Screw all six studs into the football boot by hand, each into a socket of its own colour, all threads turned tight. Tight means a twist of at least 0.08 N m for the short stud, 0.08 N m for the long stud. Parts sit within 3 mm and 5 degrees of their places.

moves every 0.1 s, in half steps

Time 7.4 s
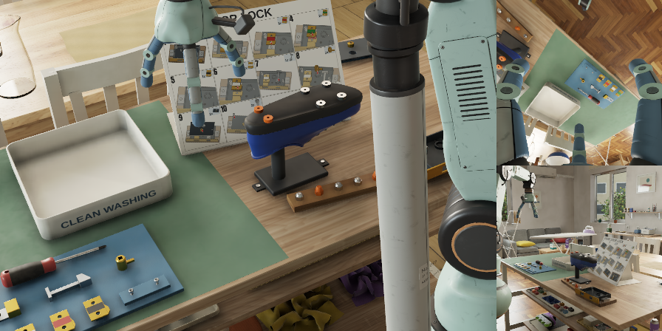C537 R471636478500600500420500440142t500418647i571541647m429541647e551577446

Rt500501500i499500500m501500500
R503506503t500512500i490494500m510494500
R508516510500502500500
R516532519500506500500t500510499i491495499m509495499
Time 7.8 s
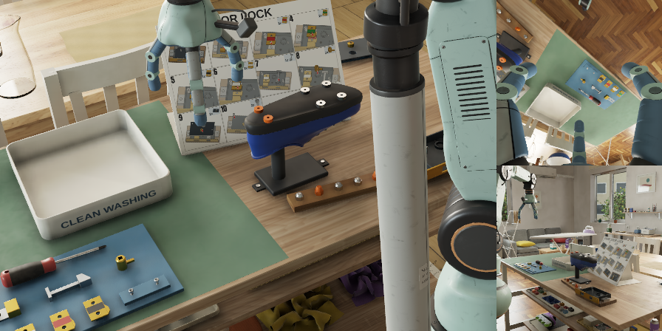C537 R472638479500600500419500441126t500429647i561535647m439535647e552576446

R525550531500508500500t500507499i491495499m509495499
R535570544500508500500t500506500i490495500m510495500
R544586556500510500500t500505500i490494500m510494500
R549598562500512500500t500506500i489494500m511494500
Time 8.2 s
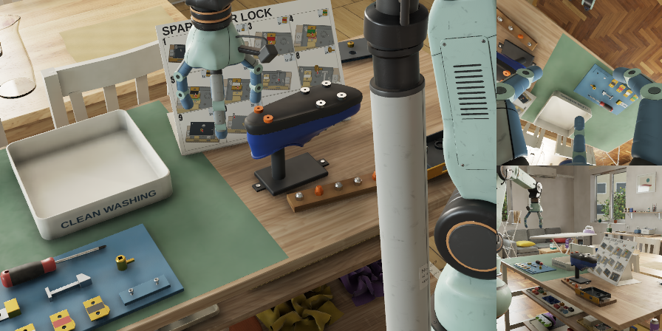C537 R479652488500600499416500446107t500436647i552530647m448530647e554576447

R551600562502512499500t500507500i490494500m510494500
R551602562502510499500t500508500i490494500m510494500
R551604562502510499500t500508500i490494500m510494500
R551604562502512499500t500509500i490494500m510494500
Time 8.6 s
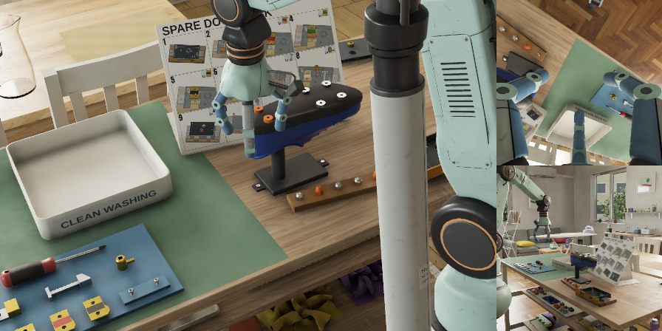C537 R492677503500600500411500454079t500446646i538522647m462522647e551578451

R550604560502512499500t500509500i490494500m510494500
R550604560502510499500t500511500i490494500m510494500
R551602562502510499500t500512500i490494500m510494500
R551600563502512499500t500512500i489494500m511494500
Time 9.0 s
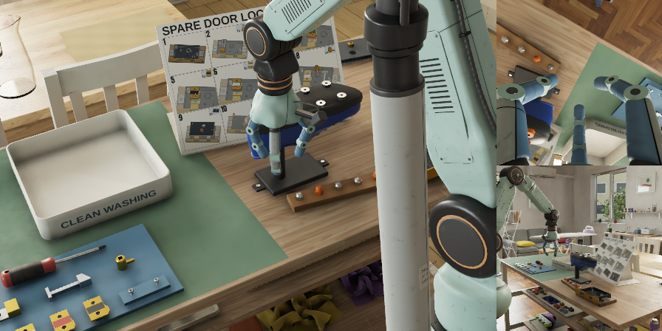C537 R503700516500600499408500462052t500460647i526515647m474515647e545582462

R549598562502512499500t500512500i489494500m511494500
R545588557503510501500t500512500i495497500m505497500
R538574547501508502500t500512500i496497500m504497500
R528556532502508499500t500504500i498499499m502499499
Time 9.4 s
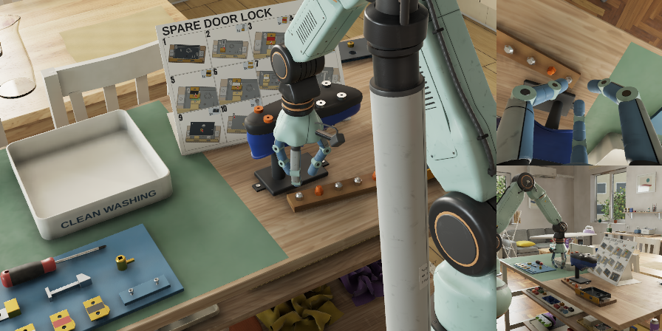C537 R511716526500600499405499468032t500473647i519511647m481511647e541590476

R515538520502506499500t500507497i487493495m513493495
R506520509t500505500i499499500m501499500
Rt500508497i492495496m508495496
Rt500515494i484491490m516491490
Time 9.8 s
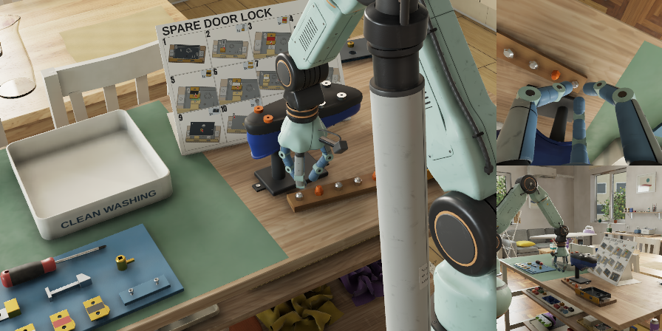C537 R513721529500600500405500470013t500482644i511506644m489506644e540593480

Rt500500501i504503502m496503502
hold
R499504503
R498508505i505503502m495503502
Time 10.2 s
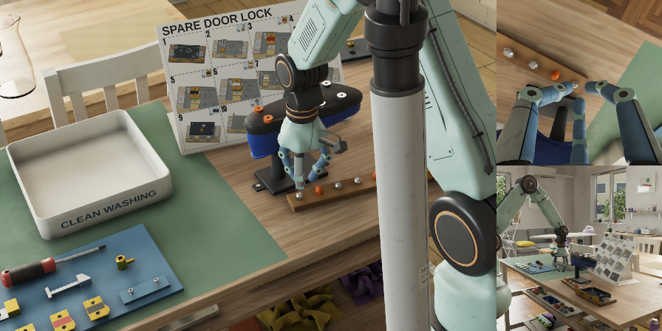C537 R513722529500600500405500470022t500481646i516510646m484510646e540593480

R497514508
R494520513
R493526516
R493528516
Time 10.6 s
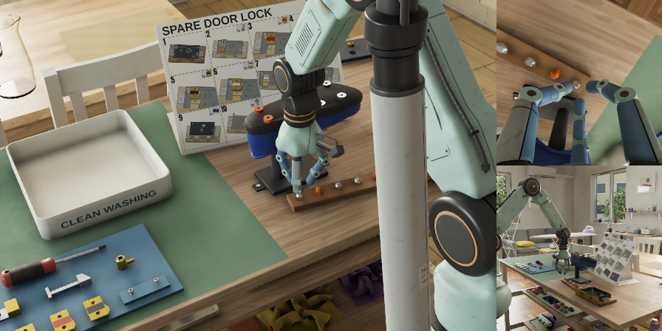C537 R512727532500600500405500470023t500480646i517510647m483510647e539596483

R496532512500498500500
R497532510
R498530505
R499526503
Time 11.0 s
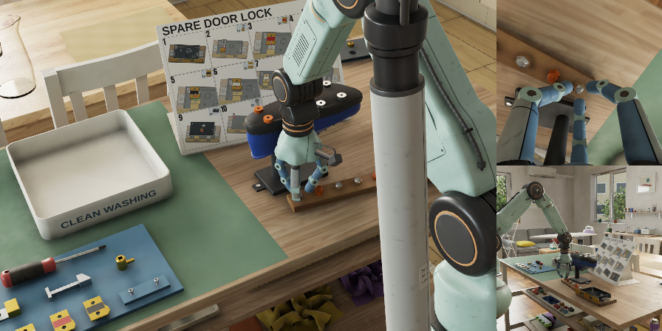C537 R511733534500600500405500469023t500480646i517510647m483510647e536601488

R500520500
R500516500
R500510500
hold
R500504500t500504500i496498500m504498500
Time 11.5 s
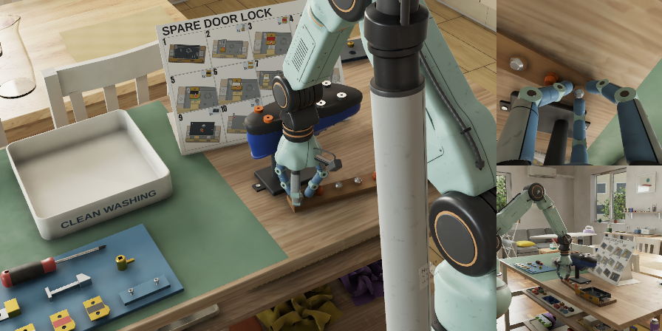C537 R511736534500600500405500469023t500481646i517510646m483510646e535603490

hold
Rt500504500m504497500
Rt500504500i496498500m504497500
Rt500504500i496498500m504497500
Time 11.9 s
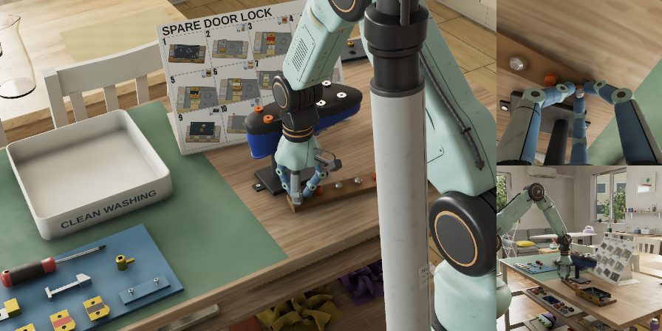C537 R511736534500600500405500469015t500484646i514508646m487508646e535603490

Rt500499500i496497500m500499500
Rt500503498i496497497m504497497
Rt500508496i490494494m511494494
Rt500514493i485491490m516491490
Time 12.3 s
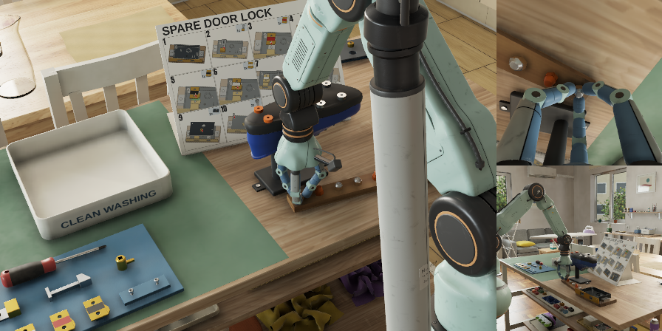C537 R511736534500600500405500469012t500485646i512507646m488507646e535603490

Rm516491491
hold
hold
R500492500
R499478498
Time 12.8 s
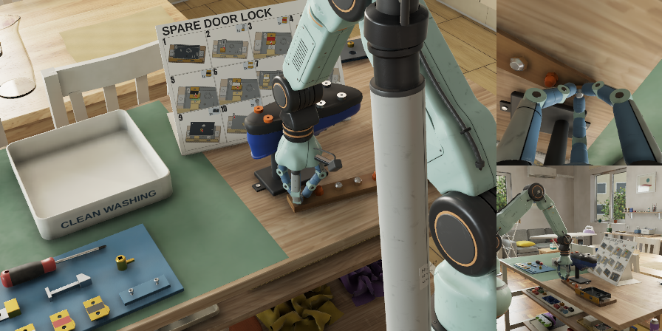C537 R511735534500600500405500469011t500486646i511507646m489507646e535603489

R503454497500494500500
R506430493500486500500
R513406490500474500500
R519392488500464500500
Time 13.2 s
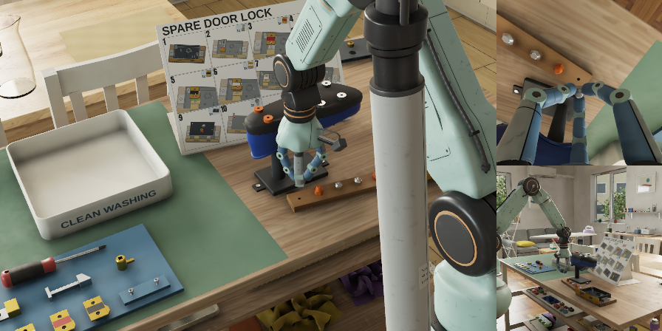C537 R513721532500600500409500459011t500486646i511507646m489507646e540594481

R521382494500456500500
R524380506499450498500
R522386528499448498500
R516396550497450499500
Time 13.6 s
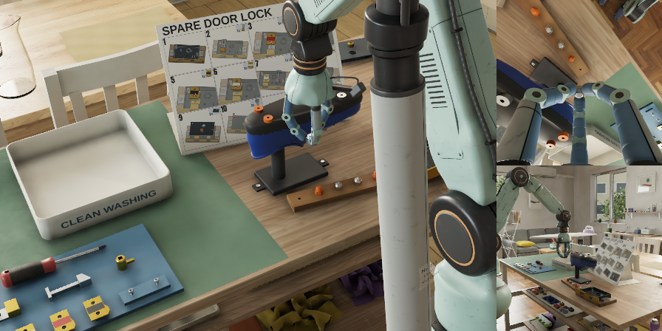C537 R517698532500600501425500433011t500486646i511507646m489507646e549584469

R508414574497450499500
R502434596500448500500
R497460611500448500500
R492482615500450500500
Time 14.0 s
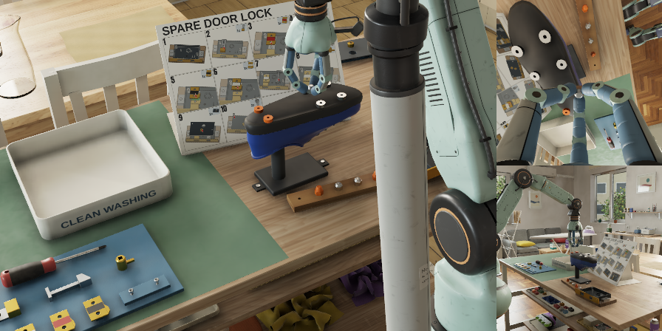C537 R519680552500600500460500408011t500486646i511507646m489507646e549588477

R492502603500454500500
R494512582502460499500
R496516553502470499500
R497516529503480501500
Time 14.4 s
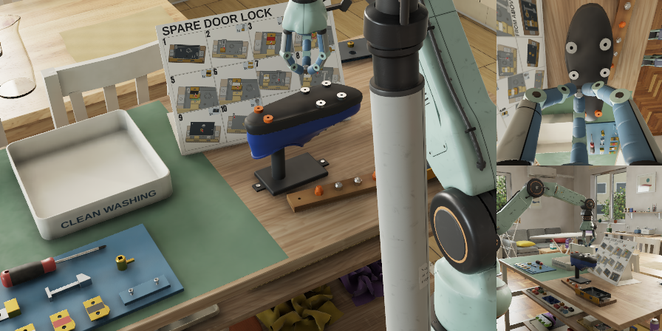C537 R518681570500600499489499401011t500486646i511507646m489507646e545600491

R498510512503490501500
hold
R500500500
hold
R500502500
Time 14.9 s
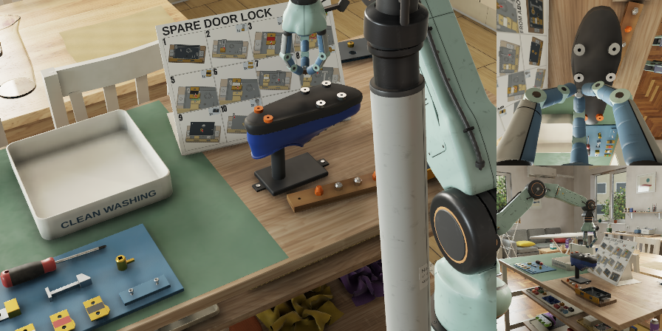C537 R517682571500600500493500400011t500486646i511507646m489507646e545601492

R500504500
R500510500
R500516500
R498520501
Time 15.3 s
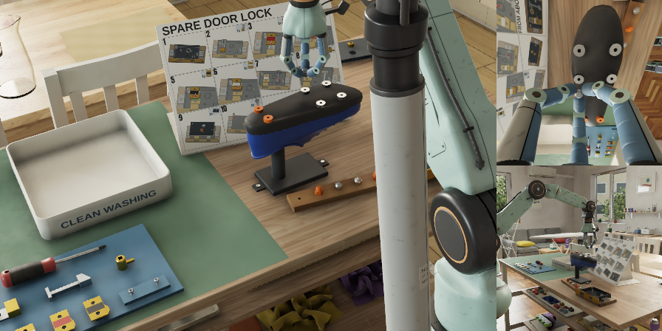C537 R517684571500600500493500400011t500486646i511507646m489507646e545601492

R499522503
R501522502
R502520499
R500516500
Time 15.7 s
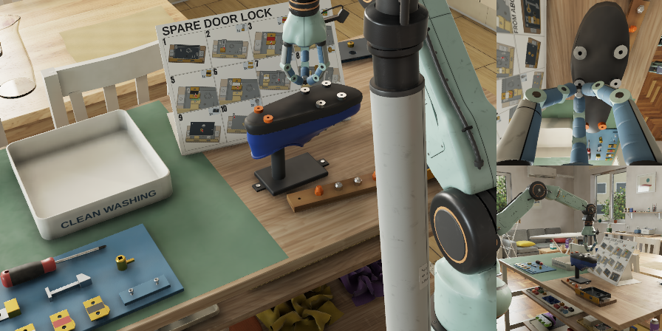C537 R517689572500600500493500400011t500486646i511507646m489507646e545602493

R500510500
R500506500
R500506500
R500508500
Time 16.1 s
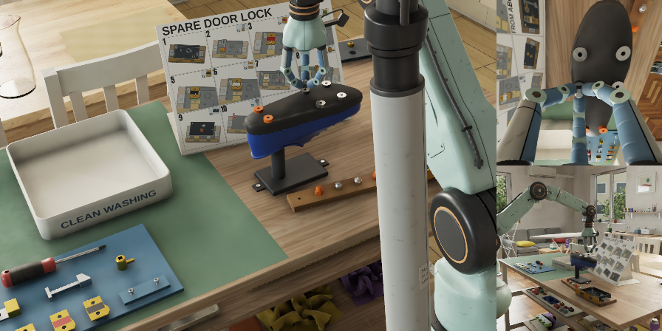C537 R517691572500600500493500400011t500486646i511507646m489507646e545603494

R500508500
R500506500
hold
hold
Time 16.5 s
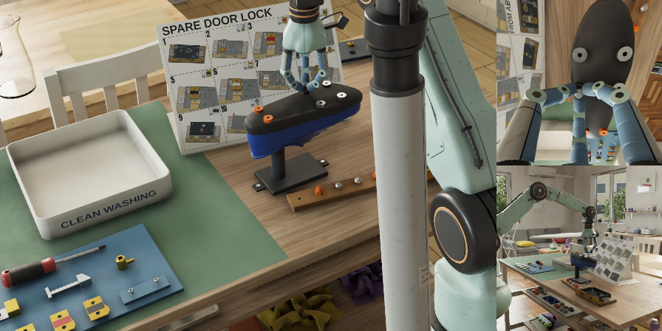C537 R517692572500600500493500400011t500487646i511507646m489507646e544603494

R500502500500550500500
R500502500500600500500
R501500502500618500500m515490491
R501500502500620500500
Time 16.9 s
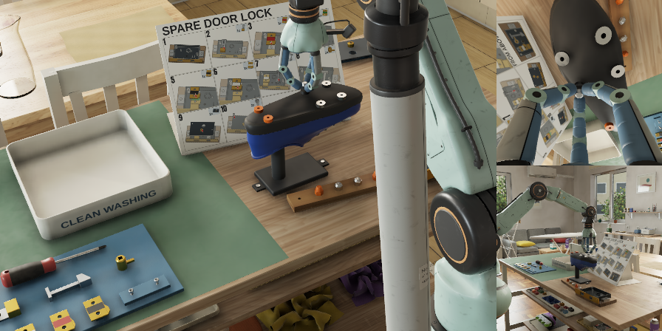C537 R517692572500600500440500420011t500487646i511507646m489507646e544603494

R500502500500622500500
R500502500500622500500
R501502502498620501500
R501502502498620501500
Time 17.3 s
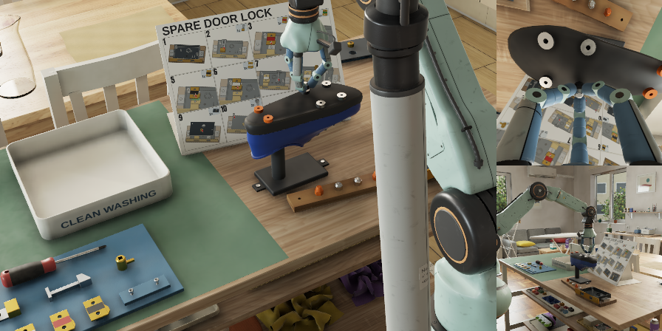C537 R517692572500600500400500498010t500487646i512507646m489507646e544603494

R500502500500622500500
R500502500500622500500
R500502500500622500500
R500502500500620500500
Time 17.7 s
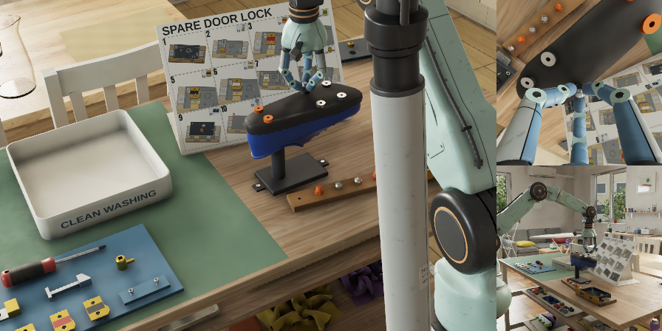C537 R517692572500600500436500577010t500487646i512506646m489507646e544603494

R500502500500620500500
R500502500500620500500
R500502500500620500500t500511495m514489491
R500502500500620500500
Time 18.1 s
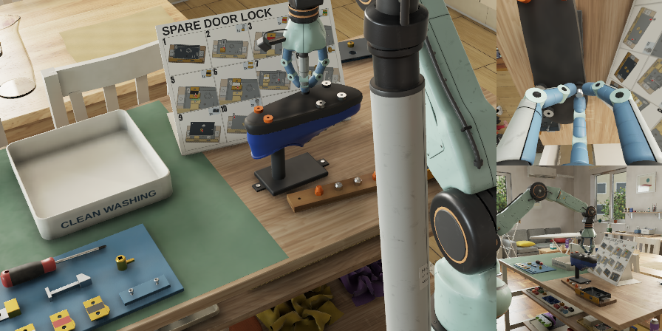C537 R517692572500600500520500598010t500487646i512506646m489507646e544603494

R500502500500620500500
R500502500500620500500
R500502500500620500500
R500502500500620500500
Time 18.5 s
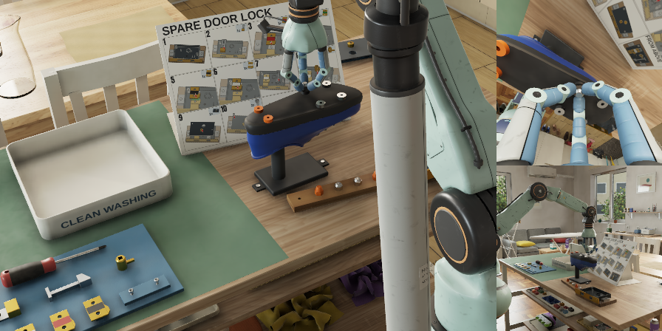C537 R517692572500600500589500545011t500486646i512506646m489506646e544603494

R500502500500620500500
R500502500500622500500t500509496i489494494m511492493
R500502500500620500500t500503499i496498498m504497498
R500502500500606500500t500499500i501501500m499501500
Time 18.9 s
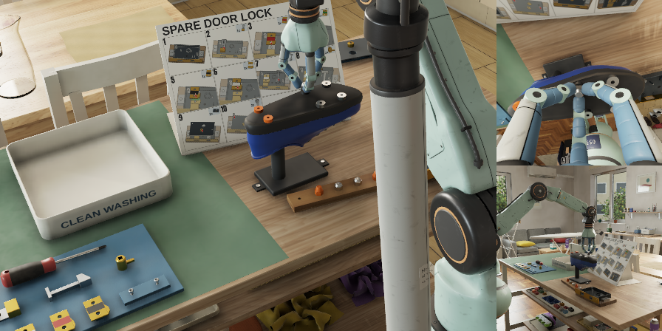C537 R517692572500600500591500459011t500486646i512506646m488507646e544603494

R500502500502522499500t500497500i503502500m497502500
R500502500502432499500t500497500
R500502500500390500500i502501500
R500500500500380500500
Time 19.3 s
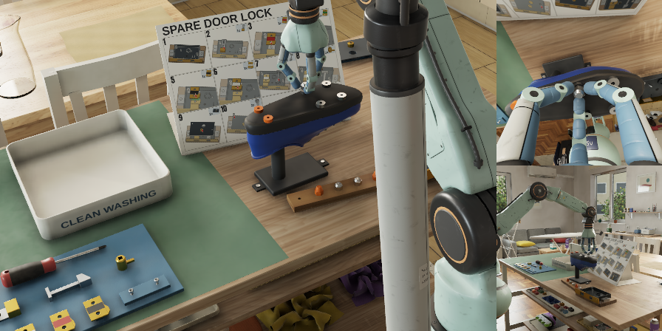C537 R517693572500600500598500483018t500483646i514508646m486508646e544603494

R501500502500378500500
R500500500500378500500m499500500
R500500500500382500500t500499500i501501500m498501500
R500498500500380500500
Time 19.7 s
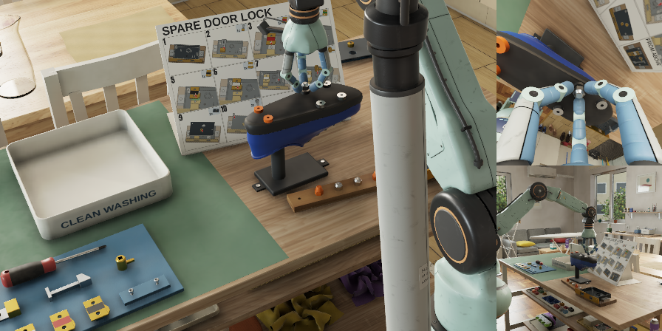C537 R517693572500600500575500566019t500482646i515508646m485509646e544603494

R500500500500380500500t500499500
R500500500500380500500t500499500
R500500500500380500500
R500500500500378500500i501500500
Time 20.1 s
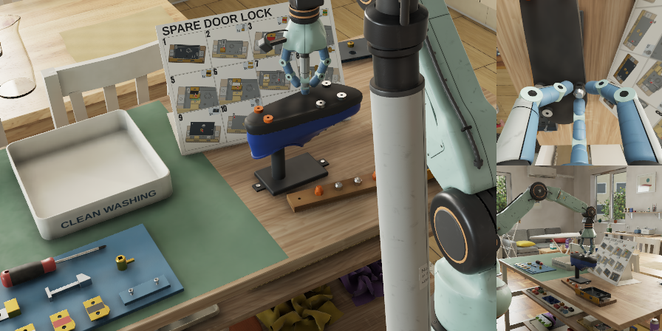C537 R517692572500600500495500600021t500481646i516509646m484509646e544603494

R500502500500380500500
R500504500500380500500
R500502500500380500500
R500500500500378500500
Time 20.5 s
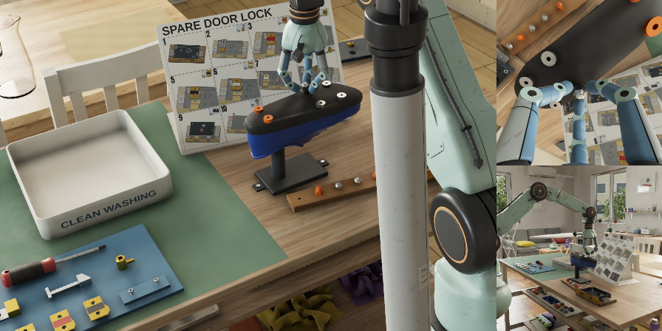C537 R517693572500600500419500559022t500481646i517509646m484509646e544603494

R500500500500380500500
R500500500500380500500
R500500500502378499500
R500500500502380499500
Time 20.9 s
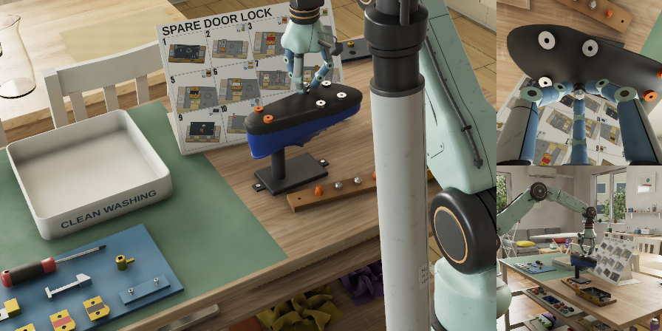C537 R517693572500600500404500473022t500481646i517509646m484509646e544603494

R500500500500380500500
R500500500500380500500t500505500i497499500m503498500
R500500500500380500500
R500500500500388500500m503498500
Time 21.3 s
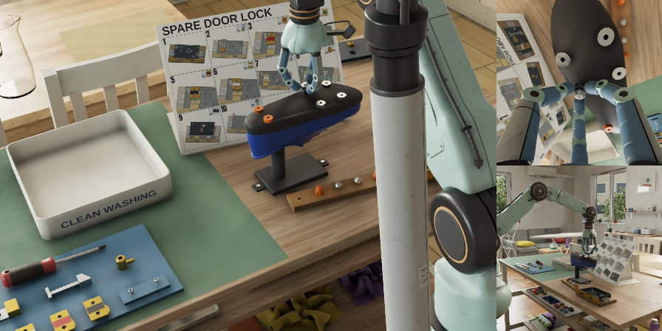C537 R517693572500600500461500408017t500484647i515509646m485508646e544603494

R500500500500430500500t500502500i497498500m504498500
R500500500500476500500t500499500i497498501
Rt500499500i497498501m500501500
Rt500502499i500500499m502499499
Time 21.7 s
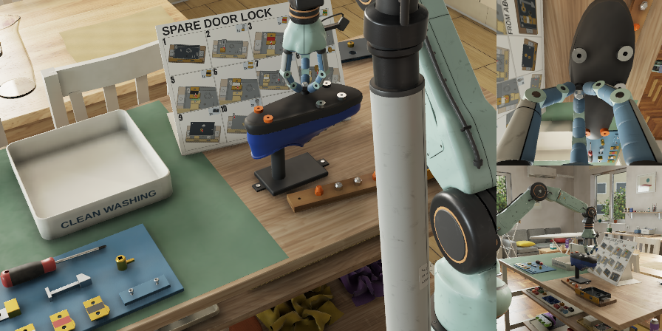C537 R517693572500600500491500400015t500484647i513507647m487507647e544603495

R500502500502508499500t500507497i494497496m507496496
R500502500502550499500t500509497i492495495m510494495
R500500500500594500500t500508496i490494494m511494494
R500500500498616501500t500509496i488494494m512493494
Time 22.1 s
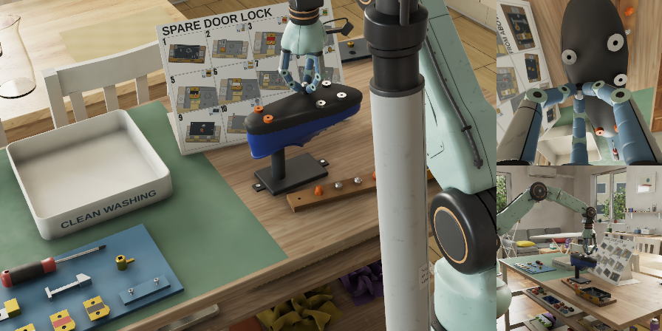C537 R517693572500600500457500410012t500487646i512507646m488507646e544603494

R500500500500620500500t500510495i487493493m513492493
R500500500500622500500t500511494i485493491m514491491
R500500500500620500500i485492491m515490491
R500500500500620500500t500512494
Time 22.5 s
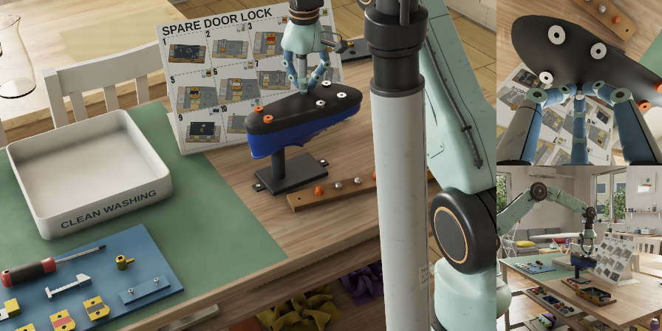C537 R517693572500600500406500467011t500487646i512506646m489507646e544603494

R500500500500620500500
R500500500500620500500
R500500500500620500500
R500500500500620500500
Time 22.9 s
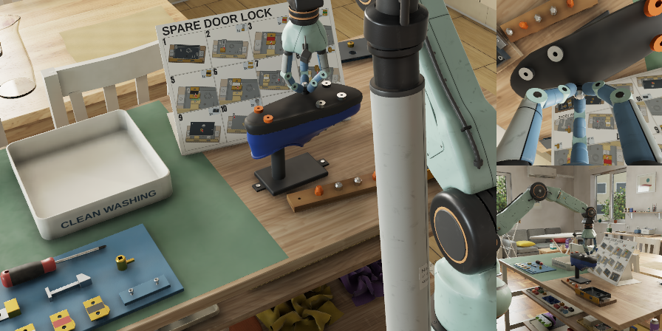C537 R517693572500600500422500562011t500487646i512506646m489507646e544603494

R500500500500622500500
R500500500500620500500
R501500502501620502500
R501500502501620502500i484493491
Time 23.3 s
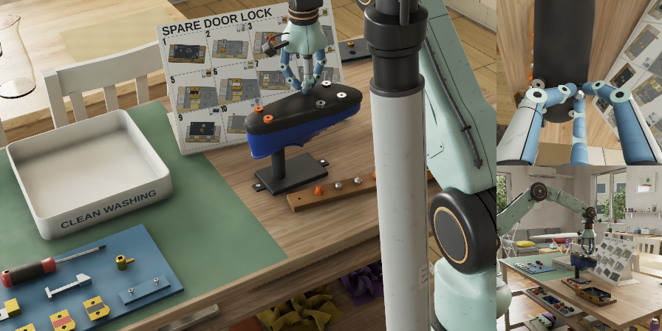C537 R517693572500600500500500600011t500487646i512506646m489507646e544603494

R500500500500622500500
R501500502500620500500
R501500502500620500500
R500500500500622500500
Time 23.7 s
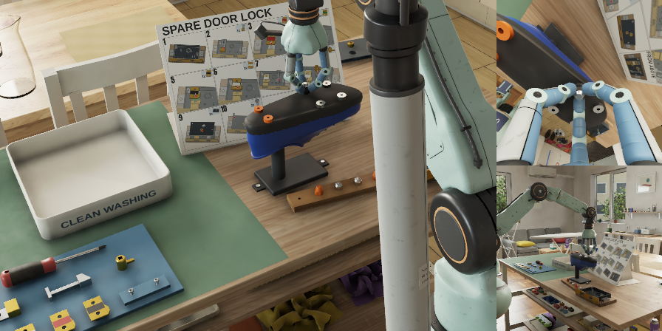C537 R517693572500600500578500562011t500487646i512506646m489507646e544603495

R500500500500620500500
R501500502500620500500
R501500502500620500500t500509495i489495494m511493493
R500500500500620500500t500503499i496498498m504497498
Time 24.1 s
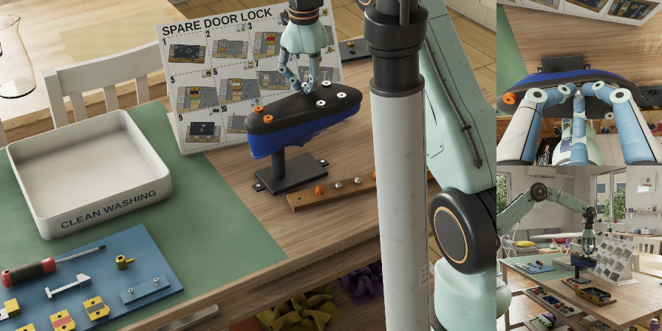C537 R517693572500600500599500488011t500487646i512507646m488507646e544604495

R500500500500604500500t500499500i501500500m499501500
R502500499500522500500t500497500i503501500m498501500
R500498500502432499500t500497500i503502500m497501500
R500498500502388499500
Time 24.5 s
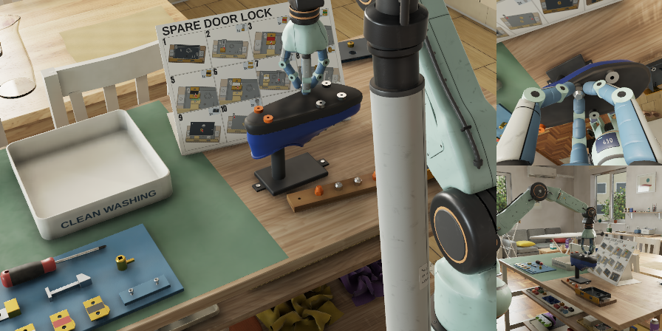C537 R517693572500600500587500451015t500484646i514507646m486508646e544603494

R500500500500380500500i501501500
R500500500500378500500t500499500
R500500500500378500500
R500500500500380500500m500501500
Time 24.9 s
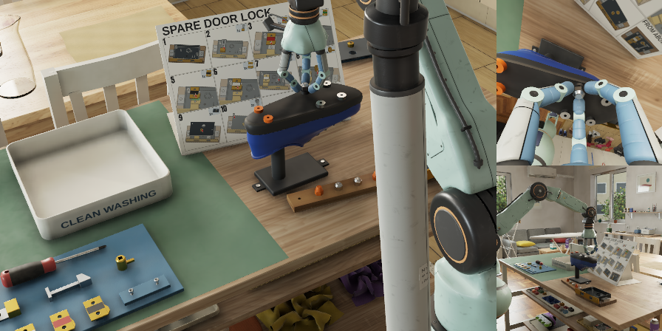C537 R517693572500600500593500537019t500483646i515508646m485509646e544603494

R500500500500380500500t500499500i501501500m499501500
R500500500500380500500i501501501
R500500500500380500500t500499500
R500500500500380500500
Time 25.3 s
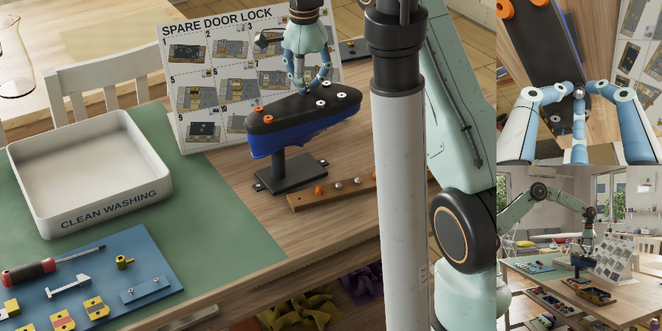C537 R517693572500600500530500595021t500482646i516509646m484509646e544603494

R500500500500380500500t500499500
R500500500500380500500
R500500500500380500500
R500500500500378500500
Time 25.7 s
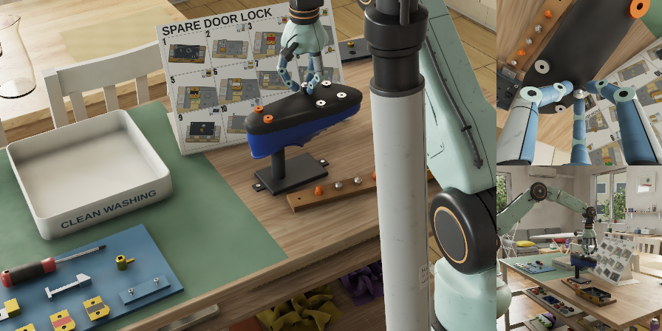C537 R517693572500600500435500576022t500481646i516509647m484509646e544603494

R500500500500380500500
R500500500502380499500
R500500500502380499500
R500500500500380500500
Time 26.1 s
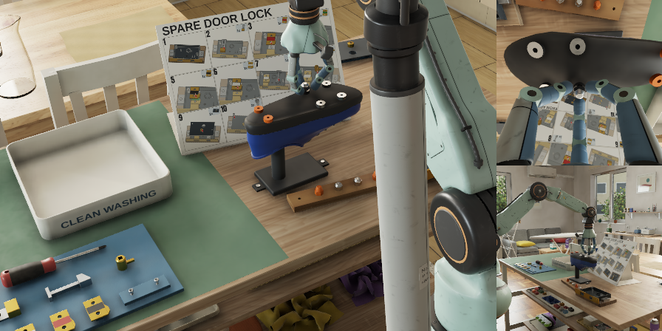C537 R517693572500600500400500497022t500481646i516509647m484509646e544603494

R500500500499378498500
R500500500500380500500
R500500500500380500500t500504500i495497500m504498500
R500500500500382500500
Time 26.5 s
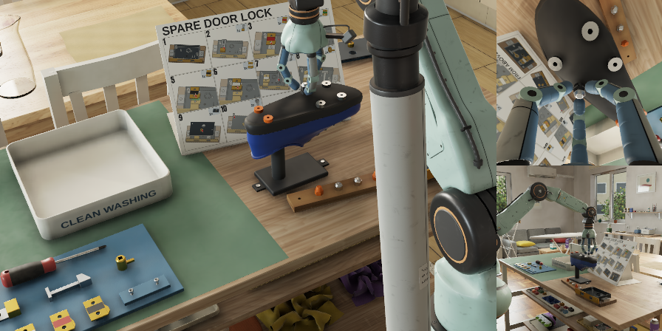C537 R517693572500600500440500420021t500482646i516509647m484509647e544603494

R500500500500388500500t500504500i495497500m504498500
R500500500500430500500t500504500i499500499m500499500
R500500500500474500500t500505500i500500499
Rt500502499i495497498m504498498
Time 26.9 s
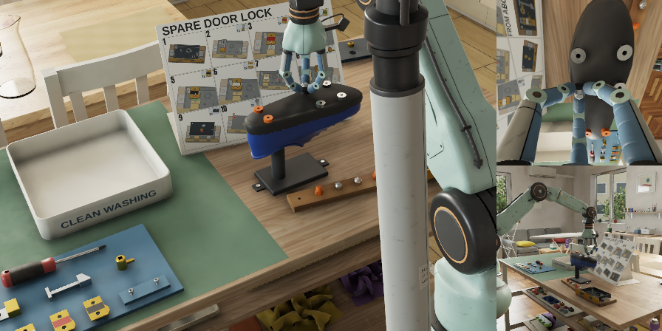C537 R517693572500600500490500401014t500486647i513508647m486508647e544603495

Rt500506497i489493495m510494495
R500500500500508500500t500510494i483490491m516491491
R500500500500550500500t500512493i483490489m517491490
R500500500500596500500i483491490
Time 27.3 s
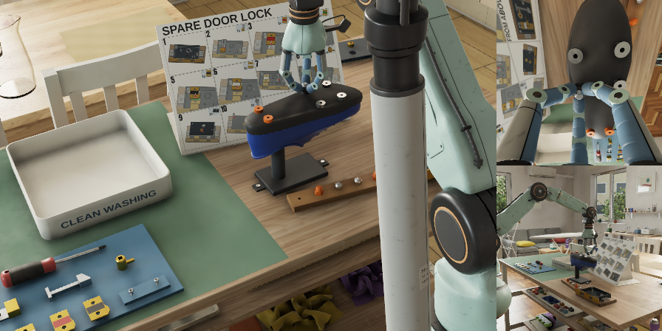C537 R517693572500600500474500403011t500487646i511506646m488507646e544603495

R500500500500616500500m515492491
R500500500502620499500
R500500500500620500500m515491491
R500500500500622500500
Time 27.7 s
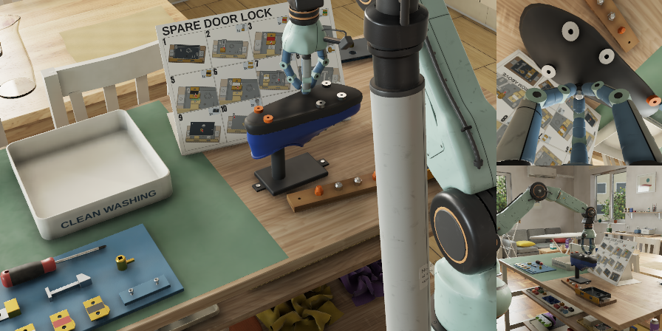C537 R517693572500600500415500448011t500487646i511506646m488507646e544603494

R501500502500620500500
R501500502500620500500
R501500502500620500500
R501500502500620500500
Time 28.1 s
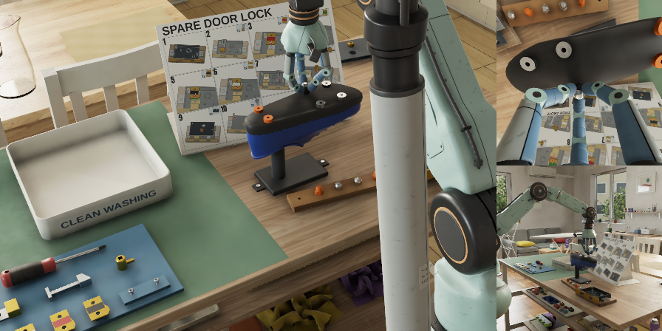C537 R517693572500600500411500545011t500487646i511506646m488506646e544603494

R501500502500620500500
R501500502500622500500
R501500502500622500500
R502500499500620500500
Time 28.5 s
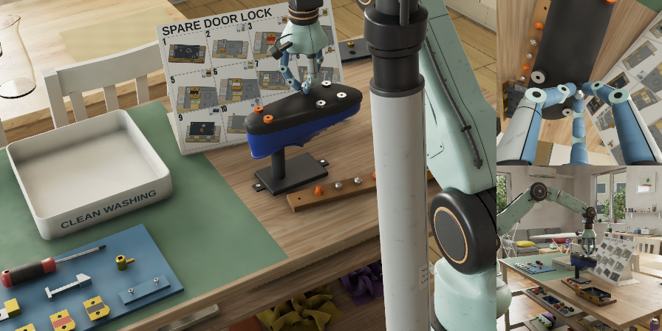C537 R517693572500600500469500595011t500486646i511506646m488506646e544603494

R502500499500620500500
R502500499500620500500
R502500499500622500500
R500500500500622500500
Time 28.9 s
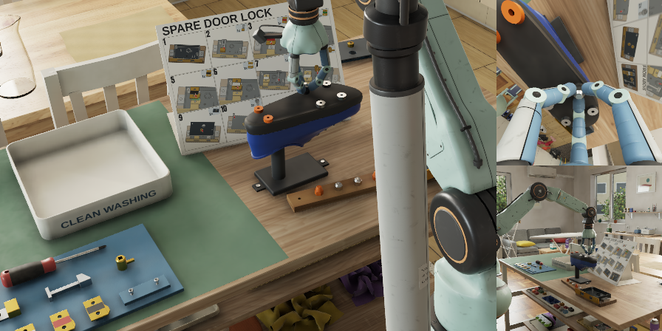C537 R517693572500600500564500577011t500486646i511506646m488506646e544603494

R500500500500620500500
R500500500500620500500
R500500500500620500500
R500500500500620500500t500509496i488493494m512494494
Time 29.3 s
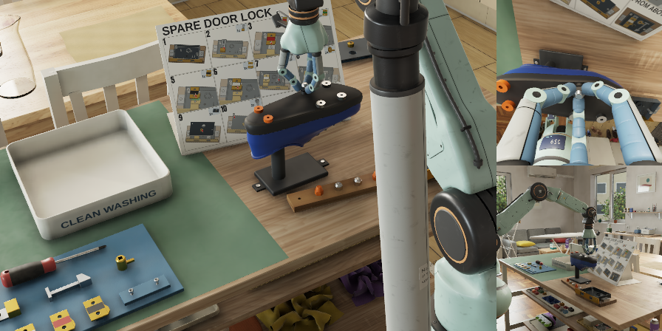C537 R517693572500600500600500498011t500486646i511506646m488506646e544604495

R500500500500620500500t500503499i496498498m504498498
R500500500500604500500t500499500i501500500m499500500
R500500500500522500500t500497500i502502500m497501500
R500498500500432500500t500497500i503502500m497501500
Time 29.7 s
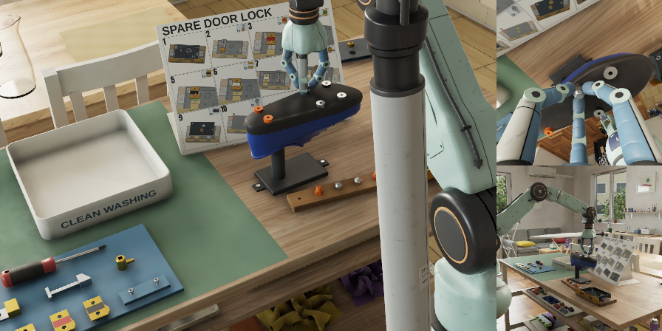C537 R517693572500600500582500442015t500484646i513507647m486507646e544604495

R500498500500388500500
R500500500500378500500i503501500m499501500
R500500500500380500500t500499500i502501500m499501500
R500500500500380500500m499501500
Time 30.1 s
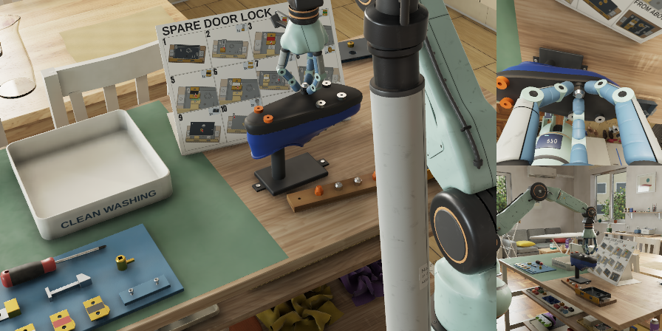C537 R517693572500600500597500524020t500482646i516509647m484508646e544603495

R500500500500380500500t500499500i501501500m499501500
R500500500500378500500
R500500500498380501500m500501500
R500500500498380501500t500499500
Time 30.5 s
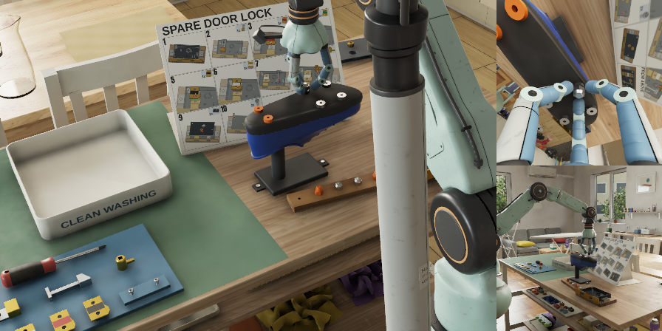C537 R517693572500600500542500591022t500481646i517509647m484509646e544603494

R500500500500380500500
R500500500500380500500
R500500500500382500500
R500500500500380500500
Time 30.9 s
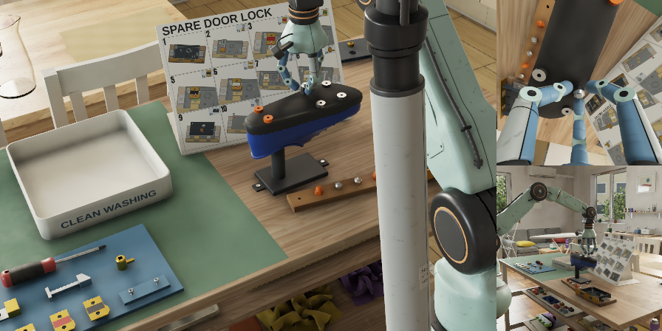C537 R517693572500600500455500589022t500481646i517509647m484509646e544603494

R500500500500380500500
R500500500500378500500
R500500500500380500500
R500500500500382500500
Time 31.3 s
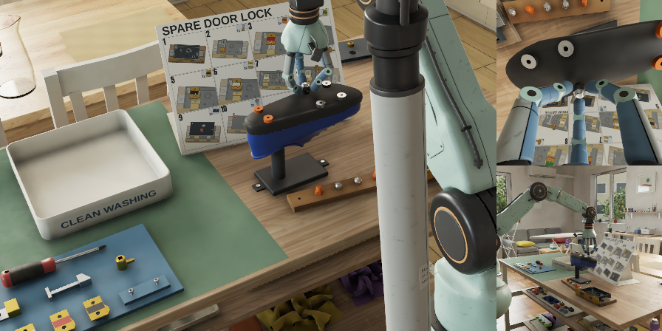C537 R517693572500600500402500521022t500481646i517509647m484509646e544603494

R500500500500380500500
R500500500500378500500
R500500500500380500500
R500500500500382500500t500504500i495497500m504498500
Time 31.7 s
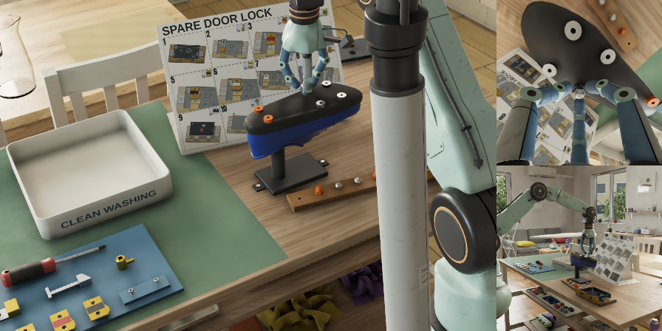C537 R517693572500600500416500445022t500481646i517509647m484509646e544603494

R500500500500380500500
R500500500500388500500t500504500i495497500m504498500
R500500500502428499500t500504500i499500499m500499500
Rt500504500m499500500
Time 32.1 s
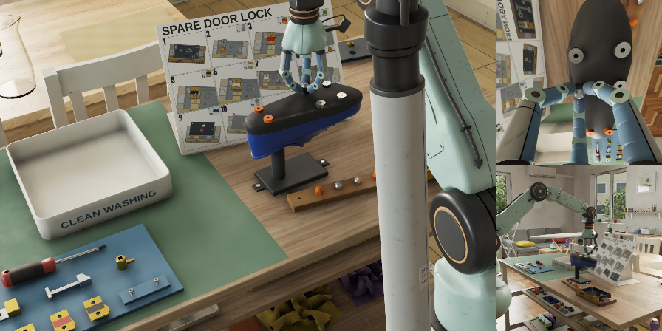C537 R517693572500600500487500401014t500485646i513508647m486508647e544603494

R500500500500496500500t500500499i497498499m502499499
Rt500504497i491494496m508495496
Rt500509495i485491492m514492492
R500500500500510500500t500512494i483490490m517491491
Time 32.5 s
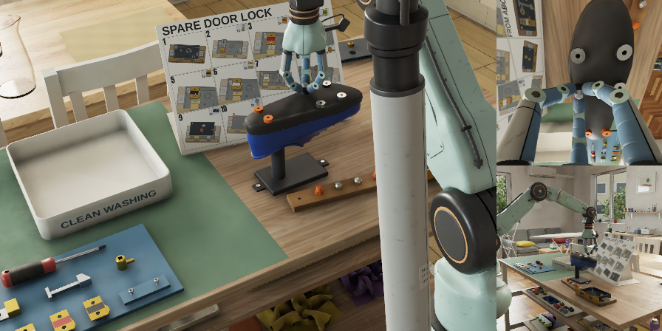C537 R517693572500600500488500401012t500486646i512506646m487507646e544603494

R500500500500550500500
R500500500500594500500m515492491
R500500500500616500500m515491491
R500500500500620500500
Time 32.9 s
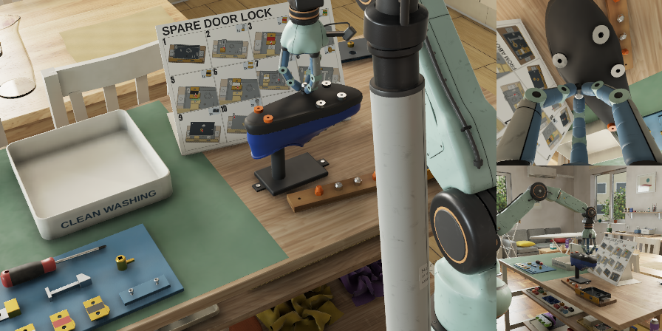C537 R517693572500600500436500423011t500487646i511506646m488507646e544603494

R501500502500622500500
R501500502500622500500
R501500502500622500500
R501500502500622500500
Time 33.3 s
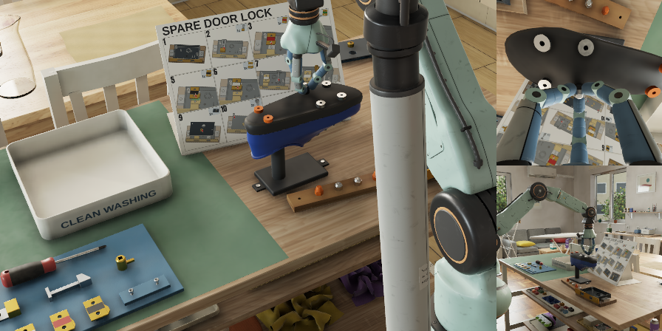C537 R517693572500600500400500491011t500487646i511506646m488507646e544603494

R501500502500622500500
R500500500500620500500
R500500500500620500500
R501500502500620500500
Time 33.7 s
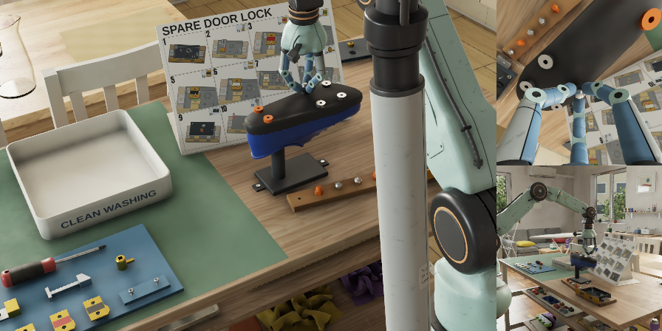C537 R517693572500600500432500573011t500486646i512506646m488506646e544603494

R503500501500620500500
R502500499500620500500
R500500500500620500500
R500500500500620500500
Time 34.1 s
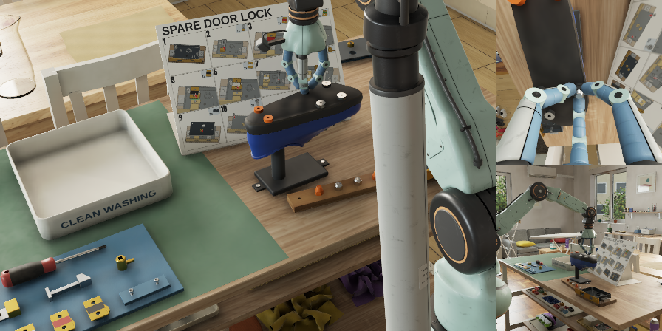C537 R517693572500600500514500599011t500486646i512506646m488506646e544603494

R500500500500620500500
R500500500500620500500i483492490m514491492
R500500500500622500500
R500500500500622500500
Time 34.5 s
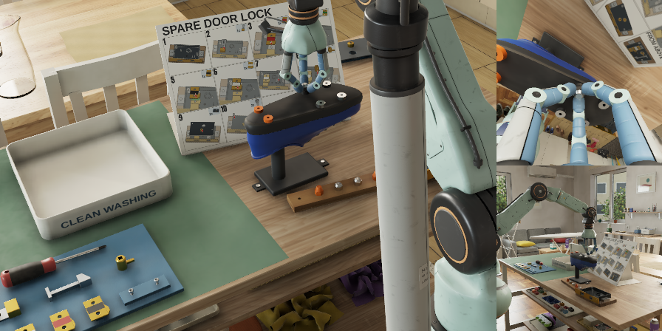C537 R517693572500600500591500540011t500486646i511506646m488506646e544604495

R500500500500622500500
R500500500500620500500t500508496i487493493m511493494
R500500500500620500500t500503499i496498498m504498498
R500500500500604500500t500499500i501500500m499501500
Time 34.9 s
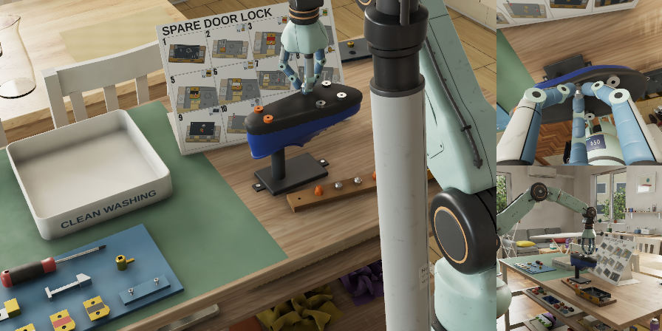C537 R517693572500600499593500464011t500486646i511506646m488506646e544604495

R500500500502522499500t500497500i503502500m497502500
R500498500502430499500t500497500
R500498500500388500500
R500500500500382500500i503501500m498501500
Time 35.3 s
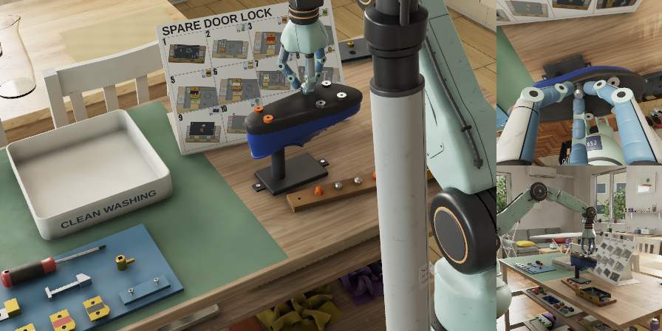C537 R517693572500600500598500478018t500483646i514508646m485508646e544603494

R500502500500380500500i502501500
R500500500500380500500
R500500500500380500500t500499500i501501500
R500500500500380500500
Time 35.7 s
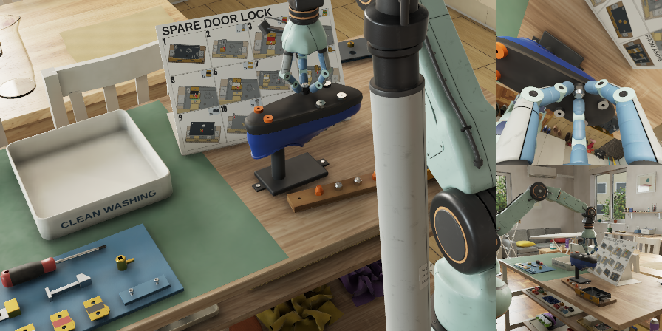C537 R517693572500600500578500562021t500482646i516509646m484509646e544603494

R500500500500380500500m500501500
R500500500500378500500t500499500
R500500500499378498500
R500500500499380498500
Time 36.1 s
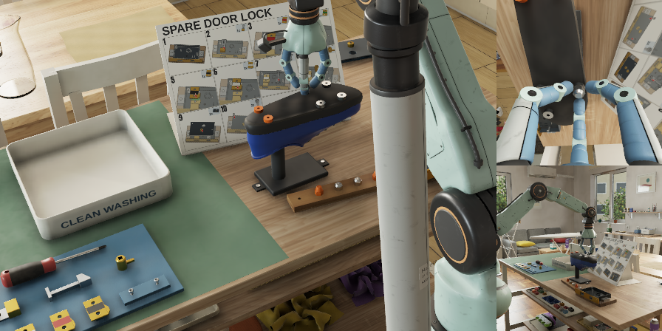C537 R517693572500600500500500600022t500481646i516509646m484510646e544603494

R500500500500380500500
R500500500500380500500
R500500500500380500500
R500500500500380500500
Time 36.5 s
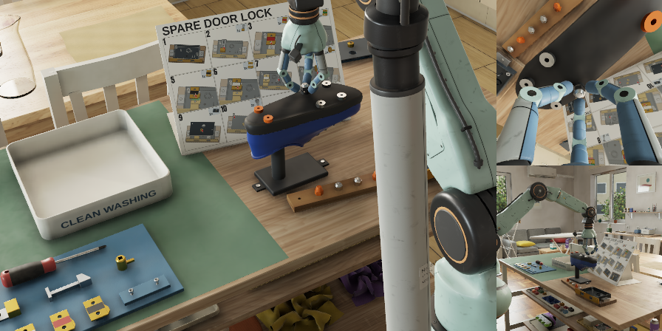C537 R517693572500600500422500563022t500481646i516509646m484510646e544603494

R500500500500380500500
R500500500500380500500
R500500500499380498500
R500500500499380498500
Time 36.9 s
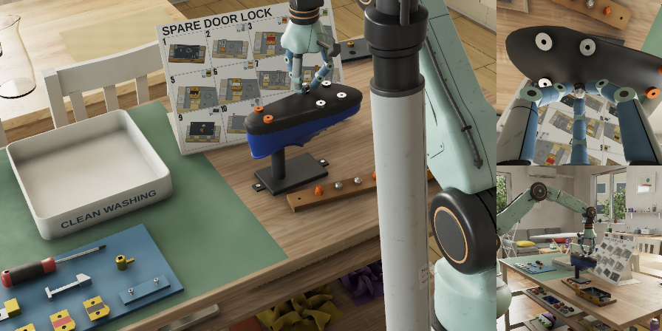C537 R517693572500600500401500489022t500481646i516509646m484510646e544603494

R500500500500380500500
R500500500500380500500t500504500i496498500m504497500
R500500500500378500500
R500500500500388500500i496498500m504497500
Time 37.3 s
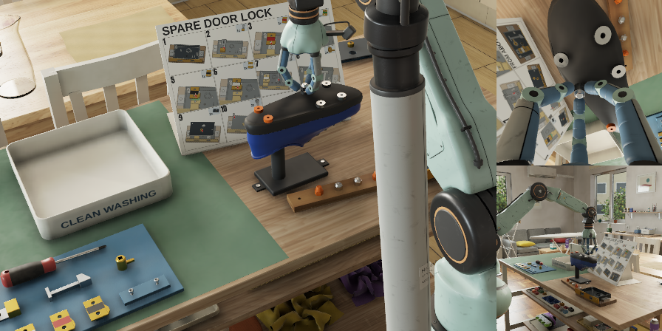C537 R517693572500600500457500410017t500484646i514508647m486508647e544603495

R500500500500430500500t500504501i496497500m501500500
Ri500500499
Rt500501500i499499499m502500499
Rt500504497i493496496m508495496
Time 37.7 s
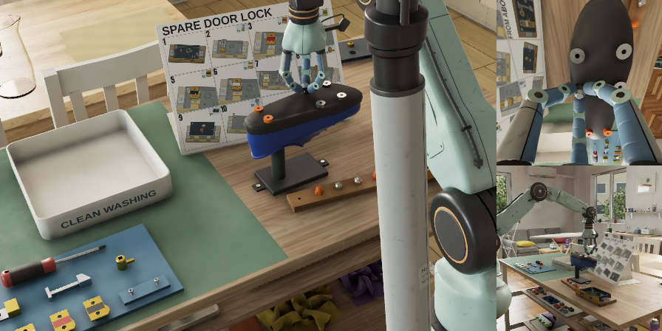C537 R517693572500600500486500401014t500486647i513508647m486508647e544603495

R500500500500508500500t500509494i487492493m514492492
R500500500500548500500t500513492i482489489m518489489
R500500500500590500500t500514493i481490489m518489489
R500498500500610500500t500514493i480490488m519488488
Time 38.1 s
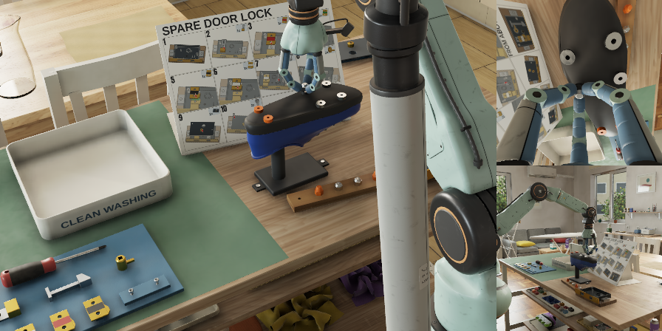C537 R517693572500600500463500407011t500487646i512506646m488507646e544603495

R500498500500614500500t500516491i478488486m521487486
R500500500500616500500t500518489i476487483m524486483
R500500500500616500500t500519488i475487482m525486482
R500498500500614500500
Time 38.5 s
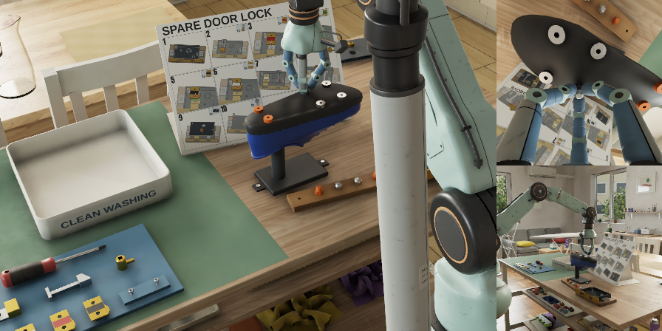C537 R517693572500600500406500467010t500487645i511506646m489506646e544603495

R500498500500614500500t500519489
R500498500500616500500
R500498500500614500500
R500498500500614500500
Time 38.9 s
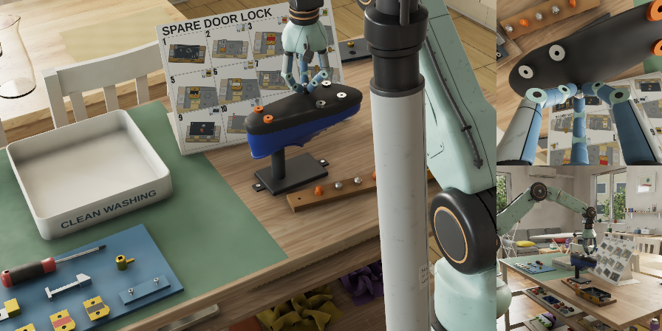C537 R517693572500600500413500549010t500487645i511506646m489507646e544603494

R500500500500616500500
R500500500500616500500
R501498502500614500500
R501498502500616500500
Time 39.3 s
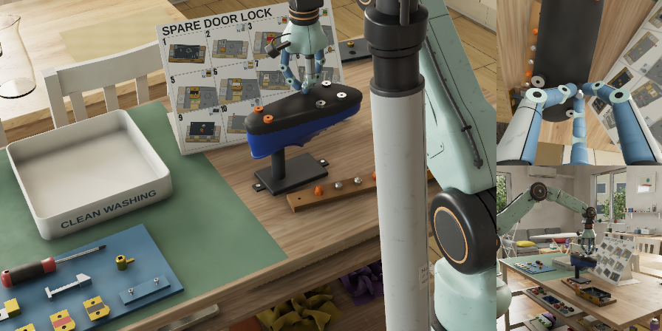C537 R517693572500600500491500600010t500487645i511506646m489506646e544603494

R500500500500610500500
R500500500500594500500m524485483
R501498502500578500500
R501498502500564500500
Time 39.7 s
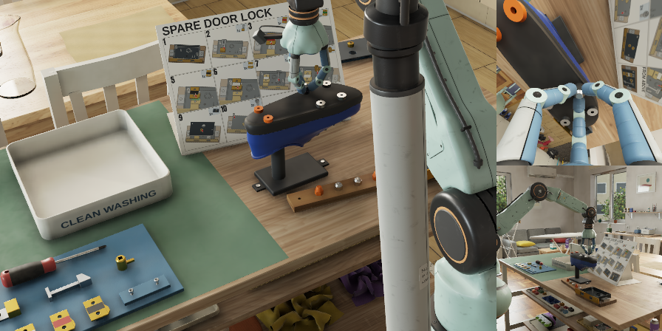C537 R517693572500600500558500582010t500487646i511506646m488506646e544603495

R500500500500552500500t500517490i478489485m521487485
R500500500500548500500t500518489i476488484m523486483
R500498500500546500500t500517491i478489486m521487485
R500498500500546500500t500513493i482492489m517489489
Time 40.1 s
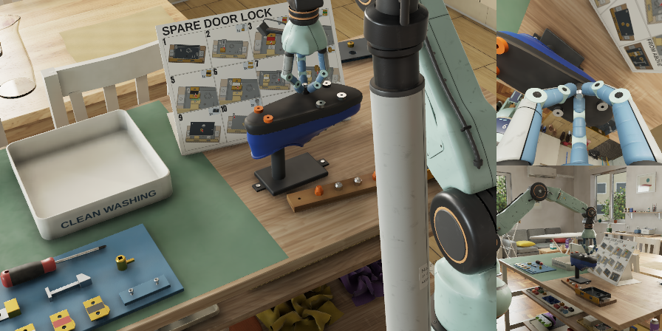C537 R517693572500600500584500554010t500487646i512506646m489507646e544603495

R501500502500546500500t500515492i479491487m519487487
R501500502500546500500t500517490i476490485m521485485
R501500502500544500500t500520488i473489482m523483482
R501500502500534500500i473490482
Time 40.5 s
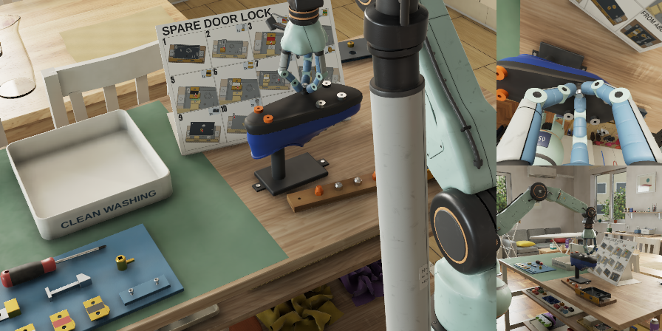C537 R517693572500600500597500524010t500487646i512505646m490508646e544604495

R500500500500494500500m522482482
hold
hold
hold
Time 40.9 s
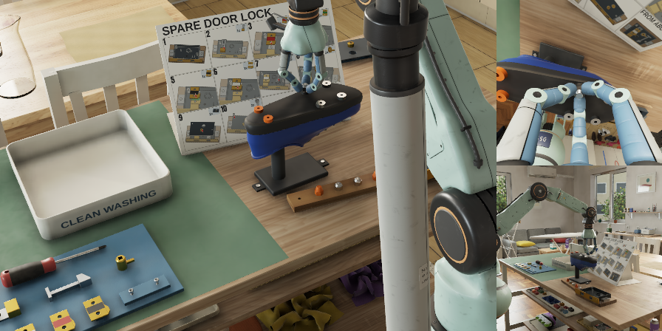C537 R517693572500600500597500526010t500487646i512505646m489507646e544603495

hold
Rt500516491i478491487m518486487
Rt500506497i491497496m507494496
Rt500499500i501500500m499500500
Rt500497500i502501500m498501500
R500500500t500496500i503502500m496502500
hold
Rt500499500
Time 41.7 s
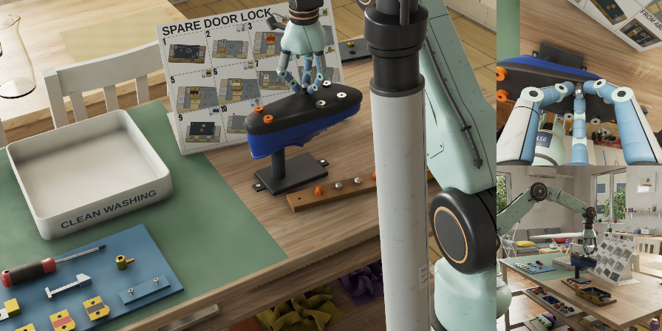C537 R517693572500600500597500526017t500483646i515507646m486509646e544603495

Rt500499500i502502500m498501500
R500498500t500499500m498501500
R500494500t500498500i501502500
R500488500
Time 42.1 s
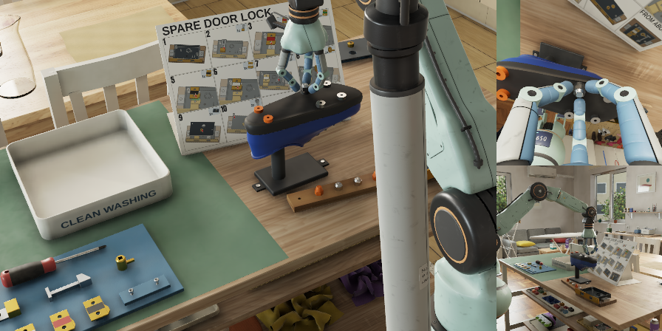C537 R517692572500600500597500526023t500481646i517509646m484510646e544603494

R500478500
R501468497
R506462487500488500500
R508460473500474500500
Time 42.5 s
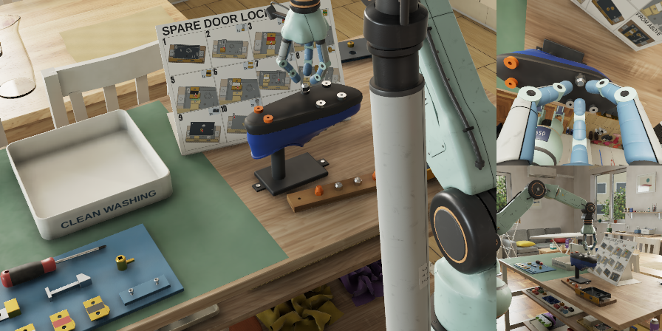C537 R518686570500600500595500532023t500480646i517509646m483510646e545601492

R515466451500452500500
R518472432500428500500
R522484420500410500500
R524498415499402498500
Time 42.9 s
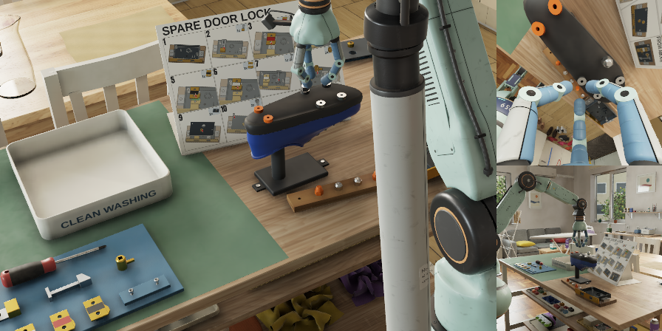C537 R522681555500600501563500577023t500480646i517510646m483510646e549590480

R521516414497398499500
R517532420497396499500
R513548430498396501500
R509562442500396500500
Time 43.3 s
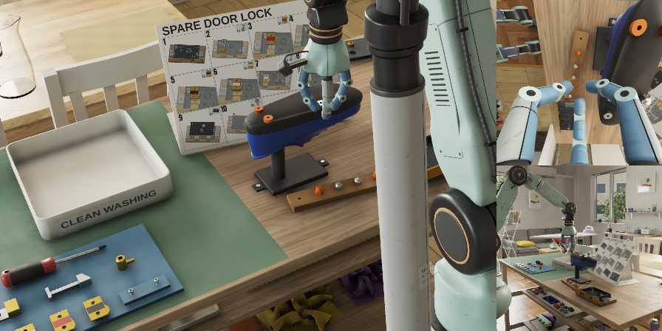C537 R525689538500600500491500600023t500480646i517510646m483510646e552583469

R504574457499396498500
R500582468499396498500
R494588481498396501500
R493590492498396501500
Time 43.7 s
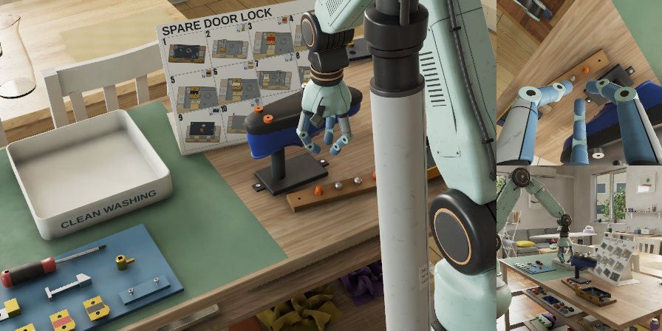C537 R525707532500600500424500565023t500480646i517510646m483510646e549586472

R491584504500396500500
R491572510500398500500
R491558510500406500500
R493544509501416502500
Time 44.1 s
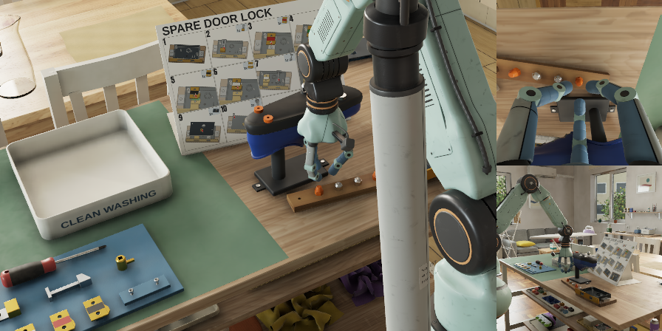C537 R523722534500600500400500498023t500480646i517510646m483510646e544593482

R495530509503434501500
R498520505502456499500
R499510503500478500500
R500504500
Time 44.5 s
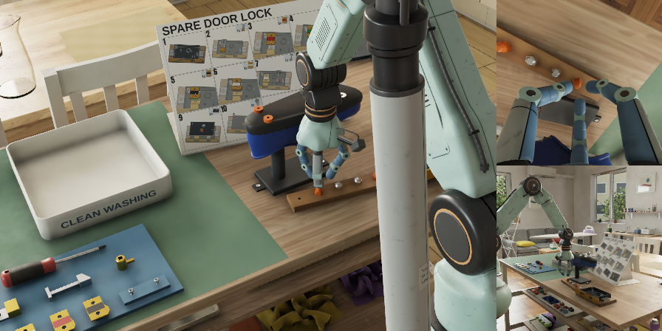C537 R522726535500600500405500470023t500480646i517510646m483510646e543596485

hold
hold
R499506503
R498512505
R497522508
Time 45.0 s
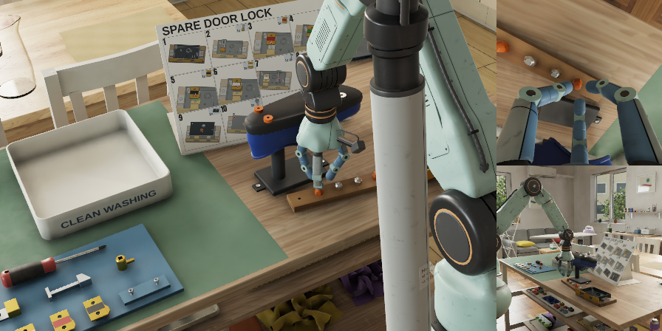C537 R522727536500600500405500470023t500480646i517510646m483510646e543597486

R497528508
R498532505
R499530503
R500524500
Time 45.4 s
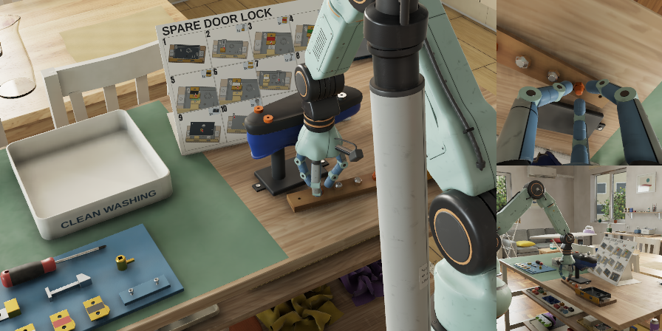C537 R522734537500600500405500470023t500480646i517510646m483510646e541601490

R500516500
R502508499
R502504499
hold
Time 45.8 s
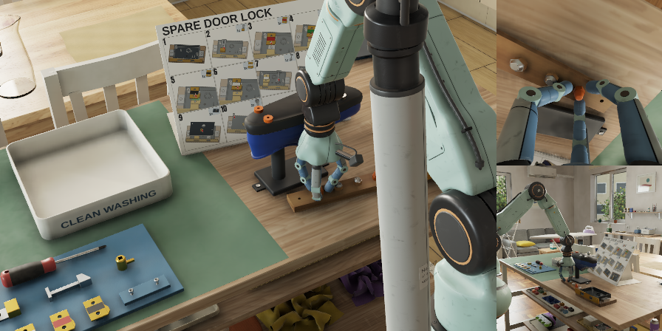C537 R522736537500600500405500470023t500480646i517510646m483510646e540602491

R500502500t500500501
Rt500504500i496498500m503497500
Rt500504500
R500502500500498500500t500505500m504497500
Rt500504500i496498500m504498500
Rt500504500i496498500m504498500
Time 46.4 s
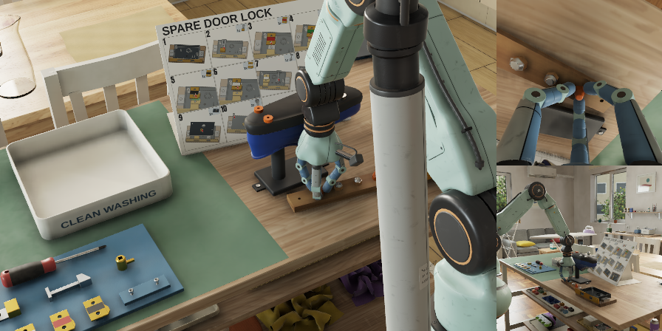C537 R522736537500600500405500469015t500485646i513508646m486508647e540602491

Rt500500501i496498500m502499500
Rt500503499i497498498m504497498
Rt500508496i491494494m511494494
Rt500513493i485491490m516491490
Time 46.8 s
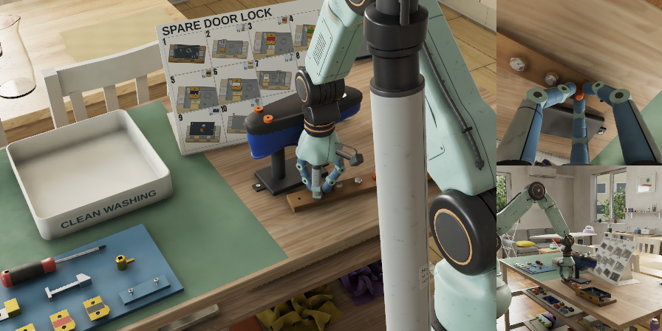C537 R522736537500600500405500469012t500486647i512507646m487507647e540602491

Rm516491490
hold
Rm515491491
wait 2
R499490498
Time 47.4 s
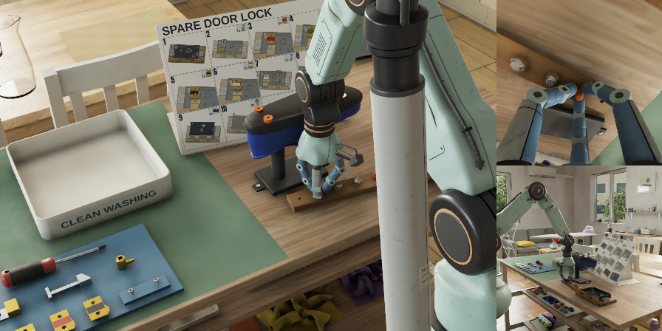C537 R522736537500600500405500469011t500487646i511506646m488507646e540602491

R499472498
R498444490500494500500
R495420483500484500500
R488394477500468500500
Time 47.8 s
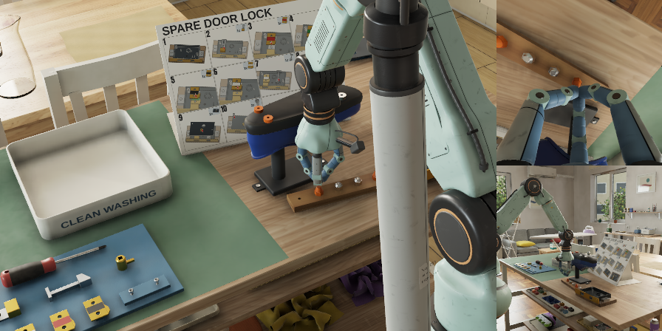C537 R521725535500600501407500464000t500492644i506503643m494503643e543595484

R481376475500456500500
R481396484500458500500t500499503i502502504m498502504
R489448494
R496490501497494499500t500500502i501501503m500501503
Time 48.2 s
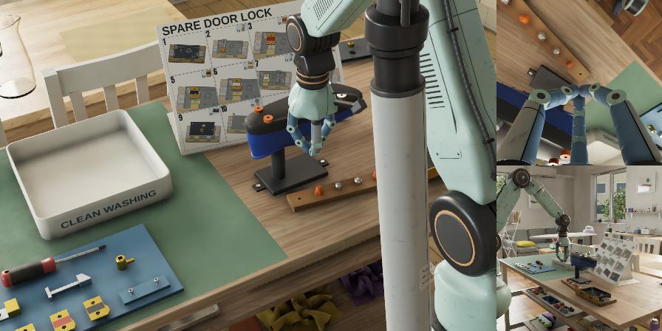C537 R518705531499600501419500442002t500491646i508504646m492505646e547586472

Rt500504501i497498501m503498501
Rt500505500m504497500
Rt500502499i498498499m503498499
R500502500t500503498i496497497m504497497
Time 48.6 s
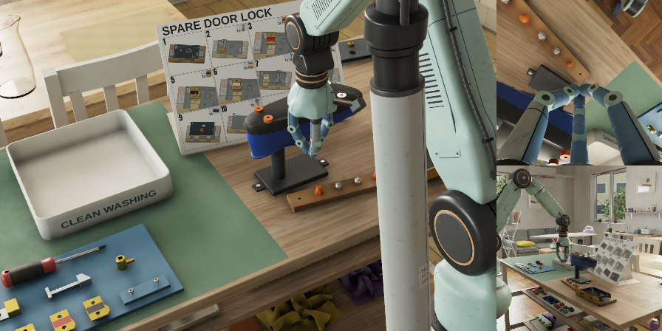C537 R518705531500600500419500441000t500493648i507504648m493504648e547586472

R503512501500506500500t500498499i500500498m500500498
R508528503500512500500t500492499i507504499m493504499
R511548506500520500500t500488500i510506500m490506500
R513566510500528500500t500490500
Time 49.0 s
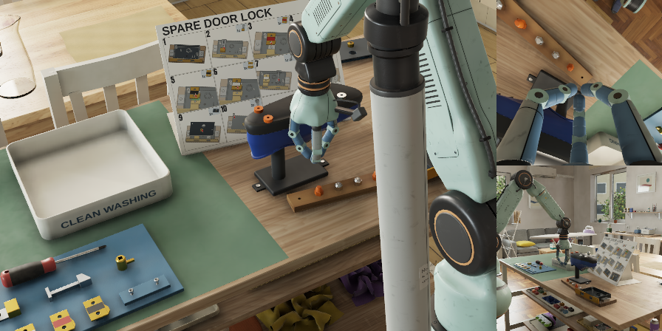C537 R519711532500600500414500449012t500485646i512507646m488507646e546589476

R514572514500530500500
R514566514500528500500
R510546509502522499500
R506526504502514499500
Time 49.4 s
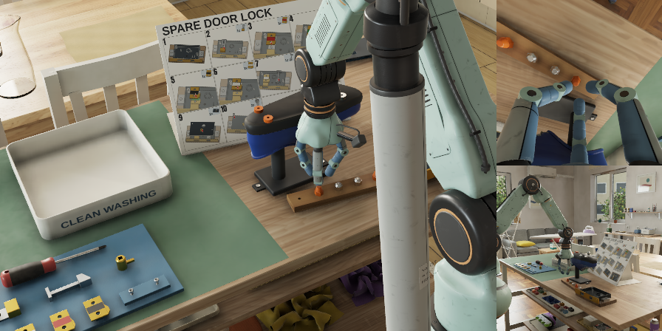C537 R522724535500600500406500467023t500480647i517510647m483510647e543595484

R503510501
hold
hold
R499506503500498500500
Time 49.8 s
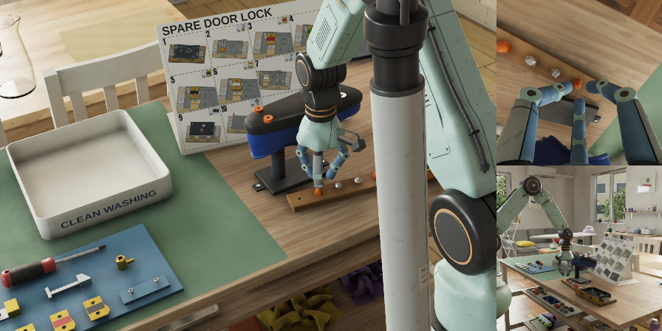C537 R522726535500600500405500469024t500480647i517510647m483510647e543596485

R498514505500496500500
R497524508500496500500
R497528510500496500500
R498532505
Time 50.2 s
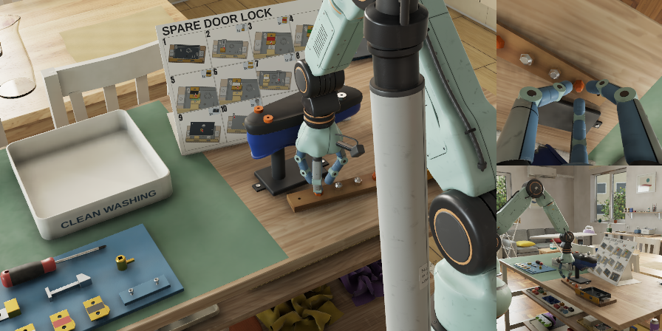C537 R522730536500600500406500467024t500480647i517510647m483510647e542599488

R499530503
R500526500
R500518500
hold
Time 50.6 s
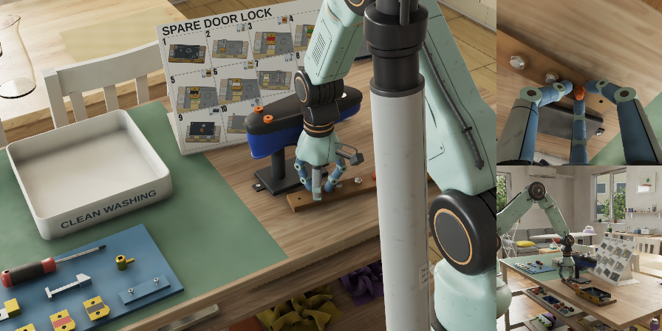C537 R522736537500600500406500467023t500480647i517510647m483510647e540602491

R501506497
Rt500505500i496498500m504498500
hold
R500506500t500505500
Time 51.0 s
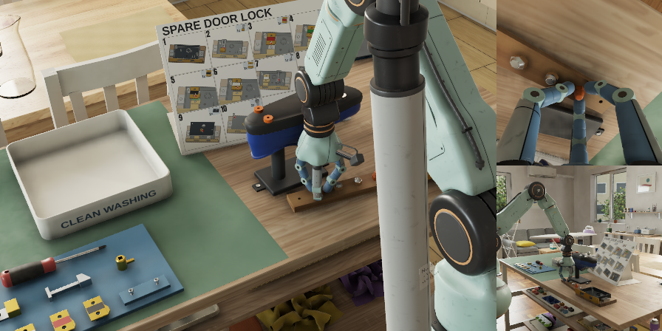C537 R522736537500600500406500467017t500484647i514508646m486508647e540602491

Rt500505500i496498500m504498500
Rt500505500i496498500m504497500
Rt500500499i496497500m500499500
Rt500499500i495497500
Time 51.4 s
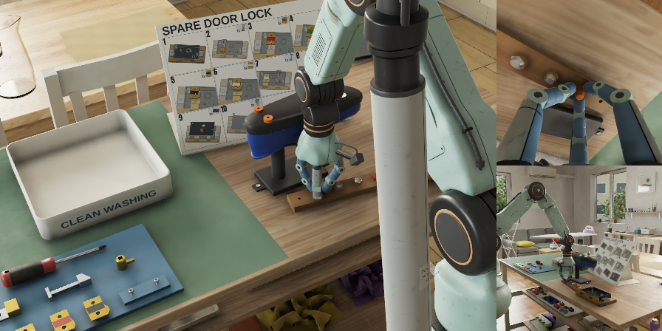C537 R522735537500600500406500467014t500485647i513508647m487507647e540602491

Rt500504498i496497498m505497498
Rt500511496i491495495m512495495
Rt500515493i486492491m517491490
Rt500515493i484490490m518490490
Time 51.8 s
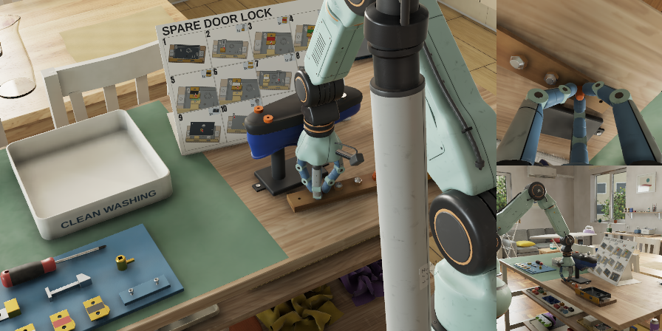C537 R522736537500600500406500467011t500488646i511507646m488508646e540602491

Rm516489490
hold
hold
R499492498
R501476497500498500500
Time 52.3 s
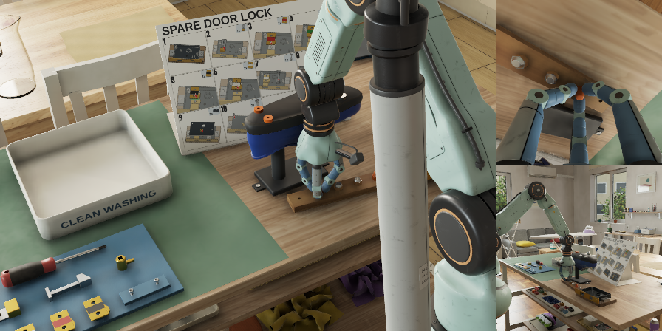C537 R522735537500600500406500467010t500488646i511507646m488507646e540602491

R501446491500492500500
R499420481500484500500
R493394477500472500500
R485376478498458501500
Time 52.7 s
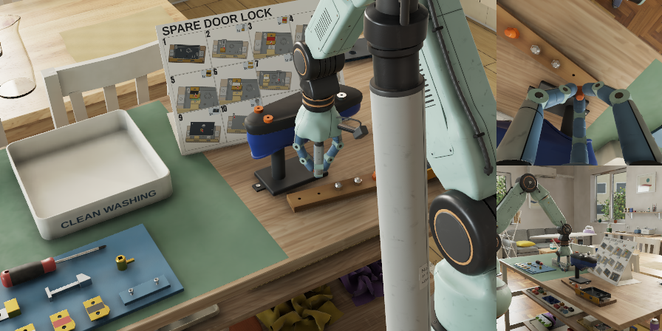C537 R521719533500600501411500455010t500488646i511507646m488507646e544592480

R472370485498448501500
R460372497498442501500
R445386518499440498500
R431404538499440498500
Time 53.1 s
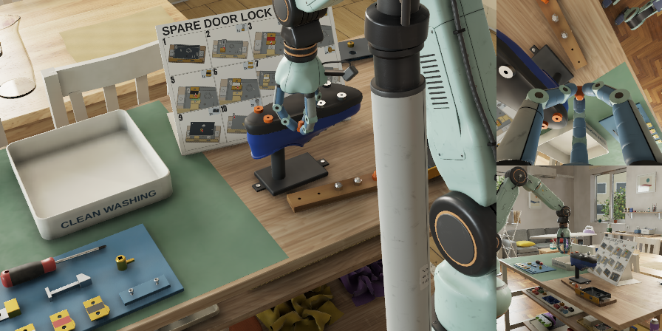C537 R513692533500600501436500423010t500488646i511507646m488507646e548584468

R421432562498440501500
R420462580498442501500
R430492582500444500500
R444514574500450500500
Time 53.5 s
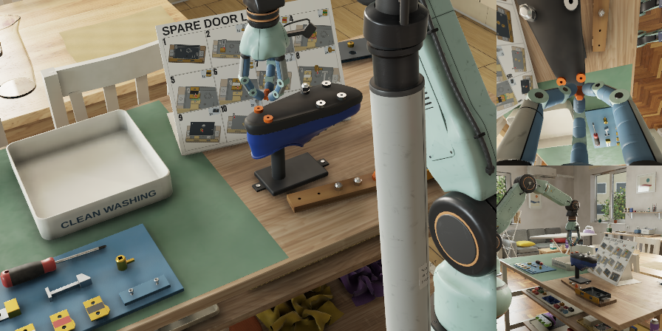C537 R496682550500600500479500402010t500488646i511507646m488507646e540592478

R465522553500464500500
R482522531501478502500
R494512513501490502500
hold
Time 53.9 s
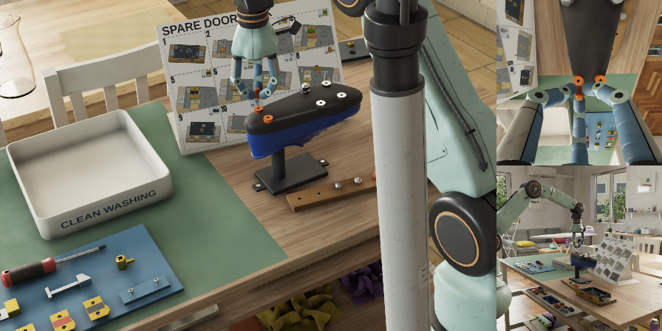C537 R493686556500600499493499400010t500488646i511507646m488507646e536599485

hold
hold
R498506501
R499514503
R499518503
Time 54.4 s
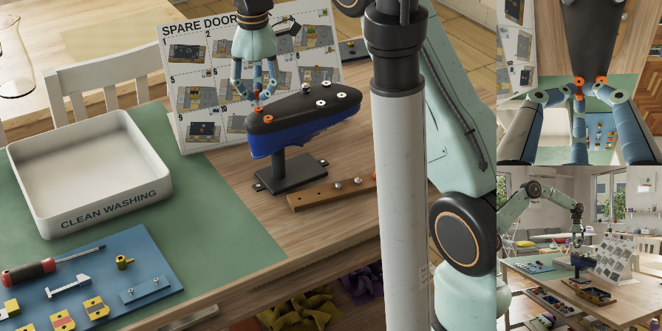C537 R492687556500600499493499400010t500488646i511507646m488507646e536600486

R501520502
R500518500
R500516500
R500512500
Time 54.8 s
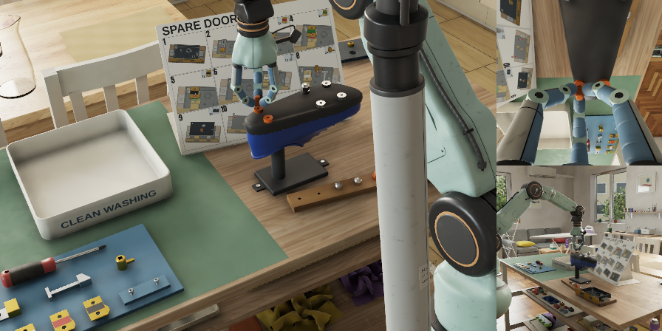C537 R492691556500600499493499400010t500488646i511507646m488507646e535601487

R500508500
R500506500
R500506500
hold
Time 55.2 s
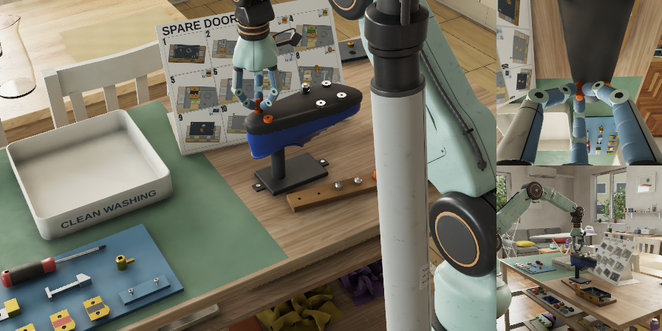C537 R493692556500600499493499400010t500488646i511507646m488507646e535601487

hold
R498504501500550500500
R498504501500600500500
R498504501500618500500i484491490m515488490
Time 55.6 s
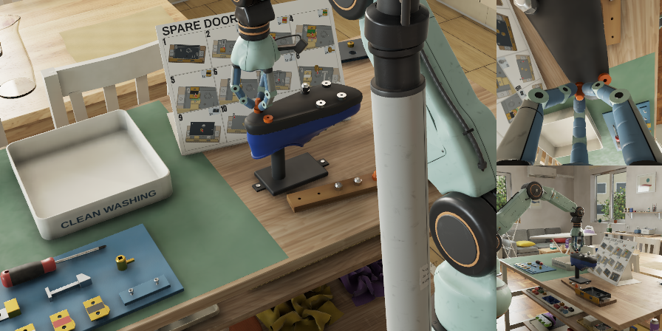C537 R493692556500600500449500414010t500488646i512507646m488507646e535601487

R498504501500620500500
R498504501500622500500
R498504501500622500500
R498504501500622500500
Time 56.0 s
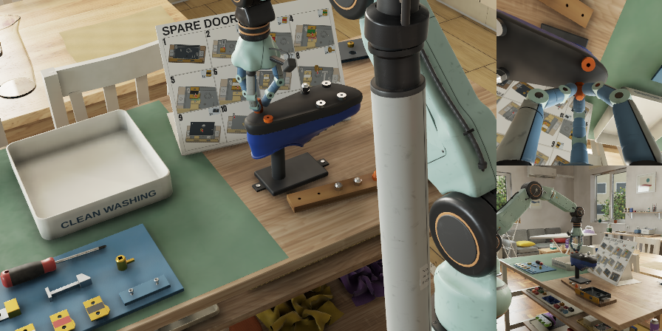C537 R493692556500600500401500486010t500488647i511507646m488507646e535601487

R498504501500622500500
R499504503500622500500
R499504503500622500500
R499504503500622500500
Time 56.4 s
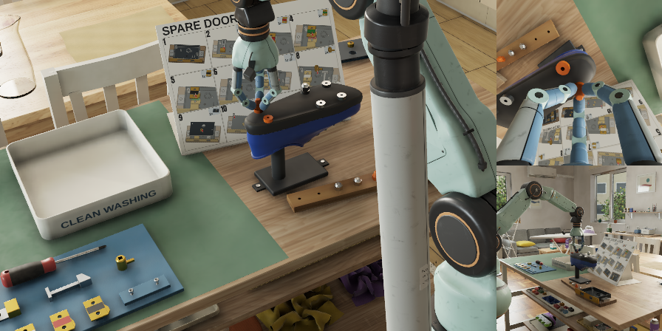C537 R493692556500600500420500561010t500487647i511507646m488507646e535601487

R499504503500622500500
R499504503500622500500i485492491
R499504503500620500500
R499504503500622500500
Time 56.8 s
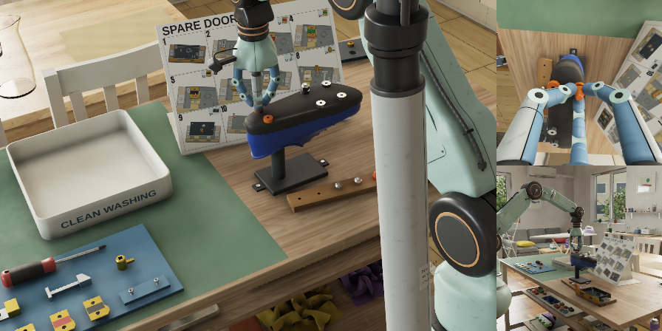C537 R492692556500600500509500600010t500487647i511507646m488506646e535601487

R501504502500622500500
R501504502500622500500
R501504502502622499500
R501504502502620499500
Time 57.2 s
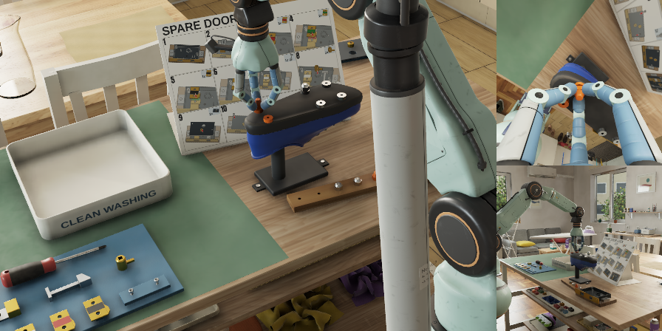C537 R492692556500600500583499555010t500488647i511507646m488506646e535601487

R501504502500622500500
R501504502500622500500
R501504502500622500500t499511495i489494494m512492493
R500504500500622500500t500504498i496498498m504497498
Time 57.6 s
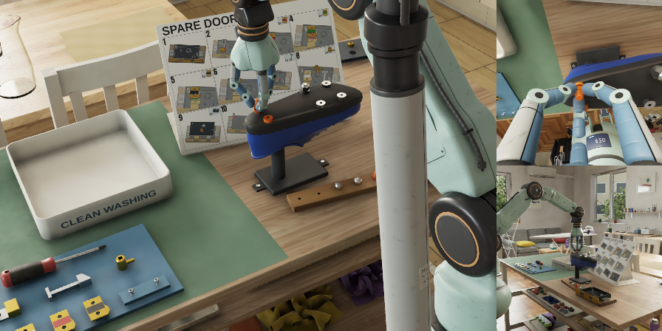C537 R492692556500600500595500469011t500488647i511507646m488507646e535601487

R500504500500606500500t500499500i501500500m499500500
R500504500500522500500t500497500i503501500m497501500
R500504500500434500500t500495500i504502500m496502500
R500504500500390500500
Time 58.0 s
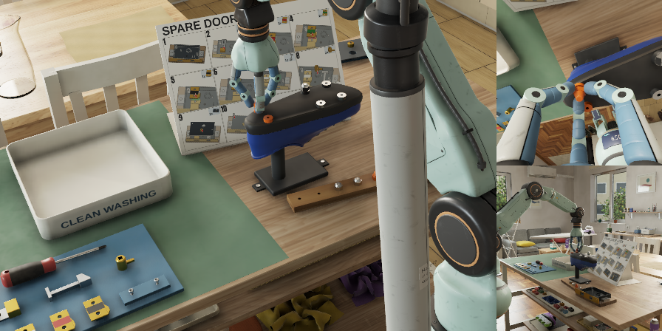C537 R492693556500600500596500472018t500483647i515509646m484508646e535601487

R500500500500380500500t500496500m499501500
R500500500500380500500t500498500
R500500500500380500500
R500500500500380500500m500501500
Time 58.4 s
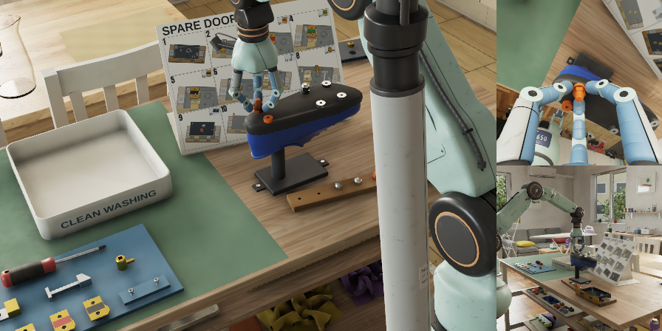C537 R492693556500600500588500548022t500481647i516509646m484509646e535601487

R500500500500378500500
R500500500500380500500
R500500500500380500500
R500500500500380500500
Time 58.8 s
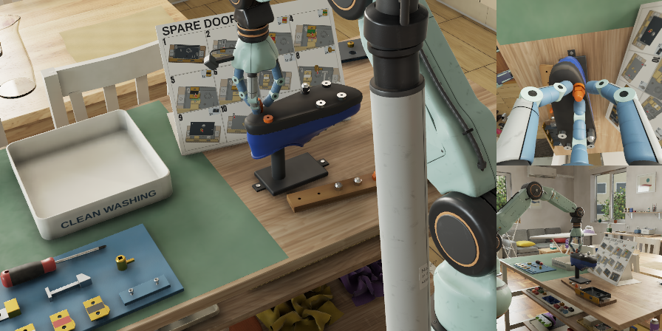C537 R492693556500600500506500600022t500481647i516509646m484510647e535601487

R500500500500380500500
R500502500500380500500
R500502500500380500500
R500502500500380500500
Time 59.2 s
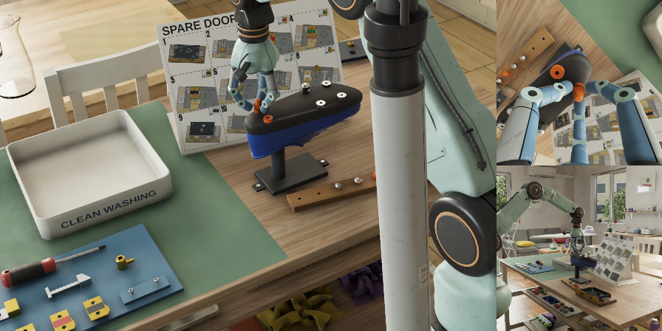C537 R492693556500600501434499575022t500481647i516509646m484510647e535601487

R500500500500380500500
R500500500500380500500
R500500500499380498500
R500500500499380498500
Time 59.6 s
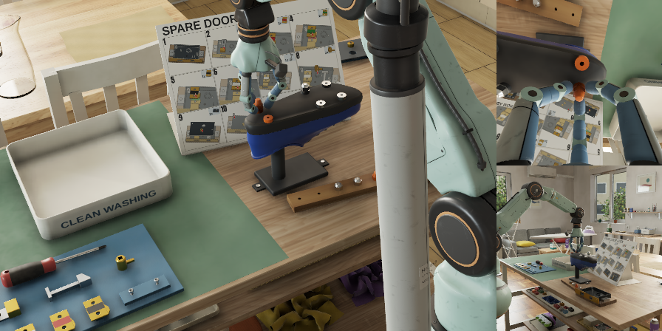C537 R492693556500600500400500495022t500481647i516509646m484510647e535601487

R500500500500378500500
R500500500500380500500
R500500500500382500500t500506500i496498500m504497500
R500500500500380500500
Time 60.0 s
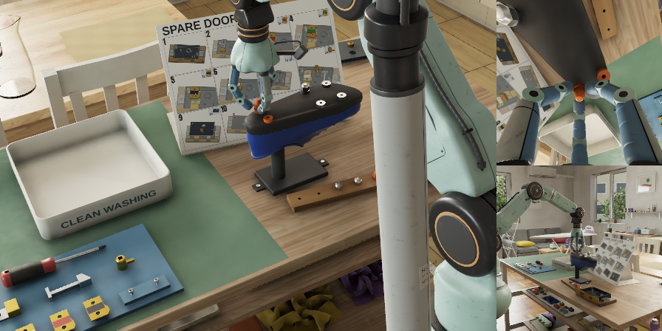C537 R492693556500600500451500413018t500483647i515509647m485509647e535601487

R501500502500388500500t500506500i496498500m504497500
R500500500500430500500t500500499i501500500m505497500
R500500500500474500500t500503499i497498499m503498499
Rt500508496i491494495m509496495
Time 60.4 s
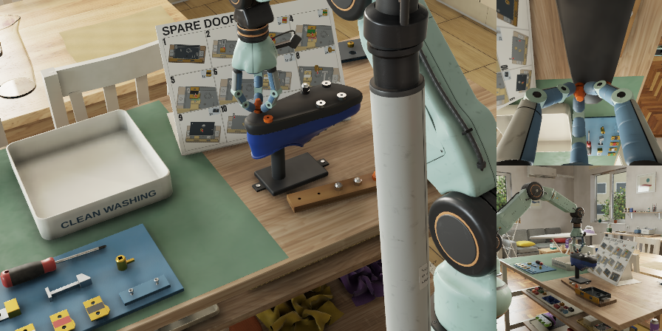C537 R492693556500600500492500400014t500485647i514509647m487507647e535601487

Rt500511495i488492493m512494492
R500500500500508500500
R500500500500550500500m511494494
R500500500500596500500t500508496
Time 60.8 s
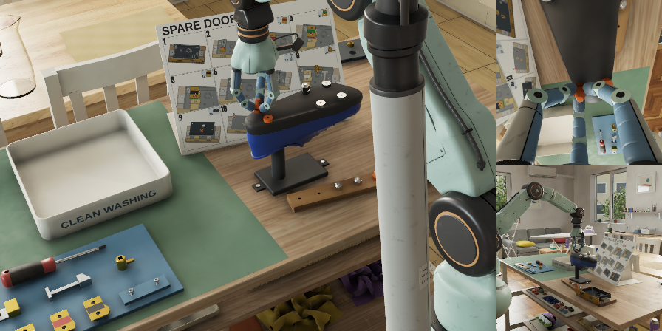C537 R492693556500600500467500406011t500487646i513507646m489507646e535601487

R500500500500616500500t500509496i488493494m511494494
R500500500500620500500t500511495i486493492m513493492
R500500500500620500500t500512494i485492491m514492491
R500500500500620500500i484491491m515491491
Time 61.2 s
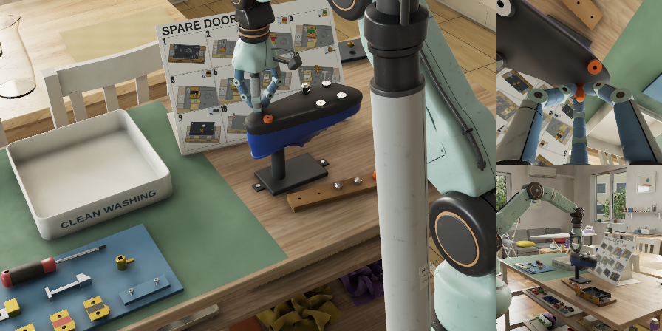C537 R493693556500600500406500467011t500487646i513507646m489506646e535601487

R499500498500622500500
R497500499500620500500
R498500501500620500500
R498500501500620500500
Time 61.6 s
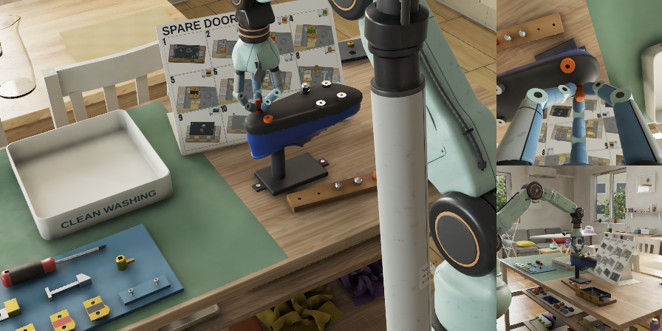C537 R493693556500600500415500552011t500487646i512507646m489506646e535601487

R498500501500620500500
R498500501500622500500
R498500501500622500500
R498500501500622500500
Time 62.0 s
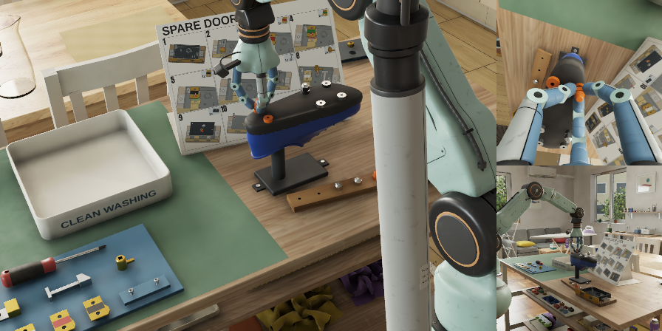C537 R493693556500600500488500599011t500487646i512507646m488506646e535601487

R498500501502622499500
R499500503502620499500
R499500503501618502500
R499500503501622502500
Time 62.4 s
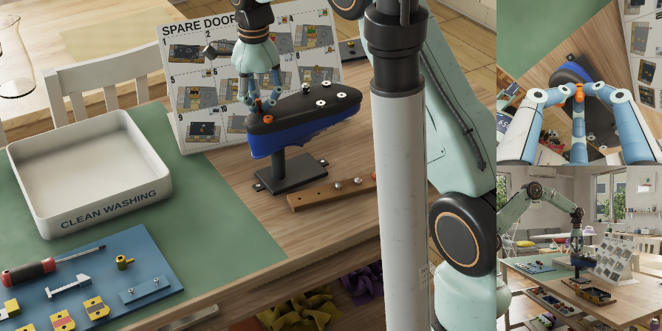C537 R493693556500600500570500571011t500487646i512507646m488506646e535601487

R499500503500622500500
R499500503500622500500
R499500503500620500500
R501500502500622500500t500510495i489493494m512494493
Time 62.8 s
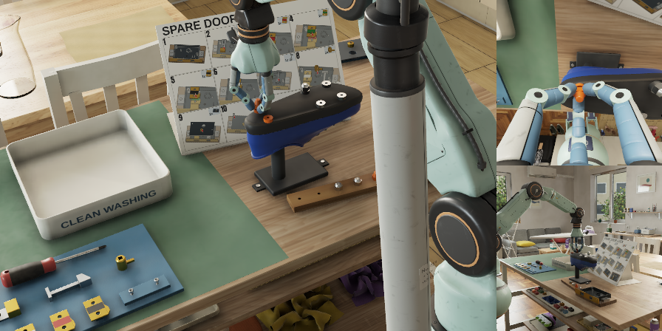C537 R492693556500600500599500489011t500487646i512507646m488506646e535601487

R501500502500622500500t500503499i496498498m504498498
R501500502499602498500t500499500i501500500m499500500
R501500502499522498500t500497500i503501500m497501500
R500498500502432499500t500496500i503502500m497502500
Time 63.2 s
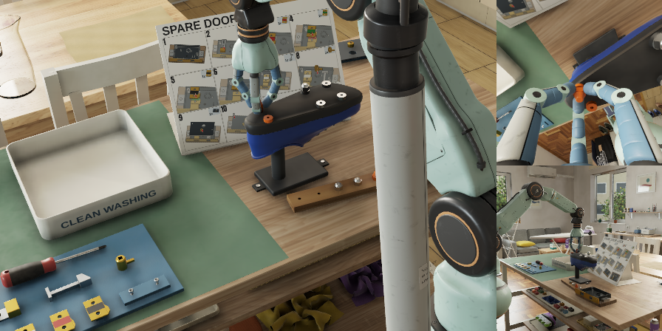C537 R492693556500600499583499444015t500485647i513508646m486507647e535601487

R500498500500388500500
R500500500500380500500t500498500i501501500
R500502500500380500500t500498500i501500500m499501500
R500500500500378500500
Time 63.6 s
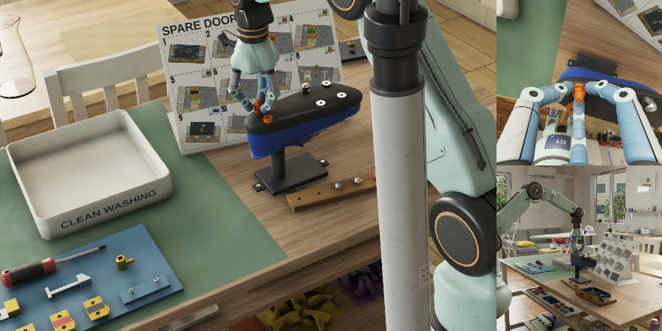C537 R492693556501600500593499536020t500482647i515509646m484508647e535601487

R500498500500380500500i501500500
R500500500500380500500m500501500
R500500500498380501500
R500500500498380501500i501500500
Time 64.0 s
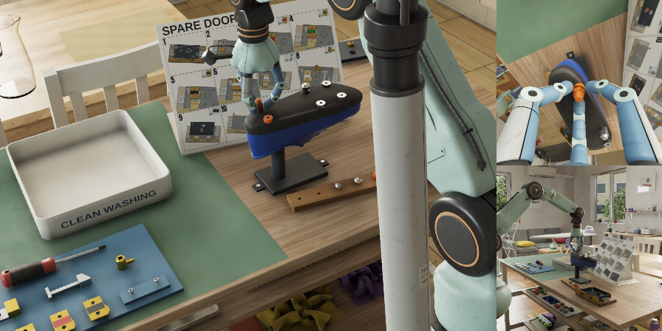C537 R492693556500600500530500596022t500481647i516510646m484509647e535601487

R500500500500380500500
R500500500500380500500
R500500500500380500500
R500500500500380500500
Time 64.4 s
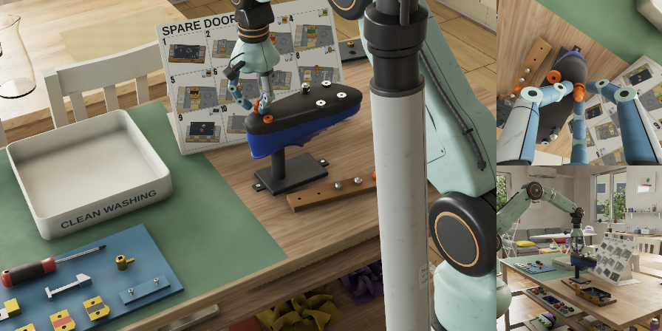C537 R492693556500600500453500588022t500481647i517509646m484509647e535601487

R500500500500380500500
R500500500500380500500
R500500500500380500500
R500500500500380500500
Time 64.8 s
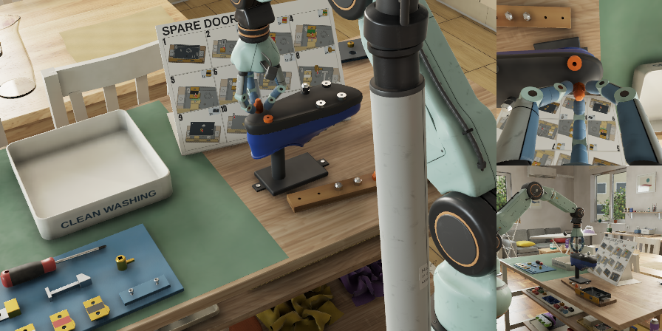C537 R492693556500600500400500507022t500481647i517509646m484509647e535601487

R500500500500380500500
R500500500500382500500
R500500500500380500500
R500500500500380500500t500505500i496498500m504497500
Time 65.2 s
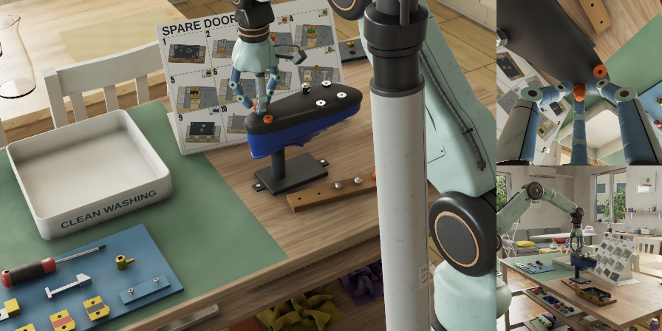C537 R492693556500600499424499435022t500481647i517509646m484509647e535601487

R500500500500382500500
R500500500500388500500t500505500m505497500
R500500500500430500500t500505500i496498500m503499500
R500500500500474500500t500500499i496497500m500500499
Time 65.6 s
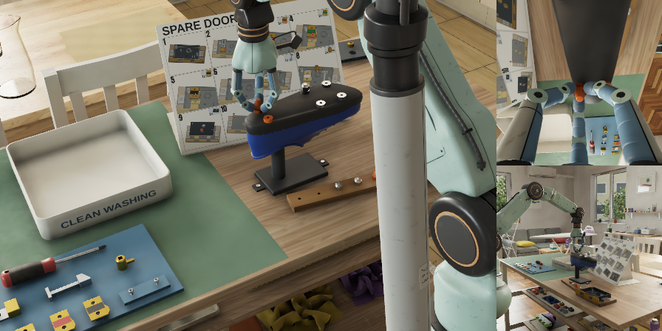C537 R492693556500600499488499401014t500486647i513508647m487507647e535601487

Rt500504497i495496497m507497496
Rt500509495i490493493m513493493
R498500501500510500500i490493493
R500500500502550499500i490494494
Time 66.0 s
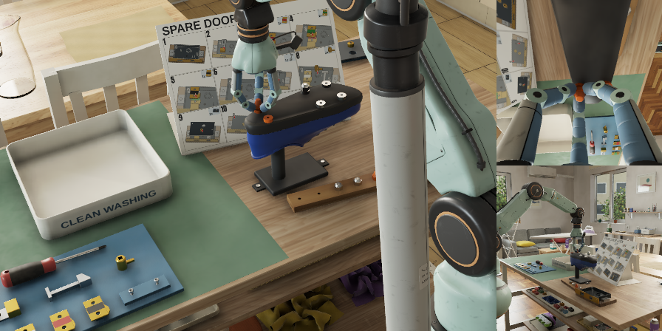C537 R492693556500600499488499401011t500487646i512507646m488506646e535601487

R500500500502594499500
R500500500500616500500t500509496i488494494m511493494
R500500500500620500500t500511495i487493492m513492492
R500500500500622500500t500512494i485493491m514491491
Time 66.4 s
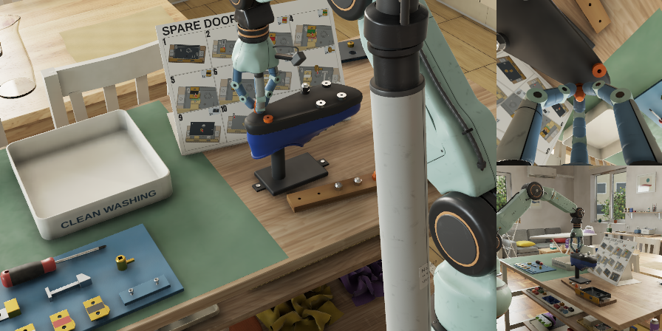C537 R492693556500600500415500447011t500487646i513507646m489507646e535601487

R500500500500620500500t500512494i484492491m515490491
R500500500500622500500
R500500500500620500500
R498500501500620500500
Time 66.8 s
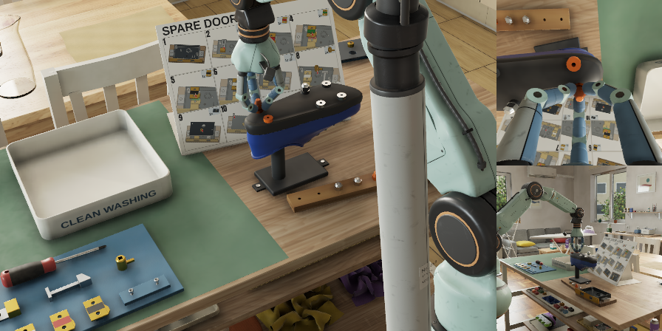C537 R493693556500600500406500534011t500487646i512506646m489506646e535601487

R498500501500622500500
R498500501500622500500
R498500501500622500500
R498500501500620500500
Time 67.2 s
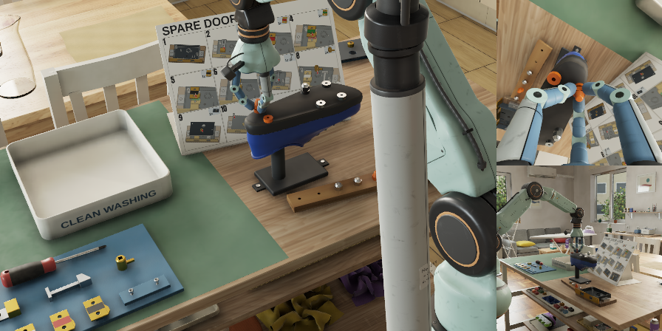C537 R493693556500600500468500595011t500487646i512506646m489506646e535601487

R498500501500620500500
R498500501502622499500
R498500501502622499500
R499500503501620502500
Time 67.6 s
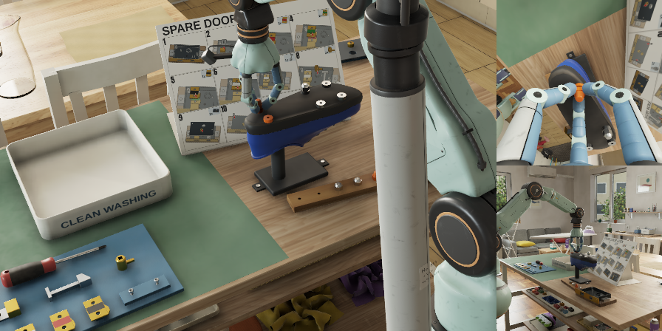C537 R493693556501600500555500584011t500487646i512507646m488506646e535601487

R499500503501620502500
R499500503500620500500
R498500501500620500500
R499500503502620499500
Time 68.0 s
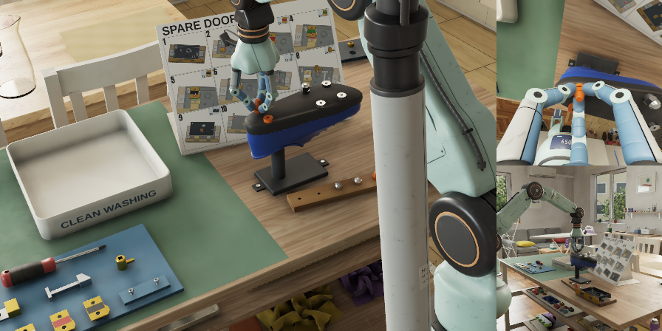C537 R492693556500600500600500510011t500487646i512507646m488506646e535601487

R499500503502620499500t500509495i489494493m512492493
R501500502500622500500t500503499i496498498m504497498
R501500502500606500500t500499500i501500500m499500500
R501500502500520500500t500497500i502501500m497501500
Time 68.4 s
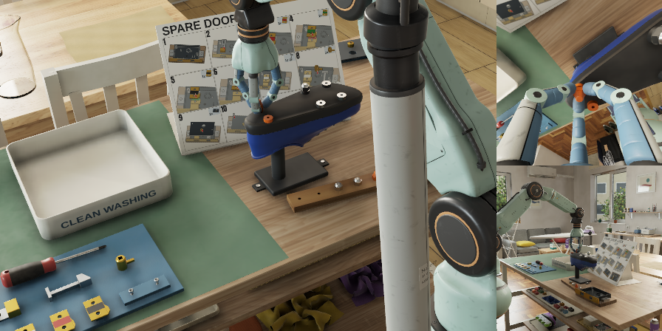C537 R492693556500600500579500438014t500486646i513508646m487507647e535601487

R500498500500430500500t500496500i503502500m497502500
R500498500500390500500
R500500500500382500500i501501500
R500500500500380500500
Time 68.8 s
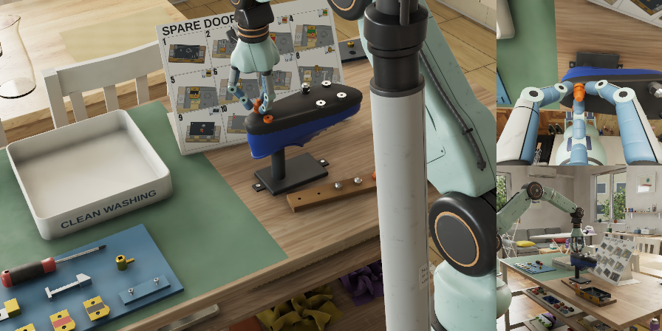C537 R492693556500600500600500502019t500482646i515509646m484508647e535601487

R500500500500380500500t500499500i501500500m499501500
R500500500500380500500
R500500500500380500500t500499500
R500500500500380500500
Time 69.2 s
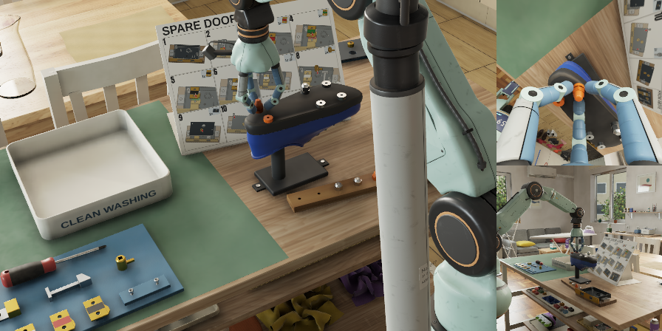C537 R492693556500600500561499580021t500481646i516509646m483509647e535601487

R500500500500380500500
R500500500500380500500
R500500500498382501500i501501500
R500500500498382501500
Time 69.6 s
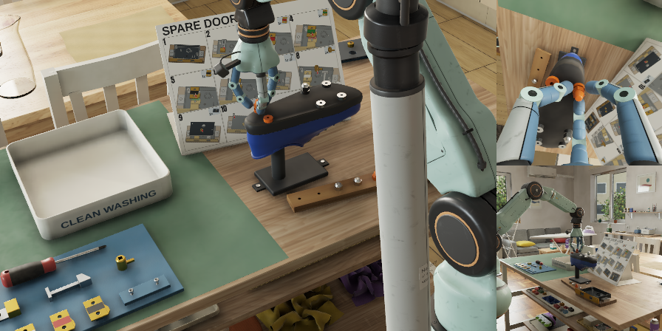C537 R492693556500600500466500594022t500481646i516509646m483509647e535601487

R500500500500380500500
R500500500500378500500
R500500500500378500500
R500500500500380500500
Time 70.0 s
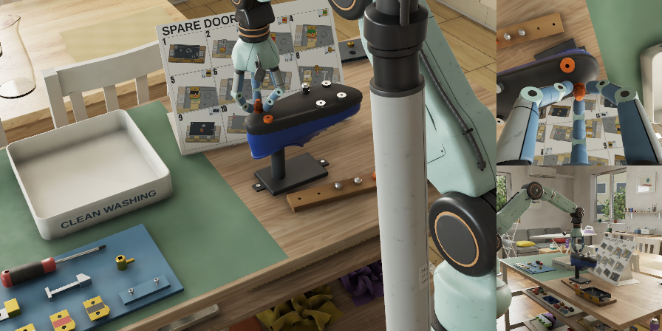C537 R492693556500600500409500542022t500481646i517510646m483509647e535601487

R500500500500380500500
R500500500500380500500
R500500500500378500500
R500500500500380500500
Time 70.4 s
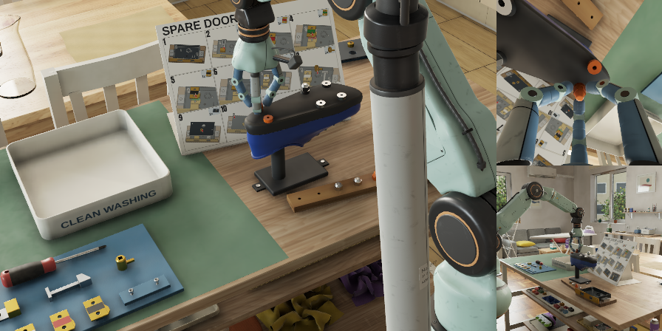C537 R493693556500600499416500445022t500481646i517510646m483509647e535601487

R500500500500380500500t500505500i497498500m505497499
R498500501500380500500
R498500501501388502500t500505500i497498500m505498500
R500500500501430502500t500505500i496498500m500501500
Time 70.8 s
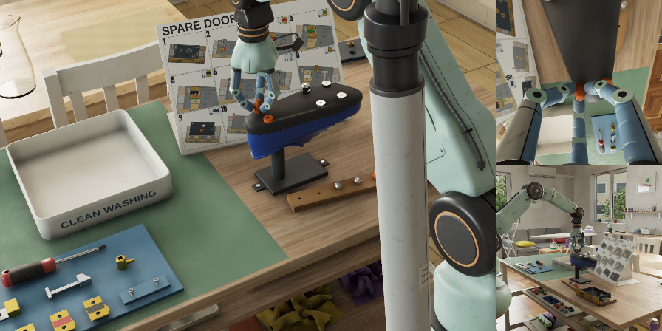C537 R492693556500600499484499401015t500486647i514509647m487507647e535601487

R502500499500474500500t500501500i499499500m501500500
Rt500505497i494496496m507496496
Rt500510494i489493493m514492492
R500500500500510500500t500512493i486491491m517490490
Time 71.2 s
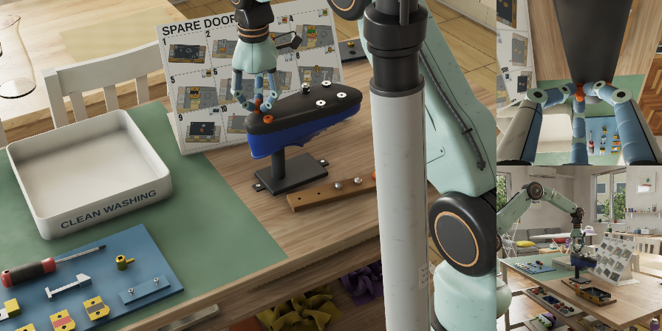C537 R492693556500600499488499401011t500487646i513507646m488507646e535601487

R500500500502552499500m515491491
R500498500502596499500i486492492
R500498500500616500500
R500498500500618500500i486493492
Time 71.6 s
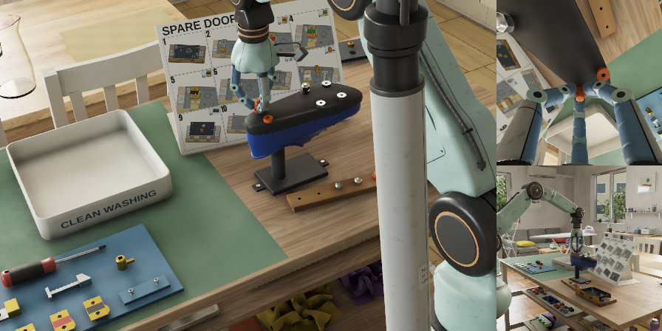C537 R492693556500600500428500431011t500487646i513507645m489507646e535601487

R500498500500620500500
R500498500500622500500
R500500500500620500500
R500500500500620500500
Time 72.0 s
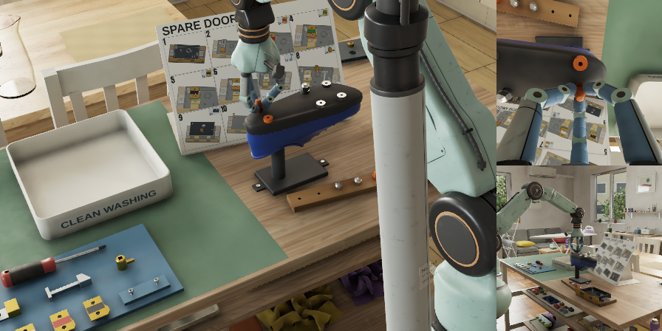C537 R493693556500600500401500514011t500487646i513507645m489506646e535601487

R497498499500620500500
R498498501500622500500
R498500501500622500500
R498500501501620502500t500512494i486494493m513491492
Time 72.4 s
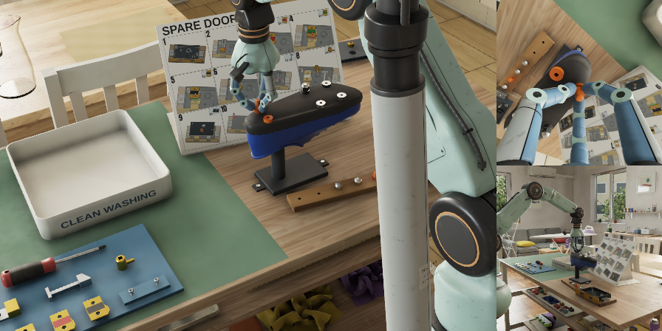C537 R493694556500600500450500586011t500487646i512506645m489506646e535601487

R498500501501618502500
R498498501500620500500
R498500501500622500500
R498500501500622500500
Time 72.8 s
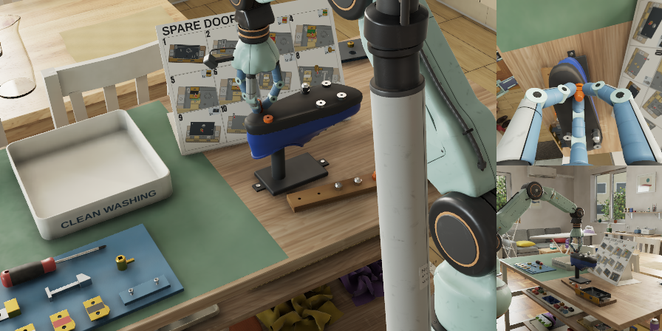C537 R493694556500600500526500597011t500487646i511507645m488505646e535601487

R498500501500620500500
R499500503500620500500
R499500503500620500500
R499500503500622500500i488493493m515491491
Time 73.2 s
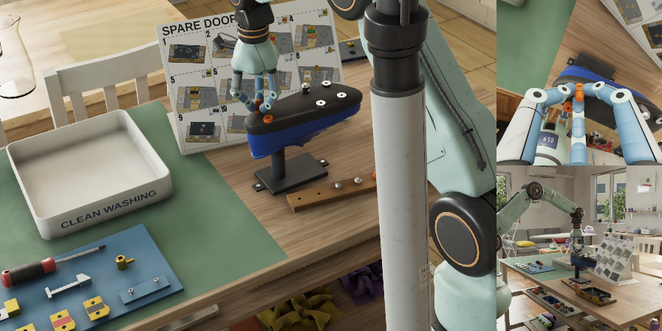C537 R492694556500600500595500530011t500487646i511507645m488505646e535601487

R499500503500620500500
R501500502502620499500t500509495i491495495m512493493
R501500502502622499500t500503499i497498499m504498498
R498500501500606500500t500499500i501501500m499500500
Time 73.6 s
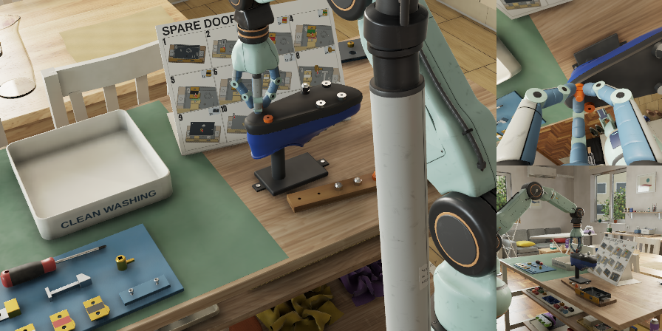C537 R492693556500600500584500445012t500487646i512508646m487506646e535601487

R501498502500522500500t500497500i502501500m497501500
R501498502500432500500t500496500i502501500m497501500
R500500500500388500500i502501500
R500500500500380500500i501500500
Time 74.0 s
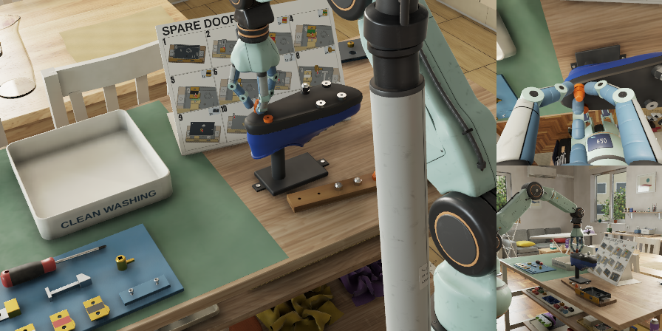C537 R492693556500600500599500489019t500483646i514509646m484507646e535601487

R500500500500380500500
R500500500500378500500
R500500500500380500500m500501500
R500500500500380500500t500499500i501501500
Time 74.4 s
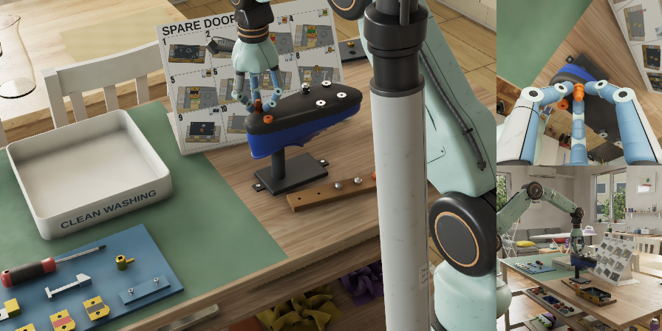C537 R492693556500600500571500571019t500482646i515509646m484508646e535601487

R500500500500382500500m499502500
R500500500500380500500i502501500
R500500500500380500500t500499500
R500500500500380500500
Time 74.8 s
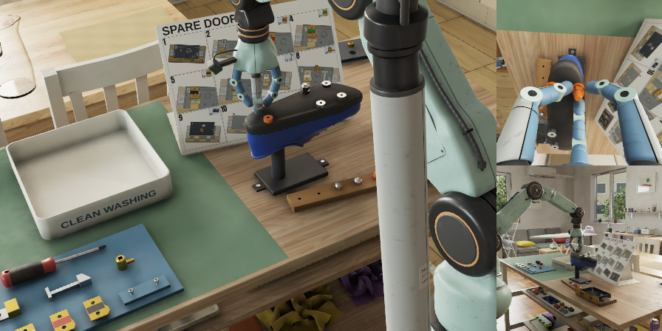C537 R492693556500600501500499600022t500481646i516510646m483509646e535601487

R500500500500380500500
R500500500500380500500
R500500500500380500500
R500500500499380498500
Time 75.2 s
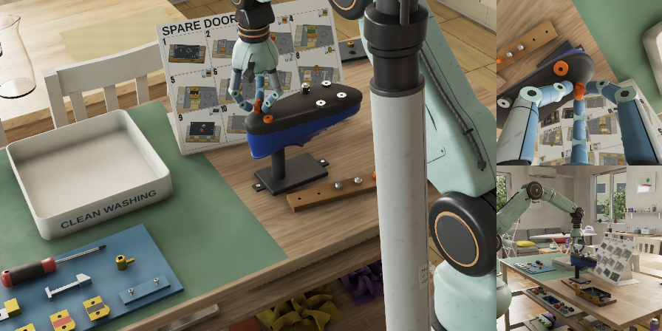C537 R492693556499600500416499554023t500481646i517510646m483510646e535601487

R500500500499380498500
R500500500500378500500
R500500500500380500500
R500500500500382500500
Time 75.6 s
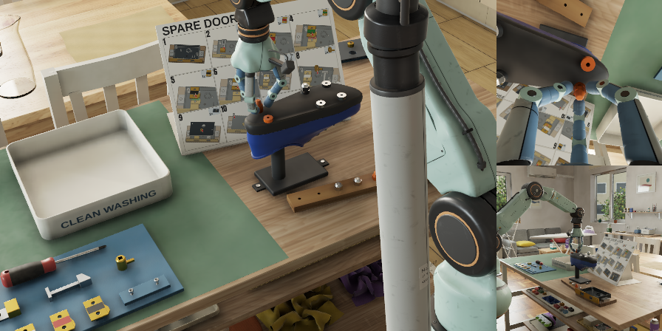C537 R492693556500600500406500467023t500481646i517510646m483510646e535601487

R500500500500380500500
R500500500500380500500t500504500i497498500m504498500
R500500500500380500500
R500500500500388500500t500504500m504498500
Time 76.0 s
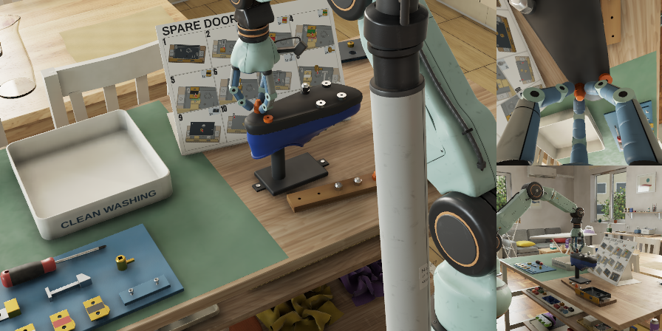C537 R492693556500600500466500406017t500484646i514509646m486508647e535601487

R500500500500430500500t500504500i497498500m504498500
Rt500504500i497498500m504498500
Rt500502501i501500501m501500500
Rt500504498i495497497m506497496
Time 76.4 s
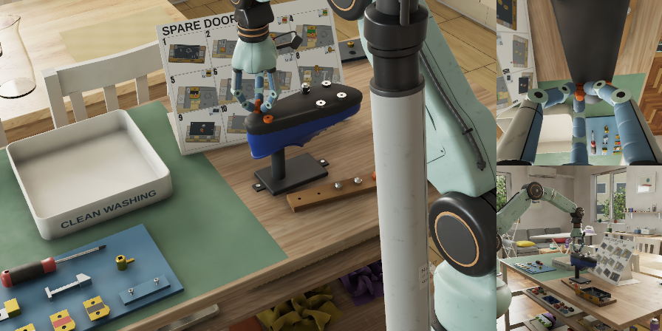C537 R492693556500600500486500401014t500486647i514508647m487507647e535601487

R500500500500508500500t500509495i488493493m513493492
R500500500500548500500t500515491i480488487m521488486
R500500500500590500500t500516490i479488486m522487485
R500500500500610500500t500517490i478488485m522487485
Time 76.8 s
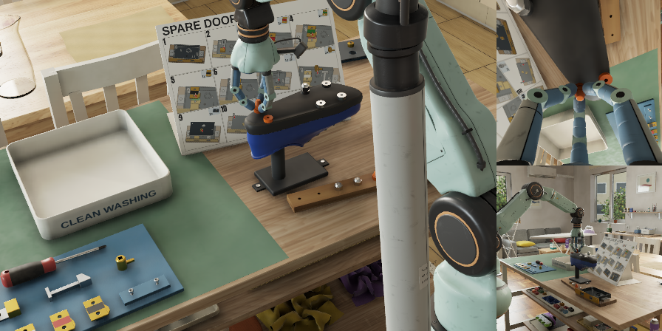C537 R492693556500600500445500416010t500488646i513507646m489507646e535601487

R500500500500614500500t500519489i476487483m524486483
R500498500500616500500
R499498498500616500500
R499500498500614500500m523485483
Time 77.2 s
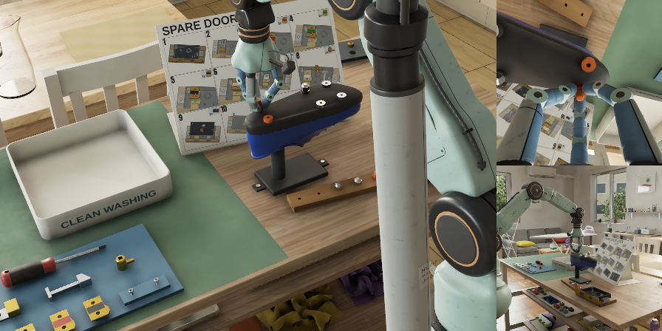C537 R493693556500600500403500477010t500488646i513506646m490507646e535601487

R497500499500614500500
R498498501500614500500
R498498501500614500500
R498500501500614500500
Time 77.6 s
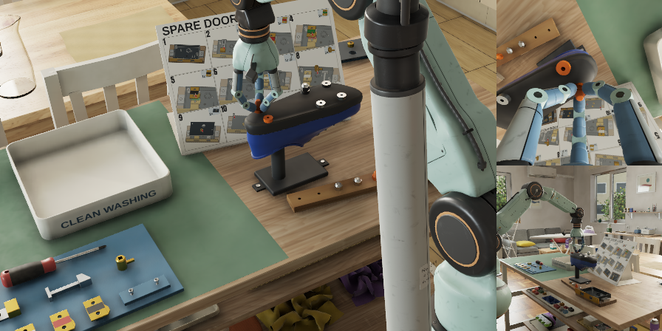C537 R493693556500600500425500566010t500487646i512506645m489506646e535601487

R498500501500614500500
R498500501500614500500
R498500501500616500500
R498500501500616500500
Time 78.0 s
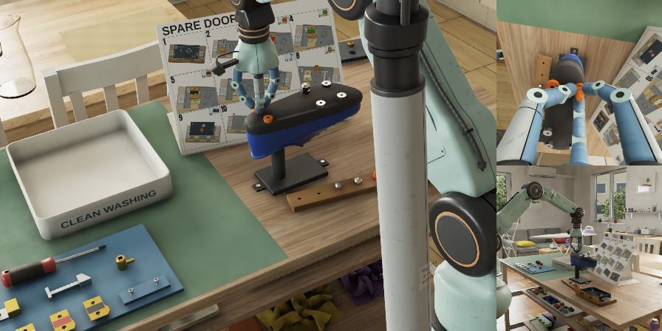C537 R493693556500600500501500600010t500488646i512506645m489506646e535601487

R498500501500610500500t500519488i476489483m523486483
R499500503502594499500
R499500503502578499500
R499498503501562502500
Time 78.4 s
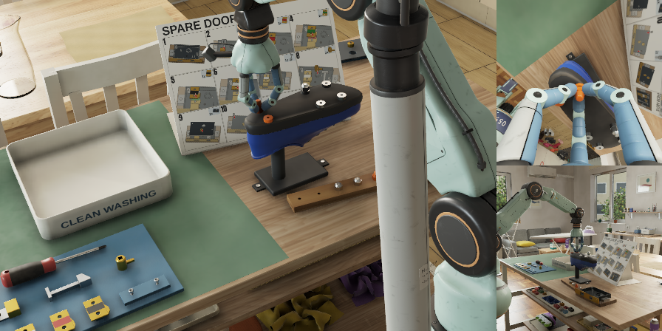C537 R493694556501600500563500578010t500488645i512507645m489506646e535601487

R499498503501552502500
R499498503500548500500
R499498503500548500500
R499498503500546500500
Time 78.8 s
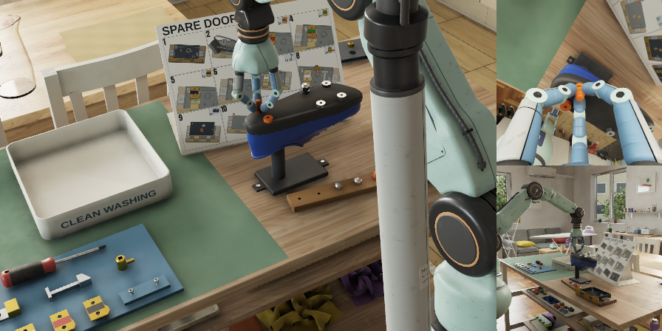C537 R492694556500600500584500554010t500488645i512506645m489507646e535601487

R499498503502544499500
R499498503502534499500
R500498504500522500500
R500498504500516500500i474491484m521482483
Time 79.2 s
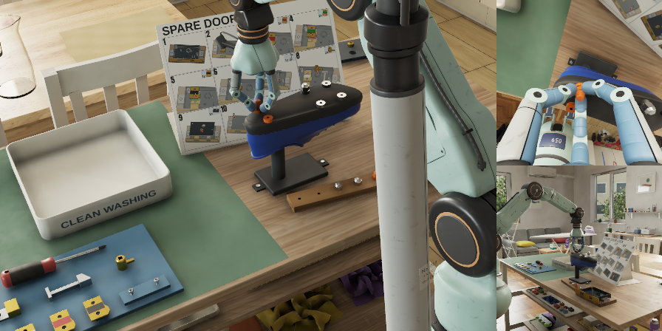C537 R492694556501600499595500530010t500488645i513505645m491508646e534601487

R500500500500500500500
hold
Ri473492483m520482483
hold
hold
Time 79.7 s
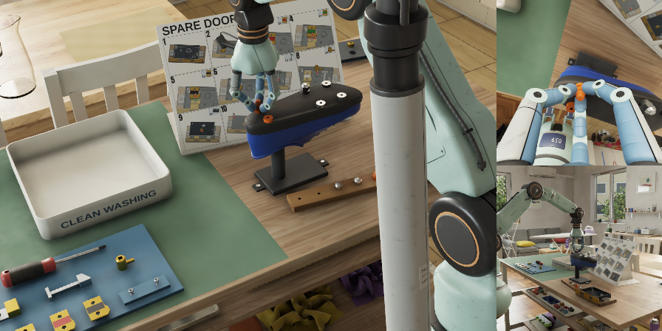C537 R492694556501600500595500532010t500488645i514505646m490508646e535601487

Rt501517490i477490485m520485485
Rt500508496i488497494m509492494
Rt500499500i500501500m499500500
Rt500497500i502501500m498501500
Rt500496500i503502500m497502500
hold
R500500500m498501500
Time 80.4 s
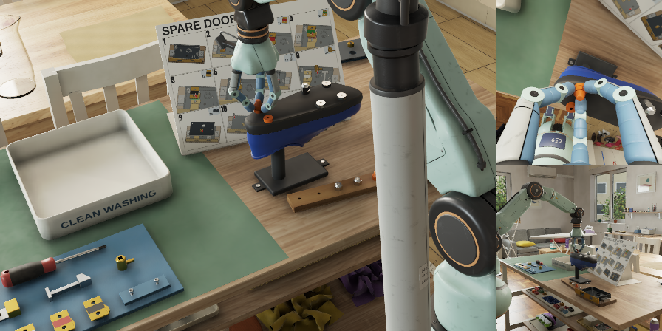C537 R492694556501600500595500532018t500483646i517507646m487510646e535601487

Rt500499500i500501500m497501500
Rt500498500i500501500m497500500
R500494500t500498501i500502501m497500501
R500488500t500498501
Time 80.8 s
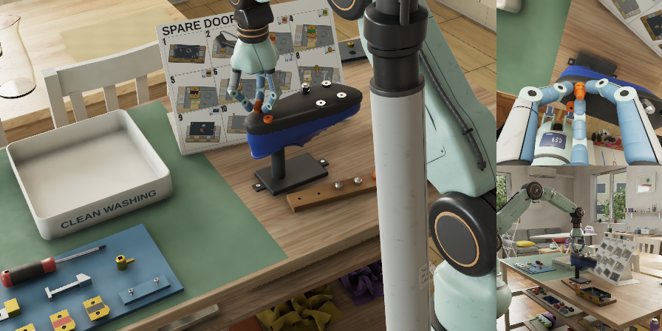C537 R492693556501600500595500532021t500482646i517508646m484510646e535601487

R500478500
R500468500t500499500m499500500
R507462495500490500500
R517464489500478500500
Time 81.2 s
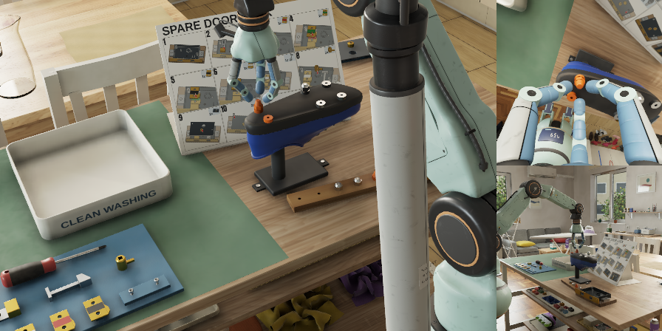C537 R493686555501600500593500537024t500480646i517510647m483510647e536599485

R532468477500456500500
R546472464500434500500
R559484453500416500500
R569498446500404500500
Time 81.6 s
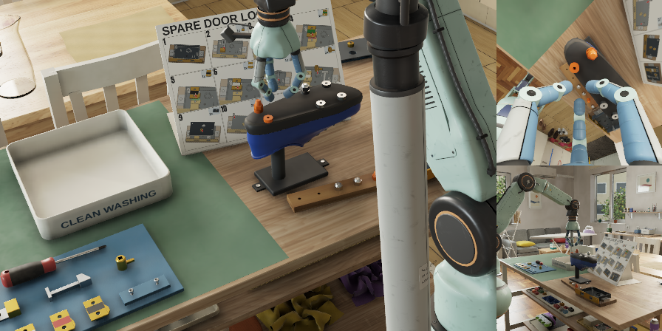C537 R504682546500600501562499578024t500480646i517510647m483510647e542590477

R571514446499400498500
R570528448499398498500
R563546458497400499500
R557562464497398499500
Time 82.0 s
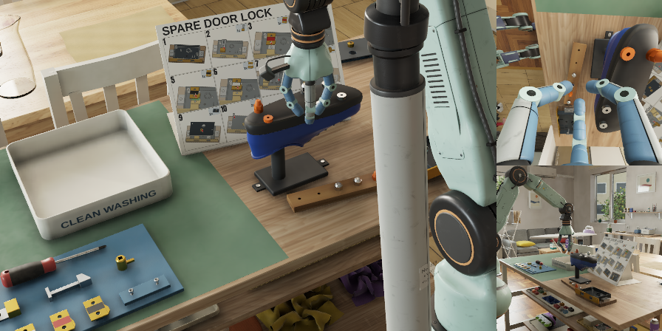C537 R518689536500600500492500600024t500480646i517510647m483510647e549584468

R548574474499398498500
R542582485500396500500
R534586499500398500500
R530588510500398500500
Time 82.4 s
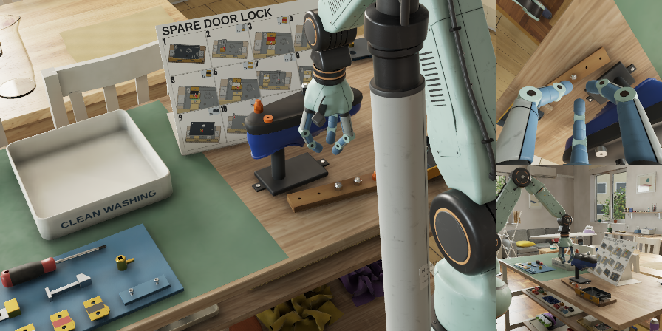C537 R527707534500600500425500566024t500480646i517510647m483510647e550586472

R526582517499398498500
R522572521500398500500
R517558521500402500500
R516546517502412499500
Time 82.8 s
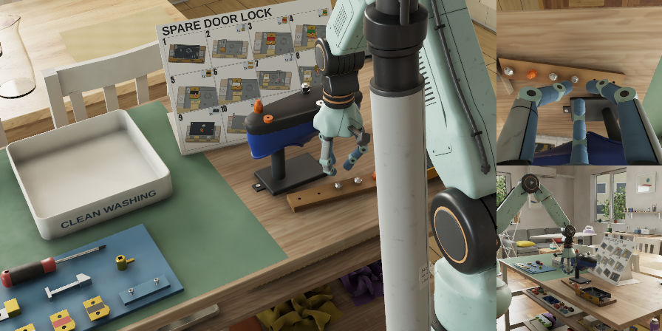C537 R531721537500600499400500507024t500480646i517510647m483510647e548593484

R511532511502432499500
R507522506500454500500
R501512504500476500500
hold
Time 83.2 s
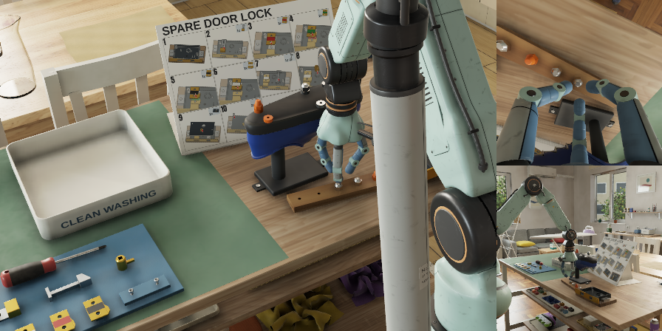C537 R533726539500600500404500470024t500480646i517510647m483510647e547596488

hold
hold
R500506500
R499512503500498500500
R498520505
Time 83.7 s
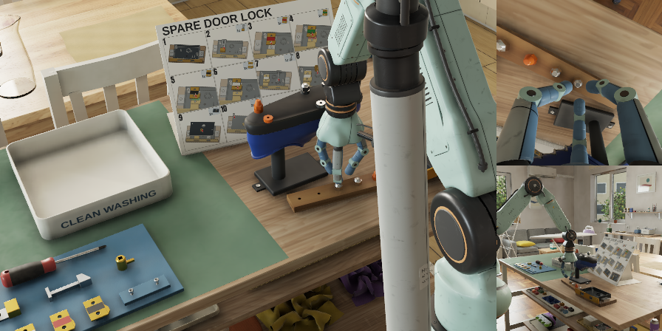C537 R532727539500600500405500470024t500480646i517510647m483510647e547597488

R498528505
R499532503
R500530500
R502524499
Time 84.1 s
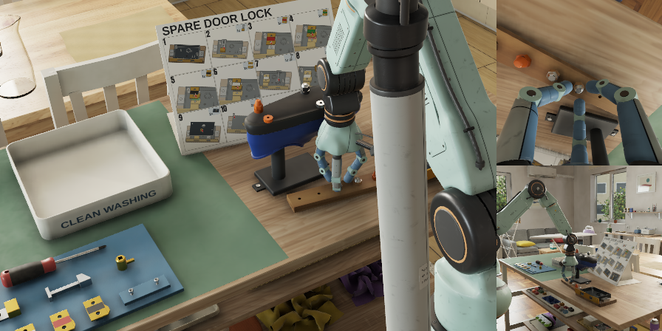C537 R532734540500600500405500469024t500480646i517510647m483510647e546601492

R500516500
R500508500
R500504500
Rt500504500i495498500m504497500
hold
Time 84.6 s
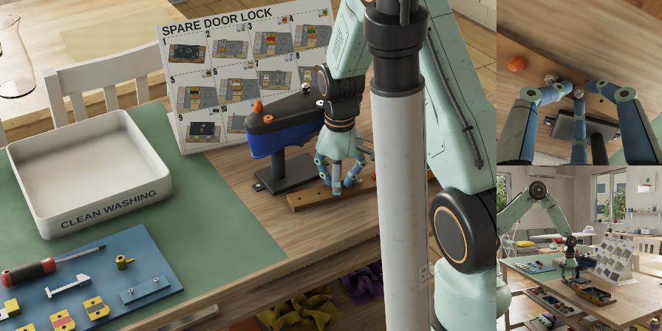C537 R532736540500600500405500469022t500481646i517509647m483510647e545602493

Rt500504500i495498500m504497500
Rt500504500i495497500m504497500
Rt500504500i496497500m504498500
Rt500499500i495497500m501500500
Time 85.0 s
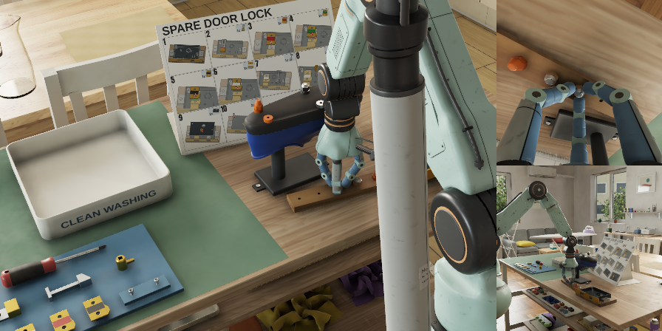C537 R532735540500600500405500469014t500485647i512507647m487507647e545602493

Rt500503498i495497497m505498497
Rt500508496i490494494m511494494
Rt500513494i485491490m516491490
Rt500513494i484491490m516490490
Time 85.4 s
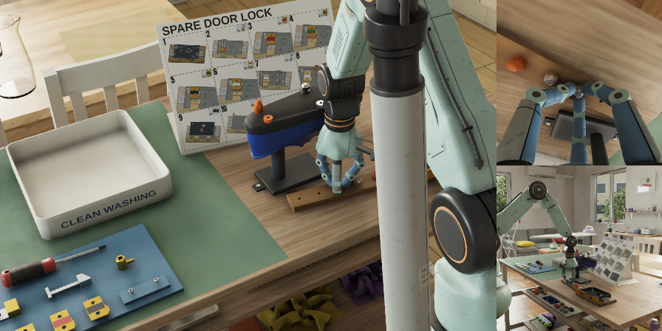C537 R532736540500600500405500469011t500486646i511506646m488507646e545602493

hold
hold
R500490500
R502476499
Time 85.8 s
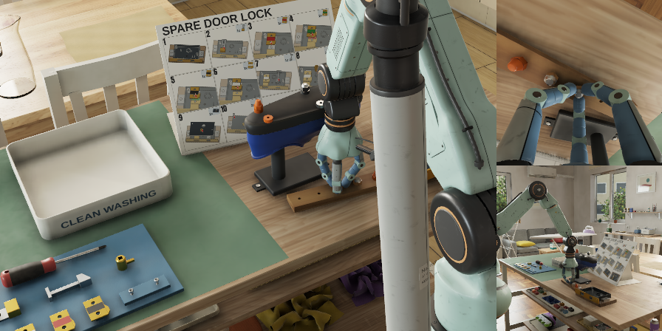C537 R532736540500600500405500469011t500486646i511506646m488507646e545601493

R507454495500494500500
R515432494500486500500
R529410491500474500500
R540394488500464500500
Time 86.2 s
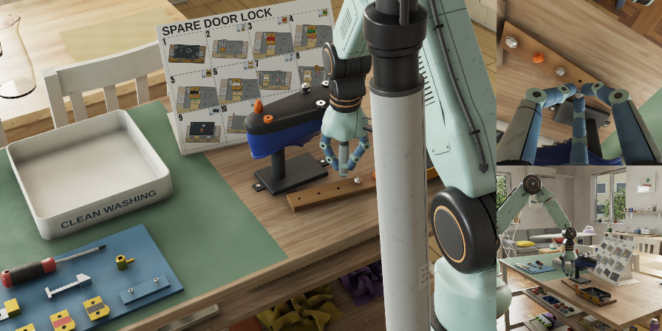C537 R536721539500600500409500459011t500486646i511506646m488506646e550593484

R541388494500456500500
R533384508499450498500
R517386532499448498500
R500396554499450498500
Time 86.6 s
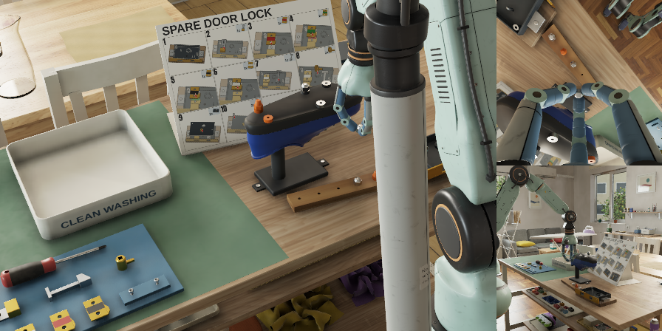C537 R542696540500600501429500430011t500486646i511506646m488506646e556584471

R480414579497450499500
R465436596498448501500
R456464606500448500500
R453486607500450500500
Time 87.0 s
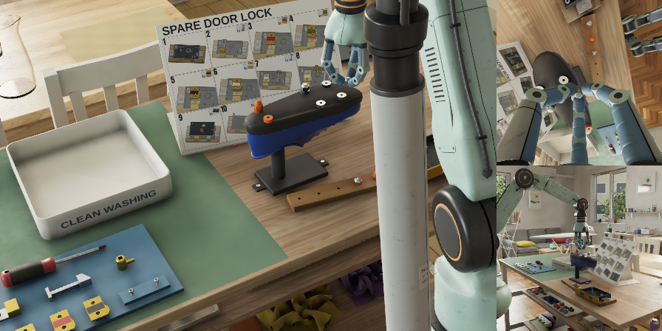C537 R537681559500600500460500408011t500486646i511506646m488506646e554589480

R458508594500454500500i486490491
R467522574503460501500
R478526548503470501500
R488522524501480502500
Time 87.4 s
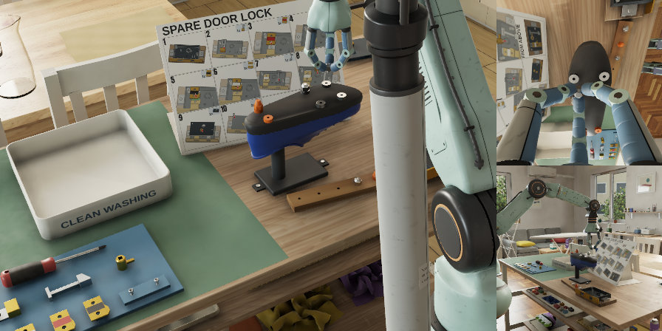C537 R530683575500600500487500401011t500486646i511506646m488506646e550601494

R496512510
R499504503502498499500
R498500501502500499500
hold
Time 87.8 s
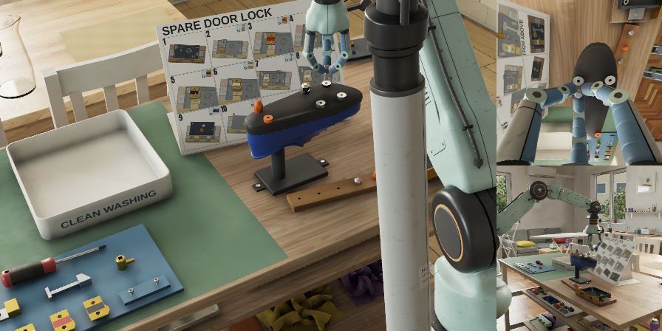C537 R529685577500600500493500400011t500486646i511506646m488506646e550603496

R500502500
R500508500
R500512500
R500516500
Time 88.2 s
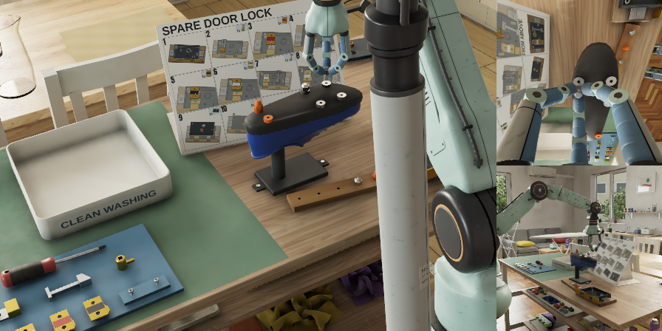C537 R529686577500600500493500400011t500486646i511506646m488506646e549603496

R500520500
R500518500
R500514500
R500512500
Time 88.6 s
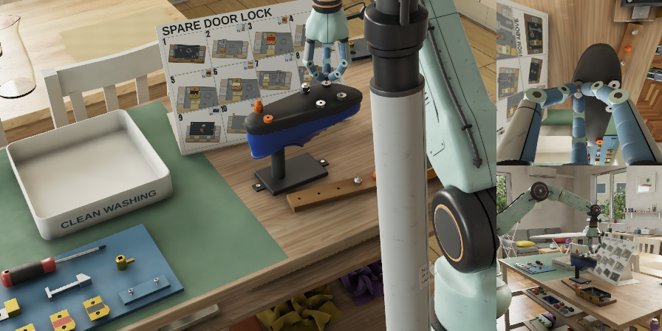C537 R529690577500600500493500400011t500486646i511506646m488506646e549604497

R500510500
R500506500
R500506500
hold
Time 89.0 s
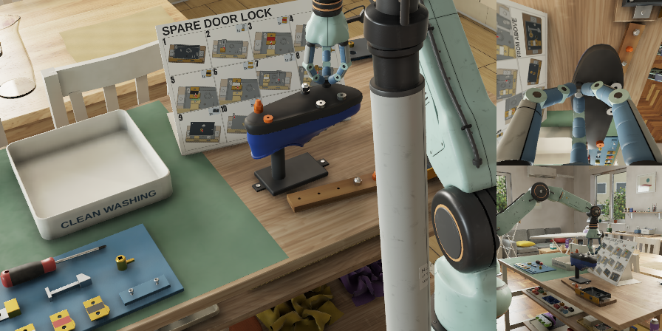C537 R529692577500600500493500400010t500486646i511506646m488506646e549604497

hold
R500502500500550500500
R500502500500600500500
R500502500500618500500t500513493i485491491m514490491
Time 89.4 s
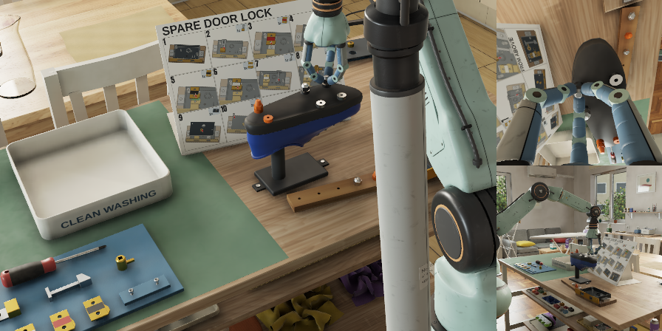C537 R529692577500600500459500409010t500486646i511506646m488507646e549604497

R500502500500620500500
R500502500500620500500
R500502500500620500500
R501502502500620500500
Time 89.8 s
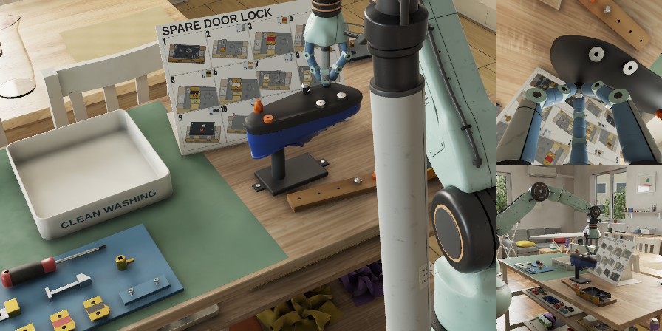C537 R529692577500600501406501465010t500486646i511506646m488507646e549604497

R501502502500620500500
R500502500500622500500
R500502500500622500500
R502502499501620502500
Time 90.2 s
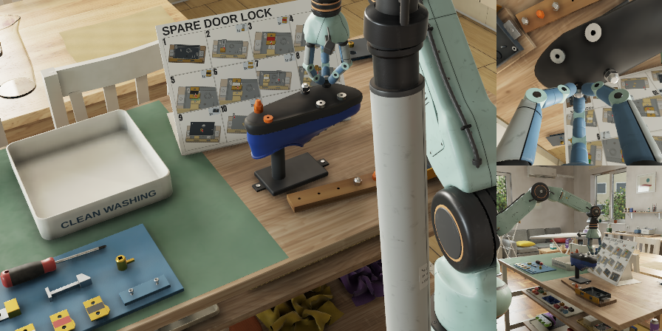C537 R529692577501600500421500561010t500487646i511506646m488507646e549604497

R502502499501618502500
R502502499500620500500
R502502499498622501500
R502502499498622501500
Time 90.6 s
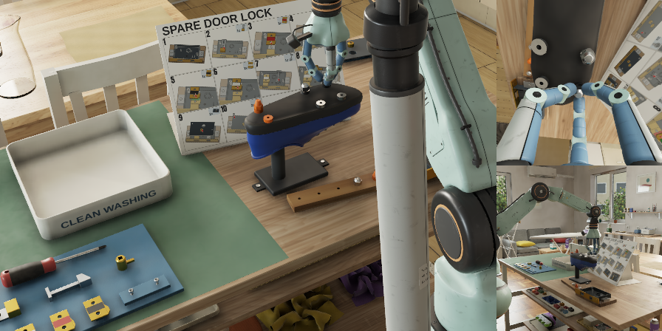C537 R529692577500600500498500600010t500487646i511506646m488507646e549604497

R502502499500622500500
R502502499500622500500
R501502497500620500500
R499504498500622500500
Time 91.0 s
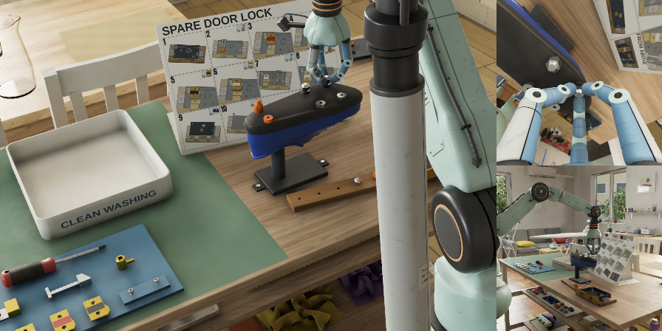C537 R529692577500600500577500564010t500487646i511506646m488507646e549604497

R499504498500620500500
R499502498500620500500
R499502498498622501500t500509496i488493493m510491494
R499504498498620501500t500503499i496498498m504497498
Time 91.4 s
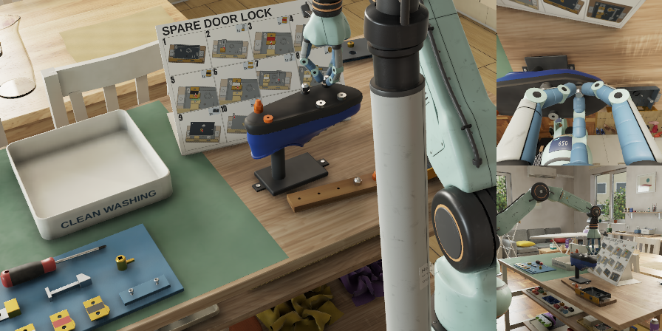C537 R529692577500600500600500491010t500487646i511506646m488507646e549604497

R499504498500604500500t500499500i501500500m499501500
R499504498500522500500t500497500i503502500m497502500
R500504500500434500500t500497500m497502500
R500502500500388500500m497501500
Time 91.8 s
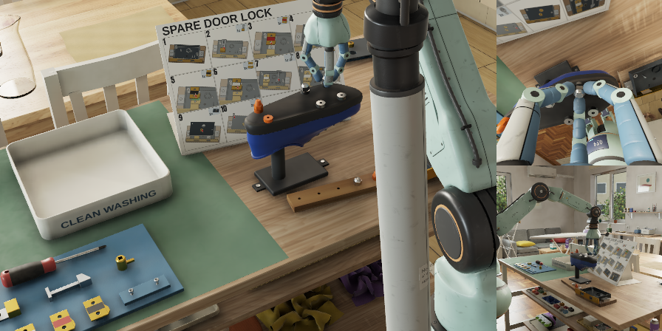C537 R529693577500600500592500461017t500483646i514508647m486508646e549604497

R500498500500378500500
R500498500500380500500
R500500500500380500500
R500500500500380500500i502501500
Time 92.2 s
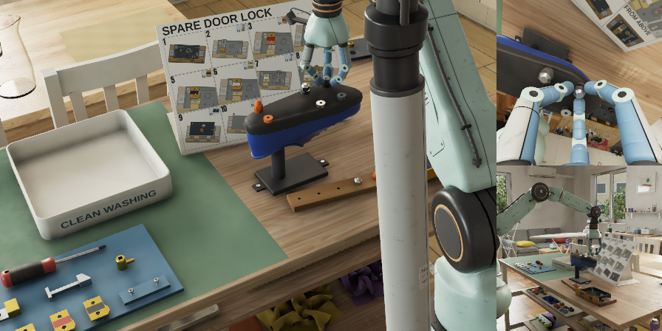C537 R529693577500600500588500548019t500483646i515509647m485509646e549604497

R500500500500380500500t500499500
R500500500500380500500m499501500
R500500500500382500500t500499500
R500500500500380500500
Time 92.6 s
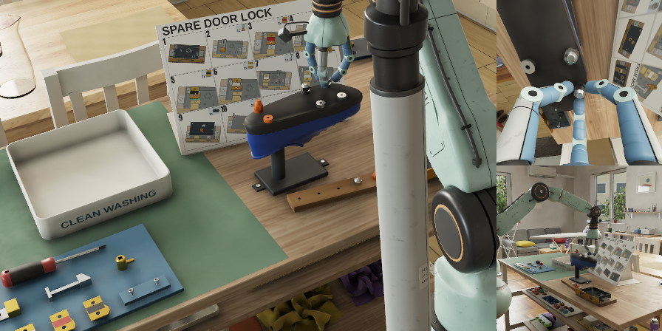C537 R529693577500600500518500598021t500482646i516510647m484509646e549604497

R500500500500378500500t500499500
R500502500500380500500
R500502500500380500500
R500502500500380500500
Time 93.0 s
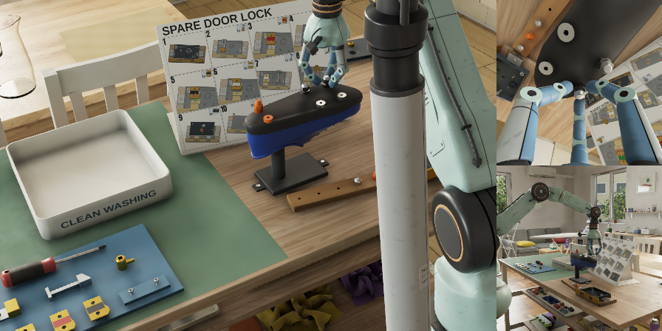C537 R529693577500600500442500582022t500481646i517510647m484510646e549604497

R500502500500380500500
R500500500500380500500
R500500500500380500500
R500500500500378500500
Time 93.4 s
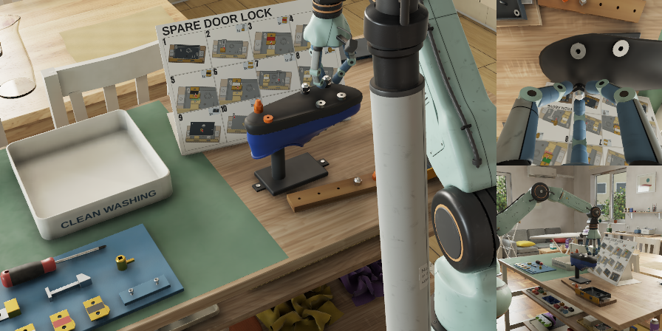C537 R529693577500600500400500507022t500481646i517510647m484510646e549604497

R500500500500380500500
R500500500502380499500
R500500500502380499500t500504500i496497500m503498500
R500500500500382500500
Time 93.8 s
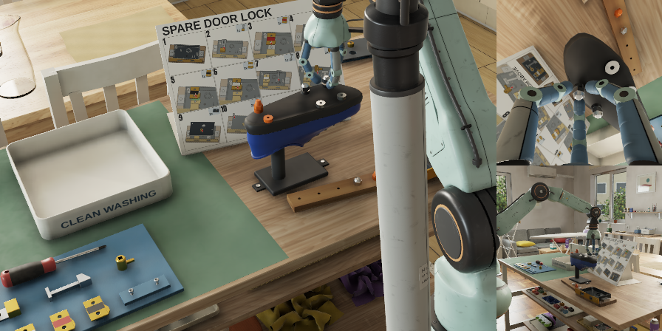C537 R529693577500600500441500419021t500482646i516509647m484510646e549604497

R498500501500388500500t500504500i496497500m503498500
R500500500500428500500t500499500i495498500m504498500
R500500500i497499500m504498500
R500500500500496500500i500500499m504498500
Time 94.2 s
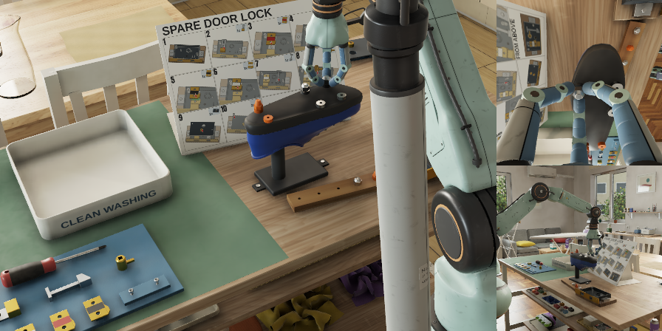C537 R529693577500600500491500400015t500483646i512507647m487508647e549604497

Rt500505499i494497497m504497498
Rt500510496i488493493m510494494
Rt500514494i482490490m515491490
R500500500500508500500t500512494i483490489
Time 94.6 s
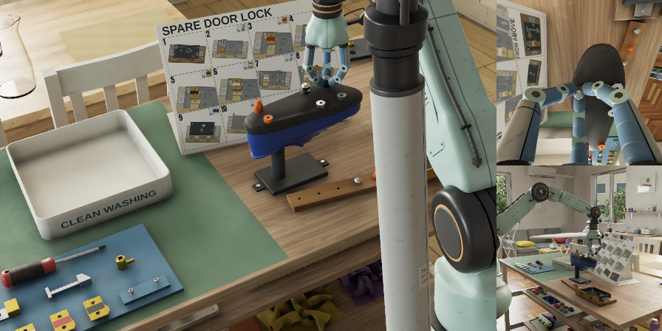C537 R529693577500600500492500400011t500485646i511507647m489507646e549604497

R500500500500550500500
R500500500500596500500i484491490
R500500500500616500500
R501500502500620500500
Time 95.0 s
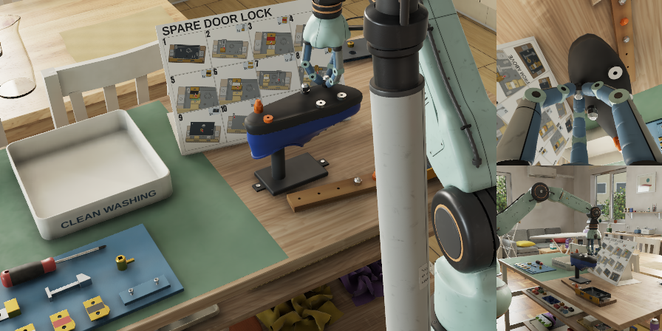C537 R529693577500600500438500422011t500486646i511506646m489506646e549604497

R501500502500620500500
R500500500500622500500
R500500500500620500500
R502500499500620500500
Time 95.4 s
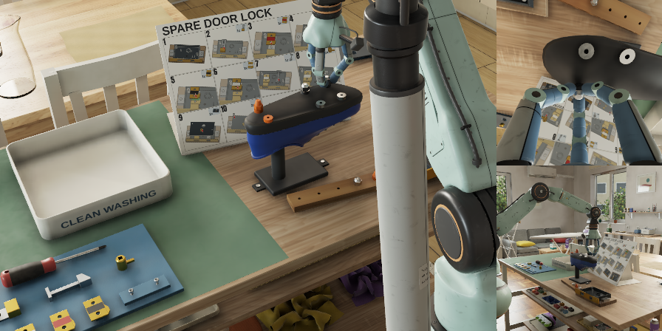C537 R529693577500600500400500499011t500486646i511506646m489507646e549604497

R502500499500622500500
R502500499500620500500
R502500499498620501500
R502500499498620501500
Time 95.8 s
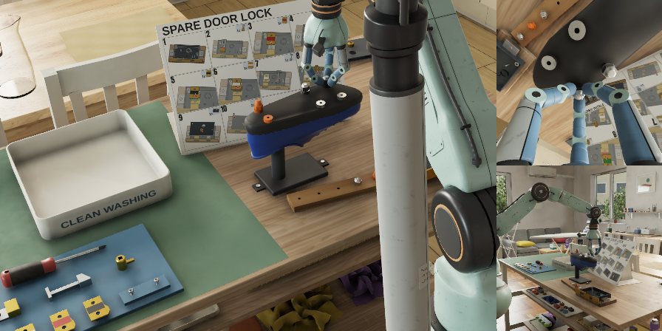C537 R529693577500600500438500578011t500486646i511507646m489507646e549605497

R502500499500620500500
R501500497500620500500
R501500497500620500500
R502500499500622500500
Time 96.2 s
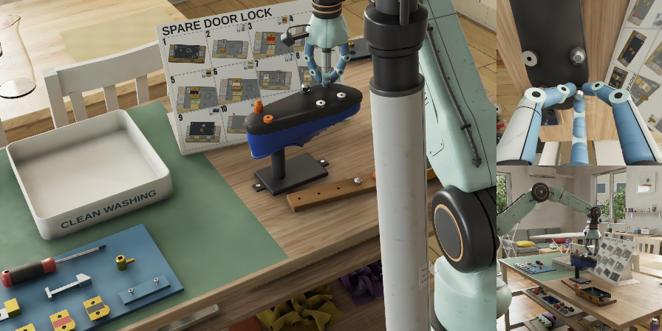C537 R529693577500600500522500598011t500486646i511507646m489507646e549605497

R499500498500622500500
R499500498500620500500i483491490m514492491
R499500498500620500500
R499500498500620500500
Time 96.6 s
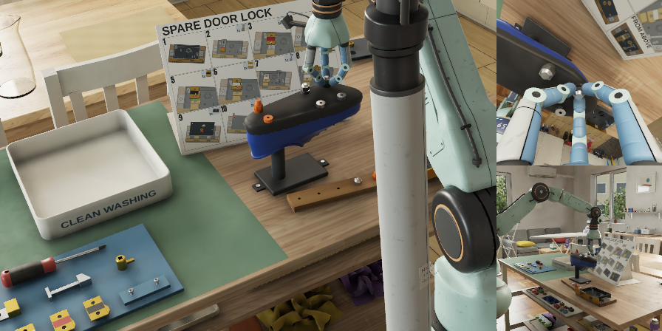C537 R529693577500600500585500553011t500486646i511507646m489507646e549605497

R499500498500620500500
R500500500500620500500t500508496i487493493m511494494
R500500500500622500500t500503499i495498498m504498498
R499500498500606500500t500499500i501501500m499501500
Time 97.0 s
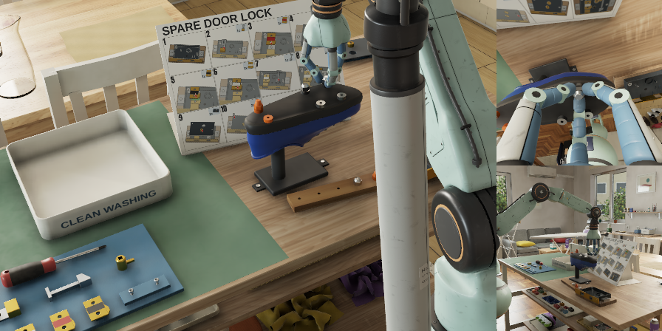C537 R529693577500600500590500456011t500486646i511507647m489507646e549605498

R500498500500520500500t500497500i503502500m497501500
R500498500500432500500t500497500m497501500
R500498500500390500500
R500500500500380500500i503501500m498501500
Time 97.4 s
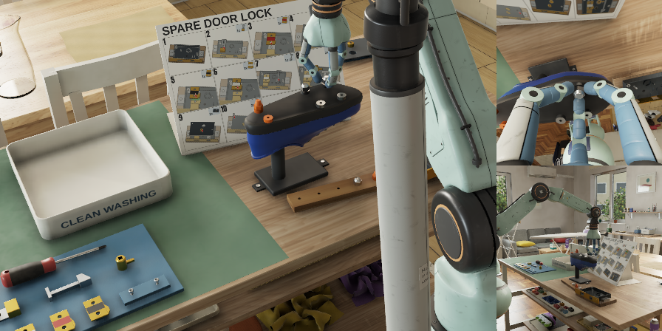C537 R529693577500600500596500471017t500483646i514508647m486508646e549605497

R500500500500378500500
R500500500500380500500
R500500500500380500500t500499500
R500500500500380500500
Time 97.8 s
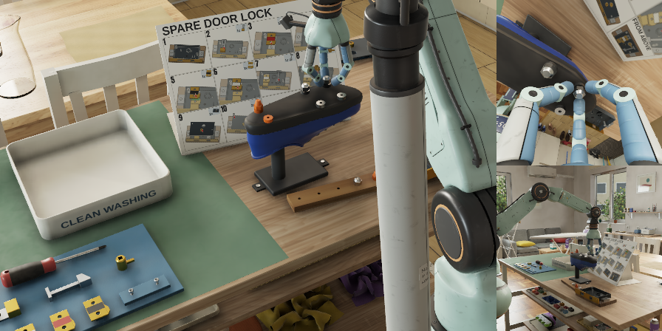C537 R529693577500600500576500565021t500482646i516509647m484509646e549604497

R500500500500380500500m499500500
R500500500498380501500
R500500500498378501500
R500500500500378500500
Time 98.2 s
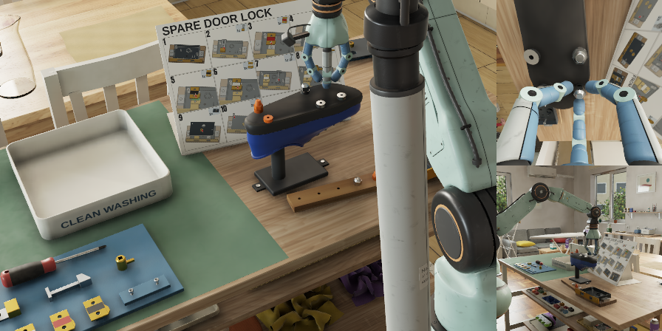C537 R529693577500600500497500600022t500481646i516509647m484509646e549605497

R500500500500380500500
R500500500500382500500
R500500500500380500500
R500500500500380500500
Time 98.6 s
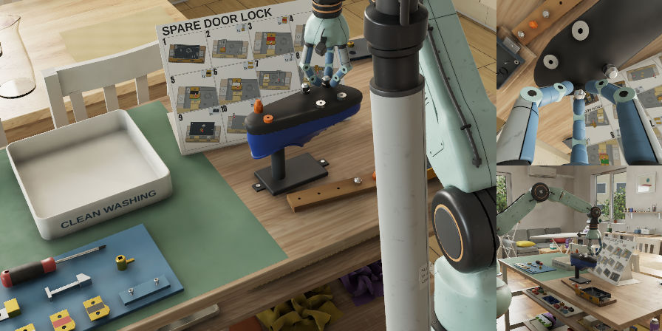C537 R529693577500600500427500568022t500481646i516509647m484509646e549604497

R500500500500380500500
R500500500500380500500
R500500500500380500500
R500500500500380500500
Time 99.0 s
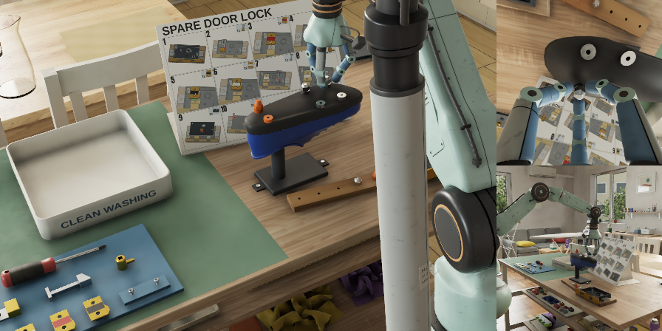C537 R529693577500600500401500485022t500481646i516509647m484509646e549605497

R500500500500380500500
R500500500500380500500t500504501i495498500m504498501
R500500500500380500500
R500500500500388500500t500504500i495497500m504498500
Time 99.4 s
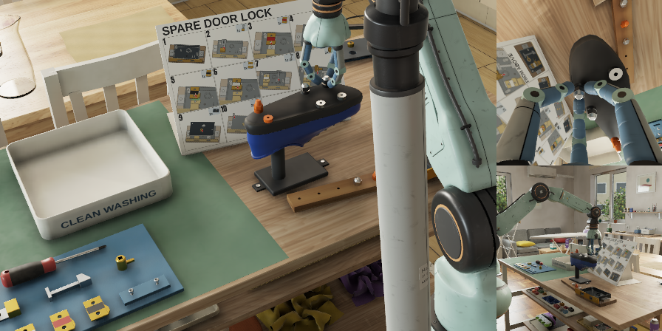C537 R529693577500600500460500409017t500484647i514508647m485508647e549605497

R500500500500430500500t500501500i495497500m501500500
R500500500500474500500t500504498i496497497m506497497
Rt500509496i491494494m512494494
Rt500512494i487492491m515491491
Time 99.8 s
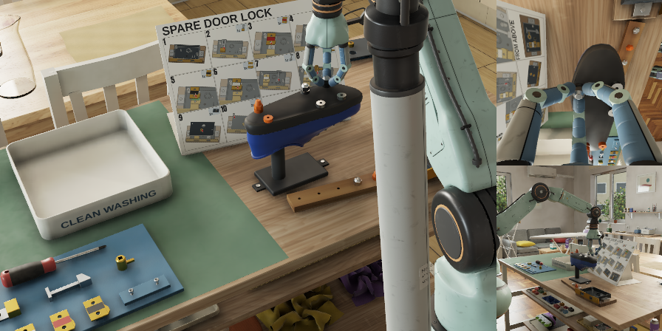C537 R529693577500600500490500400013t500485647i511507647m487507647e549605497

R500500500500510500500t500509496i490493494m512493494
R500498500500550500500m511493494
R500498500500594500500i490494494
R500500500502616499500t500509495i489494493m511493493
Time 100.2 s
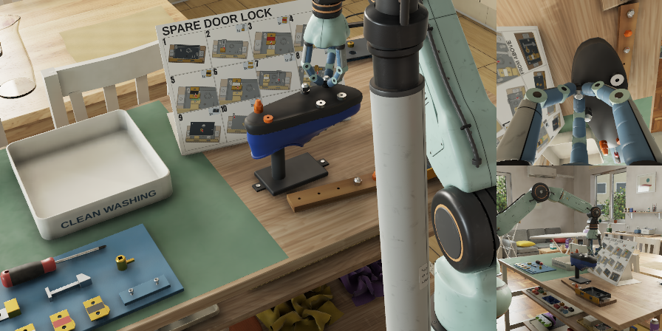C537 R529693577500600500455500411011t500486646i511507646m488507647e549605497

R500500500502620499500t500511495i487493492m513492492
R500498500500620500500t500512494i486492491m514491491
R500498500500622500500i485491491m515490491
R500500500500620500500
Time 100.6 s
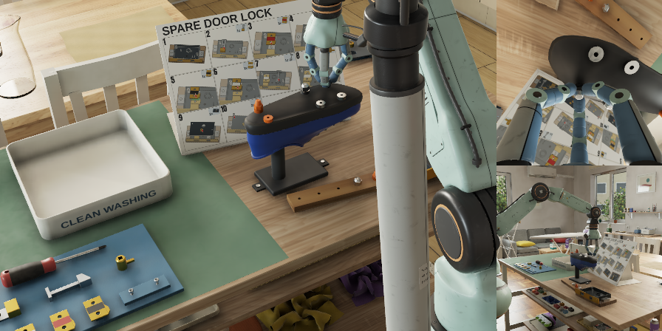C537 R529693577500600500402500479011t500487646i511507646m488507646e549604497

R500498500500620500500
R500498500500620500500
R500500500500622500500
R502500499500622500500
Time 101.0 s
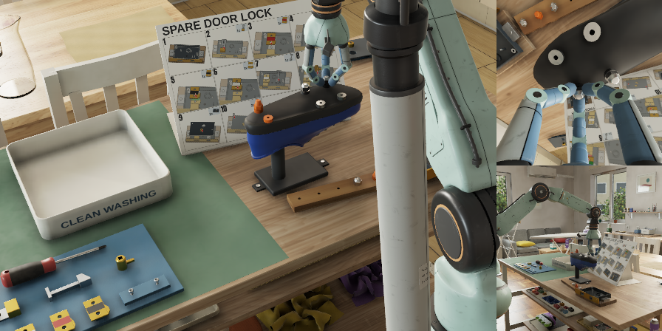C537 R529693577500600500423500564011t500487646i511507646m488507646e549605497

R502498499500620500500
R500500500500620500500
R502500499500620500500
R502498499500622500500
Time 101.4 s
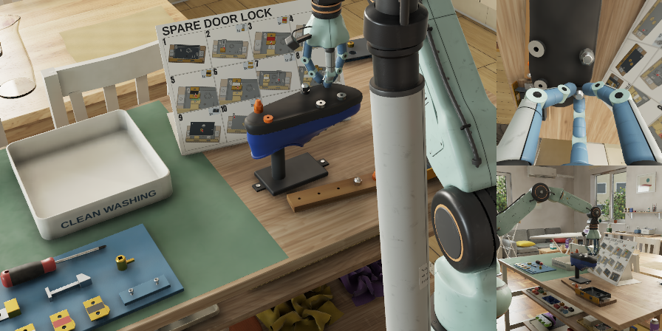C537 R529693577500600500501500600011t500487646i511507646m488507646e549605498

R500500500500622500500
R502500499500622500500
R501500497500620500500
R499500498500622500500
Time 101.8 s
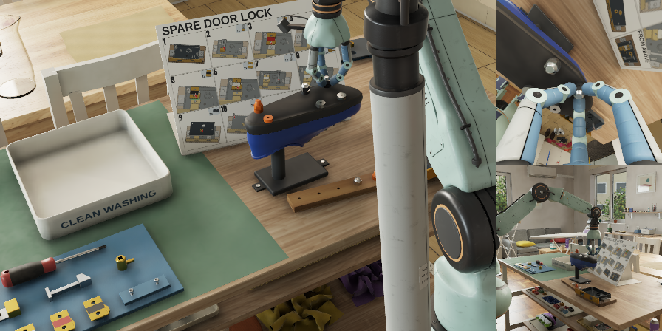C537 R529693577500600499579500561011t500487646i511507646m489507646e549605498

R499500498500620500500
R499500498500620500500
R500500500500622500500t500509495i488493493m511492493
R500500500500620500500t500503499i496498498m504497498
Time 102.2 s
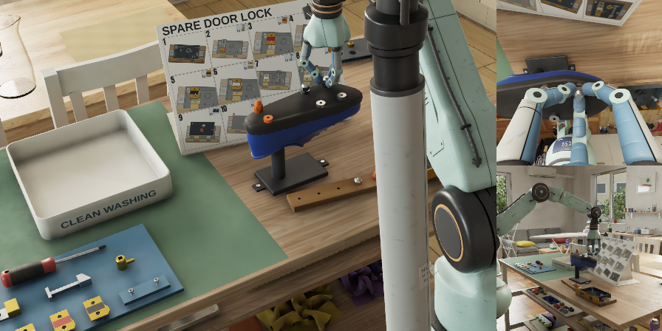C537 R529693577500600500599500487011t500487646i511507646m489507646e549605498

R499500498502604499500t500499500i501501500m499501500
R499498498502522499500t500497500i503502500m497502500
R500498500500432500500t500496500i503502500m497502500
R500498500500388500500m497501500
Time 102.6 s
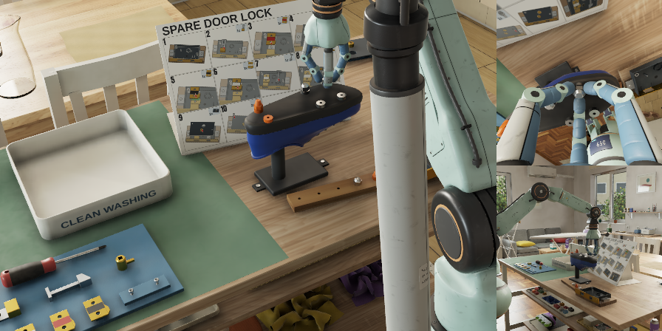C537 R529693577500600500591500458017t500483646i514508646m486509646e549604497

R500500500500378500500m498501500
R500500500500380500500i501501500
R500500500500380500500m499500500
R500500500500380500500i501501500m499500500
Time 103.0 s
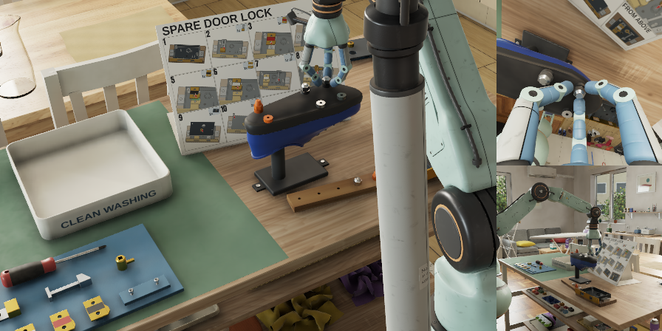C537 R529693577500600500589500545021t500481647i516509646m484509646e549604497

R500500500500380500500
R500500500500380500500
R500500500500380500500t500499500
R500500500500380500500
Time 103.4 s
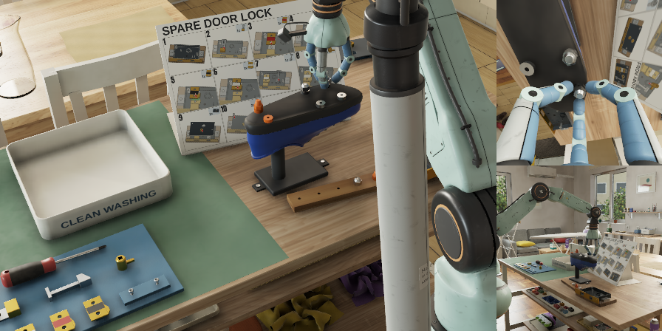C537 R529693577500600500531500595022t500481647i516510646m484509646e549604497

R500500500500380500500
R500500500500380500500
R500500500500380500500
R500500500500380500500
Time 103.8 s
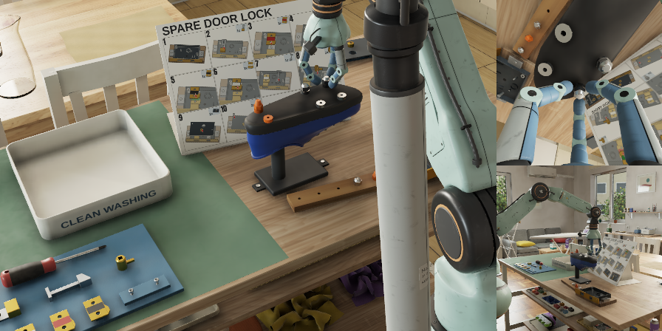C537 R529693577500600500436500577022t500481647i516510646m484509646e549604497

R500500500500380500500
R500500500500380500500
R500500500500380500500
R500500500502378499500
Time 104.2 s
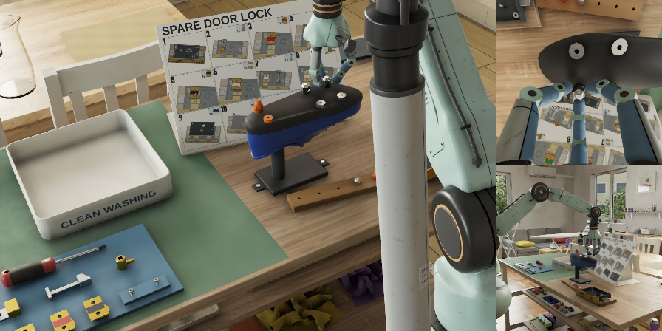C537 R529693577500600500400500510022t500481647i516510646m484509646e549605497

R500500500502380499500
R500500500500380500500
R500500500500380500500t500505500i496497500m504498500
R500500500500380500500
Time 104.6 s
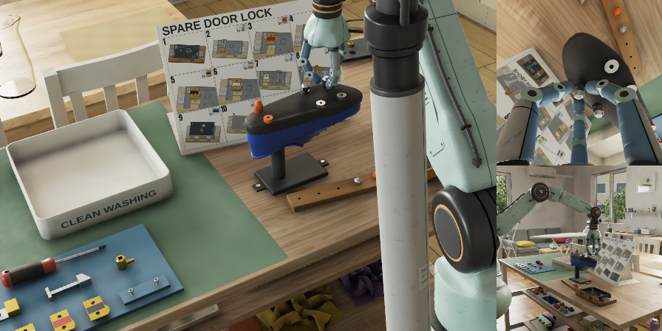C537 R529693577500600500439500421021t500481647i516509646m484509646e549604497

R500500500500388500500t500505500m504498500
R500500500500430500500t500500499i496497500m501500500
R500500500500476500500t500499500i496497500
Rt500503499i498499499m503498499
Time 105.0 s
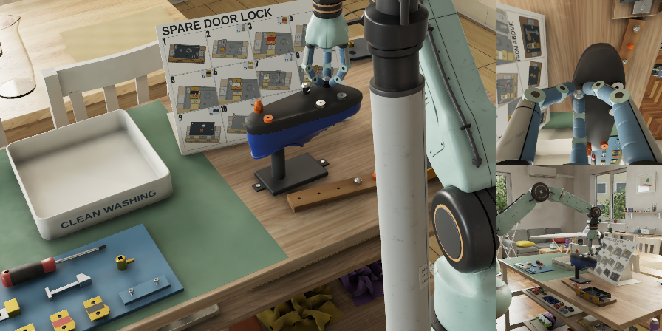C537 R529693577500600500488500401015t500484647i512507647m486508647e549604497

Rt500508498i493496496m508495496
R498500501500508500500t500508497i493496495m508495496
R500500500500550500500t500508496i491495494m509495495
R500500500500596500500t500508496i489494494m510494494
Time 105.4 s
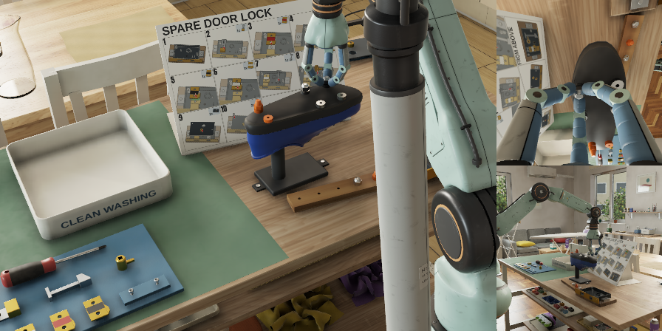C537 R529693577500600500481500402012t500486647i512507646m488507646e549605497

R500500500500616500500t500509495i488493493m512493493
R500500500500618500500t500511495i487492492m513492492
R500498500500620500500t500512494i485492491m514491491
R500498500500622500500i484491491m515490491
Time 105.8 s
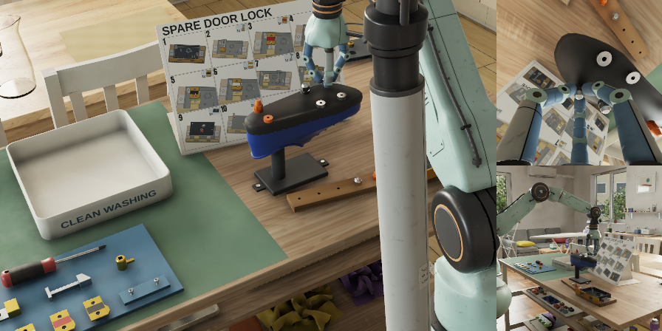C537 R529693577500600500414500449011t500487646i511507646m489508646e549604497

R500500500500622500500
R500498500500620500500
R500498500500620500500
R500500500500622500500
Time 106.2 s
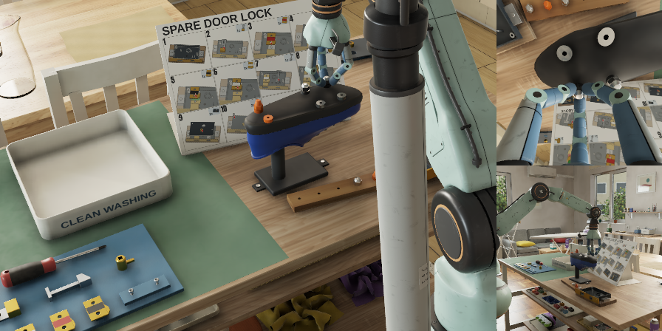C537 R529693577500600500411500546011t500487646i511507646m489507646e549604497

R500500500500622500500
R500500500500620500500
R502500499500620500500
R502500499500620500500
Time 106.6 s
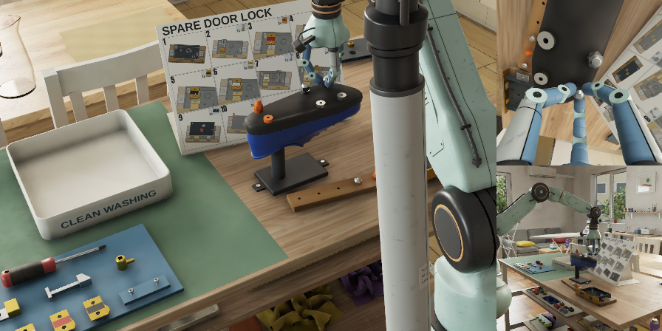C537 R529693577500600500481500598011t500487646i511507646m489507646e549605497

R502500499500622500500
R502500499500620500500
R500500500500620500500
R500500500500620500500
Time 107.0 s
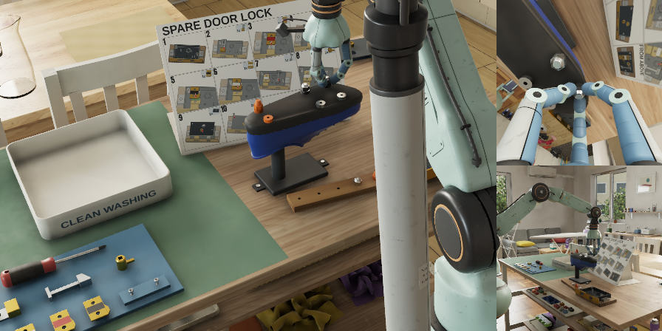C537 R529693577500600500556500583011t500487646i511506646m489507646e549605498

R501500497500620500500
R501500497500620500500
R500500500500620500500
R500500500500620500500t500509495i488494493m511493493
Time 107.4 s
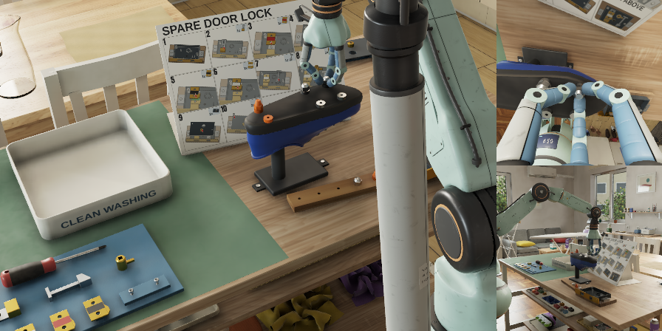C537 R529693577500600500600500497011t500486646i511506646m489507646e549605498

R499500498500622500500t500503499i496498498m504498498
R499500498500604500500t500499500i501500500m499500500
R500498500500522500500t500497500i503502500m497501500
R500498500500432500500t500496500i503502500m497502500
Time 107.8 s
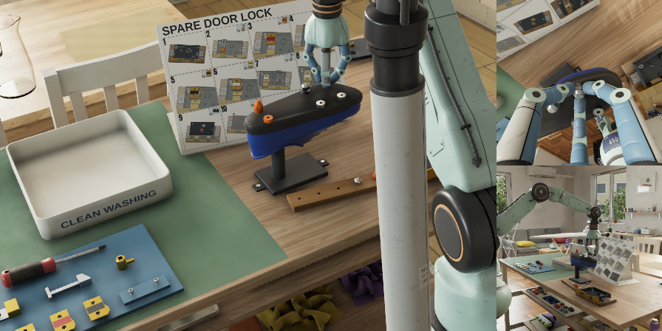C537 R529693577500600500581500441015t500484647i514507647m487508646e549605498

R500498500500388500500
R500500500500380500500i502501500m498501500
R500500500500380500500i501501500m498500500
R500500500500380500500i501501500
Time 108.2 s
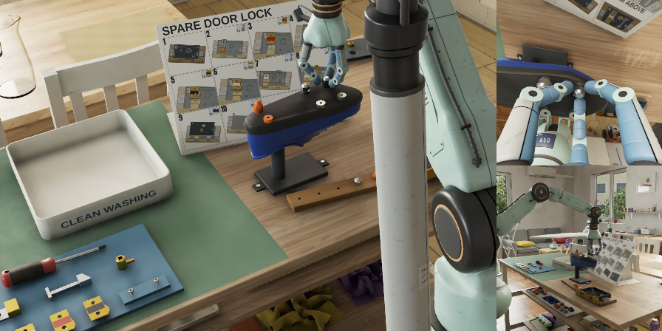C537 R529693577500600500597500523020t500481647i516509647m485510646e549605497

R500500500500380500500
R500500500500380500500
R500500500500380500500t500499500
R500500500500380500500
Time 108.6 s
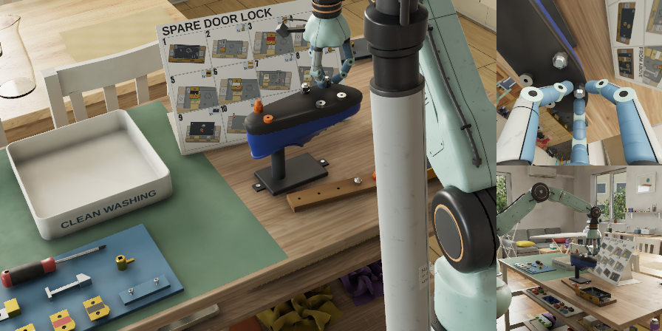C537 R529693577500600500553500585021t500481647i516509647m484509646e549605497

R500500500500380500500m499500500
R500500500498380501500
R500500500498382501500
R500500500500380500500
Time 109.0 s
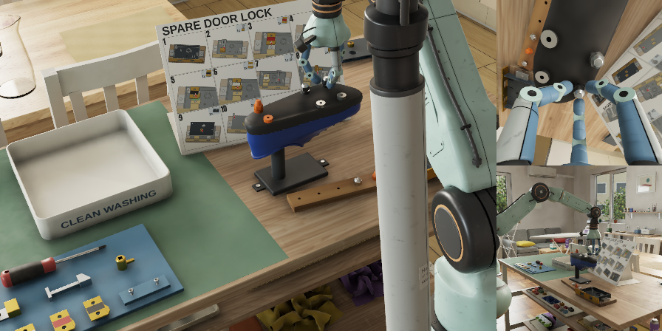C537 R529693577500600500456500590022t500481647i516509647m483509646e549605497

R500500500500380500500
R500500500500378500500
R500500500500380500500
R500500500500382500500
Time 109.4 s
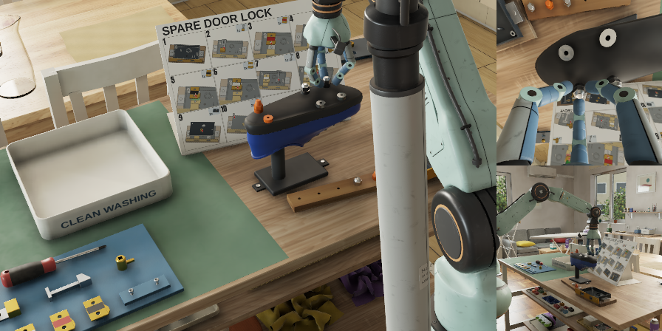C537 R529693577500600500403500522022t500481647i516509647m483509646e549604497

R500500500500380500500
R500500500500378500500
R500500500500378500500
R500500500500380500500t500505500i495498500m504498500
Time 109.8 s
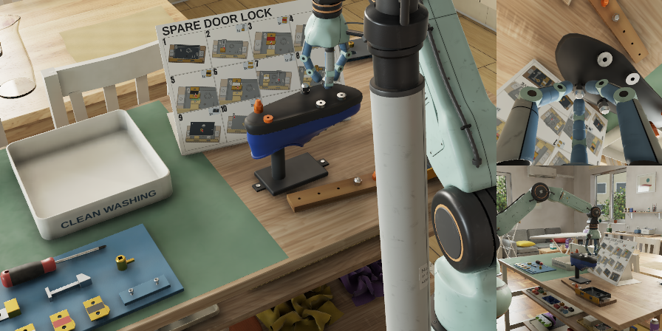C537 R529693577500600500422500438022t500481647i516509647m483509646e549605497

R500500500500380500500
R500500500500390500500t500505500i495497500
R500500500500430500500t500500499
R500500500500474500500t500505497i494496496m506497497
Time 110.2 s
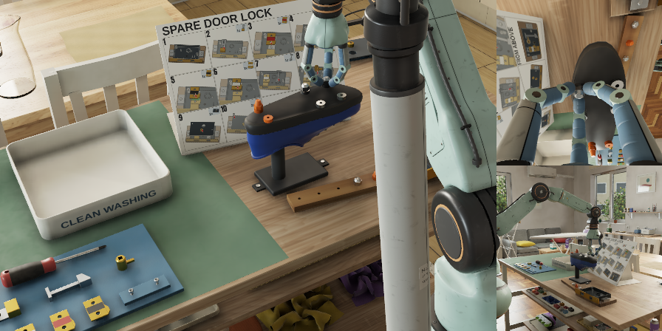C537 R529693577500600500485500401015t500484647i512508647m486508647e549605497

Rt500509496i489493493m511494494
Rt500513494i485491490m515491491
R500498500500508500500t500514493i483489488m517490489
R500498500500548500500t500518490i477486483m522487484
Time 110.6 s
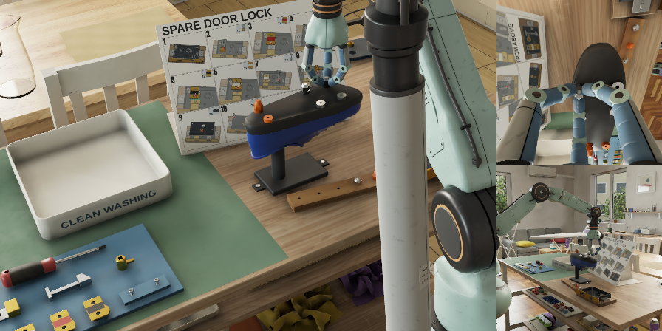C537 R529693577500600500484500401011t500486646i511507646m488507646e549605497

R500498500500590500500t500513493i483490489m516490490
R500498500500610500500t500514493i482489488m517490489
R500498500502614499500t500516491i480488486m519488487
R500498500502614499500t500518490i478486484m522487485
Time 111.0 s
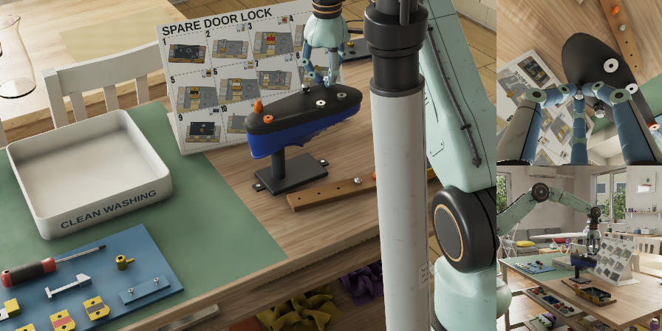C537 R529693577500600500421500439010t500487645i511507646m488507645e549604497

R500498500500614500500t500518489i476486482m523486483
R500498500500614500500m523486484
R500498500500614500500
R500498500500614500500
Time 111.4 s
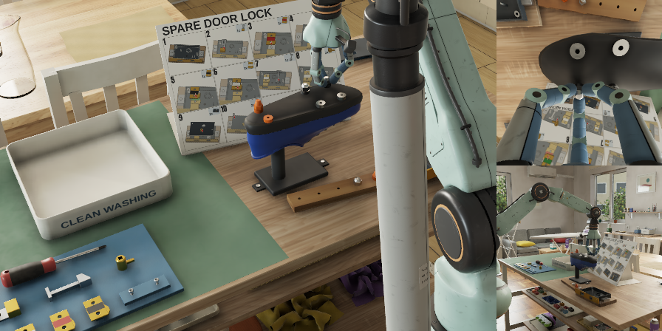C537 R529693577501600500402501519010t500487645i511507646m488507645e549605497

R500498500500614500500
R500498500500616500500
R500498500500616500500
R500498500500614500500
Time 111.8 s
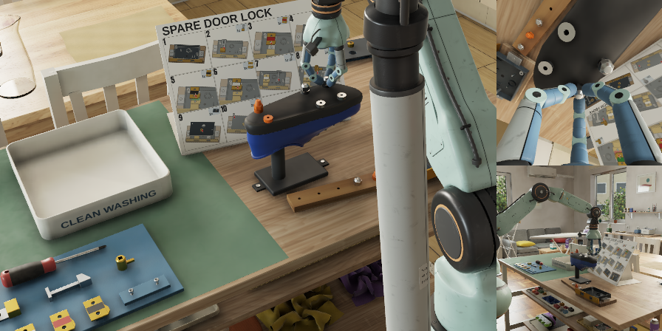C537 R529693577501600500441501581010t500487645i511507646m488507645e549605498

R502498499500614500500
R502498499500614500500
R502498499500610500500
R502498499500596500500
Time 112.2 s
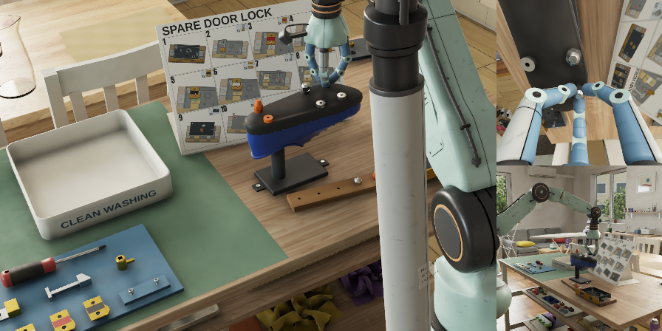C537 R529693577500600499521501598010t500487645i511507646m489507645e549605498

R502498499500580500500
R502498499500564500500
R502498499502552499500
R501498497502546499500
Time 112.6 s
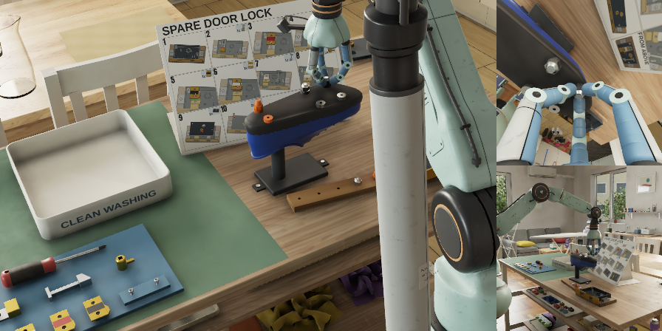C537 R529693577500600500573500568010t500487645i511506646m489507645e549605498

R499498498500546500500
R500498500500546500500
R500498500500546500500
R500498500500546500500t500518490m521485484
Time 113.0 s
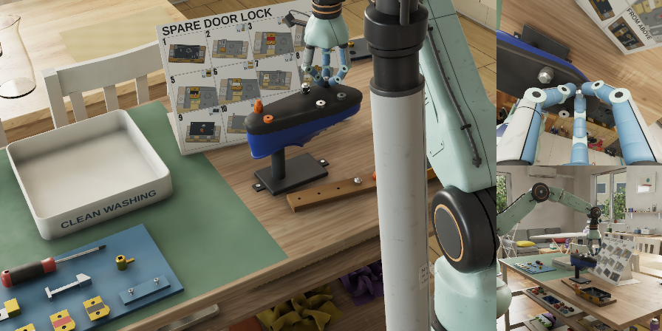C537 R529693577500600500592500539010t500487645i512505646m490508645e549605497

R500498500500544500500
R500498500500534500500
R500498500500522500500i474489482m519483484
R500498500500516500500
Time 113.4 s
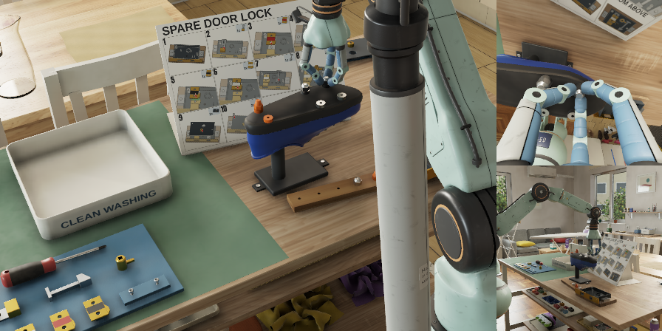C537 R529693577500600500599500517010t500487645i513504646m490508645e549605497

R500500500500496500500
Ri473490482m518482484
hold
hold
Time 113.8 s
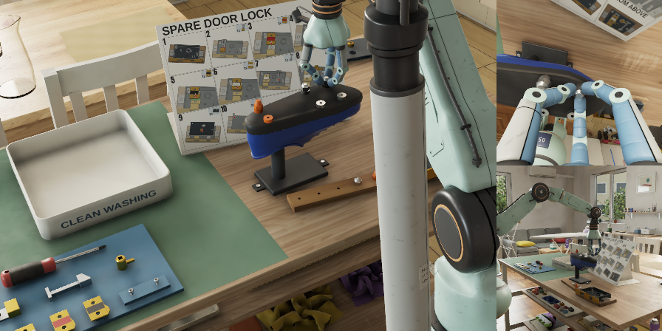C537 R529693577500600500599500517011t500486646i513505646m489508645e549605497

hold
Rt500512494i482493490m513489491
Rt500503499i495498498m503497498
R500498500t500498500i501501500m499501500
Rt500497500i503502500m497501500
Rt500497500m497501500
hold
Ri502501500
Rt500499500i502502500m498500500
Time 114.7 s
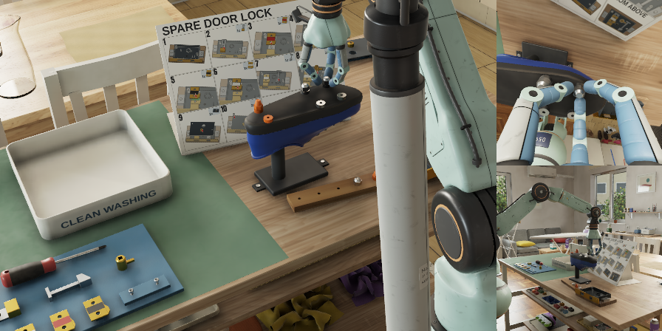C537 R529693577500600500599500517018t500482646i516507646m486509646e549605497

R500498500t500498500m498500500
R500492500i501502500m497500501
R500484500
R499474498
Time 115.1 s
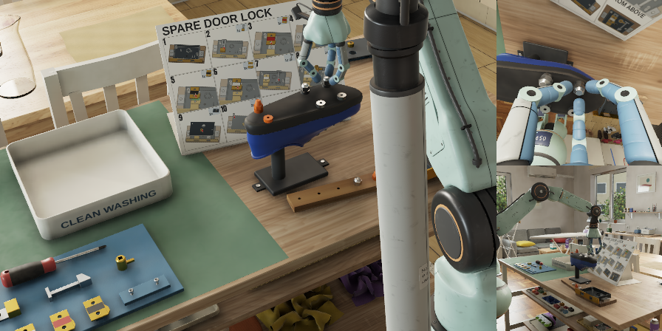C537 R529691577500600500599500517023t500481646i517509646m483509646e549604497

R502466495500496500500
R509464484500484500500
R515464468500468500500
R522466448500442500500
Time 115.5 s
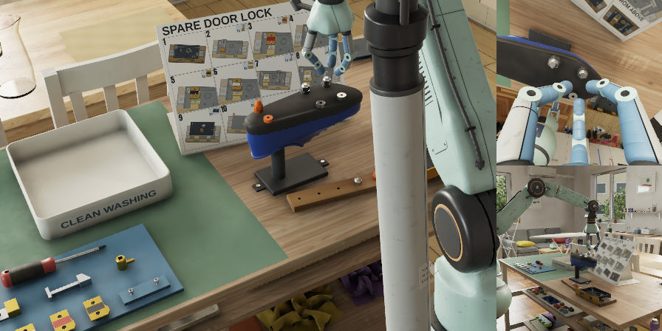C537 R531683572500600500594500534023t500480646i517510646m483509646e550599492

R530474434500420500500
R534488424500406500500
R537504420499398498500
R537520425497394499500
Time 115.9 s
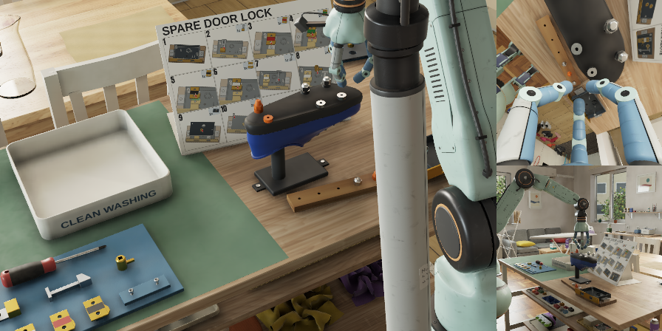C537 R537681558500600501557499582023t500480646i517510646m483509646e554588478

R533536431497392499500
R526552442499394498500
R520564453500394500500
R514576464498392501500
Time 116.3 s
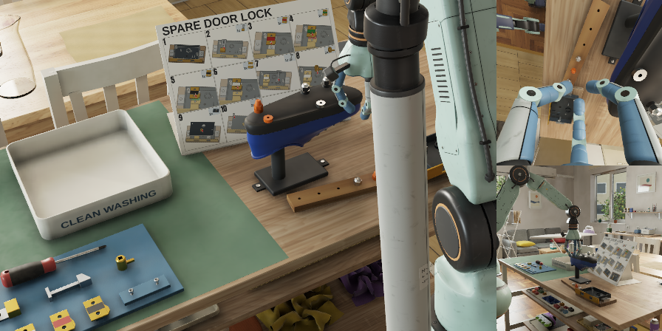C537 R544694544500600501472499596023t500480646i517510646m483509646e556584472

R510586477499392498500
R504590488499392498500
R497588497500392500500
R493580505500394500500
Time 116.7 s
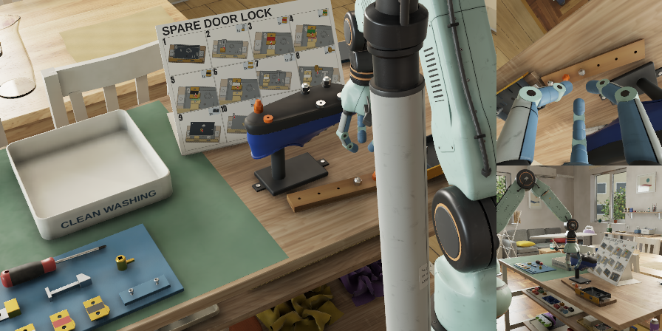C537 R544713542500600500411500546023t500480646i517510646m483509646e554589480

R492570507500396500500
R492554507500404500500
R494540507500418500500
R498528505500442500500
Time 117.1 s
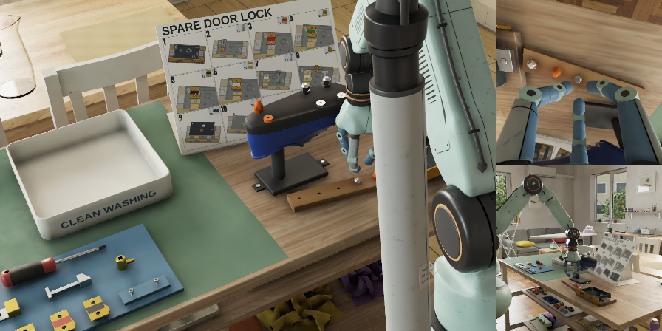C537 R542724543500600500402500481023t500480646i517510646m483509646e552595488

R499518503500464500500
R500506500503484501500
R500500500
R500500500500500500500
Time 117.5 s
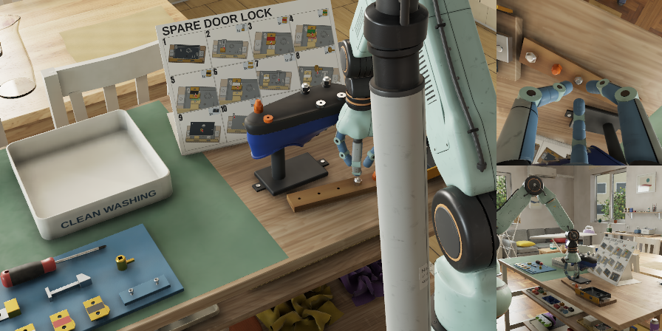C537 R542726543500600501404500471023t500480646i517510646m483509646e552596489

hold
hold
R500506500500498500500
R501512502
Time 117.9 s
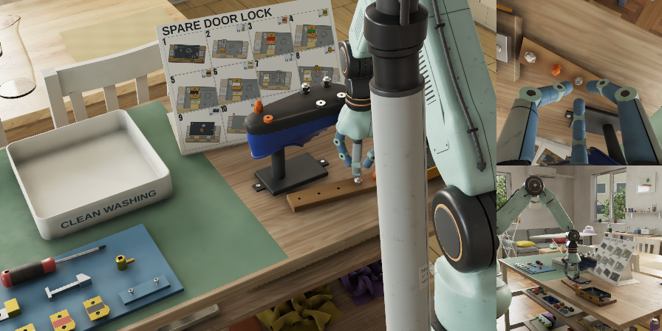C537 R542726544500600500405500470023t500480646i517510646m483509646e552597490

R501522502500498500500
R503528501
R502532499
R500530500
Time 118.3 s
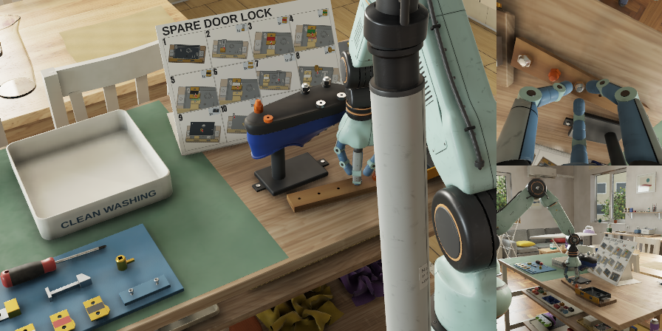C537 R543733544500600500405500469023t500480646i517510646m483509646e551600493

R500524500
R500518500
R500510500
R500504500
Rt500504501i496499501m504498501
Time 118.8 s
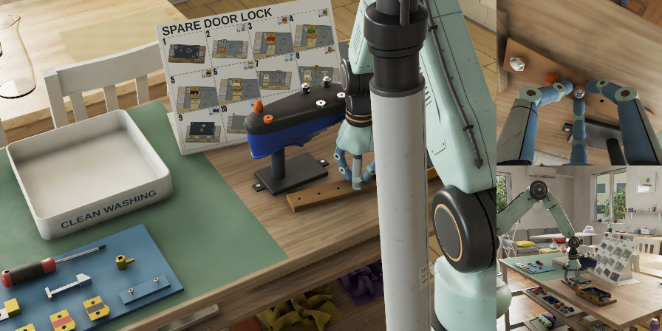C537 R543736544500600500405500469023t500480646i517509646m483509646e551602496

hold
Rt500504500i496498500m504498500
Rt500506500i495497500m505497500
Ri495497500m505497500
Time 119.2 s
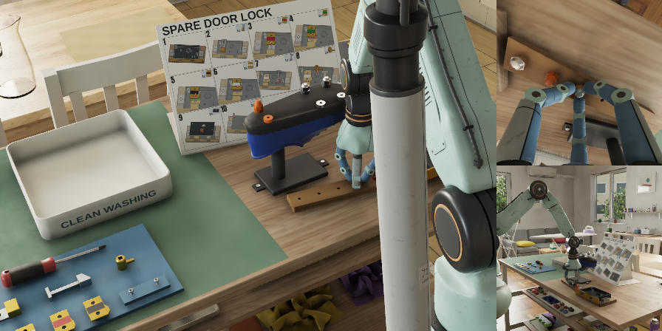C537 R542736544500600500405500469015t500485647i514508647m486508647e551602495

Rt500503500i495497500m505497500
Rt500503498i496497497m505497497
Rt500509495i490494493m511494493
Rt500513493i484491490m517490489
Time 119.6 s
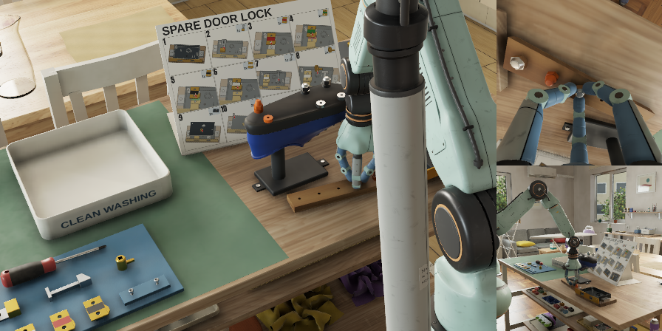C537 R543736544500600500405500469012t500487647i512507647m488507647e551602495

Rt500514493i483490490
hold
hold
R499492498
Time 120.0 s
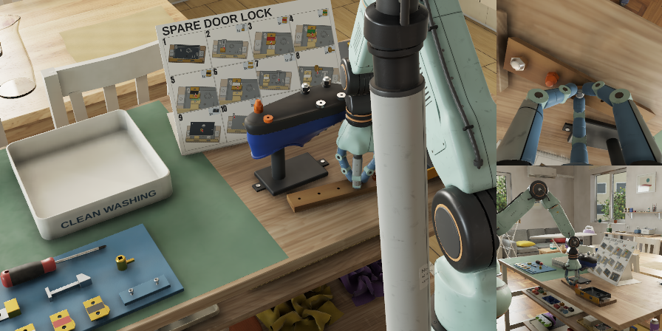C537 R543736544500600500405500469010t500488646i512507646m488507646e551602495

R499478498500498500500
R500456494500492500500
R501434487500484500500
R498408484500470500500
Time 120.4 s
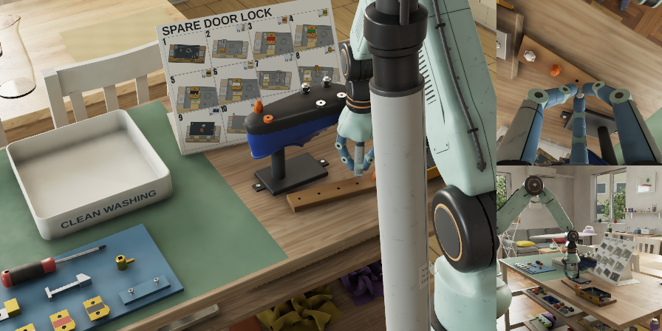C537 R543724542500600501408500461010t500488646i512507646m488507646e552596489

R493392483500456500500
R488384487497446499500
R481382497497442499500
R470386512499440498500
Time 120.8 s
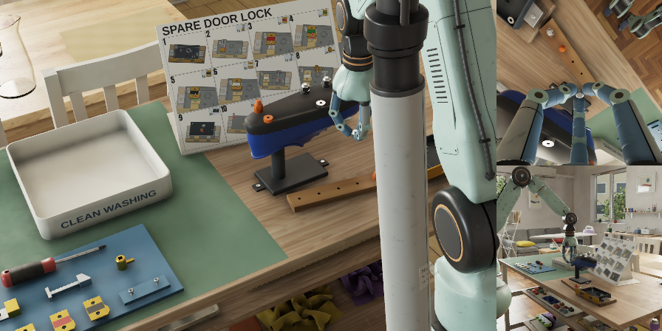C537 R539699540500600500431500428010t500488646i512507646m488507646e554585474

R462396528500440500500
R453420543498440501500
R449448555498440501500
R451478561500444500500
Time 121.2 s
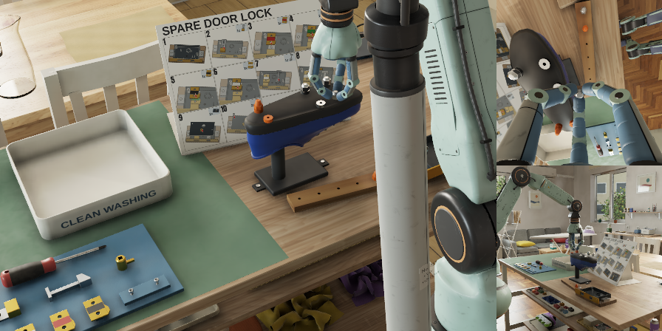C537 R529683550500600500470500405010t500488646i512507646m488507646e553585473

R458500556500452500500
R471512540500464500500
R484514524500478500500
R493510509503490501500
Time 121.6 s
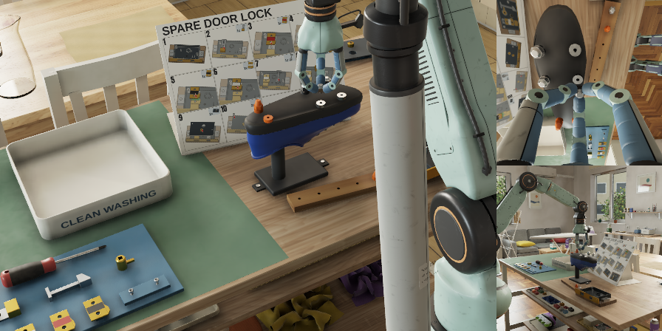C537 R524685557501600500493500400010t500488646i512507646m488507646e549591481

hold
R500500500
R500500500500500500500
hold
R503506501
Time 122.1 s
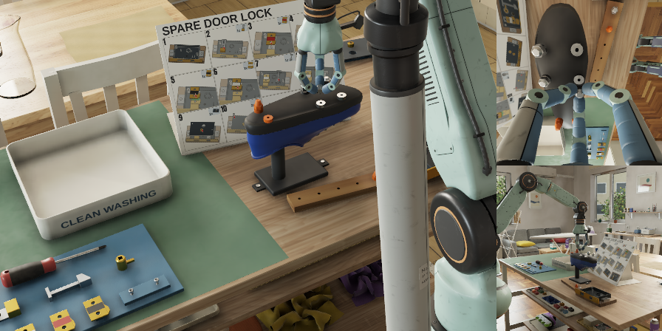C537 R524686557500600500493500400010t500488646i512507646m488507646e549591481

R503512503
R503516503
R501518504
R501518502
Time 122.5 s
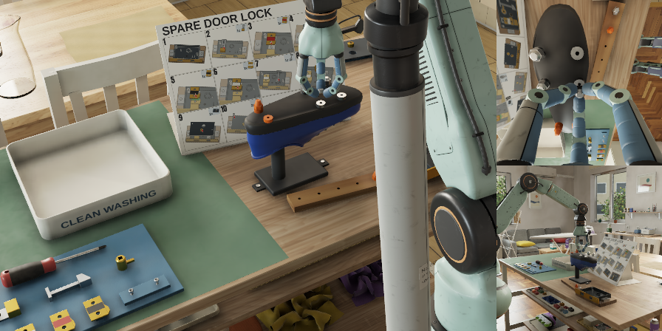C537 R525689558500600500493500400010t500488646i512507646m488507646e549592483

R500516500
R500510500i485489490
R500508500
R500508500
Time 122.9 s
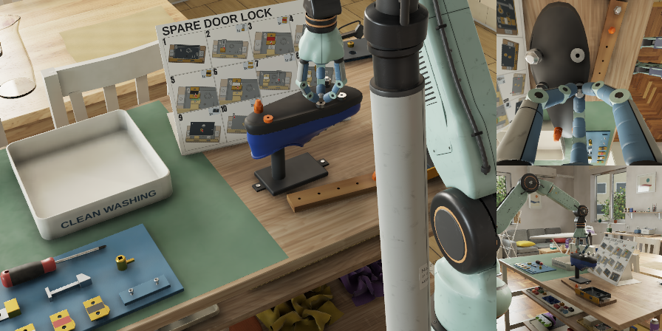C537 R525691558500600500493500400010t500488646i512507646m488507646e549593484

R500506500
hold
hold
R500502500500550500500
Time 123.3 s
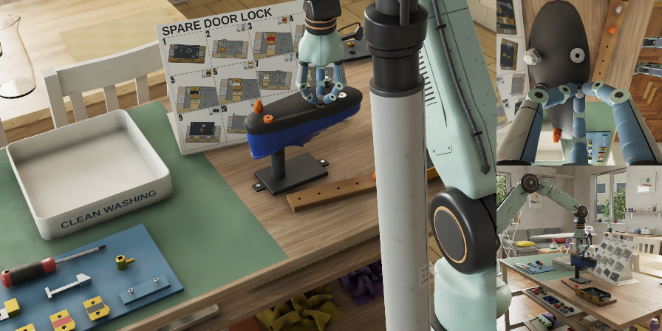C537 R524692558500600500493500400010t500488646i512506646m488507646e548593484

R500502500500600500500
R501502502500618500500i484491490m515489490
R501502502500618500500
R500500500500620500500
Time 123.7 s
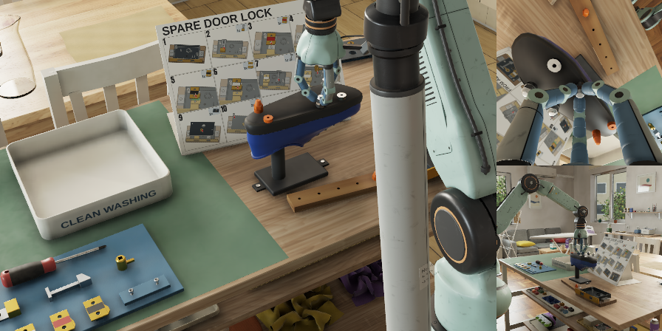C537 R524692558500600500423501436010t500488646i512506646m488507646e548593484

R500502500500622500500
R501502502500622500500
R501500502500620500500
R501502502500620500500i483492490
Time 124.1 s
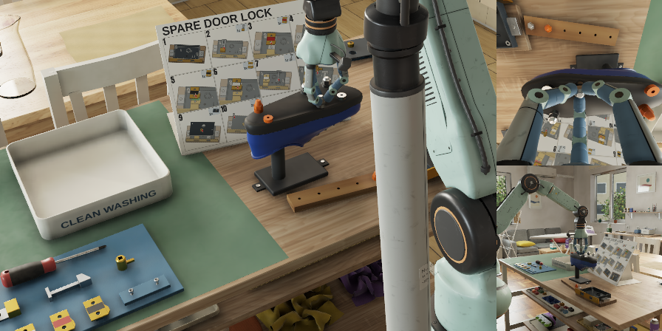C537 R525692558501600500400501509010t500488646i512506646m489507646e548593484

R501502502501620502500
R501502502501620502500
R501502502500620500500
R501502502500622500500
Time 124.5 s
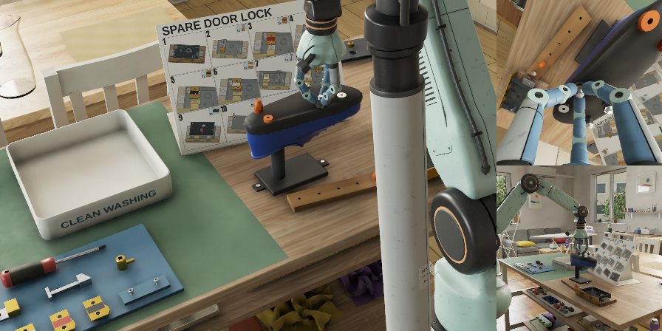C537 R524692558500600500455500589010t500488646i512506646m489507646e549593484

R501502504500620500500
R501502504500622500500
R501502504500622500500
R501502504500620500500i483493491m514489492
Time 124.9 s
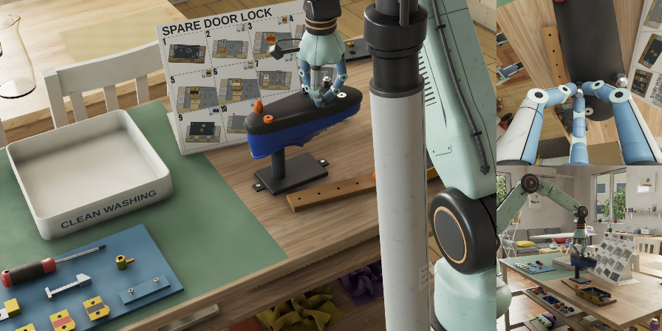C537 R524692558500600500531500595010t500487647i512506646m488506646e548593484

R501502502500620500500
R501502502502620499500
R503502501502622499500
R503502501500622500500
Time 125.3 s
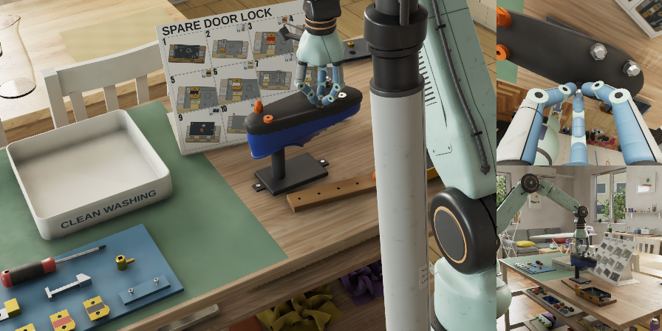C537 R524692558500600500594500535010t500487647i511506646m487506647e548593484

R503502501500620500500t500511495i488495494m512493493
R503502501500620500500t500504498i496498498m504497498
R503502501500604500500t500499500i501500500m499501500
R503502501500522500500t500497500i503501500m498501500
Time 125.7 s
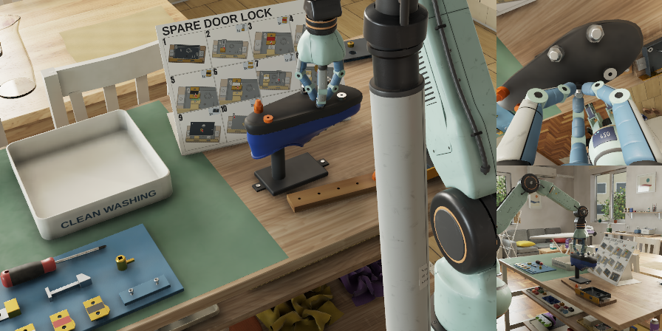C537 R524692558500600500582500443013t500486647i512506646m486506647e549593484

R500502500500432500500t500495500i504503500m496502500
R500502500500388500500t500495499i505503500m497503499
R500500500500380500500i503502500
R500500500500378500500t500499500m500502500
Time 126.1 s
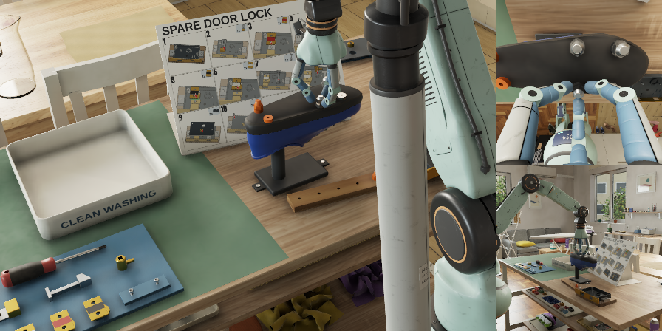C537 R525692558500600500600500506022t500480646i516509646m483509646e549593484

R500500500500380500500
R500500500500380500500
R500500500500380500500
R500500500500380500500
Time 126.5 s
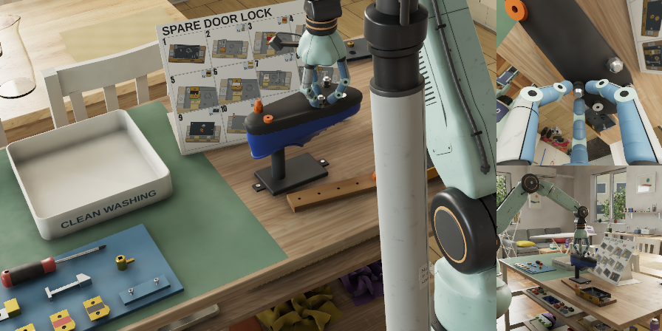C537 R525692558500600500566500575023t500481647i517509646m483510647e549593484

R500500500500380500500
R500500500500380500500
R500500500500380500500
R500502500500380500500
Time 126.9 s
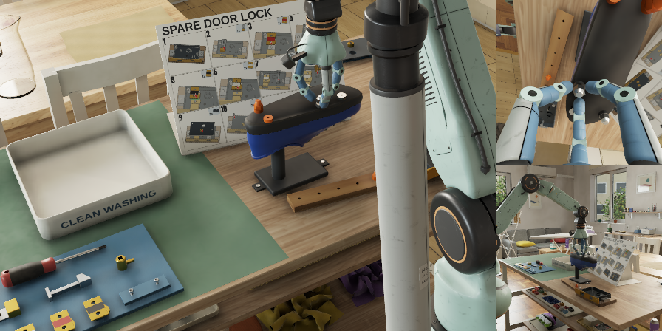C537 R525692558500600500472500596023t500481647i517509646m483510647e549593484

R500504500500380500500
R500504500500380500500
R500502500500380500500
R500500500499380498500
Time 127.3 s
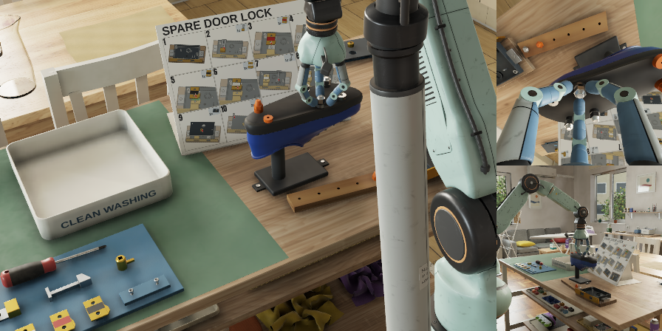C537 R525693558500600500413500548023t500481647i517509646m483510647e549593484

R500500500499380498500
R500500500500380500500
R500500500500382500500
R500500500500380500500
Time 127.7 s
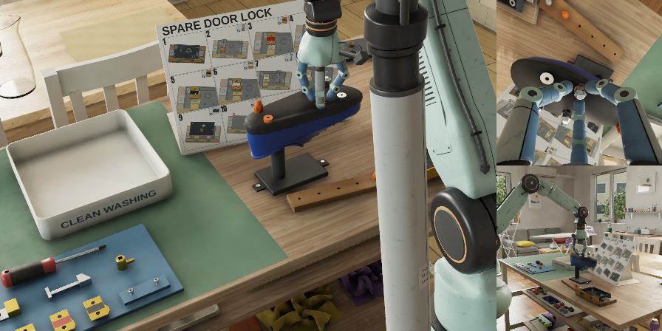C537 R525693558500600500407500463023t500481647i517509646m483510647e548593484

R500500500500378500500t500505500i496498501m505497500
R500500500500380500500
R500500500500388500500t500506500i496498500m505497500
R500500500500428500500t500505500i494497499m501500499
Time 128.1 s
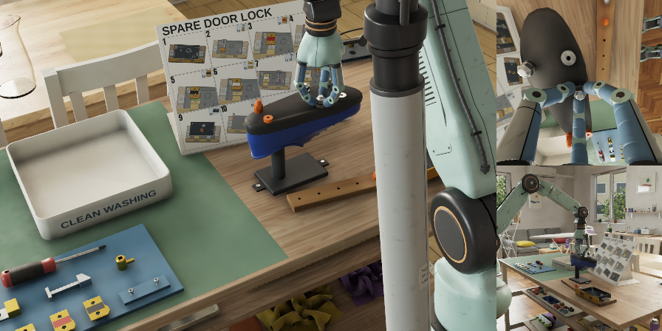C537 R525693558500600500480500402015t500486647i513508647m486508648e548593484

Rt500505500i494497499
Rt500503498i496497498m507497497
R500502500500500500500t500506496i492494494m513493494
Rt500509494i489492492m516491492
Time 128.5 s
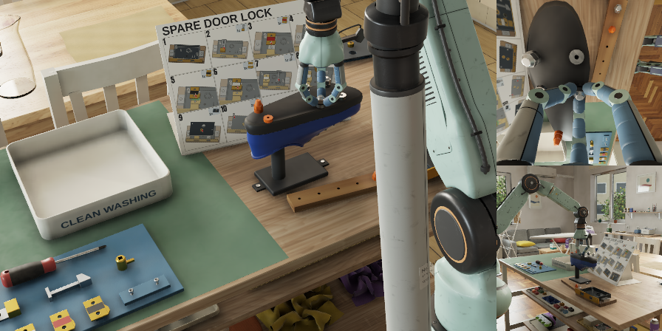C537 R525693558500600500492500400012t500487647i512507647m487507647e548593484

R500500500500508500500m514492493
R500500500500550500500
R500500500500596500500
R500500500500616500500i487494493
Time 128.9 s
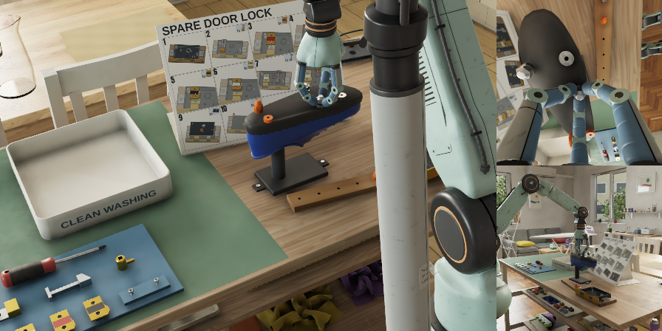C537 R524693558500600500457500410011t500487646i512506646m488507647e548593484

R500500500500618500500t500511495i485493492m514491492
R501500502500620500500t500512494i484492491m515490491
R501500502500620500500i483492490m516489490
R501500502500622500500
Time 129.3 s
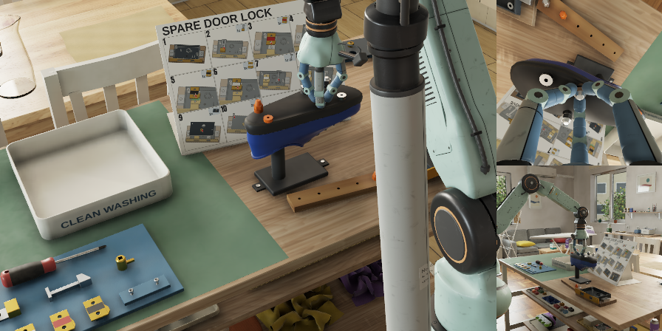C537 R525693558500600500403500477011t500488646i512506646m489507646e548593484

R501500502500622500500
R501500502500620500500
R501500502500620500500
R501500502500620500500
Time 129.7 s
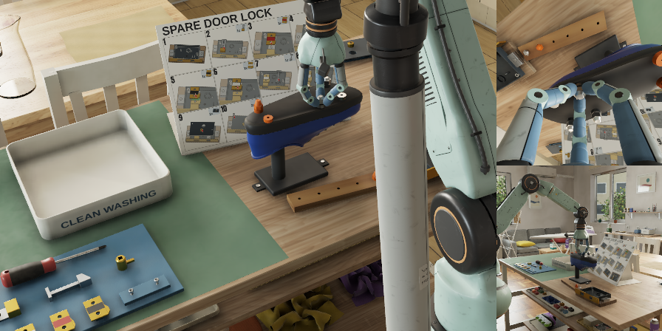C537 R525693558500600500421500562010t500488646i513506646m489507646e548593484

R501500502500622500500
R501500502500622500500i482493490m514489491
R501500502500620500500
R501500502500620500500
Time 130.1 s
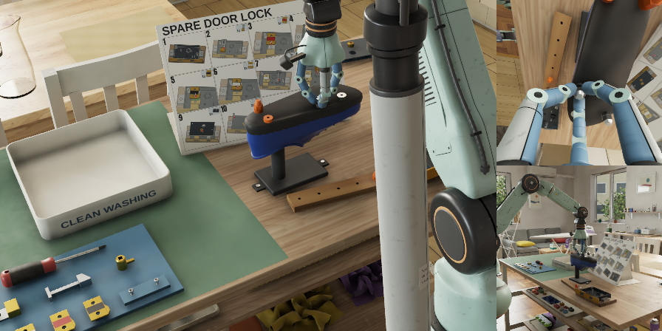C537 R524693558500600500500500600010t500487646i512506646m488506646e548593484

R501500502500620500500
R501500502500620500500
R501500502500620500500
R503500501500620500500
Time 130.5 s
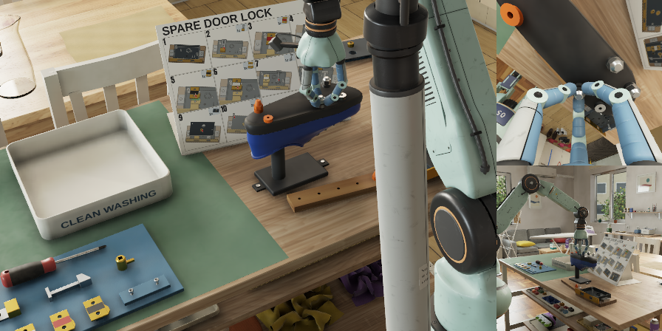C537 R524693558500600500578500562010t500487646i512506646m488506647e548593484

R503500501500620500500
R503500501502620499500
R503500501502622499500t500510495i487495493m512493493
R501500502500620500500t500504498i496498498m504498498
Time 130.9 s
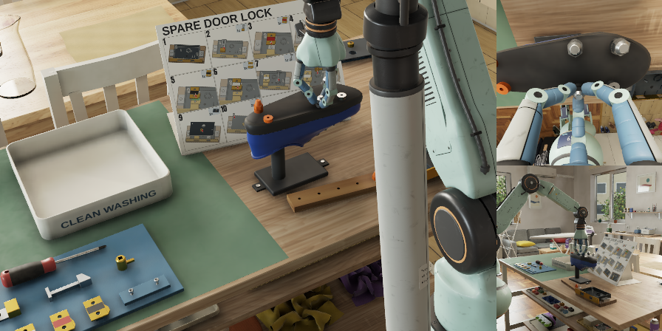C537 R524693558500600501597500477011t500487646i511506646m487506647e548593484

R501500502500604500500t500499500i501500500m500501500
R502500499500522500500t500497500i503501500m498501500
R500500500500432500500t500495500i505502500m497502500
R500500500500388500500
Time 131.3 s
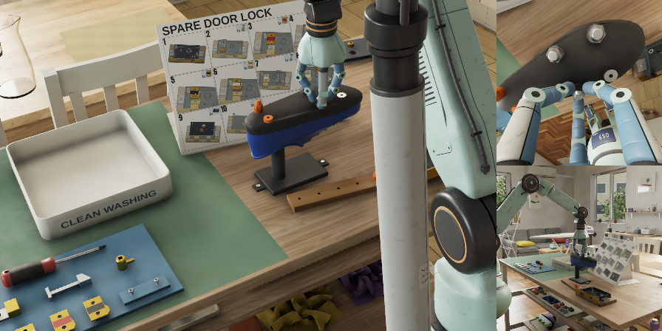C537 R525693558500600500592500460017t500483647i514507646m485507647e548593484

R500500500500380500500
R500500500500380500500i501501500
R500500500500378500500
R500500500500380500500i500501500m500501499
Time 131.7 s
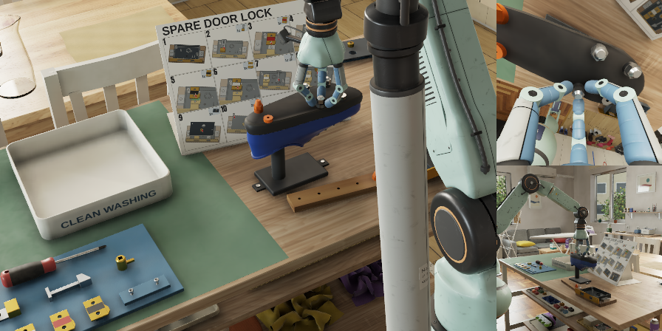C537 R525693558500600500593500537022t500481647i516508646m483509647e548593484

R500500500500380500500
R500500500500380500500m500501500
R500500500500380500500
R500500500500382500500
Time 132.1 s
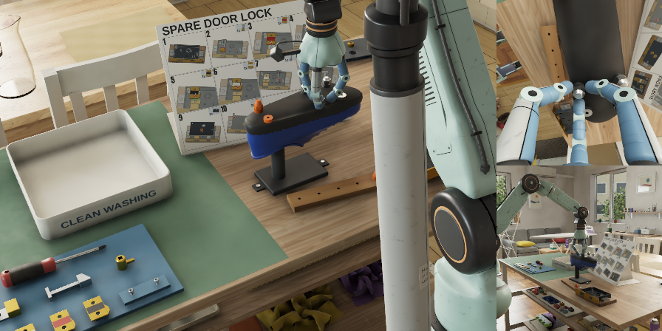C537 R525693558500600500519500598022t500481647i516509646m483510647e548593484

R500500500500380500500
R500500500500380500500
R500500500500380500500
R500500500500380500500
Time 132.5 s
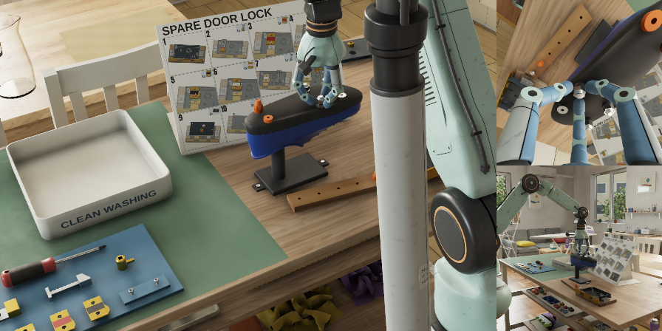C537 R525693558500600500435500576022t500481647i516509646m483510647e549593484

R500500500499380498500
R500500500499380498500
R500500500500380500500
R500500500500380500500
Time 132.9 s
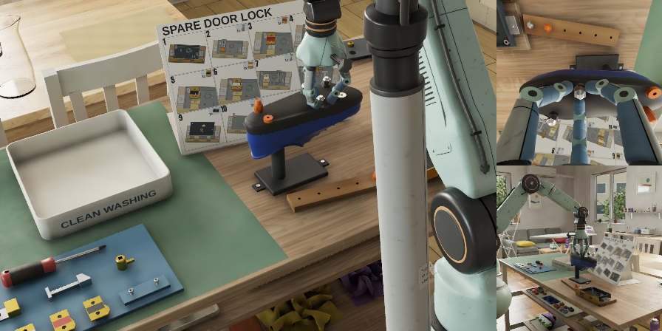C537 R525693558500600500400500496022t500481647i516509646m483510647e548593484

R500500500500380500500
R500500500500378500500
R500500500500380500500t500505500i496498500m505497500
R500500500500380500500
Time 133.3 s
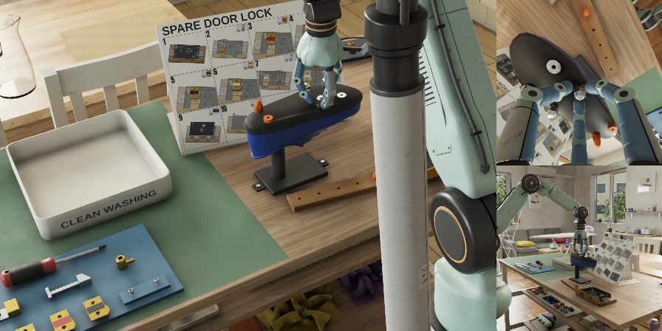C537 R525693558500600500440500420021t500482647i516509647m484509647e548593484

R500500500500388500500t500505500i496498500m505497500
R500500500500430500500t500505500i496498500m501500499
Rt500505500i498499500
Rt500503498i496497498m507497497
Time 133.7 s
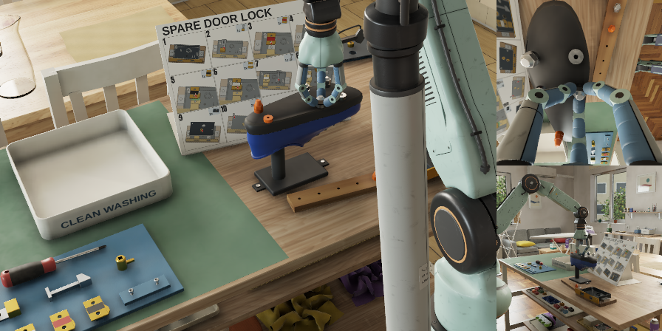C537 R525693558500600500490500400014t500487647i512508647m485508647e548593484

Rt500507496i490494494m513493494
R500500500500508500500t500508495i488492493m515492493
R500500500500550500500i489493493
R500500500500594500500m513493493
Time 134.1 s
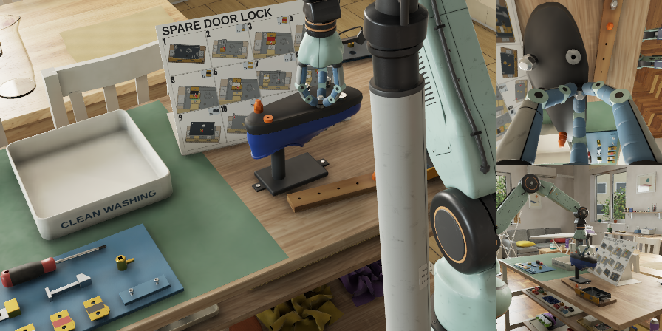C537 R524693558500600500475500403011t500487646i512507646m488507647e548593484

R500500500500616500500t500509495i488494493m513492493
R500500500500620500500t500510494i486493492m514491492
R500500500500622500500t500512494i484492491m515490491
R501500502500620500500i483492490m516489490
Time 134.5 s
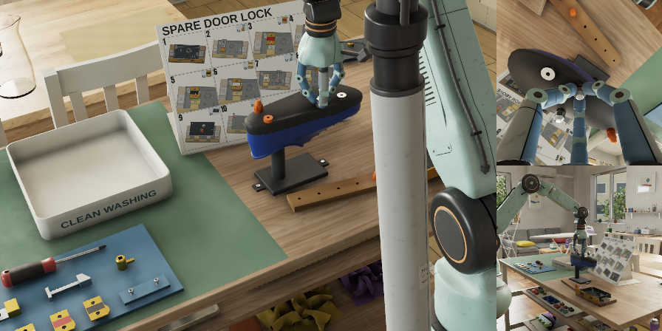C537 R524693558500600500410500457011t500487646i512506646m488507647e548593484

R501500502500622500500t500512494
R501500502500620500500m515489491
R501500502500622500500
R501500502500620500500
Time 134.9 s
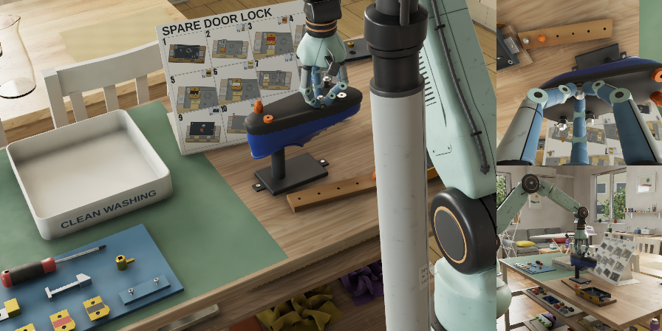C537 R525693558500600500406500534010t500488646i512506646m489507646e548593484

R501500502500622500500
R501500502500620500500
R501500502500620500500
R501500502500620500500
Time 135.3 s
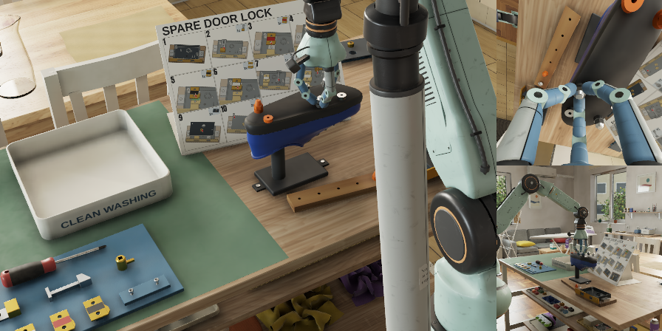C537 R524694558500600500478500598010t500487646i512506646m489506646e548593484

R501500502500622500500
R501500502500620500500
R501500502500620500500
R501500502500622500500i483494490m514490491
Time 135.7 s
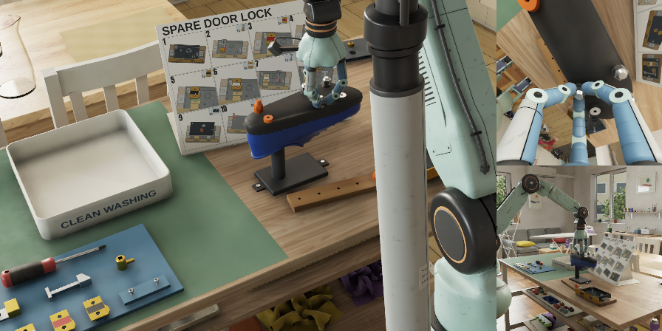C537 R524694558500600500564500577010t500487646i512506646m488506647e548593484

R501500502500620500500
R503500501500622500500
R503500501502620499500
R503500501502620499500t500510495i488495494m512493494
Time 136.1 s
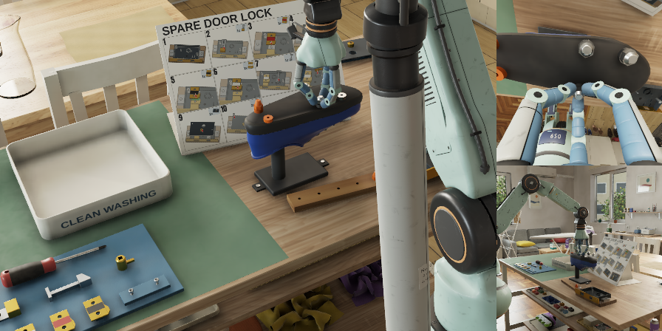C537 R524694558500600500600500499010t500487646i511506646m487505647e548593484

R501500502500622500500t500503498i496498498m504498498
R501500502500604500500t500499500i501500500m499501500
R500500500500522500500t500497500i503501500m498501500
R500498500500432500500t500496500i504502500m497502500
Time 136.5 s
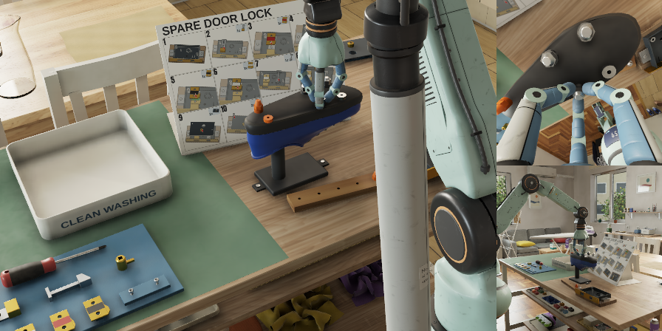C537 R525694558500600500579500438014t500485647i512507646m485507647e548593484

R500498500500388500500
R500500500500380500500t500498500
R500500500500380500500t500499500
R500500500500380500500t500499500m500501499
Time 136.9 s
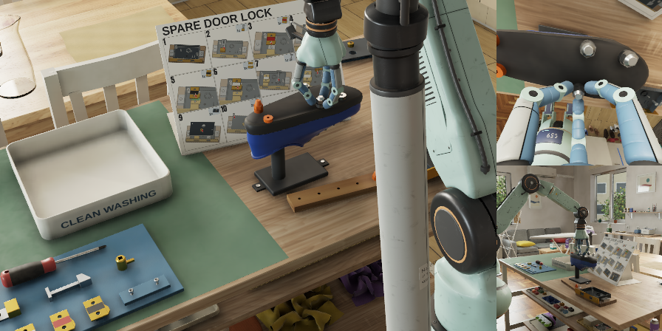C537 R524693558500600500597500525021t500482646i515509646m483508647e548593484

R500500500500380500500i501501500
R500500500500380500500
R500500500500380500500m500501500
R500500500500380500500
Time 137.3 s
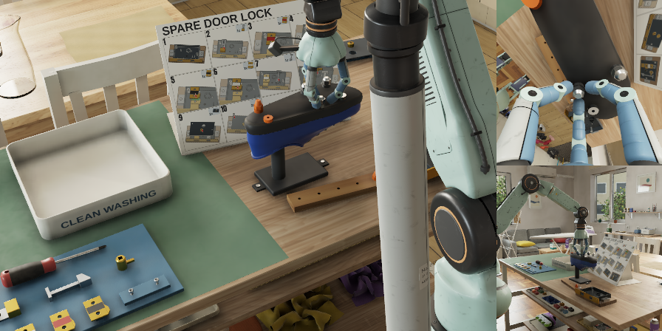C537 R524693558500600500541500591022t500481646i516509646m483509646e548593484

R500500500500380500500
R500500500500380500500
R500500500500380500500
R500500500500382500500
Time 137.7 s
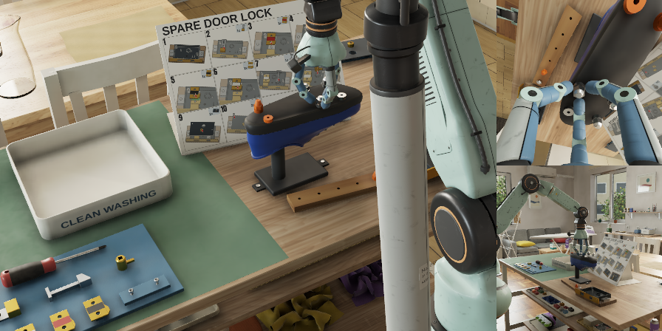C537 R524693558500600500455500589022t500481646i516510646m483509646e548593484

R500500500500380500500
R500500500499380498500
R500500500499380498500
R500500500500380500500
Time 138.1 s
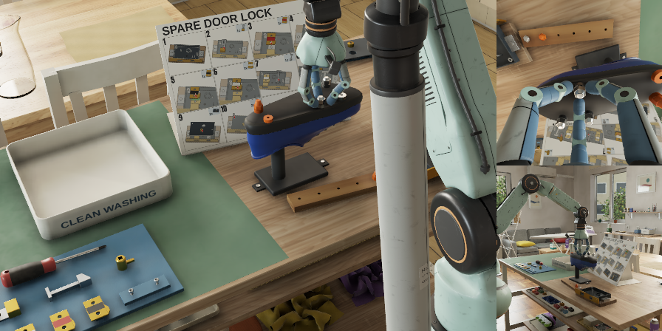C537 R525693558500600500402500520022t500481646i516510646m483509646e548593484

R500500500500380500500
R500500500500378500500
R500500500500380500500
R500500500500380500500t500505500i497498500m504498500
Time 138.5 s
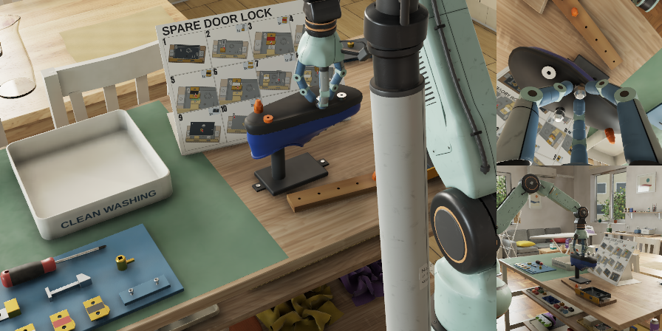C537 R524693558500600500417500445022t500481646i516510646m483509646e548593484

R500500500500382500500
R500500500500388500500t500505500i497498500m504498500
R500500500500428500500t500505500i496498500m500501500
Rt500505500m499500500
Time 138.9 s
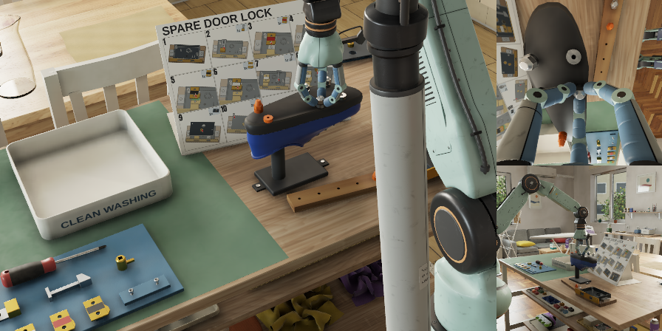C537 R524693558500600500484500401015t500486647i514508646m486508647e548593484

Rt500501499i499499499m502499499
Rt500505497i494496496m509495496
R500502500500508500500t500510494i488492492m515492492
R500500500500550500500t500513493i485490491m517491491
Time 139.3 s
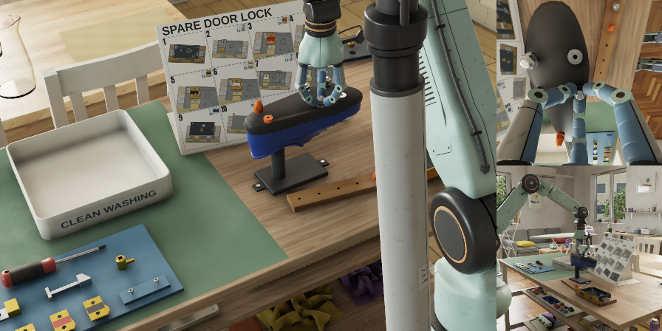C537 R524693558500600500486500401011t500488646i512507646m487507646e548593484

R500500500500594500500t500509496i490494495m510494495
R500500500500616500500i489494494m510493494
R500500500500620500500t500510495i487493493m511492493
R500500500500622500500t500512494i485492492m513491492
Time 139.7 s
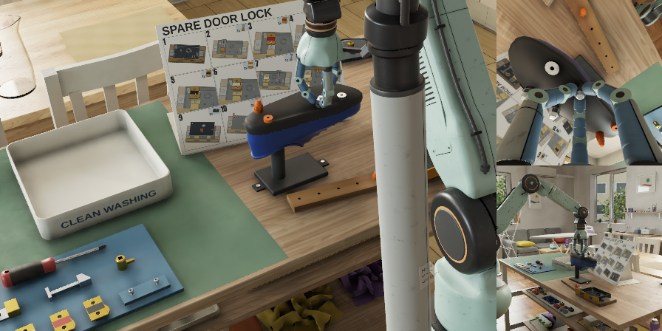C537 R525693558500600500420500440011t500488646i513506646m488508646e548593484

R500500500500620500500t500512493i485492491m514490492
R500500500500620500500m513490492
R501500502500622500500
R501500502500620500500
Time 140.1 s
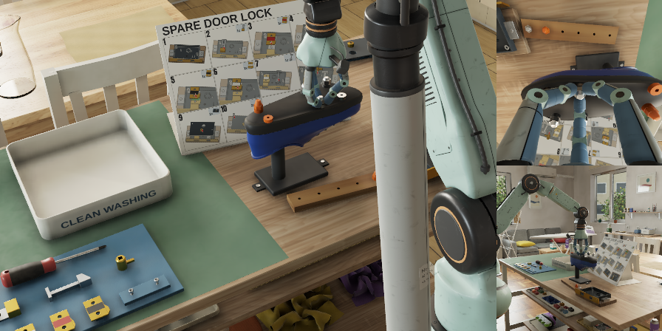C537 R525693558500600500403500525011t500488646i513506646m488507646e548593484

R499500503500620500500
R499500503500620500500
R501500502500620500500
R501500502500620500500
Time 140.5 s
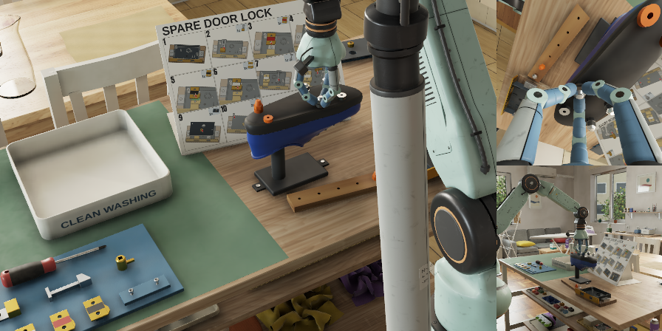C537 R524694558500600500450500586011t500487646i513506646m489507646e548593484

R501500502500620500500
R501500502500620500500
R501500502500622500500
R501500502502620499500
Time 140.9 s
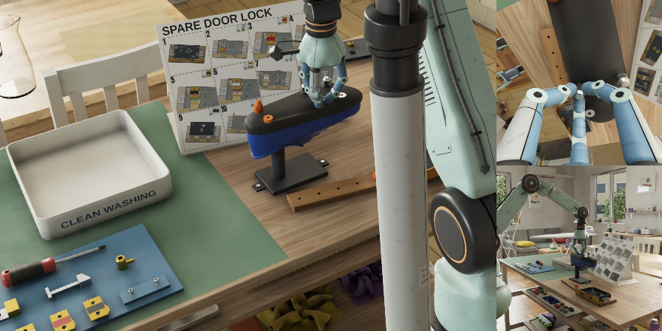C537 R524694558500600499546501589011t500487646i512506645m488506646e548593484

R501500502502620499500
R501500502500622500500
R503500503500622500500
R503500501500622500500
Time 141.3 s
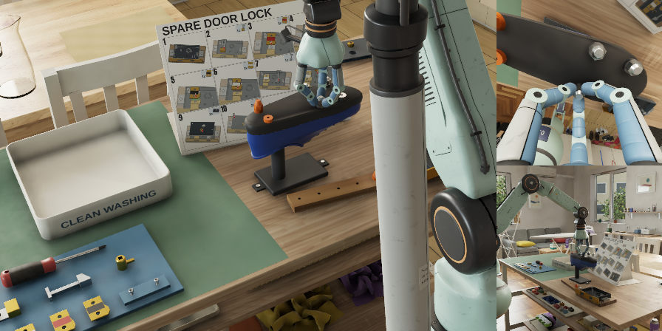C537 R524694558500600500595500530011t500487646i512506645m488506646e548593484

R503500501500620500500t501510495i489495494m510493494
R501500502500620500500t500503498i496498498m503498498
R501500502502604499500t500499500i501501500m499501500
R501498502502522499500t500497500i503501500m498502500
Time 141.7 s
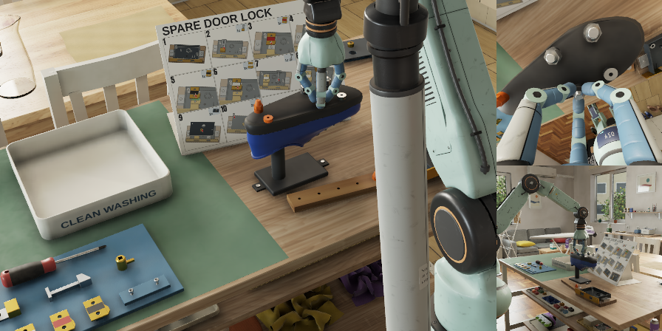C537 R524694558500600500579500439013t500486646i512506645m486507646e548593484

R500498500500432500500t500497500i504502500m498501500
R500498500500388500500i503501500
R502500499500380500500i501500500
R502500499500380500500t500499500
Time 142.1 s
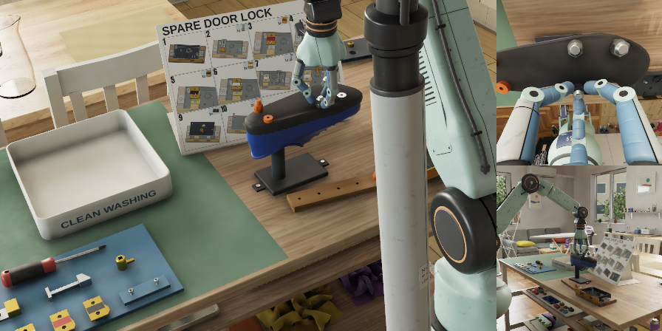C537 R525693558500600501600500501019t500483646i515507645m484508646e549593484

R500500500500380500500
R500500500500380500500
R500500500500380500500t500499500i500501501m500501500
R500500500500380500500
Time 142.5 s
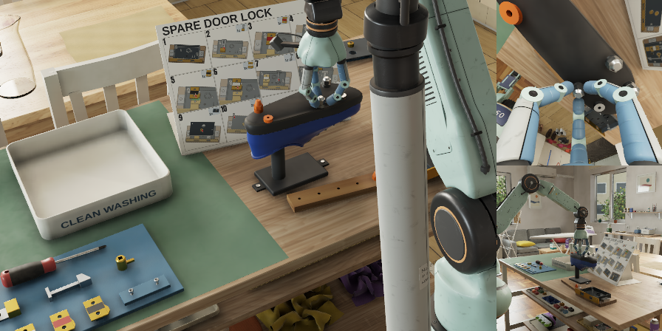C537 R525693558499600500562500579019t500482646i515507646m484508646e549593484

R500500500500380500500
R500500500500380500500i501501500
R500500500500380500500i501501500m499501500
R500500500500380500500
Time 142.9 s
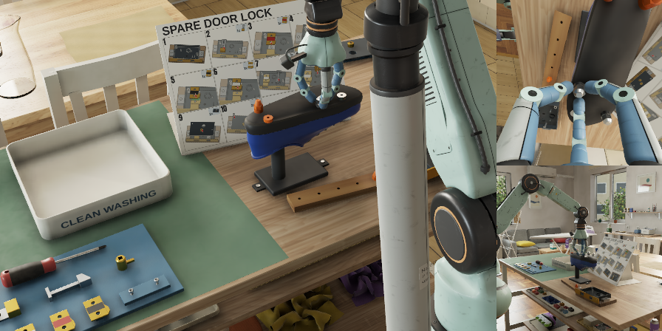C537 R525693558499600500477500597021t500481646i516508646m484509646e549593484

R500500500500382500500t500499500
R500500500500380500500
R498500501500380500500i500501500
R498500501500380500500
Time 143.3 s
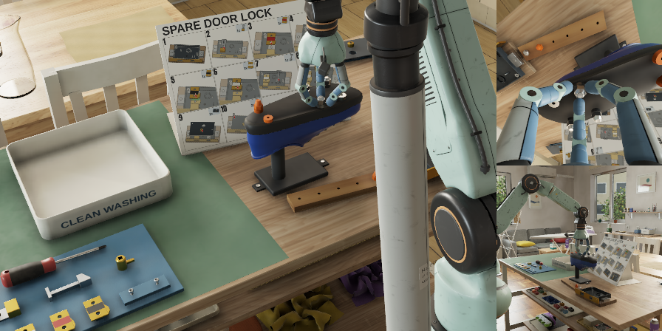C537 R525693558500600499410500543022t500481646i516509646m483510646e548593484

R500502500502380499500
R500500500502378499500
R500500500500378500500
R500500500499380498500
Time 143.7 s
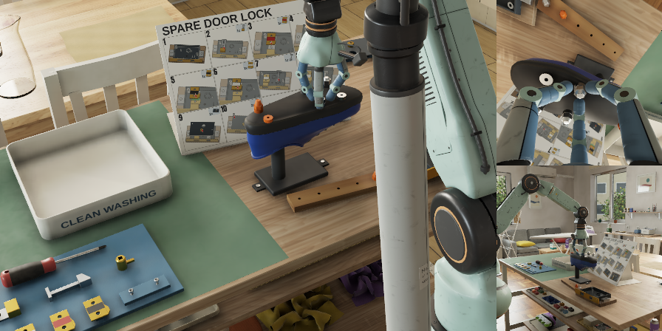C537 R524693558500600500410500456023t500481646i516510646m483510646e548593484

R500500500500382500500t500504500i496498500m504498500
R500500500500380500500
R502500499500388500500t500504500i496498500m504498500
R500500500500430500500t500504500i496497500m501500500
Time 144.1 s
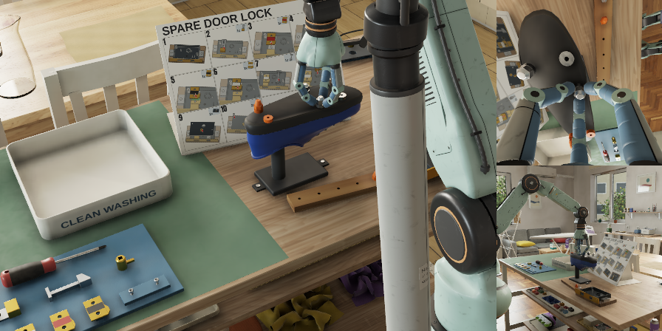C537 R525693558500600500476500403016t500484646i513508647m486508647e548593484

R500500500500476500500t500504500i496497500
R500500500500496500500t500504501i500499500
Rt500502499i496497498m505497498
Rt500506496i490494494m511493494
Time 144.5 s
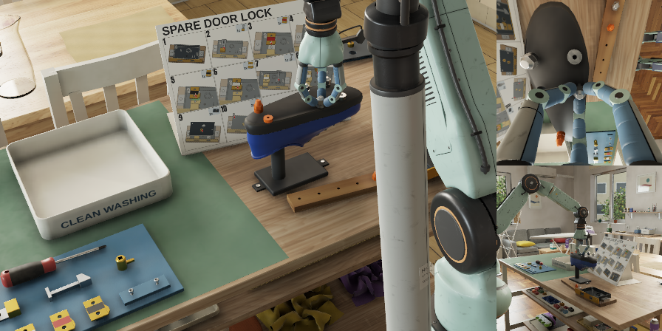C537 R525693558500600500487500401014t500487647i512508647m486508647e548593484

R500502500500508500500t500511493i484490490m516490491
R500500500500548500500t500513492i482489488m518490489
R500500500500590500500t500513493i481489488m518490489
R500500500500610500500t500514492i480489487m519489488
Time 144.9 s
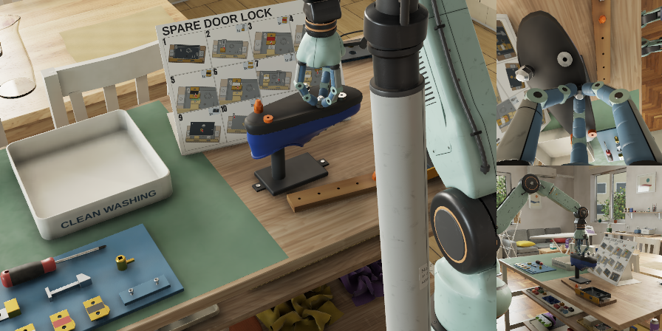C537 R525693558500600500454500411010t500488646i511507646m488507646e548593484

R500498500500614500500t500516491i477488485m521487486
R501498502500614500500t500518489i475486482m523486483
R501500502500614500500t500519489i474486481m524485482
R501500502500616500500
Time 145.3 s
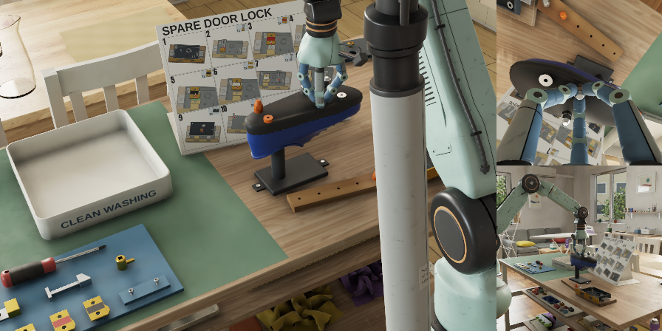C537 R525694558500600500406500465010t500488645i511507646m488507646e548593484

R501498502500616500500m524486483
R499498503500614500500
R499500503500614500500
R501500502500616500500
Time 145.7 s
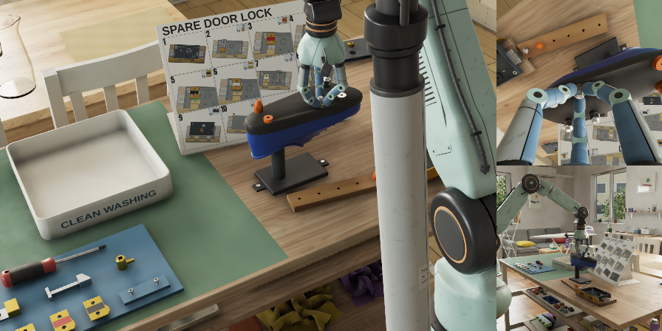C537 R524694558500600500413500549010t500488646i512506646m489507646e548593484

R501498502500614500500
R501498504500614500500
R501500504500616500500
R501500504500616500500
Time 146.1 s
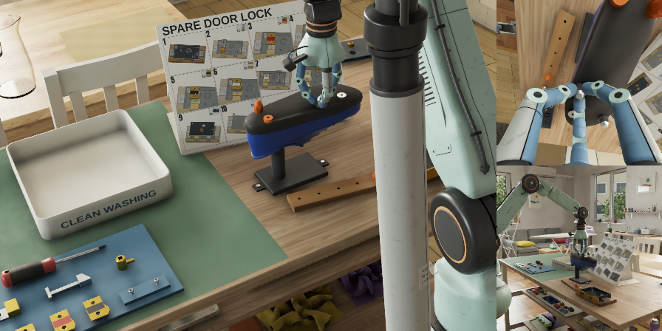C537 R524694558499600500490500599010t500488646i512506646m489507646e548593484

R501500502500612500500i473487481m522486484
R501500502500596500500
R501498504500578500500
R503498503500562500500
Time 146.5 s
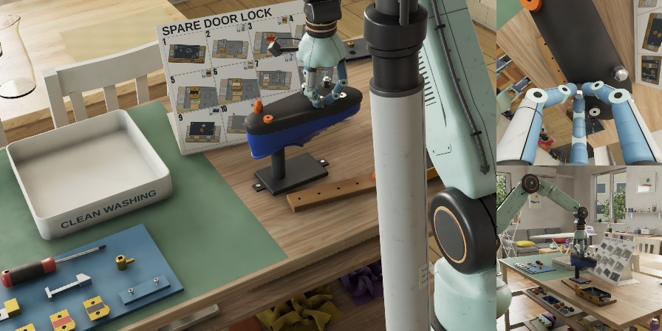C537 R524694558499600500553500585010t500487646i511506646m488506646e548593484

R503500501500550500500
R503500501500548500500
R503498501500546500500
R503498501499546498500
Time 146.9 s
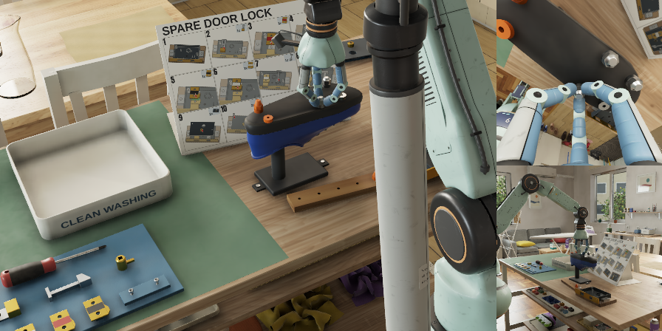C537 R524694558499600500584501555010t500487646i511505646m489507646e549593484

R501500502499544498500
R501500502500534500500i473489481m522485484
R503498501502522499500
R503498503502518499500i472490481m521483484
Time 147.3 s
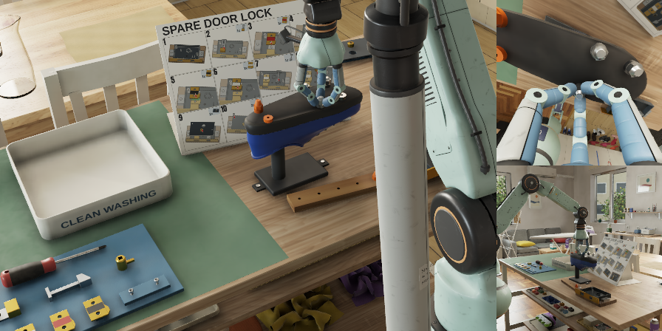C537 R524694558500600500595500532010t500487646i512504646m490508646e548593484

R500500500500498500500
hold
Rt501520488i472491481m520483484
hold
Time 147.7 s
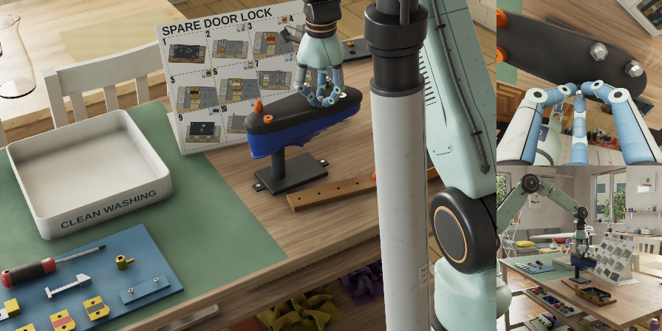C537 R524694558500600500594500533010t500487646i512505646m489507646e548593484

hold
Rt501516491i478491486m517487488
Rt500506497i490497496m507494496
Rt500499500i501500500m499500500
Rt500497500i502501500m497501500
Rt500496500i503502500m496502500
hold
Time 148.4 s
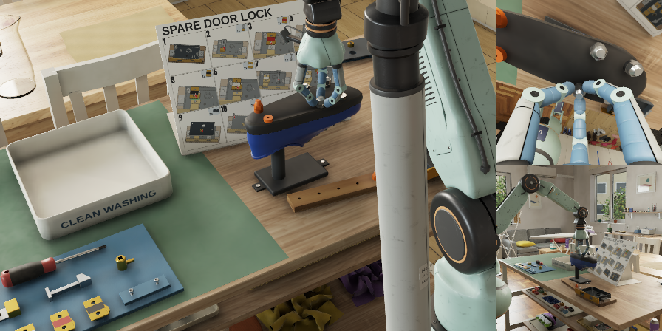C537 R524694558500600500594500533017t500483646i515506647m486509646e548593484

Ri502502500
R500498500t500498500i502502500
Ri501502500m498500500
R500496500i501502500
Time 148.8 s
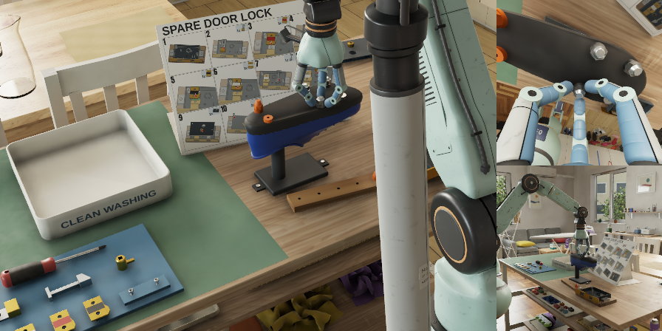C537 R524693558500600500594500533022t500481646i517509647m484510646e548593484

R500490500t500499500
R500480500
R500474500500498500500
R507472495500488500500
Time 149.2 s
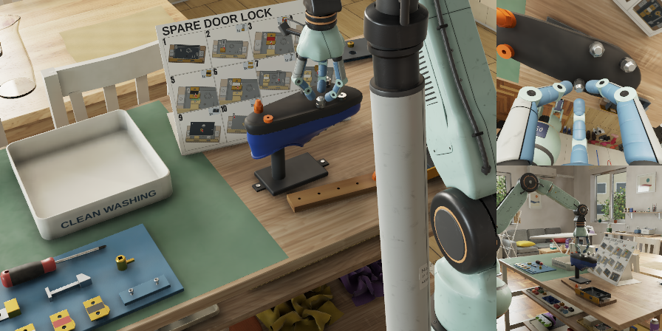C537 R524689558500600500594500535023t500480646i517509647m483510646e549592483

R513474488500474500500
R524480480500452500500
R536486471500430500500
R548498463500414500500
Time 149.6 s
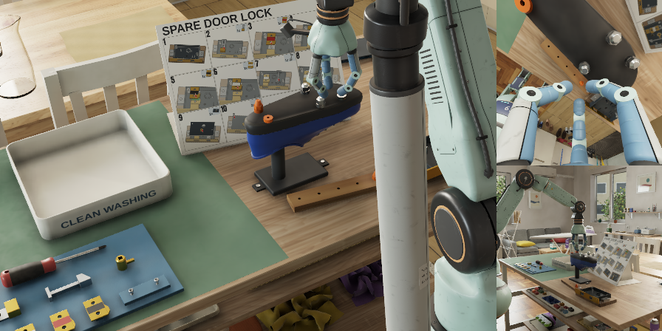C537 R531685553499600501572500569023t500480646i517509647m483510646e552588478

R555510460500404500500
R556526462497400499500
R557540466499398498500
R553554472499398498500
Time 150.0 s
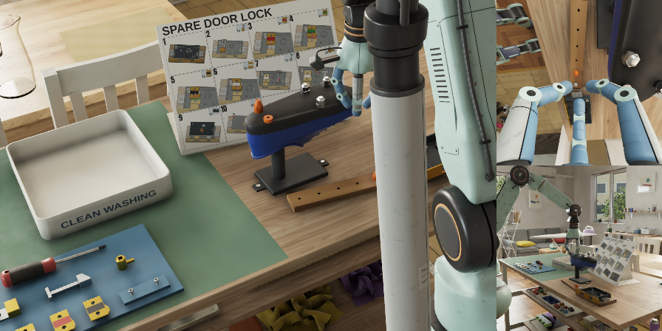C537 R543692545500600500506500600023t500480646i517509647m483510646e556584472

R549560478500398500500
R542568487500398500500
R535574497499398498500
R526576507499398498500
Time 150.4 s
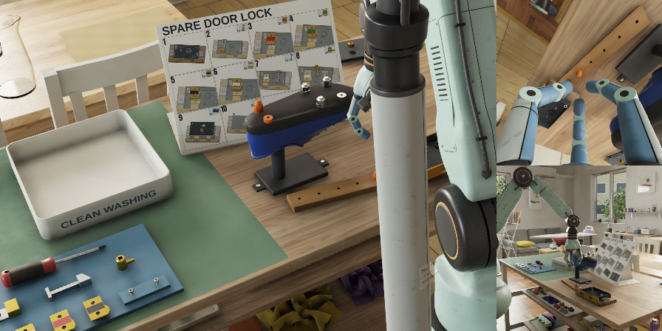C537 R551705542500600500443500582023t500480646i517509647m483510646e557587477

R518574512500398500500
R511566517500398500500
R503556518502400499500
R500546515502406499500
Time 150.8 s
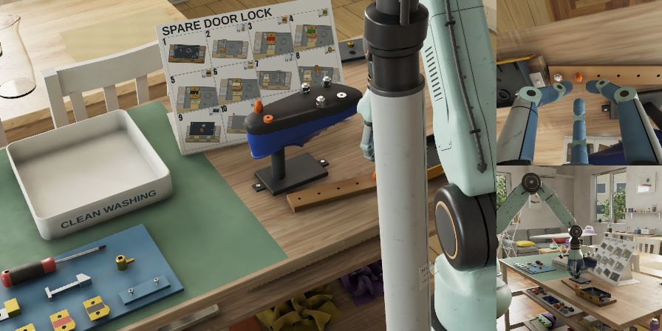C537 R553719546500600500402500521023t500480646i517509647m483510646e557594487

R497536510500416500500
R498524505500438500500
R499516503502460499500
R500510500500480500500
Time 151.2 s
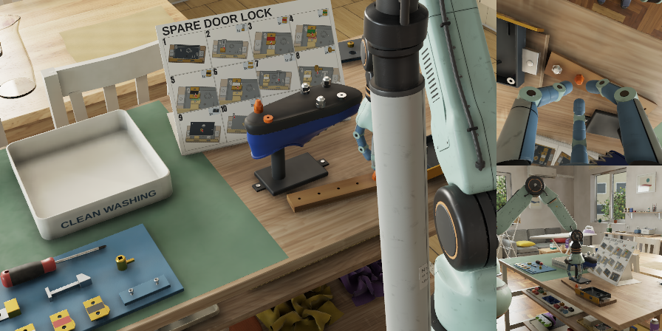C537 R553725547501600500404501473023t500480646i517509647m483510646e556597492

R500504500500492500500
hold
hold
R502504499
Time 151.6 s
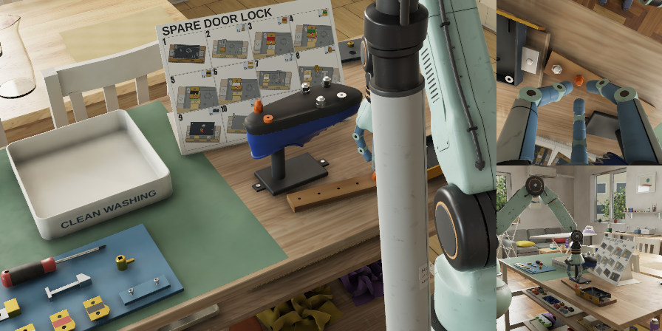C537 R553726547501600500405501470023t500480646i517509647m483510646e556597492

R502510499
R502518499
R500524500
R499526498
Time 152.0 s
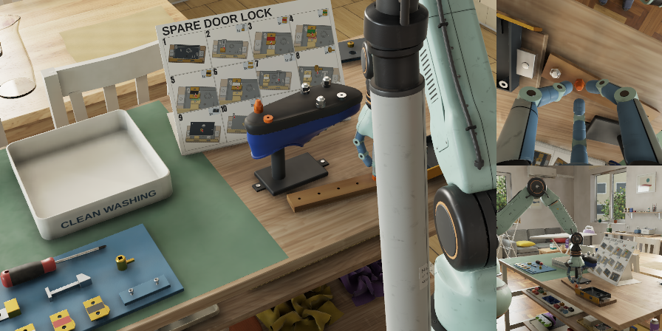C537 R553730547501600500405501470023t500480646i517509647m483510646e556599494

R499526498
R500520500
R500516500
R500508500
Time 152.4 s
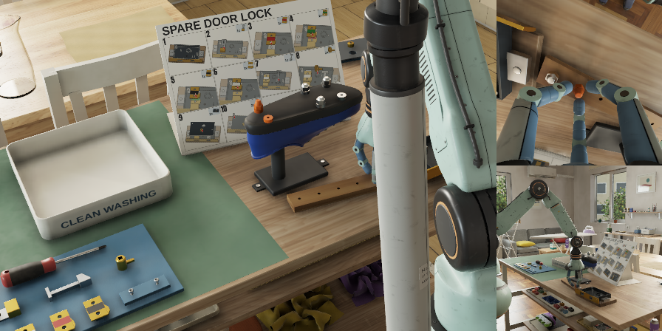C537 R553734547501600500405501470023t500480646i517509647m483510646e556602496

hold
R500500500
Rt500504501i495498500m503498501
hold
Rt500505500i495498500m504498500
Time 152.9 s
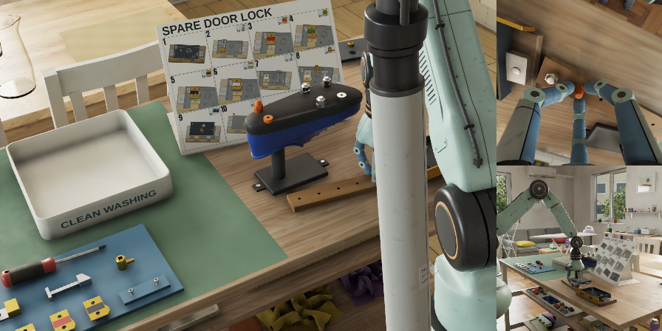C537 R553735547501600500405501470018t500483647i514508647m485509647e556602497

Rt500506500i495497500m505497500
Rt500506500i495497500m505497500
Rt500505500i495497500m505497500
Rt500503498i496497497m505497497
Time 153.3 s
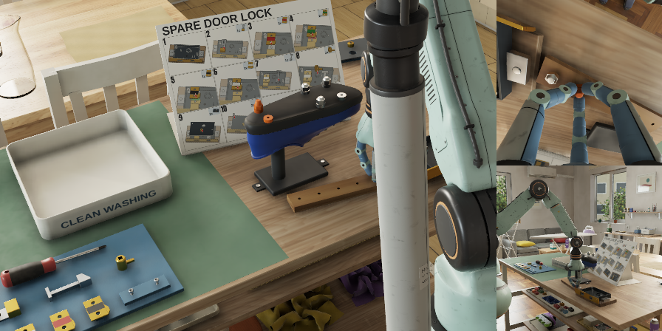C537 R553734547501600500405501470010t500488648i511506648m488507648e556602497

Rt500506496i492495495m508495495
hold
Ri493497496
hold
hold
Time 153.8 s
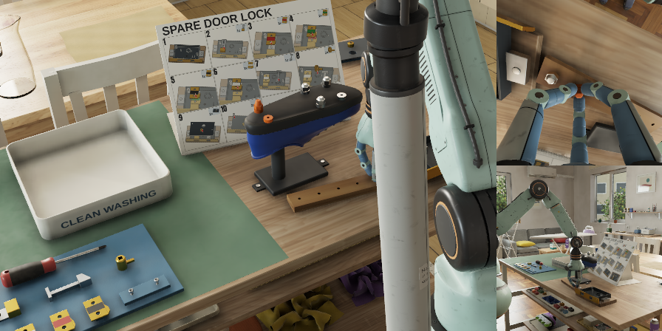C537 R553734547501600500405501470009t500488647i510506647m489507647e556602497

R500490500
R500474500500498500500
R502450499500492500500
R502426495500486500500
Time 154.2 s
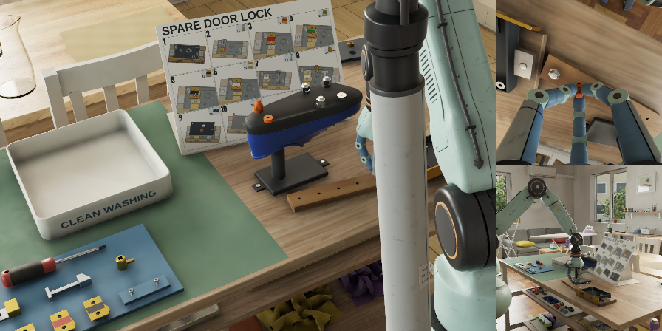C537 R553731547501600500405501469009t500488647i510506647m489507647e556599493

R498402484500474500500
R487390473498464501500
R466388469498456501500
R441396470500450500500
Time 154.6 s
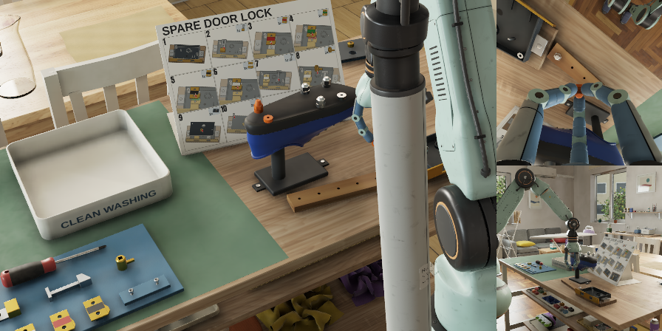C537 R550706542500600501416500445009t500488647i510506647m489507647e557587477

R417410475500448500500
R399424485497448499500
R388440495497450499500
R382454507498450501500
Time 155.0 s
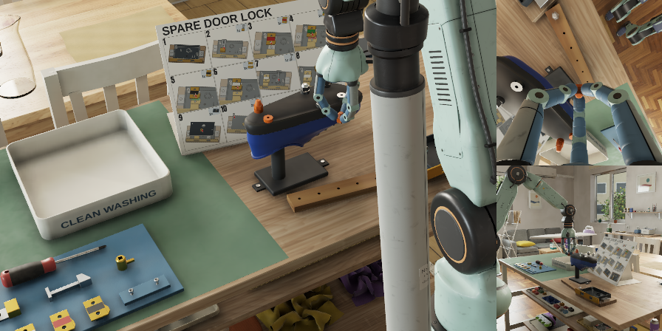C537 R533690538501600501439501420009t500488647i510506647m489507647e553583468

R378464519499448503500
R381474526499450503500
R399488528498454501500
R420498526498460501500
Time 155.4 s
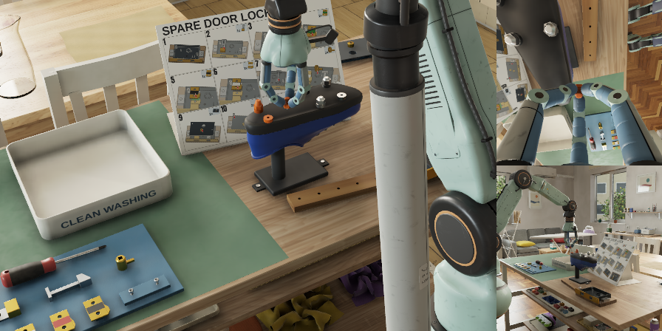C537 R507683543501600500473500404009t500488647i510506647m488507647e544588474

R448506521501470502500
R471510514501480502500
R488506507501490502500
R496502501
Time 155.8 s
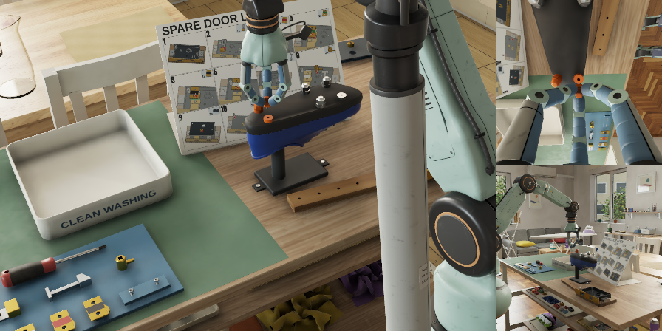C537 R497684547501600500494500400009t500488647i510506647m488507647e540592478

hold
hold
R501506502
R503514501
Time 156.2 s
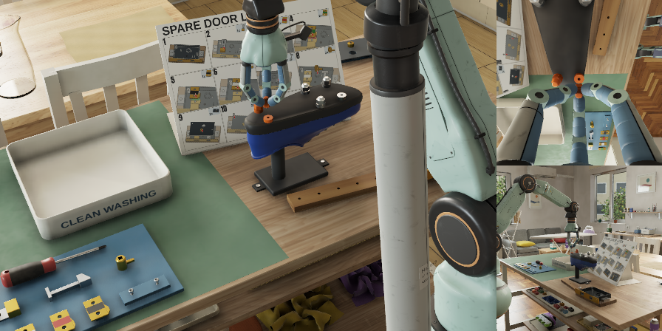C537 R497685547500600500494500400009t500488647i510506647m488507647e540592478

R503518501
R503518501
R503518501
R500516500
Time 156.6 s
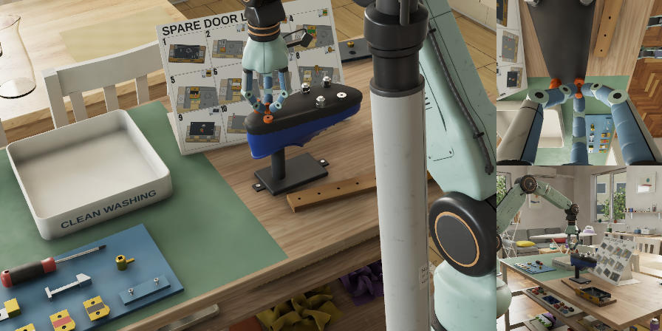C537 R498688547500600500494500400009t500488647i510506647m488507647e539593479

R500512500i494496497m507494496
R500508500
R500506500
R500506500m508495495
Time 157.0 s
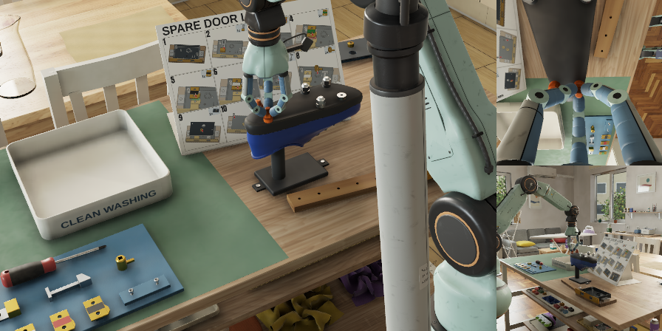C537 R498691547500600500494500400008t500488646i510506646m488506647e539594480

Rt500506497i492496496m509494494
Rt500507497i491495495m510494494
Rt500508496i490495494m511493493
Ri489494494m512492493
R500502500500508500500t500509495i489494493m513492492
R500502500500548500500t500510495i488493493m514491491
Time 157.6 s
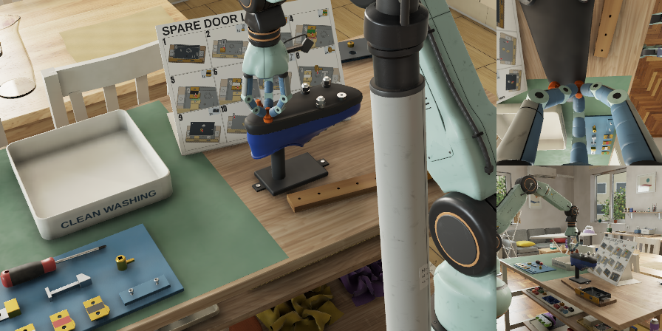C537 R498691547500600500487500401007t500489646i510505646m489506646e539594480

R500502500500590500500
R501502502500610500500
R501502502500614500500
R501502502500614500500t500510495i487493492m514491491
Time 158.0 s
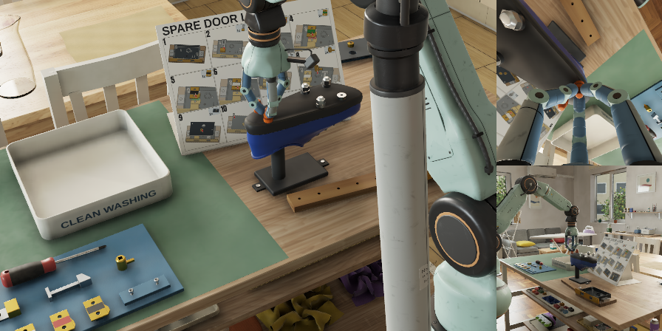C537 R498691547500600500426500432007t500489646i510505646m489506646e539594480

R501502502500616500500
R501502502500616500500
R501502502500614500500
R501502502500614500500
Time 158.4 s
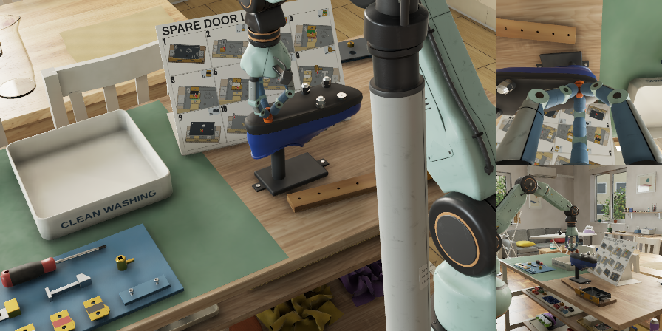C537 R497691547500600500401500512007t500489646i510505646m490507646e539593480

R501502502500614500500
R501502502500614500500i485494492m513490492
R503502501500614500500
R503502501500614500500
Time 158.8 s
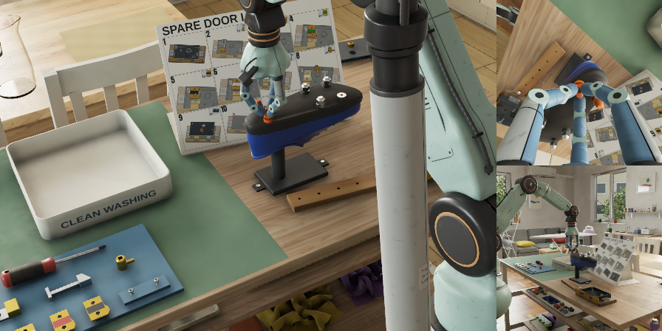C537 R497691547500600500443500582007t500489646i510505646m490506646e539593480

R503502503500614500500
R503502501500616500500
R503502501500616500500
R503502501500616500500
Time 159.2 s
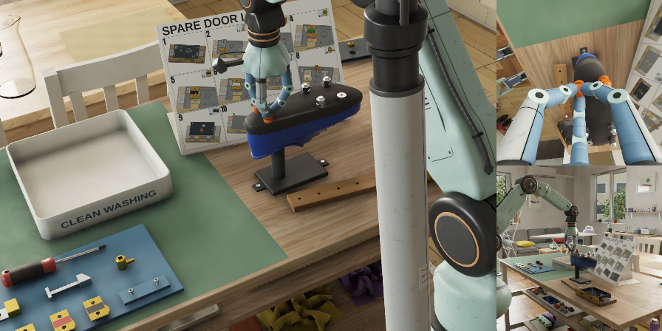C537 R497691547500600500535500594007t500489646i510505646m490506646e539593480

R503502501500614500500
R503502501500614500500
R503502501500614500500
R503502501500616500500i485496492m512490492
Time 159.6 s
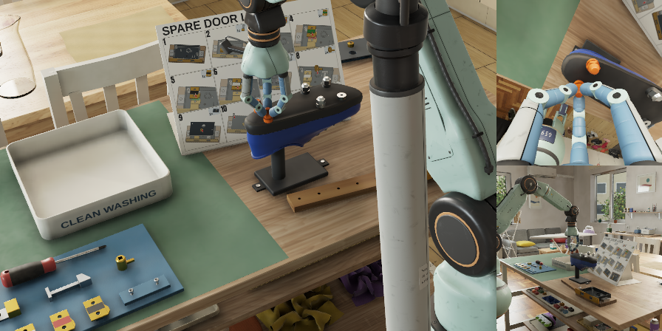C537 R497691547500600501589500546007t500488646i510504646m490506646e539593480

R502502499500614500500t500508496i489497494m509493494
R502502499500614500500t500503498i496499498m503498498
R502502499498598501500t500499500i501500500m499501500
R502502499499518498500t500497500i503501500m498502500
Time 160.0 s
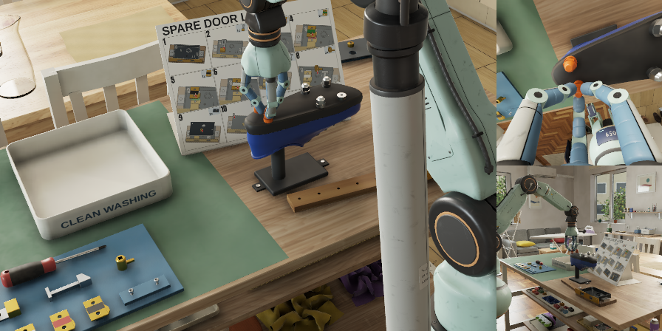C537 R498691547500600500594500465010t500487646i511505646m488506646e539593480

R500502500499430498500t500495500i504503500m496502500
R500502500500388500500t500494500i506505500m495503500
R500500500501382502500t500495500m496502500
R500500500500382500500t500498500
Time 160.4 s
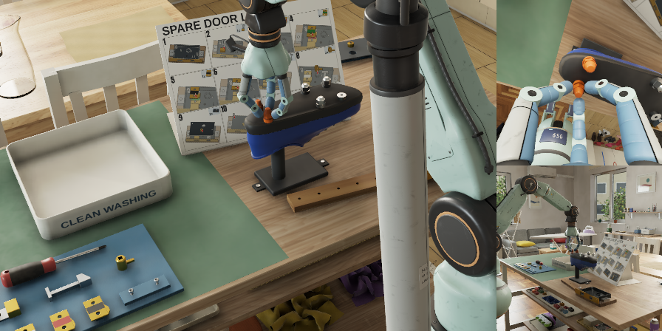C537 R498691547500600500595500533021t500481646i516509646m484509646e539593480

R500500500500382500500
R500500500500382500500
R500500500500380500500
R500500500500380500500i499500500
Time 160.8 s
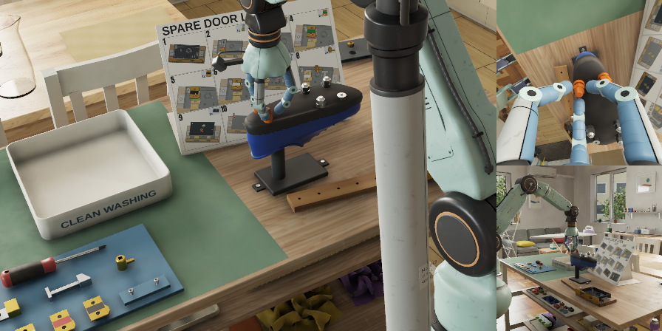C537 R498691547500600500534500594023t500480646i517510646m483509646e539593480

R500500500500382500500
R500500500500382500500
R500500500500382500500
R500500500500382500500
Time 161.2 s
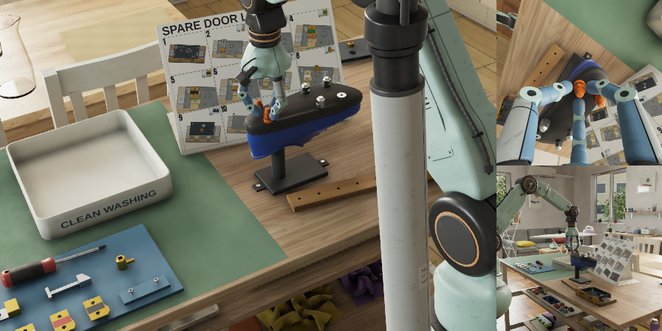C537 R497691547500600500449500586023t500480646i516510646m483509646e539593480

R500500500500382500500
R500502500500380500500
R500502500500380500500
R500500500500382500500
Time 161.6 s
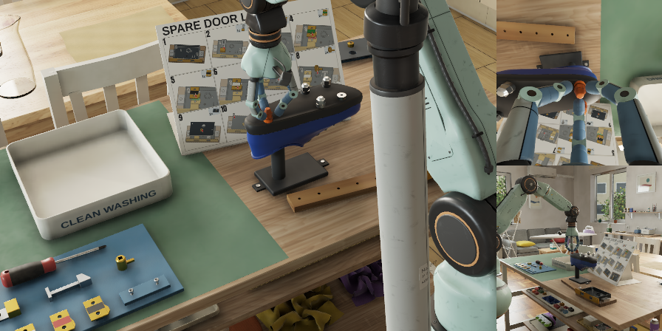C537 R498691547499600500400499504023t500480646i516510646m483509646e539594480

R500500500500382500500
R500500500502380499500
R500500500502382499500
R500500500500380500500
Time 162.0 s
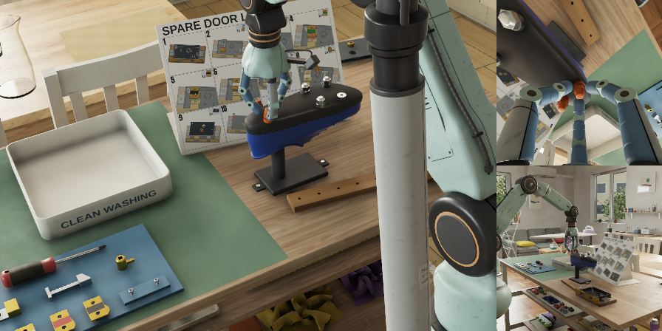C537 R498691547500600500426500433023t500480646i516510646m483509646e539594480

R500500500500382500500t500505500i497498500m504498500
R500500500500382500500
R500500500500388500500t500505500i497498500
R500500500500430500500t500505500i496498500m500501500
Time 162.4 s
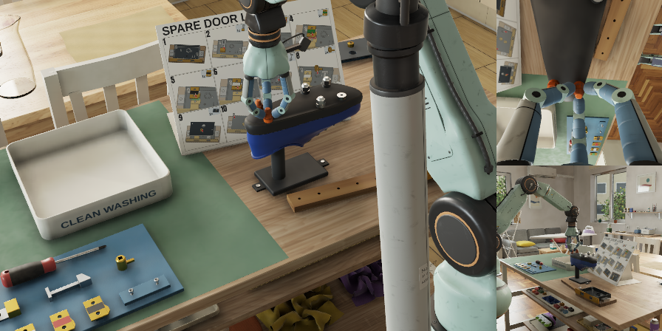C537 R498691547500600500503500400016t500485647i514508646m486508646e539594480

R500500500500474500500t500499500m499501500
Rt500499500i496498500
Ri496498500
R500500500500510500500t500502499i498499499m502499499
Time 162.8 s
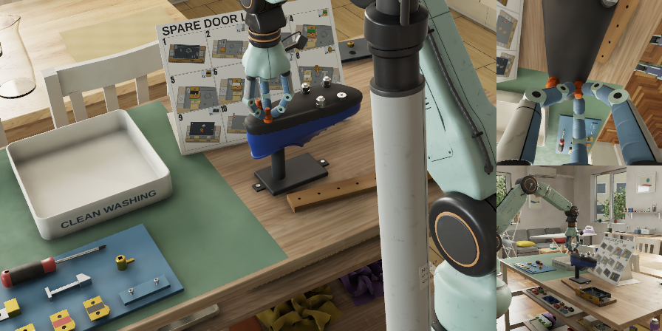C537 R498691547500600500515500401014t500485647i511506647m485509646e539594480

R500500500500548500500t500506497i495497496m506496497
R498500501500590500500i494497496m507496497
R500500500500610500500t500505498
R500502500500614500500m504497498
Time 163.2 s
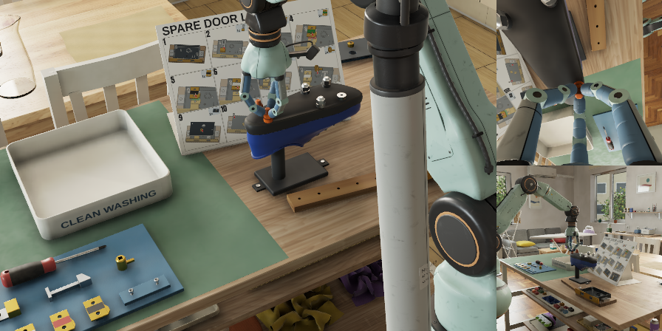C537 R498691547500600500451500413009t500488645i510505646m488508645e539594480

R500502500500614500500
R498502501500614500500i494498497
R499502503499614498500
R501502502499616498500
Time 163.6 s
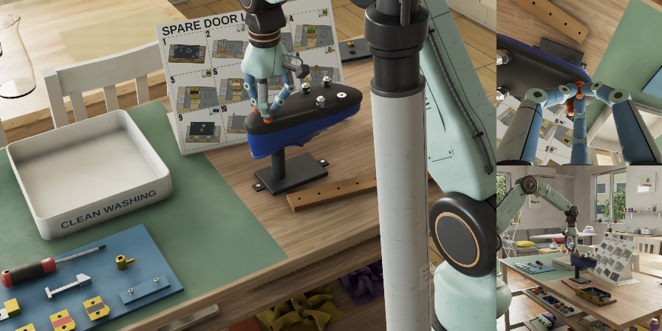C537 R498691547500600500405500470009t500488645i511505646m488508645e539594480

R501502502500614500500i493498497
R501502502500614500500t500502499
R501502502500614500500
R501502504500614500500
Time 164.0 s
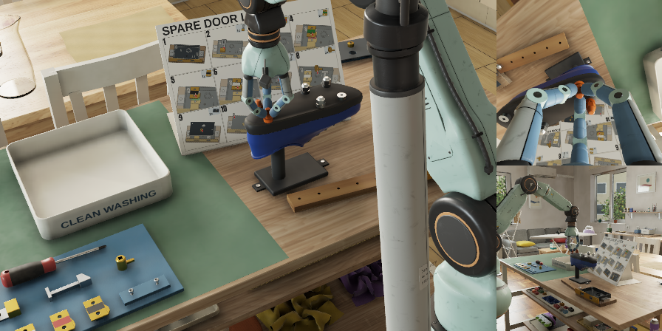C537 R497691547500600500420500560009t500488645i511505646m489508645e539594480

R501502504500614500500
R501502504500614500500i492499497
R503502501500614500500
R503502501500614500500
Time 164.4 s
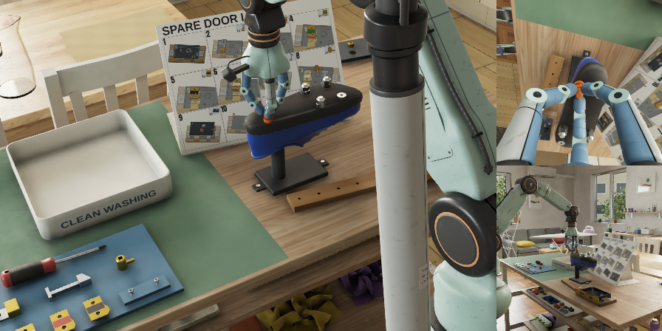C537 R497691547500600500483500598009t500488645i511505646m489507645e539594480

R503502501500614500500
R503502501500614500500
R504502500499614498500
R504502500499614498500
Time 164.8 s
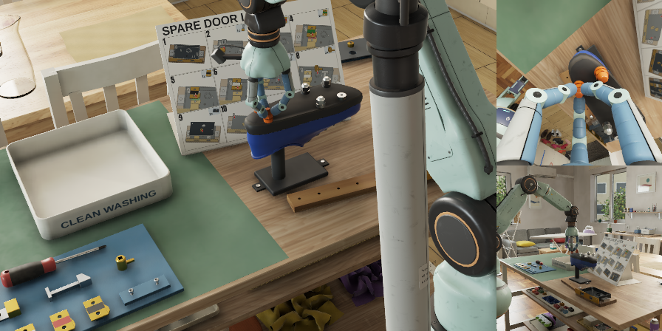C537 R497691547500600500570500571009t500487645i510505646m489507645e539594480

R503502501500612500500
R504500500500616500500i494500498m503499499
R504500499500614500500t500501500i498500500m501500500
R502502499499600498500t500499500i501501500m499501500
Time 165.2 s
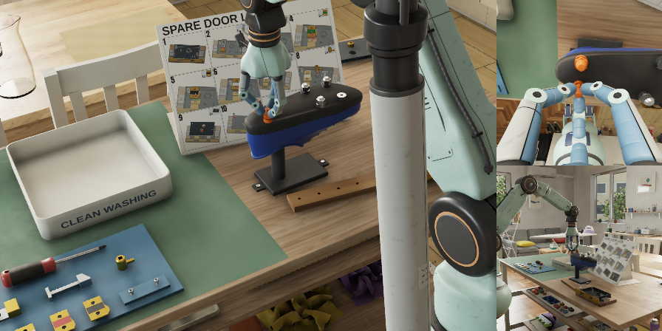C537 R497691547500600500600500495010t500487646i510505646m488507645e539594480

R502502499499520498500t500497500i503502500m497502500
R502502499500434500500i503502500
R500500500500394500500m499501500
R500500500500386500500m501500500
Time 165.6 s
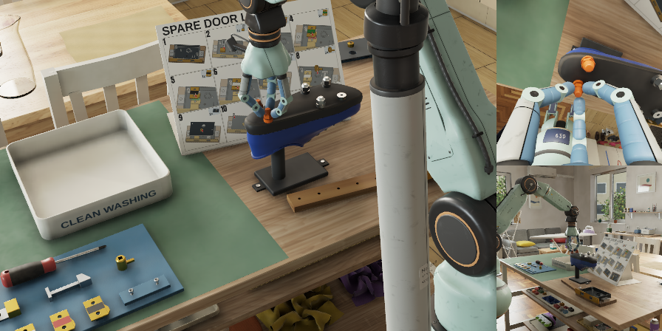C537 R498691547500600500592500539016t500484646i513507646m486508645e539594480

R500500500500386500500i502501500m501500500
R500500500500388500500t500499500i502501500m500500501
R500500500500386500500
R500500500500384500500i501501500m499500500
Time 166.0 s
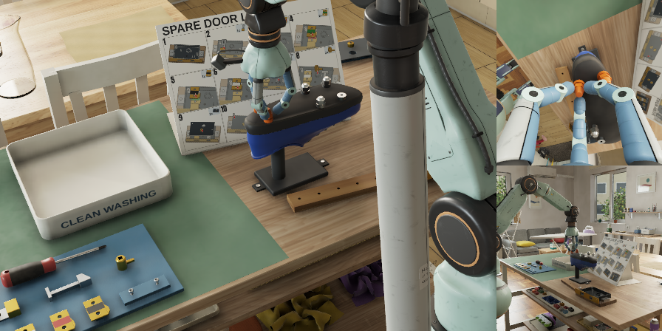C537 R498691547500600500541500591017t500483646i515508646m486508646e539594480

R500500500500386500500t500499500m498500500
R500500500500386500500t500499501
R500500500500386500500i501501501m498501501
R500500500500384500500
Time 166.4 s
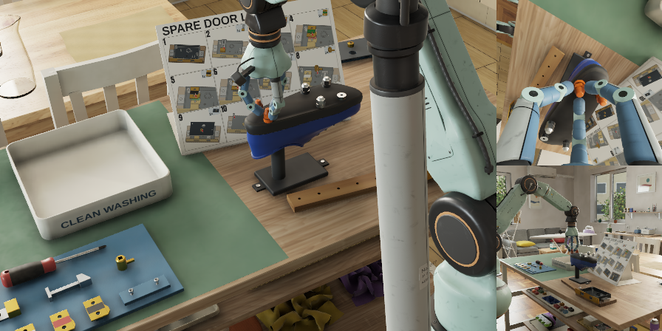C537 R498691547500600500449499586020t500482647i516509646m484509646e539593480

R500500500500386500500
R500500500500386500500
R500500500499386498500
R500500500499386498500
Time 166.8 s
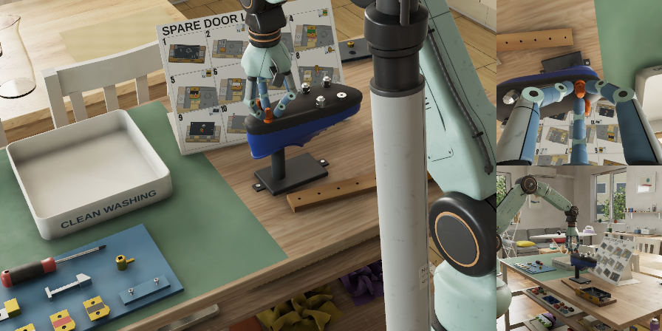C537 R498691547500600500404500529021t500482647i516509647m484509646e539594480

R500500500500386500500
R500500500500386500500
R500500500500386500500
R500500500500386500500
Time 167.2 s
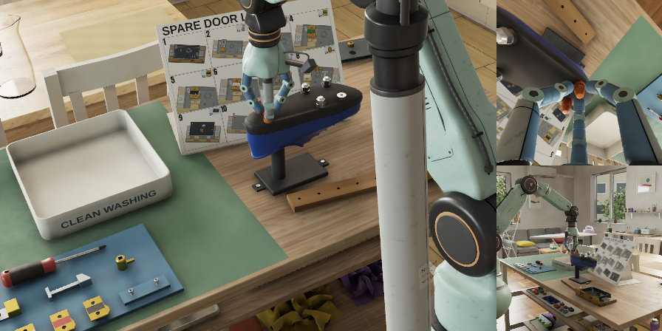C537 R498691547500600500421500438021t500482647i516509647m484509646e539594480

R500500500500386500500
R500500500500386500500t500506500i495497500m504498500
R500500500500386500500
R500500500500394500500t500506500i495497500m504498500
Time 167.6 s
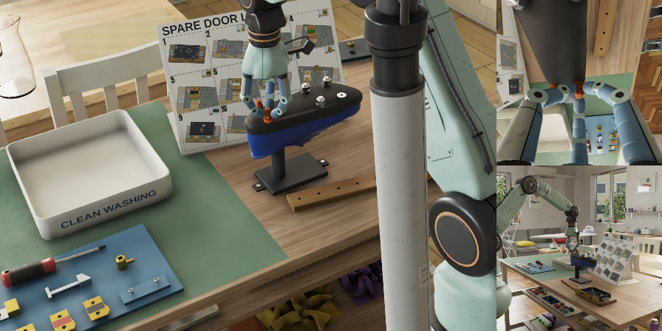C537 R498691547500600500494500400013t500487647i513507647m486508647e539594480

R500500500500434500500t500506500i494497500
R500500500500476500500t500503498i496498498m503499498
Rt500506496i492496495m508496495
hold
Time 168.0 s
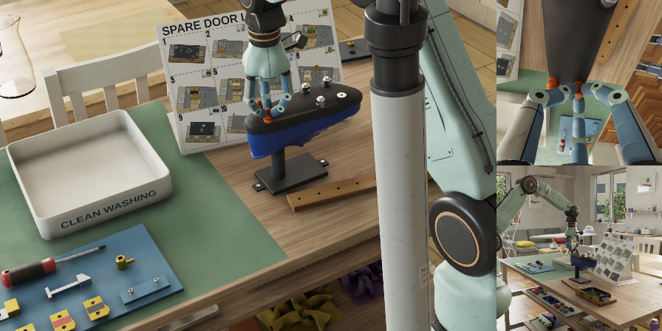C537 R498691547500600500514500401010t500488647i510506647m487507646e539594480

R500502500500508500500t500507497i493495496m509496497
R500502500500548500500i494496497m508496497
R500502500500592500500
R500502500500612500500t500507497m506495497
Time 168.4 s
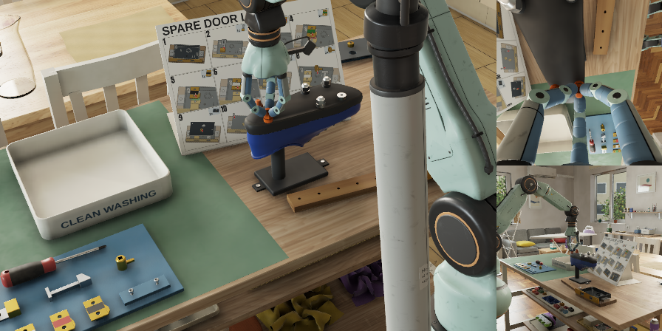C537 R498691547500600500480500402007t500488647i510504646m489507646e539594480

R500502500500616500500i494498498m506494497
R500502500500618500500
R500502500500618500500
R501502502500616500500m506493496
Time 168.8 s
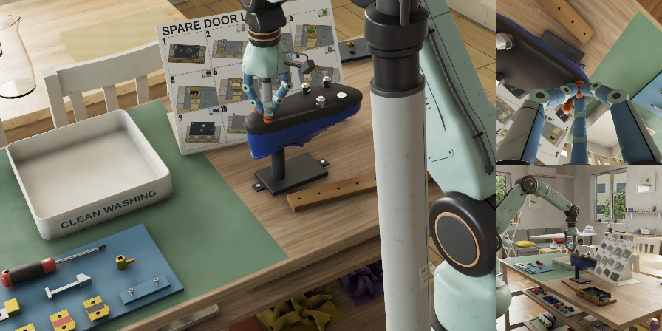C537 R498691547500600500408500462007t500489647i510505646m489507646e539594480

R501504502500616500500
R501504502500616500500
R501502502500616500500t500508496i492497496m506492495
R501502502500618500500i491497496m507491495
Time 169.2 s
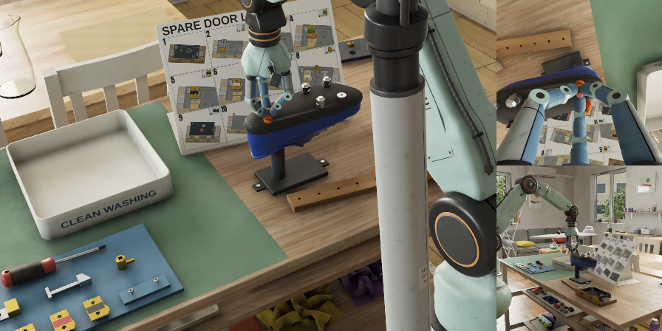C537 R497691547500600500406500534007t500489647i509504646m489507646e539593480

R501504502500618500500t500509495i490496495m508490494
R501504502500618500500t500510495i489496495m509491494
R501504502499618498500t500511495i488496494m510491494
R501504502499618498500t500512494i487495493m511491493
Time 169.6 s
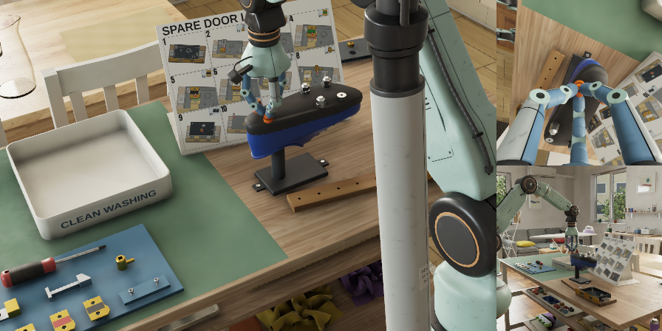C537 R497691547500600500476500597006t500489647i509504646m489505646e539594480

R503504503500618500500t500513493i486495492m512490492
R503504503500618500500t500514493i485494492m513490492
R503504501500618500500
R503504501499618498500
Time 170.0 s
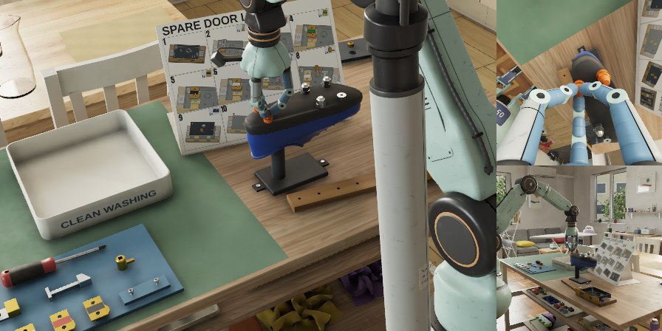C537 R497691547499600500558500581006t500489647i510503646m490505646e539593480

R503504501499616498500
R503504501500618500500
R503504501500618500500t500511495i488496494m510492494
R503504501499618498500t500504498i496499498m504497498
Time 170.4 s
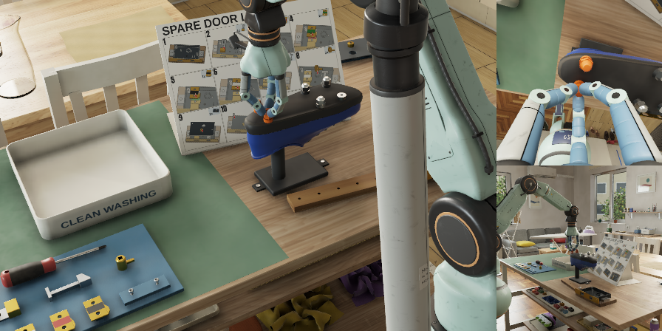C537 R497691547500600500600500508006t500489647i510503646m489505646e539593480

R503504501499602498500t500499500i501501500m500501500
R502504499500522500500t500497500i503502500m498502500
R502504499500436500500t500495500i504503500m496502500
R502502499500394500500t500493499i506505500m494504500
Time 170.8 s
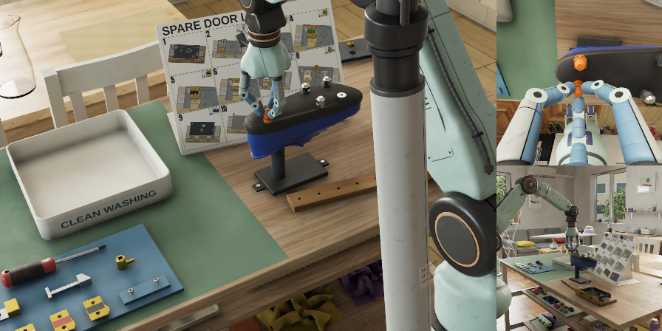C537 R498691547500600500599500512014t500484647i513505646m486507646e539594480

R500500500500384500500t500494499i504504500m496503500
R500500500500384500500t500497499m499502500
R500500500500386500500t500501500
R500500500500384500500
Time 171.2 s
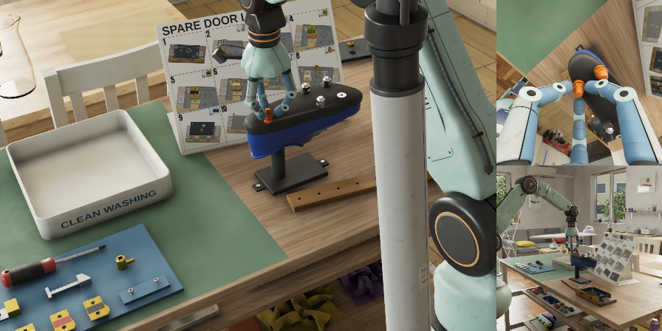C537 R497691547500600500556500583021t500481646i516509646m484509646e539594480

R500500500500382500500
R500500500500384500500
R500500500500384500500
R501500502500384500500
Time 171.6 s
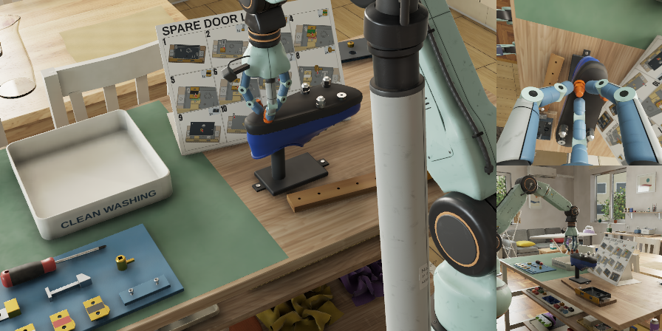C537 R497691547500600500472500596021t500482646i516509646m484509646e539593480

R500500500500384500500
R500502500500384500500
R500502500500384500500
R500500500500386500500
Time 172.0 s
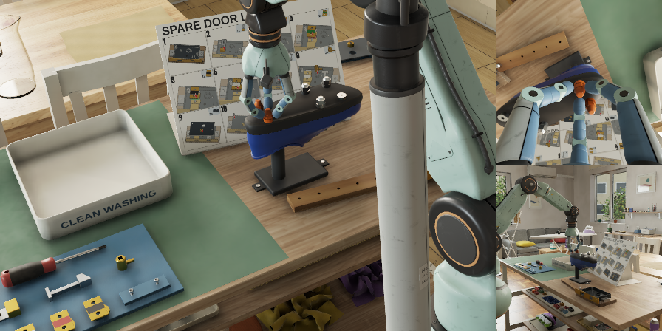C537 R498691547499600500414500551021t500482646i516509646m484509646e539594480

R500500500500384500500
R500500500500382500500
R500500500500384500500
R500500500500384500500
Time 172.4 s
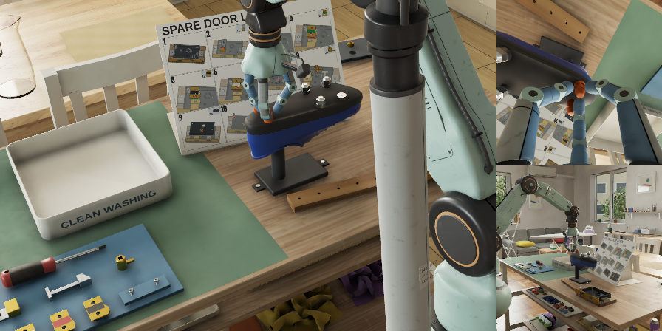C537 R498691547500600499410499457021t500482646i516509646m484509646e539594480

R500500500502384499500
R500500500502384499500
R500500500500384500500t500505500i497499500m503498500
R500500500500384500500
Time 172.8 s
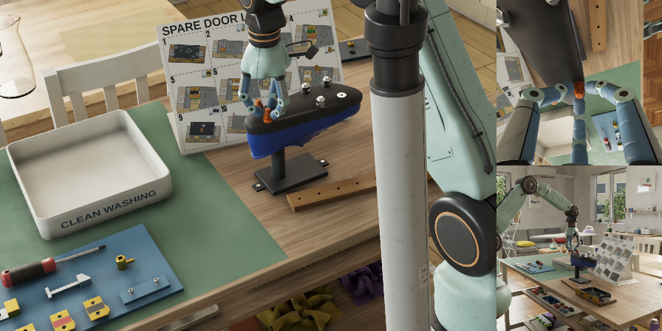C537 R498691547500600500473500404018t500484647i515508646m485509646e539594480

R500500500500392500500t500505500i497499500m503498500
R500500500500432500500t500505500i497498500m501499500
R500502500500476500500t500501500i497498500m499501500
R500502500500496500500t500499499i497498500m499501500
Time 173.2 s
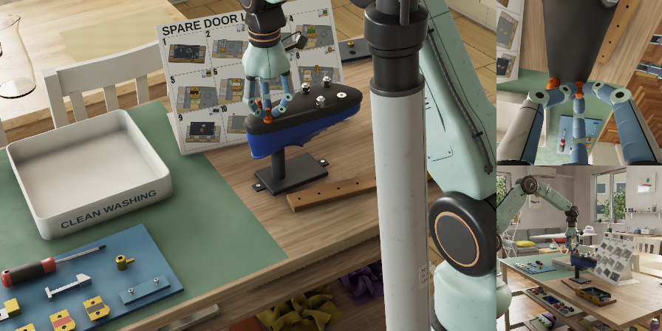C537 R498691547500600500514500401012t500487647i512507646m486508646e539594480

Ri496498500
R499500498500508500500t500499500
R500500500500548500500t500504499i497498498m504498498
R500500500500592500500t500507498i494497496m507496497
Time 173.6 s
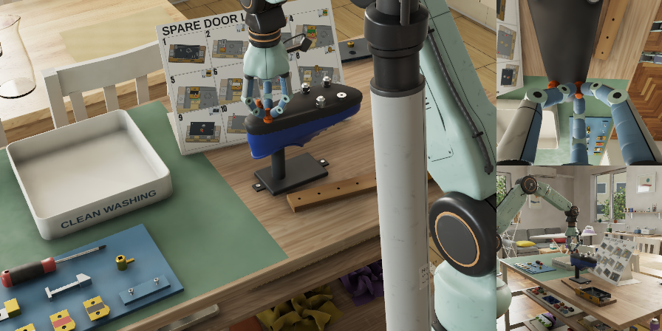C537 R498691547500600500490500400010t500487646i511505646m487508646e539594480

R500500500500612500500t500506498
R500500500500616500500
R500502500500616500500i494498497
R498502501500616500500
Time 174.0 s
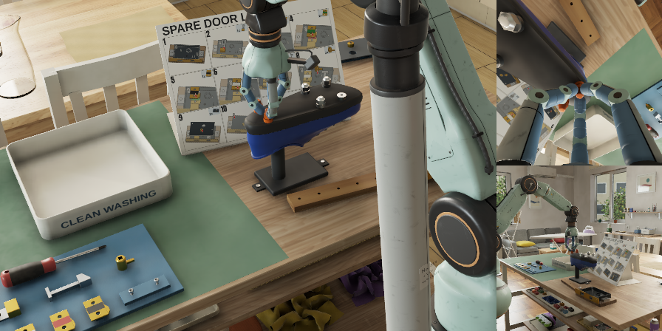C537 R498691547500600500425500434009t500489646i511505646m489508646e539594480

R498502501500616500500
R499502503500616500500i493499497m503496498
R501502502500616500500
R501502502500616500500
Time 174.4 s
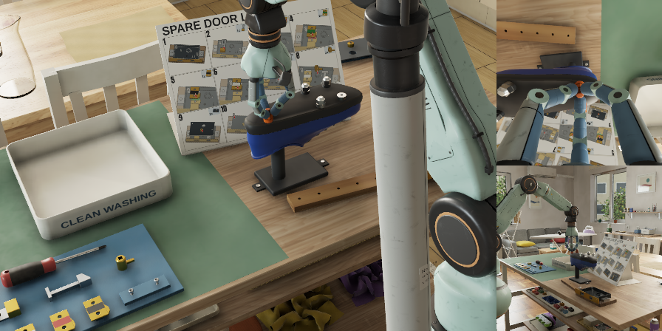C537 R498691547500600500403500525008t500489646i511505646m489508645e539593480

R501502502500616500500
R501502502500614500500
R501502504500616500500
R501502504500616500500
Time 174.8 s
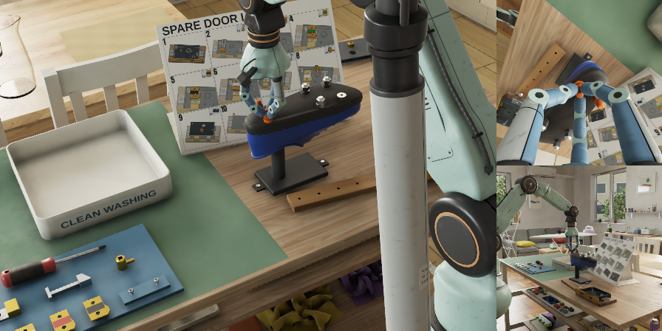C537 R497691547500600500456500590008t500489646i511504646m489507645e539594480

R501502504500616500500
R503502503500614500500t501505497i491500496m503496498
R503502503500616500500
R503500503500616500500
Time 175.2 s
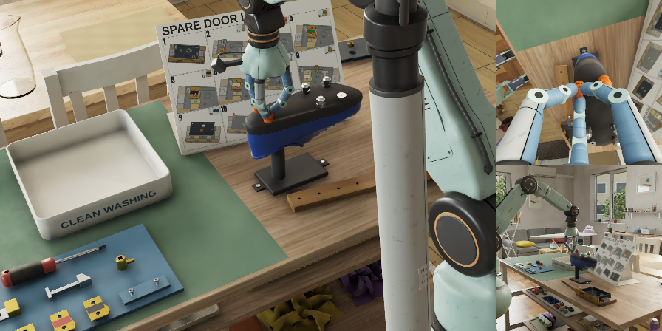C537 R497691547500600500539500592008t500488646i510504646m489507645e539594480

R505500502500616500500t501506497i491499496m505496497
R504502500500616500500t501507497i490498496m506496497
R504502500500616500500t501508496i489498495m507496496
R504500500500616500500t501507497i492498496m506497497
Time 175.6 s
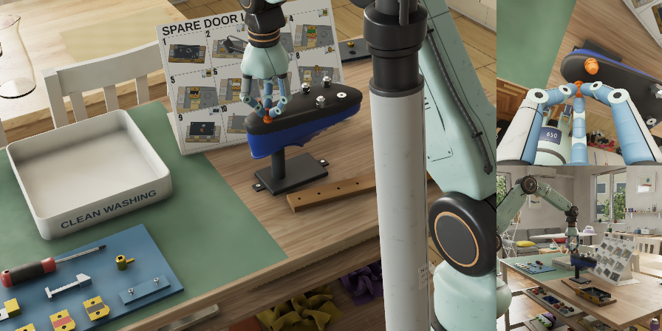C537 R497691547500600500596500529008t500488646i510504645m489506645e539594480

R504502499499616498500t500502499i497500499m502499499
R502502499499600498500t500499500i501501500m499501500
R502500499500520500500t500497500i503502500m497502500
R502500499500434500500t500497500i503502500m497502500
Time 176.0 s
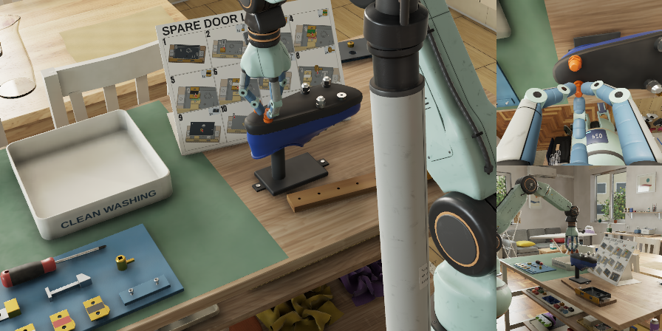C537 R497691547500600500600500491012t500486646i512505645m487508645e539594480

R502500499500392500500
R500500500500384500500t500499500m500499500
R500500500500384500500m501499500
R500500500500384500500t500498500i502502501m500500501
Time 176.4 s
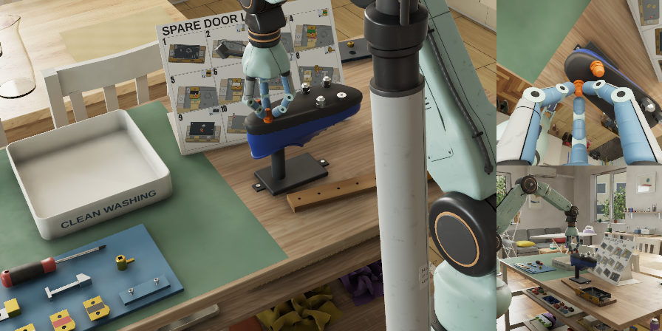C537 R498691547500600500579500561015t500484646i514506646m486508645e539594480

R500500500500382500500m499501501
R500500500500384500500t500498500
R500500500500384500500i501502500m498501500
R500500500500384500500m498501500
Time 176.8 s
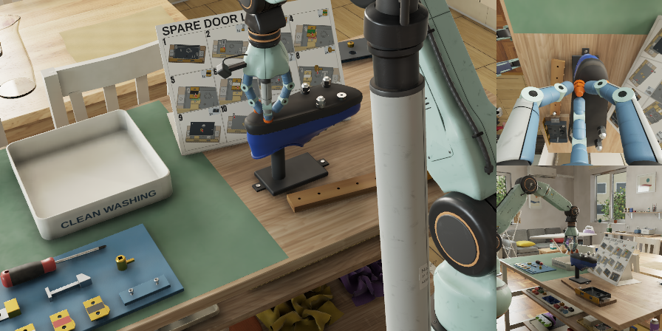C537 R498691547500600500493500600019t500482646i515508646m485509646e539594480

R500500500500386500500
R500500500500386500500m499500501
R500500500500384500500m500500501
R500500500500384500500
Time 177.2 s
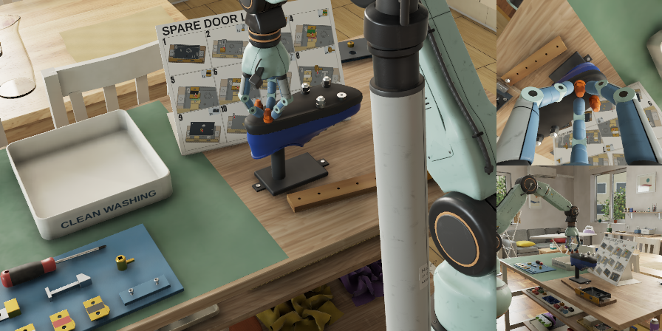C537 R498691547500600500420500560021t500482646i516509646m484509647e539593480

R500500500500384500500
R500500500500384500500
R500500500500384500500
R500500500500384500500
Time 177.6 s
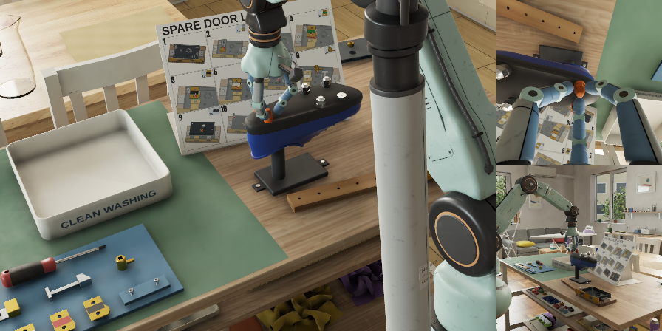C537 R498691547499600500402499478020t500482646i516509646m484509647e539594480

R500500500500384500500
R500500500500384500500
R500500500502384499500
R500500500502384499500t500504501i497498501m505497500
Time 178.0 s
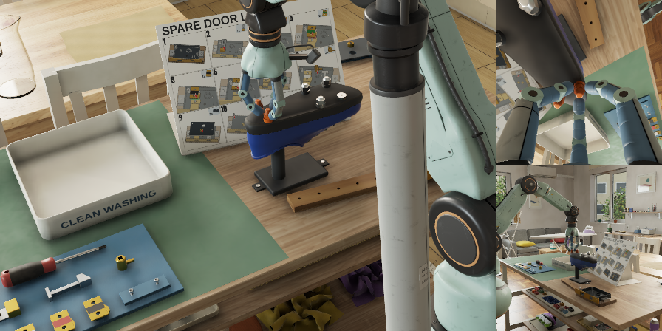C537 R498691547500600500453500411020t500482646i516509646m484509647e539594480

R500500500500384500500
R500500500500392500500t500505500i496498500m505497500
R500500500500432500500t500506500i495497500m505497500
R500500500500474500500t500506499i495497499m501500499
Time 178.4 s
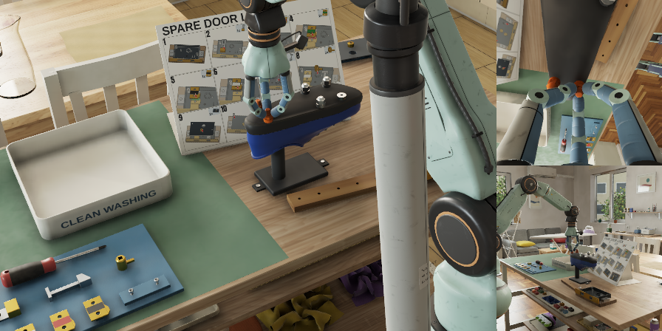C537 R497691547500600500514500401010t500487647i511507647m488506648e539594480

Rt500500499i495497500
Rt500504497i495497497m508497496
R500502500500510500500t500507496i493496495m512495495
R500502500500550500500t500507497
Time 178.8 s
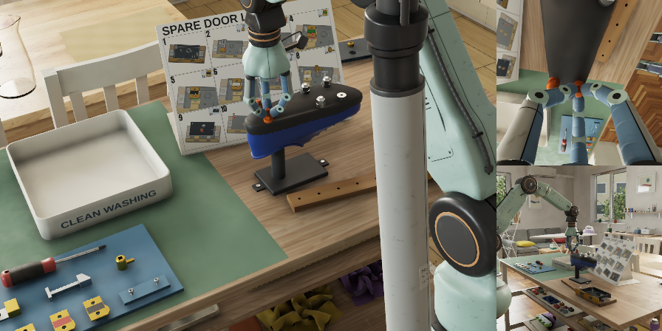C537 R498691547500600500512500401008t500488646i510506647m488506647e539594480

R500502500500594500500
R501502502500618500500t500508497i493497497m509494495
R501502502500622500500i491497496m510492495
R502502499500622500500t500509496i489496495m510490494
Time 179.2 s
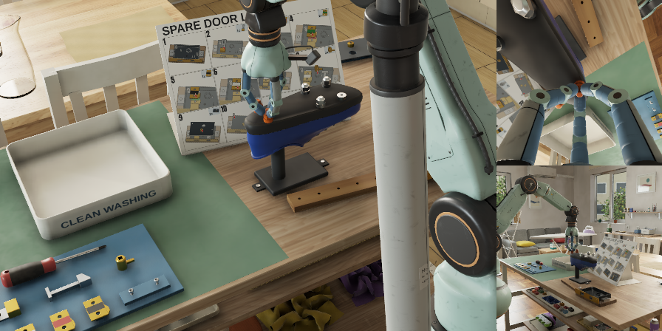C537 R497691547500600500431500428007t500489647i510505646m490507647e539594480

R500502500499622498500i488495494m511489493
R500502500499622498500t500510495i487494493m513489492
R501502502500622500500t500511494i486494492m514488490
R503502501500622500500
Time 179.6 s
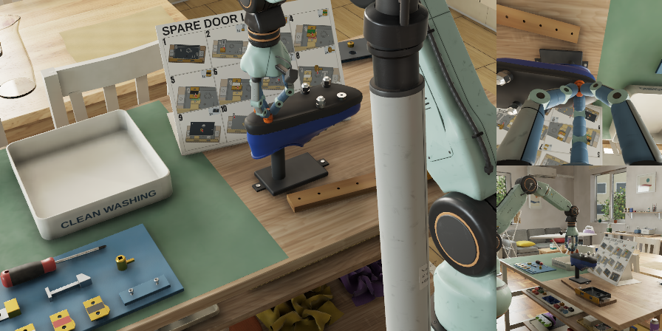C537 R497691547500600500400500498006t500489647i510505646m490506647e539594480

R503502501500622500500t500513493i484494491m515487489
R501502502500622500500
R501502502500622500500
R501502502500622500500
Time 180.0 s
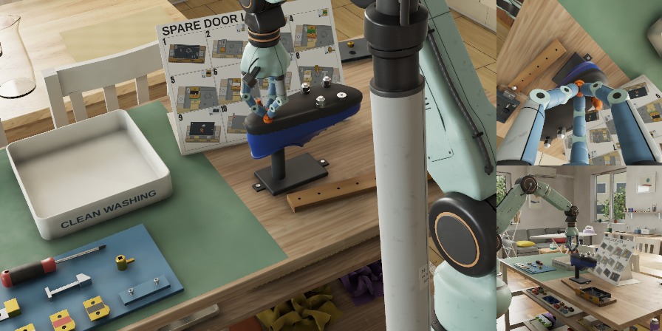C537 R497691547500600500445500584006t500489646i510505646m490506647e539594480

R503502501500624500500
R503502501500624500500
R503502501500622500500i483494490m514486489
R503502501500622500500
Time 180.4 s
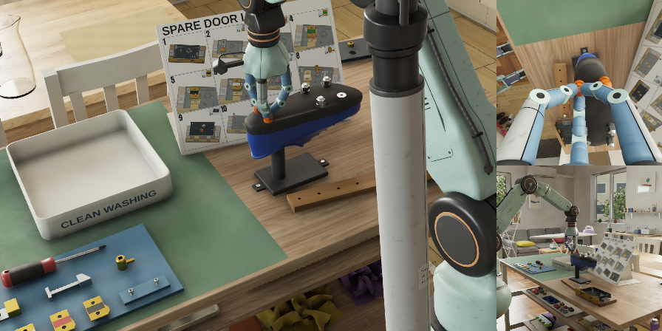C537 R497691547500600500532500595006t500489646i510505646m490505647e539593480

R503502501500622500500
R503502501500622500500
R503502501500622500500
R503502501500622500500
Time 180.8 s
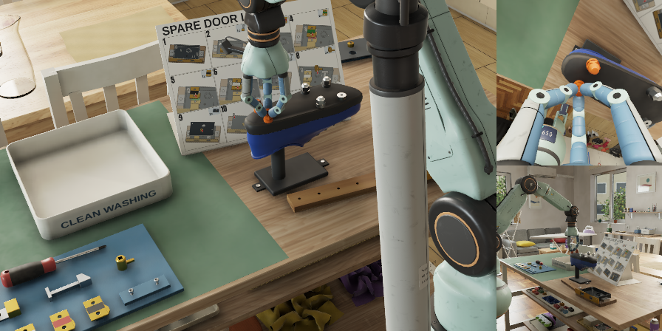C537 R497691547500600500594500535006t500489647i509505646m490505647e539594480

R503502501500622500500t500510495i488496494m511490493
R503502501500624500500t500504498i496499498m504497498
R502502499500606500500t500499500i501501500m499501500
R502502499500524500500t500497500i503502500m497502500
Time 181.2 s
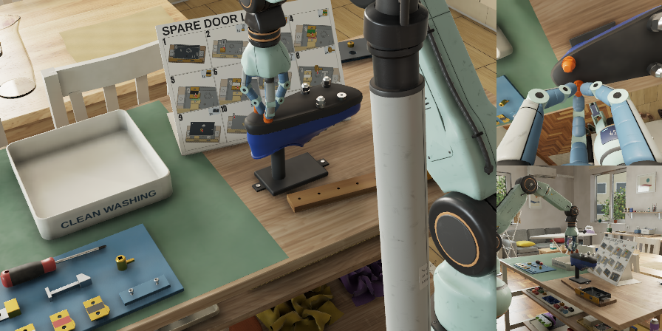C537 R497691547500600500591500460009t500487647i511505646m489506647e539594480

R500502500500438500500t500496500i504503500m496502500
R500502500500396500500t500494499i506504500m495503499
R500500500500396500500t500495500i504503501m496503500
R500498500500432500500t500497500m498502500
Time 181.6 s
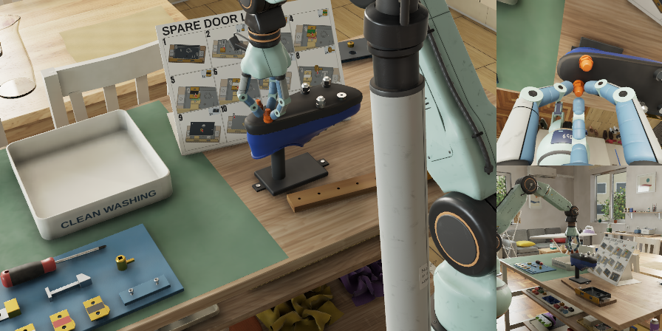C537 R498691547500600500596500527021t500481647i516508646m484509646e539594480

Rt500499500
R501500502500496500500t500501500
hold
hold
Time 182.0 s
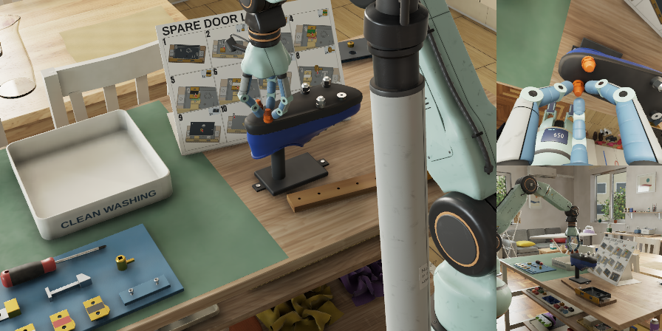C537 R498691547500600500595500531021t500482647i516509647m484509647e539594480

R500506500500494500500t500499500i501501500
R499512498500488500500t500499500
R499510498500488500500
R500506500500492500500t500505500i495497500m504498500
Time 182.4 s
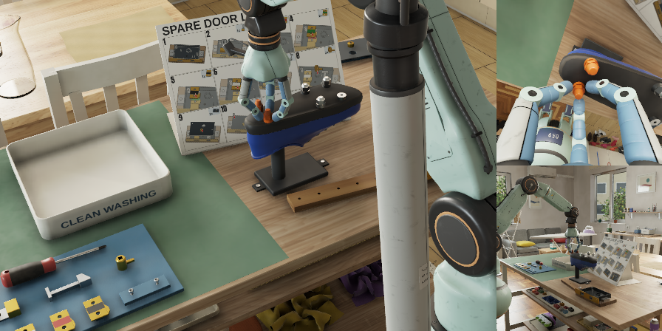C537 R497693547500600500593500538022t500481647i517510647m484509647e539594480

Ri495497500
Rt500505500m504498500
Rt500500499i495497500m505497500
Ri495497500
Rt500506497i494496496m506497496
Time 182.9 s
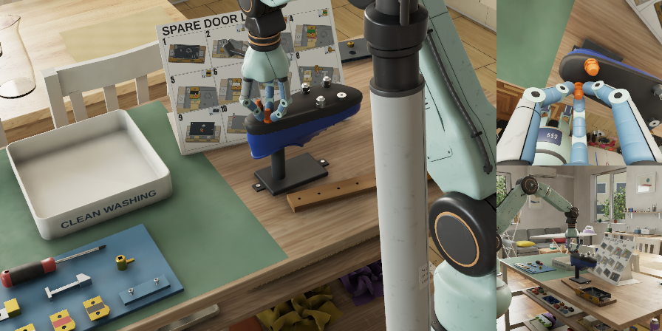C537 R498693547500600500592500539013t500483647i512507648m488507648e538594480

Rt500515494i485491490m515492490
Rt500522489i476487482m524487482
R500500500500504500500t500522488i475486481m525486481
R500500500500532500500
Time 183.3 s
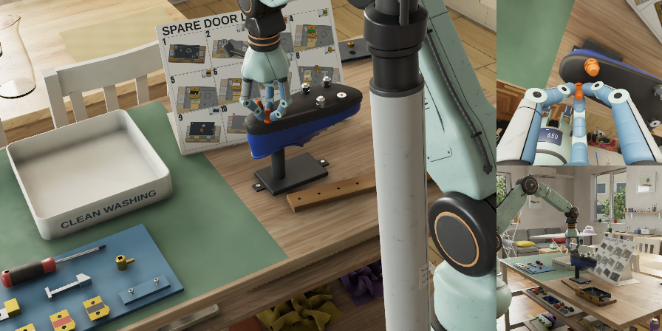C537 R497693547500600500593500537010t500486646i511506646m489507646e538594480

R502500499500560500500m524485482
R502498499500572500500
R500498500500570500500
R501500502500562500500
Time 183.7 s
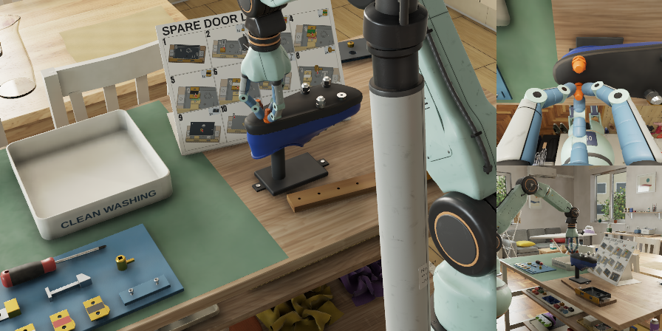C537 R497693547500600500600500496010t500486646i511506646m489507646e539594480

R501500502502552499500
R501498502502548499500
R501498502500546500500
R501498502500546500500
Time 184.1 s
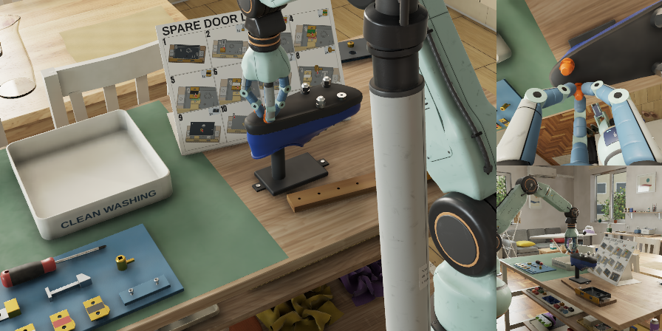C537 R497693547500600500591500458010t500487646i511505646m490507646e538594480

R501498502500544500500i474487481m522483482
R501498502500532500500
R503498501500520500500
R503498501500514500500
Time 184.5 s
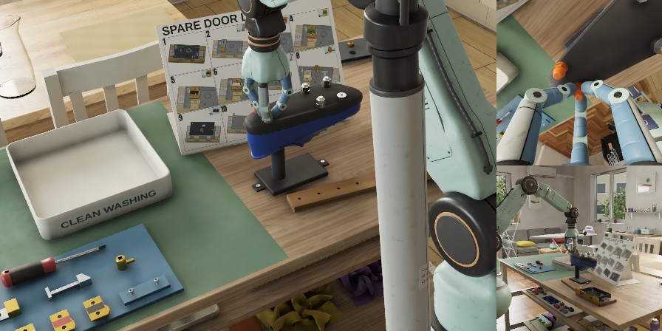C537 R497693547500600500575500434010t500486646i512504646m491508646e538594480

R500500500500498500500i472489480m521481482
hold
hold
hold
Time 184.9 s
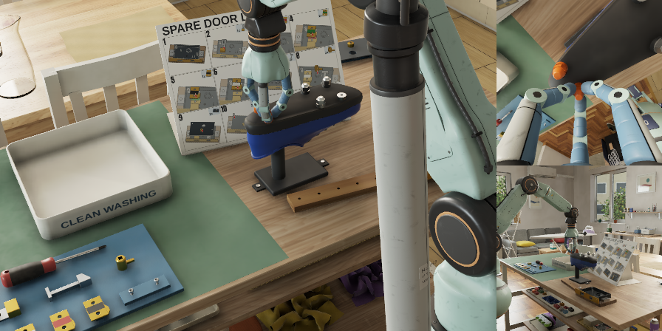C537 R497693547500600500576500435010t500486646i512505646m491508646e538594480

Rt500520489m520481483
Rt500516491i477490485m518486486
Rt500506497i491496495m507494496
R500498500t500499500i501500500m499500500
Rt500497500i502501500m497501500
Rt500496500i503502500m496502500
hold
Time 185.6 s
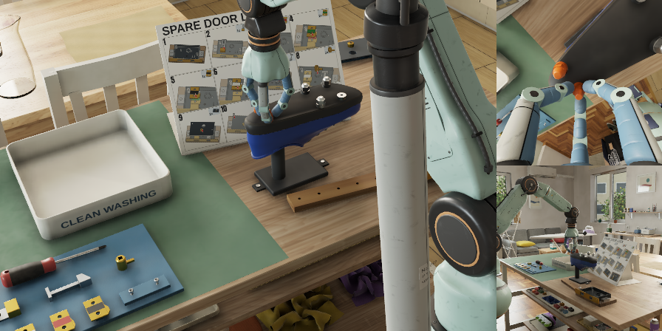C537 R497693547500600500576500435017t500482646i515506647m488510646e539594480

Ri503502500m497502500
Rt500499500i502502500m497501500
Rt500499500i501502500m497500500
R500494500i500502500
R500484500
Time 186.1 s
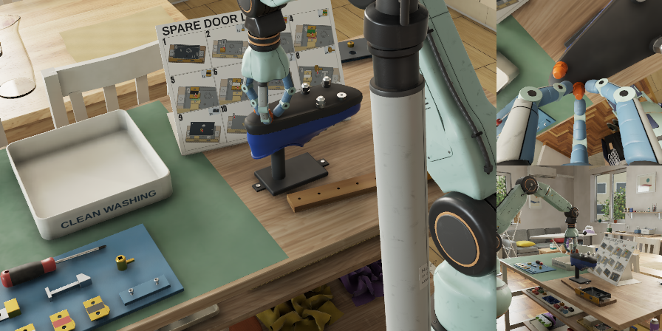C537 R497693547500600500576500435023t500481646i517509647m484510646e539594480

R503472501m499500501
R504464500
R516462498500488500500m499500500
R536464492500474500500
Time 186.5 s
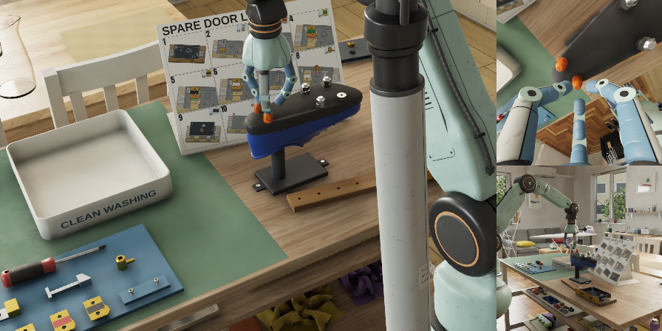C537 R498687547500600500577500436023t500481646i517509647m483511647e541592478

R559476487500452500500
R580490479500430500500
R592506476500414500500
R598520476499404498500
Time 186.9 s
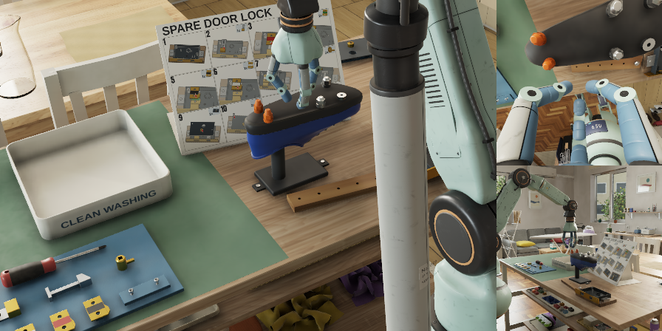C537 R515683542499600500598501480023t500481646i517509647m483510646e548585471

R599532479499398498500
R597538485499398498500
R597544493499398498500
R593548501500400500500
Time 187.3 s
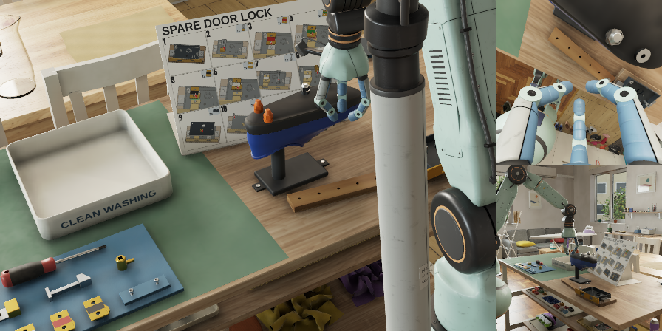C537 R533690539500600500589500545024t500481646i517509647m483510646e555583468

R589552512500398500500
R587554523499398498500
R578562533501396497500
R568568540502398499500
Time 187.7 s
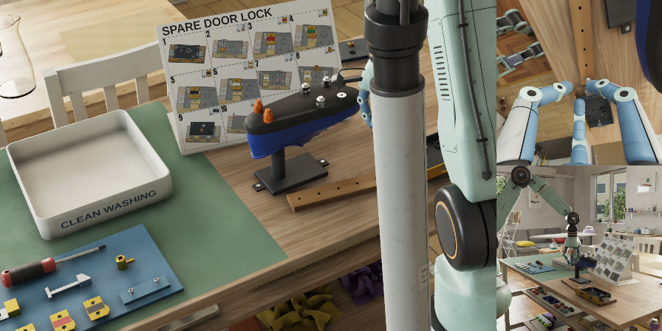C537 R554703543500600500525500597024t500481646i517509647m483510646e559586477

R552574537500398500500
R537576533499398498500
R522570521502404499500
R509556511502416499500
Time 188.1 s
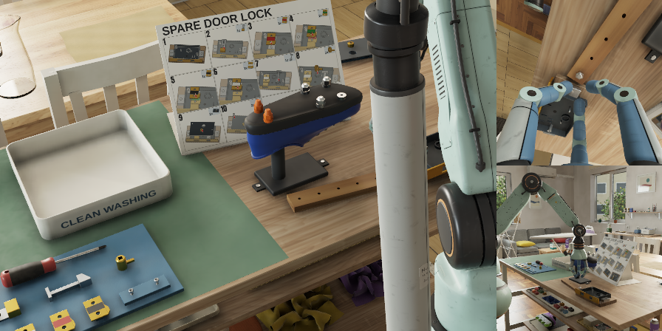C537 R563719550500600499454500589024t500481646i517509647m483510646e561595490

R503540503502438499500
R501528502502458499500
R500514500500478500500
hold
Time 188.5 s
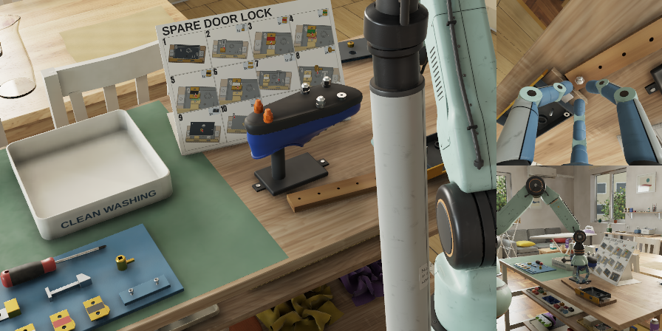C537 R564726551500600500426500568024t500481646i517509647m483510646e561598494

hold
R500506500
R500514500
R498522501
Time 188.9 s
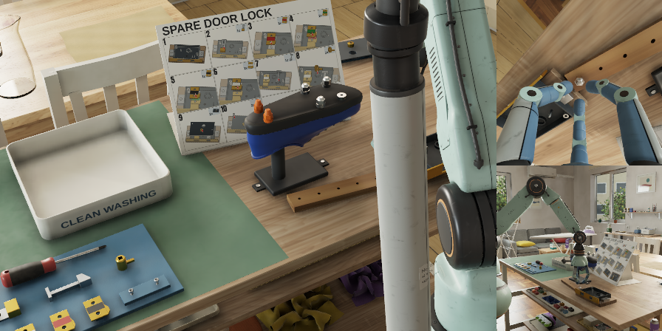C537 R564727550500600500426500568024t500481646i517509647m483510646e561599495

R498528501502498499500
R500532500
R502530499500500500500
R500524500
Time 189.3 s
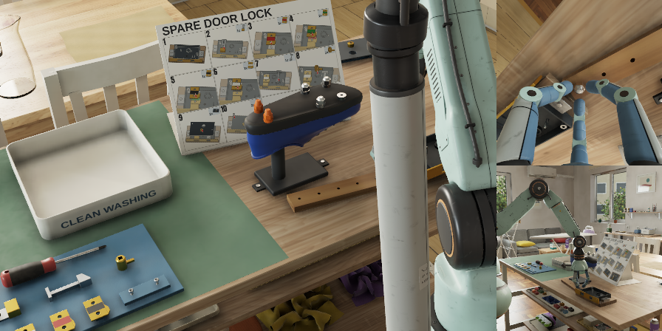C537 R563733551500600500426500567024t500481646i517509647m483510646e561602498

R500516500
R500510500
hold
hold
Rt500504500i496498500m504498500
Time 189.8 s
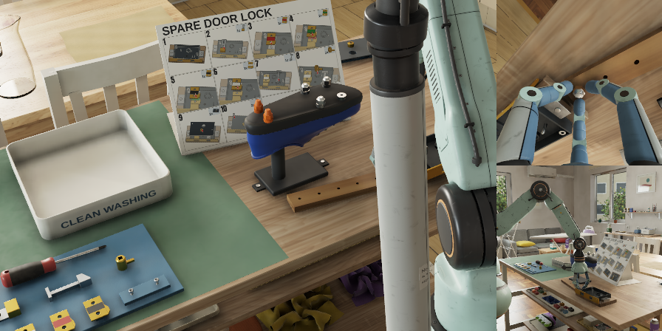C537 R563736551500600500426500567023t500481646i517509646m483510646e561604499

hold
Rt500504500m504498500
Rt500504500i496498500m504497500
Rt500504500i496498500
Rt500500501i496498500m499500500
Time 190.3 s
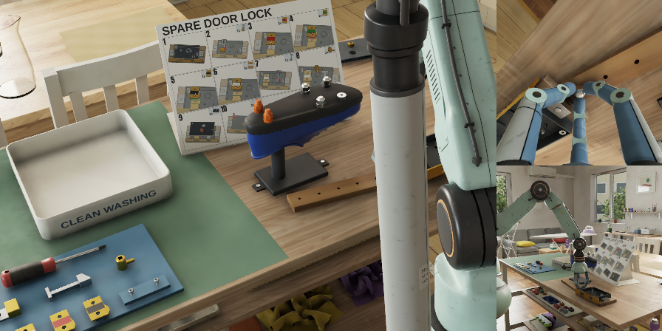C537 R563736551500600500426500567014t500485647i513507647m487508647e561604499

Rt500504498i495497497m505497497
Rt500509495i489494493m512493493
Rt500513493i485491490m517490490
hold
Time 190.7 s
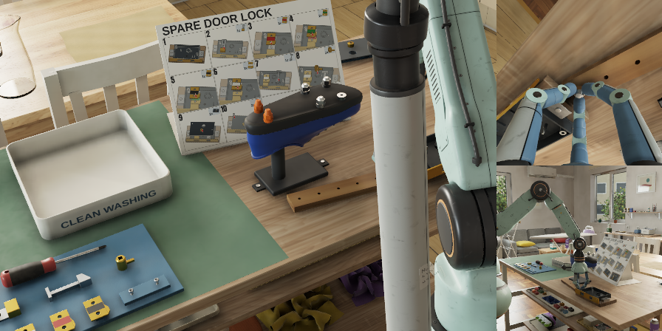C537 R564736551500600500426500567011t500487646i511506646m488507646e561604499

Rm515491491
Rt500511494
hold
hold
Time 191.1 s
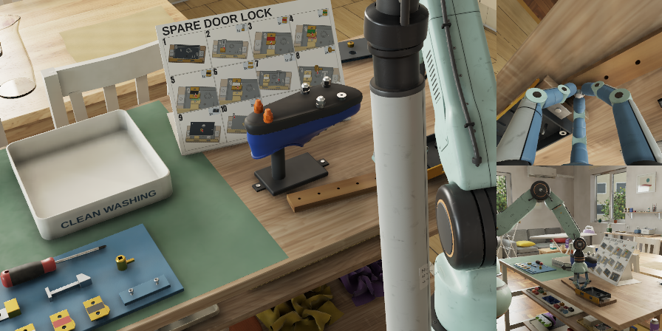C537 R563736551500600500426500567011t500487646i511506646m488507646e561604499

R498494501
R500482500500498500500
R501464497500488500500
R502446495500474500500
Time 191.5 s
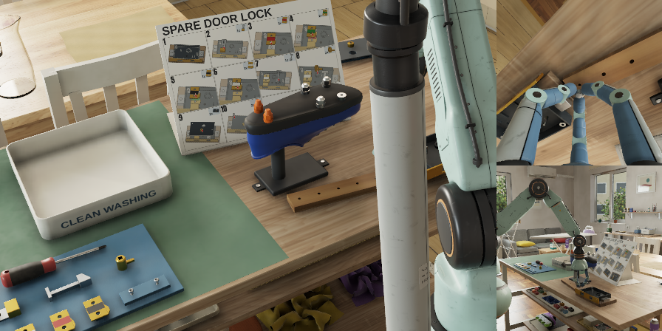C537 R563730550500600500422500562011t500487646i511506646m488507646e561601497

R500426496500452500500
R498410494500432500500
R491398495500416500500
R484394498500408500500
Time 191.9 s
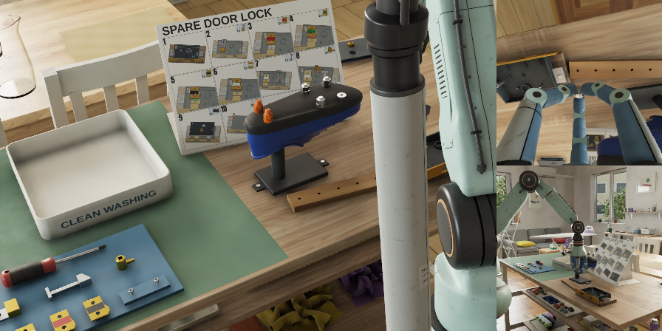C537 R562710549500600501401500514011t500487646i511506646m488507646e561592486

R472396505498404501500
R460400514497404499500
R447410524499404498500
R435424531500402500500
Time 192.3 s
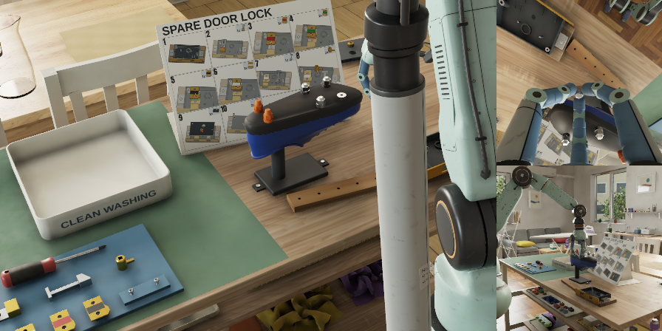C537 R553689553500600501416501445011t500487646i511506646m488507646e559586477

R428446540498404501500
R428466546498406501500
R435488543500412500500
R450504535501422502500
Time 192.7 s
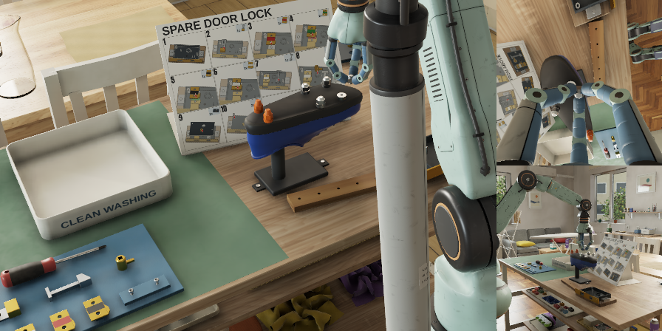C537 R540683561501600500463500407011t500487646i511506646m488507646e555590482

R470514521501442502500
R486516512501464502500
R495510504501482502500
hold
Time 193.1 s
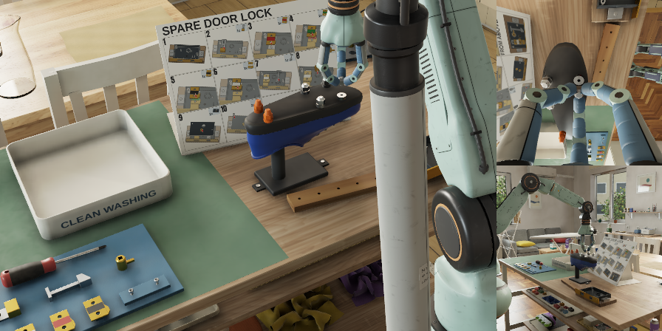C537 R535686564500600500494500400011t500487646i511506646m488507646e553593485

hold
hold
R501506502
R501512502
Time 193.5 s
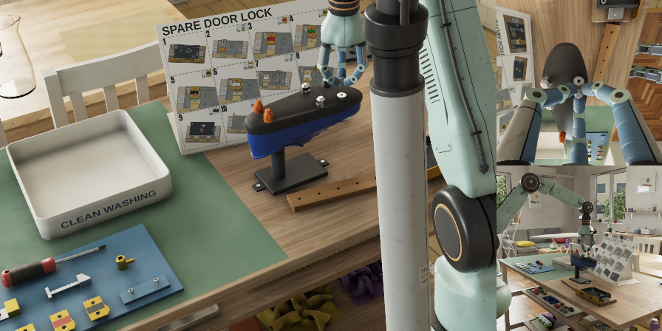C537 R536686564500600500493500400011t500487646i511506646m488507646e553593485

R501518502
R503520501
R503518501
R500514500
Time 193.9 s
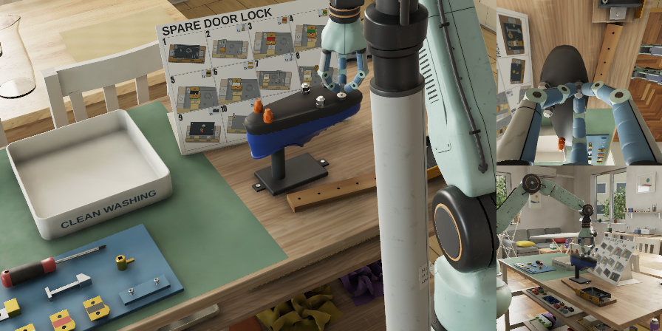C537 R536690564500600500493500400011t500487646i511506646m488507646e553594487

R500512500
R500508500
R500506500
R500506500
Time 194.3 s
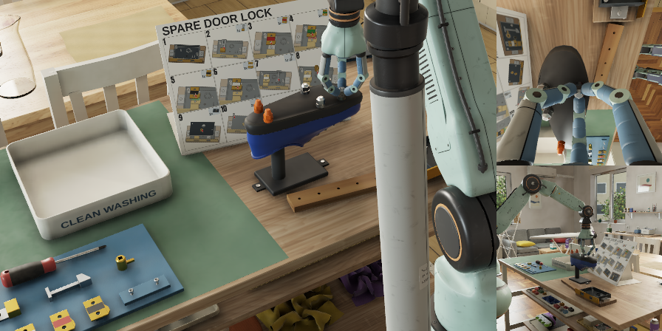C537 R536692564499600500493500400011t500487646i511506646m488507646e553594487

hold
hold
R500502500500550500500
R500502500500600500500
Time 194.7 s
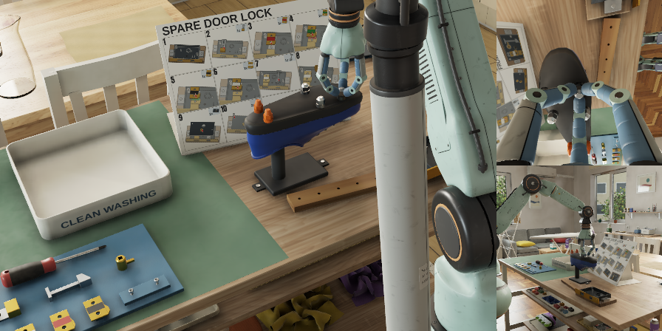C537 R536692564499600500469500405011t500487646i511506646m488507646e552594487

R500502500500618500500
R500502500500622500500
R500502500500624500500
R501502502500622500500
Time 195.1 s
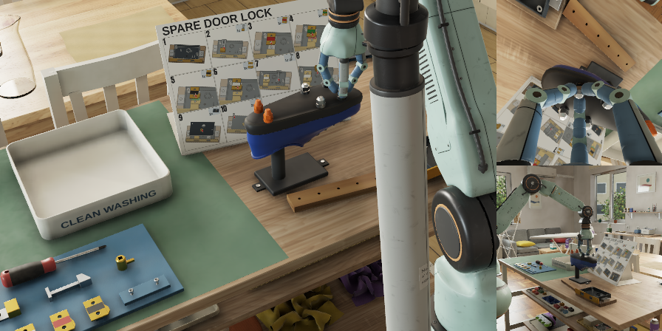C537 R536692564500600501407500464011t500487646i511506646m488507646e552594487

R501502502498620501500
R501502502498622501500
R501502502500622500500
R500502500500622500500
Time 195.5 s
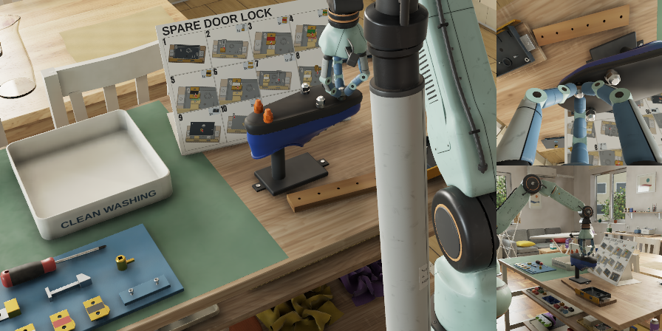C537 R536692564500600500414500551011t500487646i512506646m489508645e552594487

R502502499500622500500
R503502501500622500500
R501502502500620500500i484493492m513489492
R501502502500620500500
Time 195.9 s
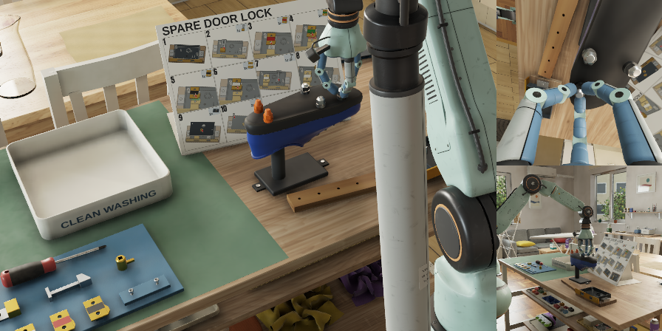C537 R536692564500600500476500597011t500487646i512505646m489508645e552594487

R503502501500620500500
R502502499500622500500
R502502499500620500500
R502502499500620500500
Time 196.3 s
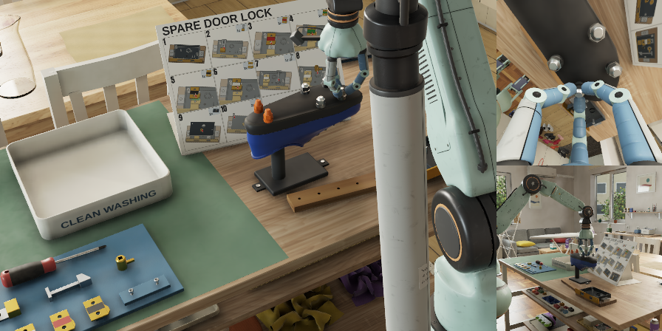C537 R536692564500600500569500572011t500487646i512505646m489507646e552595487

R502502499500622500500
R502502499500622500500t500512494i484494491m512490492
R502502499500620500500
R502502499500620500500t500509496i488496494m510493494
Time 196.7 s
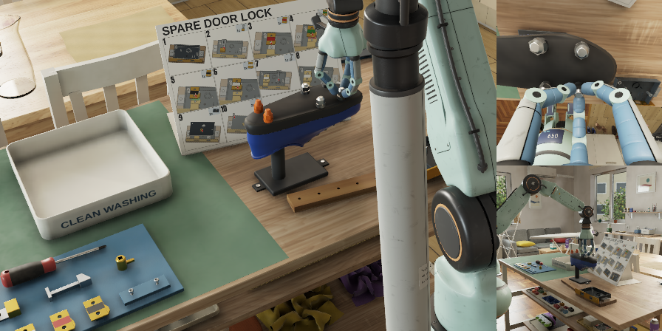C537 R536692564500600500600500490011t500486646i512505646m488507646e552595488

R502502499500620500500t500503498i496498498m504498498
R502502499500604500500t500499500i501500500m499501500
R500504500500522500500t500497500i503502500m498502500
R500502500500432500500t500497500i503502500m498502500
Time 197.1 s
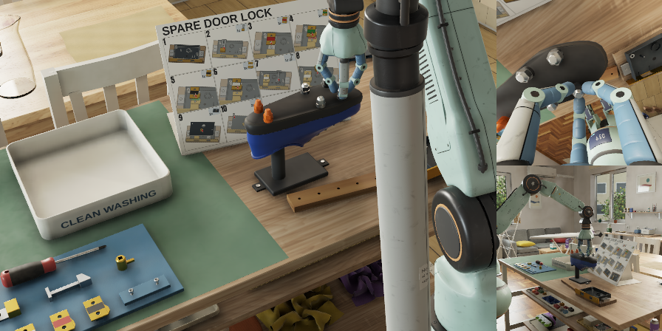C537 R536693564500600500588500453015t500484646i514506646m487508646e552595488

R500502500500390500500
R500500500500382500500
R500500500500380500500
R500500500500378500500
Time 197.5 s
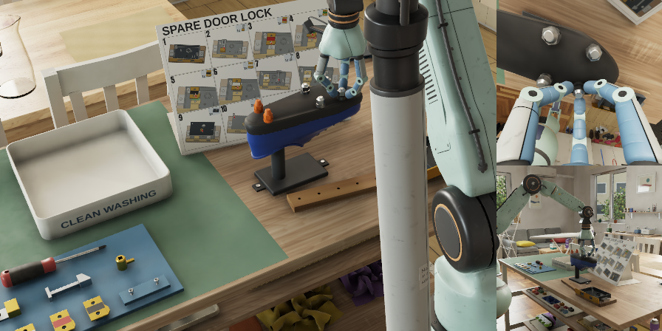C537 R536693564500600500593500538019t500482646i515507646m486509646e552595488

R500500500500380500500i501501500m499500500
R500500500500380500500t500499500i501502500m498500500
R500500500500380500500
R500500500500378500500
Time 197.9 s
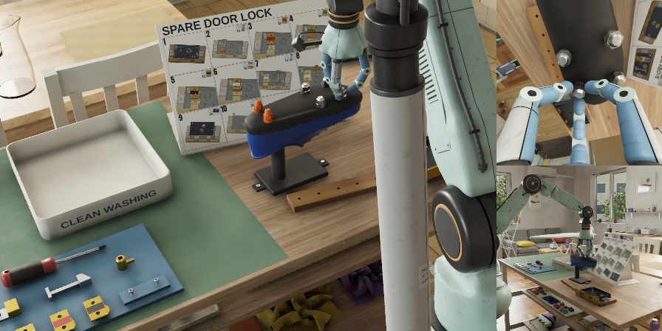C537 R536693564500600500528500596021t500481646i516509646m484509646e552595487

R500500500500380500500i501501501m499501501
R500500500500382500500
R500500500500380500500
R500502500500380500500t500500501
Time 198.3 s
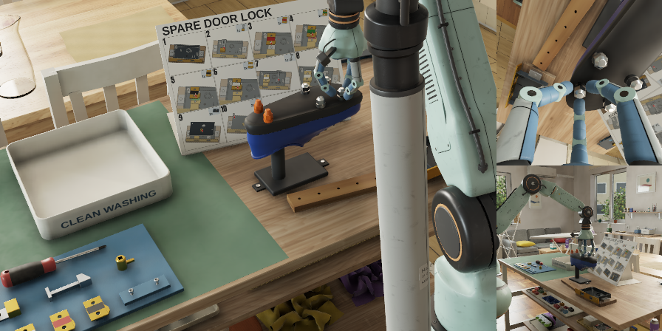C537 R536693564500600501442499582023t500481646i517510647m483510647e552594487

R500502500499380498500
R500502500499380498500
R500500500500380500500
R500500500500380500500
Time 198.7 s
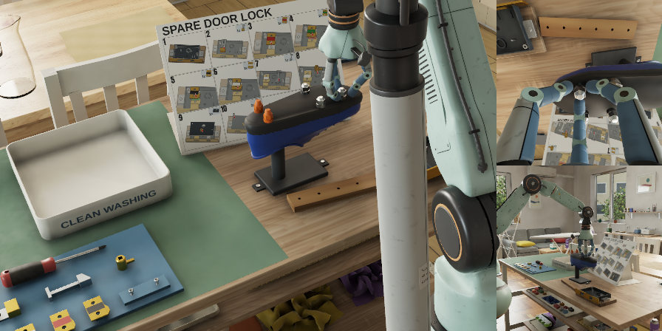C537 R536693564500600500400500507023t500481647i517510647m483510647e552595487

R500500500500380500500
R500500500500380500500
R500500500500380500500
R500500500500380500500t500506500i495497500m505497500
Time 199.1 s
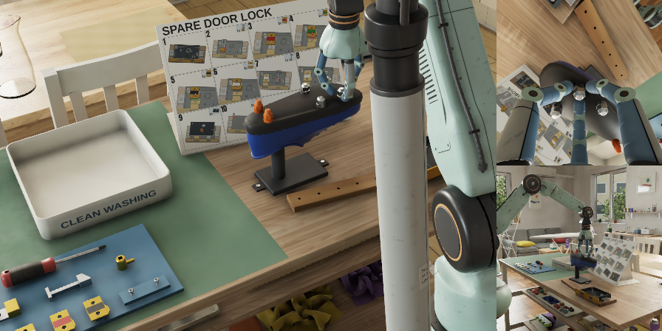C537 R536693564500600500425500434023t500481647i517510647m483510647e552595487

R500500500500380500500
R500500500500388500500t500506500i495497500m505497500
R500500500500430500500t500501499i494497499m501499499
R500500500500474500500i494497499
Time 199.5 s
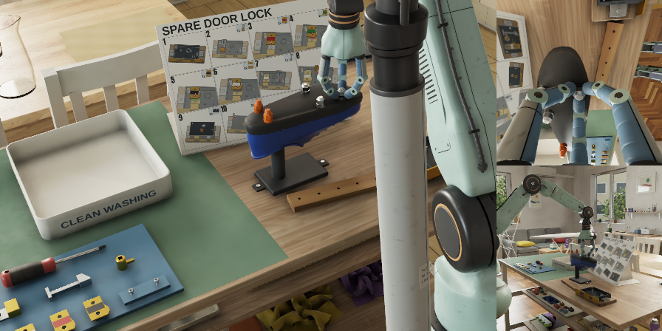C537 R536693564500600500491500400014t500485647i512507647m486508647e552595488

Rt500505498i496497498m506497497
Rt500510496i492495495m512494495
R500500500500510500500t500512495i489493493m515492493
R500500500500550500500i489493493
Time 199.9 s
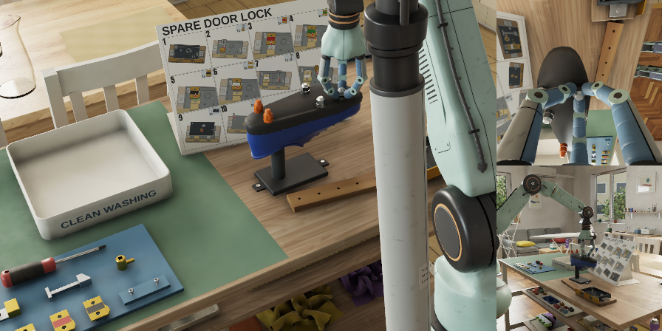C537 R536693564500600500489500401011t500487647i511506647m488508647e552595488

R500500500500596500500i488493493m513492493
R500500500500618500500t500511495i487493492
R500500500500620500500t500512494i486492491m514490491
R500500500500620500500t500513493i484491490m516489490
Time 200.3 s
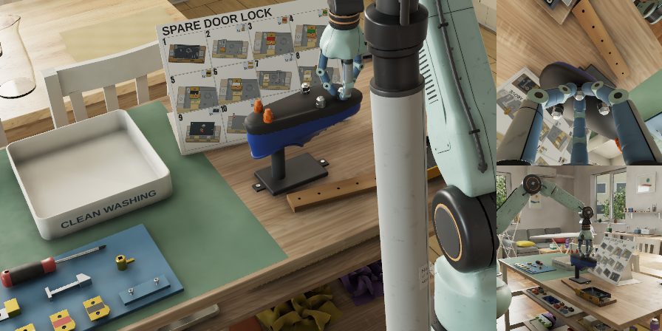C537 R536693564500600500415500447011t500487647i511506647m488508647e552595488

R500500500500620500500t500514493i483490489m517489489
R500500500500620500500
R501500502500618500500
R501500502500620500500
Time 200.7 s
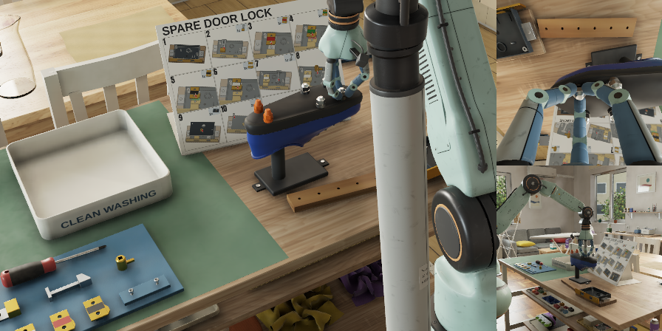C537 R536693564500600500405500533010t500488647i512506647m489508647e552595487

R501500502500620500500
R501500502500620500500i483491489m515488490
R501500502500620500500
R501500502500620500500
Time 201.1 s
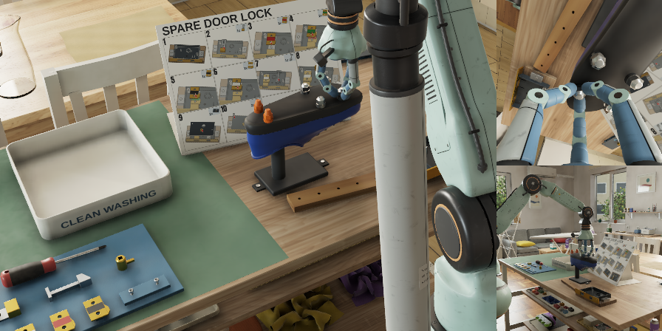C537 R536693564500600500467500594010t500487647i512506647m488507647e552595488

R503500501500620500500
R503500501500620500500
R503500501500622500500
R503500501500622500500
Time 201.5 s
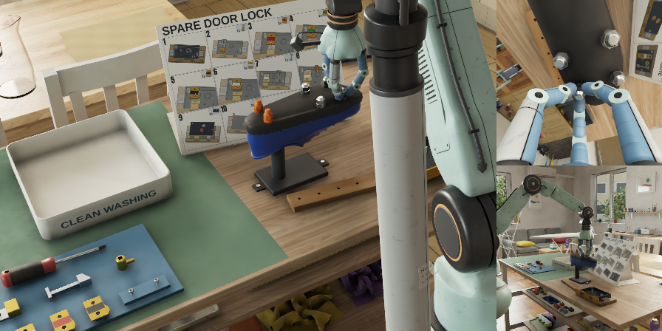C537 R535693564500600500554500584010t500487647i511506646m488507647e552595488

R503500501500620500500
R503500501500620500500
R504500499500620500500
R504500499500620500500
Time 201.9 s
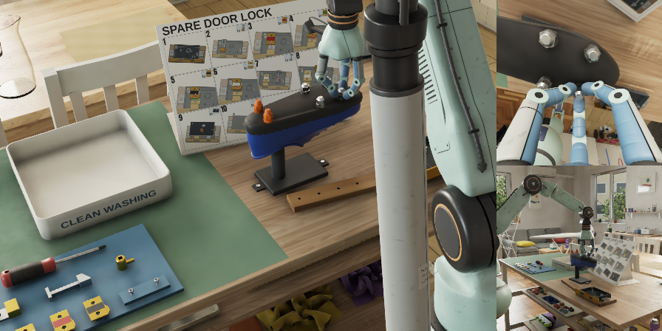C537 R536693564500600500599500511010t500487647i511506646m488507646e552595488

R502500499500622500500t500511495i487493492m512491493
R502500499500620500500t500504498i495498498m504497498
R502500499500606500500t500499500i501501500m499500500
R502500499500520500500t500497500i503502500m497502500
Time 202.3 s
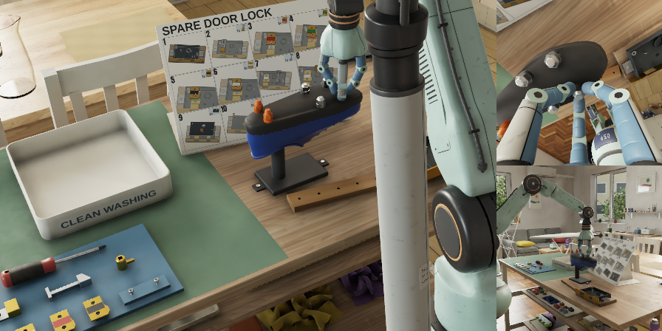C537 R536693564499600500580500440014t500485647i513507647m487508647e552595488

R502500499500430500500t500495500i504503500m496502500
R500498500500390500500t500495499i504503499m496503499
R500498500502380499500i503502500m498501500
R500500500502380499500t500499499
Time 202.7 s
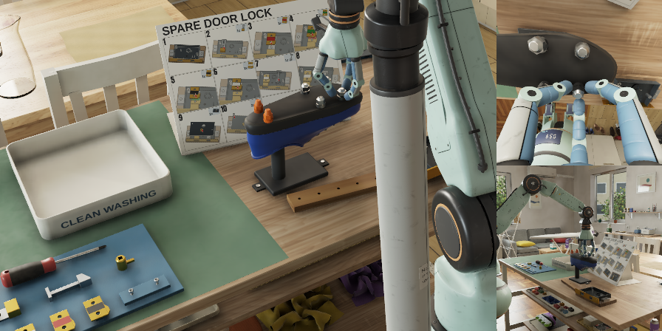C537 R536693564500600500599500515023t500480646i516509646m483510646e552595488

R500500500500380500500
R500500500500380500500t500501500
R500500500500380500500
R500500500500380500500
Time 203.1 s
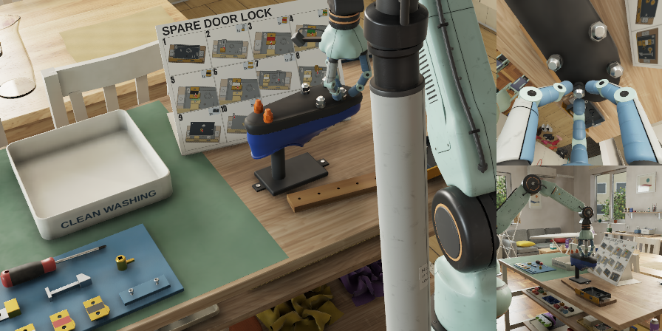C537 R536693564500600500551500586023t500481646i517509646m483510647e552595488

R498500501500380500500
R500500500500378500500
R500500500499378498500
R500500500500380500500
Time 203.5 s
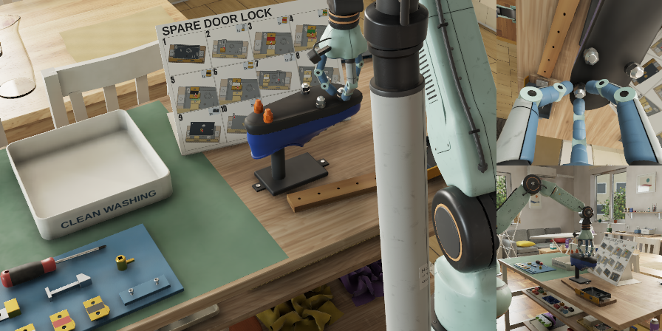C537 R536693564500600500463500593022t500481646i517509646m483509647e552595488

R500500500500380500500
R500500500500382500500
R500500500500380500500
R500500500500380500500
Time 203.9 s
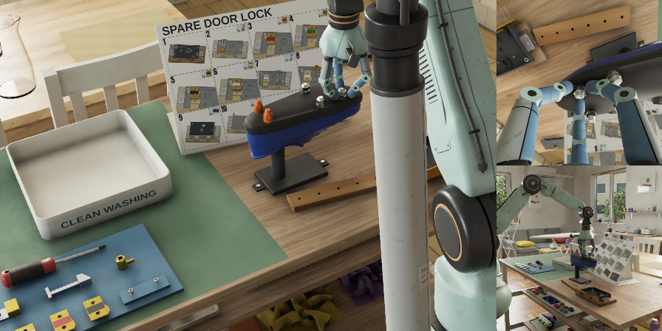C537 R536693564500600500404500530022t500481646i517509646m483509647e552595488

R500500500500380500500
R500500500500380500500
R500500500500380500500
R500500500500380500500
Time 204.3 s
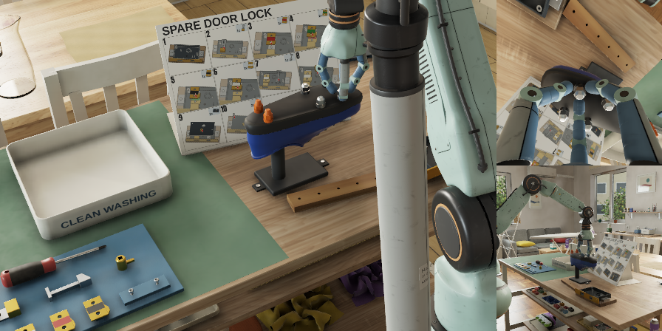C537 R536693564500600500417500444022t500481646i517509646m483509647e552595488

R500500500500380500500t500504500i496498500m505498500
R500500500502380499500
R500500500502386499500t500504500i496498500m505497500
R499500498500428500500t500504500i496498500m501500499
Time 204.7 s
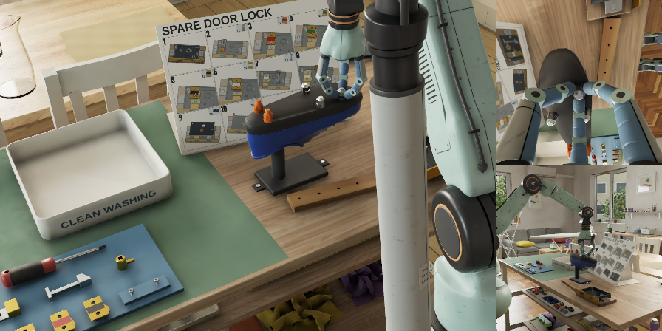C537 R536693564500600500485500401015t500485646i513508647m486508648e552595488

Rt500504500i496498500m500500499
R500500500500496500500t500501500i499500500m502499499
Rt500505497i494496496m509495496
Rt500508495i489493493m514492493
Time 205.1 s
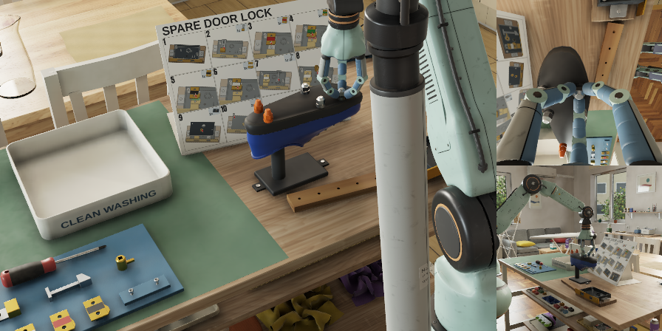C537 R536693564500600500490500400012t500486646i512507646m487507647e552595488

R500500500500510500500t500509495
R500500500500550500500
R500500500500594500500t500509496i488494494
R500500500500616500500i487493493m513492493
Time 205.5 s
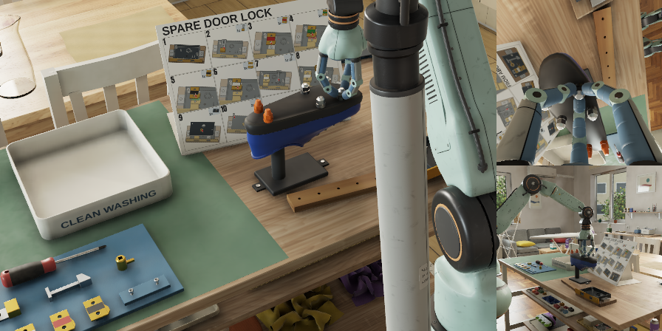C537 R536693564500600500446500416011t500486646i511506646m488507646e552595488

R500500500500620500500t500511495i486492492m514491492
R501500502500622500500t500512494i484491490m516490491
R501500502500622500500
R501500502500620500500
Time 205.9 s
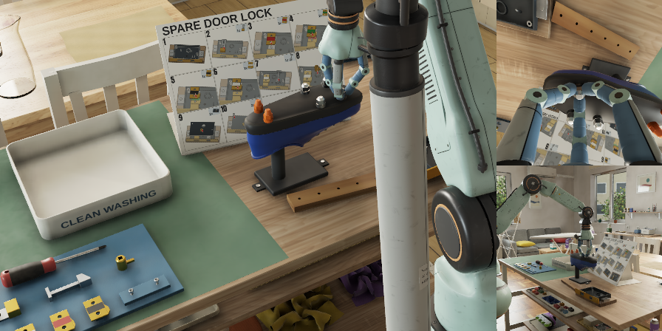C537 R536693564500600500400500490011t500487646i511506646m489507646e552595488

R500500500500618500500
R503500501500620500500
R503500501500622500500
R503500501500622500500
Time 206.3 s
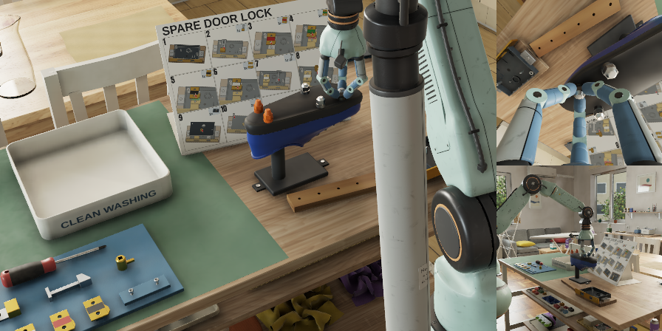C537 R536693564500600500423500563011t500487646i512506646m489507646e552595488

R503500501500620500500m514489491
R502500499500620500500
R502500499500622500500
R503500501500622500500
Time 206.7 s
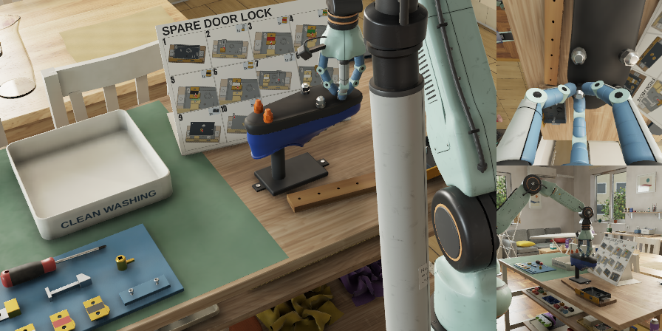C537 R536693564500600500513500599011t500487646i512506646m489507646e552595488

R503500501500620500500
R502500499500622500500
R502500499500620500500
R502500499500620500500
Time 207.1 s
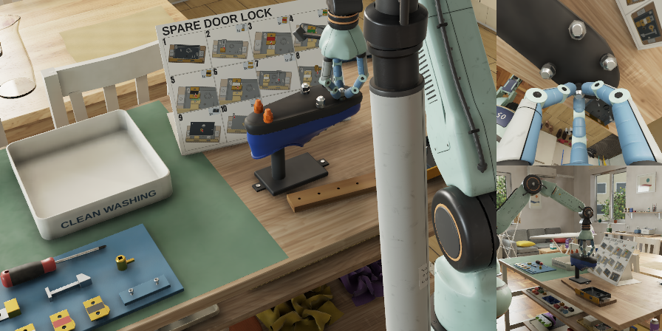C537 R536693564500600500586500552011t500486646i512506646m488506646e552595488

R502500499500620500500
R502500499500620500500
R502500499500620500500t500509495i487495493m511492494
R502500499500620500500t500503498i496498498m504497498
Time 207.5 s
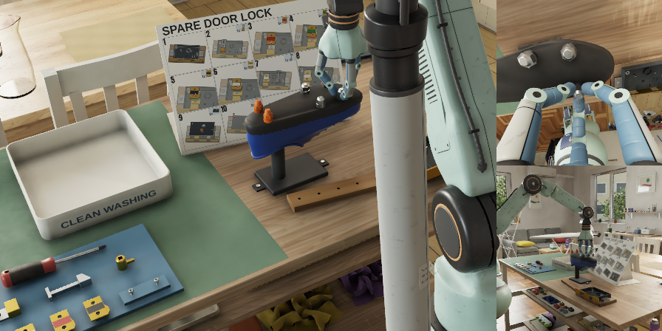C537 R536693564500600500594500465011t500486646i511506646m488506647e552595488

R500500500500604500500t500499500i501501500m499501500
R500500500500520500500t500497500i503502500m498502500
R500500500500432500500t500497500i504502500m497502500
R500500500500388500500
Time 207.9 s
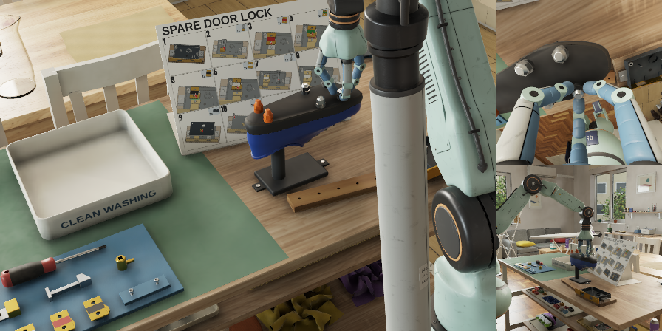C537 R536693564500600500591500459017t500483646i514507646m486508647e552595488

R500498500500380500500i502501500m498502500
R500500500500380500500i501501500
R500500500500380500500m499501500
R500500500500380500500t500499500i501501500
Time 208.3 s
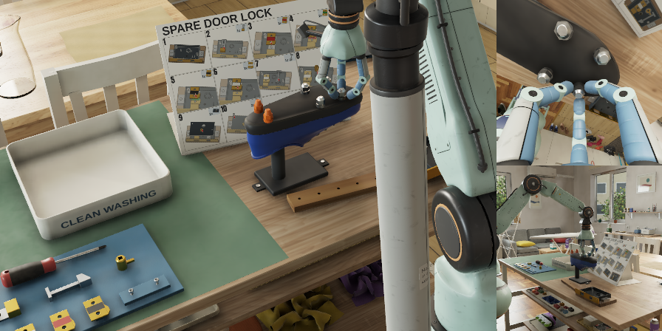C537 R536693564500600500584500555021t500482646i516508646m484509647e552595488

R500500500500380500500
R500500500500378500500
R500500500500380500500
R500500500500380500500
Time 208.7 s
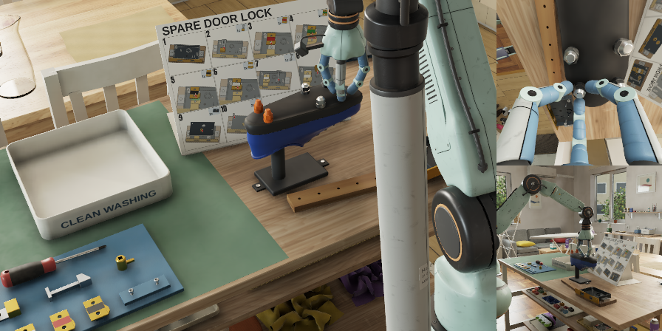C537 R536693564501600500510500600022t500481646i517509646m484510647e552595488

R500500500500380500500
R500500500498380501500
R500500500498380501500i500501500
R500500500500378500500
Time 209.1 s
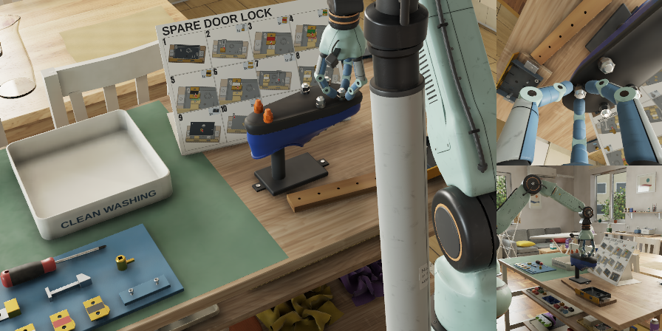C537 R536693564500600500428500570022t500481646i517509646m484510647e552595488

R500500500500380500500
R498500501500380500500
R500500500500382500500
R500500500500380500500
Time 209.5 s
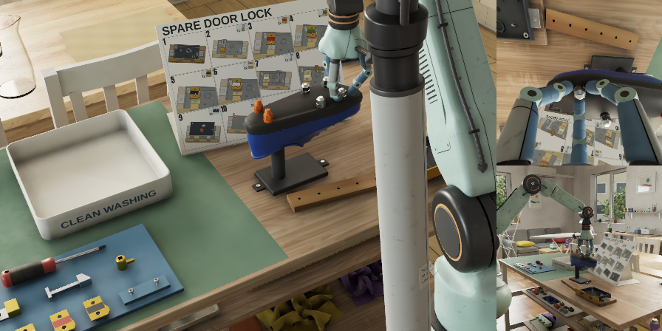C537 R536693564500600500400500498022t500481646i517510646m484510647e552595488

R500500500500380500500
R500500500500380500500
R500500500500380500500t500504500i496498500m505497500
R500500500500380500500
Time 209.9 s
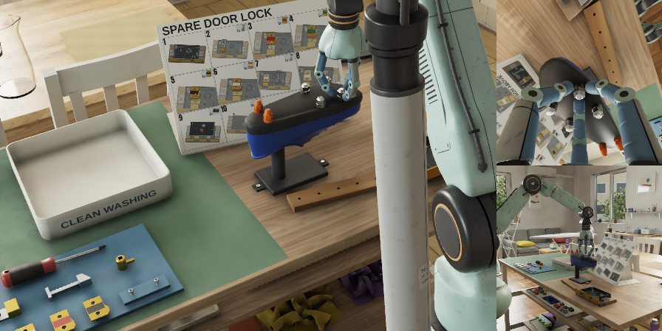C537 R536693564500600500448500415019t500483646i515509646m485509647e552595488

R500500500500386500500t500504500i496498500
R500500500500428500500t500504500i496497500m500500499
R500500500500474500500t500505500i496497500
Rt500501500i500499500m502499499
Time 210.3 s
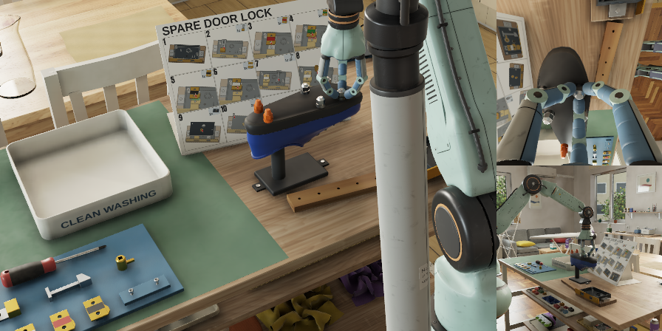C537 R536693564500600500488500401014t500486647i512507647m486508647e552595488

Rt500504497i494496496m510495496
R500500500500510500500t500508495i489494493m514492493
R500500500500550500500t500509495i489493493
R500500500500594500500i489494494m512493494
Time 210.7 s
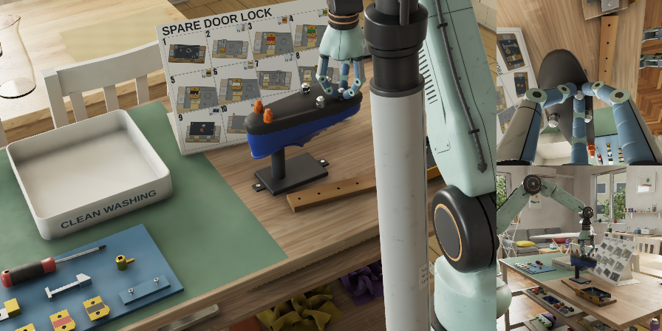C537 R536693564500600500464500407011t500487646i512506646m488507646e552595488

R500500500500616500500i488494493m512493493
R500500500500620500500t500510495i487493492m514492492
R500500500500620500500t500511494i485492491m515491491
R500500500500622500500t500512494m516490491
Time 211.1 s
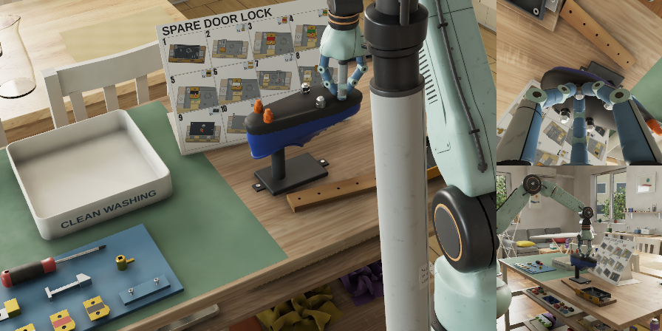C537 R536693564500600500409500459011t500487646i512506646m488507646e552595488

R501498502500620500500
R501498502500622500500
R502500499500622500500
R502500499500620500500
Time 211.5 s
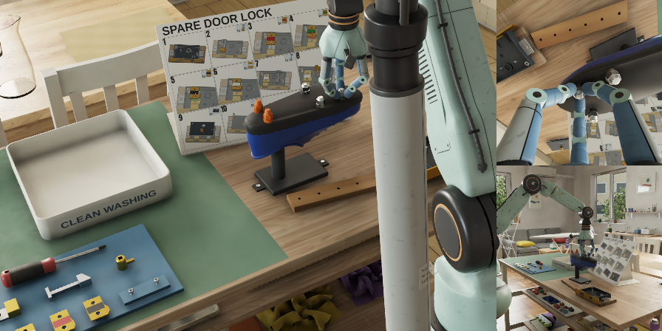C537 R536693564500600500417500556011t500487646i512506646m488507646e552595488

R501500502500620500500
R501500502500620500500
R502500499500620500500
R502500499500620500500
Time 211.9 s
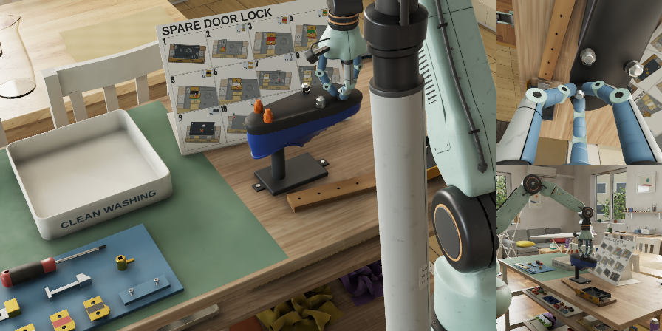C537 R536693564500600500481500598011t500487646i512506646m489507646e552595488

R503500501500622500500
R503500501500620500500i484492490m514489490
R502500499500620500500
R502500499500622500500
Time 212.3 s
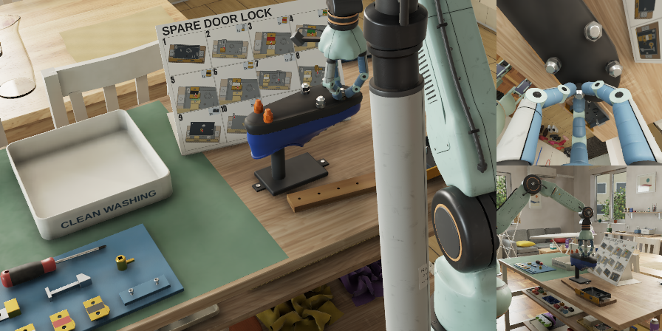C537 R536694564500600500565500576011t500486646i512506646m489506646e552595488

R502500499500620500500
R502500499500620500500
R502500499500620500500
R502500499500622500500t501509496i488494494m511493494
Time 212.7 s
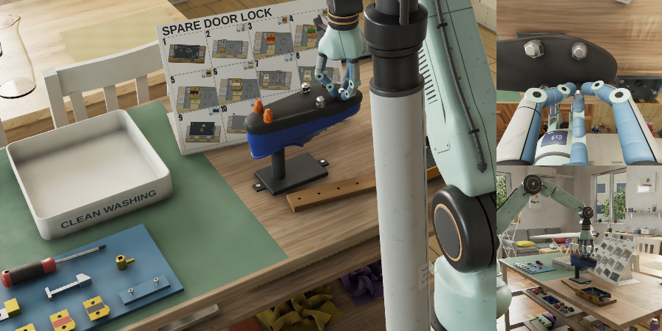C537 R536694564500600500599500486011t500486646i512506646m488506646e552595488

R500500500500620500500t500503499i496498498m504498498
R500500500500604500500t500499500i501501500m499501500
R500500500500522500500t500497500i503502500m498501500
R500498500500432500500t500497500i503502500m497501500
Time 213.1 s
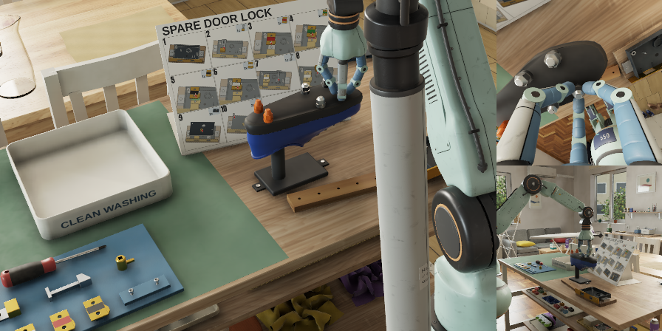C537 R536693564500600500585500448016t500484647i514507646m486507647e552595488

R500498500500388500500
R500498500500380500500m498501500
R500500500500382500500t500499500i501501500m499501500
R500500500500380500500m499501500
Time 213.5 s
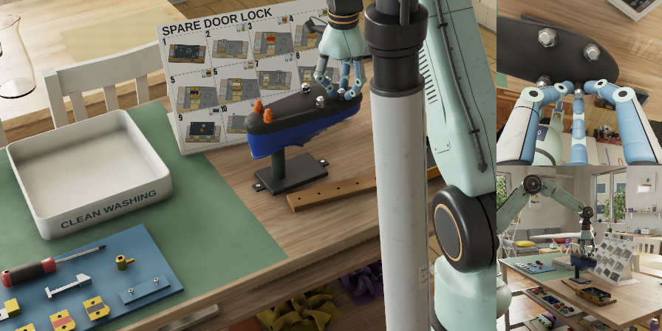C537 R536693564500600500597500522019t500482647i515508646m484508647e552595488

R500500500500380500500m499501500
R500500500500380500500t500499500i501501500
R500500500500380500500
R500500500498380501500m500501500
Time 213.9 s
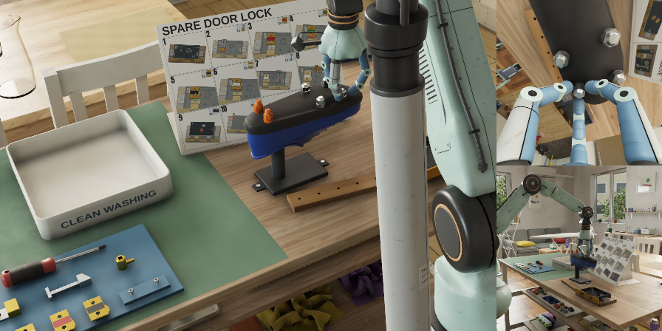C537 R536693564500600500533500594022t500481647i516509646m483509647e552595488

R500500500498380501500
R500500500500380500500
R500500500500380500500
R500500500500380500500
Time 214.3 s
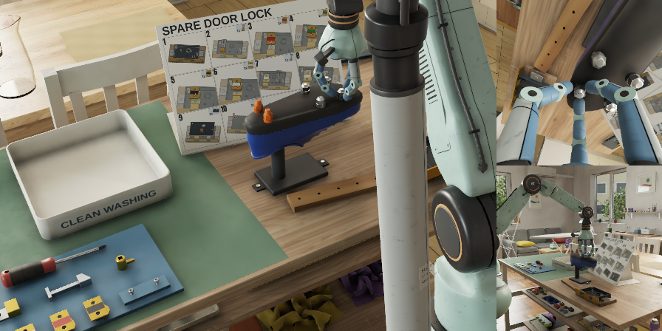C537 R536693564500600500457500590022t500481647i517509646m484510647e552595488

R500500500500380500500
R500500500500380500500
R500500500500380500500
R500500500500378500500
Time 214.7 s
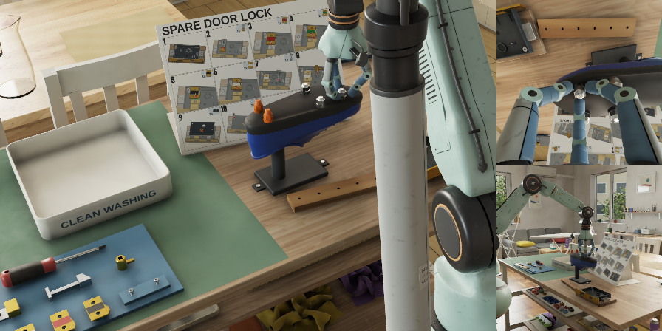C537 R536693564500600500401500511022t500481647i517509646m484510647e552595488

R500500500500380500500
R500500500500380500500
R500500500500380500500
R500500500500380500500t500505500i496498501m504497500
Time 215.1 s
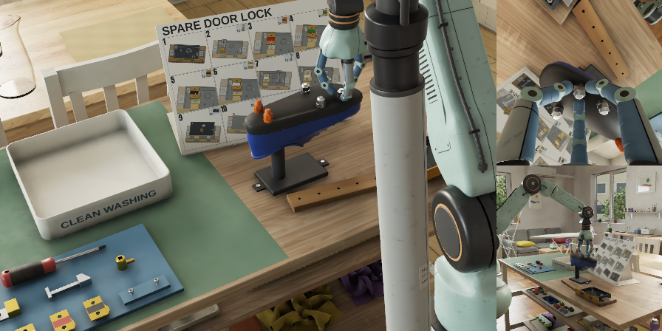C537 R536693564500600500422500437022t500481647i517509646m484510647e552595488

R500500500500382500500
R500500500500388500500t500505500i496498500m505497500
R500500500500430500500t500501500i495497500m501500500
R500500500500474500500i495497499
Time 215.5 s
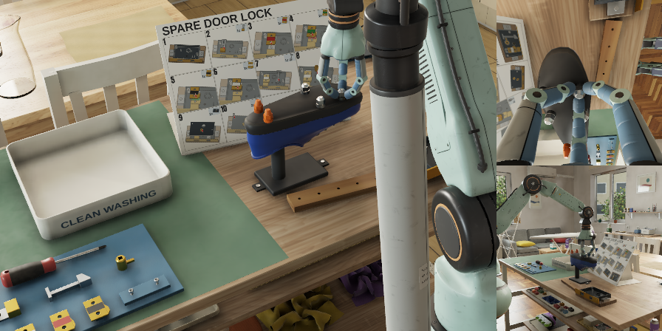C537 R536693564500600500486500401014t500485647i512507647m486508647e552595488

Rt500503499i497498498m505498498
Rt500507497i493496495m510494495
R500500500500508500500t500511495i489494493m515492492
R500500500500548500500t500515492i483490489m519489488
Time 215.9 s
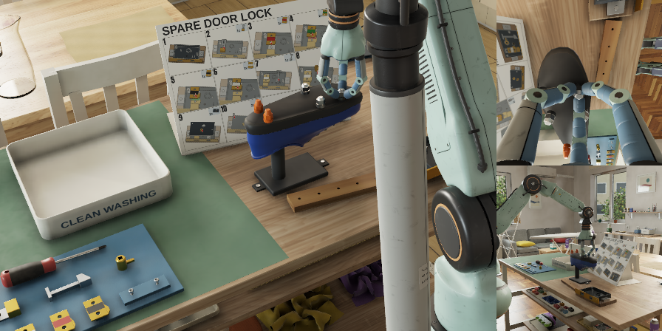C537 R536693564500600500480500402011t500487646i512506646m488507647e552595488

R500500500500590500500t500515492i482490489m519488488
R500500500500610500500t500516492i481489488m520487487
R500500500500616500500t500517490i478488485m522486484
R500500500500616500500t500519489i476487483m524484482
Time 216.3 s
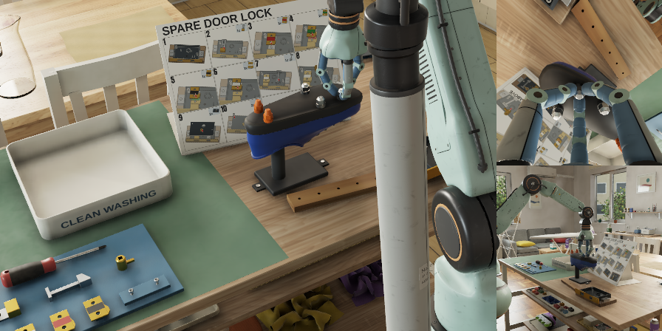C537 R536693564500600500415500447010t500487646i511506646m488507646e552595488

R500500500500614500500t500520488i475486481m525484481
R500498500500614500500
R501498502500616500500
R501500502500616500500
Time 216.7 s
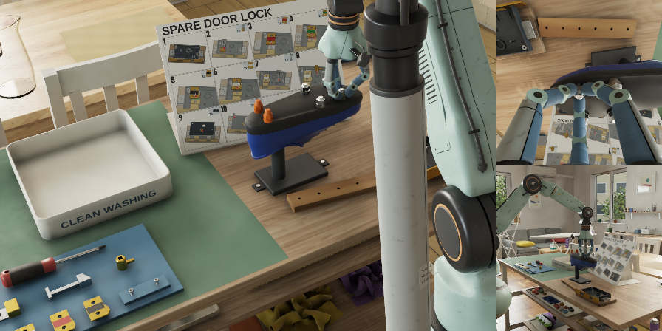C537 R536693564500600500402500519010t500487646i511506646m489507646e552595488

R501500502500614500500
R501498502500614500500
R503498501500616500500
R503500501500614500500
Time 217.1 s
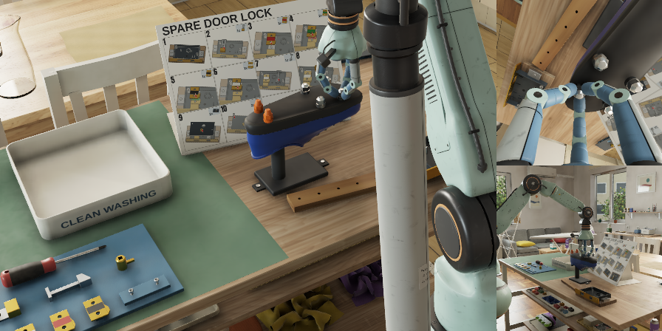C537 R536694564500600500460500591010t500487646i511506646m489507646e552595488

R503500501500614500500
R503498501500614500500m524483482
R503500501500612500500
R503500501500596500500
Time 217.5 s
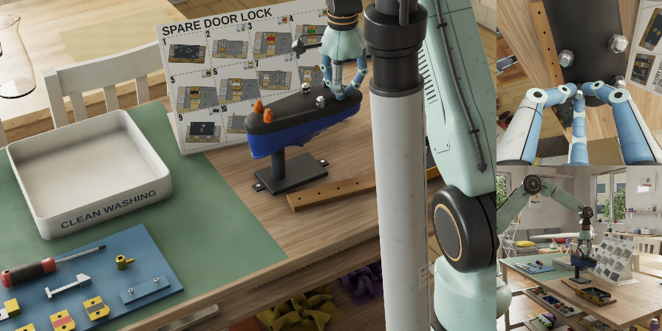C537 R536694564500600500531500595010t500487646i511506646m489506646e552595488

R502498499500578500500
R502500499500562500500
R502500499500552500500
R502498499500548500500i475488482
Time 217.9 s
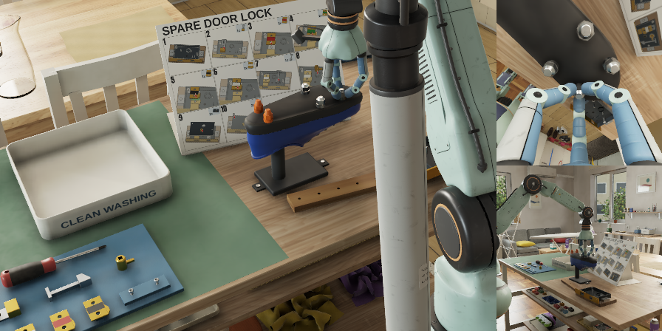C537 R536694564500600500576500565010t500487646i511505646m489507646e552595488

R502498499500548500500
R502500499500546500500
R502500499500546500500
R503498501500546500500i474489482m522482482
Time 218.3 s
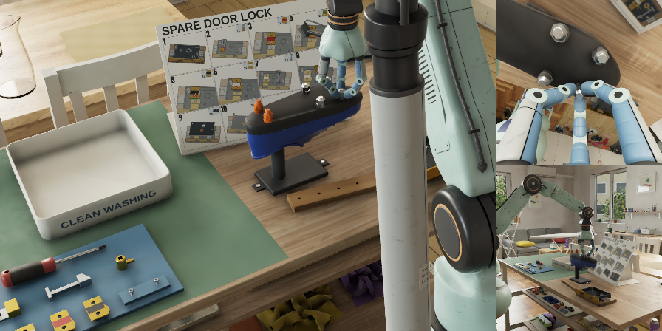C537 R536694564500600500594500535010t500487646i512504646m490508646e552595488

R503498501500544500500
R503500501500534500500
R501500502500522500500
R500500500500498500500i472491482m521480482
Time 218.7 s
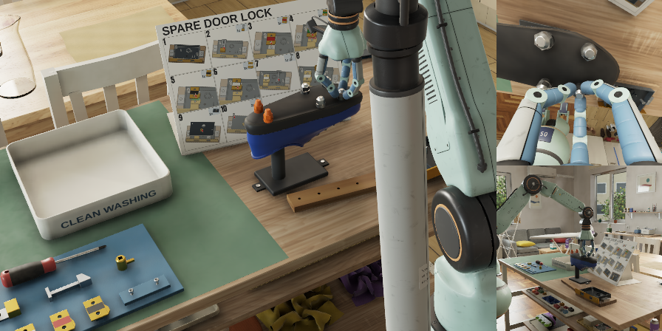C537 R536694564500600499599500515010t500487646i513504646m490508646e552595488

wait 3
Rm520479482
Rt500518490i475492485m518482485
Rt500508496i489497495m508492495
Rt500499500i501500500m500501500
R500498500t500497500i502501500m498501500
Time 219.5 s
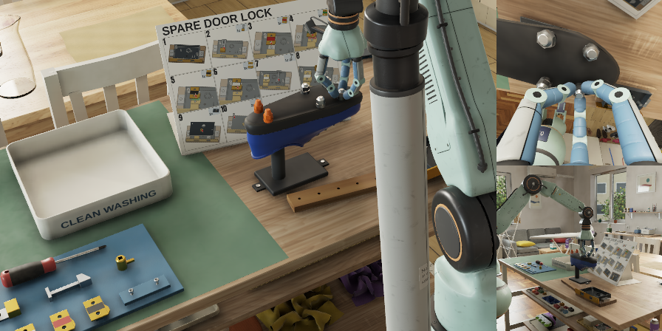C537 R536693564500600500598500519012t500486646i513505646m489508646e552595488

Rt500496500i503502500m496502500
Rt500486500i511509500m486507500
Rt500485500i513510500m485507500
Rt500489500i510508500m489505500
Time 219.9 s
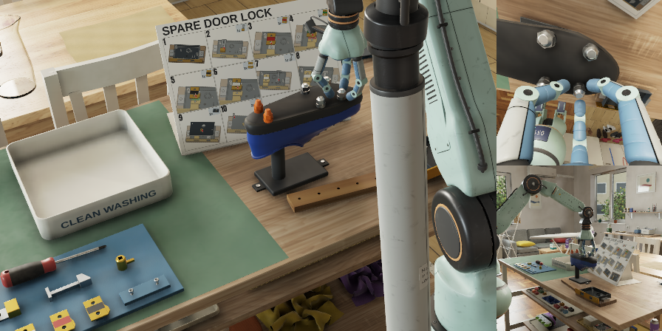C537 R536693564500600500598500519035t500473647i522511646m479513647e552595488

Rt500496500i504504500
hold
hold
R500492500
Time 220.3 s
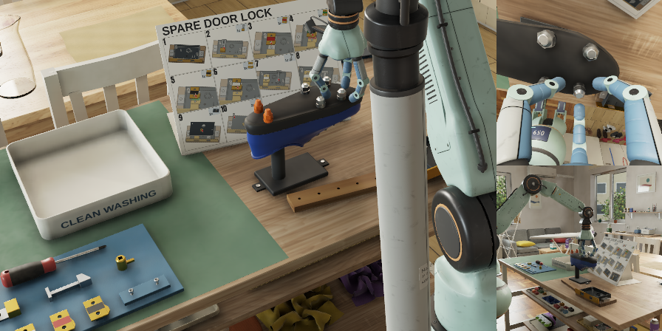C537 R536693564500600500598500519045t500469647i526515646m474515647e552595488

R502482499
R502462495
R504444488
R509434468
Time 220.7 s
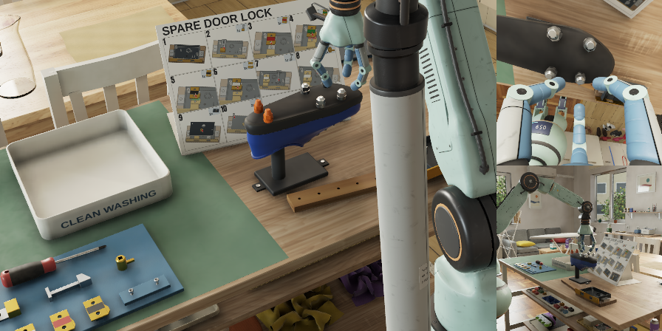C537 R536684562500600500598500519045t500469647i526515646m474515647e553592484

R515430446
R517436439
R515452442500500500500
R511472457
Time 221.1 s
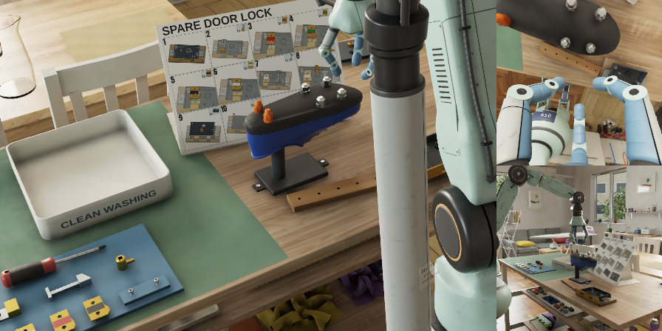C537 R540672550500600501598500519045t500469647i526515646m474515647e556583471

R507488474
R504496488
hold
hold
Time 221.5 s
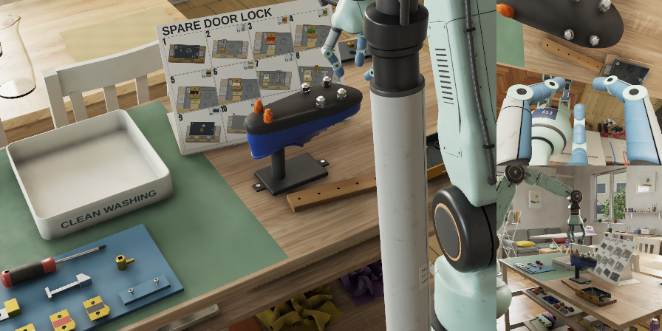C537 R540671547500600500598500519045t500469647i526515646m474515647e557582467

hold
hold
hold
hold
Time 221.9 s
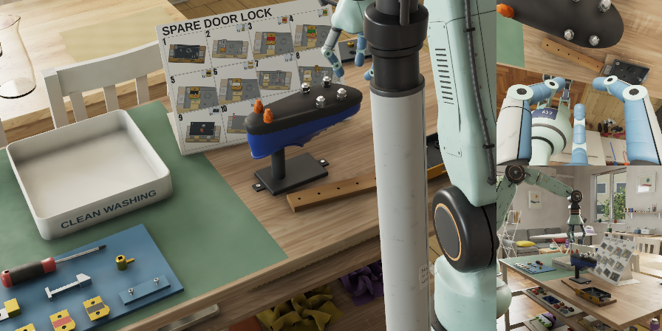C537 R540671547500600500598500519045t500469647i526515646m474515647e557582467

hold
hold
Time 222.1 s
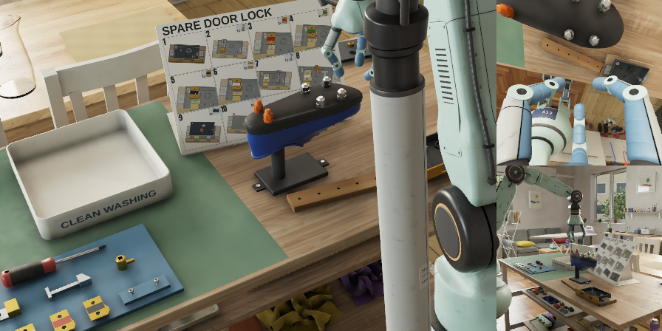C537 R540671547500600500598500519045t500469647i526515646m474515647e557582467

hold
hold
hold
hold
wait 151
done
